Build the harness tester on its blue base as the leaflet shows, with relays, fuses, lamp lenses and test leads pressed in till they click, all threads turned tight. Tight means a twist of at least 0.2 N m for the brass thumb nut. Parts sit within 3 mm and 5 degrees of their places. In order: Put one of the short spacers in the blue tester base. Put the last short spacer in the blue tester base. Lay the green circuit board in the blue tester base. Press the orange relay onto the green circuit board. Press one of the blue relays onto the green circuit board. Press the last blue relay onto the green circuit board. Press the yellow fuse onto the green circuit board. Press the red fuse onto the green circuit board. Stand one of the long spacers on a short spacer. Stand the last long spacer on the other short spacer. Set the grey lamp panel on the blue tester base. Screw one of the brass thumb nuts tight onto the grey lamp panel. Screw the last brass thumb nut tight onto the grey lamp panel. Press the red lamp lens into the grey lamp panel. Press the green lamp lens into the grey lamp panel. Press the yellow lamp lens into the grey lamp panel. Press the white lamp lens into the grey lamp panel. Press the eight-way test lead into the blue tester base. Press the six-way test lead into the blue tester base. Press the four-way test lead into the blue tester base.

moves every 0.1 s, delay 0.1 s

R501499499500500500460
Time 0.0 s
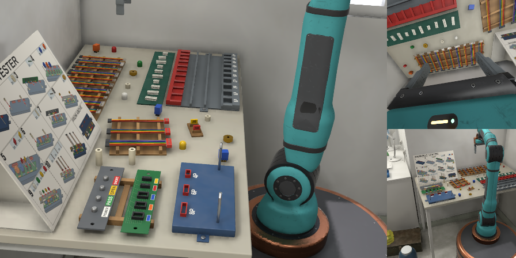C528 R457602618500600500494500400110

R501504501500500500460
R502512504500500500460
R502526508500500500460
R502541511500500500468
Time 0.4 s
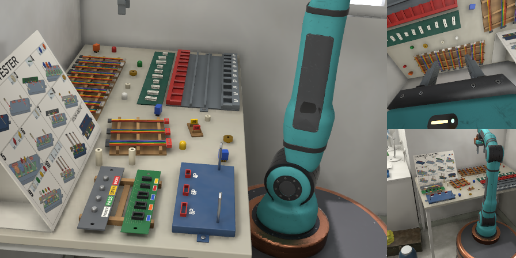C528 R457605619500600500494500400051

R502552512
R502557513
R503557513
R503558513
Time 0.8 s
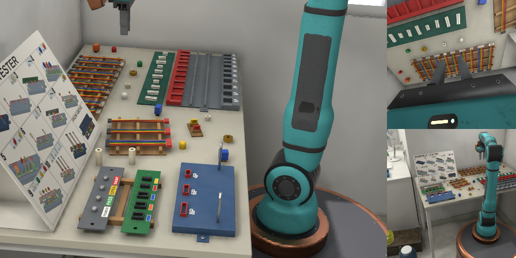C528 R457624624500600500494500400029

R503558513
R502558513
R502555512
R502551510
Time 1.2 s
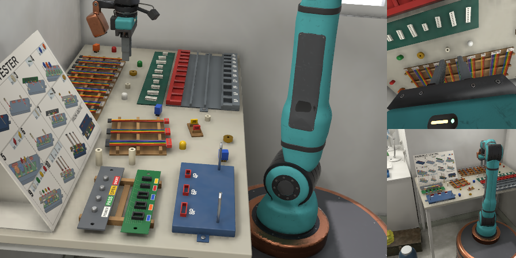C528 R458645628500600500494500400029

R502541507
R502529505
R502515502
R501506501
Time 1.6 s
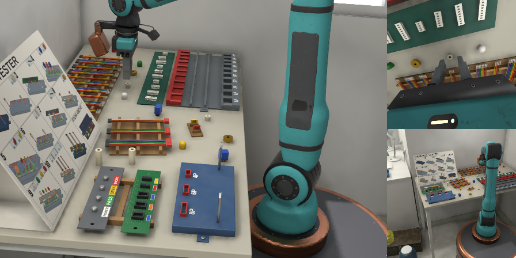C528 R458659631500600500494500400029

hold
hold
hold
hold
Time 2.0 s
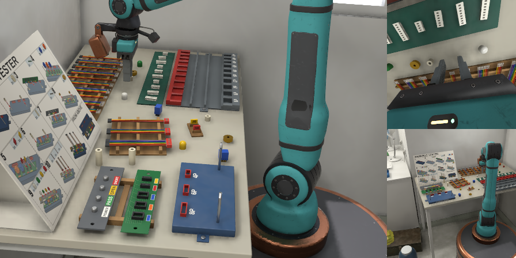C528 R458660631500600500494500400029

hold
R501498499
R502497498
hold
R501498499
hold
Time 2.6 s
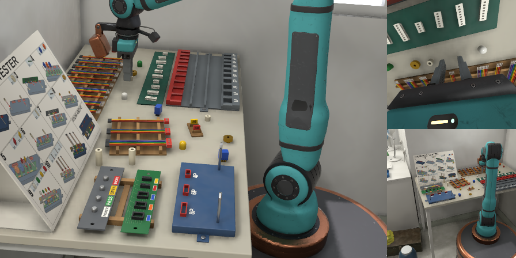C528 R458660631500600500494500400029

hold
R501498501
R501494508
R502490517
R502492531
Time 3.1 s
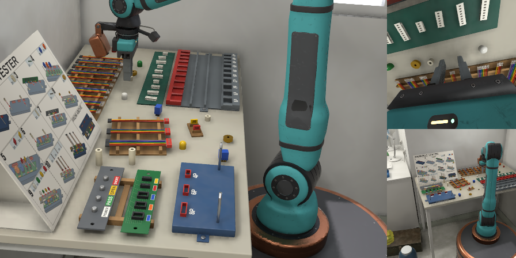C528 R458659632500600500494500400029

R502497539
R502504535
R501508523
R501506510
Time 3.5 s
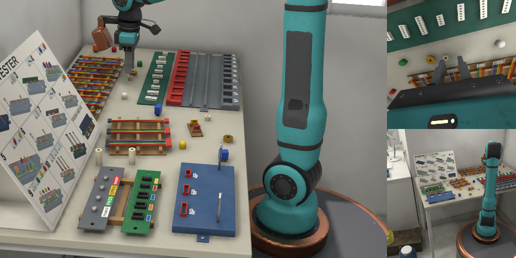C528 R458658644500600500494500400029

hold
hold
hold
R501506499
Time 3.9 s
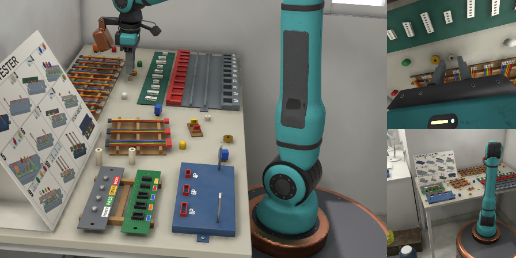C528 R458660647500600500494500400029

R502513500
R502517500
R501515500
R501511499
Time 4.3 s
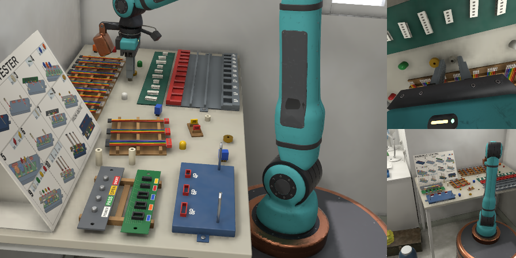C528 R459665647500600500494500400029

R501506499
R501502499
hold
R500499499500500501483
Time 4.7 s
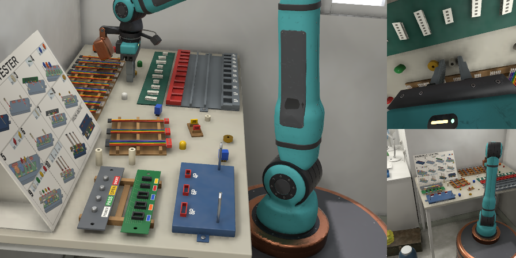C528 R459668647500600500494500400029

hold
R501499499
hold
hold
hold
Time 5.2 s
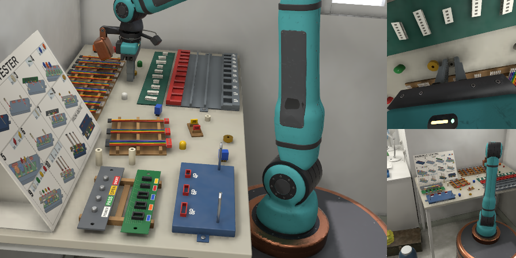C528 R459668647499600500494500400015

R502489496
R505480490
R511472475
R518472461
R523477449
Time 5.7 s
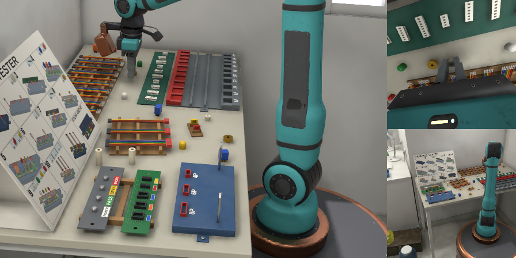C528 R460662644499600500494500400015

R525483444
R526488442
R527490441
R527490441
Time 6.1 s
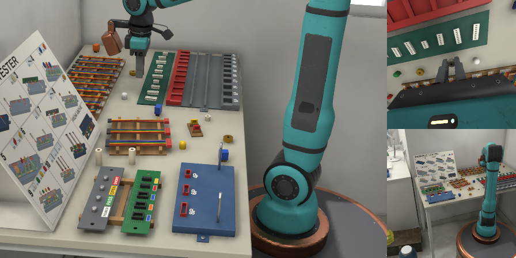C528 R470655622499600500494500400015

R526490441
R526491441
R527491441
R527491441
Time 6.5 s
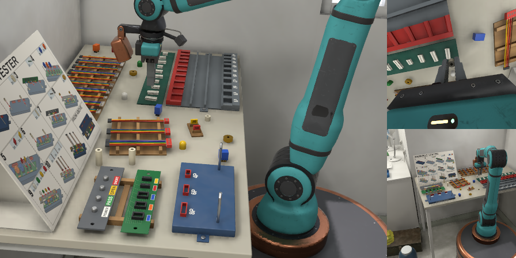C528 R480652602499600501494501400015

R527490441
R526490441
R526490442
R526491442
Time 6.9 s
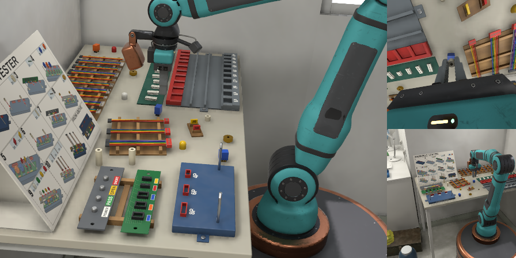C528 R488650583499600501494501400015

R527491442
R526491441
R526490441
R526491441
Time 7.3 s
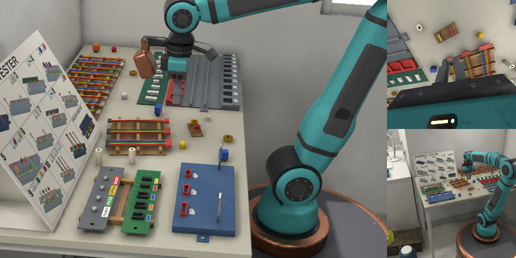C528 R498647563499600501494501400015

R527490441
R527491441
R526491441
R526491441
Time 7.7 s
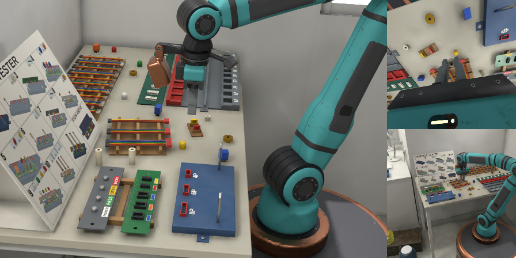C528 R507643542499600501494501400015

R526491441
R525493444
R522497449
R517501461
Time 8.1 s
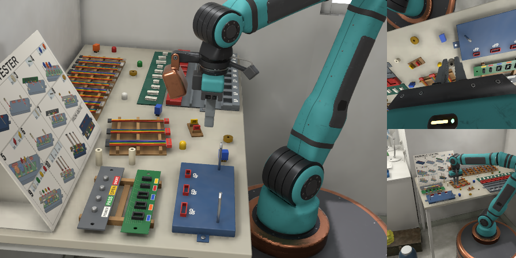C528 R517641522499600501494501400015

R511504474
R506503487
hold
R501500498
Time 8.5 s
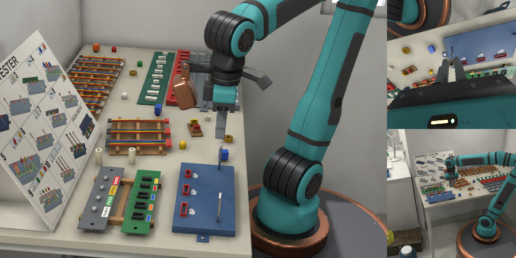C528 R522642511499600500494500400015

hold
hold
R503503499
R505506499
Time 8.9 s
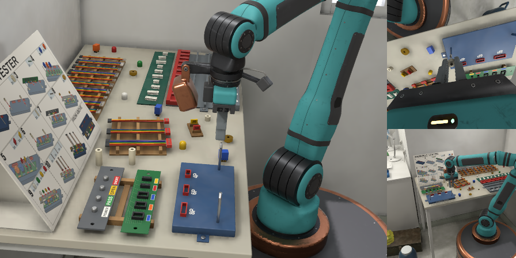C528 R522642511499600500494500400015

R505508499
R503506500
R501506500499500500500
R501507500
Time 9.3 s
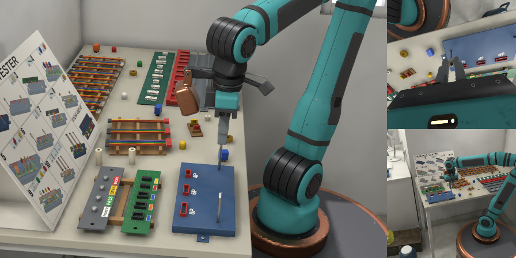C528 R523645510499600500494500400015

R501508500
R501508499
R501506499
R501505499
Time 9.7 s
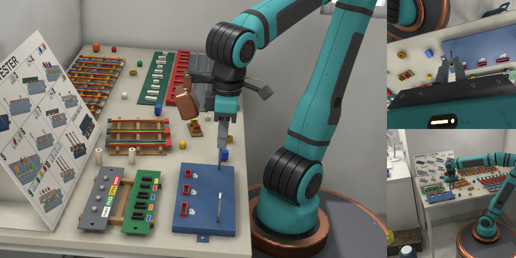C528 R523647511500600499494499400015

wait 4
R502501500
hold
hold
R501501501
R500501500
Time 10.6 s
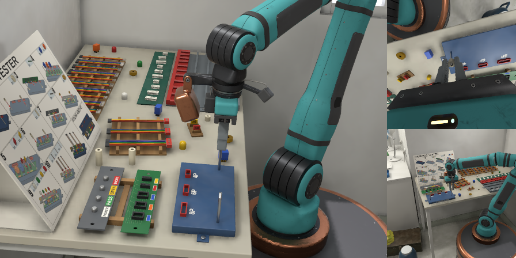C528 R523648511499600499494499400015

hold
R499501499
hold
R500500498
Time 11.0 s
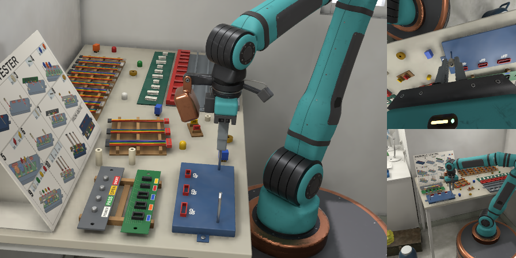C528 R523648511500600499494499400015

R501499498
R502499498
hold
R501499499
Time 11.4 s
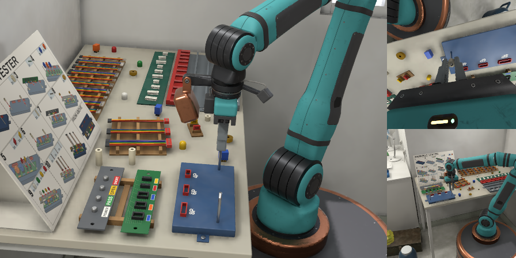C528 R523649511500600500494500400015

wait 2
R501507499
R501515499
R501524499
R501528499
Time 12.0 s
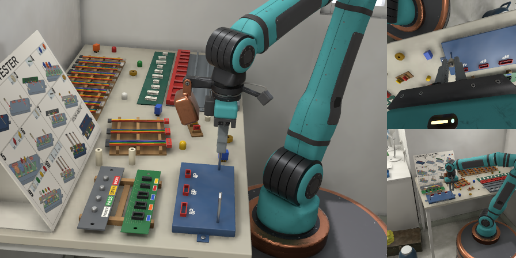C528 R523651511499600499494499400015

R501527499
R501522499
R501516499
R501509499
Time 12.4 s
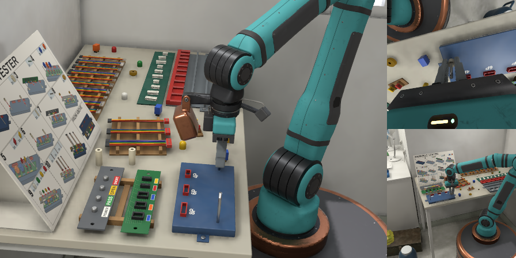C528 R523660511500600499494499400015

R501505499
hold
hold
hold
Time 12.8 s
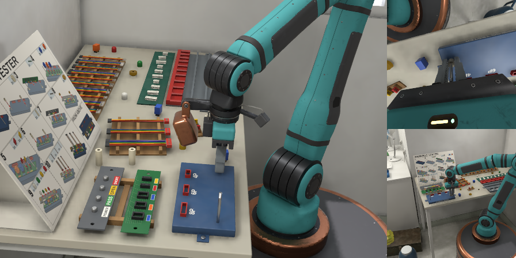C528 R523663511500600499494499400015

R501499500
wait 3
R501499500500500500508
hold
hold
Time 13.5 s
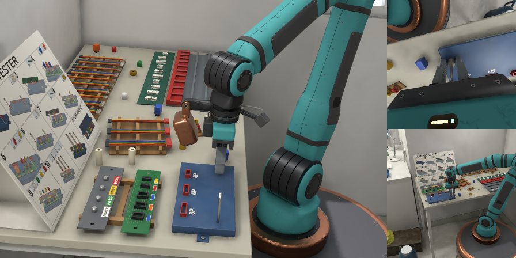C528 R523663511500600499494499400023

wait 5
R501489500
R501477500
R501460500
R501448500
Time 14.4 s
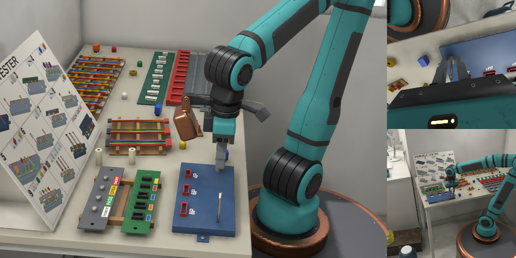C528 R523658511500600499494499400023

R501440503
R500440508
R500447521
R499460536501500500507
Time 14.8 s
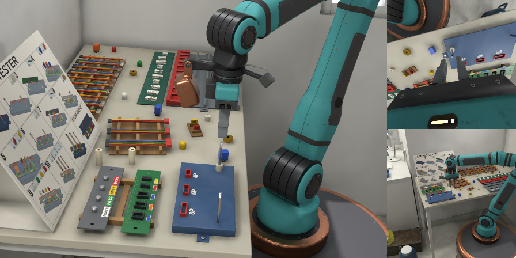C528 R523638512499600499494499400023

R499482549
R499501556
R499517558
R498524558
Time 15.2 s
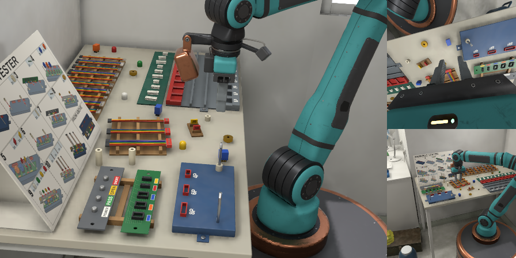C528 R522633532500600499494499400030

R498527556501500500500
R498527555
R498526554
R498525552
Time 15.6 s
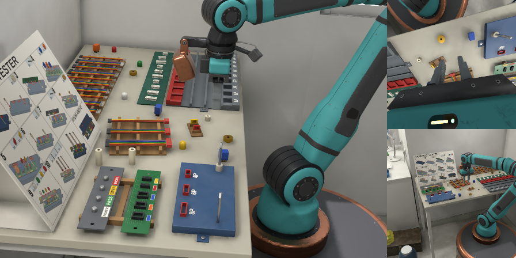C528 R521641549500600499494499400030

R498525551
R499526550
R498526549
R498527547
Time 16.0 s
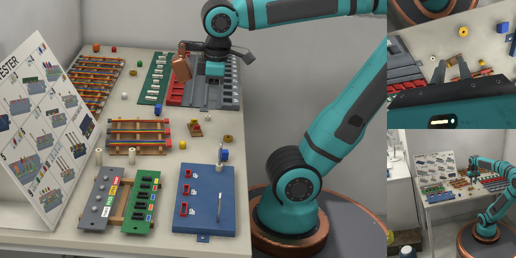C528 R520650567500600499494499400030

R498526541
R499522530
R500516518
hold
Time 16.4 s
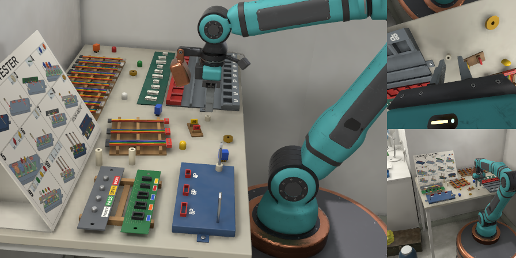C528 R519658580500600499494499400030

hold
R500500501
hold
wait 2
R500507500
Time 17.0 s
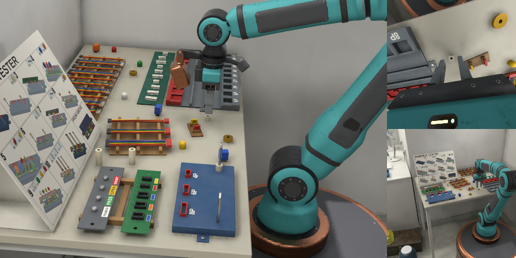C528 R519660582500600500494500400030

R499514501
R499518501
R500516500
R501512500
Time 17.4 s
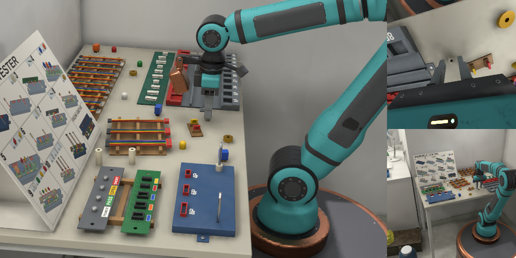C528 R519666582500600500494500400030

R501507500
hold
R500501500
hold
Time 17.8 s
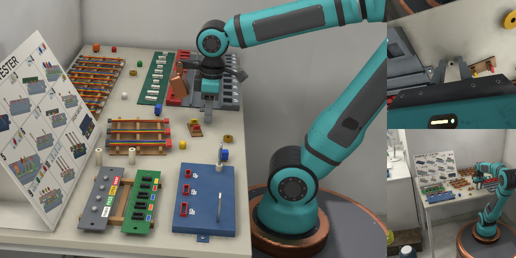C528 R519668582500600500494500400030

R500500500500500500483
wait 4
R500499500500500500497
hold
hold
R500489499
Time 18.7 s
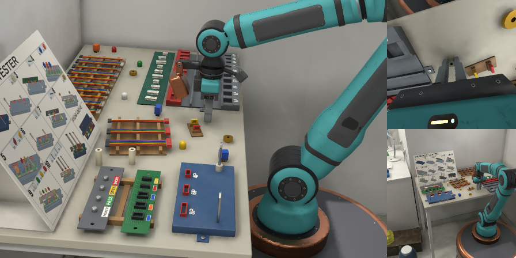C528 R519668582500600500494500400015

R500478495
R500465484
R500460471
R500464460
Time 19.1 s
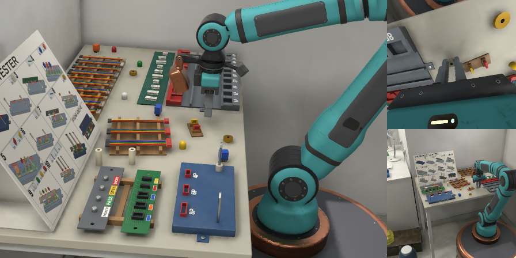C528 R519659579500600500494500400015

R500473454
R499481450
R499487449
R499490448
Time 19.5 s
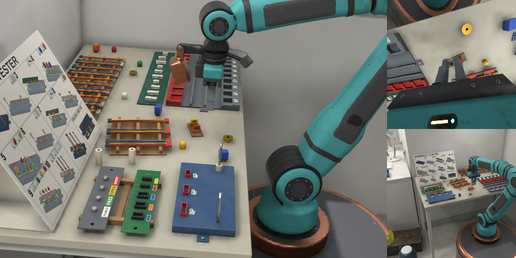C528 R519651565500600501494501400015

R499491447
R499491445
R498491442
R498491439
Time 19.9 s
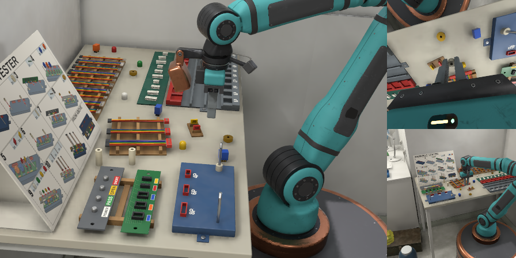C528 R518646543500600501494501400015

R498491436
R499490435
R499490435
R499490435
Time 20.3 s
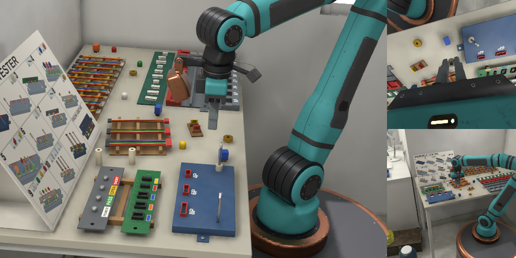C528 R518643521499600501494501400015

R499490435
R499490435
R499490435
R499490435
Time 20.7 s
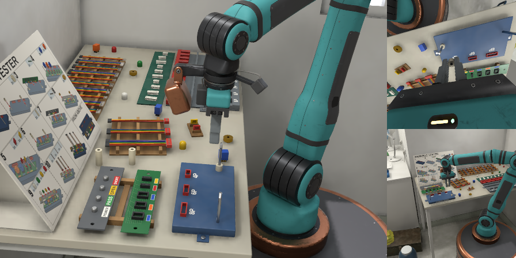C528 R518640501500600501494501400015

R499491436
R499493436
R499499439
R499506445
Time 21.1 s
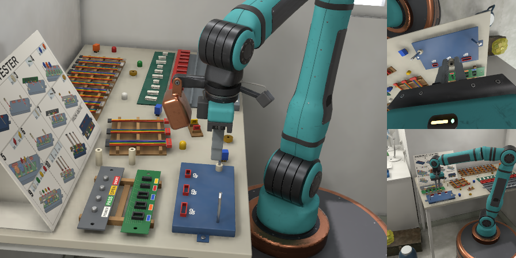C528 R518637478500600501494501400015

R500511460
R501513477
R501510491
hold
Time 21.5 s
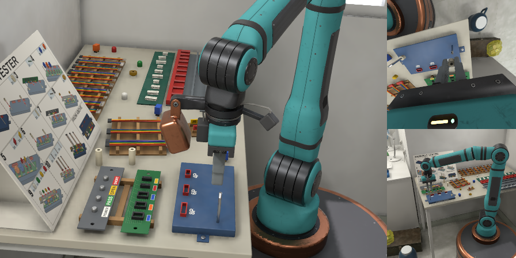C528 R517640462500600501494501400015

hold
hold
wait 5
R505502502
R508506502
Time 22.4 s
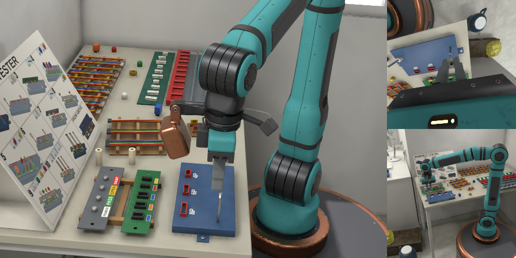C528 R517642462500600500494500400015

R508507502
R504507501
R502507501
R501507501
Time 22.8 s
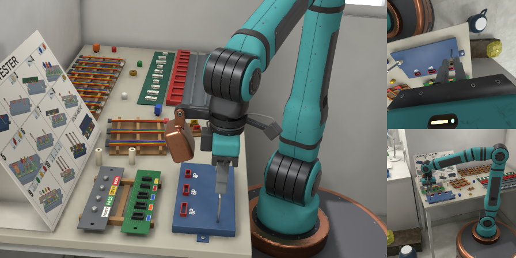C528 R519644462500600500494500400015

R501507501
R501507501
R501506500
R501504500
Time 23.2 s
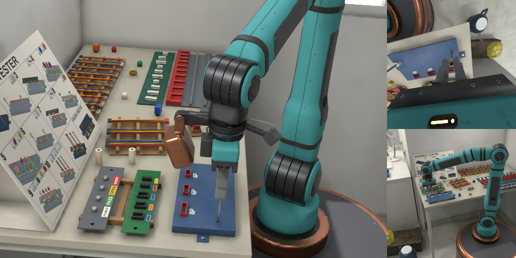C528 R520647462500600500494500400015

R501502501
hold
hold
hold
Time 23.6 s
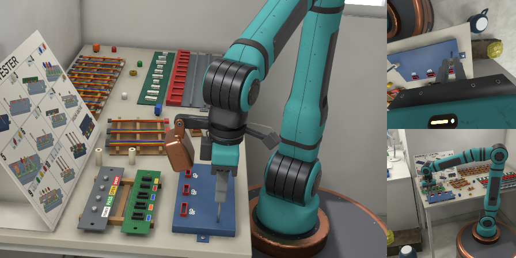C528 R520649462500600500494500400015

R501506501
R501515501
R501524500
R501528500
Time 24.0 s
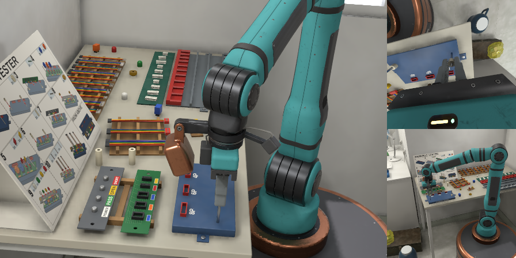C528 R520652462500600500494500400015

R501526501
R500521501
R500514501
R501509501
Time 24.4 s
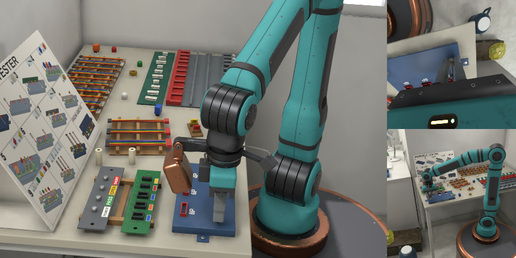C528 R519661462500600500494500400015

hold
hold
hold
R500499500500500500508
hold
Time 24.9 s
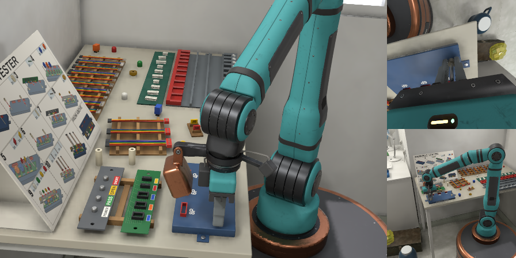C528 R520663462500600500494500400015

hold
R501498501
hold
hold
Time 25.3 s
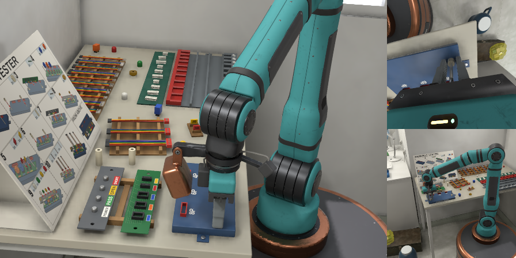C528 R519663462500600500494500400023

hold
R501487501
R501474501
R501455501
R501445501500499500500
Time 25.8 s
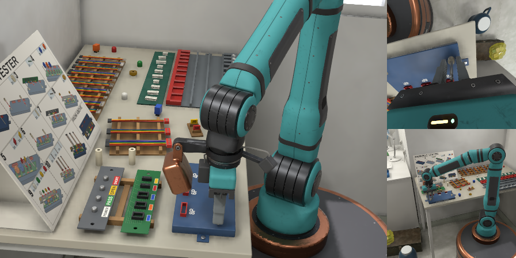C528 R519659462500600500494500400023

R501448501500495500500
R500461501500490500500
R497478502500484500500
R494490503500480500540
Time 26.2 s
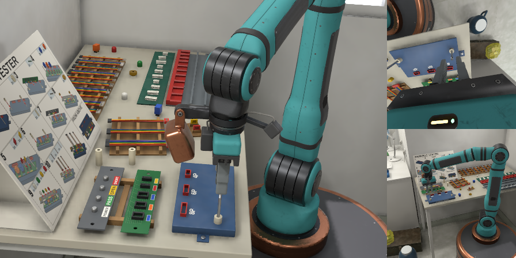C528 R519642462500600500499500400023

R490497506500477500540
R487501507500477500539
R483504509500477500500
R480506511500477500500
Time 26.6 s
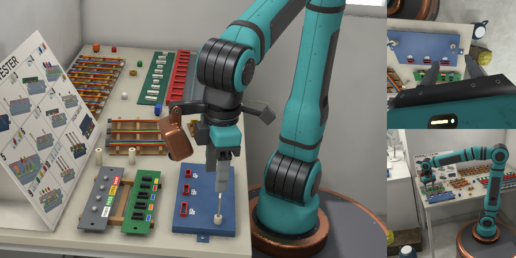C528 R516640463500600500526500403068

R476508513500477500500
R473509515500477500500
R469511516500477501500
R467512517500477501500
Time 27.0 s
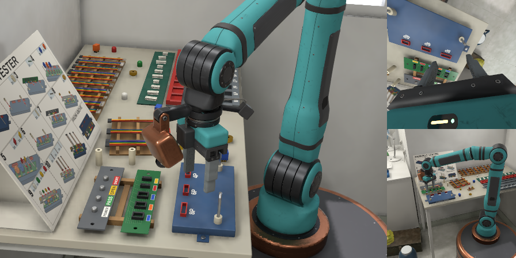C528 R506644468501600500555500417068

R466514518500477501500
R467515518500477500500
R469514516500477500500
R472513514500477500500
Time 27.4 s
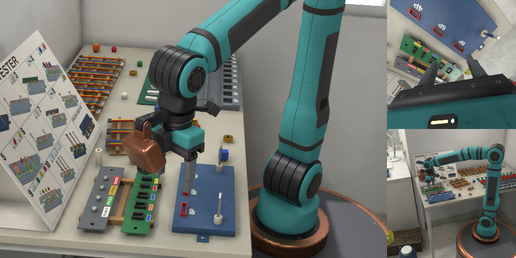C528 R495648473500600500575500433068

R476512513500476501500
R480511511500477501500
R484510509500477501500
R487509508500477500500
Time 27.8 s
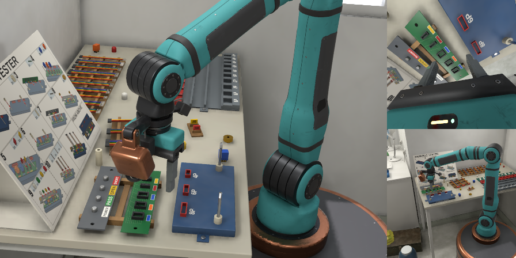C528 R485653477500600500591500458068

R491507506500478500500
R494506504500480500500
R497504502500485501500
R499502502500489500500
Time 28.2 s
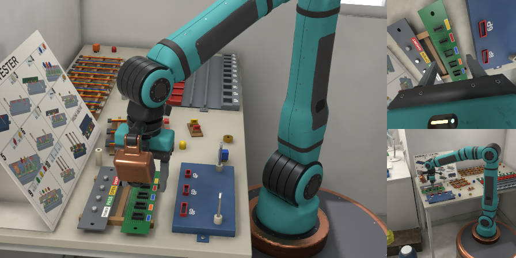C528 R481657479500600500599500484068

R500500501
hold
hold
hold
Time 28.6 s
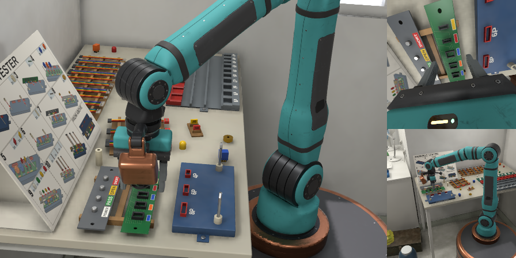C528 R481658480500600500600500494068

R501507502
R501515503
R500520503
R500518502
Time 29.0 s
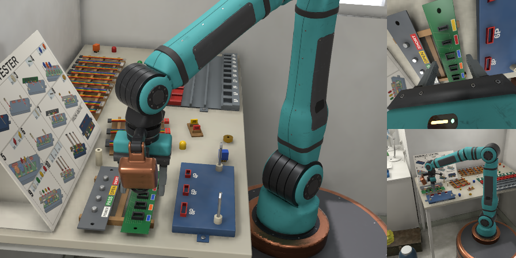C528 R481661480500600500600500494068

R501513501
R501507501
R501502500
hold
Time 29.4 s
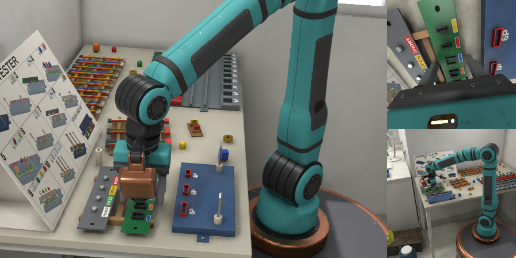C528 R481666480500600500600500494068

hold
R501499501500500501460
R501499501500500501460
R501499501500500500460
R501499501500500500490
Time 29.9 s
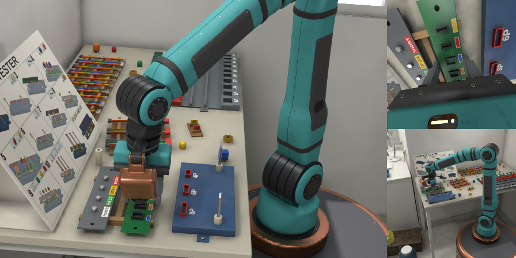C528 R481666480500600500600500494053

R501499501500500500490
R501499501500500500490
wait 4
R502488501
R505476501
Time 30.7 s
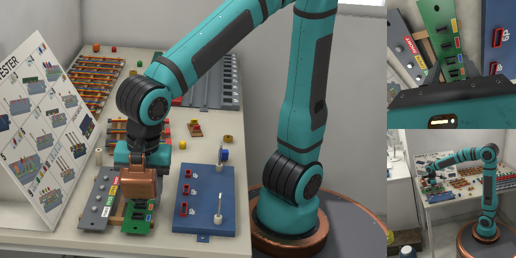C528 R481666480500600500600500494053

R516462502
R528456504500499500500
R542458507
R551465508500499500500
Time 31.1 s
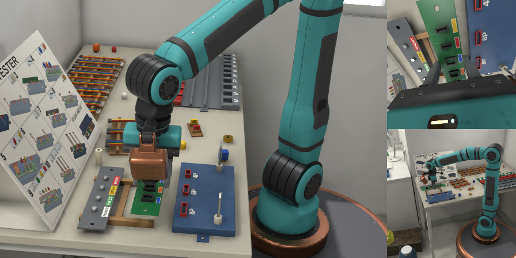C528 R489652481500600500600500494053

R558473509
R560479509
R559484509
R554489508499499499500
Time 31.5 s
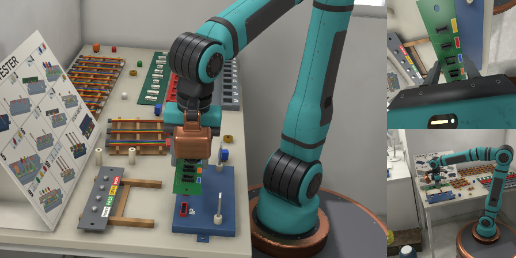C528 R510644485499600501600501495053

R541496506
R527501504
R513502502500500500500
R506501501
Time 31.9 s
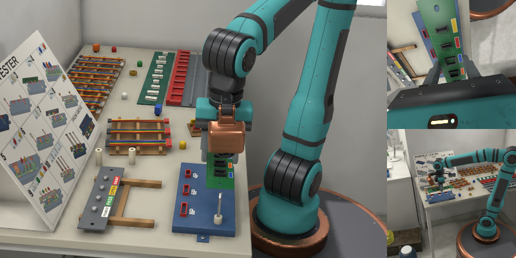C528 R520643487500600500600500496053

hold
hold
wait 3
R501503500500501500500
R501506500500503500500
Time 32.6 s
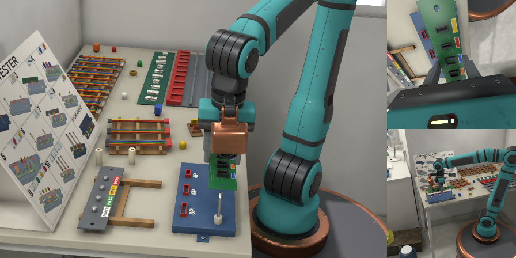C528 R521643487500600500600500496053

R501508500
R500507500
R500506500
R501507500
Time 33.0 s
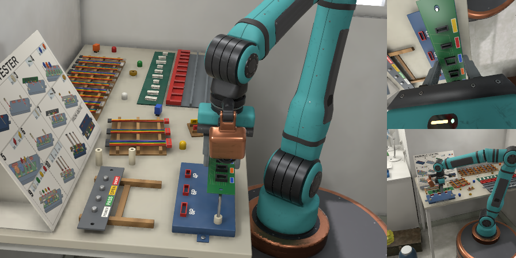C528 R521646487500600500600500493053

R501507500
R501507501
R501506501
R501504501
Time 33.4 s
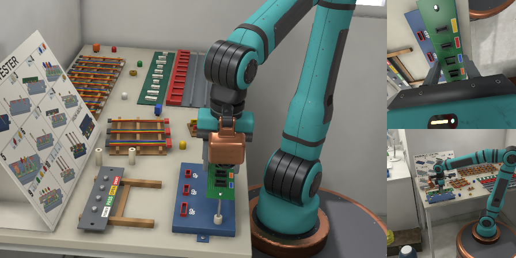C528 R521649486500600500600500493053

R501502500
hold
hold
R501508500
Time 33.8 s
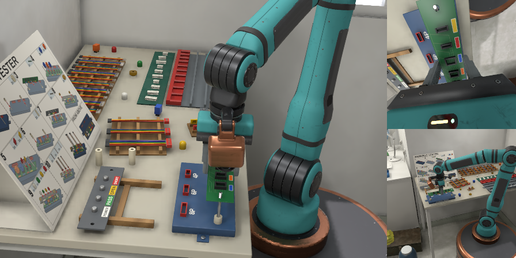C528 R521650487500600501600500493053

R501517500
R501525500
R501527500
R501529500
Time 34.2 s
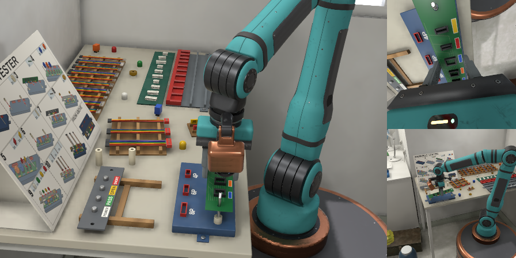C528 R521653486499600501600501493053

R501529500
R501510501
hold
R501501501
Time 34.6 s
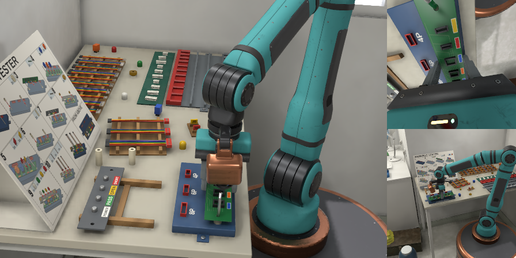C528 R521661486500600498600500493053

hold
hold
R501499500500500500500
hold
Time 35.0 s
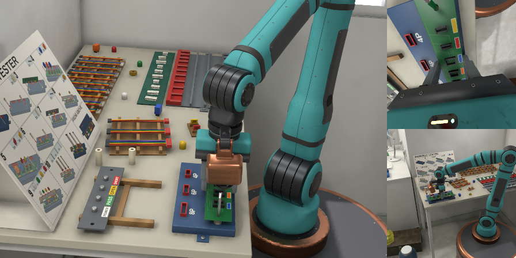C528 R521661486500600498600500493053

hold
hold
R501499501500500500510
R501499501500500500508
hold
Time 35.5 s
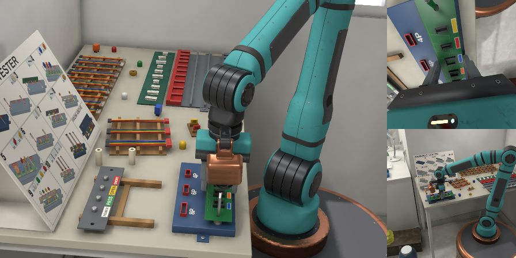C528 R521661486500600498600500493062

hold
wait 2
R501488501502500500500
R500479501502501500500
R498478505499507500500
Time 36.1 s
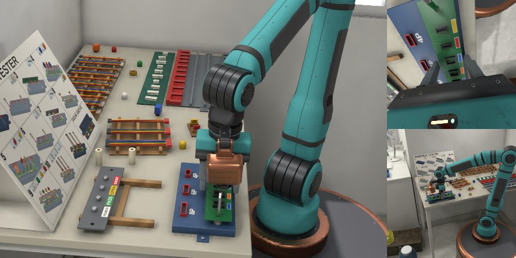C528 R521660487500600499600500493061

R495485513496513500500
R489491528493518501500
R483494542493520502476
R478496552493519503500
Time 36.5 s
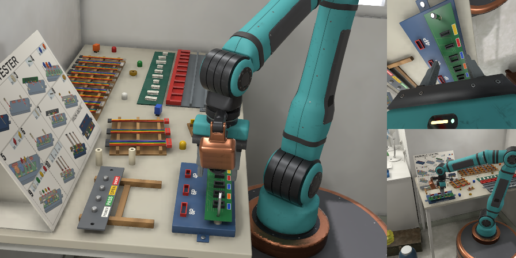C528 R519654491499600495598500480061

R476498555494518503500
R476499554494519504500
R477499552494520504500
R477499551494521505500
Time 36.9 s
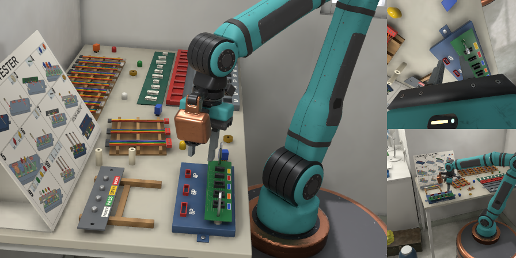C528 R509653511494599486589499455037

R477499551494521505500
R477499551495521506500
R477499551495521506500
R477499551495521507500
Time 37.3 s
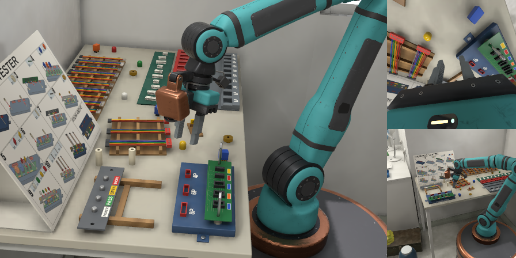C528 R502653527486597481577499436037

R476499552496522507500
R476499552497522507500
R476499552497522507500
R476499552497521507500
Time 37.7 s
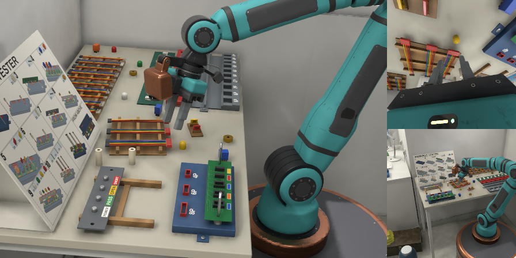C528 R493653545473594480557499418037

R476498553498521508500
R476499553498521508500
R476499553499522508500
R476499554499522508500
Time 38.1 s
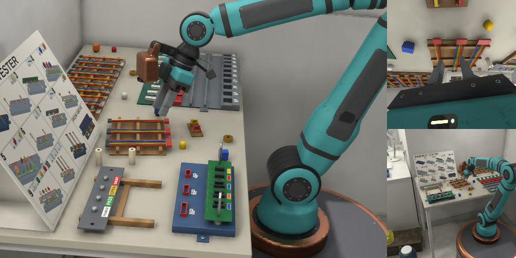C528 R484653564461591485534499406037

R476498554500522509500
R477498555500522509500
R477498555501521508500
R477498555501521508500
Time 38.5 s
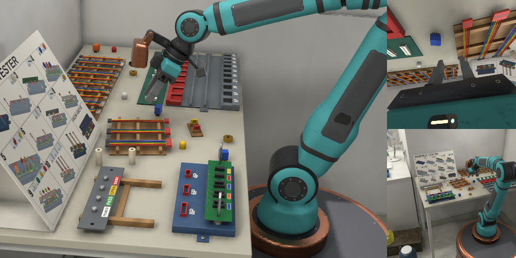C528 R475653582449586495508499400037

R477498555502522508500
R478498555503522508500
R478498555503522508500
R478498555503521508500
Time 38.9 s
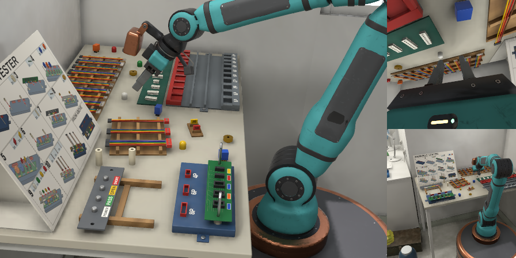C528 R467652602442581510482499402037

R478498556504520508500
R477498558503514506500
R476498560
R475499562
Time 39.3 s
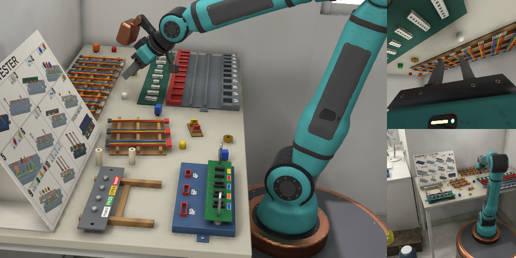C528 R458652622439575527459499409037

R475499562501501500500
R475499562
R475499562
R475499562
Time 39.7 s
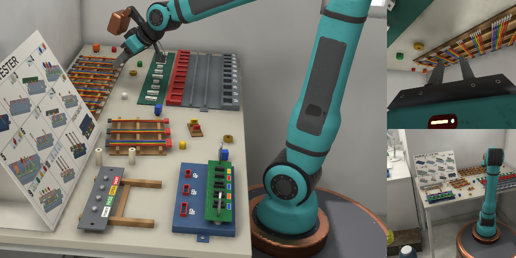C528 R447652646440575528457499410037

R475499561
R475499561
R475499561
R475499560
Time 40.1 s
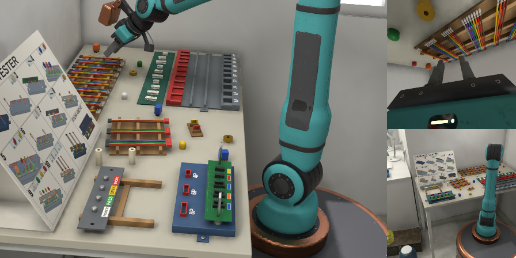C528 R439652666440575528457500410037

R476498560
R476498560
R476499560
R477501556
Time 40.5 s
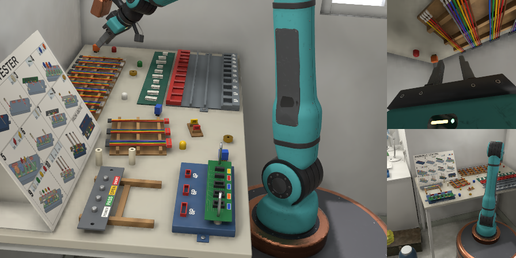C528 R429652687440575528457500410037

R479503551
R485505537
R490506524
R496504511
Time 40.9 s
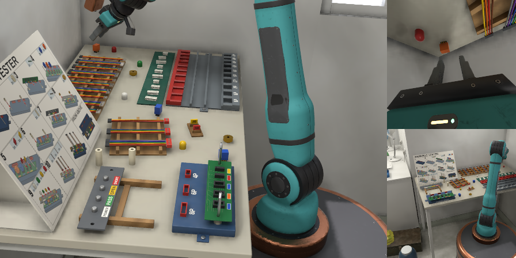C528 R421654707440575528457500410037

hold
hold
hold
hold
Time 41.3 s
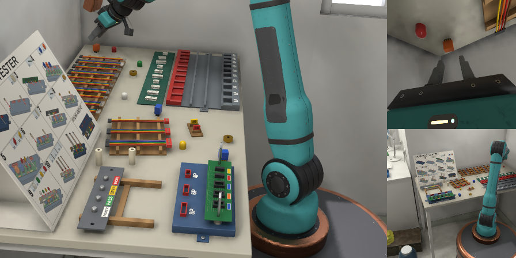C528 R420655709440574529457500410037

hold
R500498498
R500498497
hold
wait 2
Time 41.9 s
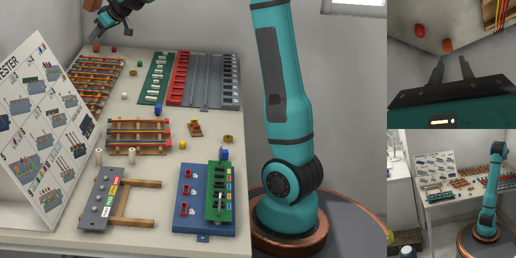C528 R420655709440574529457500410037

R502506499
R503514500500501500500
R503520500
R502519500
R501514499
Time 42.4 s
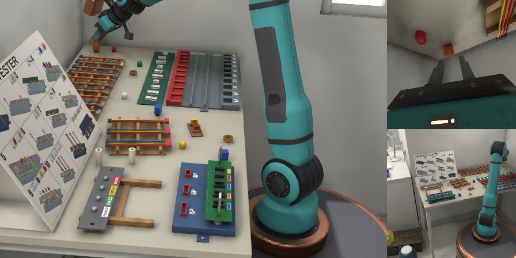C528 R420660709440574529456500410037

R501507499
hold
hold
R501499499
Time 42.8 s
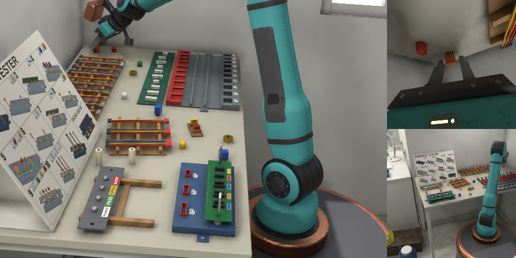C528 R420663709440574529456500410037

R501499499500501500463
hold
hold
hold
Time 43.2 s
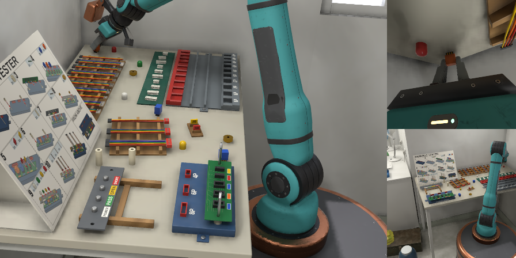C528 R421663709440575530455500411022

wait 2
R500488499500499500500
R502478498
R509473494501499500500
R518477487501498500500
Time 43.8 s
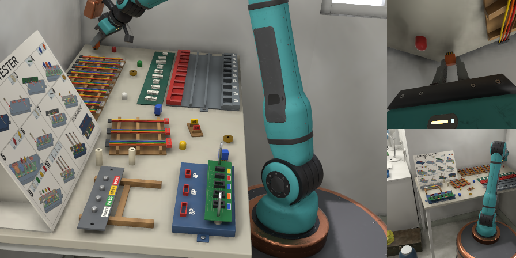C528 R421659709440575529456500410022

R527485474500495501500
R531491461500492501500
R531495448500489500500
R527496440500487499500
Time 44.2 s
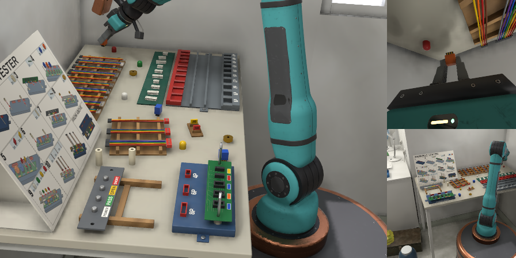C528 R431654696437574525464500407022

R525497435499486499500
R524496434499485500500
R524496433499484500500
R524496433500484500500
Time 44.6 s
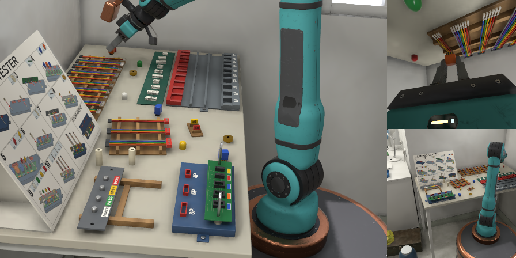C528 R439654676434574515479500402022

R524496433500484500500
R525496433499484500500
R525496432499483500500
R524496432499483499500
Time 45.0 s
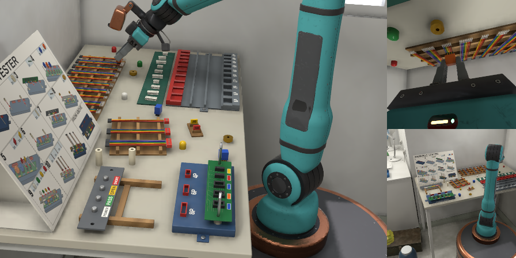C528 R448653653433574502498500400022

R524496433500484499500
R525496433500484500500
R526496433499484500500
R526496432499483500500
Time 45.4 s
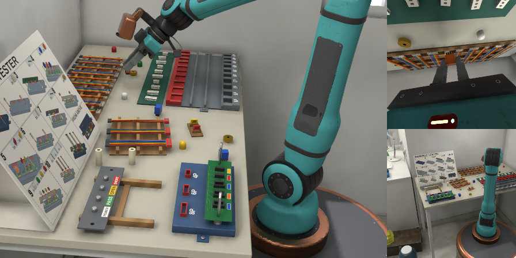C528 R457652629434574489518501402022

R525496433499483499500
R525496433499483500500
R526496433499484500500
R526496433499484500500
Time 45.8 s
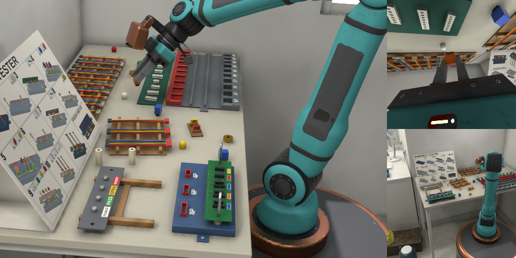C528 R466651605438574475537500407022

R526496434500484499500
R526496434500483499500
R526496434499483500500
R527496434499483500500
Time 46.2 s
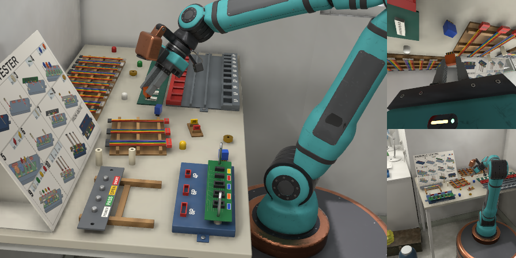C528 R477650579445575463557501417022

R527496434499484500500
R527496434499484500500
R527496434499484500500
R527496435499483499500
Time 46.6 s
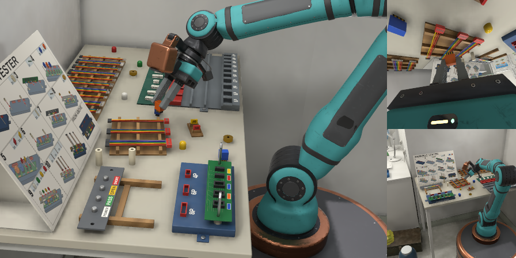C528 R487649556453575453571501430022

R526495436499483499500
R526496437499484500500
R525496437499484500500
R526496437499485500500
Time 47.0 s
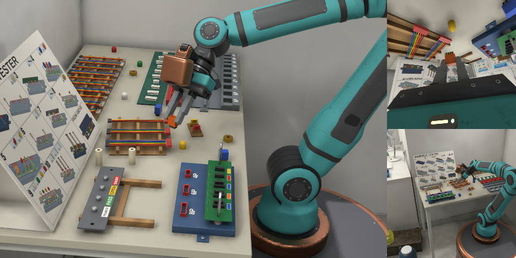C528 R495648536462575445582500443022

R526496437499484499500
R526496438499484500500
R525496438499484500500
R525496438500485500500
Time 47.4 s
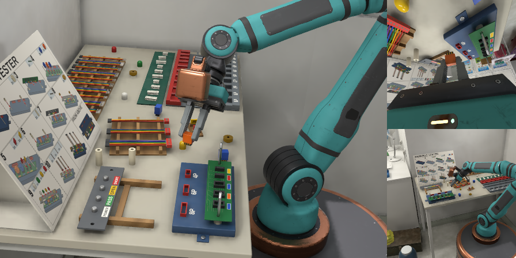C528 R505647514473575439592500460022

R525496437500486499500
R525497437499487499500
R525499439499487499500
R524502443499486499500
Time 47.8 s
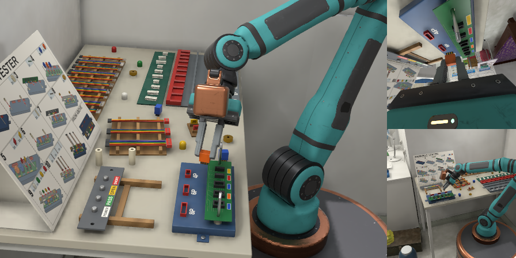C528 R515646490485575436597500478022

R520504454499486500500
R513505471499488500500
R507503486499492500500
R502501495
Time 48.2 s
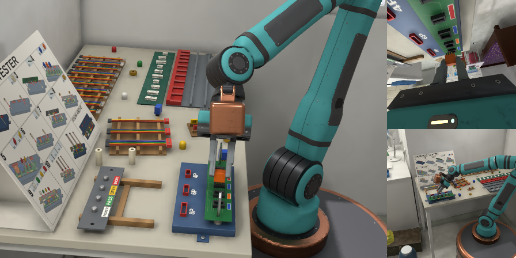C528 R520648478494575434600500491022

hold
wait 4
R501500501
hold
hold
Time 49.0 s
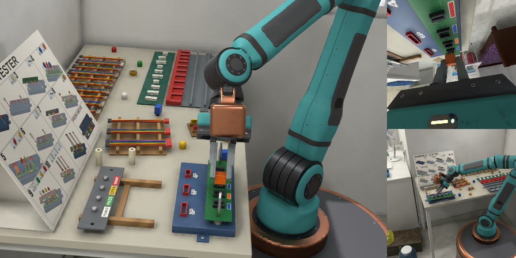C528 R520648477496574433600500493022

R500500500
hold
hold
R501502500499498500500
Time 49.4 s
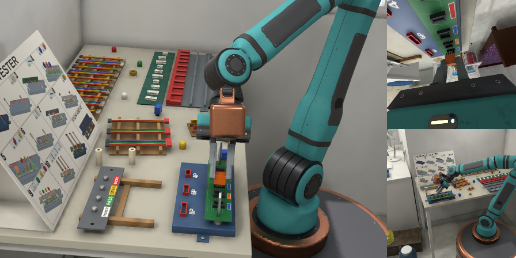C528 R520649477496574433600500493022

R501505500498497500500
R501509500
R501510500
R501509500500499500500
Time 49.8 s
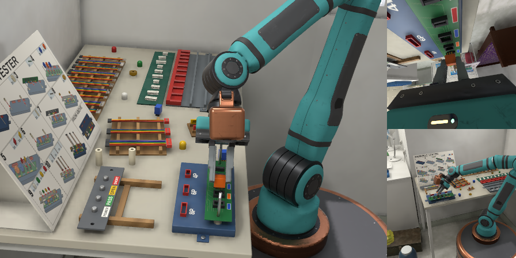C528 R520651478497573432600500496022

R501507500
R501506500
R501505500
hold
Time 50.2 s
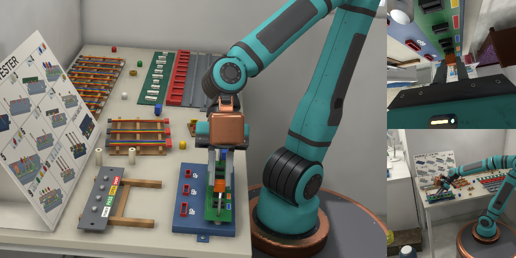C528 R520653478498573432600500497022

hold
R501506499
R501509498
R501511498502500500500
R501513498
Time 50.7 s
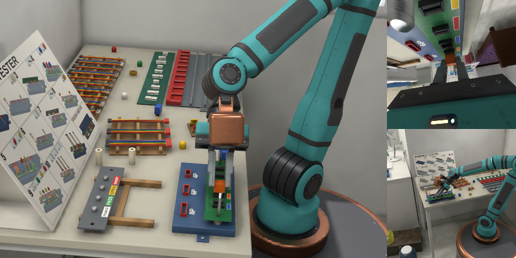C528 R520654478498573431600500496022

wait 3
R501504499501500500500
R501500500500500500500
R501499500
R501499500500500500510
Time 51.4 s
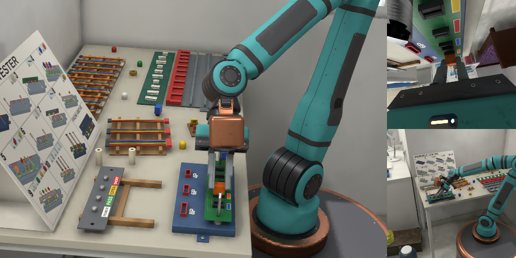C528 R520655478498573432600500496022

R501499500500500500508
hold
hold
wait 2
R500488500
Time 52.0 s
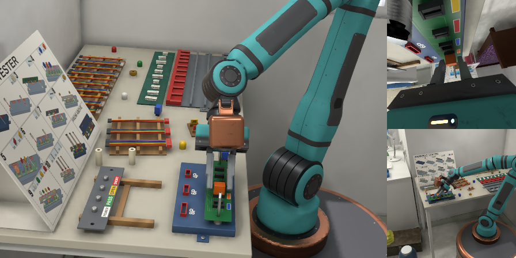C528 R521655478498573432600500496030

R500479501501500500500
R498478510507502500500
R494485521513504499500
R488494539517505499500
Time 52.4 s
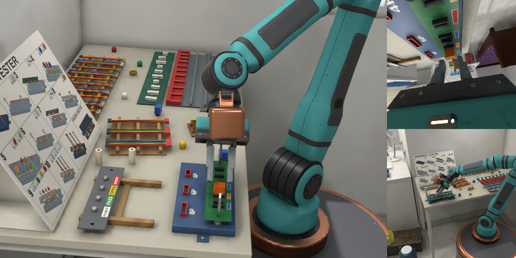C528 R520650478497575434600500496030

R483499553517505499500
R481502563517505498500
R480503566517505498500
R480504567518505498500
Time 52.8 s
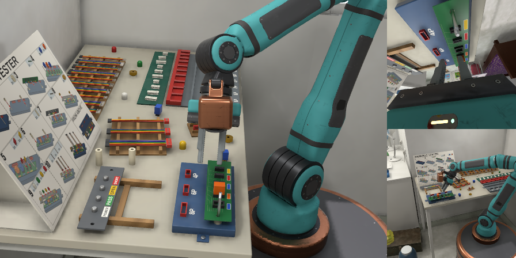C528 R515649495495587450600500490030

R480504567519505498500
R480504567519505497500
R480504568520506496500
R480504568520506496500
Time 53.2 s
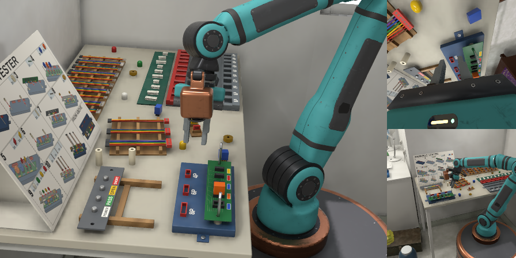C528 R507650519495595470599500484030

R480503568520506496500
R481503567517505496500
R481503566514503497500
R481503565509502498500
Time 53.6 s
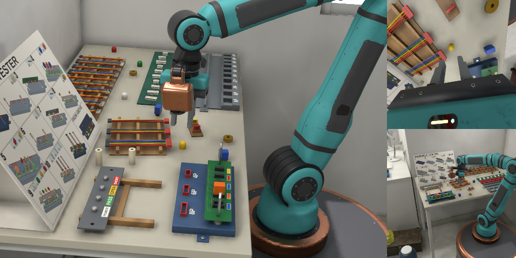C528 R499651543499600492597500477030

R480502564
R480503563
R480504562
R482505559
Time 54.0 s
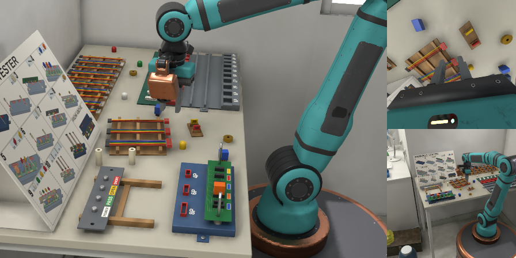C528 R492652565500600499597499475030

R483507553
R488508540
R492509526
R497506513
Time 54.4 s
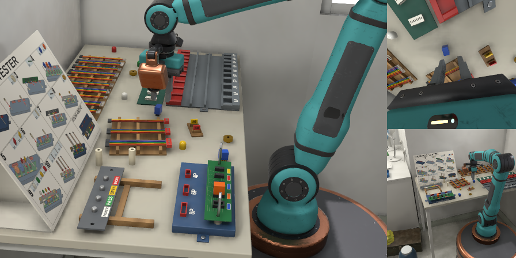C528 R485655584500600499597499475030

hold
hold
hold
R500507500500501500500
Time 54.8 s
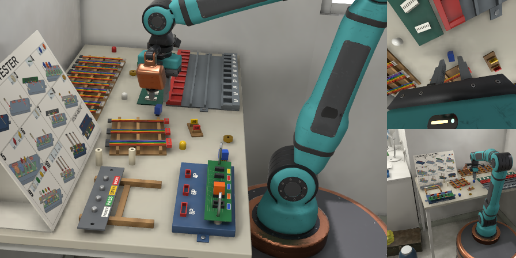C528 R484656587500600500597500475030

R500515501500502500500
R500521501
R501519500
R501514500
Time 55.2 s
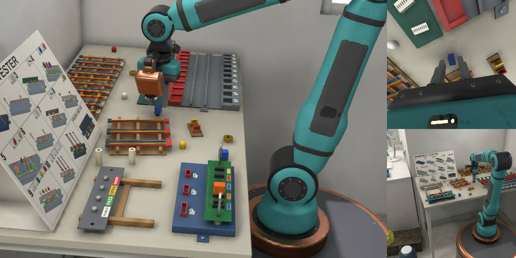C528 R484663587501600500596499473030

R501508500
hold
hold
hold
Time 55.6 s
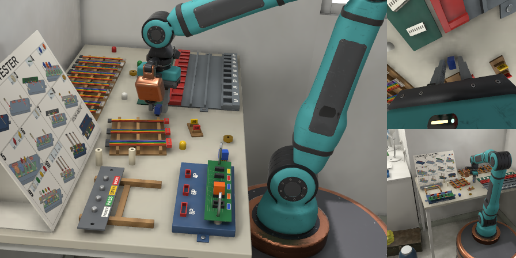C528 R484665587500600500596500474030

R501499499500500500470
hold
hold
hold
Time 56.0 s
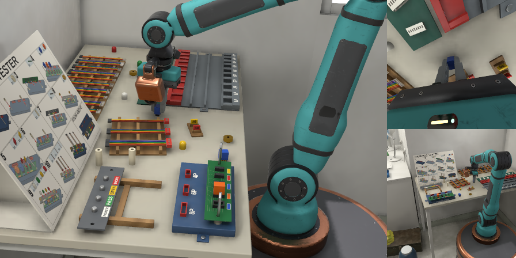C528 R484665587500600500596500474015

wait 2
R501493499500503501500
R502486497500507501500
R506480488500513500500
R510477476500518500500
R515479461500520500500
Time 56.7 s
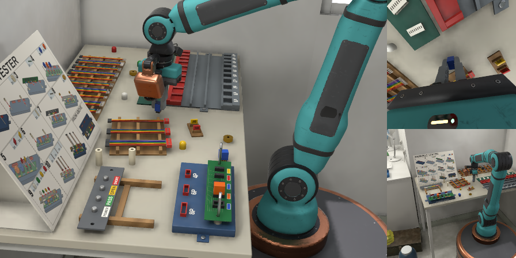C528 R484661586500600500594500466015

R519482449500520500500
R521487442499519500500
R522491440499519500500
R523493439499520500500
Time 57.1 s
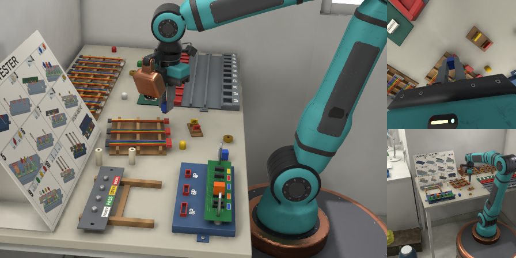C528 R490655570500600501583501444015

R523493439499521500500
R523493438499522500500
R523494438499522500500
R523494438499522500500
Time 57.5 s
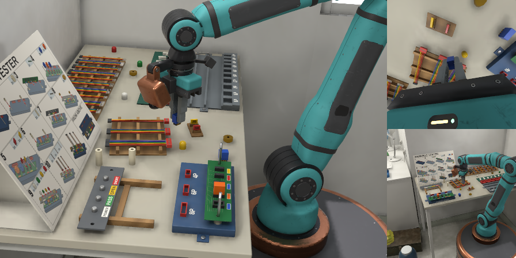C528 R499653548500600501566501425015

R523493438498522500500
R523493438498522500500
R523493438498522500500
R523494438499521500500
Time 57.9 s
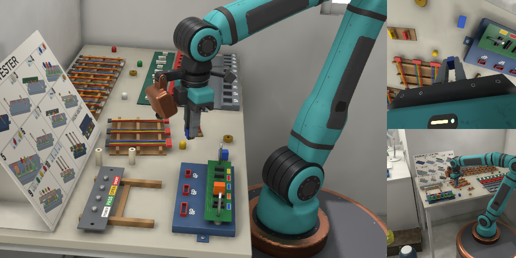C528 R507651526499600501543501410015

R523494438499519499500
R523495438499518499500
R522497440499518499500
R519500449499518500500
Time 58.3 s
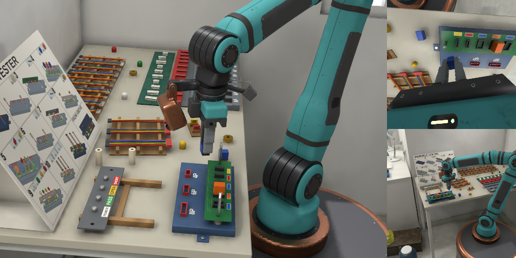C528 R516648502500600500517500401015

R515503460499518500500
R510504476499514500500
R505504488499510500500
hold
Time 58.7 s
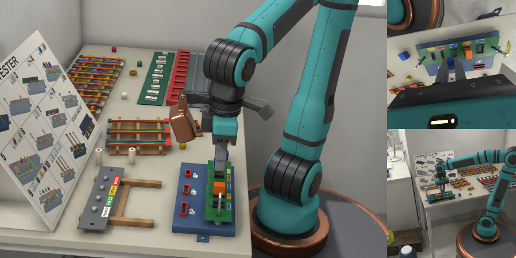C528 R521649489499600500497500400015

hold
hold
R501505501
R501511501500501499500
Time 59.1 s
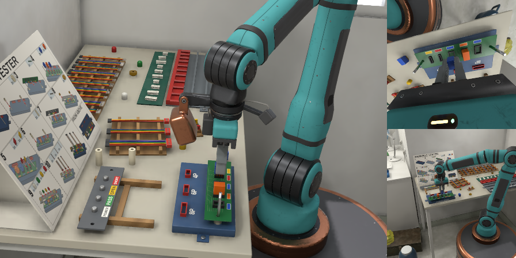C528 R521650489499600499494499400015

R501513501
R501511500
R501508500
R501506500
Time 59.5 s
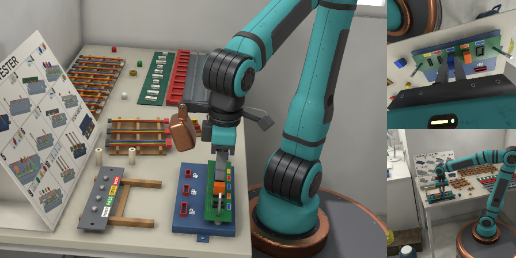C528 R521654489501600500493500400015

R501504500
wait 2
R501503500
R501501500
R502501501
hold
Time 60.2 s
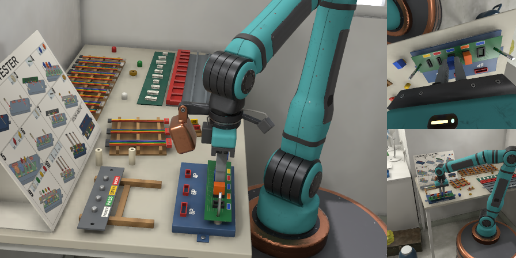C528 R521655489500600500493500400015

hold
R501501502
R500501501
hold
R499501500
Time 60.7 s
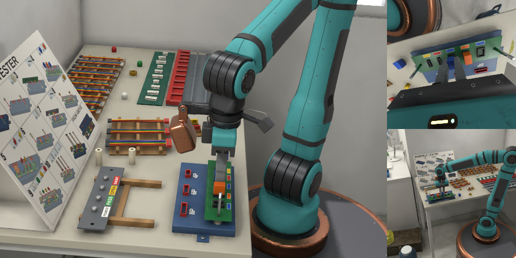C528 R521655489500600499493499400015

R499501499
R500501499
R501501499
R502501499
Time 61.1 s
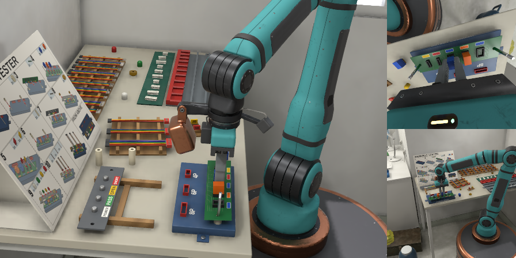C528 R521655488501600499493500400015

R502501500
hold
R501501501
R501502501
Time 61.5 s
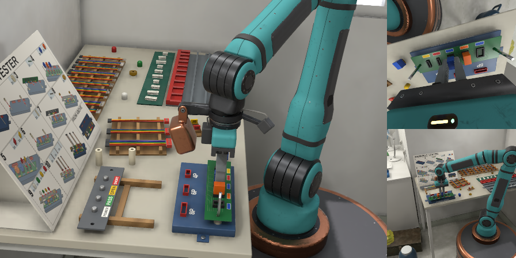C528 R521655488500600499493499400015

R501504501
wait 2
R501506501
R501509501
R501512501
R501514501
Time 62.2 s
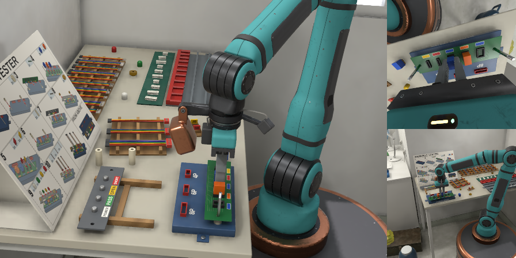C528 R521656488500600499493499400015

R501513501
R501513501
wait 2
R501504501
R501500501
R501498501
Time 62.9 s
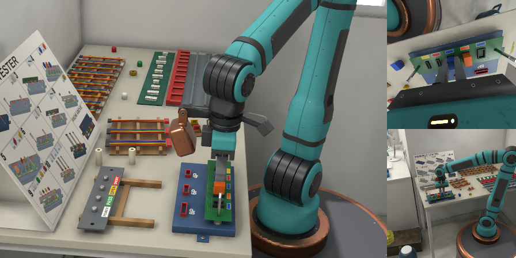C528 R521657488500600499493499400015

R501498501500500500510
R501498501500500500508
hold
hold
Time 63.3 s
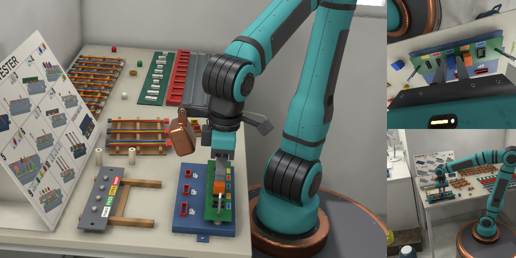C528 R521656489500600499493499400023

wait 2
R501488501
R501475501
R501459506500499501500
R502451513500497501500
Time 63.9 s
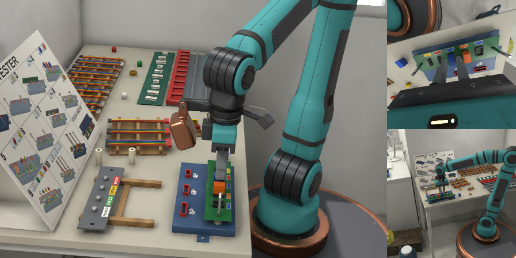C528 R521651489500600499493499400023

R504461532501496500500
R505477550501496500507
R507493563500496500500
R508502566500496500500
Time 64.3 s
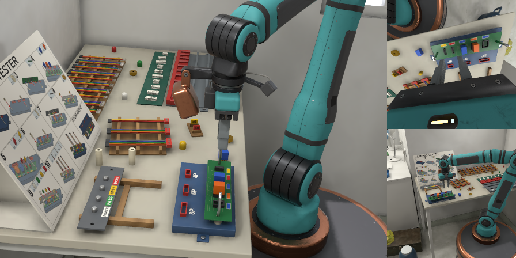C528 R522639504500600499498499400030

R511509565501495500500
R512516560501495500500
R511529544501495500500
R508541526501496501500
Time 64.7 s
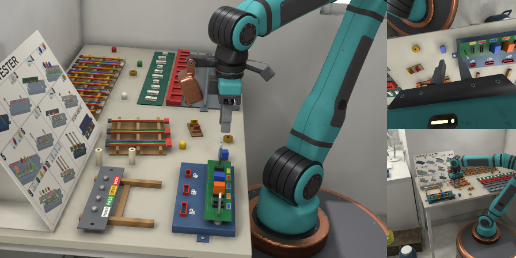C528 R526644525500600499504499400030

R504540511501497501500
R502530504501498500500
R501515501
R500506500
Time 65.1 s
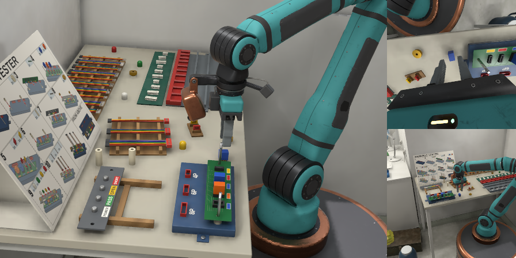C528 R527656528500600500507500400030

hold
hold
hold
R500508500
R500516500500502500500
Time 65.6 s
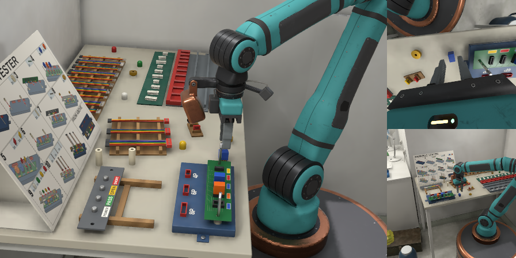C528 R527657528500600500507500400030

R500521500
R500519499
R500514500
R500508500
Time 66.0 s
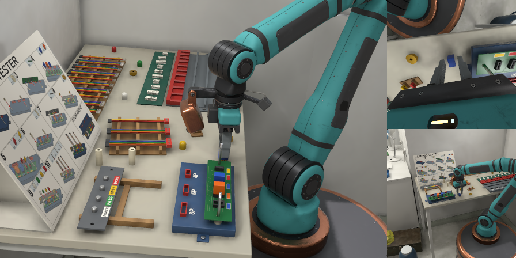C528 R526664528500600500505500400030

R501503500
hold
hold
R500499500500500501470
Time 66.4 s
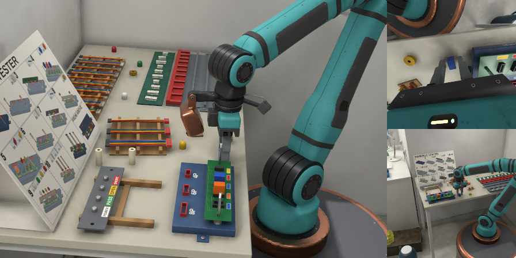C528 R527665528500600500505500400030

hold
hold
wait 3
R501490499
R500478499
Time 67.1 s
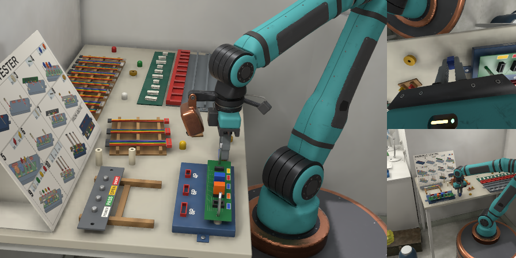C528 R526665528500600500505500400015

R500461497500501500500
R499449493500502500500
R497445483500503500500
R495450472500503499500
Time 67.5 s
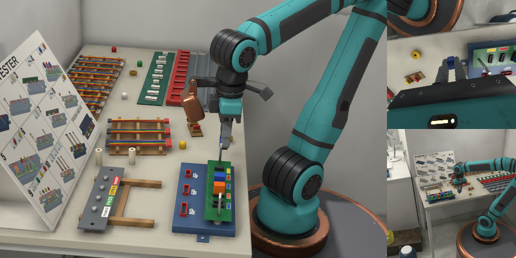C528 R526654527499600500504500400015

R492465457500503499500
R491480446500503499500
R492490439500503500500
R493494437
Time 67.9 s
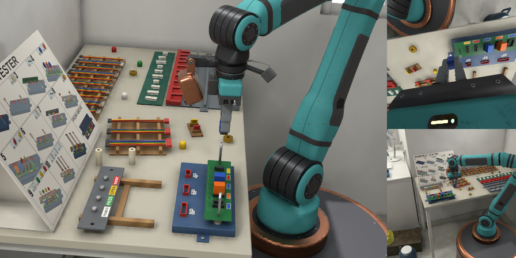C528 R524639514500600500500500400015

R494495437499502500500
R494497437499502500500
R495502437499503500500
R496510440
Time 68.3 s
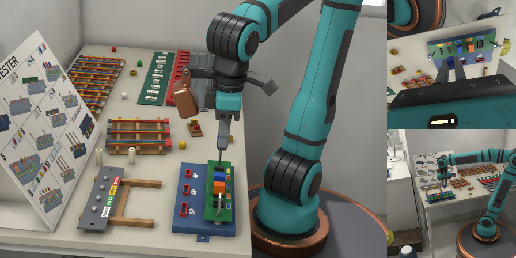C528 R521637492499600500497500400015

R497521449499503500500
R498529462499503500500
R499529478
R500523490
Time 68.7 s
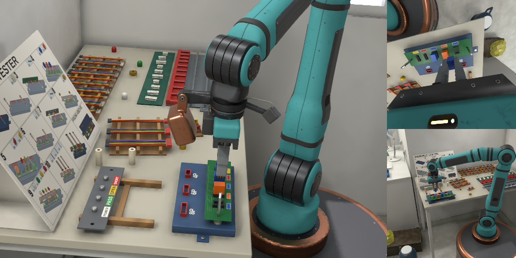C528 R520644473500600500494500400015

R501513498500501500500
hold
R501500501
hold
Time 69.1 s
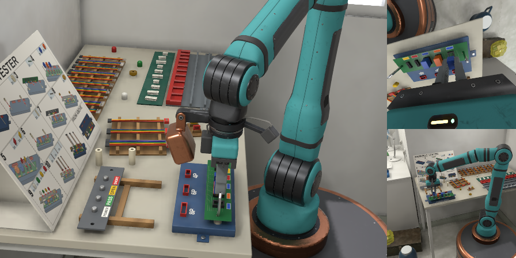C528 R520650470500600500492500400015

hold
hold
hold
R501498502
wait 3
R501505501
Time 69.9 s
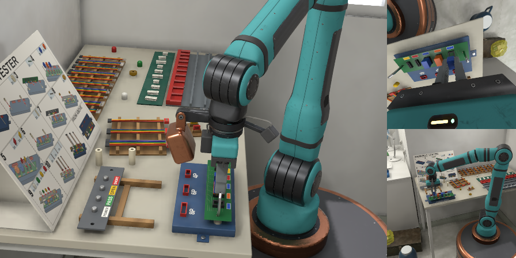C528 R520650471500600500492500400015

R501511501
R501513501500499500500
R501511500
R501508500
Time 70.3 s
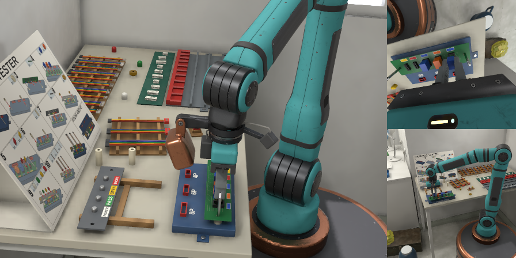C528 R520654471500600500493500400015

R501506500
R501504501
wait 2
R501505501
R501508501
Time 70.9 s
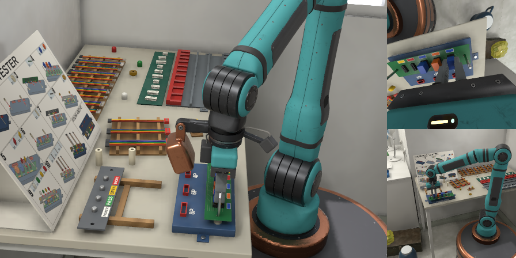C528 R520655471500600500493500400015

R501511501
R501512501
R501511501
hold
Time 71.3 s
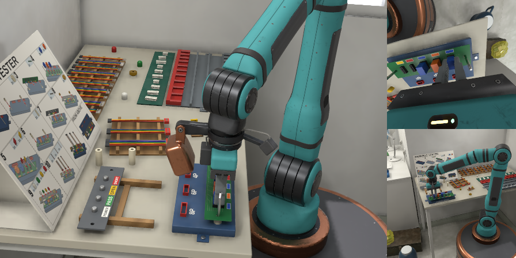C528 R520656471500600500493500400015

hold
R501504502
R501499502
R501498502
R501498502500500500510
R501498502500500500508
hold
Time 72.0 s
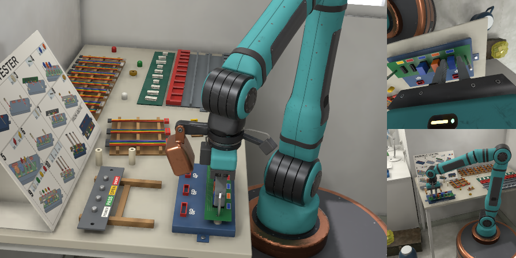C528 R520656471500600500493500400025

hold
R501499500
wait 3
R501487501
R501474502
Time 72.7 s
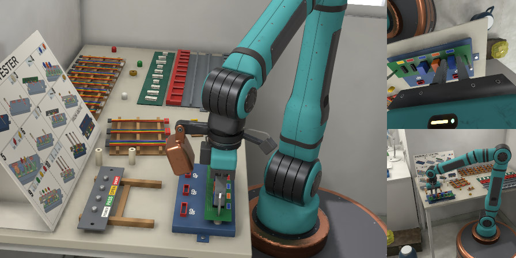C528 R520655471500600500493500400023

R500459507500499500500
R499453516500497500500
R498465535500495500500
R496482552500495500496
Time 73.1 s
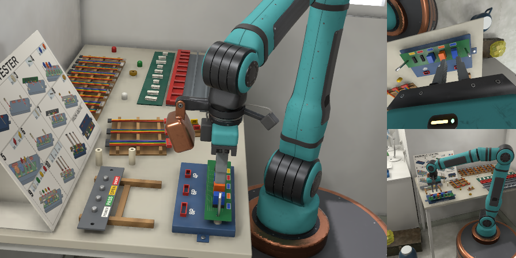C528 R519641476500600500496500400023

R495498564500495500500
R495506567500495500500
R495509568500495501500
R495510567501495501500
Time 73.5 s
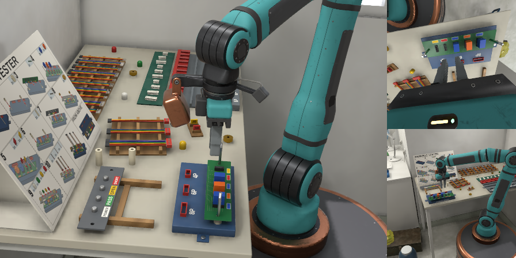C528 R517642496501600499502499400019

R494511567501495501500
R494511567501495500500
R494511567501495500500
R495511567501495501500
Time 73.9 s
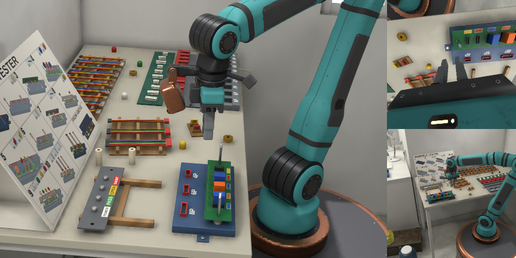C528 R515646520501600499508499400019

R495511565501495501500
R495510563501495501500
R495510561501495500500
R495510560501496500500
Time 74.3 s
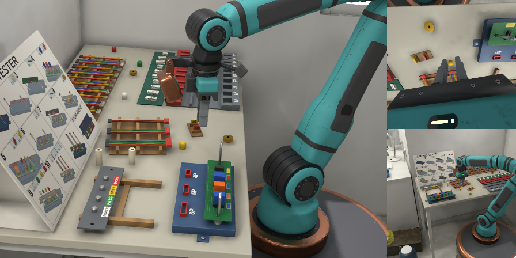C528 R512649543500600499514499401019

R495511558502496500500
R495513557502496501500
R495513549502496501500
R497513536501496501500
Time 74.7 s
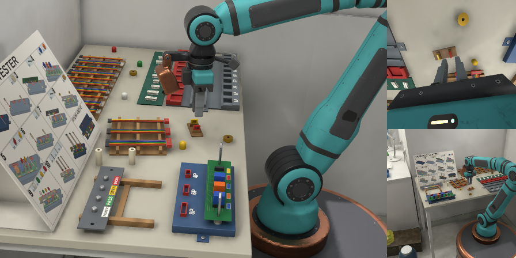C528 R510654563500600499519499402019

R498510521501497500500
R499506509
hold
hold
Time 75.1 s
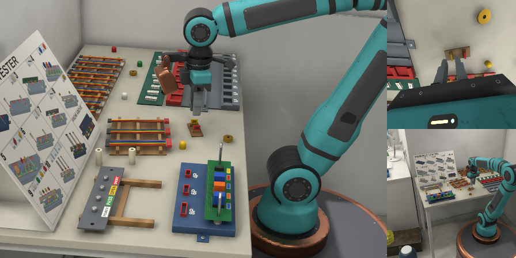C528 R509657570500600500522499403019

hold
hold
hold
R500500499
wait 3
R500506500500502500500
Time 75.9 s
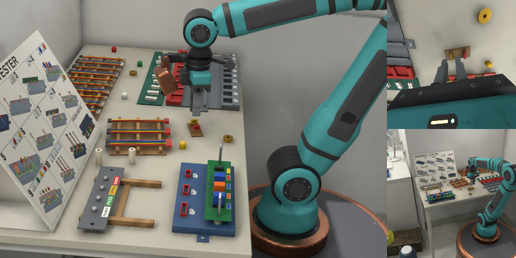C528 R509657570500600500522500402019

R500512500500504500500
R501516500500505500500
R501515500
R501511500
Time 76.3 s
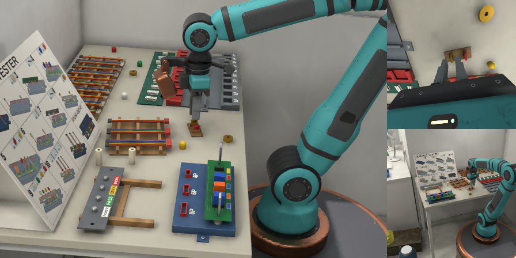C528 R509661570500600500519500402019

R500507500
hold
hold
hold
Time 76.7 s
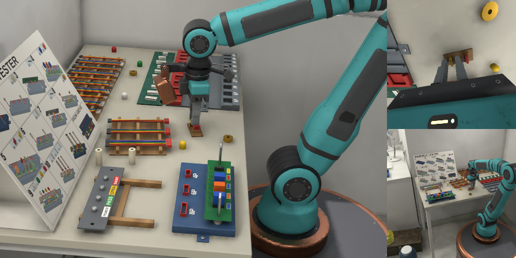C528 R509664570500600500517500402019

R501500500500500500481
hold
hold
hold
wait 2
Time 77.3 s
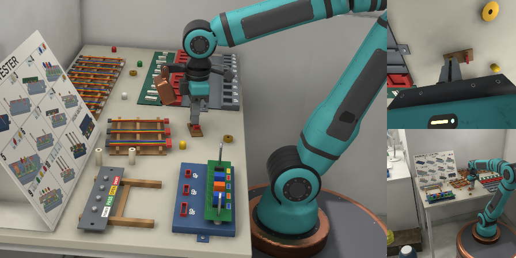C528 R509664570500600500517500402004

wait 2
R500494500
R501488499
R502480493500501500500
R504475485500502500500
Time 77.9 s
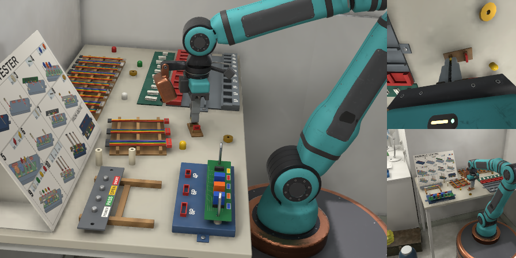C528 R509662570500600500517500402004

R506470471500503500500
R508467458500503500500
R509465450499503500500
R510465447499503500500
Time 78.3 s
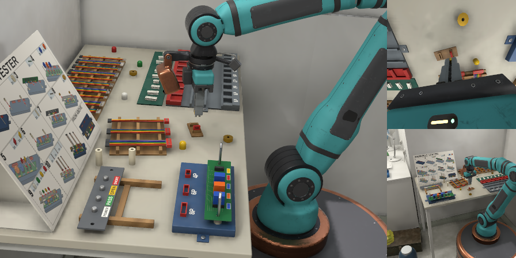C528 R511651559500600501514501401004

R511466446499504500500
R511466446499504500500
R511466446499504499500
R510466446499504499500
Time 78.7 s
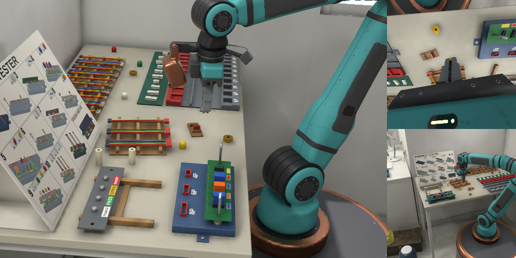C528 R515639540499600501509501400004

R510466445499504499500
R510469445499504500500
R511482444499505500500
R511500445499507499500
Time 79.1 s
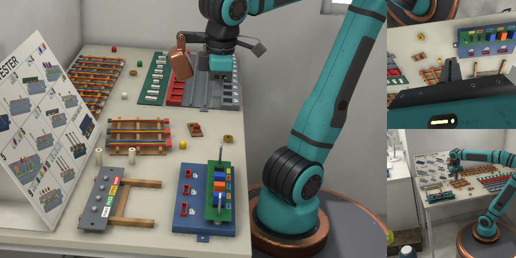C528 R519628521499600501505501400004

R509524454499507499500
R506543467499506499500
R505553481499505500500
R503552490499504500500
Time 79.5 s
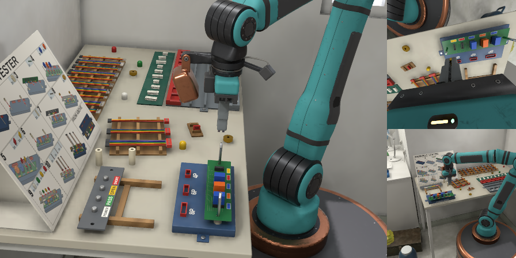C528 R522637506500600500497500400004

R502540495
R501527498500502500500
R501514499
hold
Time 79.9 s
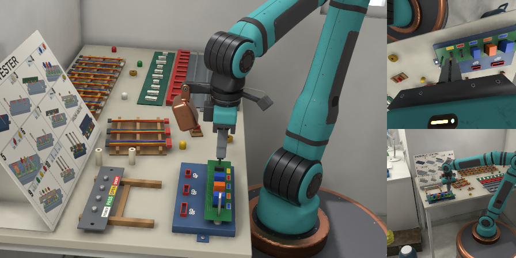C528 R522651504500600500493500400004

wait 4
R501499501
hold
hold
hold
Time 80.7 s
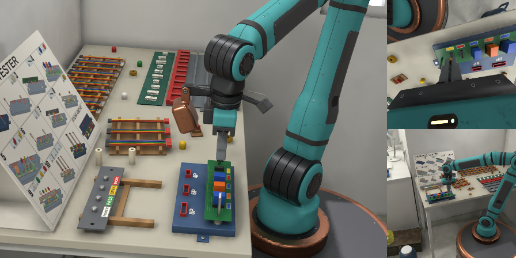C528 R522652504500600500493500400004

R501505500
R501509500
R501511500
R501509499
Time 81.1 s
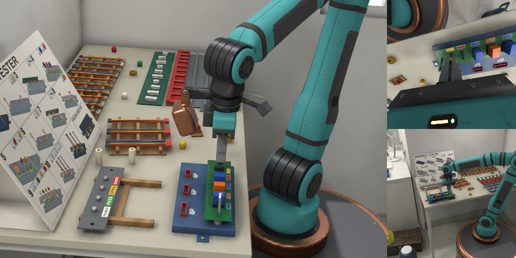C528 R522654504500600500493500400004

R501507499
R501505500
R501504501
hold
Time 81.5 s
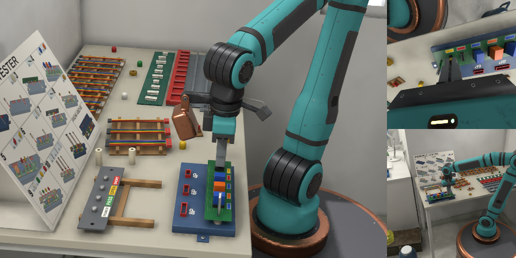C528 R522656504500600500493500400004

R501503501500499500500
hold
hold
R501506500
R501509500
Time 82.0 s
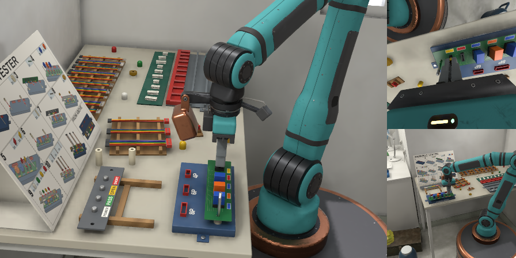C528 R522656504500600499494499400004

R501512500
R501513500
hold
hold
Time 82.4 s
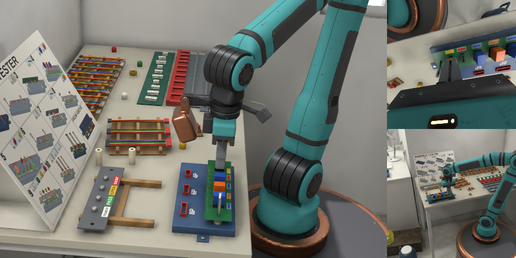C528 R522657504500600499494499400004

R501510501
hold
hold
R501504501
R501500501
R501499501
R501498501500500500510
R501498501500500500509
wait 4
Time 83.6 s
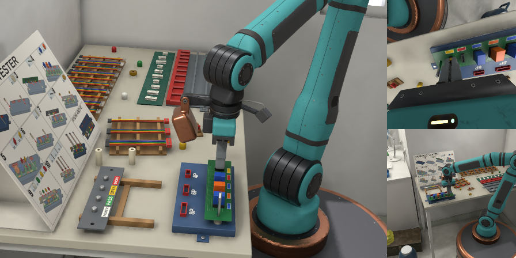C528 R522657504500600499494499400010

hold
hold
R501490500
R501478499
R501461500
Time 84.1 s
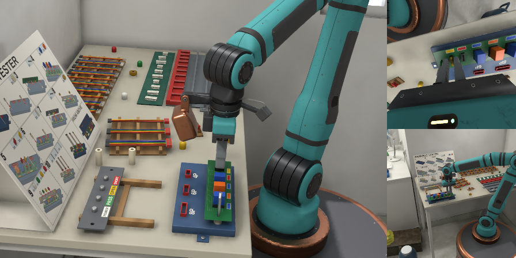C528 R522654504500600500494500400013

R500451502
R498452514500496500500
R496463529500493500500
R493482544500491500500
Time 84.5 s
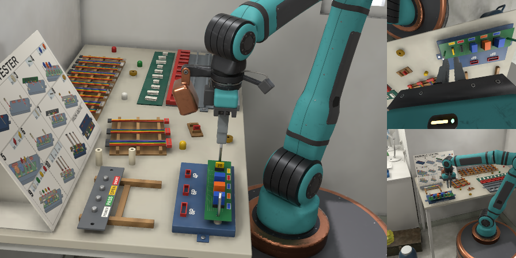C528 R522640507500600499496499400013

R492500553501492500506
R490513556501493500500
R490520557501494501500
R490522557501494501500
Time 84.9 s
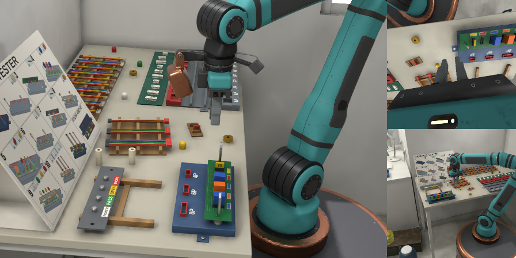C528 R517640528501600499507499400019

R490523557501494501500
R490524557501494500500
R490524556501494501500
R491524552501494501500
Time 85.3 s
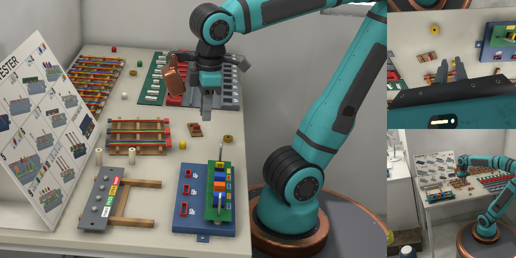C528 R514648545501600499513499401019

R492523545501494501500
R494520532501495500500
R496516520502496500500
R499510510502497500500
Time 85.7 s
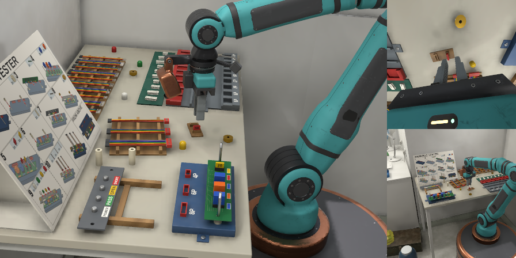C528 R511655560500600499520499402019

hold
hold
hold
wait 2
R500500500
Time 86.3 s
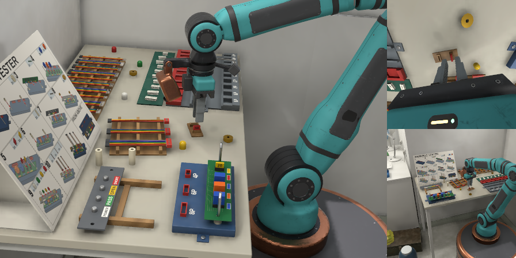C528 R511657561500600500522500402019

R499500500
hold
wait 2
R500506499500502500500
R500512499500504500500
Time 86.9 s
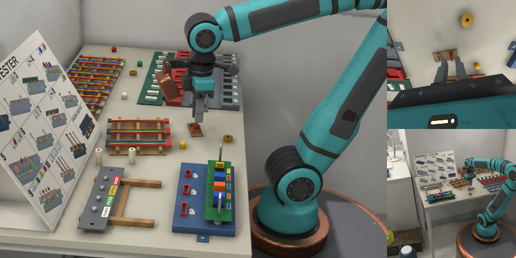C528 R511657561500600500522500402019

R500516500500504500500
R501515500500503500500
R501511500
R501507500
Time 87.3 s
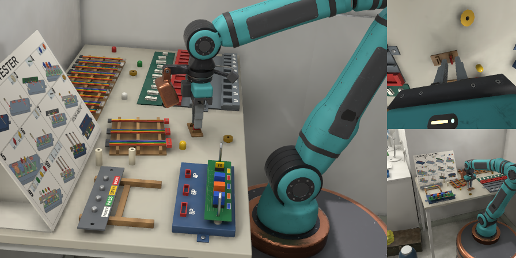C528 R510662561500600500518500402019

hold
hold
hold
R500499500500500501481
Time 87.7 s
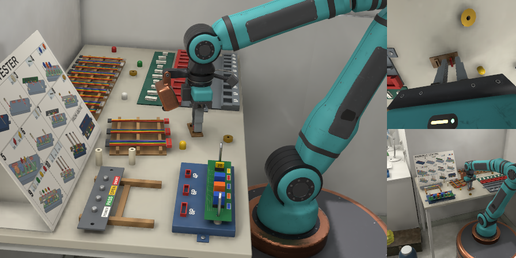C528 R511664561500600500517500402019

hold
hold
hold
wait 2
R501494500
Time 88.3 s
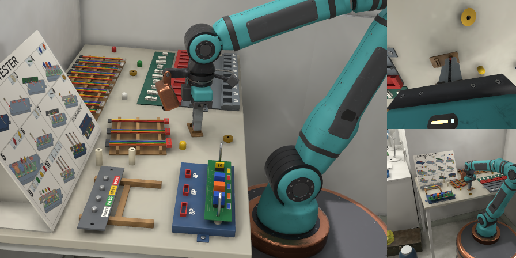C528 R510664561499600500517500402004

R501487499500501500500
R501475496500503500500
R502466490500505500500
R504460476500508500500
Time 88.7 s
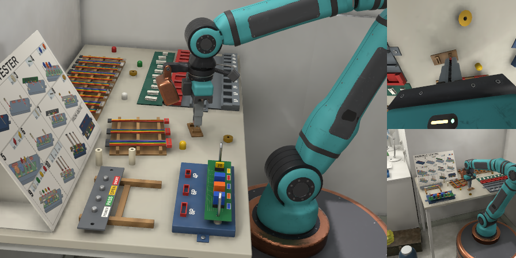C528 R511659561499600500515501401004

R507461461500509500500
R509469450499509500500
R509478445499508499500
R510486443499507499500
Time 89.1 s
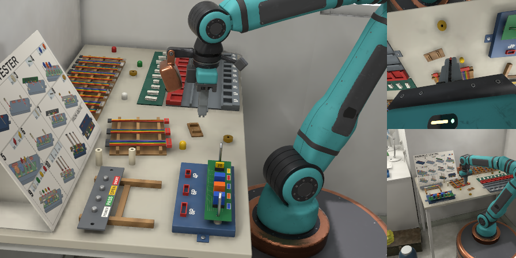C528 R513646547499600501505501400004

R510489441499507499500
R510490438499506500500
R510490435499506500500
R511492434
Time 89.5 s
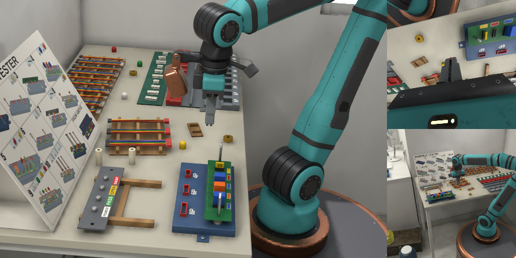C528 R517641523499600501496501400004

R511494433
R510505439
R508521450
R506531466
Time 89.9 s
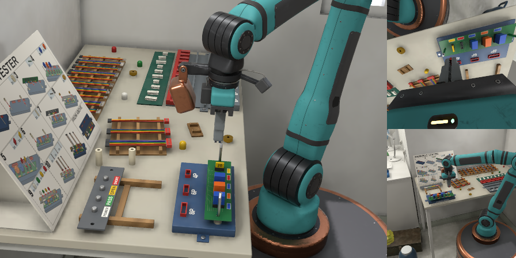C528 R520641504499600501494501400004

R504530482
R502521493
R502510499
hold
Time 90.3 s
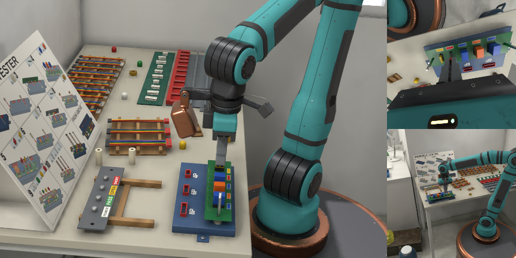C528 R522651497500600500494500400004

hold
hold
R500505500
R501510500
R501511500
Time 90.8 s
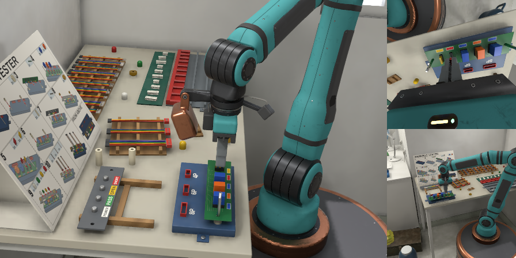C528 R522652497500600500494500400004

R501509500
R501507500
R501506500
hold
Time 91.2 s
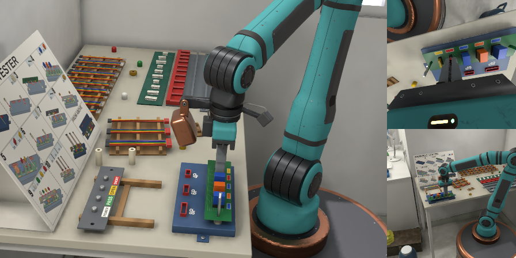C528 R522656497500600500494500400004

hold
hold
R501505500
R501508500
R501511500
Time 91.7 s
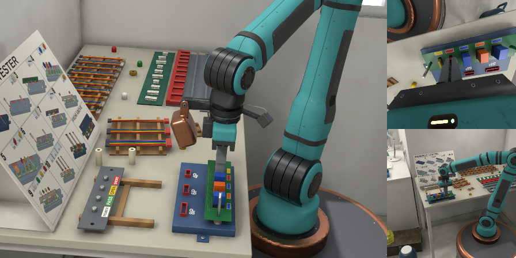C528 R522656497499600500494500400004

R501512500
R501510500
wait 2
R501504500
R501500500
R501499500
R501498500500500500510
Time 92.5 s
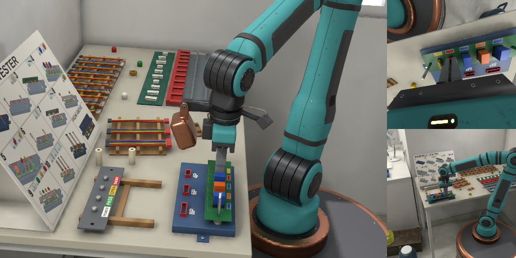C528 R522657497500600500494500400004

R501498500500500500509
hold
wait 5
R502499501
hold
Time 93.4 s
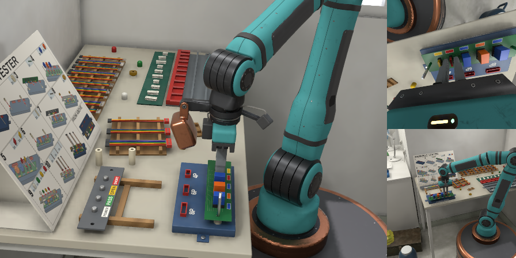C528 R522657497500600500494500400013

hold
hold
R500489500
R497480502
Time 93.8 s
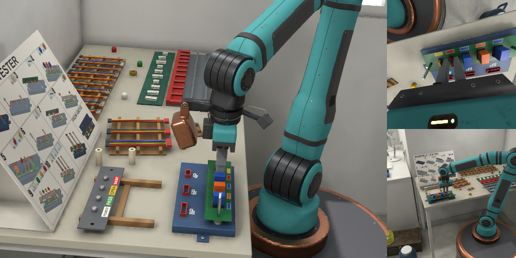C528 R522656497500600500494500400013

R482480509
R464487518
R451494524
R446497527500500500517
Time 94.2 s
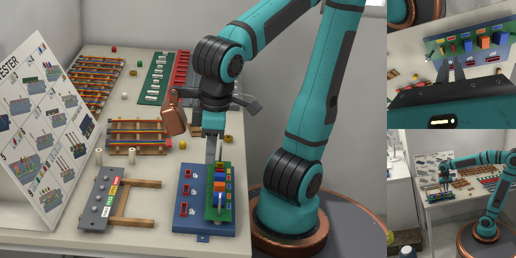C528 R514651501500600500494500400013

R445498528
R444499528
R444500528
R445501528
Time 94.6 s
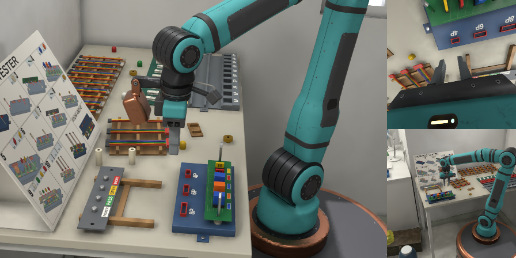C528 R491651511501600500494500400030

R448502526
R454504524
R466506517
R479507511
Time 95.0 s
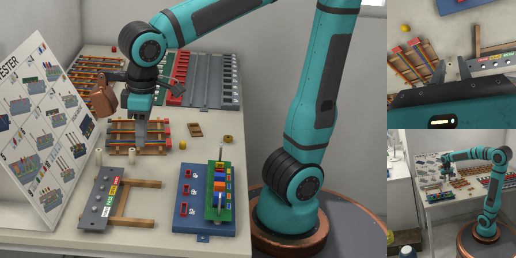C528 R474652519500600500494500400030

R490505506
hold
hold
R501499500
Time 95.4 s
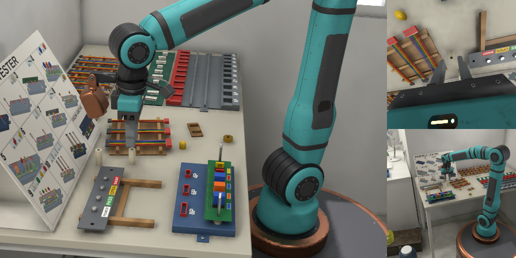C528 R471654521500600500494500400030

hold
R501500500
R501507500
R502515501
R502519501
R502519501
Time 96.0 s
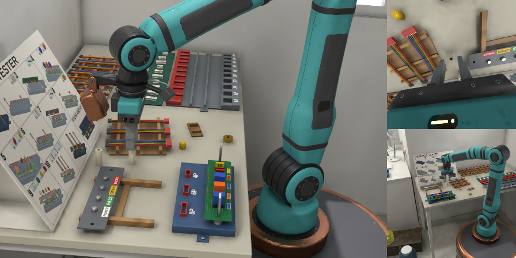C528 R472657521500600500494500400030

R501513500
R501508500
hold
hold
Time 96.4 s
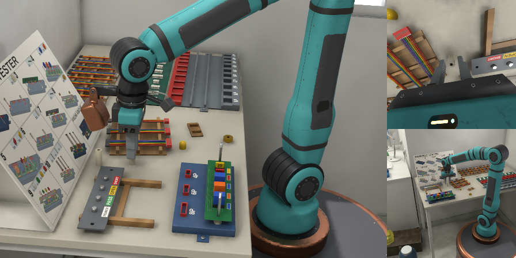C528 R472662521500600500494500400030

hold
R500499500500500500483
hold
hold
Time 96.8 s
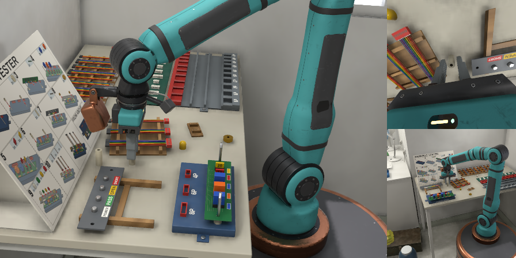C528 R472662520500600500494500400016

R501499501
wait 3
R503490500
R508480499
R521471496
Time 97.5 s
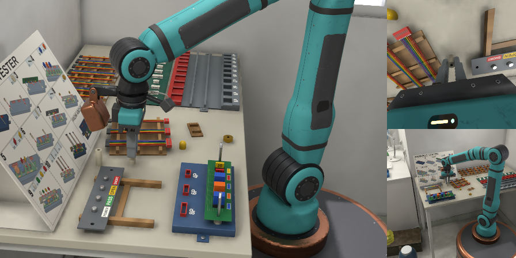C528 R472659520500600500494500400015

R534467493
R545468491
R551471490
R554476489
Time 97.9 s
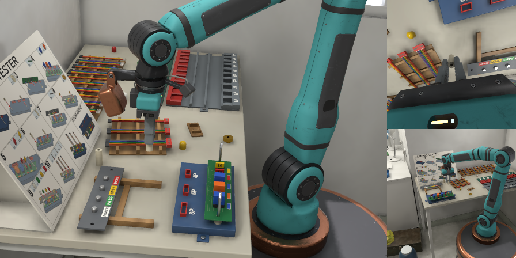C528 R484650518500600500494500400015

R555478488
R556479488
R556479488
R552481489
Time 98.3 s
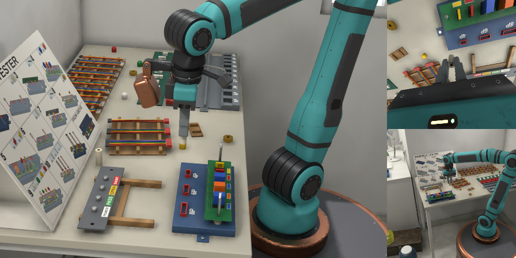C528 R504642514499600500494500400015

R546483491
R535488493
R524491495
R513495497
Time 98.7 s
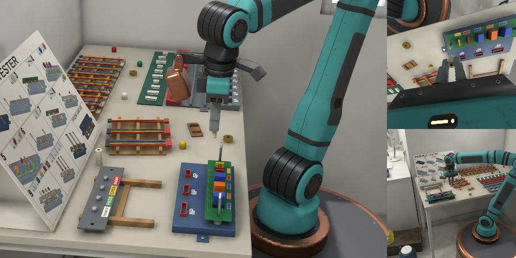C528 R519636511499600500494500400015

hold
hold
hold
R504503499
R508507499
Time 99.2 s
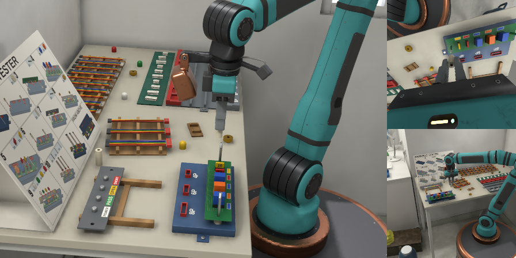C528 R521636511500600500494500400015

R508509500
R505508500
R502508500
R501508500
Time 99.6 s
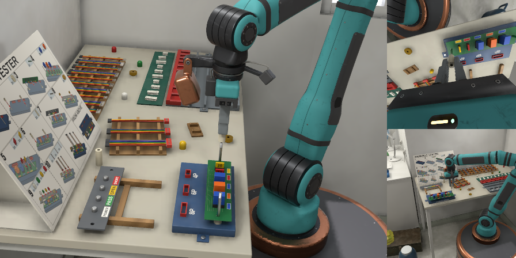C528 R523639511500600500494500400015

R500508500
R500507500
R501506500
R501505500
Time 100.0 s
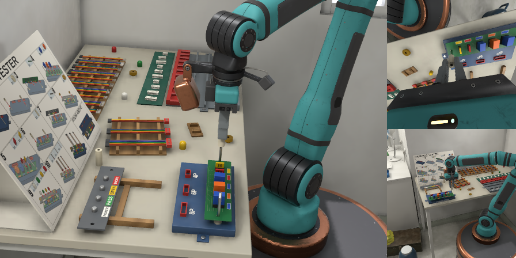C528 R523642511500600500494500400015

hold
hold
hold
R501508500
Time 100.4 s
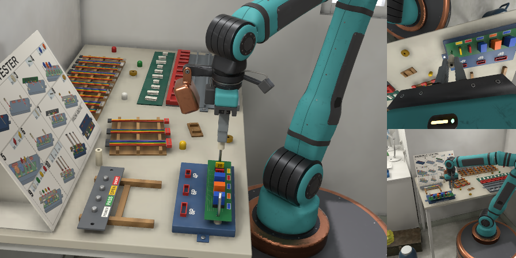C528 R523643511500600500494500400015

R501517500
R501524499
R501523499
R501518500
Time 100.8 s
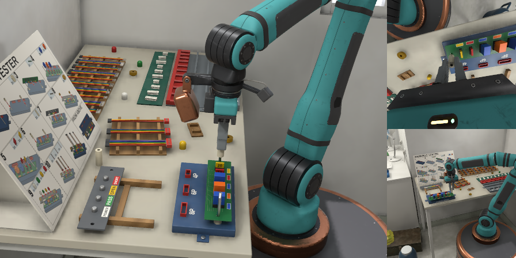C528 R523649511500600500494500400015

R501511500
R501505500
hold
hold
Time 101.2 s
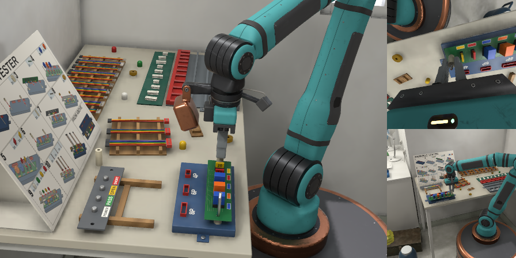C528 R523653511500600500494500400015

hold
R500500500500500500508
hold
hold
R501499500
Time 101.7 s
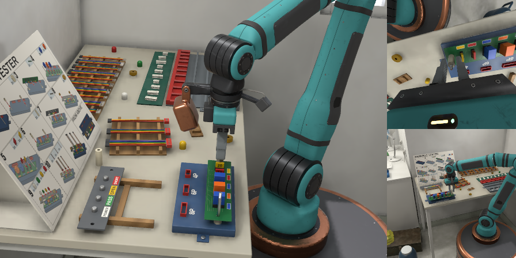C528 R523654511500600500494500400023

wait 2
R501487500
R501476500
R500470500500495500500
R499473500500490500500
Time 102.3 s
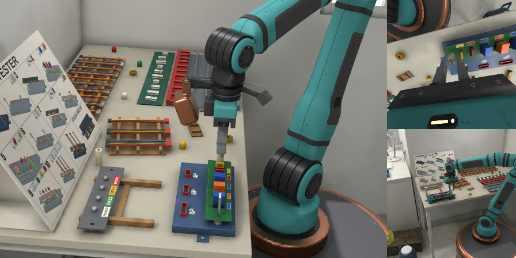C528 R523649511500600500494500400023

R494483501500484500500
R490491501500480500507
R483498502500477500500
R477500503500477500500
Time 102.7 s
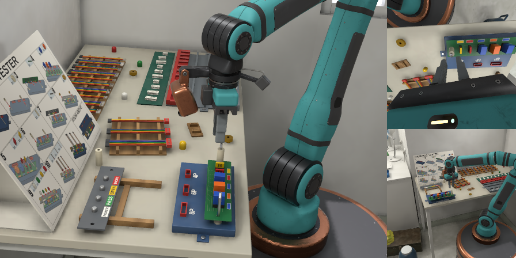C528 R520643511500600500515500401030

R470502504500477500500
R465502504500477500500
R461504505500477500500
R459504505500477501500
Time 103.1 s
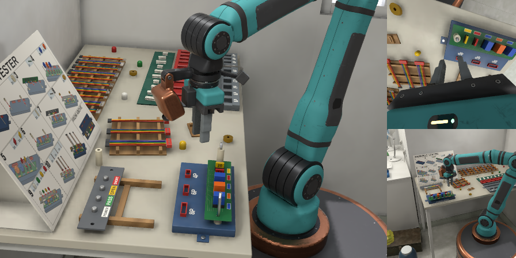C528 R507644512501600500546500411030

R461504505500477501500
R464503504500477501500
R468503505500477501500
R469503504500477501500
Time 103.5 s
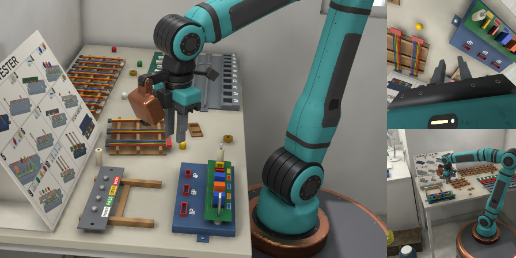C528 R493646514500600500569500428030

R470503504500477500500
R470503504500477500500
R469502504500479500500
R466503505500481501500
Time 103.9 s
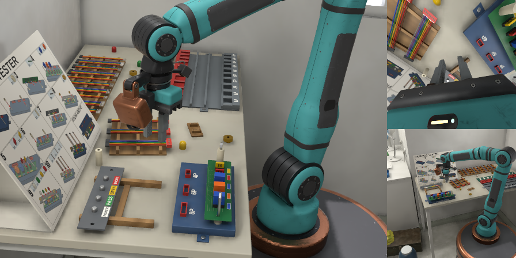C528 R482647515501600500587499450030

R456505506500488501500
R446506507
R441509508
R445510507
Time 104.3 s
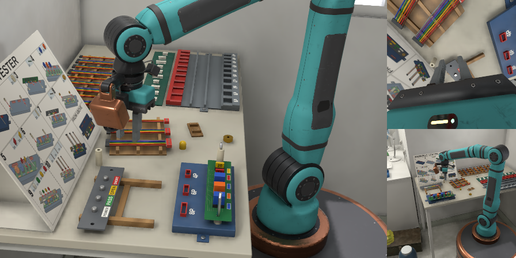C528 R467649516500600499592500460030

R459511506
R475510504
R489507503
R496502501
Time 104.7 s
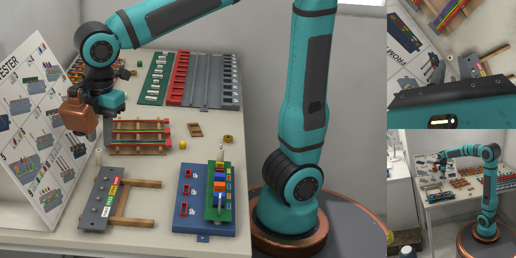C528 R453653518500600500592500460030

hold
hold
hold
R501507501
R502515501500499500500
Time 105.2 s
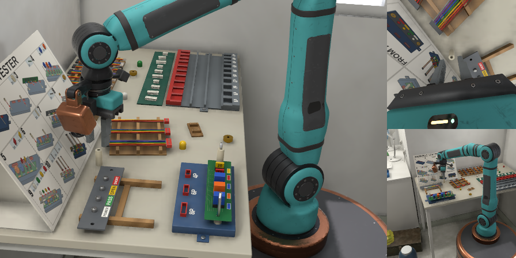C528 R452654518500600500592500460030

R502520501
R501519501
R501513500
R501508500
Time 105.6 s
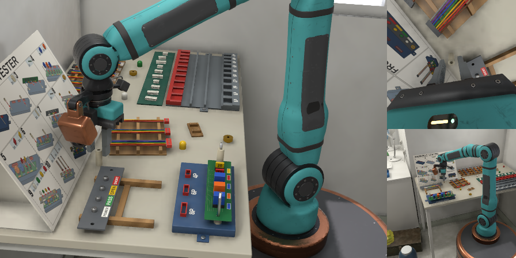C528 R452661518500600500592500461030

hold
R501500501
hold
R501499501500500500483
hold
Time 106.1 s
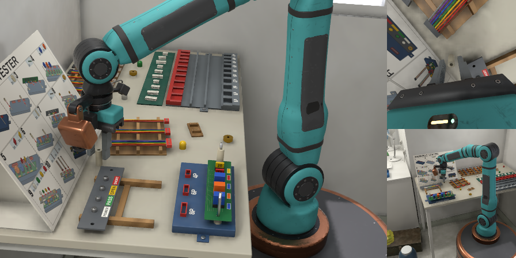C528 R452662518500600500592500461030

hold
hold
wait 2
R503489499
R507480495
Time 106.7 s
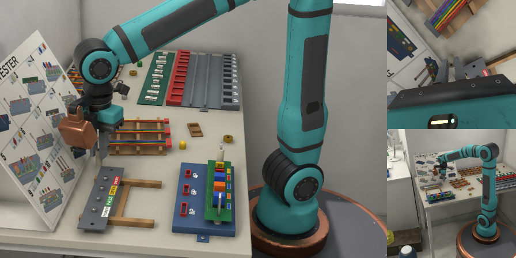C528 R452662518500600500592500461014

R518471485
R529470474
R539472466
R543477462
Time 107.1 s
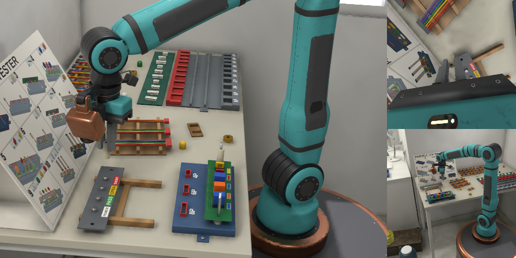C528 R461652510500600500592500461014

R545481461
R546484460
R546485459
R546485459
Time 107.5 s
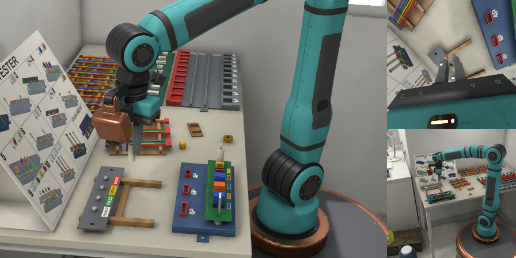C528 R475646498500600500592501461014

R546485459
R547484460
R547485459
R547485459
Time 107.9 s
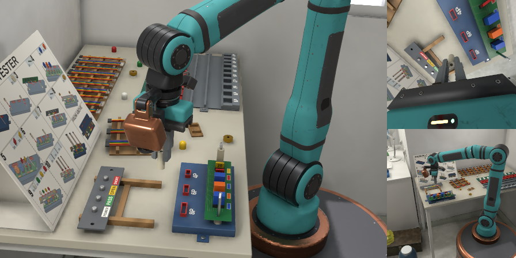C528 R494641481499600500592501461014

R546485459
R546486460
R544489462
R540492466
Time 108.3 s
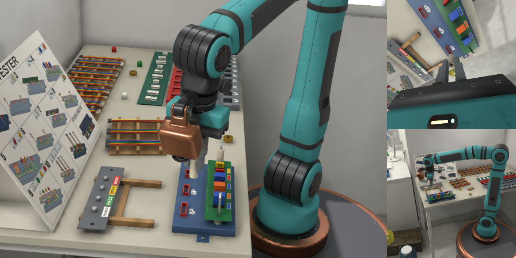C528 R508637469499600500592501461014

R530497474
R520501483
R510502492
hold
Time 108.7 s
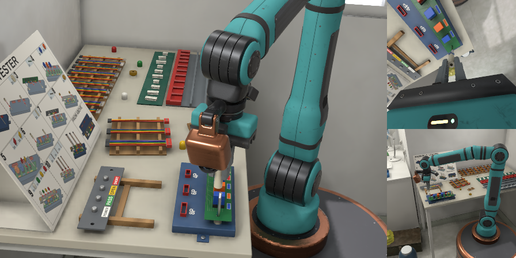C528 R518636460500600500592500461014

hold
hold
R503503504
R504507507
R504508507
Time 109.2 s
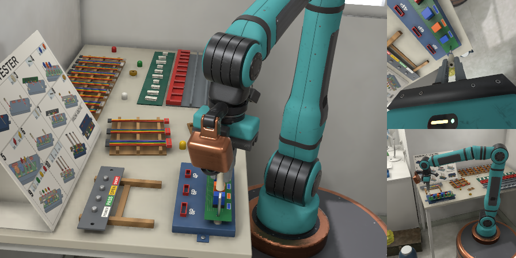C528 R519637461500600500592500461014

R502507504
R501507501
R501508500
R501508501
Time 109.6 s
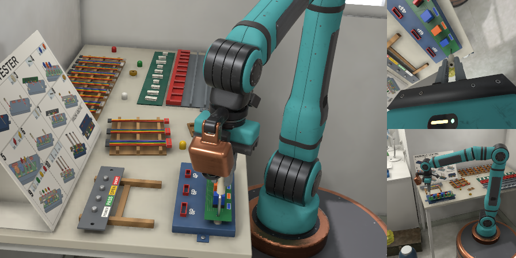C528 R520640461500600500592500461015

R501507501
R501505501
R501504501
hold
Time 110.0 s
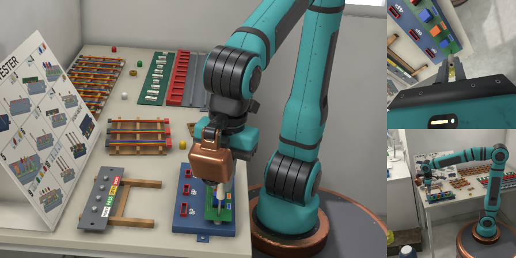C528 R520643461500600500592500461014

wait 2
R502501501
R502501502
R501501502
R500501501
hold
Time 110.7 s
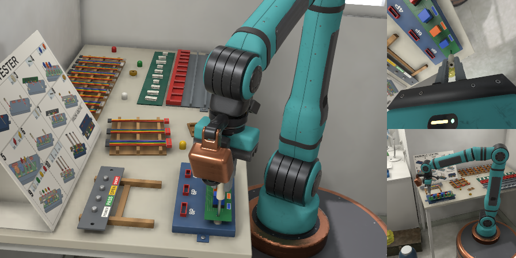C528 R520643462500600500592500461014

R500501500
R500501499
R501499499
R502499499
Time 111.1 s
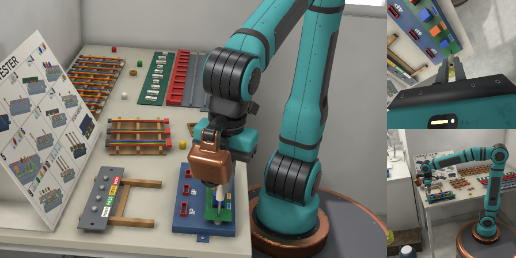C528 R519643461500600500592500460014

R503499500
R503499501
hold
R501498501
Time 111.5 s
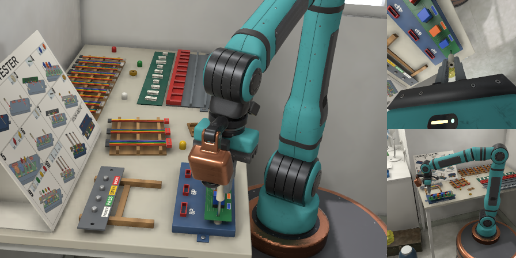C528 R520644461500600500592500461014

hold
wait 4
R501498502
hold
hold
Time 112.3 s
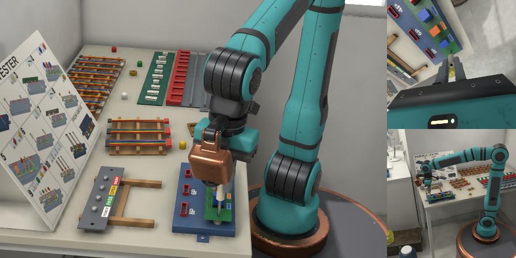C528 R520643462500600500592500461014

hold
R501508501
R501517501
R501524501
R501523500
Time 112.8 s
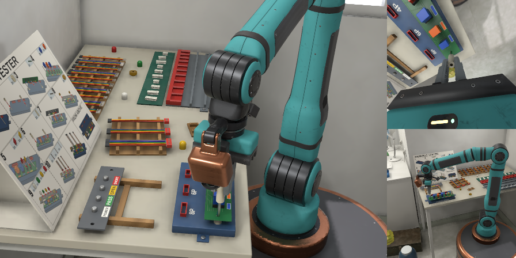C528 R520646462500600500592500461014

R501517501
R501510501
R501504501
hold
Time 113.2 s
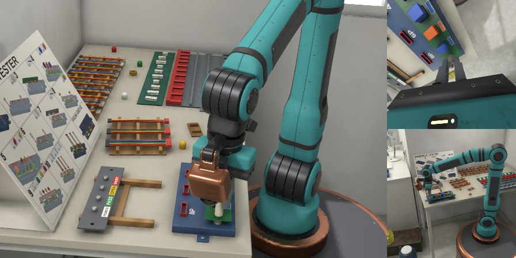C528 R520653462500600500592500461014

hold
hold
R501499501500500500508
hold
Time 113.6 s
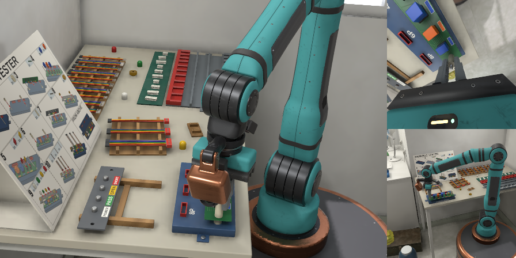C528 R520654462500600500592500461014

hold
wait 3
R501489501
R501478501
R500464501499499500500
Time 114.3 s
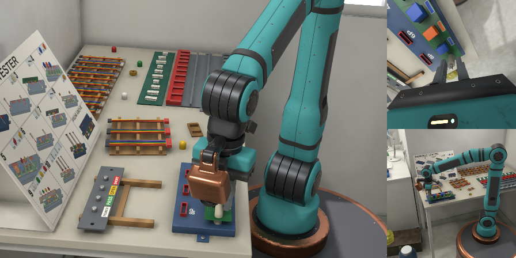C528 R520653462500600500592500461022

R496459502500496500500
R482471507500492500500
R465489512500488500500
R452505517500487500500
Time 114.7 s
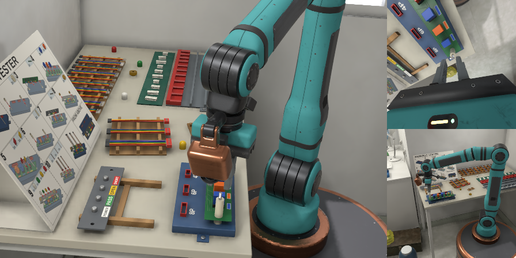C528 R516641463500600500594500466022

R447512519500487500540
R446515521501487501540
R446516521501486501533
R446517520500488501500
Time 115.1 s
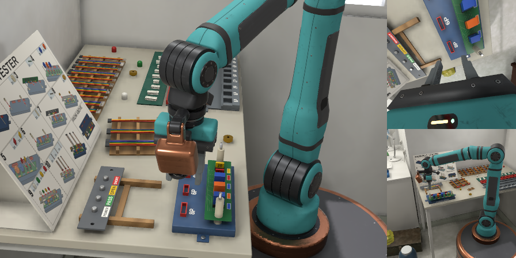C528 R499644468501600500598499480057

R446517520500490501500
R446517520
R446517520
R450516518
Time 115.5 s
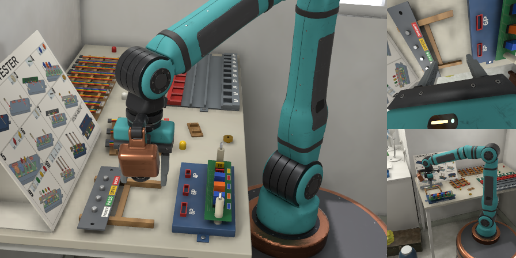C528 R479651475501600500600499493068

R455514516
R467509512
R478506509
R489502505
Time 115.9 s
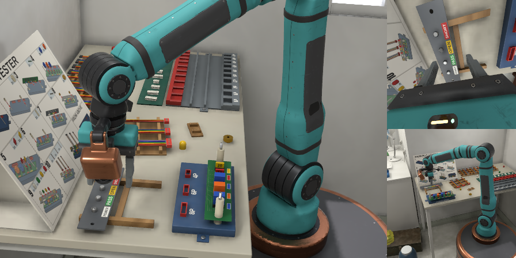C528 R462656481500600500600500493068

hold
hold
hold
R501507501
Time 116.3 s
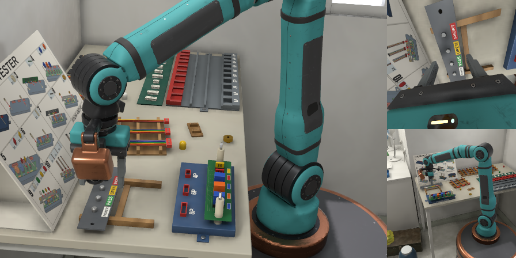C528 R460657481500600500600500493068

R501516501
R501521501
R501520501
R501514501
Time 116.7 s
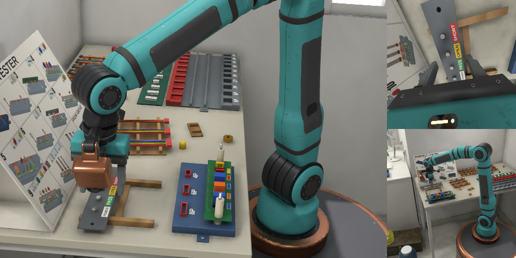C528 R459663481500600500600500493068

R501508501
R501503501
hold
hold
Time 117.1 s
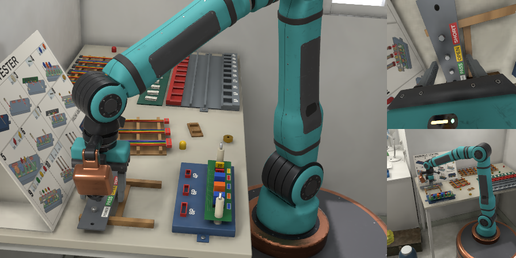C528 R459666481500600500600500493068

R501499501500499500460
R501499501500499500460
R501499500500500500460
R501499500500500500490
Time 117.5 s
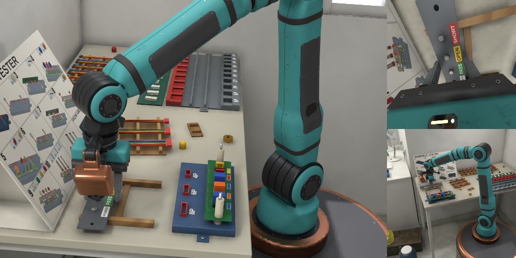C528 R460666481500600500600500494053

R501499500500500500490
R501499501500500500490
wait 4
R501489501
R504479501
R517470502
R534468503
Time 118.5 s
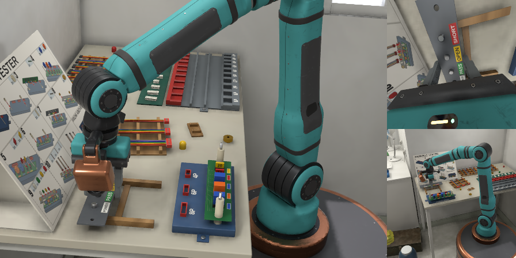C528 R460662482500600500600500494053

R548471503500499500500
R556476504
R558481504
R559482505
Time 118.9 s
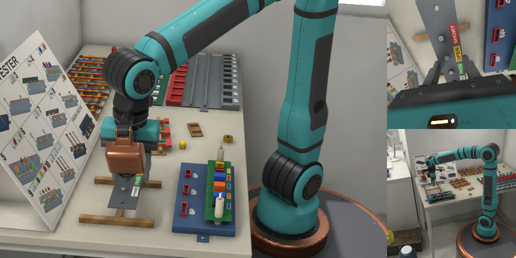C528 R477653483500600500600500495053

R559482505499499500500
R560482505
R560482505
R559484504
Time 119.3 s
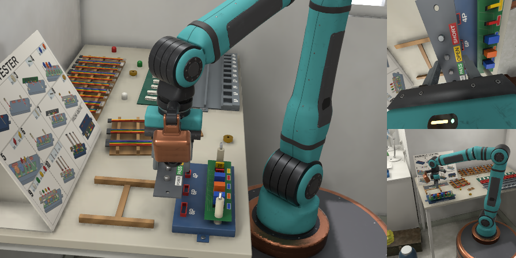C528 R498647485499600500600501496053

R556486504
R550490504500499499500
R538495503
R525500502
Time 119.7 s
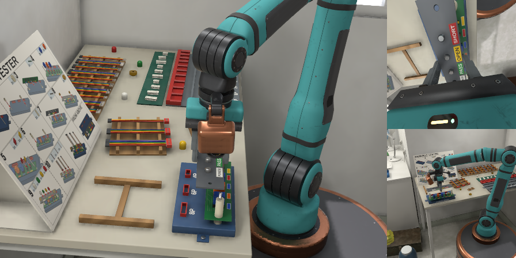C528 R517643486499600500600501496053

R512501501
R505501500
hold
hold
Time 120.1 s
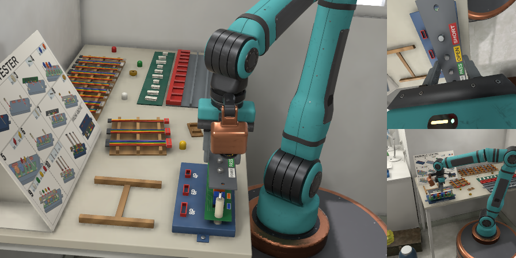C528 R521643487500600500600500496053

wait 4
R501499500
hold
hold
R501503500500501500500
R501506500500503500500
R501508501
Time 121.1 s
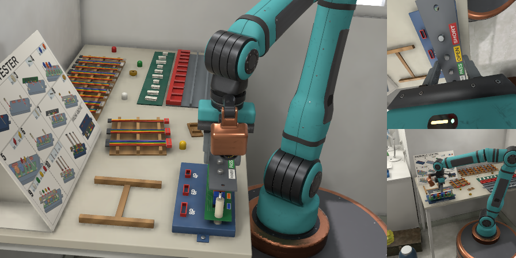C528 R521644486500600500600500496053

R501507501
R501506501
R501507500
R501507500
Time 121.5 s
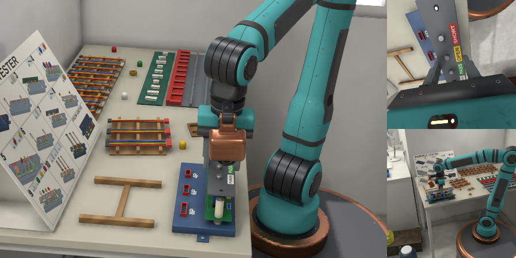C528 R521647486500600500600500494053

R502508500
R501507500
R501506501
hold
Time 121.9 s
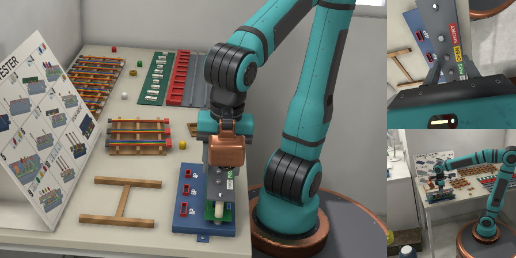C528 R521650486500600500600500494053

hold
R502503501
hold
R501503501
hold
R500503501
R500503500
R501503499
hold
R502503499
hold
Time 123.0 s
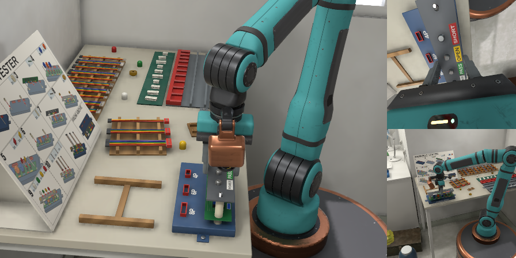C528 R521650486500600500600500494053

R503503500
R503503501
R502503501
hold
R501503500
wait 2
R502503501
R502503502500499500500
R501503502
hold
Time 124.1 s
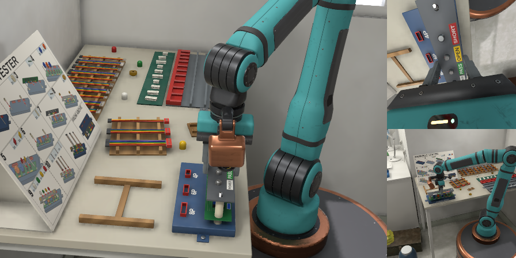C528 R521650486500600500600500494053

R500503501500500500500
R500503500500501500500
R500503499
hold
R502501498499499500500
hold
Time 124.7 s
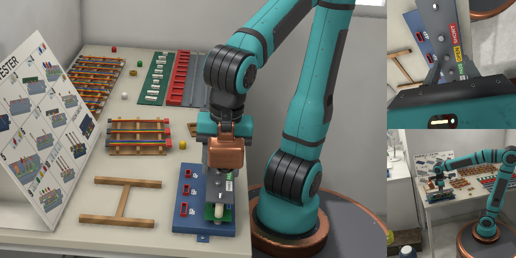C528 R521651486500600501600500493053

R503499499500498500500
R503499500500499500500
R503499500500500500500
R503499501500501500500
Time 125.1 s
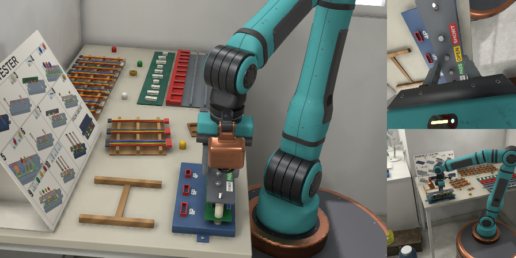C528 R521651486500600500600500494053

R502499501
R502499501500500499500
hold
R501499500
hold
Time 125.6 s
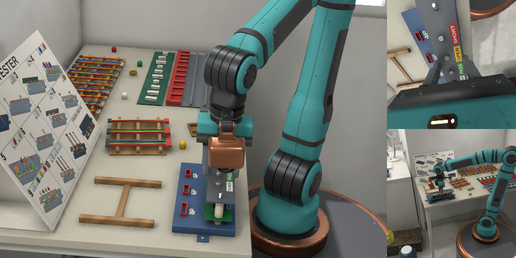C528 R521651486500600500600500494053

hold
R502499500500500500510
R502499500500500500508
hold
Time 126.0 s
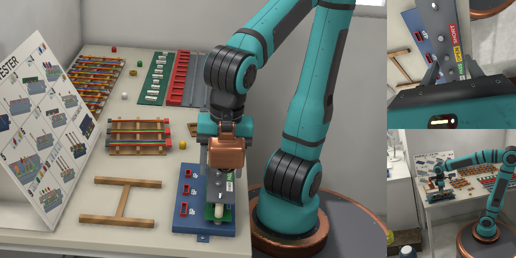C528 R522651486500600500600500494061

hold
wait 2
R501488501
R501478501500499500500
R501470504500495500500
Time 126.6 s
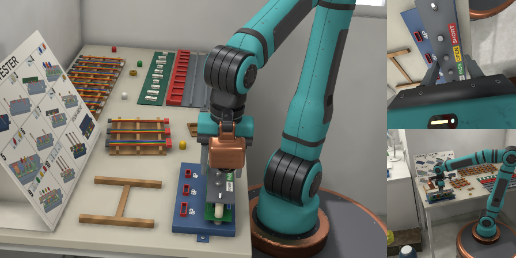C528 R522650486500600500600500494061

R502471509500491500500
R503479523500486500500
R505490538500482500479
R506500552500482500500
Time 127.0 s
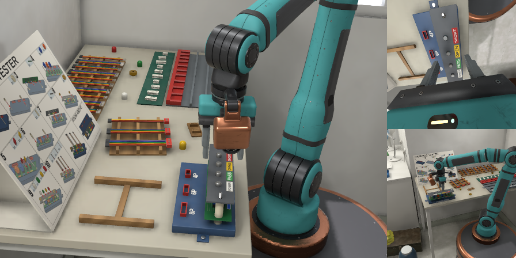C528 R522640491500600500600500506059

R507505559500483501500
R508508562501484501500
R508509563501483501500
R509510562501482500500
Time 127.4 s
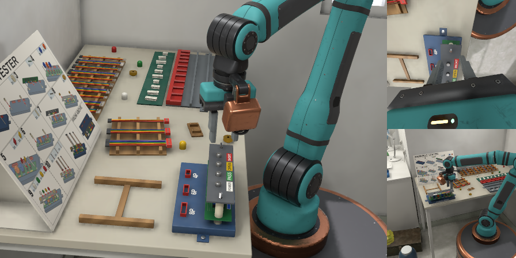C528 R523642509500600499597500525040

R510511561501481500500
R510512558501479500500
R511513554501479500500
R512516551501479500500
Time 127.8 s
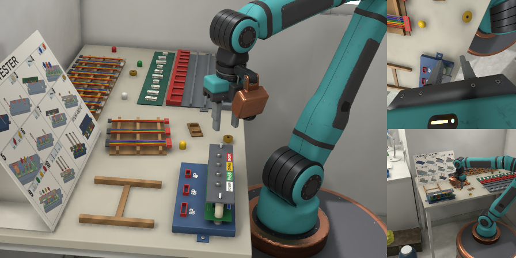C528 R527647534500600499586500550040

R513519548501479501500
R511524540501480501500
R509527530501482500500
R505525518501486500500
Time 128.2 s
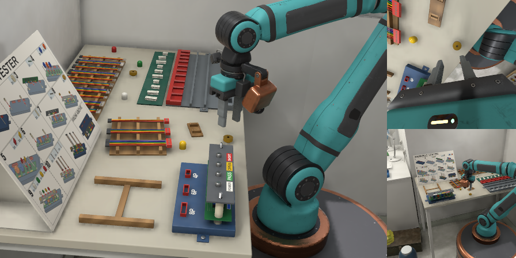C528 R530653548500600499573501569040

R502519509501491500500
R501510503501495500500
hold
hold
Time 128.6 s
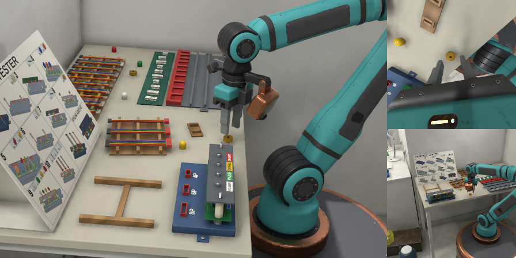C528 R532660553500600499563500578040

hold
hold
R499500500
R498500499
hold
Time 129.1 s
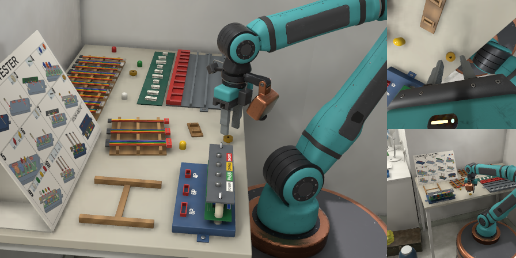C528 R532660553500600500562500578040

hold
hold
R500507500
R499514500
R499517500
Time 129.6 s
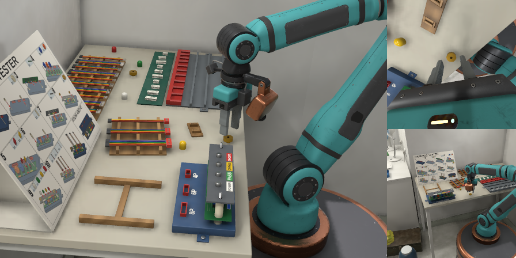C528 R531661553500600500562500578040

R499515499
R499510499
R500507500
hold
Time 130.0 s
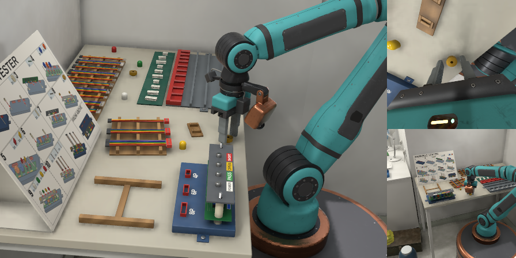C528 R531666553500600500562500578040

R500501500
hold
R500500499500500500482
hold
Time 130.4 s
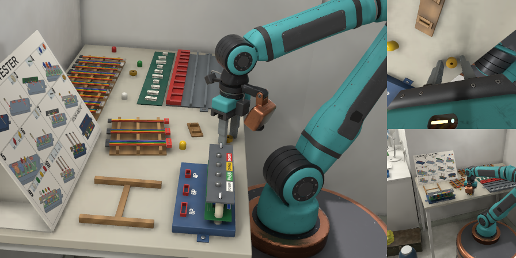C528 R531667553500600500562500578034

hold
R500499500
hold
R500499500500500500497
hold
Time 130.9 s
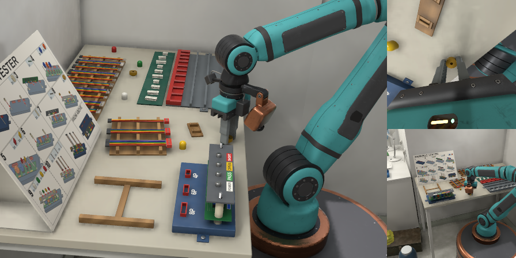C528 R531667553500600500562500578024

hold
R500494499500497500500
R500488498500494500500
R499481492500489500500
R498476486500484500500
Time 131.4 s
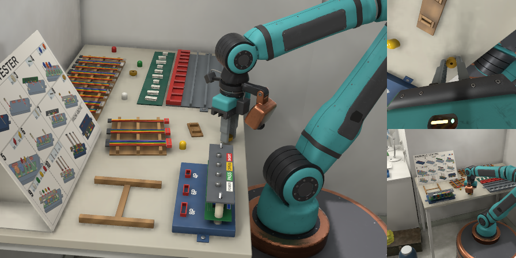C528 R531665552500600500559500581023

R496472475500481500500
R495470466500480500500
R493470456500480500500
R492471450500481500500
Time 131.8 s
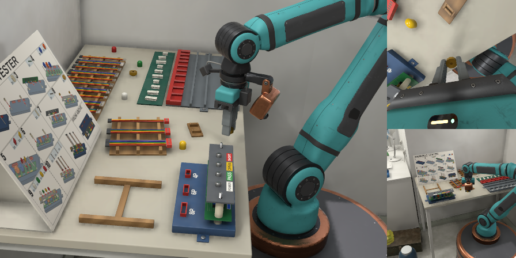C528 R530657545500600500541500591023

R492472446500482500500
R493474446499483499500
R493477447499482499500
R494481451499481499500
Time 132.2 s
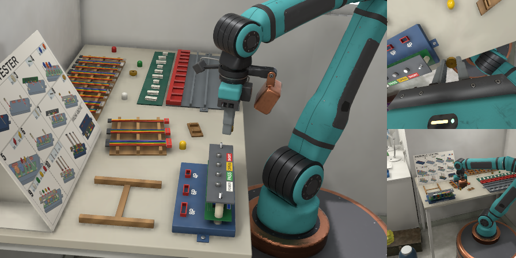C528 R527646527500600501520500598023

R495488462499481500500
R497494474499483500500
R499499486499487500500
R500501493500491500500
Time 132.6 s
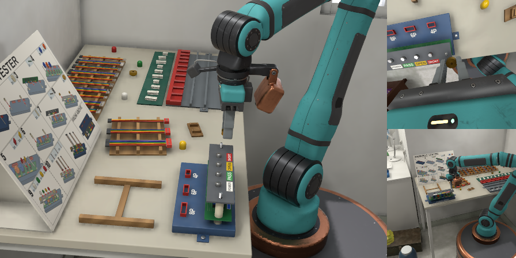C528 R525642512500600500494500600023

R500501498
hold
hold
hold
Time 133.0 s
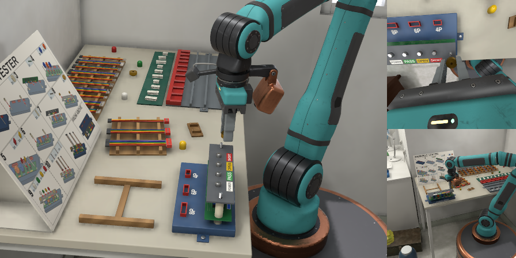C528 R525642511500600500489500599023

hold
hold
R502499500
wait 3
R495502500
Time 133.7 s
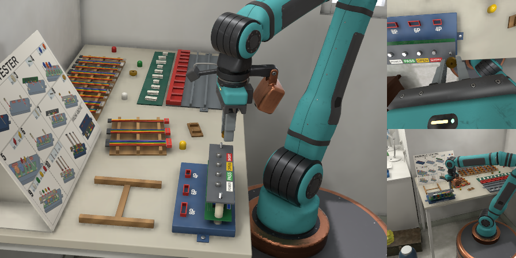C528 R526642511500600500489500599023

R491505499499500500500
R491506499
R496506499
R500505500
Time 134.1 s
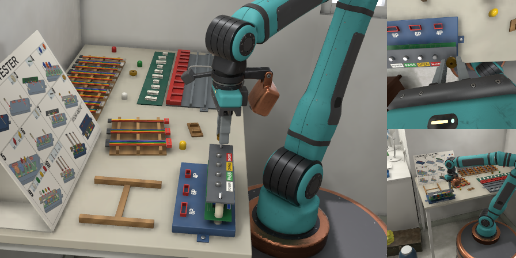C528 R523644511501600499489501599023

R501506500
R501507500
R501507500
R501505500
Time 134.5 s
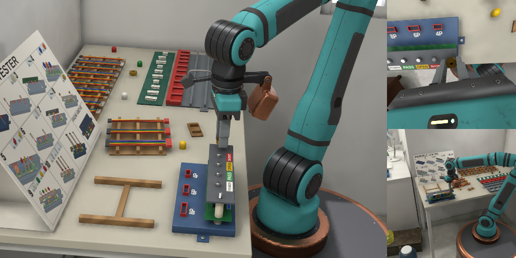C528 R523646511500600499489501599023

hold
R501501500
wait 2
R501501500500522500497
R501501500500545500500
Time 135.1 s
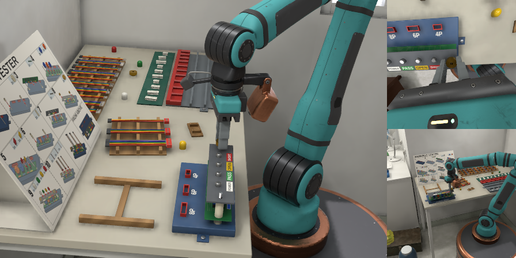C528 R523647511500600499490501600023

R501501500500561500500
R501501500500566499500
R501501500500567499500
R501501500500567499500
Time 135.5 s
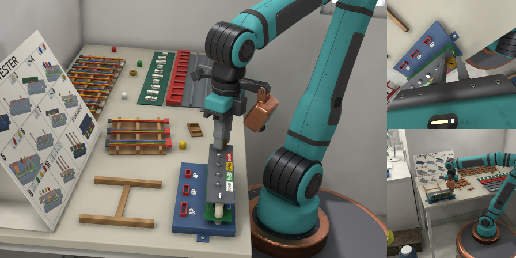C528 R523647511500600499558501581023

R501501500500566500500
R501501500500566500500
R501501500500566500500
R501501500500566499500
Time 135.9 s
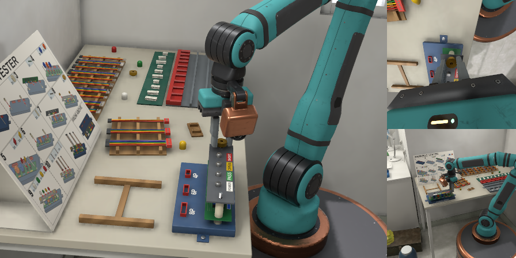C528 R523647511500600499599500513023

R501501500500567499500
R501501500500567499500
R501501500500567500500
R501501500501566500500
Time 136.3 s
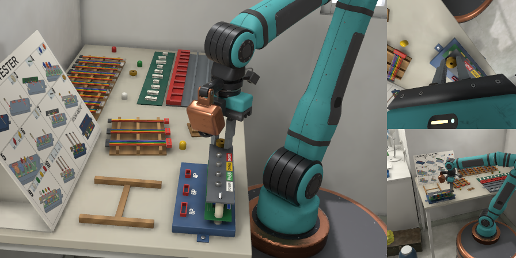C528 R523647511500600499577499436023

R501500500501566499500
R501500500500566499500
R501500500500566500500
R501500500500566500500
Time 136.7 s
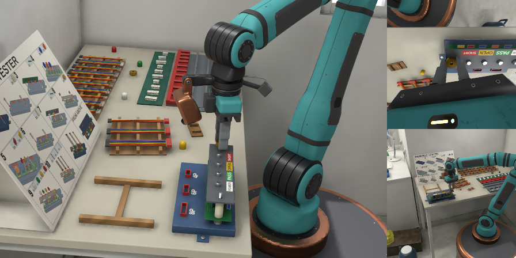C528 R523647511500600499506499400023

R501500500500566500500
R501500500500566499500
R501500500500566499500
R501500500500566499500
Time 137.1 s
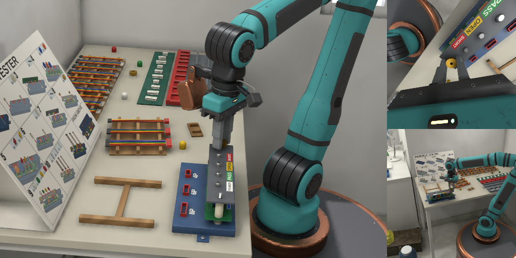C528 R523647511500600499424499435023

R501500500501566499500
R501500500501565499500
R501500500501565499500
R501500500500562499500
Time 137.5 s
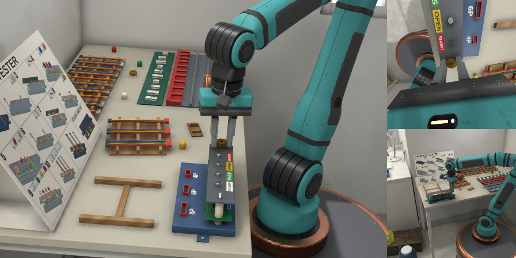C528 R523647511500600499400500501023

R501500500500543499500
R501500500500518500509
R501500500500484500500
R501500500500457500500
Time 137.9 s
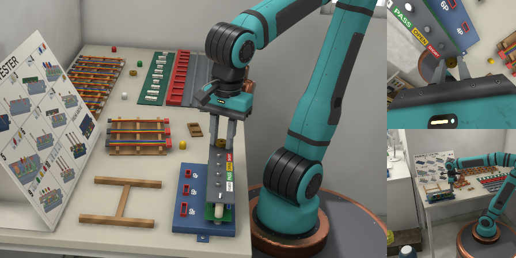C528 R523647511500600499410500545032

R501499500500441500500
R501499500500435500500
R501499500500435500500
R501499500500435501500
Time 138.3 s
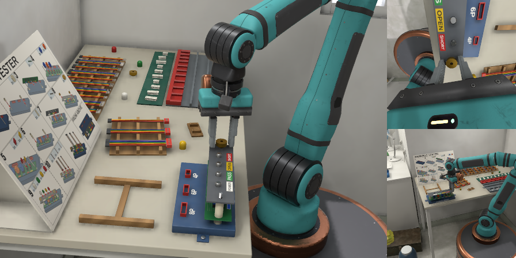C528 R523648511500600499403500476032

R501499500500435501500
R501499500500434501500
R501500500500434500500
R500500500500435500500
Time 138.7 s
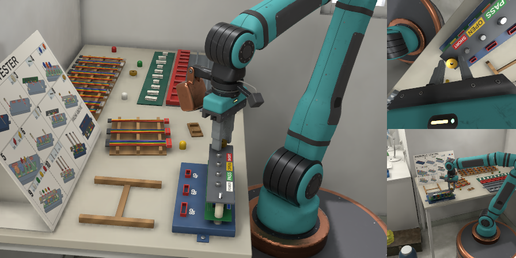C528 R523647511500600500451500413032

R500499500499435500500
R501499500499435501500
R501499500499435501500
R501499500500435501500
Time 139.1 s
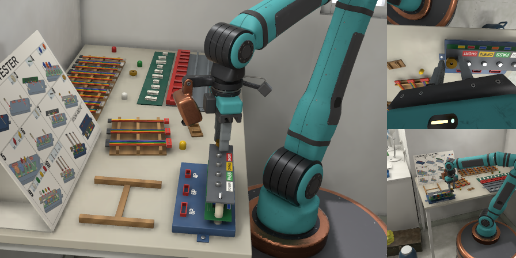C528 R523648511500600499539499408032

R501499500500434500500
R501499500500434500500
R501499500500435500500
R501499500500435500500
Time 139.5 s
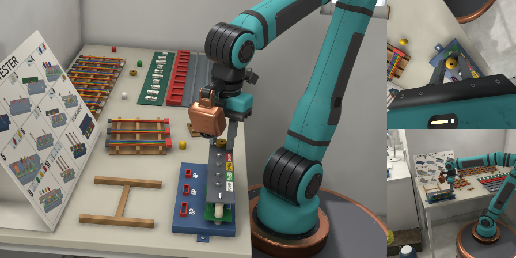C528 R523647511500600500594500466032

R501499500499435500500
R500500500499435500500
R500500500500435500500
R500500500500435501500
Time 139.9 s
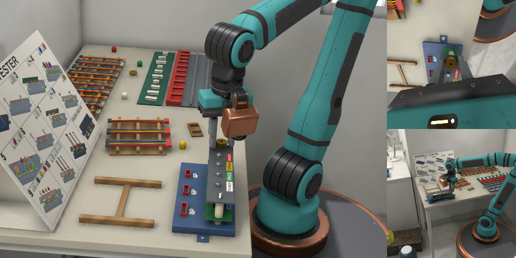C528 R523648511500600499594500535032

R501499500500434501500
R501499500500434500500
R501499500500435500500
R501499499500435500500
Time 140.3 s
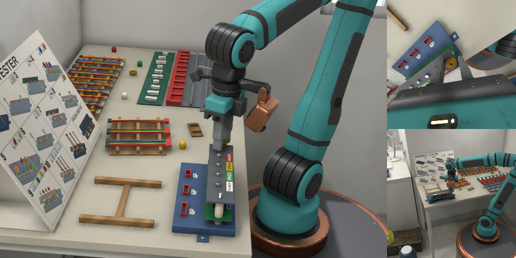C528 R523648511500600499538501592032

R501499500500435500500
R501499500500438501500
R500499500500457501500
hold
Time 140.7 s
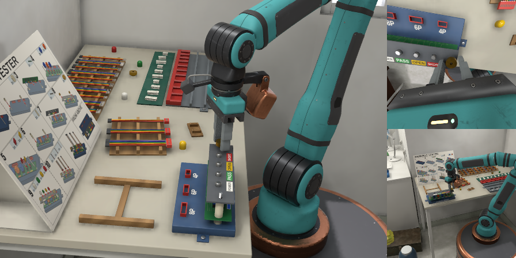C528 R523648511500600499462501593032

hold
hold
hold
R501500500500522500488
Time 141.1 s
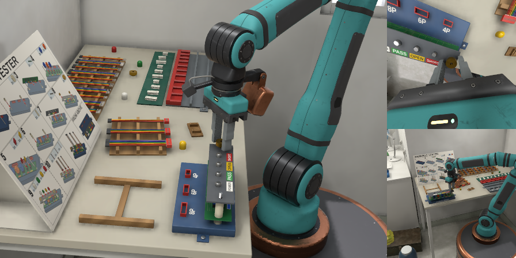C528 R523647511500600499453501588032

R501500500500545499500
R501500500500561499500
R501499500500565499500
R501499500500565500500
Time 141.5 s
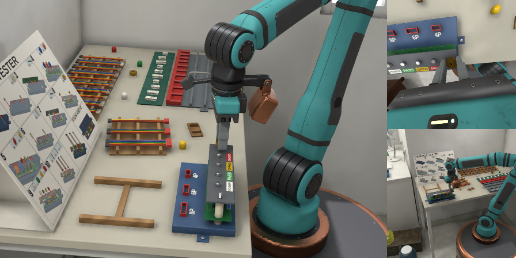C528 R523648511500600499504501600024

R501499500500563500500
R501499500500551500500
R501499500500536499500
R501499500500526499500
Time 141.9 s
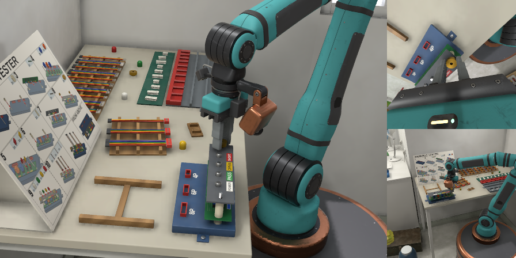C528 R523648511500600499572500570023

R501499500500522500500
R501499500500522500500
R501499500500524500500
R501499500500537500500
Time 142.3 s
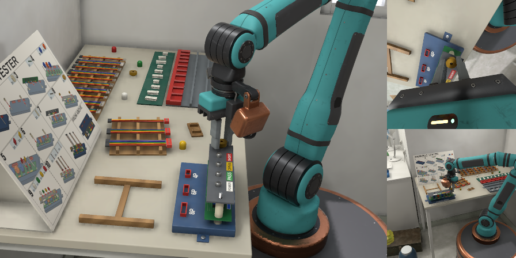C528 R523648511500600499587500550023

R501499500500551500500
R501499500500561499500
R501499500500562499500
R501499500500550499500
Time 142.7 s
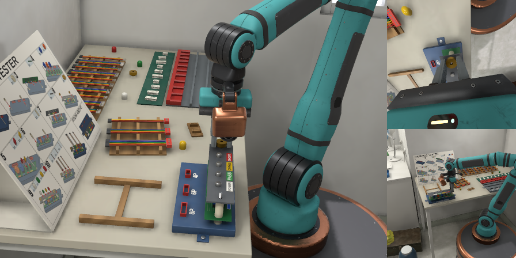C528 R523648511500600499599500490023

R501499500501536500500
R501499500501526500500
R501499500500522500500
R501499500500521500500
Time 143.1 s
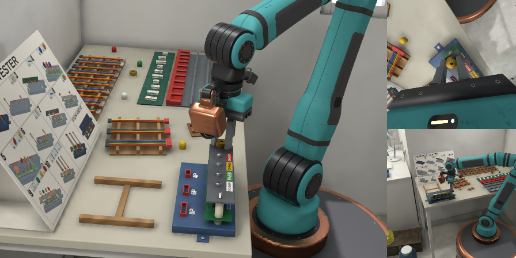C528 R523648511500600499583500444023

R501499500500524500500
R501499500500537500500
R501499500500551499500
R501499500500561499500
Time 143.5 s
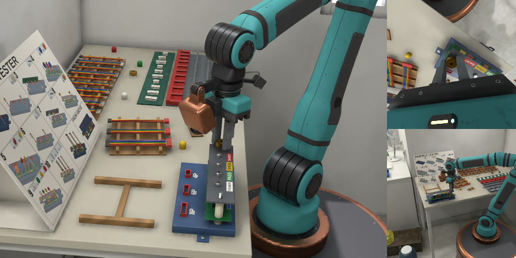C528 R523648511500600499552499414023

R501499500500564499500
R501499500500565500500
R501499500501565500500
R501499500501565500500
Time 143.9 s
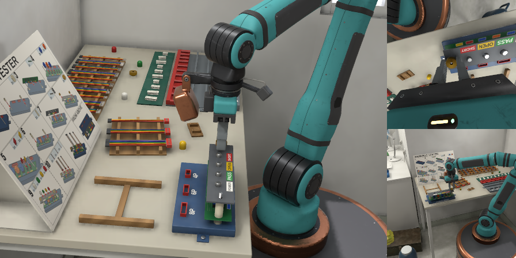C528 R523648511500600499484499401023

R501499500500566499500
R501499500500566499500
R501499500500563499500
R501499500500550500500
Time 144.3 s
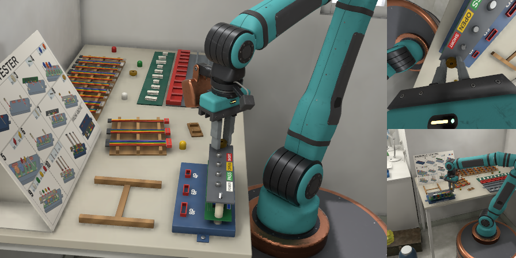C528 R523648511500600499417500444023

R501499500500536500500
R501499500500526499500
R501499500500522499500
R501499500500521499500
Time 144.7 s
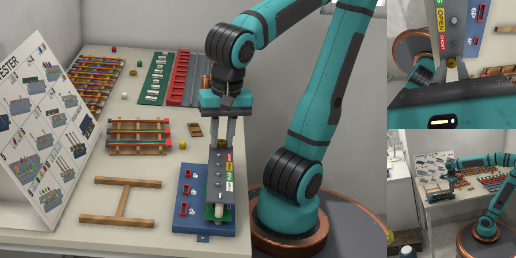C528 R523648511500600499401500487023

R501499500501524500500
R501499500501537500500
R501499500500547499500
R501499500500538499500
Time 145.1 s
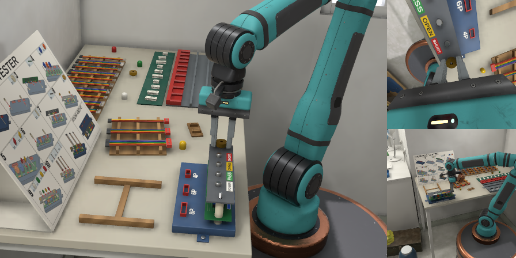C528 R523648511500600500405500531023

R501499500500519499509
R501499500500499500500
R501499500500486500500
R501499500500480500500
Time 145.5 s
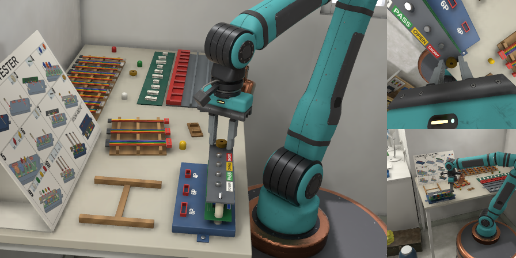C528 R523648511500600500410500544032

R501499500500478500500
R501499500500478500500
R501499500500476500500
R501499500500464500500
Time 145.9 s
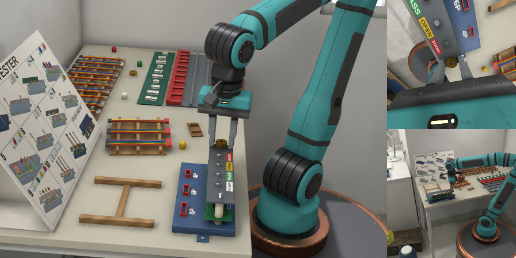C528 R523648511500600500401501514032

R500499500500449501500
R500500500500439501500
R501500500500435501500
R501499499500435500500
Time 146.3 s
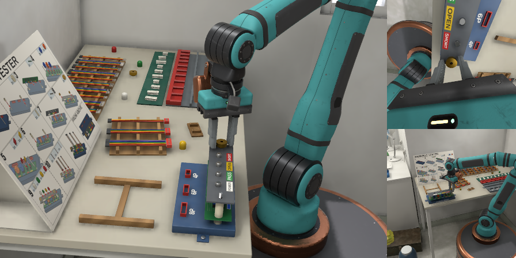C528 R523648511500600500415500448032

R501499500499435500500
R501499500499435500500
R501499500499435501500
R501499500500435501500
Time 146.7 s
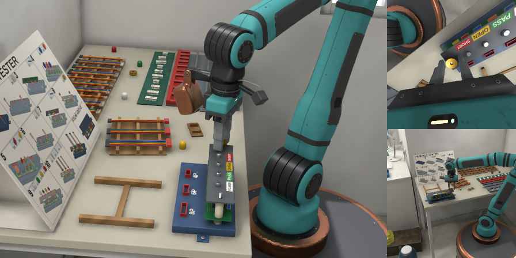C528 R523648511501600499469500405032

R501499500500435501500
R501499500500434500500
R501499500500434500500
R500500500500435500500
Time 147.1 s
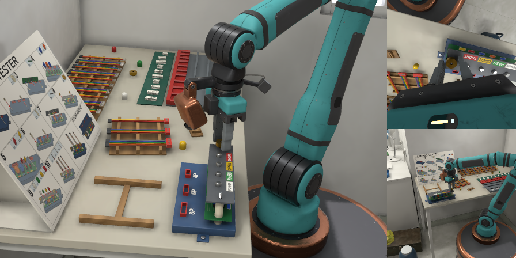C528 R523647511500600500548500412032

R501500500499435500500
R501499500499435500500
R501499500499435500500
R500499500500435501500
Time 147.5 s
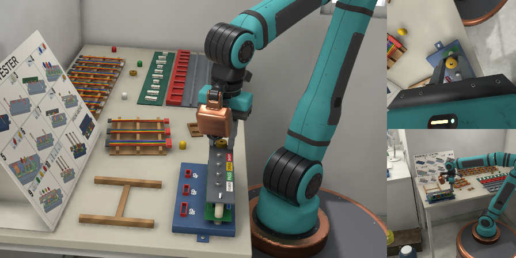C528 R523648511501600499597499475032

R500499500500435501500
R501499500500434500500
R501499500500434500500
R501500500500435500500
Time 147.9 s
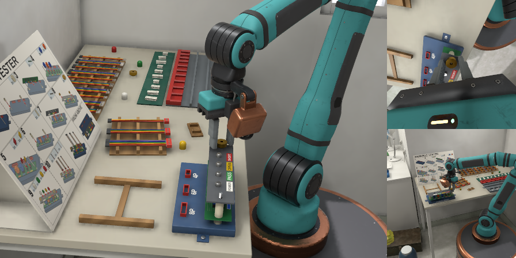C528 R523647511500600500585500553032

R501500500500435500500
R501499500500435500500
R500499500500435500500
R500499500500435500500
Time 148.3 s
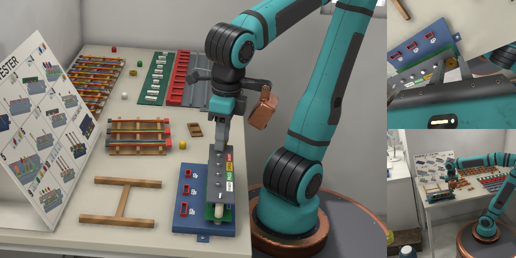C528 R523648511500600499519500598032

R501499500500438500500
R501499499500457501500
R501499500500479501500
R501500500500494500500
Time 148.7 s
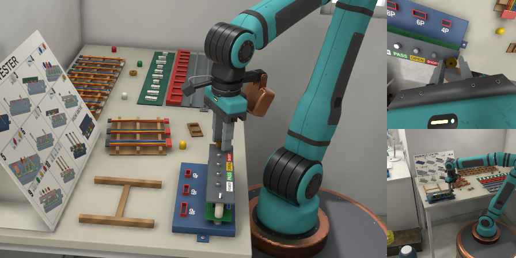C528 R523647511500600499454501589032

hold
hold
R501499500500523500488
R501499500500545500500
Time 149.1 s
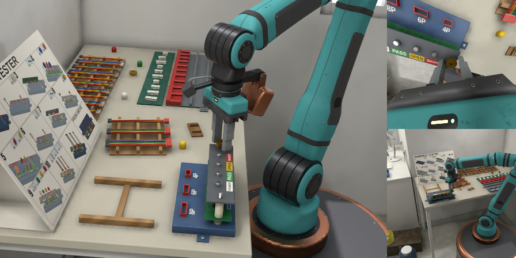C528 R523648511501600499454501589032

R500499500500561500500
R500499500500565500500
R500499500500566500500
R500499500500563500500
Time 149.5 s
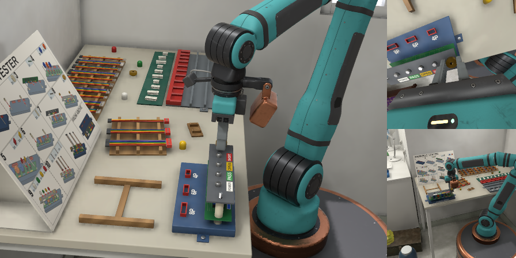C528 R523648511500600499525501597023

R500499500500550499500
R501499500500536499500
R501499500500526500500
R501499501500522500500
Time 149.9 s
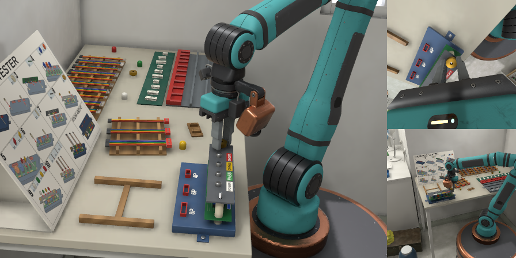C528 R523648511500600499575500566023

R501499501500522500500
R501499501501524500500
R501499501501537500500
R501499501501551500500
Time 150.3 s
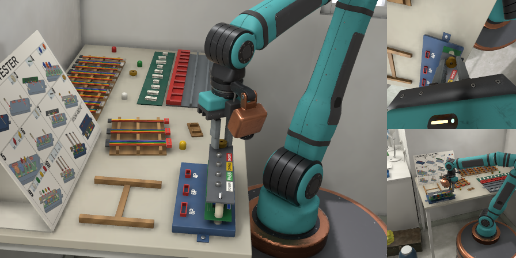C528 R523648511500600499591500542023

R501499501500561500500
R501499501500564500500
R501499501500565499500
R501499501500565499500
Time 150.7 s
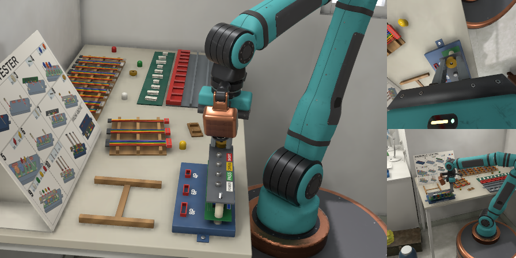C528 R523648511500600499595500470023

R501499501500566499500
R501498501501566499500
R501498500501565499500
R501498500501563500500
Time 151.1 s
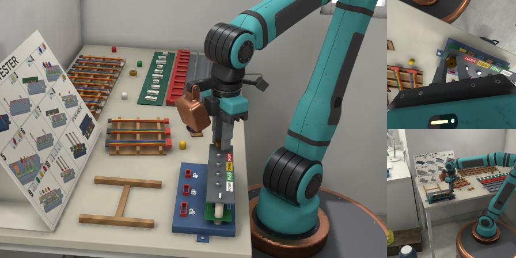C528 R523648511500600499543499410023

R502498500500550500500
R502498500500536500500
R502498500500526500500
R502498500500522500500
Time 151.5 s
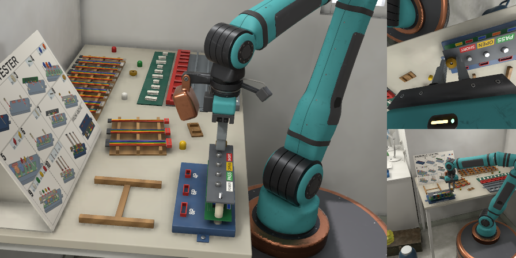C528 R522648511500600499485499401023

R502498500500521500500
R502498500500524500500
R501498500500537499500
R501498500500551499500
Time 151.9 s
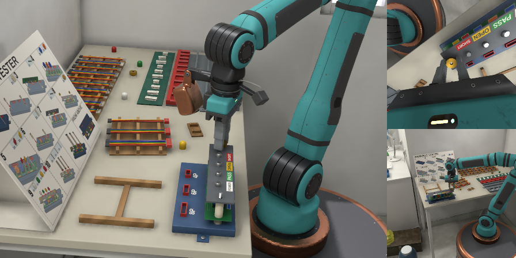C528 R523648511500600499457499410023

R501498500500561499500
R501498500501562500500
R501498500501550499500
R501498500500536499500
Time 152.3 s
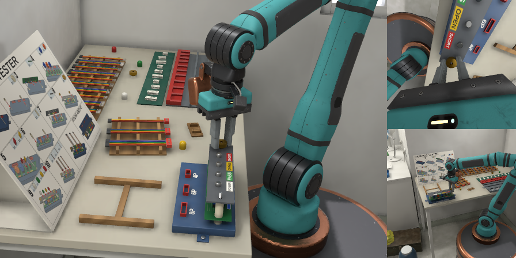C528 R523648511500600499406500467023

R501498499500526499500
R501498499500522500500
R501498499500521500500
R501498500500524500500
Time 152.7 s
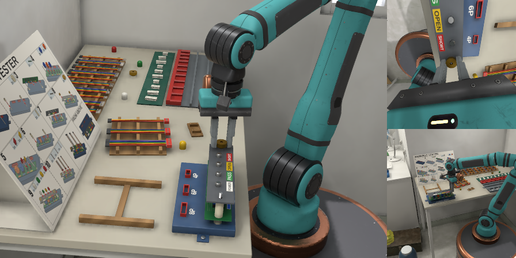C528 R523648511500600499400500493023

R501498500500537500500
R501498500500547500500
R501498500500538499500
R501498500500517499509
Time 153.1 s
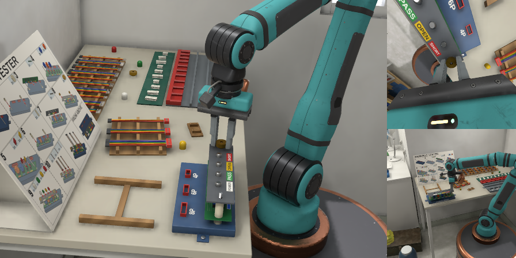C528 R523648511500600499408500539023

R501498500500484500500
R501499500500457500500
R501500500500441501500
R501500499500436500500
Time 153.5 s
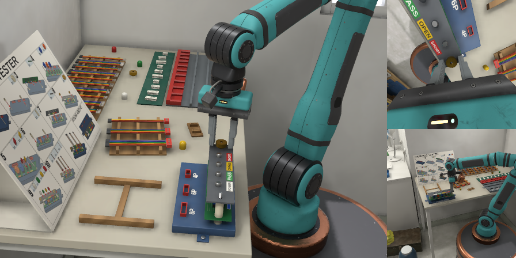C528 R523648511500600499401501517032

R501499500500435501500
R501499500500434501500
R501499500500434501500
R501499500500435500500
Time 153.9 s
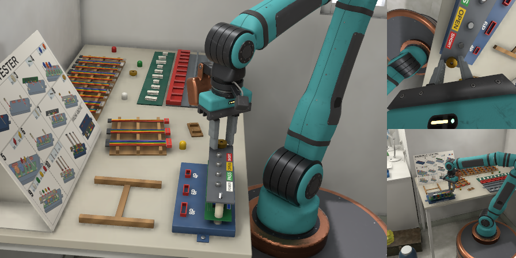C528 R523648511500600500420500440032

R500499500500435500500
R500499500499435500500
R501499500499435501500
R501499500499435501500
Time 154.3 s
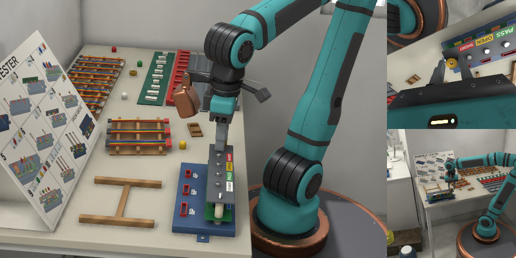C528 R523647511501600500489500401032

R501500500500434501500
R501500500500434500500
R501500500500435500500
R501499500500435500500
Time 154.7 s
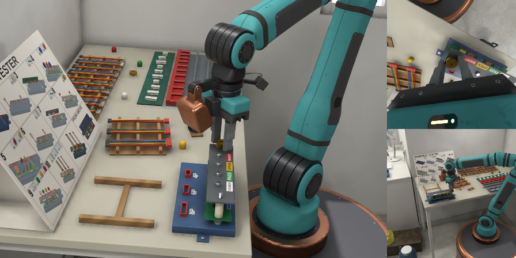C528 R523648511500600500565500424032

R501499500499435500500
R501499500499435500500
R500499500499435500500
R500499500500435501500
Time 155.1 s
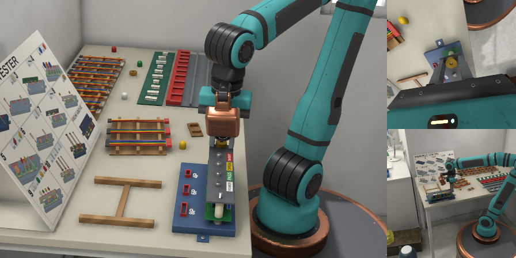C528 R523648511501600499600499494032

R500499500500434501500
R501499500500434501500
R501499500500435500500
R501499500500435500500
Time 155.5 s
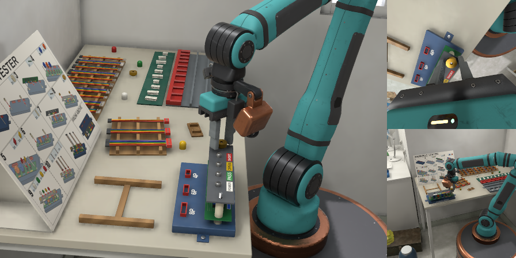C528 R523648511500600499572501569032

R501499500500435500500
R501500500500435500500
R501500500500435500500
R500500500500438501500
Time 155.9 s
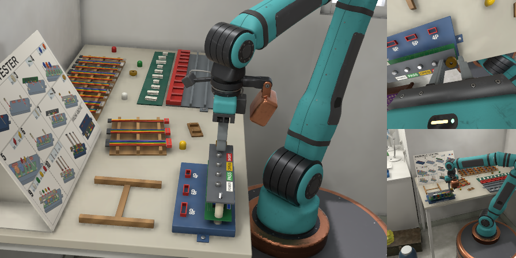C528 R523648511500600499500501600032

R500499500500457501500
hold
R501499499500494500500
hold
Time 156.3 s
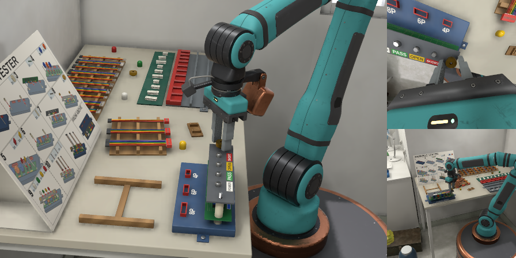C528 R523648511500600499453501588032

hold
R501499500500523500488
R501499500500545500500
R501499500500561500500
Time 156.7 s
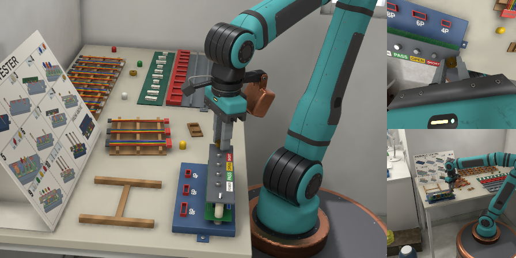C528 R523648511500600499467501594024

R501499500500565499500
R501499500500566499500
R501499500500565499500
R501499500500565500500
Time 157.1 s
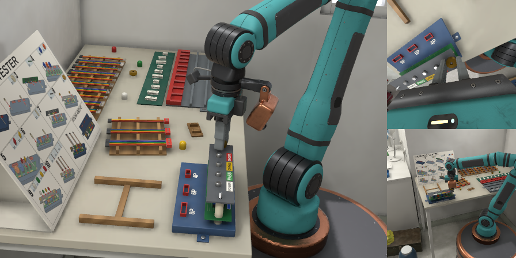C528 R523648511500600499553501585023

R501499500500565500500
R501499500500566499500
R501499500500563499500
R501499500500550499500
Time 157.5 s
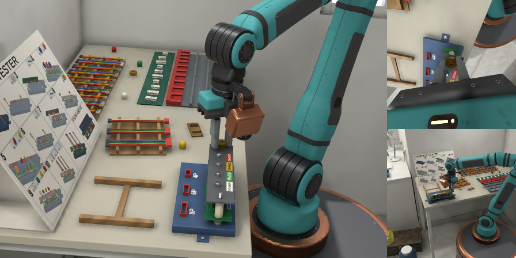C528 R523648511500600499596500529023

R501499500500536500500
R501499500500526500500
R501499500500523500500
R501499500500522500500
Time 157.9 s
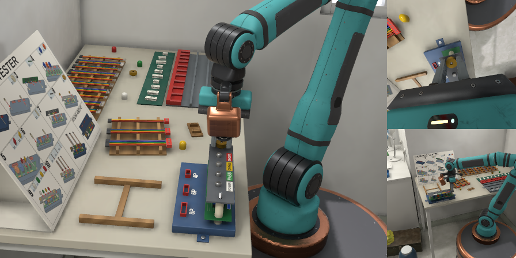C528 R523648511500600499599500484023

R501499500500524500500
R501499500500536499500
R501499500500550499500
R501499500500561499500
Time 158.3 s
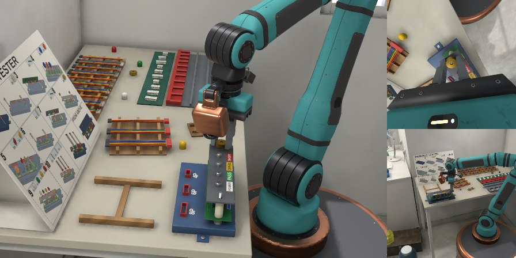C528 R523648511500600499586499449023

R501499500501564499500
R501499500501565499500
R501499500501565500500
R501499500500566500500
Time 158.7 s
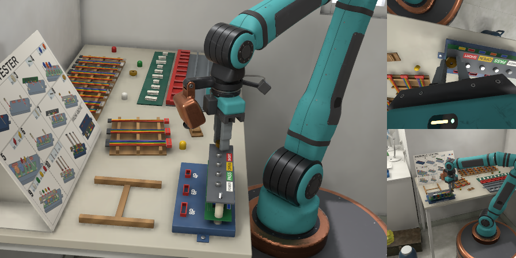C528 R523648511501600499524499403023

R501499500500563500500
R501499500500550500500
R501499500500536500500
R501499500500526500500
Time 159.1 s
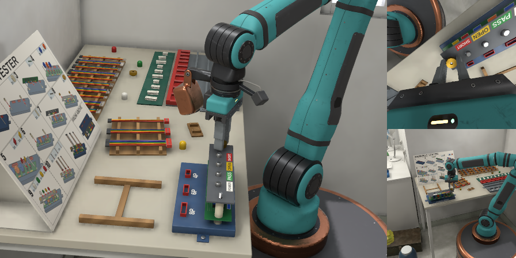C528 R523648511500600499451499413023

R501499500500523500500
R501499500500522499500
R501499500500524499500
R501499500500536499500
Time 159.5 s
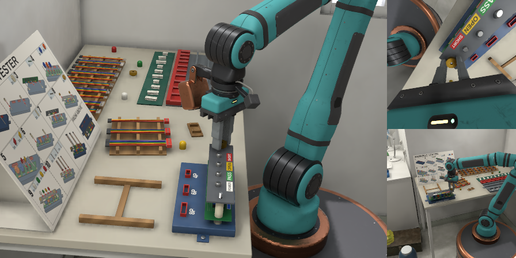C528 R523648511500600499431499428023

R501499500501550500500
R501499500501561499500
R501499500501565499500
R501498500500565499500
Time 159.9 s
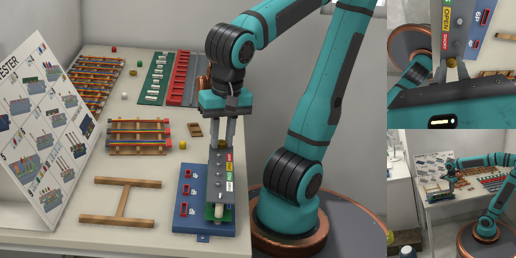C528 R523648511500600499400500492023

R501498500500561499500
R501498500500543499500
R501498500500518499510
R501498500500485500500
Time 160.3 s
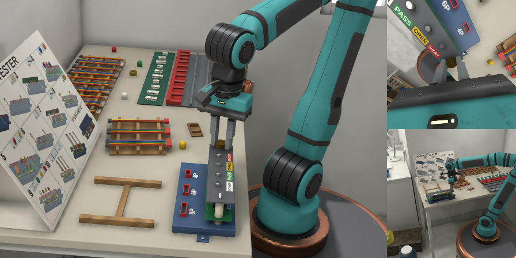C528 R523648511500600499411500546023

R501499500500458500500
R501500500500443500500
R501500500500438500500
R501499500500437500500
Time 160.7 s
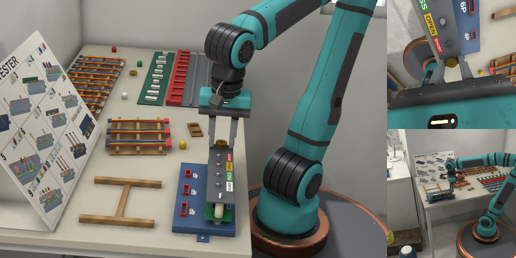C528 R523648511501600499401500489033

R501499500500437501500
R501499500500437501500
R501499500500437501500
R501499500500437500500
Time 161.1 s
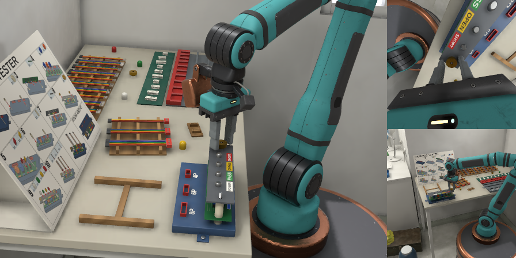C528 R523648511500600500430500428033

R501499500499437500500
R501500500499437500500
R501499500499437501500
R500499500500437501500
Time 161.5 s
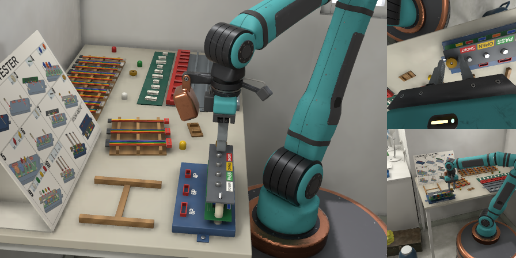C528 R523648511501600499502499400033

R500499500500437501500
R501500500500437500500
R501500500500437500500
R501499500500437500500
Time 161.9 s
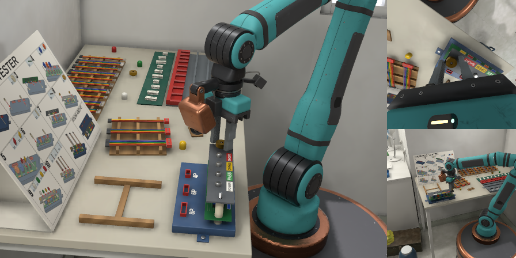C528 R523648511500600500578500438033

R501499500499437500500
R501499500499437500500
R501499500499440500500
R500499500500459500500
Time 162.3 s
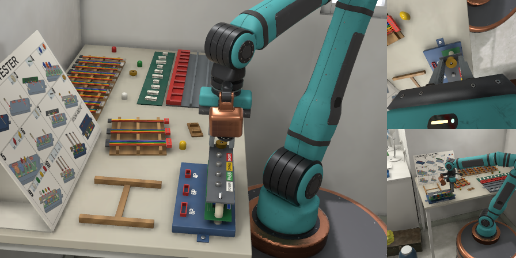C528 R523648511500600499600500502033

R500499500500480500500
hold
R501499500500499500500
hold
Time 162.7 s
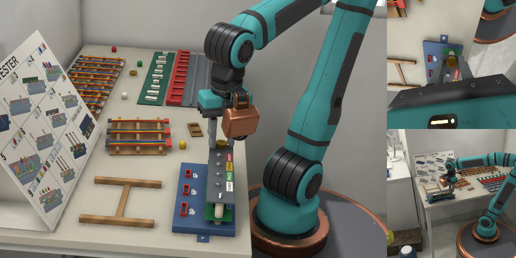C528 R523648511501600499596500528033

R501499500500504500480
R501500500500523500500
R501500500500544500500
R501500500500559500500
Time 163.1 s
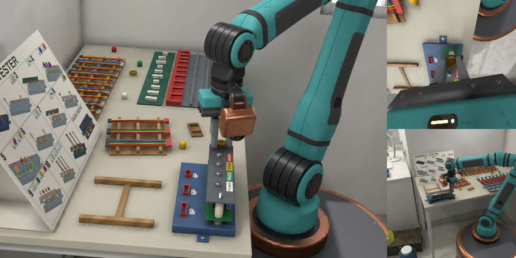C528 R523647511500600499600500505023

R501500500501564500500
R501500500501565500500
R501500500500565499500
R501499500500565500500
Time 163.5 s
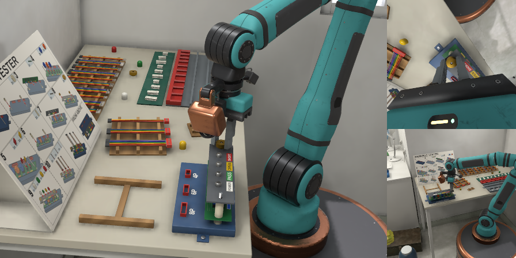C528 R523648511500600499579499439023

R501499500500565499500
R501499500500565499500
R501499500500565499500
R501499500500565500500
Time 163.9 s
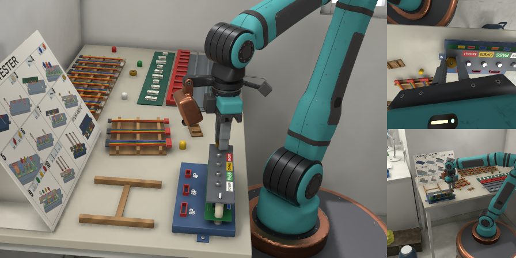C528 R523648511500600499511499401023

R501499500500565500500
R501499500500566499500
R501499500500566499500
R501499500500565499500
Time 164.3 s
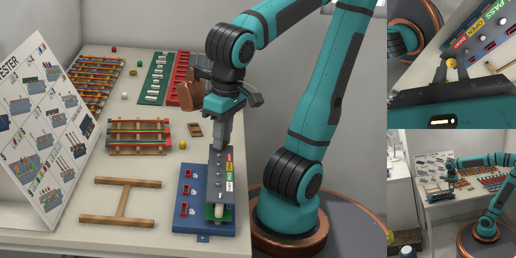C528 R523648511500600499435499424023

R501499500501561499500
R501499500500543499500
R501499500500522499500
hold
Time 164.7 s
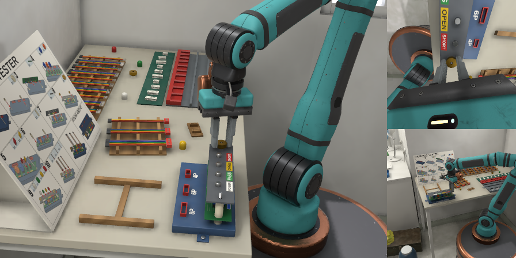C528 R523648511499600499402499479023

hold
hold
R501499500500501499511
hold
hold
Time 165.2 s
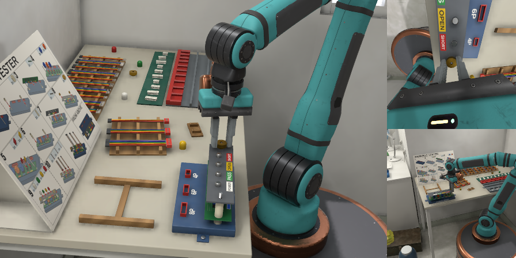C528 R523648511500600499402500482034

hold
hold
hold
R501490500
R500481502500498500500
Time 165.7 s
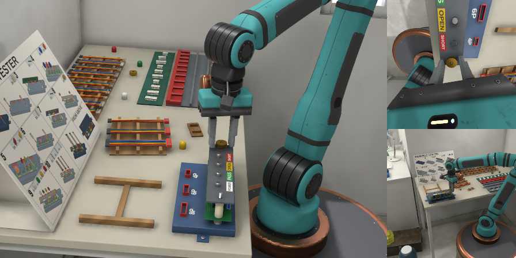C528 R523648511501600499402500482034

R497481510500491500500
R492489521500485500500
R486498537500482501500
R481502550501481501506
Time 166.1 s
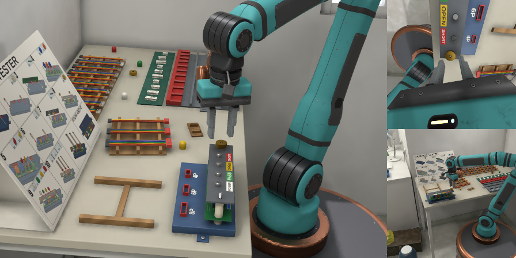C528 R521642514501600499404501473034

R478504557501482501500
R477505558501482500500
R477506558501481500500
R477506559501479501500
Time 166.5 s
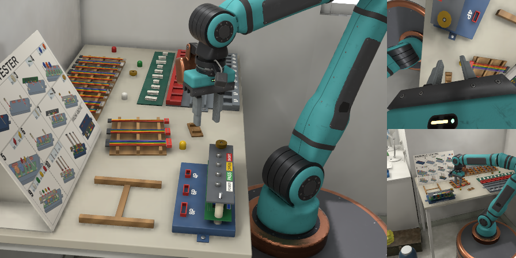C528 R512644535501600499414500450040

R476506559501478501500
R476506560501478501500
R476506560501478501500
R476506560501478501500
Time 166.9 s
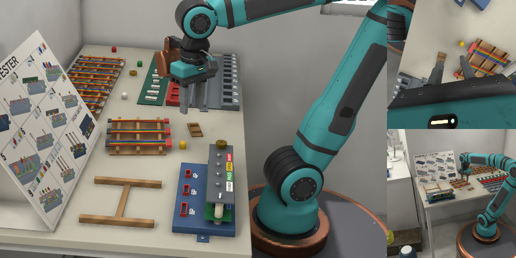C528 R505646553501600499428500431040

R476506559501477501500
R476506560501477501500
R477506560501477501500
R476506560502478501500
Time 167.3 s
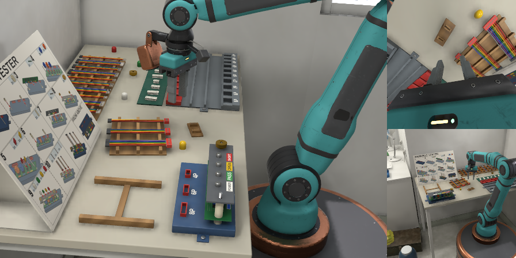C528 R496648574501600499450499413040

R476506560502478500500
R476506560501477500500
R477506560501477500500
R477505559501477501500
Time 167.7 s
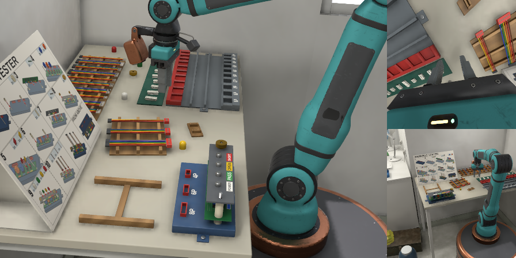C528 R485651598501600499479499402040

R477505559501478501500
R476506559501478501500
R476506560501478500500
R476506560501477500500
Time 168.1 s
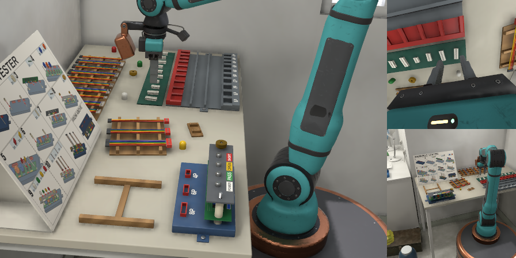C528 R478653616500600499503499400040

R476506560501478500500
R476506559501480500500
R476507559501481500500
R477508558500481500500
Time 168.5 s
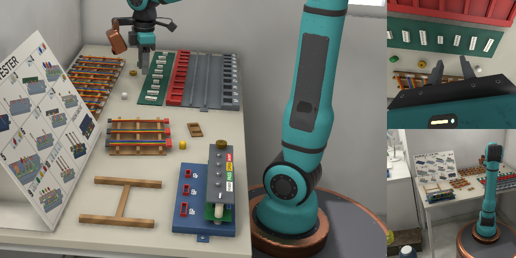C528 R468655640500600500533500406040

R481510549500481500500
R486510537501482501500
R491508521501486501500
R496504510501490501500
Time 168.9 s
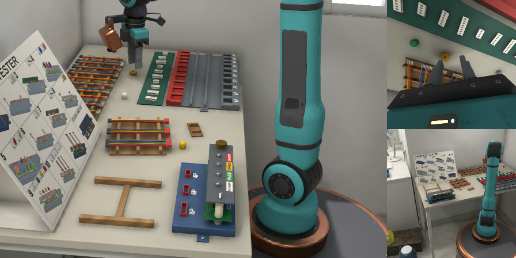C528 R460659657500600499554500416040

R499502503
R500500500501497500500
hold
R501499498500500500500
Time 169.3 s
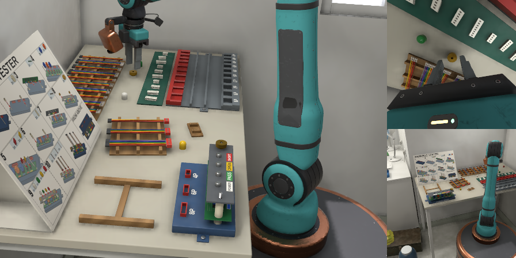C528 R460660658500600500559500420040

hold
R501499499
R501505499
R501511498
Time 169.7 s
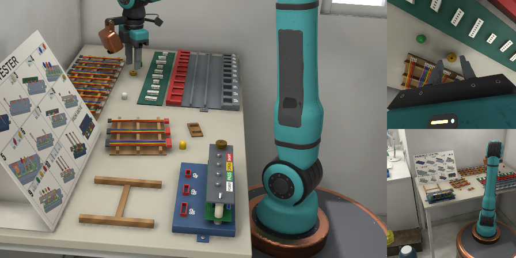C528 R460661658500600500560500420040

R501515498
R501514498
R501510499
R501506499
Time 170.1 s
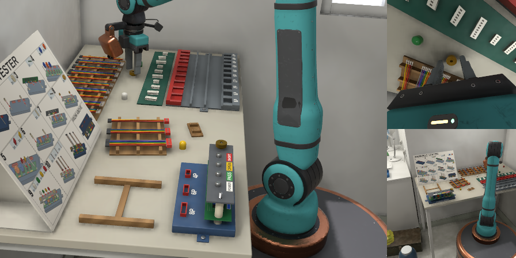C528 R460666658500600500559500420040

hold
hold
hold
R500499499500500500482
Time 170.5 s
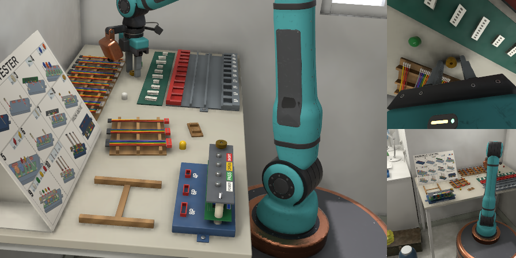C528 R460667658500600500559500420040

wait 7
R501498499
hold
hold
R501492498500498500500
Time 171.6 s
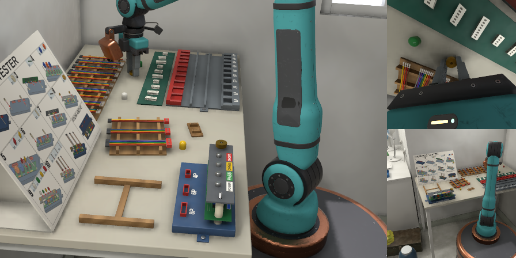C528 R460667658500600500559500420024

R502487495500495500500
R505485484500489500500
R509487471500484500500
R514488455500482500500
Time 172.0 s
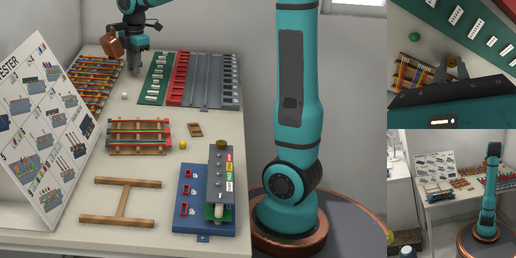C528 R461664655500600500566500425024

R518489445500482500500
R519490439500482500500
R519491438500481500500
R519491439500479500500
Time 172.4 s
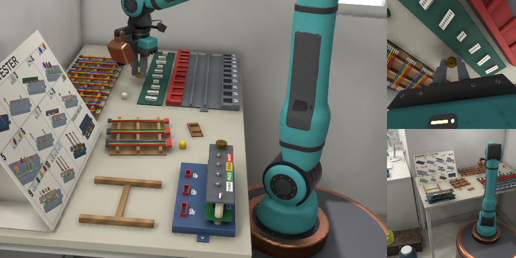C528 R468660633500600500583500444024

R519491439500478500500
R519491439499478500500
R519492439499478500500
R519492440499478500500
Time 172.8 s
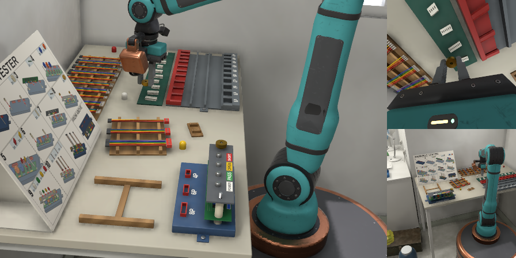C528 R474658614500600501594500466024

R519492440499478500500
R519492440499477500500
R519491439499477500500
R519491439499477500500
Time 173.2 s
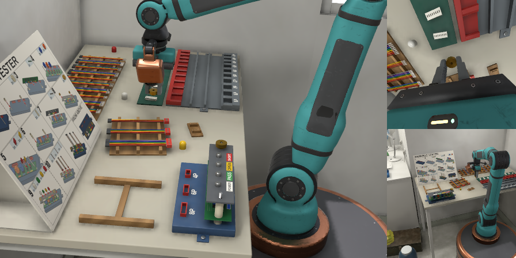C528 R481655593500600501600500493024

R519491439499478500500
R519491440499478500500
R519492440499478500500
R519492440499477500500
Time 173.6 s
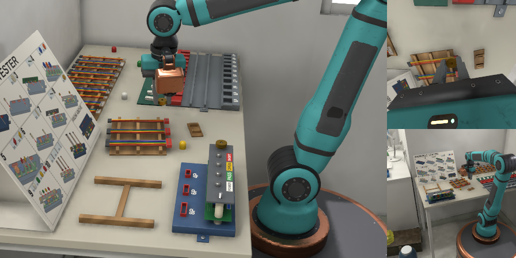C528 R488652571500600501598500521024

R518491439499477500500
R519491439499478499500
R518491439499478499500
R519491439499478500500
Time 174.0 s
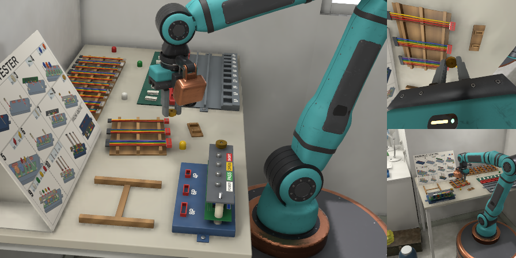C528 R494650550500600501588499547024

R519491439499477500500
R519491439499477500500
R519492439499477499500
R519492439499477499500
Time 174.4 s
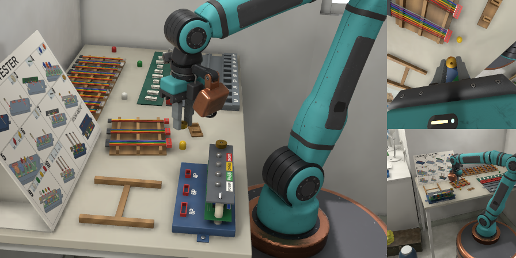C528 R501647528500600501571499570024

R519492439499478499500
R518491439499478500500
R518492439499478500500
R519491439499477500500
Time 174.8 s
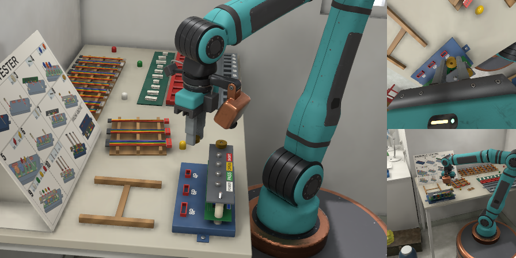C528 R509644504500600501547499589024

R519492439499477499500
R519491438499479499500
R519492438499480499500
R519493437499481500500
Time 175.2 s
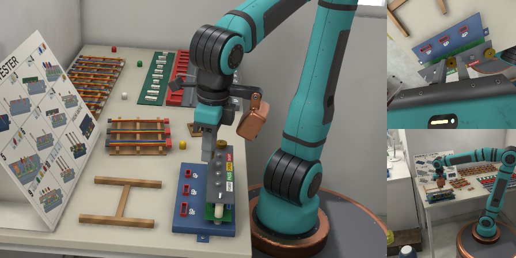C528 R515642486500600501524499597024

R519495439499481500500
R516498449499481500500
R512501462499482499500
R507502478499485499500
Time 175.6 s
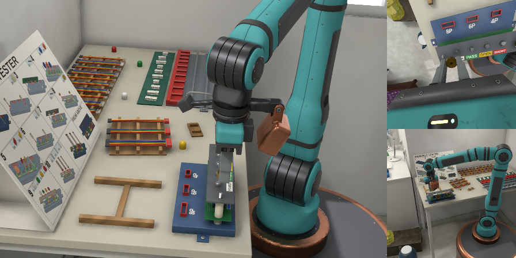C528 R521641466500600501501499600024

R503503490500490500500
R502501497500495500500
hold
hold
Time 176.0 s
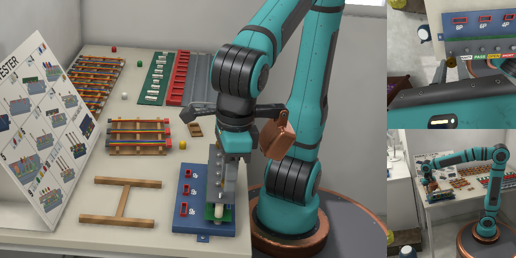C528 R523642462500600501489499599024

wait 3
R501499502
hold
R501499502
hold
hold
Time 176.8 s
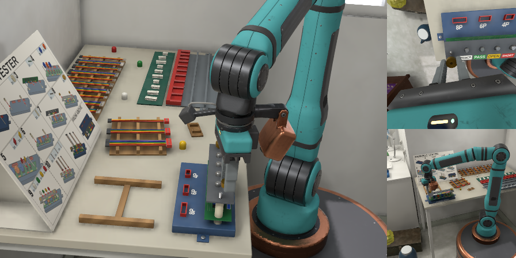C528 R523642462500600501489499599024

R495502501
R490505501
R491506501
R496505501
R500505501
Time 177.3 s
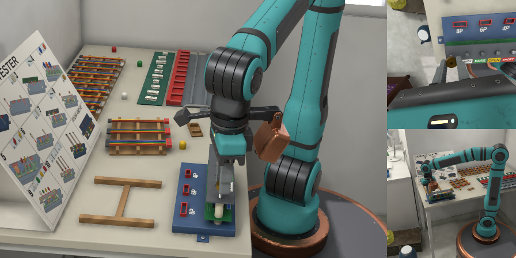C528 R520643462500600501489499599024

R501506501
R501507501
R500507501
hold
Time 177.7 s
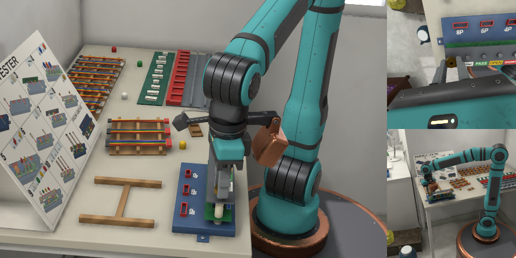C528 R520646462500600501489499599024

R501501501499500500500
hold
hold
hold
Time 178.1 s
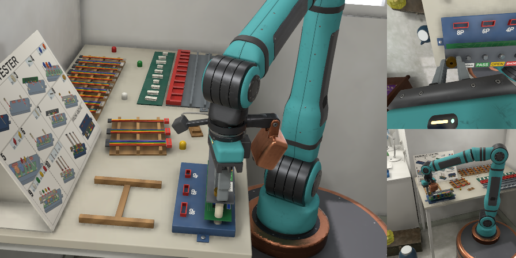C528 R520647462500600500489500599024

R501500501500521500497
R501500501500543500497
R501500501500558500500
R501500501501562500500
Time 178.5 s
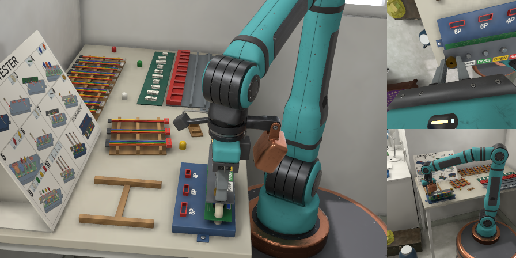C528 R520647462500600500511500599023

R501500501501563500500
R501500501500563500500
R501500501500563500500
R501500501500561500500
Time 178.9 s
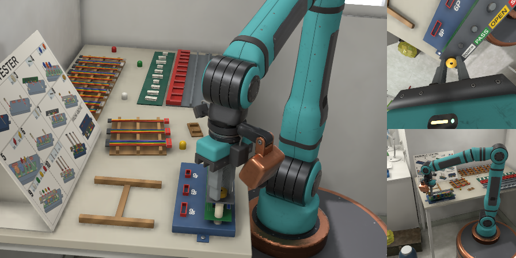C528 R520647462500600500577500564023

R501500502500549500500
R501500502500535501500
R501500502500525500500
R501500502500522500500
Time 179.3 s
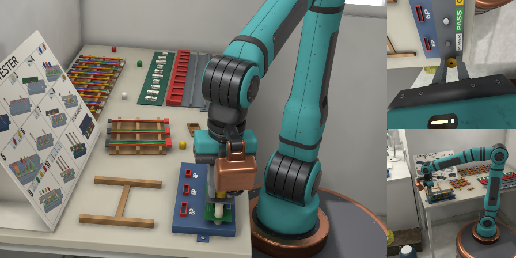C528 R520647462500600500600500507023

R501500502501521500500
R501500502501524500500
R501500502501536500500
R501500501500549500500
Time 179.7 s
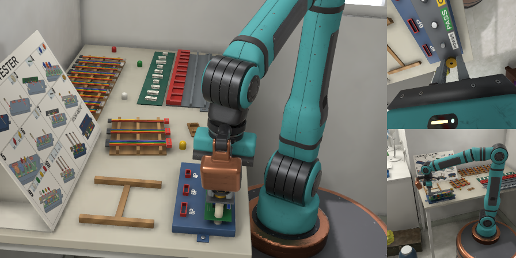C528 R519647462500600500598500479023

R501500501500558500500
R502500501501562500500
R502500501501563500500
R502500501501563500500
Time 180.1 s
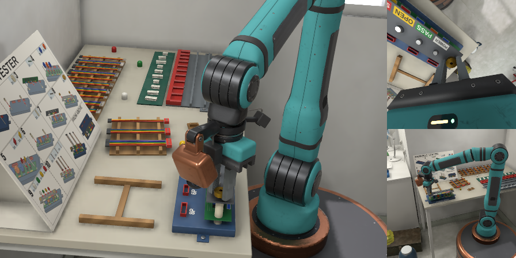C528 R519647462500600500557500418023

R502500501500563500500
R502500501500563500500
R502500501501563500500
R502500501501563500500
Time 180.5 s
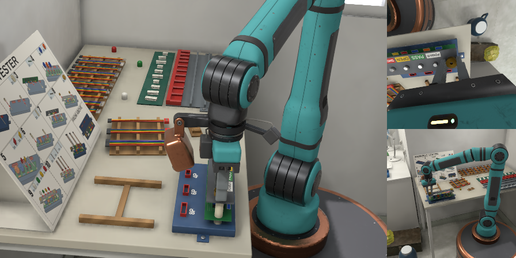C528 R519647462500600500493500400023

R502500501501563500500
R502500501500563500500
R502500501500563500500
R502500501500563500500
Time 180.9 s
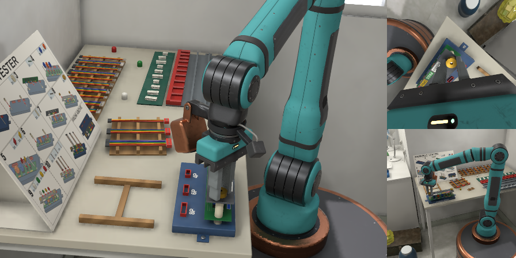C528 R519647462500600500419500441023

R501500501500563500500
R501500501500560499500
R501500501500542499500
R501500501500518500509
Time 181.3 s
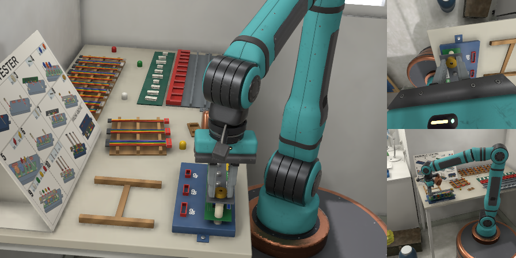C528 R519647462500600500400500504023

R501500500500484500500
R501499500500457500500
R501498501500441500500
R501498501500436500500
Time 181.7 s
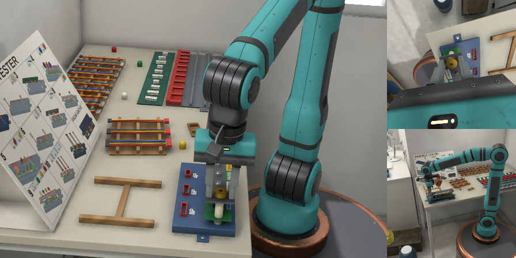C528 R519648462500600500401500489032

R501499501500435500500
R501499501500434500500
R501499501500434500500
R501498501500435500500
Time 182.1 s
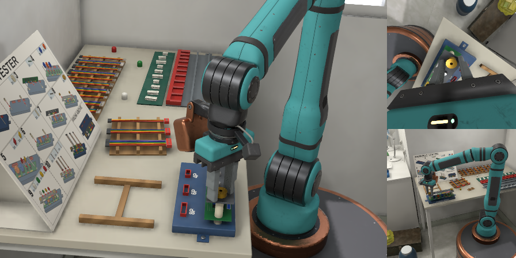C528 R519648462500600500439501420032

R501498501499435500500
R501499501499435500500
R501499501499435500500
R501499500500435500500
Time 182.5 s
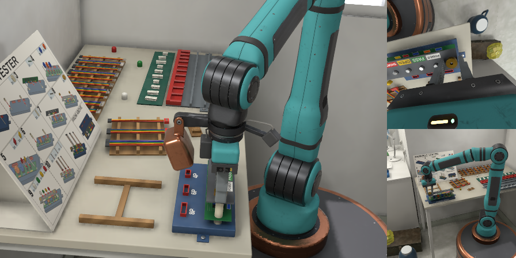C528 R519647462500600500516500401032

R501499500500435500500
R501499501500434500500
R501498501499434500500
R501498501499435500500
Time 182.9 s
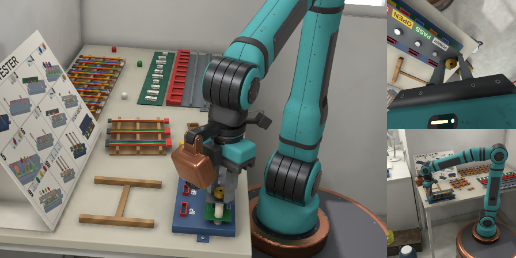C528 R520648462500600501577500436032

R501499501499435500500
R501499501500435500500
R501499501500435500500
R501499501500435500500
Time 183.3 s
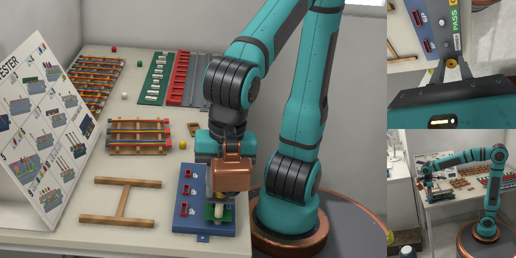C528 R520647462500600500598500522032

R501499501500435500500
R501499501500435500500
R501499500500434499500
R501499500500434499500
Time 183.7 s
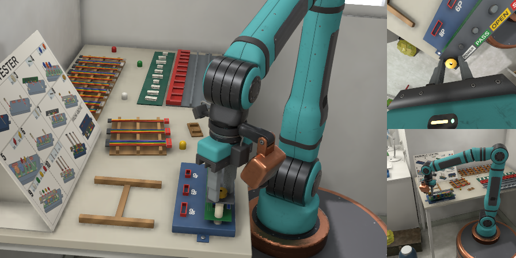C528 R520647462500600500560500580032

R500499501500435500500
R501498501500435500500
R501498501500435500500
R501499500500438500500
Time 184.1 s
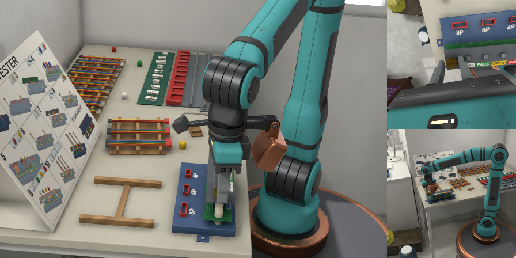C528 R520647462500600500483500598032

R501499501500457500500
hold
hold
hold
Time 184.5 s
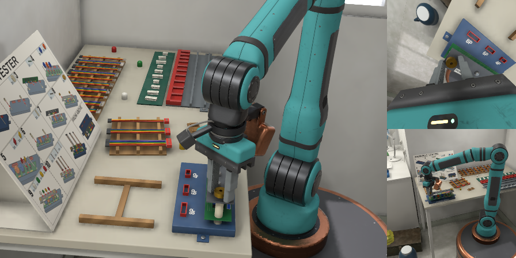C528 R520647462501600500432500573032

hold
R501499500500522500488
R501499500500545500500
R501499501500561501500
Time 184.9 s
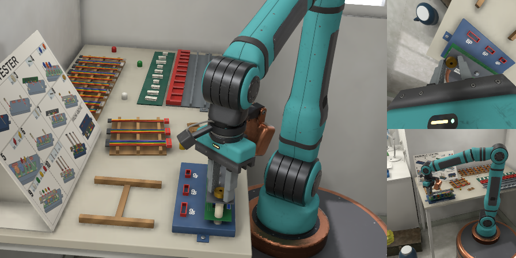C528 R520647462501600500436500577024

R501499501500565501500
R501499501500565500500
R501499501500566500500
R501499501500566500500
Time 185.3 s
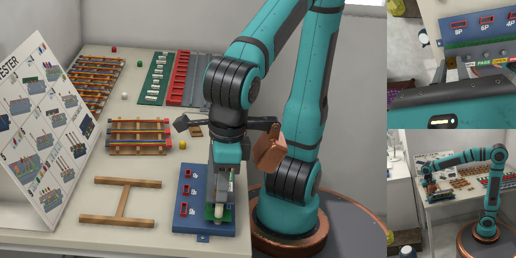C528 R520647462500600500518500598023

R501499501500565500500
R501499501500565500500
R501498501500565500500
R501498501500566500500
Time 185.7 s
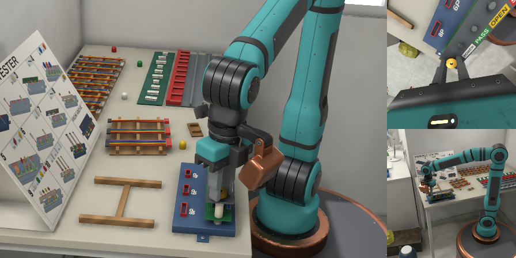C528 R520648462500600500578500562023

R501498501500566500500
R501498502500565500500
R501498502500565500500
R501498502501565500500
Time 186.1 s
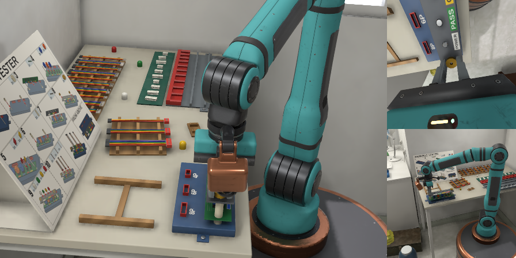C528 R519648462500600500597500476023

R501498501501566500500
R502498501501565500500
R502498501500565500500
R502498501500565500500
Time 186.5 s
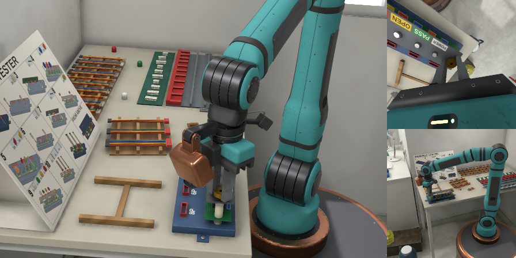C528 R519648462500600500558500418023

R502498501501566500500
R502498501501566500500
R502498501501565500500
R502498501500565500500
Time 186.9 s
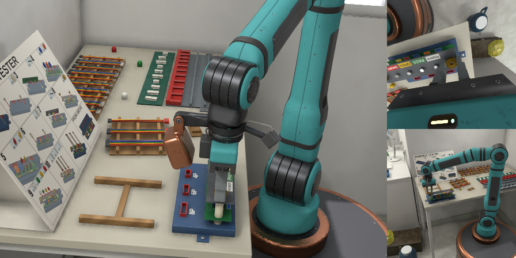C528 R519648462500600500470500405023

R502498501500565500500
R502498501500566500500
R501498501500566500500
R501498501500565500500
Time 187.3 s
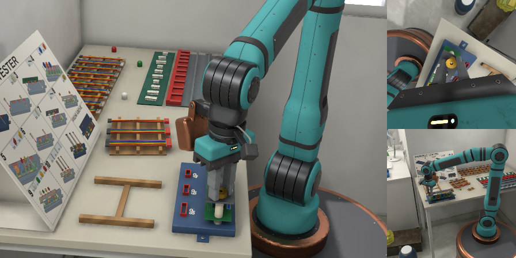C528 R519648462500600500410500456023

R501498501500561500500
R501498501500543500500
R501498501500518500509
R501498501500484500500
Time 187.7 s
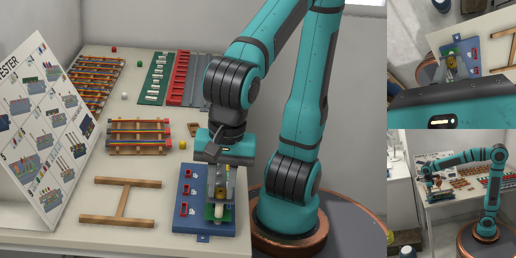C528 R520648462500600500402500521023

R501498501500457500500
R501499500500441500500
R501499500500435500500
R501499500500434500500
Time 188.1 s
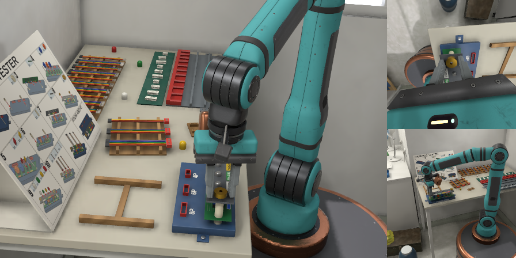C528 R520647462500600500402500480032

R501498501500434500500
R501499501500435500500
R501499501500435500500
R501499501500435500500
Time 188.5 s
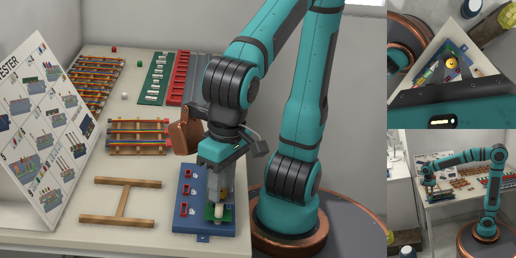C528 R520647462500600500447501415032

R501498501499435500500
R501498501499435500500
R501499501499435500500
R501499501500434500500
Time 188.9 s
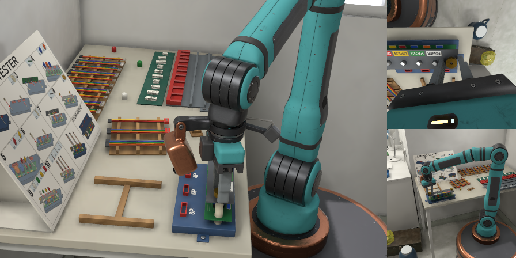C528 R520647462500600500525500403032

R501499501500434500500
R501499501499435500500
R501499501499435500500
R501498501499435500500
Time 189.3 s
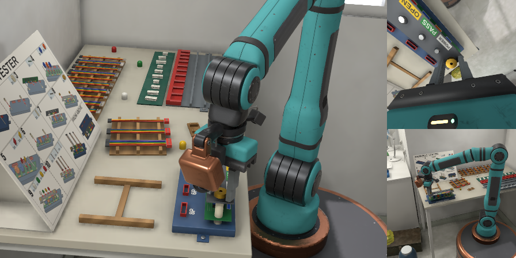C528 R520648462500600500588500453032

R501498501500435500500
R501499501500435500500
R501499500500435500500
R501499500500435500500
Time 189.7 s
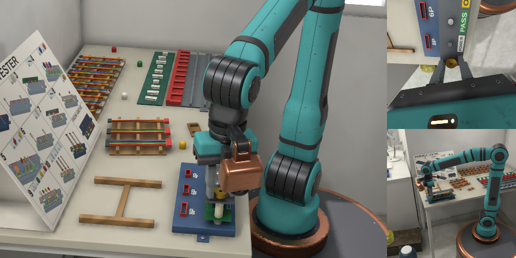C528 R520647462500600500595500531032

R501499501500434500500
R500499501500434500500
R500499501500435500500
R501499500500435500500
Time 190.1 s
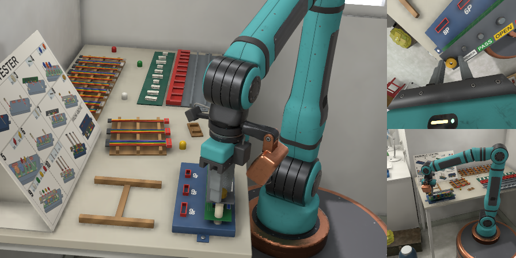C528 R520647462500600500542500591032

R501499501500435500500
R501499501500435500500
R501498501500438500500
R501498500500457500500
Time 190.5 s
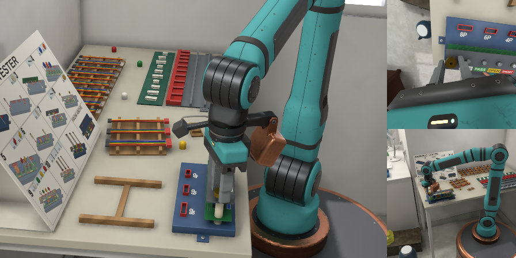C528 R520648462500600500463500593032

hold
R501499501
hold
R501499501500500500500
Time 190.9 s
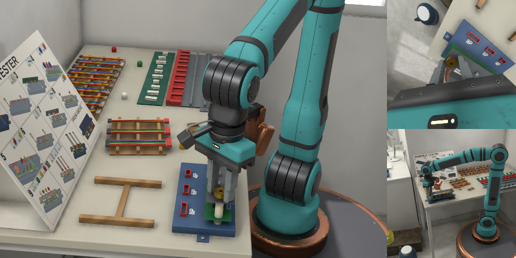C528 R520647462500600500432500573032

hold
hold
R501499501500522500488
R501499501500545500500
R501499501500561500500
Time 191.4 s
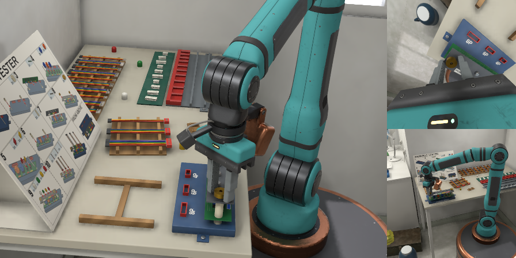C528 R520647462500600500436500577028

R501499501501565500500
R501499501501565500500
R501499501500565500500
R501499501500566501500
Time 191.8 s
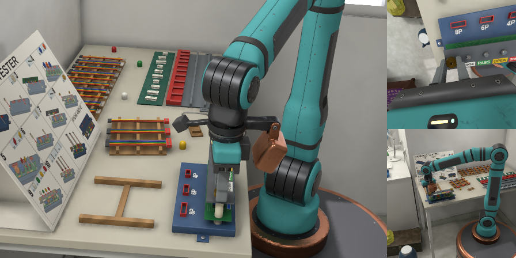C528 R520648462501600500518500598023

R501498501500566501500
R501498501500565500500
R501498501500565500500
R501498501500565500500
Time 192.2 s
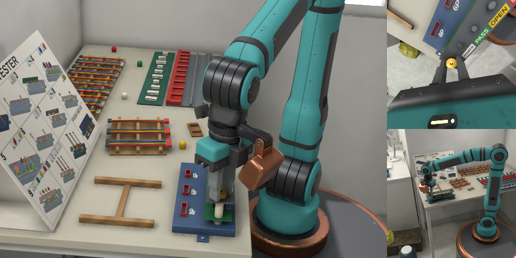C528 R520648462500600500578500562023

R501498501500566500500
R501498501500566500500
R501498501500565500500
R501498502500565500500
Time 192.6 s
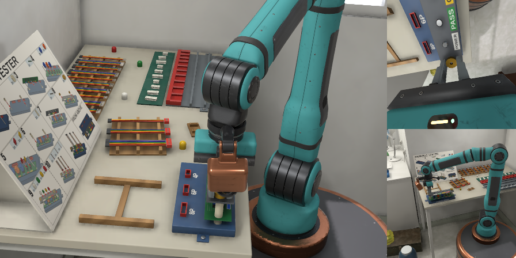C528 R519648462500600500597500475023

R501498501501565500500
R501498501501565500500
R502498501500565500500
R502498501500566500500
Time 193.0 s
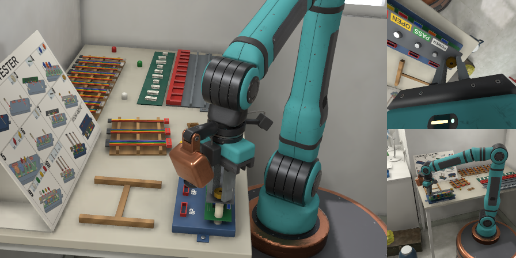C528 R519648462500600500558500418023

R502498501500566500500
R502498501501565500500
R502498501501565500500
R502498501501565500500
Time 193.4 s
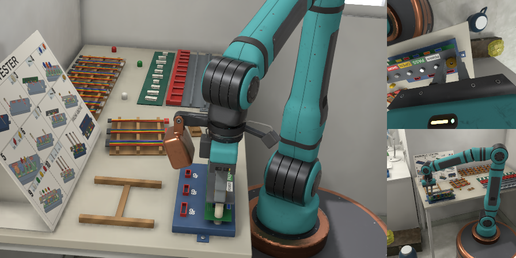C528 R519648462500600500480500402023

R502498501500565500500
R502498501500565500500
R501498501500566500500
R501498501500566500500
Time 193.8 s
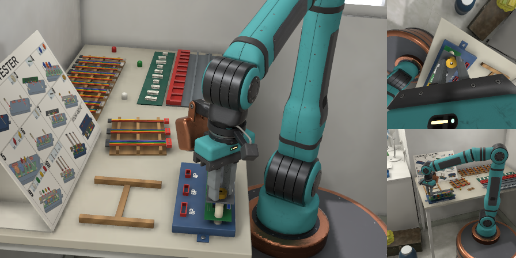C528 R519648462500600500410500456023

R501498501500562500500
R501498501500542500500
R501498501500517500509
R501498501500484500500
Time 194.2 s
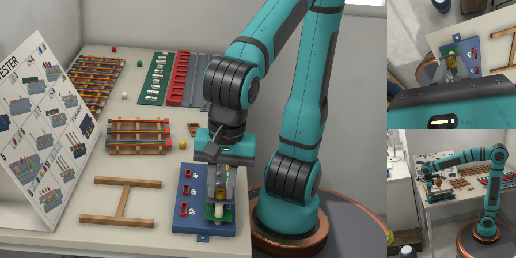C528 R520648462500600500402500520024

R501498500500457500500
R501499500500441500500
R501499500500435500500
R501499501500435500500
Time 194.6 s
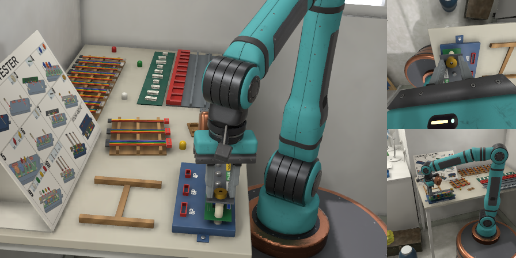C528 R520647462500600500405500470032

R501499501500435500500
R501499501500435500500
R501498501500434500500
R501498501499434500500
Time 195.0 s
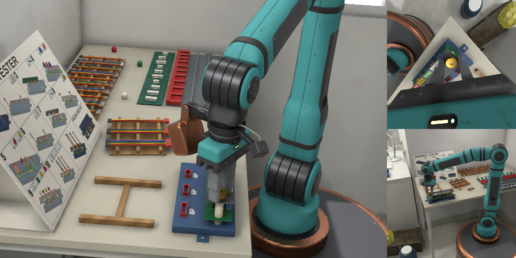C528 R520648462500600501456501410032

R501498501499435500500
R501499501499435500500
R501499501500435500500
R501499501500435500500
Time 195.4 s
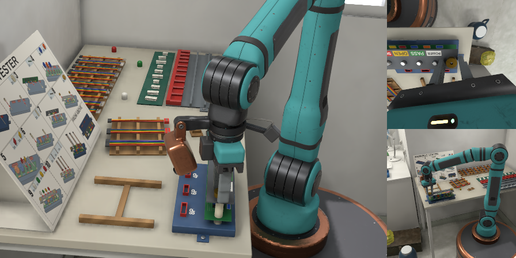C528 R520647462500600500526500403032

R501499501499435500500
R501499501499435500500
R501499501499435500500
R501499501500434500500
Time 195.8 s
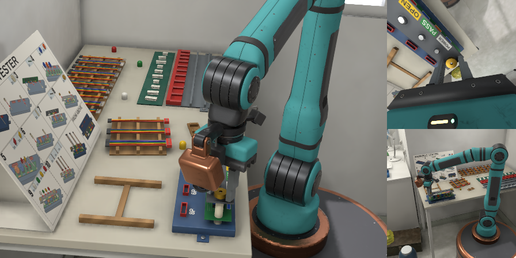C528 R520647462500600500592500461032

R501499501500434500500
R501498501500435500500
R501498500500435500500
R501499500500435500500
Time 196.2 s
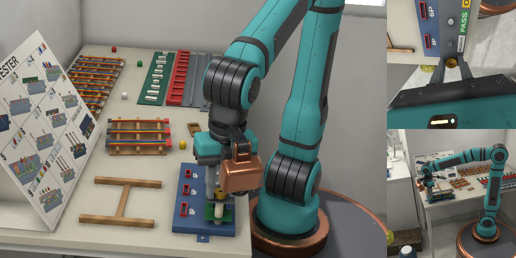C528 R520647462500600500595500531032

R501499501500435500500
R500499501500435499500
R500498501500435499500
R501499500500434500500
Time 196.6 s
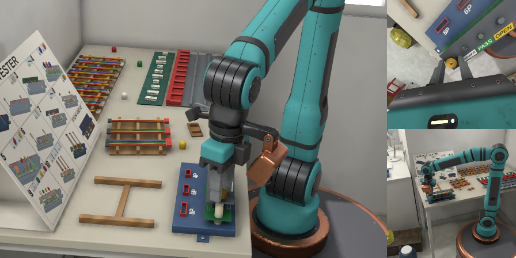C528 R520647462500600500533500594032

R501499501500434500500
R501499501500435500500
R501499501500439500500
R501499500500457500500
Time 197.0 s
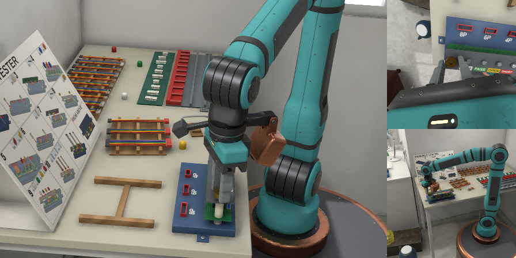C528 R520647462500600500454500589032

hold
hold
hold
hold
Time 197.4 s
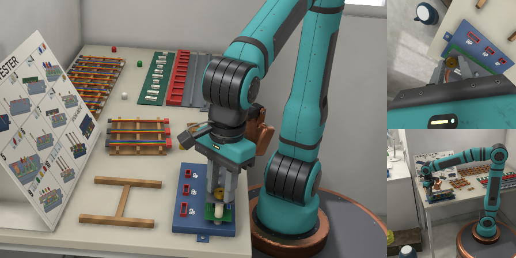C528 R520648462500600500431500573032

R501498501500523500488
R501498501500545500500
R501499501500561500500
R501499501500565500500
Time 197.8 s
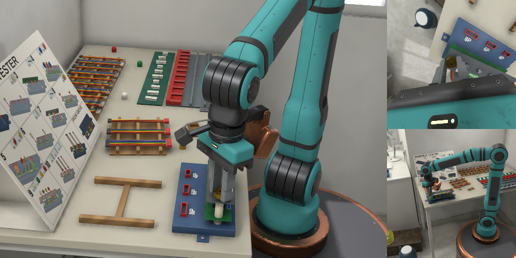C528 R520647462500600500451500587024

R501499501500565500500
R501499501500565501500
R501499501500565501500
R501499501500566500500
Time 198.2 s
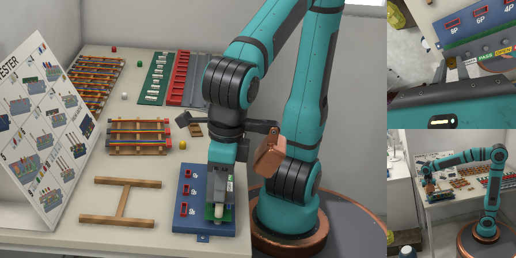C528 R520647462500600500528500596023

R501499501500566500500
R501498501500565500500
R501498501500565500500
R501498501500563500500
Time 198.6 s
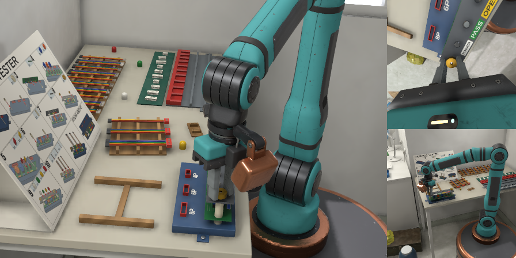C528 R519648462500600500589500545023

R501498501500550500500
R501498501500536500500
R501498501500526500500
R501498501500522500500
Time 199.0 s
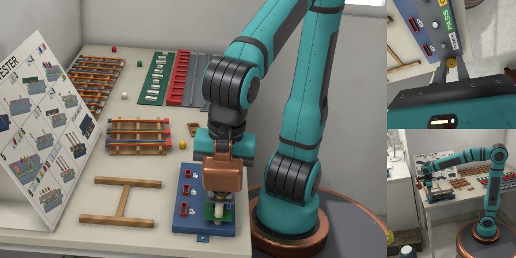C528 R519648462500600500598500481023

R501498501500521500500
R501498501500524500500
R501498501500537500500
R501498501500551500500
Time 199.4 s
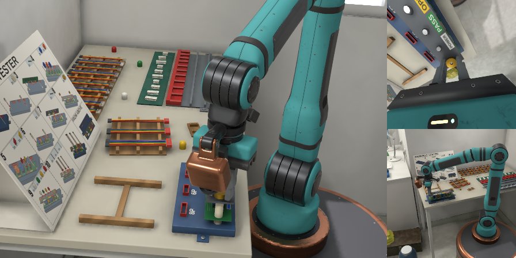C528 R519648462500600500589500454023

R501498501500561500500
R501498501501564500500
R501498501501565500500
R501498501500565500500
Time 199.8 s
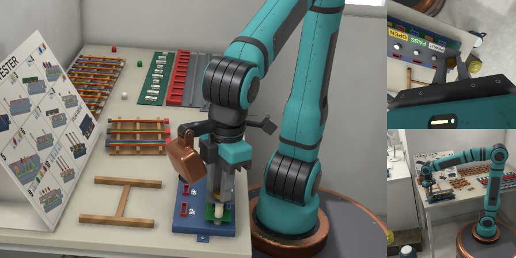C528 R519648462500600500530500405023

R501498501500566500500
R501498501500566500500
R501498501501565500500
R501498501501563500500
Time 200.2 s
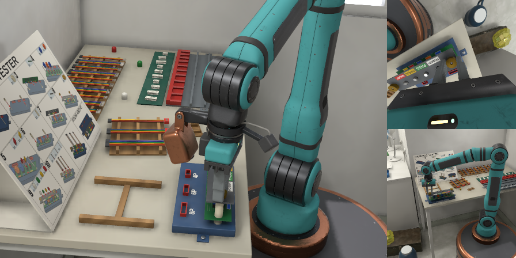C528 R519648462500600500460500408023

R501498501501550500500
R501498501500536500500
R501498501500526500500
R501498501500523500500
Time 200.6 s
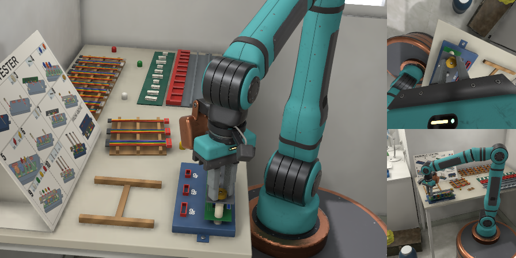C528 R519648462500600500413500451023

R501498501500522500500
R501498501500524500500
R501498501500536500500
R501498501500547500500
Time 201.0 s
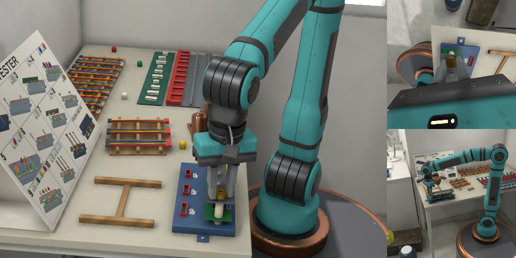C528 R519648462500600500402500478023

R501498501500538500500
R501498501500519500509
R501498501500499500500
R501498501500487500500
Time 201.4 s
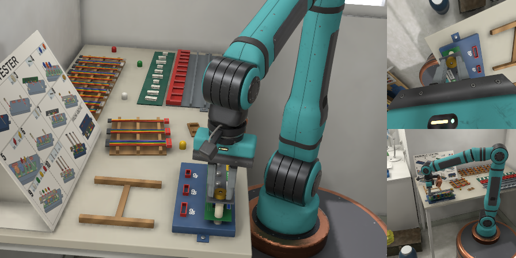C528 R519648462500600500402500522032

R501499501500481500500
R501499501500480500500
R501499501500480500500
R501499501500477500500
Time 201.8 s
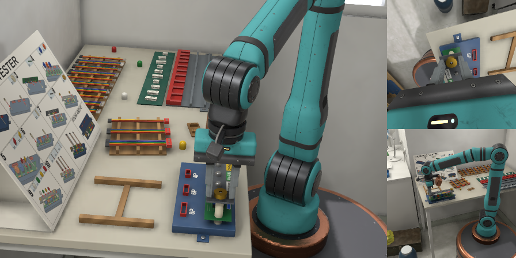C528 R520647462500600500400500503032

R501499500500465500500
R501498500500452500500
R501498501500443500500
R501498501500440500500
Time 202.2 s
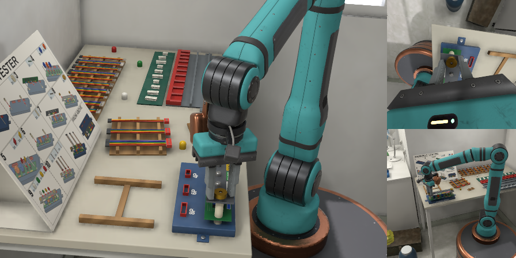C528 R520648462500600500407501463032

R501499501500439500500
R501499501499439500500
R501499501499439500500
R501499501499439500500
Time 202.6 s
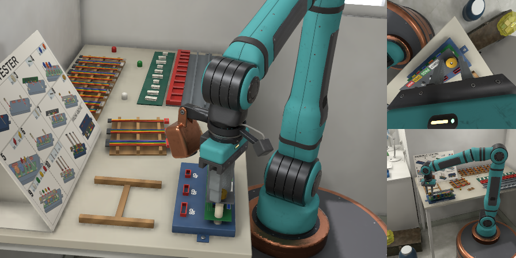C528 R520647462501600500466501406032

R501499501500439500500
R501499501500439500500
R501498501499439500500
R501498501499439500500
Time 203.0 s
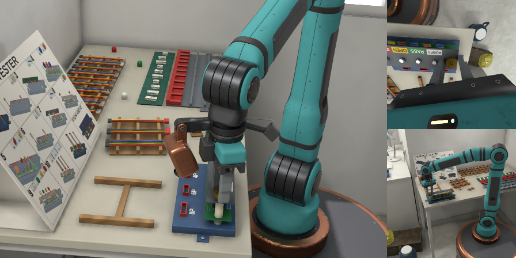C528 R520648462500600501532501405032

R501499501499439500500
R501499500500439500500
R501499500500439500500
R501499501500439500500
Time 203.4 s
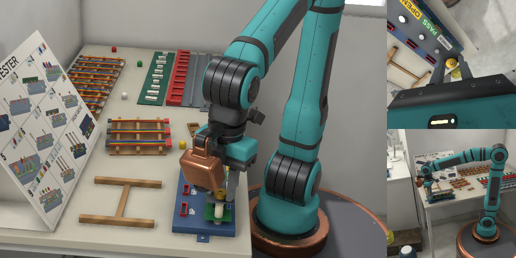C528 R520647462500600500588500453032

R501499501499438500500
R501499501499438500500
R501498501500439500500
R500499501500443500500
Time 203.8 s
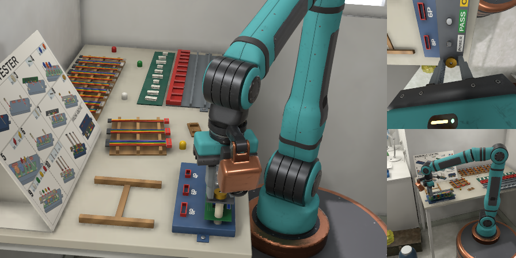C528 R520647462500600500593500537032

R500499501500460500500
hold
R501499501500494500500
hold
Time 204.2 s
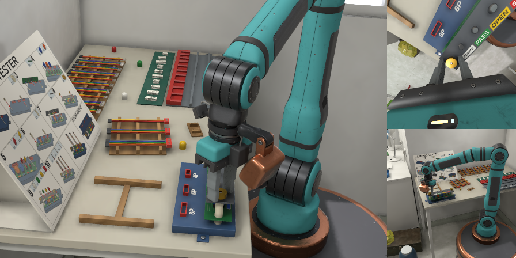C528 R519648462500600500568500573032

hold
R501498500500522500481
R501498500500544500500
R501499501500559500500
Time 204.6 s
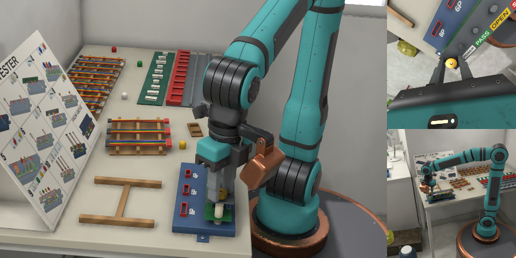C528 R519647462500600500577500564025

R501499501500562500500
R501499501500563500500
R501499501500563500500
R501499501500563500500
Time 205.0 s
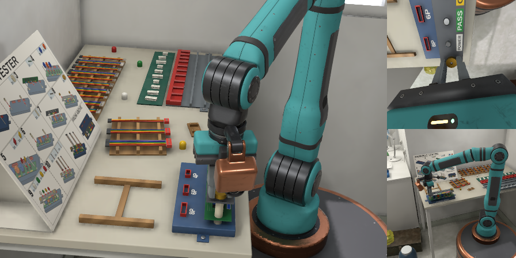C528 R519647462500600500600500502024

R501499501500563500500
R501499501500563500500
R501498501500563500500
R501498501500562500500
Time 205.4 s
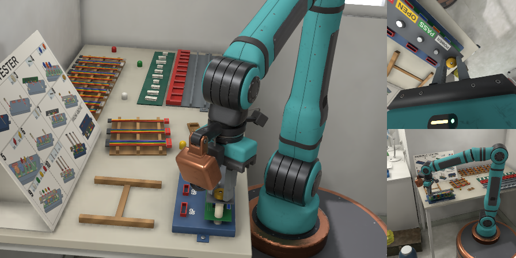C528 R519648462500600500565500424024

R501498501500562500500
R501498501500563500500
R501498501500563500500
R501498501500563500500
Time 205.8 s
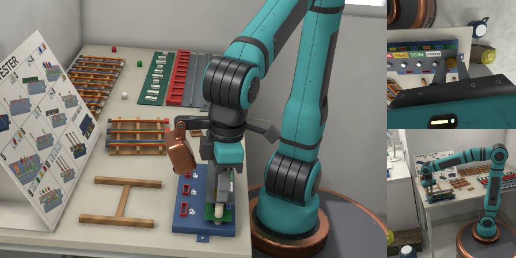C528 R520648462500600500502500400024

R501498501500563500500
R501498501500563500500
R501498501500559500500
R501498501500541500500
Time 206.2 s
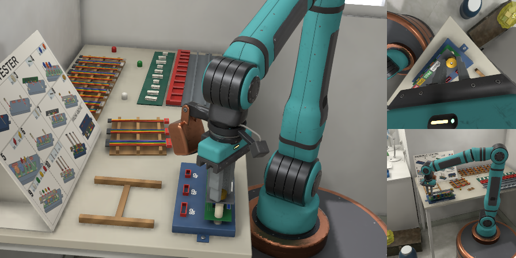C528 R519648462500600500431500428023

hold
hold
hold
hold
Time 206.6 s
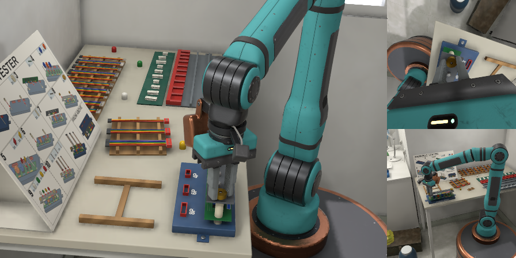C528 R519648462500600500410500456023

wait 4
R501497501500513500500
R501497501500526500500
R501497501500535500500
R501497501500535500500
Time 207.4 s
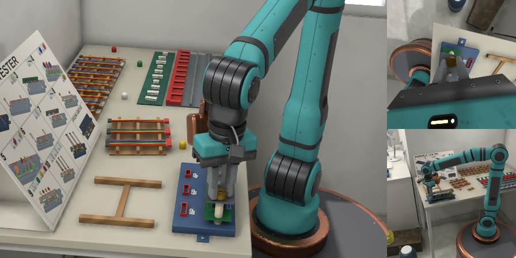C528 R519648462500600500404500474023

R501497501500525500500
hold
hold
hold
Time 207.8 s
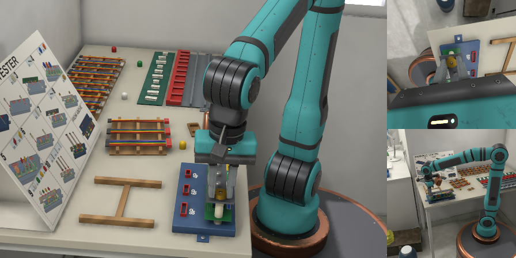C528 R519648462500600500400500499023

hold
hold
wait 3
R501497501500501500511
hold
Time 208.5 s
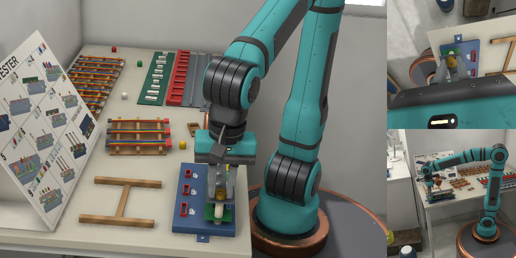C528 R519648462500600500400500500024

hold
hold
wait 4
R501500501
hold
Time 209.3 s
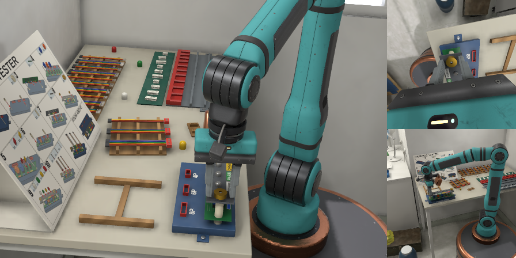C528 R519647462500600500400500501034

hold
hold
R501489501
R500480504500498500500
R496480518499492500500
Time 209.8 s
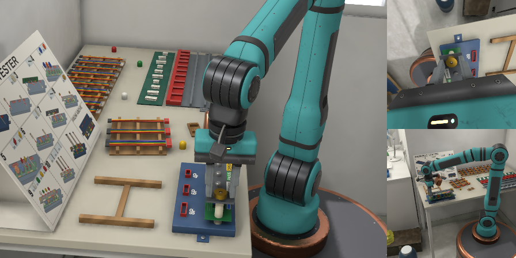C528 R519646462500600500400500501034

R490489536499487500500
R485497552499486500500
R482500561499487500497
R481501564499487500497
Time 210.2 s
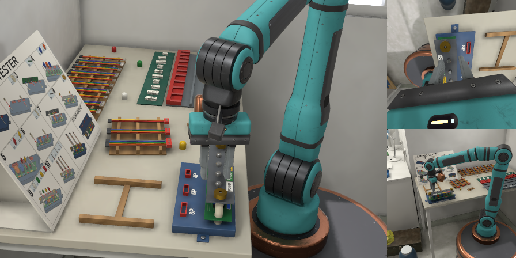C528 R515642475501600499401500486034

R481502565499486500500
R481502565500485500500
R481503565500484500500
R481503565500484501500
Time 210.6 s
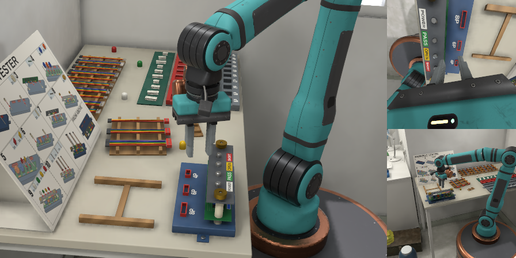C528 R509643495502600497404501471031

R481503565499484501500
R481502565499484501500
R481503565500484500500
R481503565500484500500
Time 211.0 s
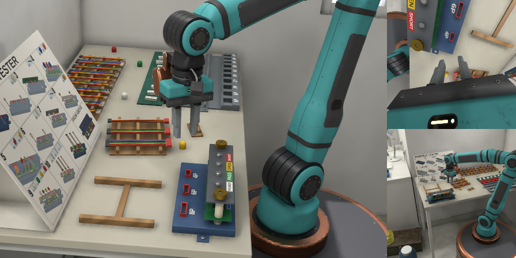C528 R501644518502600495412500453031

R481503565500484500500
R481503565500484500500
R481503565501484500500
R481503565501483500500
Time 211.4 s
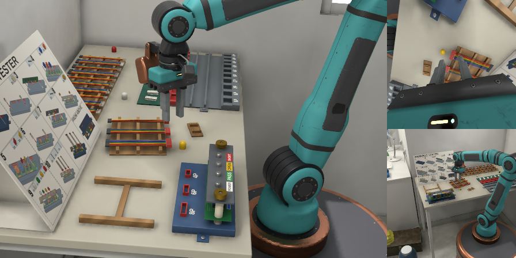C528 R494645541504600495423499436031

R481503566500483500500
R481503566500484499500
R480503566500484499500
R480503565501484499500
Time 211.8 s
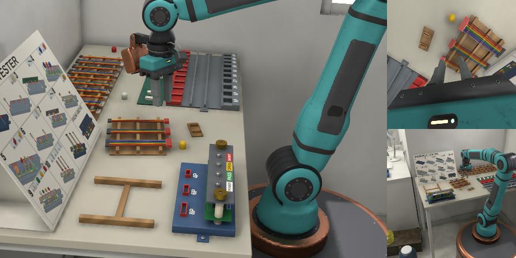C528 R486647564506600494438499422031

R481503565501484500500
R481503565501484499500
R481503566500484499500
R480503566500484499500
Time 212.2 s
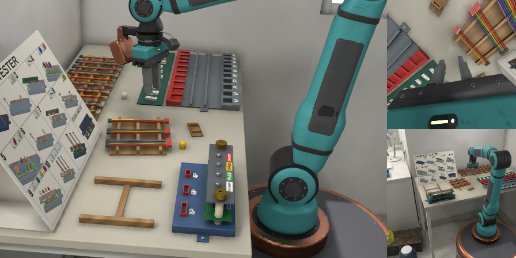C528 R479648586508600495454499411031

R480503566501483499500
R480503566501483499500
R480503566501484499500
R480503566501484499500
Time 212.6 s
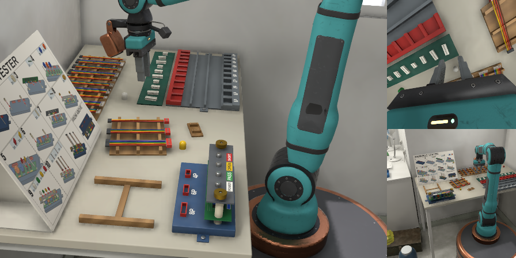C528 R471649610510599497473499404031

R481503565501484499500
R481503565501483499500
R480503565501484499500
R480503566501484499500
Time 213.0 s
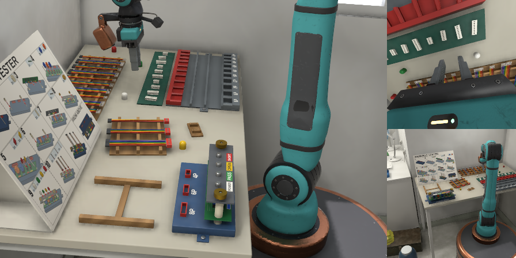C528 R464651633512599499493500400031

R480503566501484499500
R481503565501484499500
R480503565501483498500
R480503564501483498500
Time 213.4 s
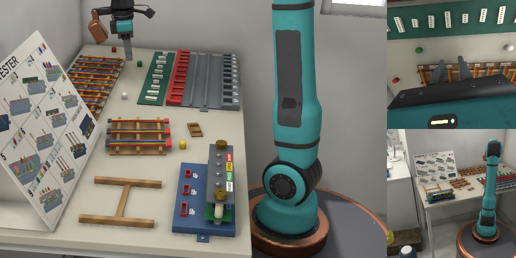C528 R456652656513599501513500401031

R480503564501484499500
R481502564501484499500
R481502564501484499500
R481503564501486499500
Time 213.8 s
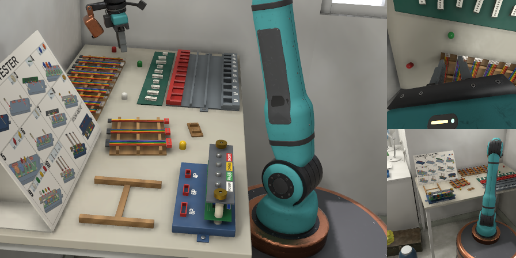C528 R449653680514599504533499406031

R481504563501487499500
R483506559501487499500
R485508551502486499500
R490508535502488500500
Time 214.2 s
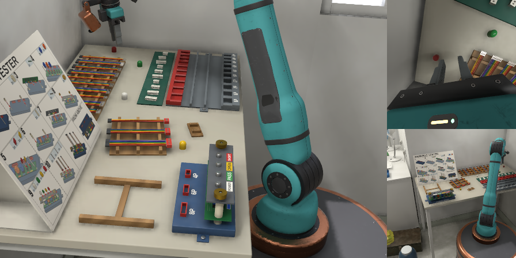C528 R441655702515599507549499413031

R494506518501491500500
R498502506501495500500
hold
hold
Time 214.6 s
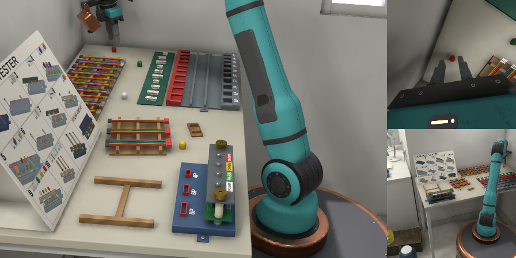C528 R438658712514599510559500419031

hold
hold
hold
R501498497
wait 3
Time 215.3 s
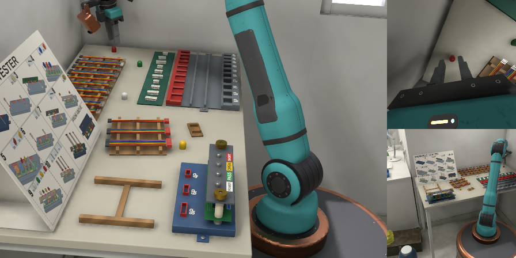C528 R438658711514598510559500420031

hold
R501506499
R501515499
R501520499
R501520499
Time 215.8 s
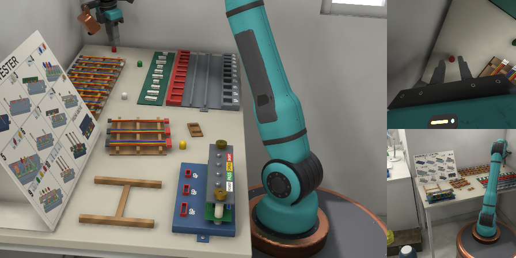C528 R438661711514598510559500420031

R501514499
R501508499
hold
hold
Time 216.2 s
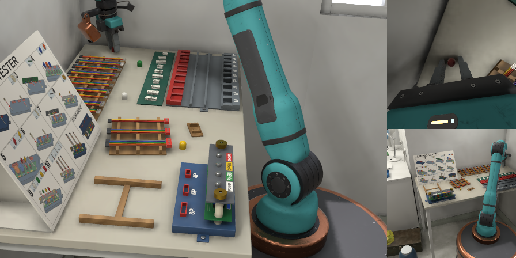C528 R438667711514598510559500420031

hold
R500498499500500500469
hold
hold
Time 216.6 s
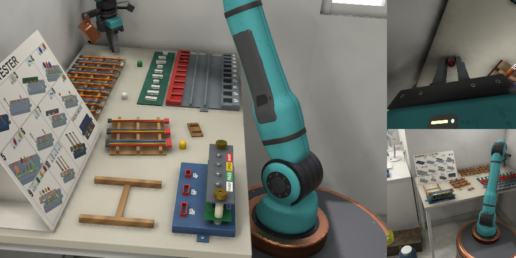C528 R438667711514598510559500420017

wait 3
R501489500
R502479499
R509473495
R517475488
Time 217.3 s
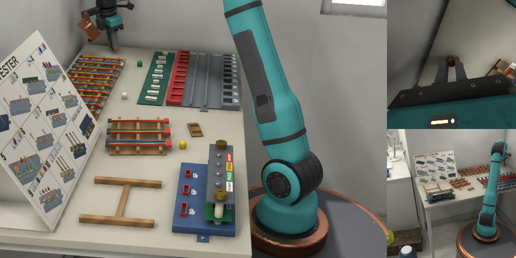C528 R438664711514598510559500420017

R525483477
R529490465
R529493452
R527493444
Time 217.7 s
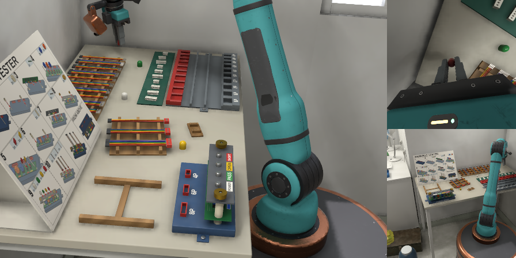C528 R445658705514598510559500420017

R524493439
R523493438
R523493437
R523493437
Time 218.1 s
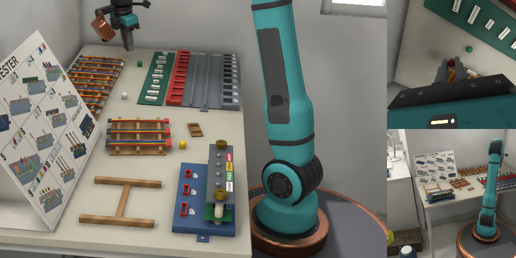C528 R455656684514598511559501420017

R522493437
R522493437
R522492437
R522492437
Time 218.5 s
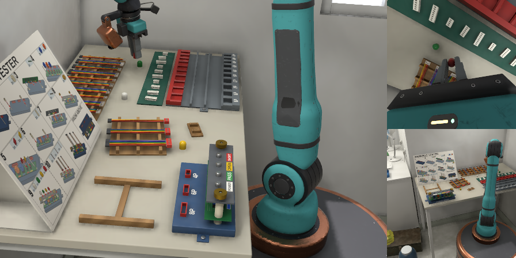C528 R463654662514598511559500420017

R522492437
R522493437
R522493437
R522493438
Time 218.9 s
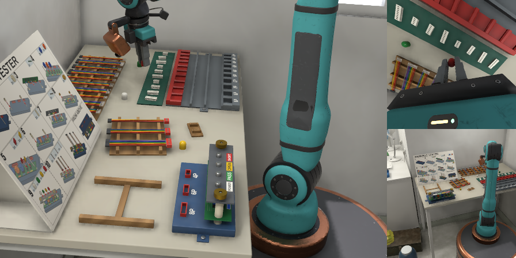C528 R471652640514598511559500420017

R522493438
R522493437
R521493437
R522492437
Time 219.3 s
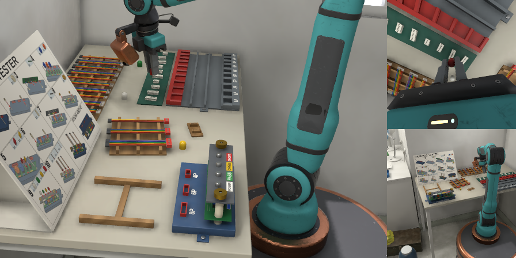C528 R479650617514598511560501420017

R522493437
R522492437
R521493438
R521493438
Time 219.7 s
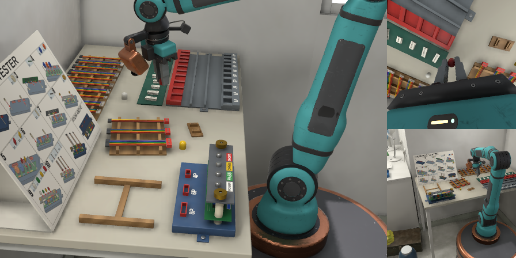C528 R488647592514598511560501420017

R522493437
R522493437
R522493437
R521493437
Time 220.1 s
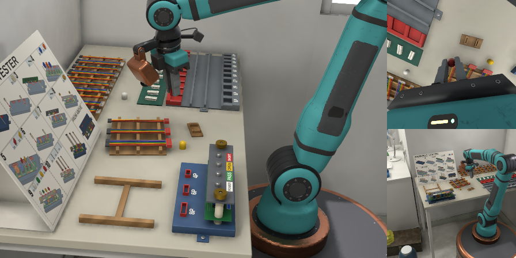C528 R495645573514598511560501420017

R521493437
R521492437
R522492437
R522492437
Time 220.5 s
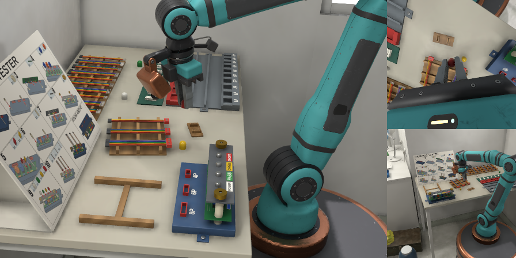C528 R504643548514598512560501420017

R522493436
R522493436
R522493436
R522494437
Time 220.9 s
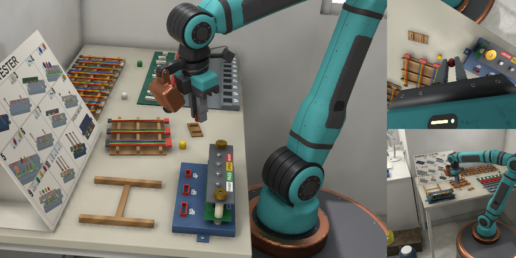C528 R512641526513598511560501420017

R520496440
R519498445
R514501458
R510504472
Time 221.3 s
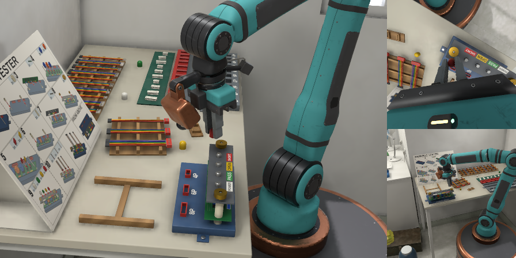C528 R519640508514598511560501420017

R505504486
hold
hold
hold
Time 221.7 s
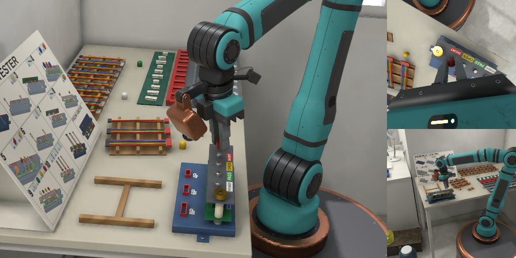C528 R521642501514598511559500420017

hold
hold
R500499501
R500500501
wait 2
R501499501
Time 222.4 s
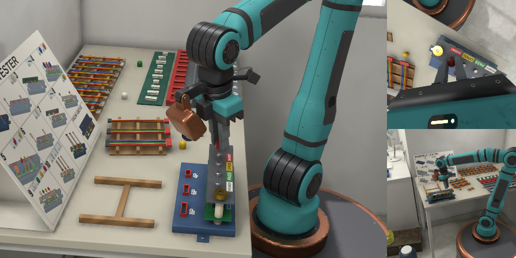C528 R521642501514598510559500420017

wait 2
R501504500
R501510500
R501512500
R501509500
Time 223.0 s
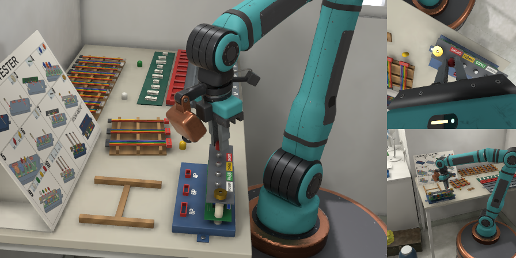C528 R521644501514598511559500420017

R501506500
R501505501
R501504501
hold
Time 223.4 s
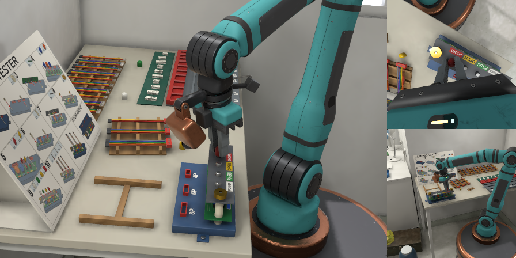C528 R521646501514598510559500420017

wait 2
R501502500
R501505500
R501507501
R502510501499500500500
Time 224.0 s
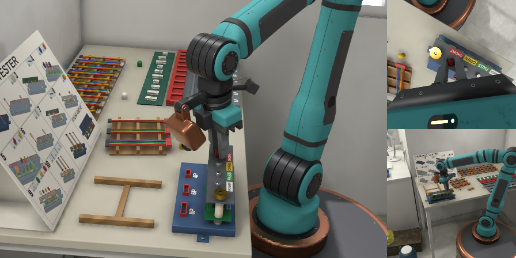C528 R521647501514598510559500420017

hold
hold
R502510501
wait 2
R501504501
R501499501
R501498501
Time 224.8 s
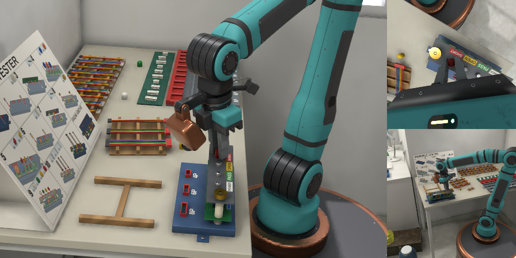C528 R521648501514599510559499420017

R501498501500500500510
R501498501500500500508
hold
hold
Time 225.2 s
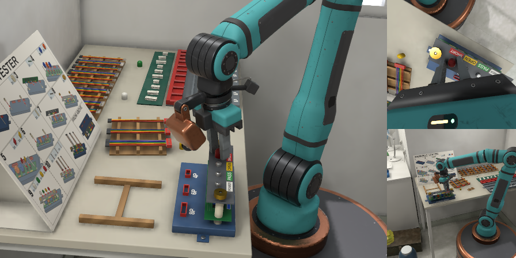C528 R521647501514598510559499420025

R501499500
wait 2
R501488500
R501476501
R500460504500500501500
R497453511
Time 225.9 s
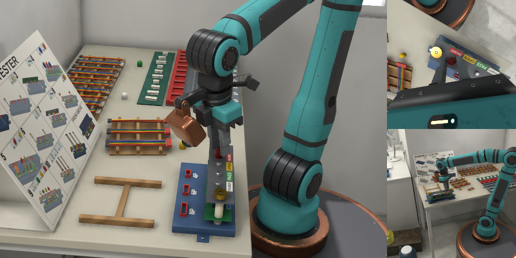C528 R521644501514599510559499420025

R492462529499500501500
R487479546499500501500
R484495558
R483503561500500502507
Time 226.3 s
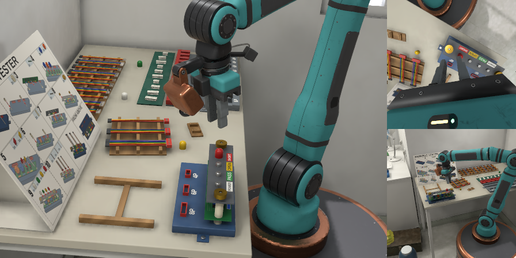C528 R518631509513599509559499420025

R482508562
R482509562500499502500
R482510562500499502500
R482509562500500502500
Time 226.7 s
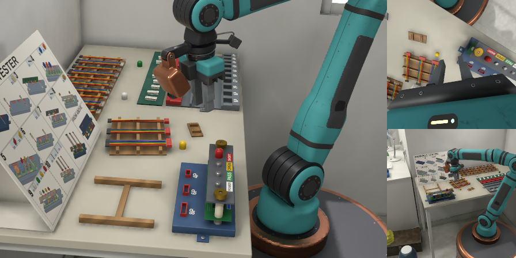C528 R511633531512599507559499420032

R482509563500500502500
R482509562500500502500
R482510562
R482509562500500502500
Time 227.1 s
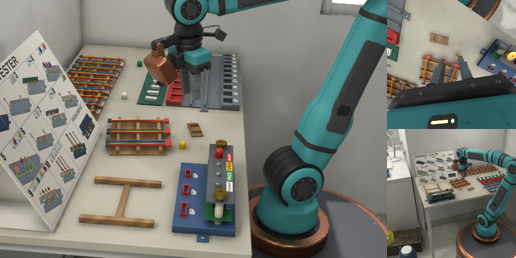C528 R504636553510599506559499419032

R481510562
R481509563500499502500
R481509563
R482509563501500502500
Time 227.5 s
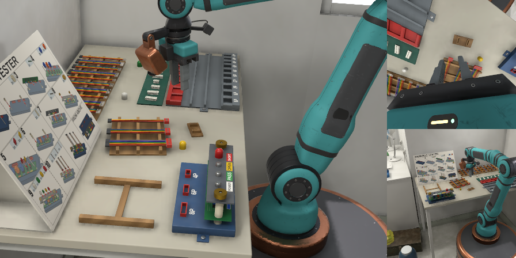C528 R497640575509600504559498420032

R482510562501500502500
R482510562500500502500
R482510562
R481509563500500502500
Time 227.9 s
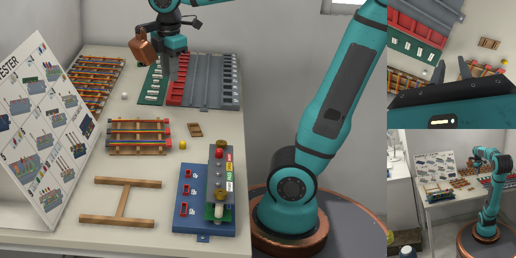C528 R490643597507600504559499420032

R482509563
R482509563500500502500
R482509562
R482510562
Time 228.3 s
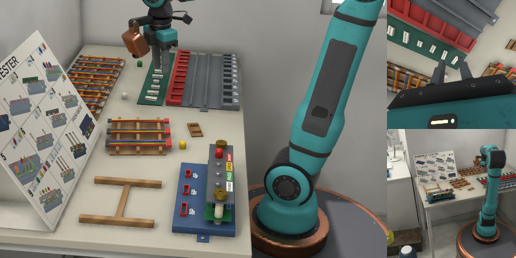C528 R483646619505600502559499419032

R481510562500499501500
R481510562500499502500
R481509562500500502500
R482509562500500502500
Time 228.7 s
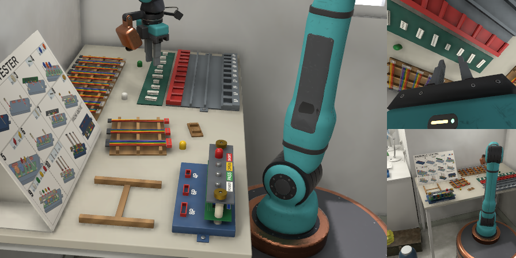C528 R476650641503600501560499420032

R482510562
R482510561500500501500
R483511557500500501500
R485512550
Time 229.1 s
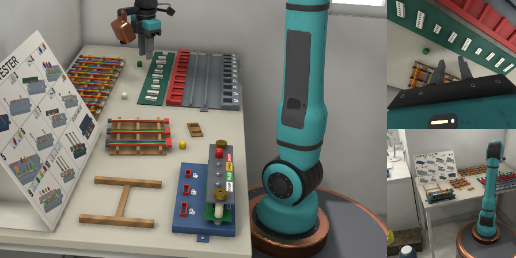C528 R469653663502600500560499420032

R489512537500500501500
R493510523
R497506510500500501500
hold
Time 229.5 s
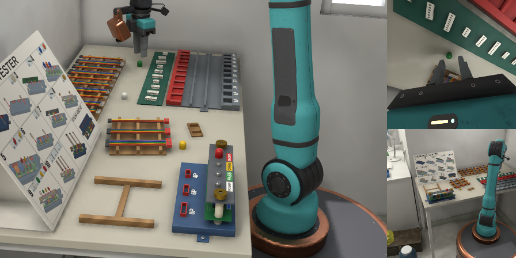C528 R464658678501600499559499420032

hold
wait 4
R501498498
hold
hold
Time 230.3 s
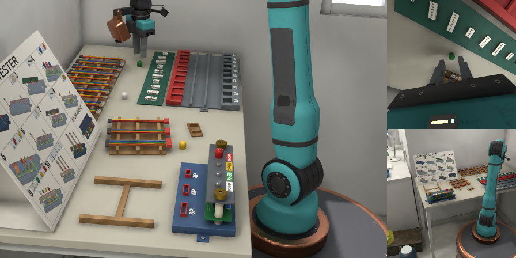C528 R464659679500600500560500420032

hold
R500507499
R500515499
R500521499
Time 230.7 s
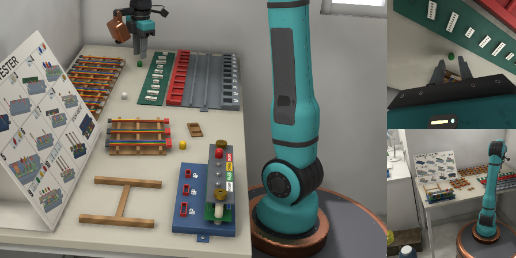C528 R464660678500600500560500420032

R501520499
R501515499
R501508499
R501503499
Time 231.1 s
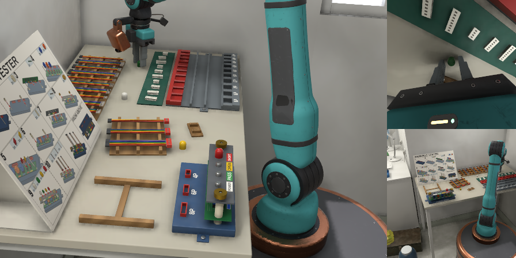C528 R463667678500600500560500420032

hold
hold
R501499499500500500468
hold
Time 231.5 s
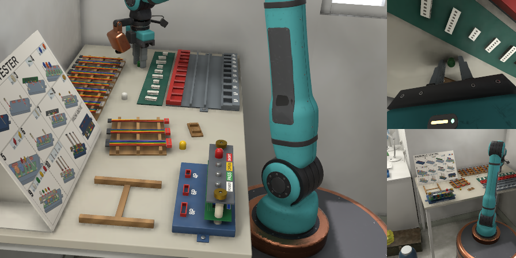C528 R464668678500600500560500420032

hold
hold
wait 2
R501487498
R502475494
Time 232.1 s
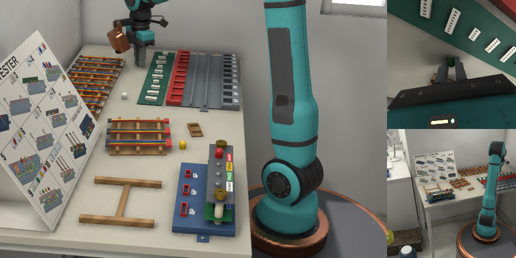C528 R464668678500600499560499420017

R506463480
R510459465
R514465450
R516476441
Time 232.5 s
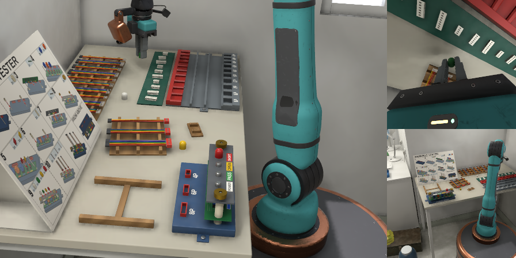C528 R466655670500600500560500420017

R517487436
R518491435
R518493434
R518494434
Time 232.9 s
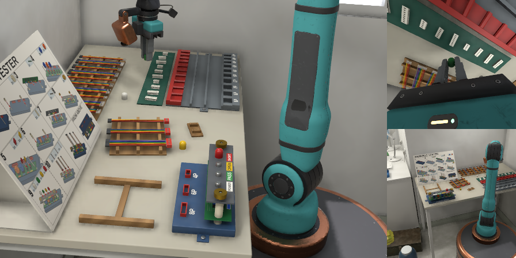C528 R473650645500600500560500420017

R518495434
R519495434
R519494434
R519494434
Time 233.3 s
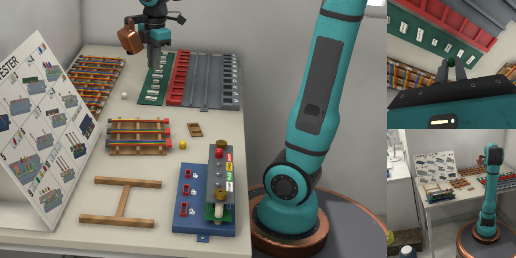C528 R479649625500600500560500420017

R518494434
R518495434
R518495434
R518495434
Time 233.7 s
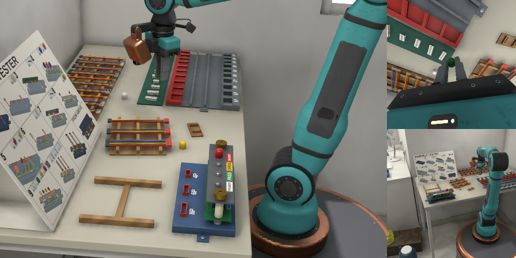C528 R486647598500600501560500420017

R518495434
R518494434
R518494434
R518494434
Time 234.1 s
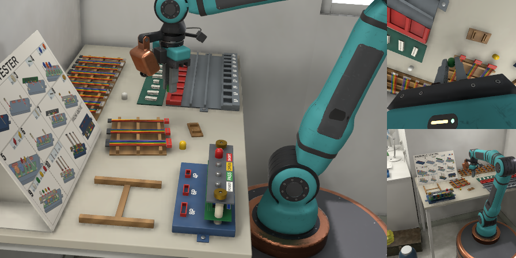C528 R492646578500600501560500420017

R518495434
R518495434
R518495434
R518495434
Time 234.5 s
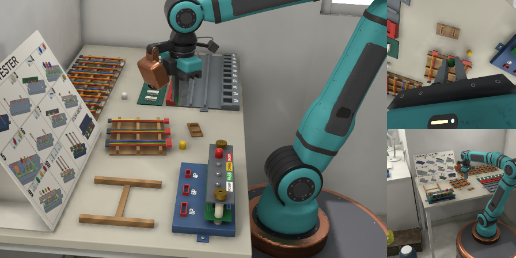C528 R499644555500600501560501420017

R518494434
R518494433
R518495433
R518495433
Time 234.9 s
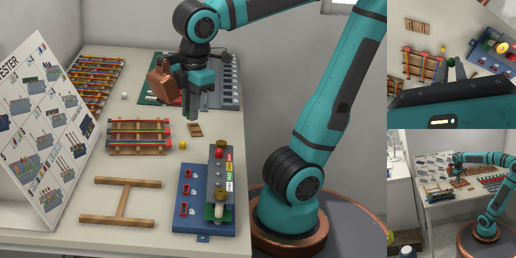C528 R506642532500600501560501420017

R518495433
R518494433
R518495433
R517495433
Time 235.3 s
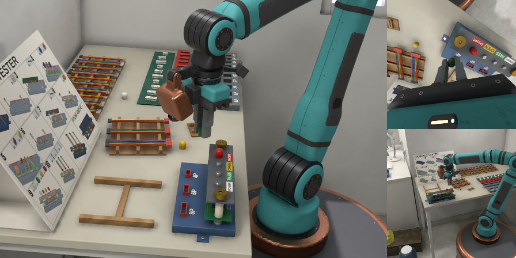C528 R512641508500600500560501420017

R517498436
R516500442
R513504456
R508505471
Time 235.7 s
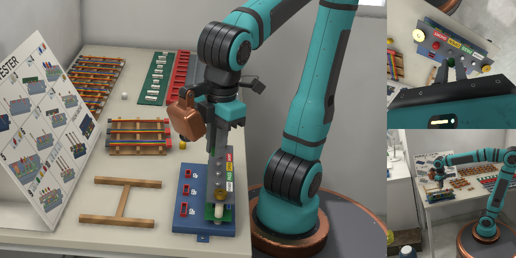C528 R518641487500600500560500420017

R504504485
hold
hold
hold
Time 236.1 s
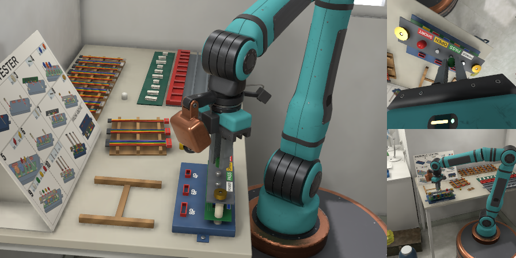C528 R520642481500600500560499420017

hold
hold
R501500501
R501500502
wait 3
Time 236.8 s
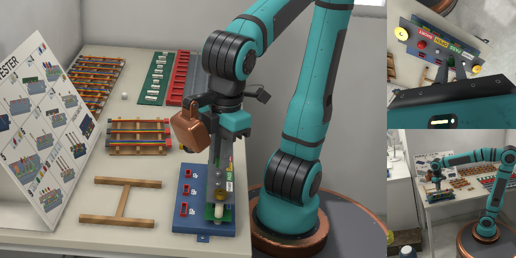C528 R520642482500600500560499420017

R500504501
R500509501499500500500
R500511501
R501509501
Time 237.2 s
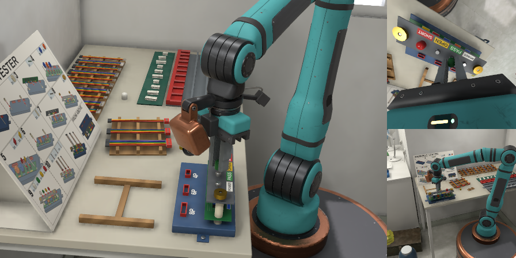C528 R520645482500600499560499420017

R501507500
R501506500
hold
hold
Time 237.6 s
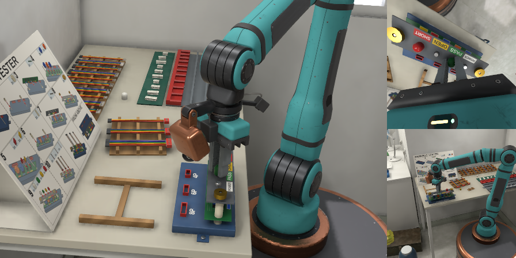C528 R520647482500600499560499420017

hold
R501499501
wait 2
R501502501
R501505501
R501508501
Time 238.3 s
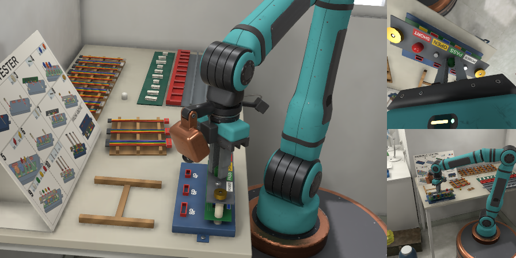C528 R520648482500600498560499420017

R501510501
R501511501
R501510501
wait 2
R501504501
R501499501
R501498501
R501498501500500500510
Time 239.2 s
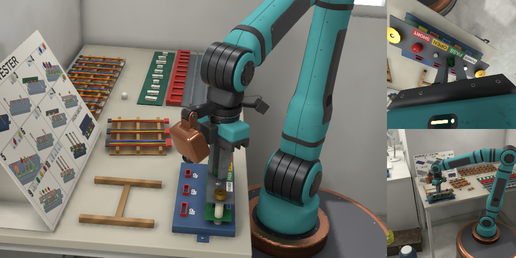C528 R520648481500600499560499420017

R501498501500500500508
hold
hold
hold
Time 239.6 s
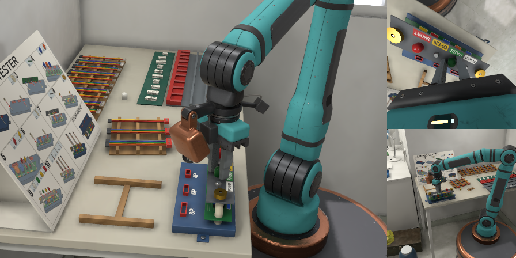C528 R520648482501600499560499420025

hold
R501489501
R501478501
R500462503
R498455508
R494468525
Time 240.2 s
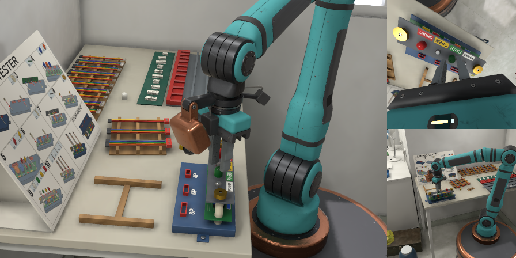C528 R519639482500600499560499420025

R489489542
R486508554501500500500
R485518557501500501507
R485522556
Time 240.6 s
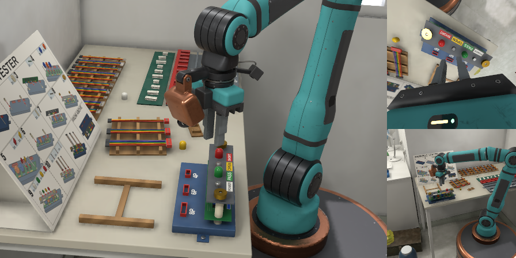C528 R516635494501600499560498420025

R486523556
R486524556
R485524556
R485525556
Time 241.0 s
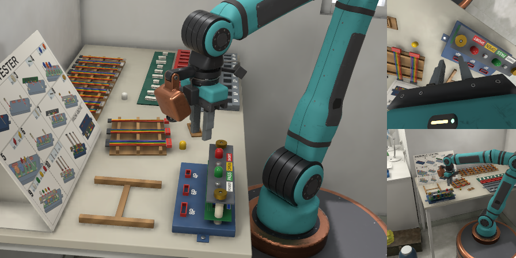C528 R510643514500600499560499420032

R485525554
R487525550
R489524544
R492520532
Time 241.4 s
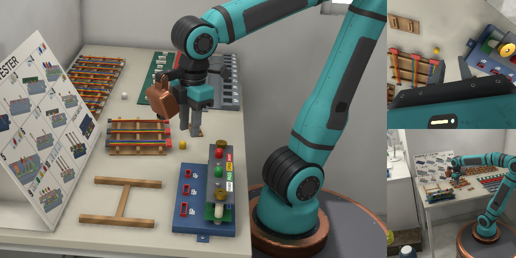C528 R504652533500600499559499420032

R495516520
R498509510
R500504504
R501501501501500500500
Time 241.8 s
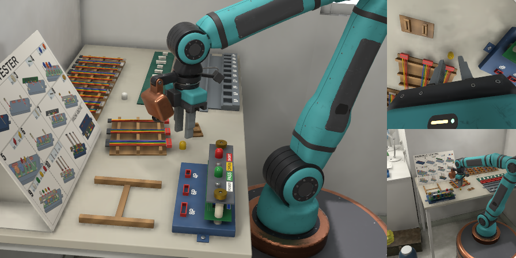C528 R502658542500600499559499420032

hold
hold
hold
hold
hold
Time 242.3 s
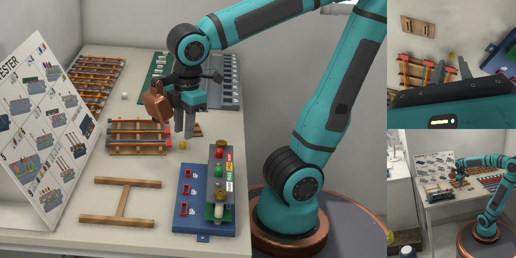C528 R502659542500600500559500420032

R501499499
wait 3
R500507500
R500515500
R500521500
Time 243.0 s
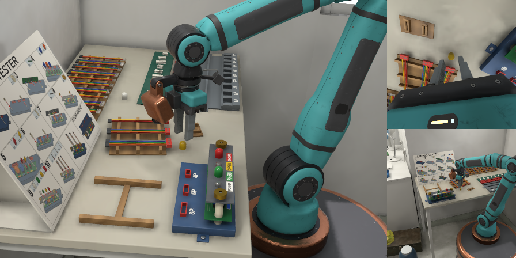C528 R502660542500600500559500420032

R501520500
R501515500
R501509500
hold
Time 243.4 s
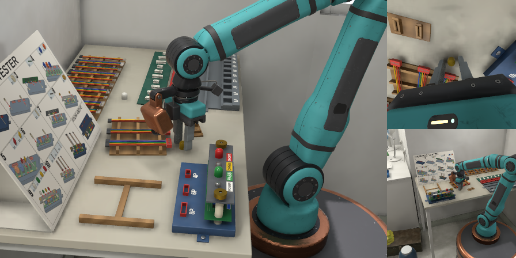C528 R502667542500600500559500420032

hold
hold
R501499500500500500468
hold
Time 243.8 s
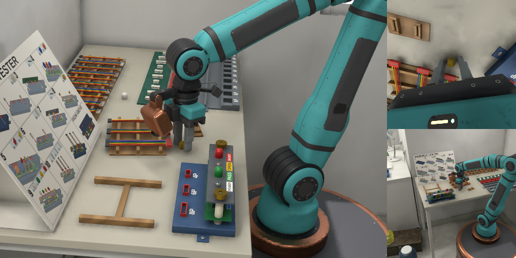C528 R501668542500600500559500420028

hold
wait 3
R502487499
R503475495
R506460484
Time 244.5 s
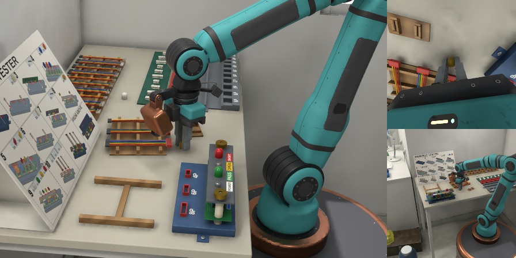C528 R501667542500600500559500420017

R511454472
R515456459
R519462449
R521470443
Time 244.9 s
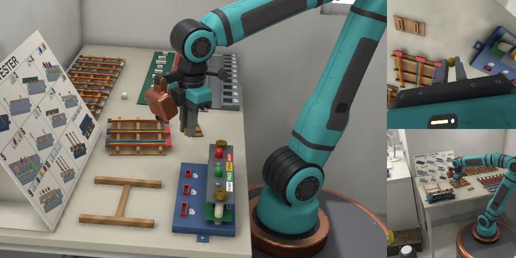C528 R506650531500600500559500420017

R522475440
R522478439
R522481438
R522487440
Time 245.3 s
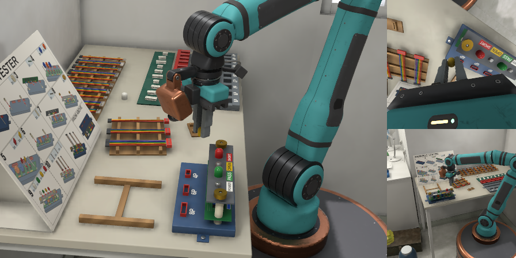C528 R512642513500600501560501420017

R520494445
R515504460
R509510477
R505510490
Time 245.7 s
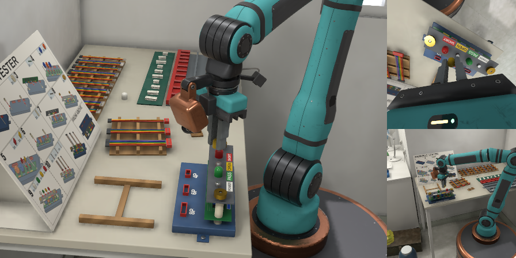C528 R519639493500600500560500420017

hold
hold
hold
R501505500
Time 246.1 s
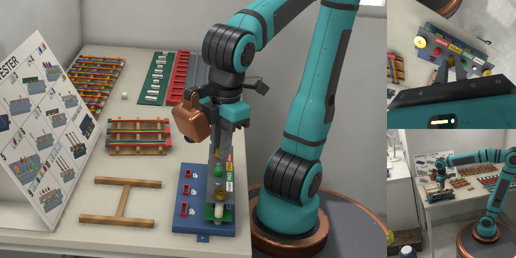C528 R520642491500600500559500420017

R501510500
R501512500
R501510500
R501508501
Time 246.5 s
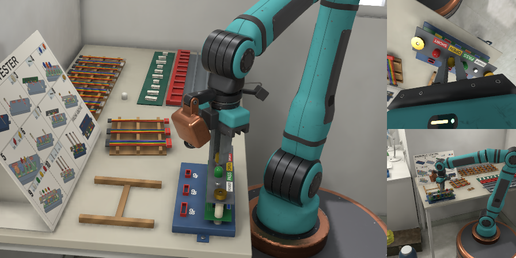C528 R520645491500600500559500420017

R501506501
R501504500
hold
hold
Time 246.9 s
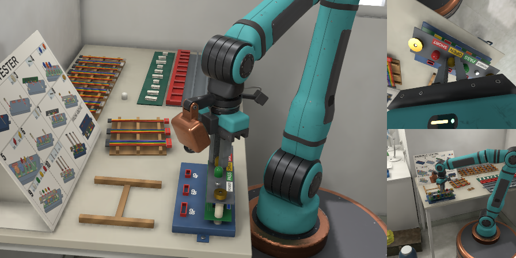C528 R520648491500600500559500420017

hold
R501502500
R501505500
R501508500
R501511500
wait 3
R501505500
R502500500
R502499500
R502499500500500500510
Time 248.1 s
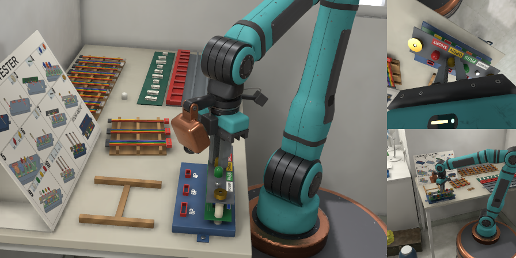C528 R520648491500600500559500420017

R502499500500500500508
hold
hold
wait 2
R500487500
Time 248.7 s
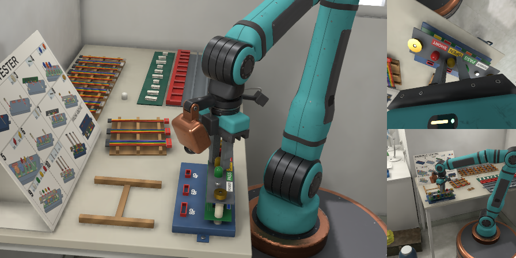C528 R520648491500600500559500420025

R500474501
R498459506
R494454515
R486465531
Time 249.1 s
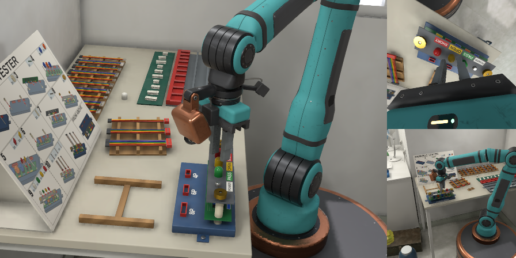C528 R520639492500600500559500420025

R478483547500500500507
R473500557
R471508560
R470512560
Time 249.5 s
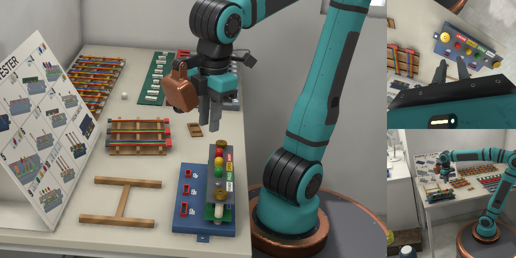C528 R513632505501600499559499420025

R470513560
R471513561
R471513561
R471513561
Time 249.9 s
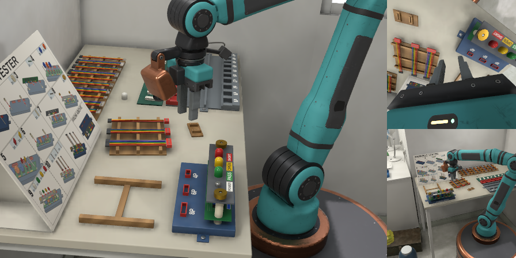C528 R502637526501600499559498420032

R470513561
R471513561
R471513561
R471514561
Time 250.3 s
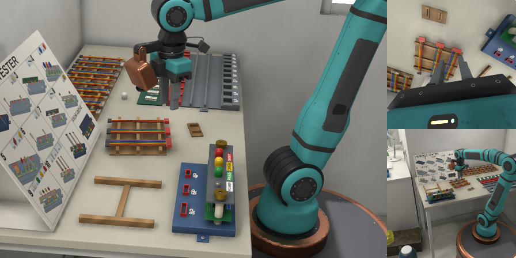C528 R491641548501600499559498420032

R470514561
R470514561
R470513561
R471513561
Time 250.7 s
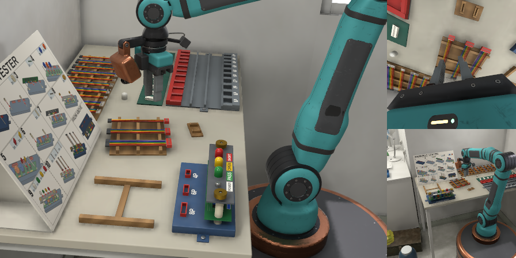C528 R479646569501600499559499420032

R471513561
R471514561
R471514560
R472515557
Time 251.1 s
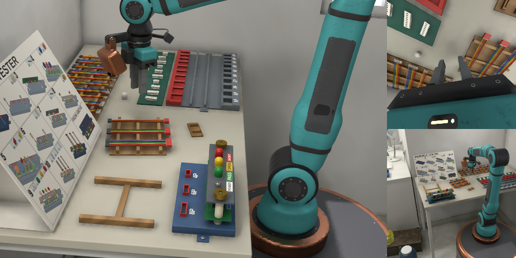C528 R467651593500600499559499420032

R475516551
R481515538
R488513525
R495508512
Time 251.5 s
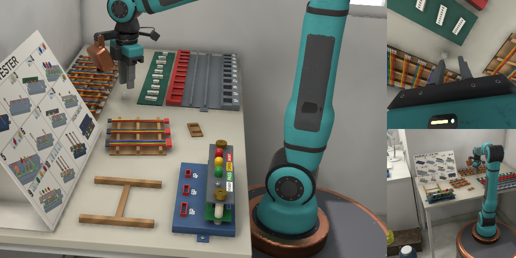C528 R458657609501600499559499420032

R498504505
hold
hold
hold
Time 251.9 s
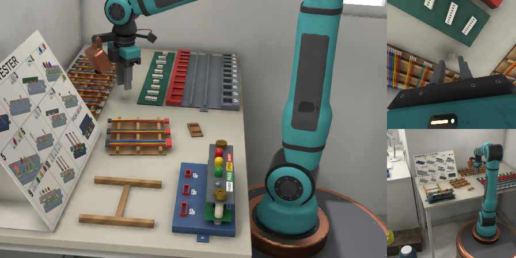C528 R457659612500600500559500420032

R502507499
R502515499
R502520499
R501520499
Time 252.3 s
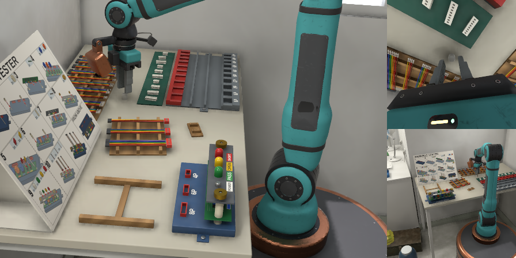C528 R457662611500600500559500420032

R501514499
R500508499
R501503500
hold
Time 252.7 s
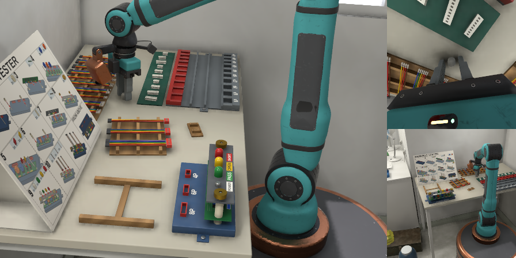C528 R458667611500600500559500420032

hold
R501499499500500500468
hold
hold
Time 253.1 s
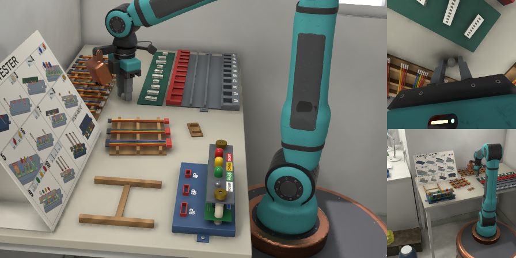C528 R458667611500600500559500420017

hold
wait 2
R501488500
R502477496
R509471480
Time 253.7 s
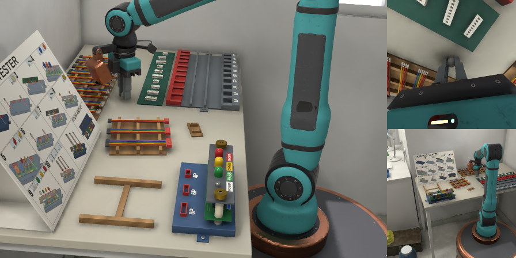C528 R458666611500600500559499420017

R516473461
R523478447
R526483441
R527487440
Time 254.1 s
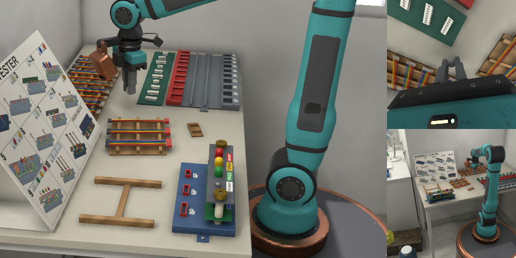C528 R463657598500600500559500420017

R527488439
R527488439
R527489439
R526489439
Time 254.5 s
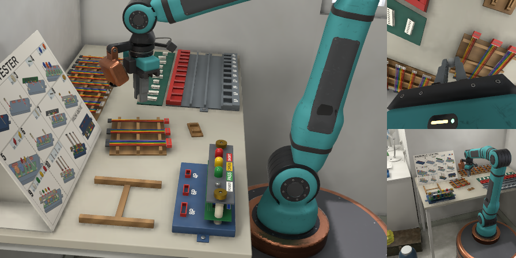C528 R473653576500600501560500420017

R526489439
R527489439
R527489439
R527489439
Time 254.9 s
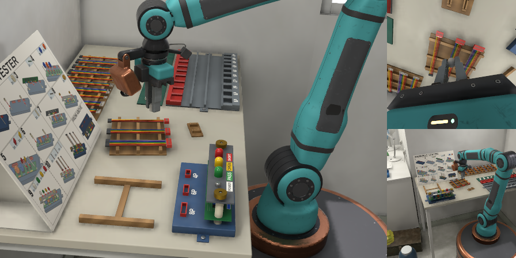C528 R484648552500600501560501420017

R527488438
R527488438
R527489438
R526489439
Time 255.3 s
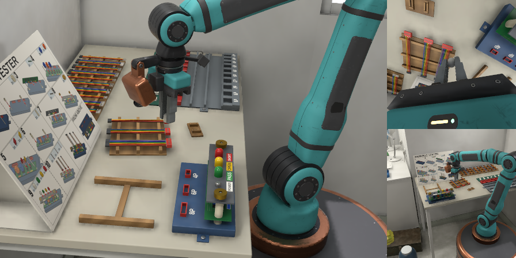C528 R494645530500600501560501420017

R526489439
R526489439
R527489438
R527488438
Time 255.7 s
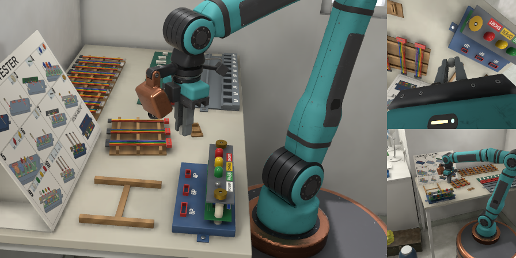C528 R502641511500600501560501420017

R527489438
R527490438
R526493439
R525498442
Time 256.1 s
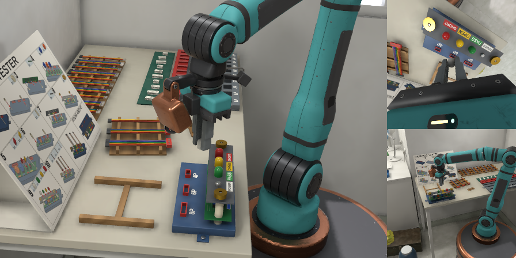C528 R512638490500600501560501420017

R523505448
R516511463
R510514478
R504510491
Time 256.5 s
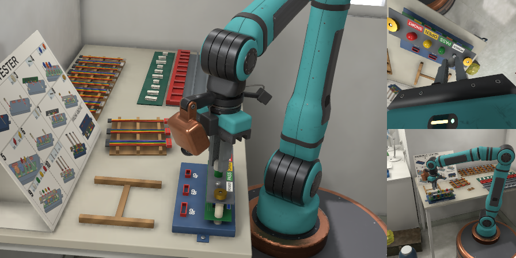C528 R519641473500600500560500420017

hold
hold
R501499501
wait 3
R501499501
hold
R501499502
hold
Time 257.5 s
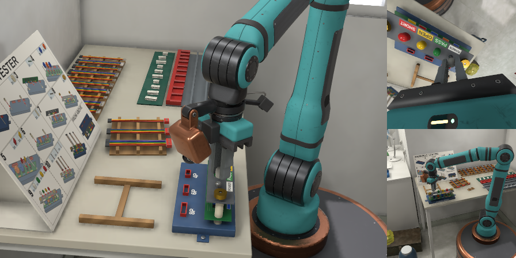C528 R520642472500600500559500420017

hold
hold
R500504501
R500509501
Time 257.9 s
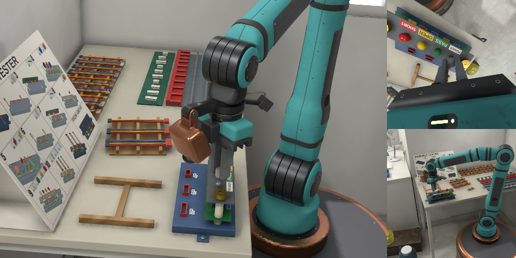C528 R519642472500600500559500420017

R500511501
R500510501
R501508501
R501506501
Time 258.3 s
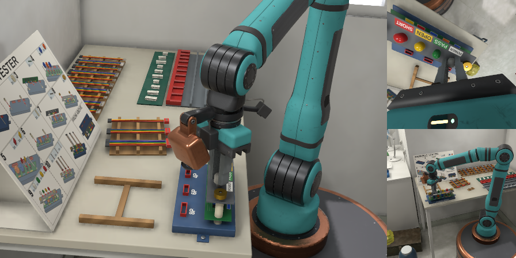C528 R519646472500600500559500420017

hold
hold
hold
R501502501
R501505501
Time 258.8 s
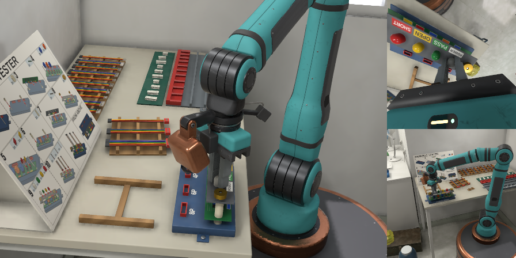C528 R519647472500600500559500420017

R501508501
R501510501
hold
R501510501
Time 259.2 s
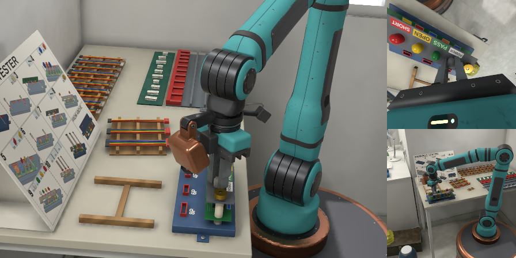C528 R519648472500600499559499420017

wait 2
R501504501
R501499501
R501498501
R501498501500500500510
R501498501499500500508
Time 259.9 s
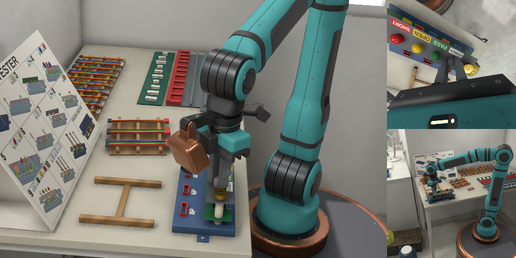C528 R519648472501600500559499420017

hold
hold
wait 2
R501488501
R501475501
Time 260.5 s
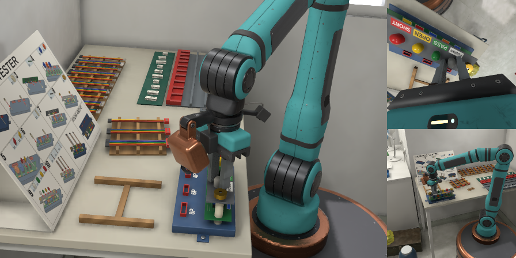C528 R519648472501600499559499420025

R500460504501502500500
R497455510501505499500
R489468527502508498500
R481487544502510497525
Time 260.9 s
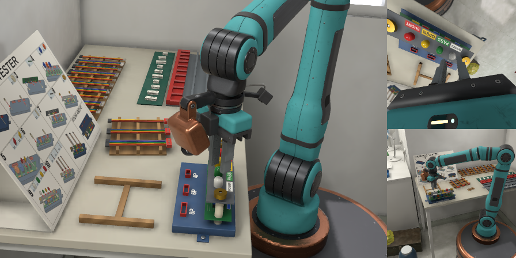C528 R519637473501600500558499418025

R477505555502510497500
R475514558502510498500
R475517558502509498500
R475519558502510498500
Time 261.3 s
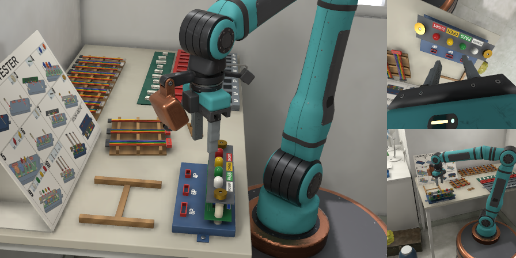C528 R511635490505600501547499412050

R475520557502510498500
R475520557502510498500
R475520557502510497500
R475519558502510497500
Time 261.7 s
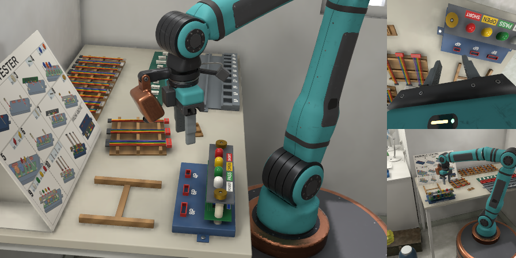C528 R501642510508600502536499407050

R475520558502510497500
R475520557502510498500
R475520557502509498500
R475521556501508499500
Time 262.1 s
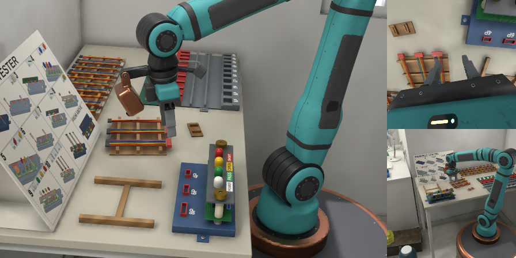C528 R490650533513599502522499402050

R477522553501508498500
R480522547501508498500
R485519533502507498500
R492514520502506499500
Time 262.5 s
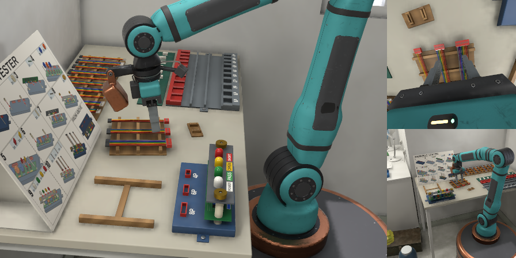C528 R483657549516599501513499401050

R497507509501504499500
hold
hold
hold
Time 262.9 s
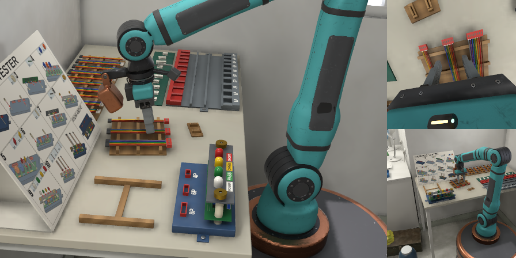C528 R480661554518598501507500400050

hold
hold
R501500499
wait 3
R500504500
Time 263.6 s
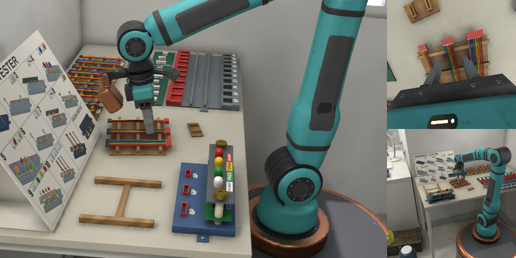C528 R480661554517598501507500400050

R501510500
R503513500
R505512500
R509507500
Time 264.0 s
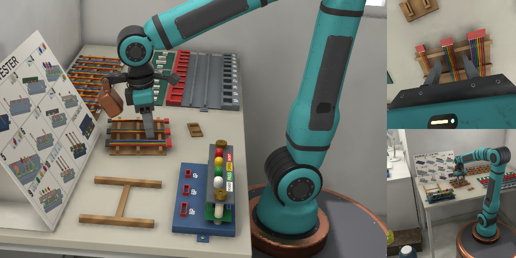C528 R481665554518598501507500400050

R511503500
R513500501
R514499501
R513499501
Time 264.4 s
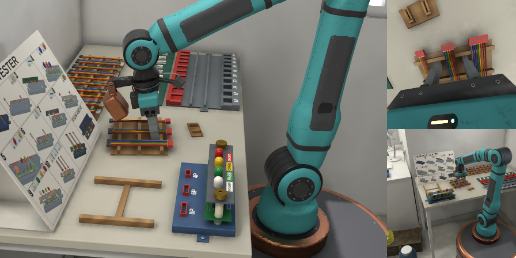C528 R484666554517598501507500400050

R512499501
hold
hold
R502499500
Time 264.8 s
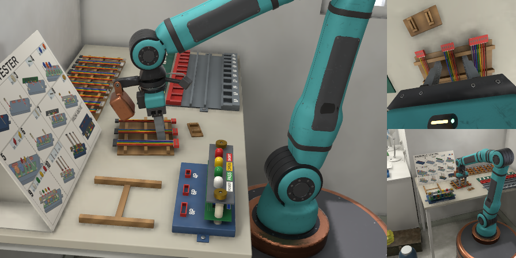C528 R488666555517598501507500400050

hold
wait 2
R499491500
R497482499
R498473498500500497500
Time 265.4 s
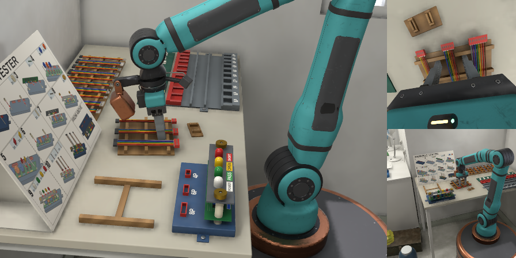C528 R487665555517598501507500400050

R499472493501500492500
R497481480501500486500
R494493467501500482495
R493505463501500481500
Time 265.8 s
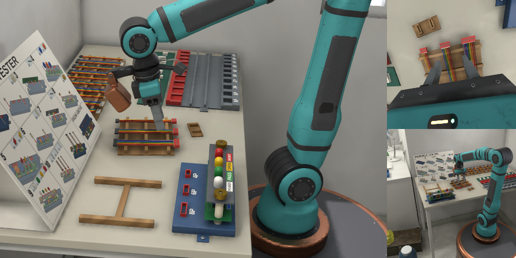C528 R486657550528596502507500400050

R495510467501500482500
R498510479501500486500
R500507490500501490500
R501503497
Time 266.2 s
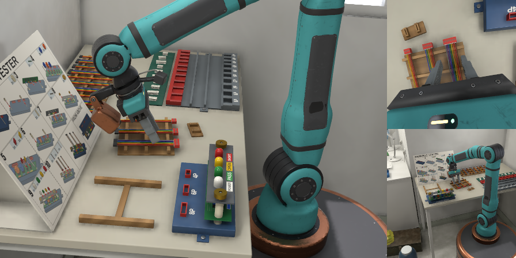C528 R485660540547588504508501400045

hold
R501500500500500499500
hold
hold
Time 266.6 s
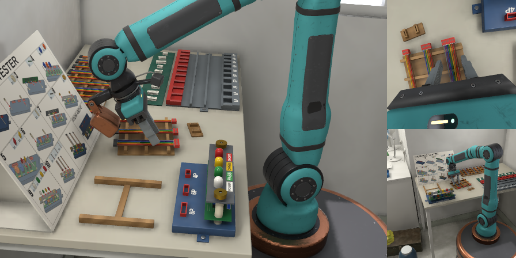C528 R485661539550587504507500400045

R501504500
R501509500
R501511500
R500510500
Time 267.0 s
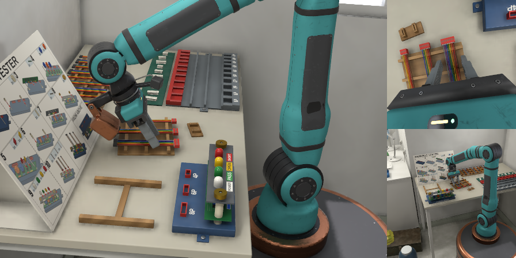C528 R485663539550586504507500400045

R501506500
R501504500
hold
hold
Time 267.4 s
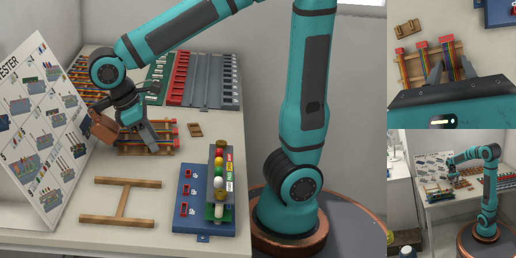C528 R485666539550586504507500400045

hold
R501499501500500500460
R501499501500500500460
R501499501500500500466
hold
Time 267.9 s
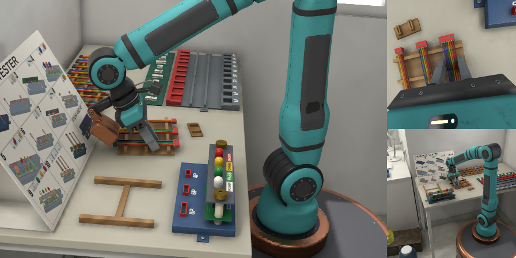C528 R485666539550586504507500400029

hold
hold
R500493500499500503500
R500486499499500507500
R500479496499501513500
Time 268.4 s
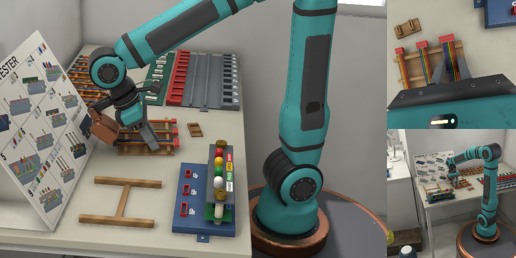C528 R484665539549587503507500400029

R500476492499502518500
R500475487499502521500
R502477482499502522500
R504480476499502522500
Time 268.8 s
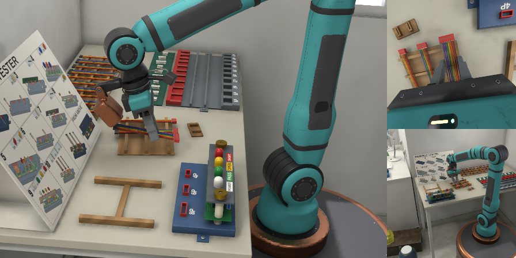C528 R484657536529596502505500400029

R506483471499502522500
R508485465499502522500
R509488460499502522500
R511490457499502522500
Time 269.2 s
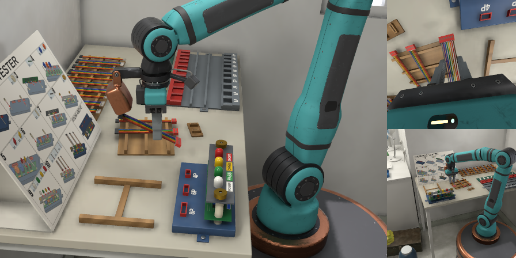C528 R486651525502600500503500400029

R511492457499502522500
R511493457499502523500
R511493457499502522500
R511493458500502522500
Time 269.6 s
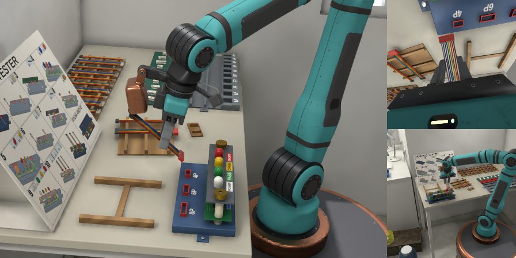C528 R490648510474597500500500400029

R511493458500502522500
R511493458500502522500
R512493456500501522500
R514492451501501521500
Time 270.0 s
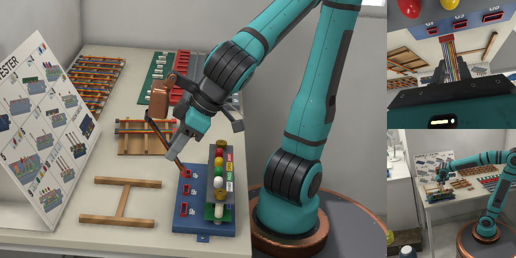C528 R495646493446584502497500400029

R515492447501501521500
R514493451501502521500
R512495458500502522500
R509497470500502521500
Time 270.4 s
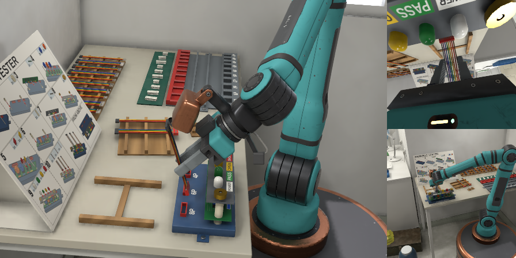C528 R499644477428570504495501400029

R506499481501501519500
R503500490501501514500
R501500496500501510500
hold
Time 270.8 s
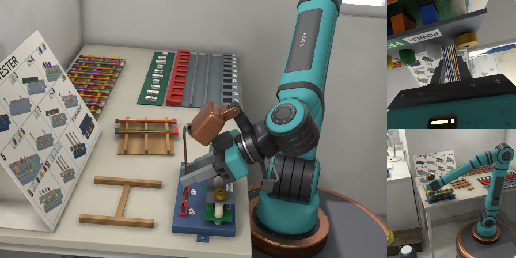C528 R501643470415553505494500400029

R501499501500500502500
hold
R501499501
hold
hold
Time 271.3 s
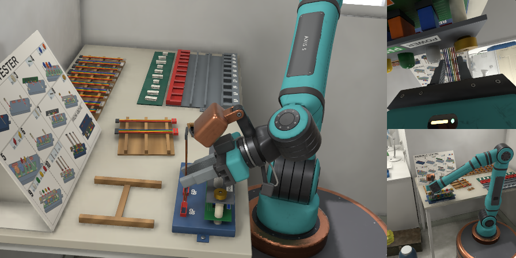C528 R501644470414550506493500400029

hold
hold
R501498502
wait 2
R501499501
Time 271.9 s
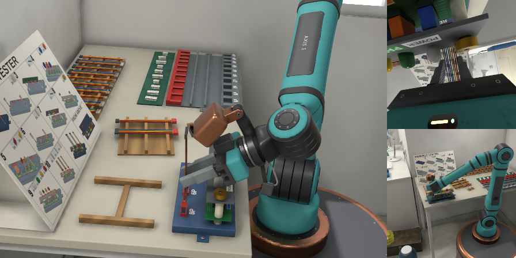C528 R501644470414550506493500400029

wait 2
R501504500
R500509500
R500511500
R501509501
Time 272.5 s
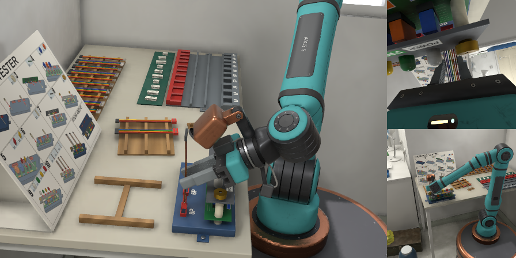C528 R501645470414550506493500400029

R501507501
R501505501
hold
hold
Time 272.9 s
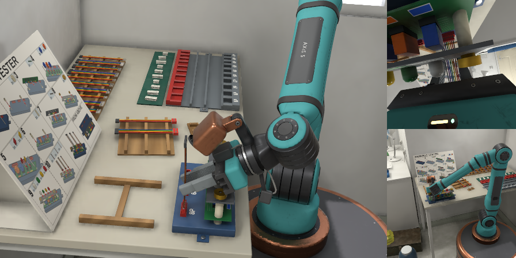C528 R501648470414550506493500400029

hold
R500503501
R500507501500500499500
R500507501
hold
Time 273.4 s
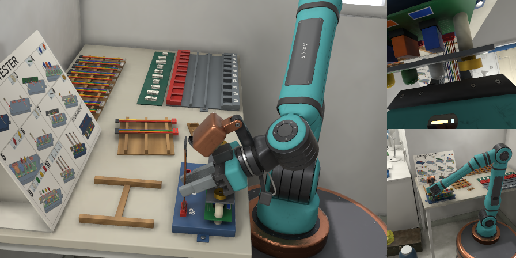C528 R501649470413550505493499400029

hold
R500503501500500499500
R501500501500500500500
R501499501
R501499501500500500510
R501499501500500500509
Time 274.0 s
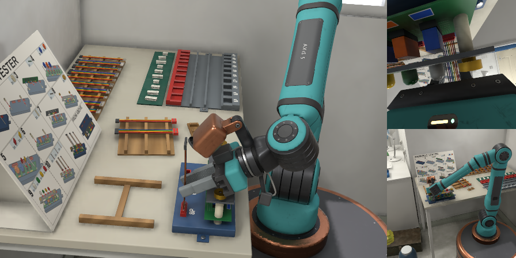C528 R501649470413550506493500400031

hold
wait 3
R507492500
R515484499500500499500
R522472496499499495500
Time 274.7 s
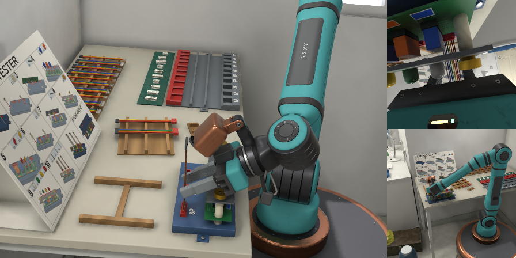C528 R502648470414550506493500400038

R527464493499499489500
R530456492498499483500
R530453494498498479500
R526454503498498477500
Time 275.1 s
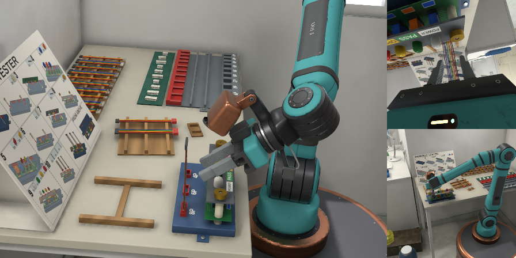C528 R511635468422562504494500400038

R519459514499497477500
R509467528499498477500
R500474540499498477500
R492481549499498478500
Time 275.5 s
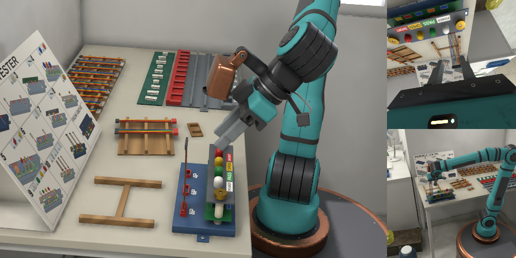C528 R517622474442582502497500400038

R488486554499498479500
R486489555499498481500
R485490554500498482500
R485492552500498483500
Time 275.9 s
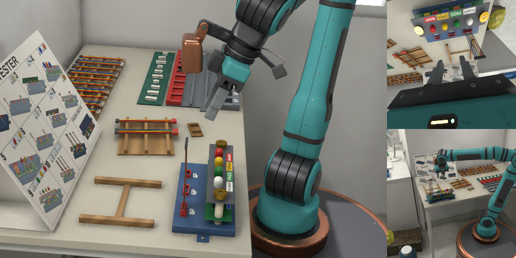C528 R512617492466594499500499400038

R484494550501499483500
R484496550501499484500
R483499549501499483500
R482502549501498482500
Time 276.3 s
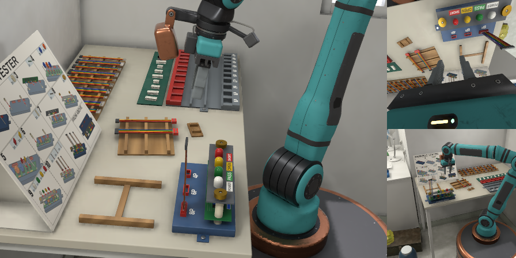C528 R506615510486599499502499400038

R480506549501498481500
R478509551502498480500
R477513552502498479500
R477518553502498477500
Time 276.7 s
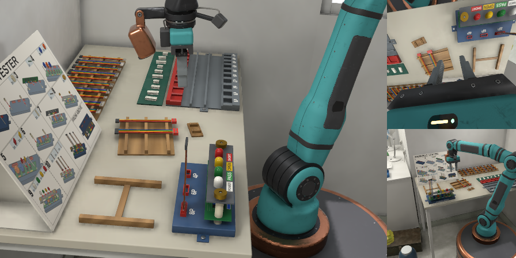C528 R498617528510599499504499400038

R478523551503498477500
R482529545503498477500
R487538536503498480500
R494550526502498485500
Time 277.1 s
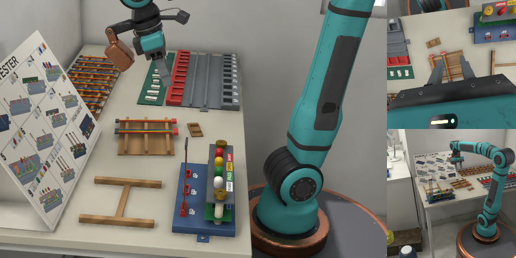C528 R490626545537593501506499400038

R499559517502498490500
R503562509502499494500
R500559506501499495500
R494549507501500497500
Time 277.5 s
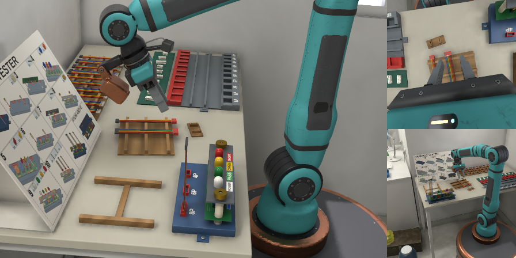C528 R489647551549587504508500400038

R488536510501500498500
R487524510
R489514508
hold
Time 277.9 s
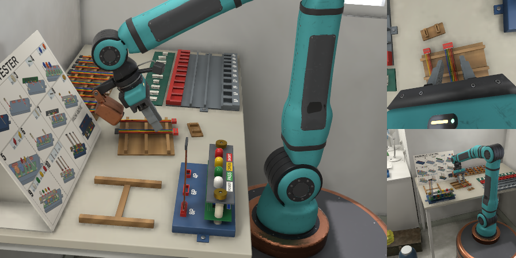C528 R485660554552585504508500400038

hold
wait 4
R501499499
hold
hold
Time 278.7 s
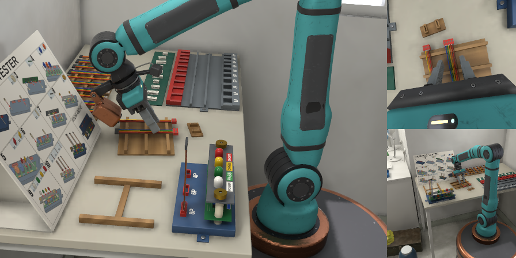C528 R484661554551586504508500400038

hold
R501505500
R501510500
R501512500
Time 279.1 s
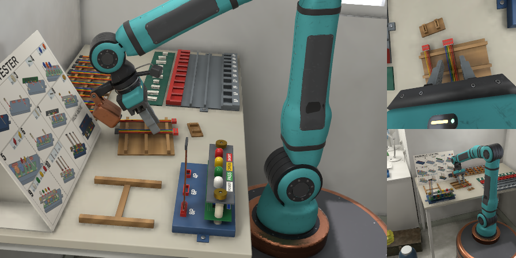C528 R484662554551586504508500400038

R501510500
R501507501
R501504501
R501502500
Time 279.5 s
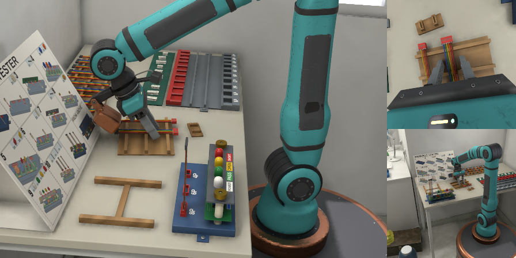C528 R484666554551586504508500400038

hold
R500500500500500500462
hold
hold
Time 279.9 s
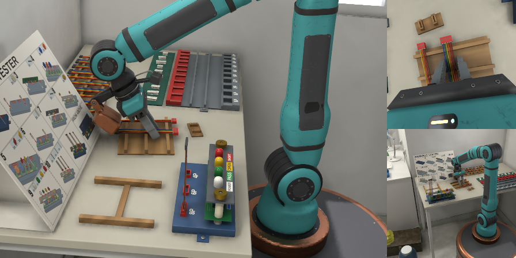C528 R484666554552586504508500400021

hold
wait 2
R501494500500500502500
R501488499499500505500
R501486494499501511500
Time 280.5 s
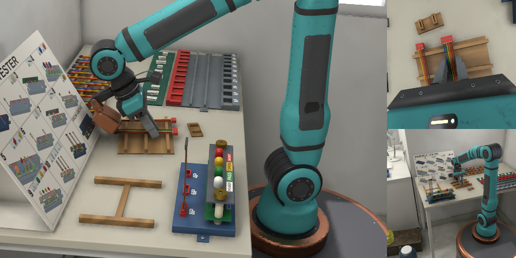C528 R484665554551586504508500400021

R502488488499502517500
R505489478499502521500
R508488468499502522500
R513485458499502522500
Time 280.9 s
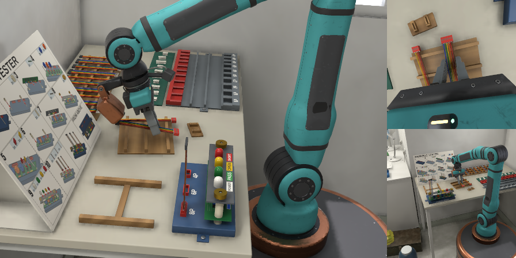C528 R485661549532595502506500400021

R515483451498502522500
R515483452498502522500
R513485456498502522500
R511486461499502522500
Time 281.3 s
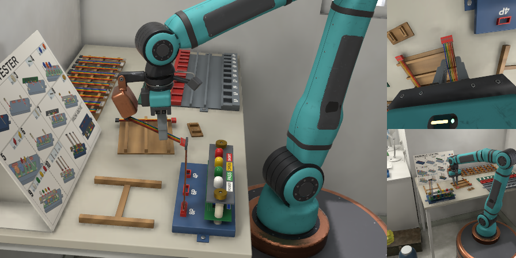C528 R490655532506600501504501400021

R510486462499502523500
R510486463499502523500
R510486463499502523500
R510485463499502522500
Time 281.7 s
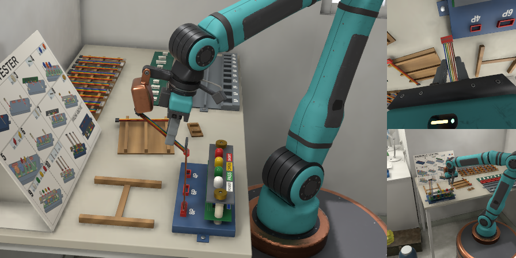C528 R493651519478597500501501400021

R510485463500502522500
R512484461500502522500
R513484459500502521500
R513486459500502521500
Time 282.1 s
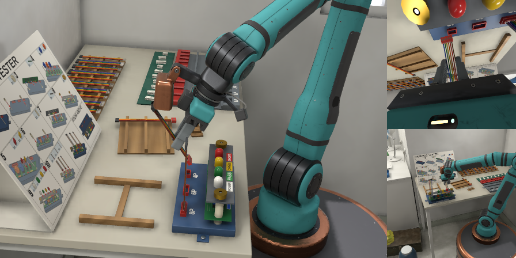C528 R497645505452588502498501400021

R511489461500502521500
R509493467501502522500
R507497473501502522500
R505501481501502521500
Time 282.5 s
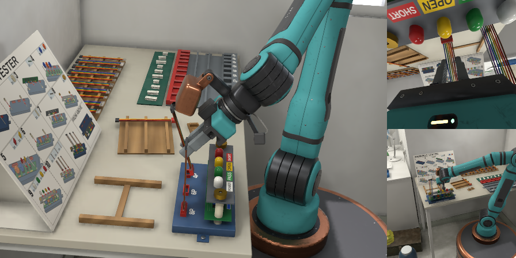C528 R501642492431572504495500400021

R503504487501501520500
R502505492501501516500
R501504496500501511500
R501503499500500506500
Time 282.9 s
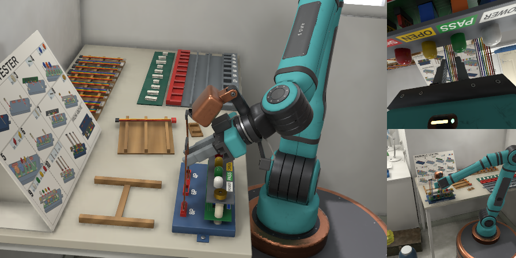C528 R502643488416554505494500400021

hold
R501499501
hold
hold
R500504500
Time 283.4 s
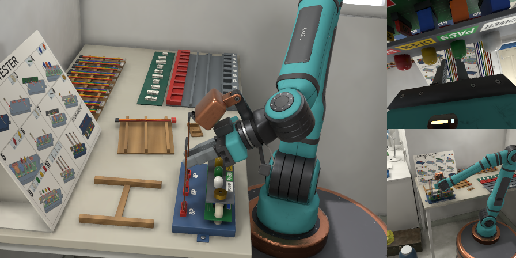C528 R502644488414551505494500400021

R500509500500501501500
R500511500
R501509500
R501506501
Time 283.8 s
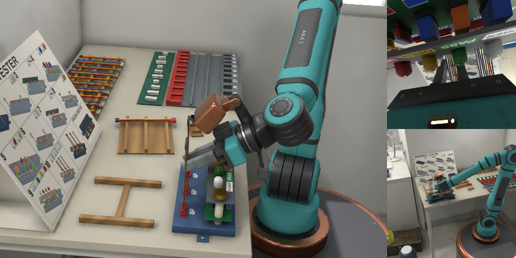C528 R502647487414551506493499400021

R501505501
hold
hold
R501499500
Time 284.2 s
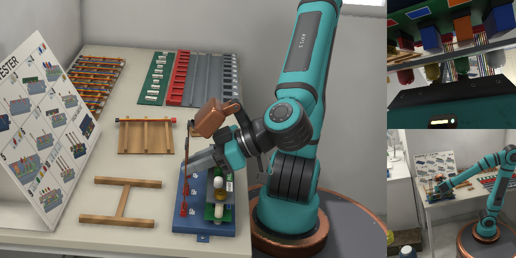C528 R502649488414551506493499400021

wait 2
R501503500
R500507500500500499500
R500507500
hold
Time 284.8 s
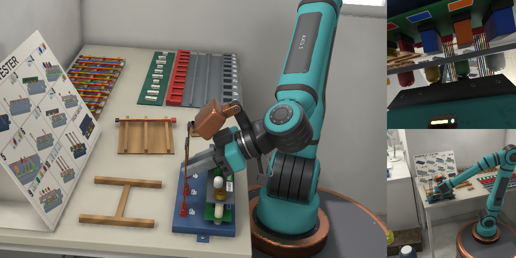C528 R502650488414550506493500400021

hold
R500503500
R500499500500499499500
R501499500
R501499500500500500510
R501499500500500500509
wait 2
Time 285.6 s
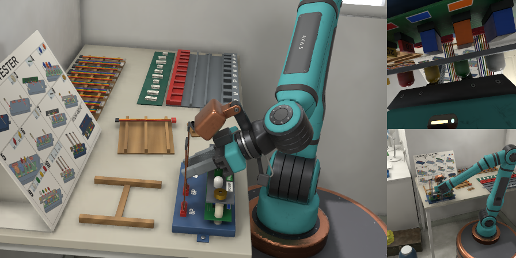C528 R502650487414550506493500400030

R501498501
hold
hold
R501499500
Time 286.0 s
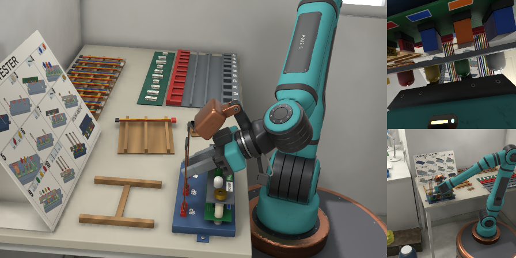C528 R502649488414551506493500400030

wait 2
R507492500
R514484499500500499500
R519472498499499494500
R521463498499499489500
R522455500498498483500
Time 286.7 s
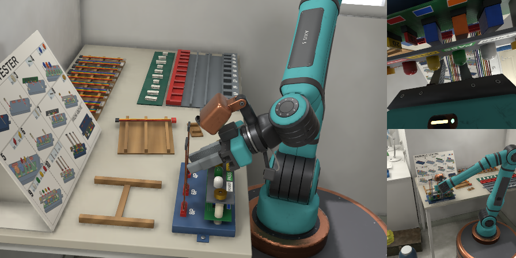C528 R505645487415552506493500400030

R522451502498498480500
R521454509498498478500
R519460517499498477500
R515469529499498477500
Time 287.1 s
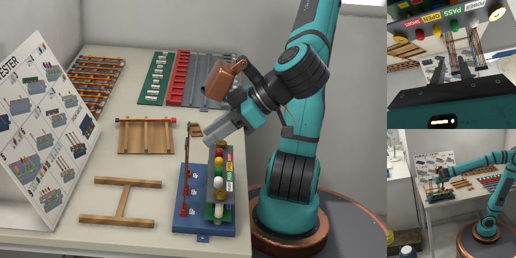C528 R513629488429570503495500400030

R511477539499498477500
R507487547499498479500
R504494550499499481500
R502499550499499483500
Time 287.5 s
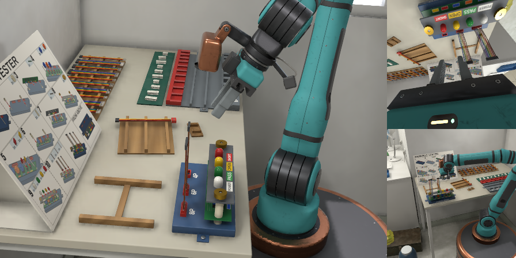C528 R517620501452588501498500400030

R500502547500499485500
R499504545500499485500
R497507543501499486500
R495510542501499485500
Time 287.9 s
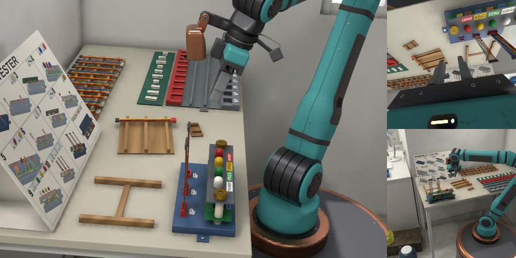C528 R516621520473596499500499400030

R493513541501499485500
R490517539501499485500
R487521538501499484500
R485526538501498483500
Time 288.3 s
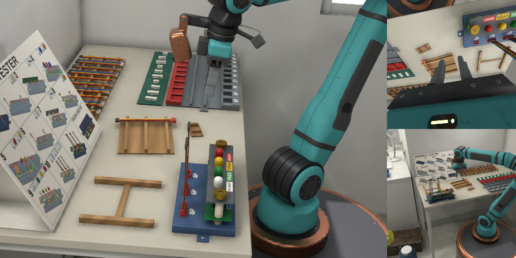C528 R514625533489599499501499400030

R480533539501498481500
R477539539501498480500
R474543539502499480500
R473544539502499481500
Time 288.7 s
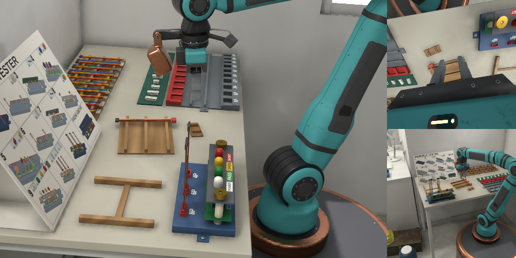C528 R507636547512599499503498400030

R471543539502498482500
R470540538502498483500
R470529533502498483500
R471517528502498485500
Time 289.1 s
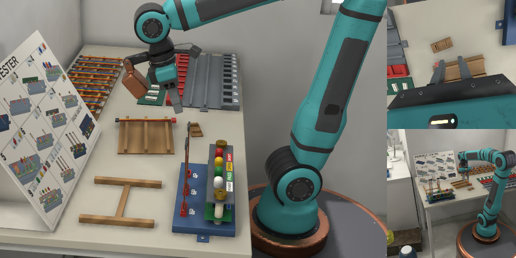C528 R497651560534594500505498400030

R472512522502499490500
R473514517
R478515513
R484513510
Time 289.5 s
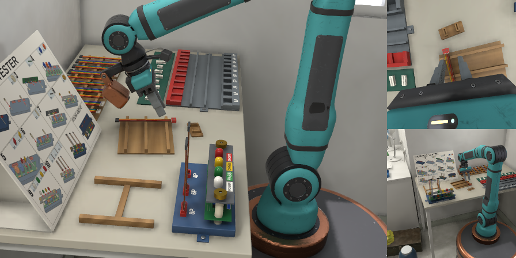C528 R485658569547588502505499400030

R491508506
hold
hold
hold
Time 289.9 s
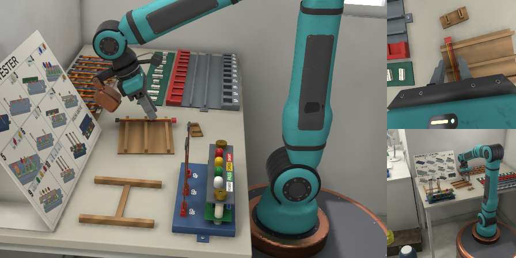C528 R482661571547588502506500400030

R501504499500498500500
R501508498500496500500
R501511497
R501510498
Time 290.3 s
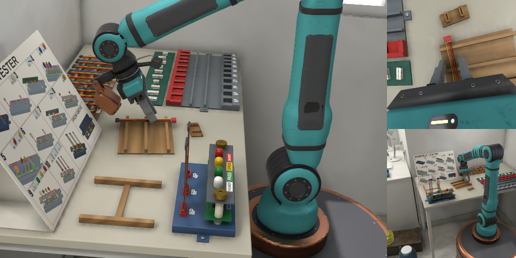C528 R481663570547588504508500400030

R501507499
R501504500
R501502500
hold
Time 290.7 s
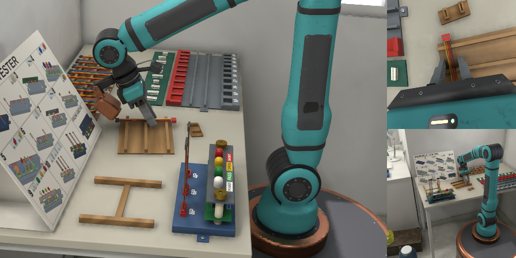C528 R482666570547588504509500400030

hold
R500499500500500500469
hold
hold
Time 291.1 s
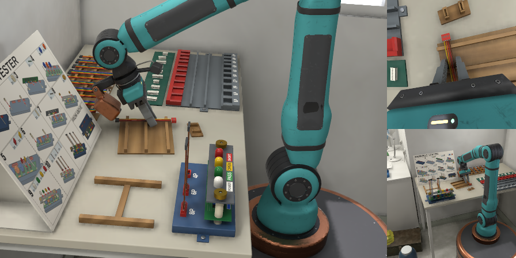C528 R481666570547588504509500400014

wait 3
R501493500500500502500
R501487499500500505500
R501486495499501511500
R502490489499502517500
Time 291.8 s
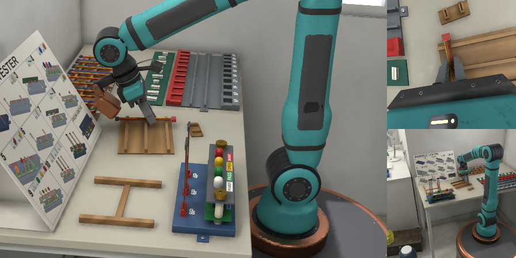C528 R481664570545589504509500400013

R505492480499502521500
R508490471499502522500
R513488461498502522500
R516486454498502522500
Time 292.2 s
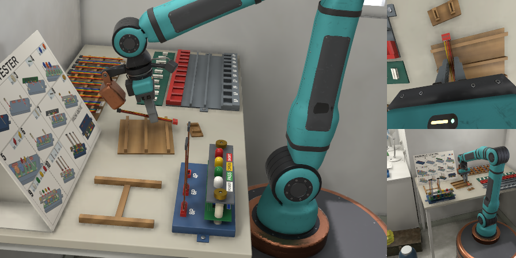C528 R483661564524597502507501400014

R516487453498502523500
R515487457499502523500
R513488461498503522500
R512488463499503522500
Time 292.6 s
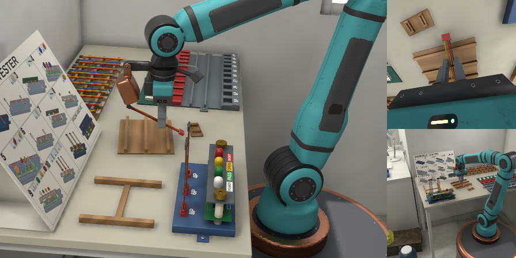C528 R488656548497600501504501400014

R511488464499502522500
R511488465499502523500
R512488465499502523500
R512488465499502522500
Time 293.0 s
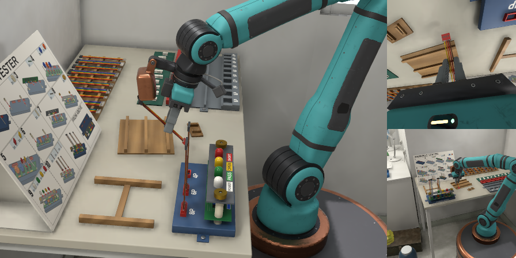C528 R492652535470595501501501400014

R512487464500502521500
R512487464500501519500
R513487463500501518500
R513488464500501518500
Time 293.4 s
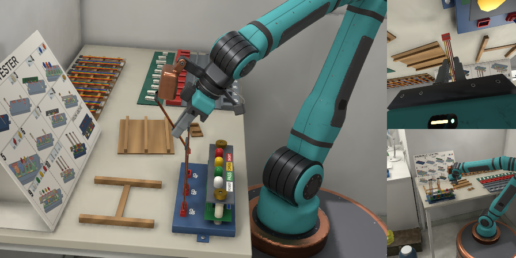C528 R497648523446584502498501400014

R513489464501502518500
R512491467501502519500
R510492470501502520500
R507495478501502520500
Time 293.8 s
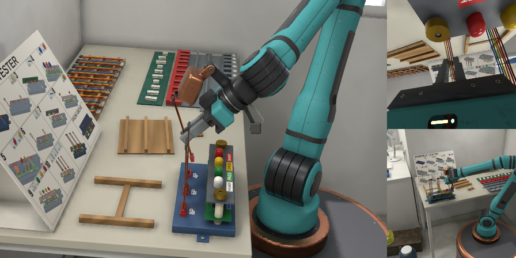C528 R502644509426567504495501400014

R505497485501501519500
R502498492500501515500
R501499496500501510500
R500500498500501505500
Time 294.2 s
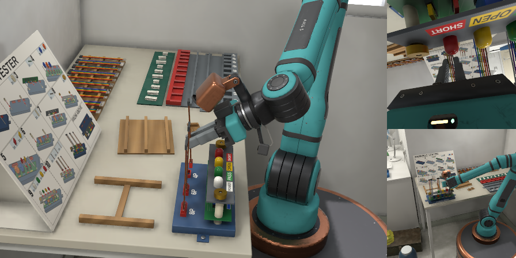C528 R503643504414551505494500400014

hold
R501499500500500501500
hold
hold
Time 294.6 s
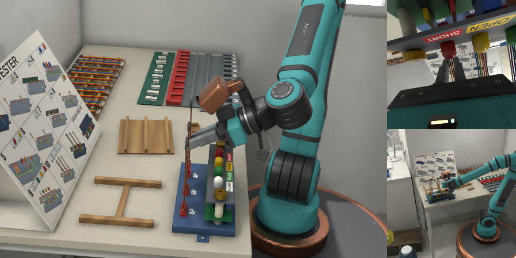C528 R503643504412547506493500400013

R501504500
R500509500
R500511500
R500510500
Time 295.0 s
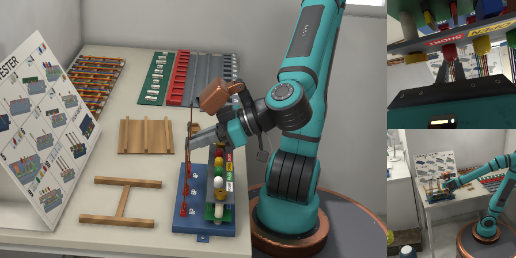C528 R503644504412547506493500400013

R501507500
R501506500
hold
hold
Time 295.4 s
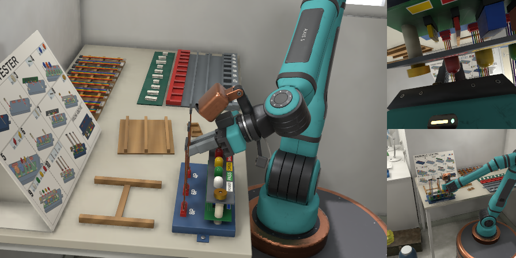C528 R503648504412547506493500400014

hold
hold
R500503500
R500507500500500499500
R500507500
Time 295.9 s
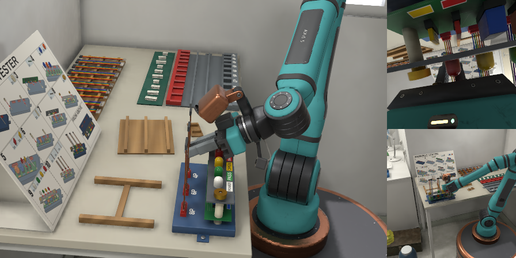C528 R503648504412547506493500400013

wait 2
R500503500500500499500
R501500500500500500500
R501499500
R501499500500500500510
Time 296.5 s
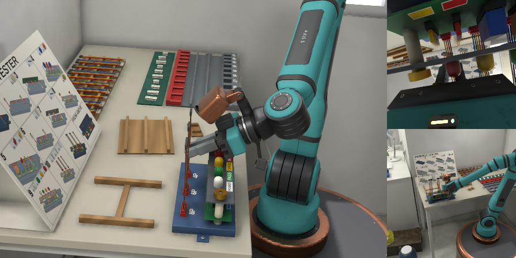C528 R503648504412546506493500400013

R501499500500500500509
hold
hold
hold
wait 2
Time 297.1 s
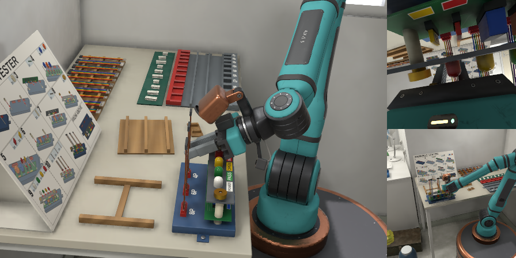C528 R503648504412547506493500400022

hold
R507493499
R514485499
R520474498
R523465498
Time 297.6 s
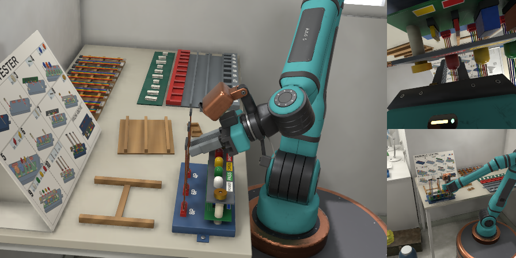C528 R506645504412546506493500400022

R528458498
R533453497500500500537
R535454497
R534458497
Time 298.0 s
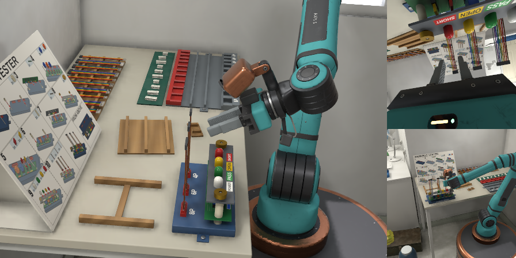C528 R516630503412546506493500400042

R526468498
R518478498
R509488498
hold
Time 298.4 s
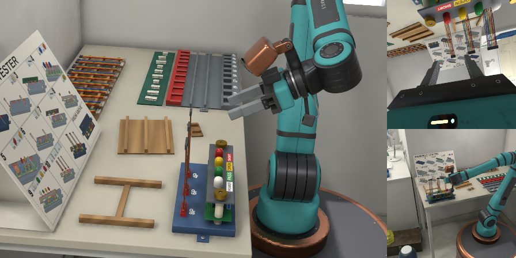C528 R525620502412547505494500400059

hold
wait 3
R502500499
hold
hold
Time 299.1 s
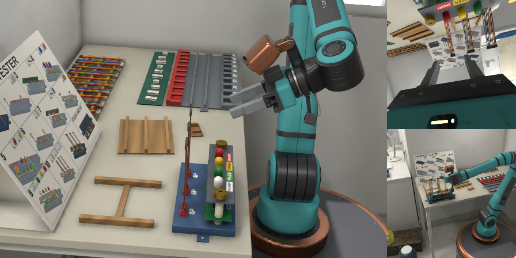C528 R525619502412547506493500400059

hold
hold
hold
hold
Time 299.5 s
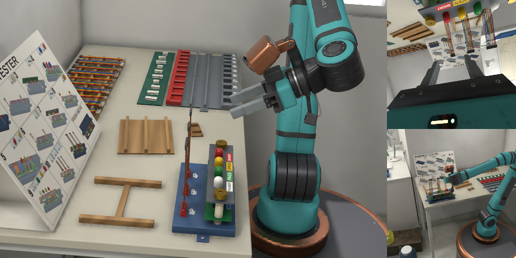C528 R525619502412547506493500400059

hold
hold
hold
hold
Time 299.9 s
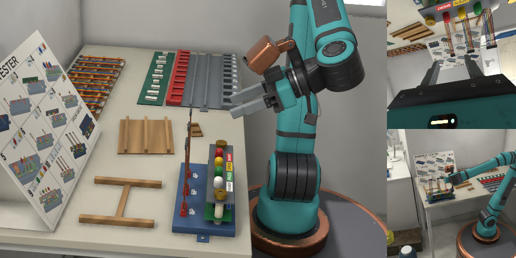C528 R525619502412547506493500400059

done
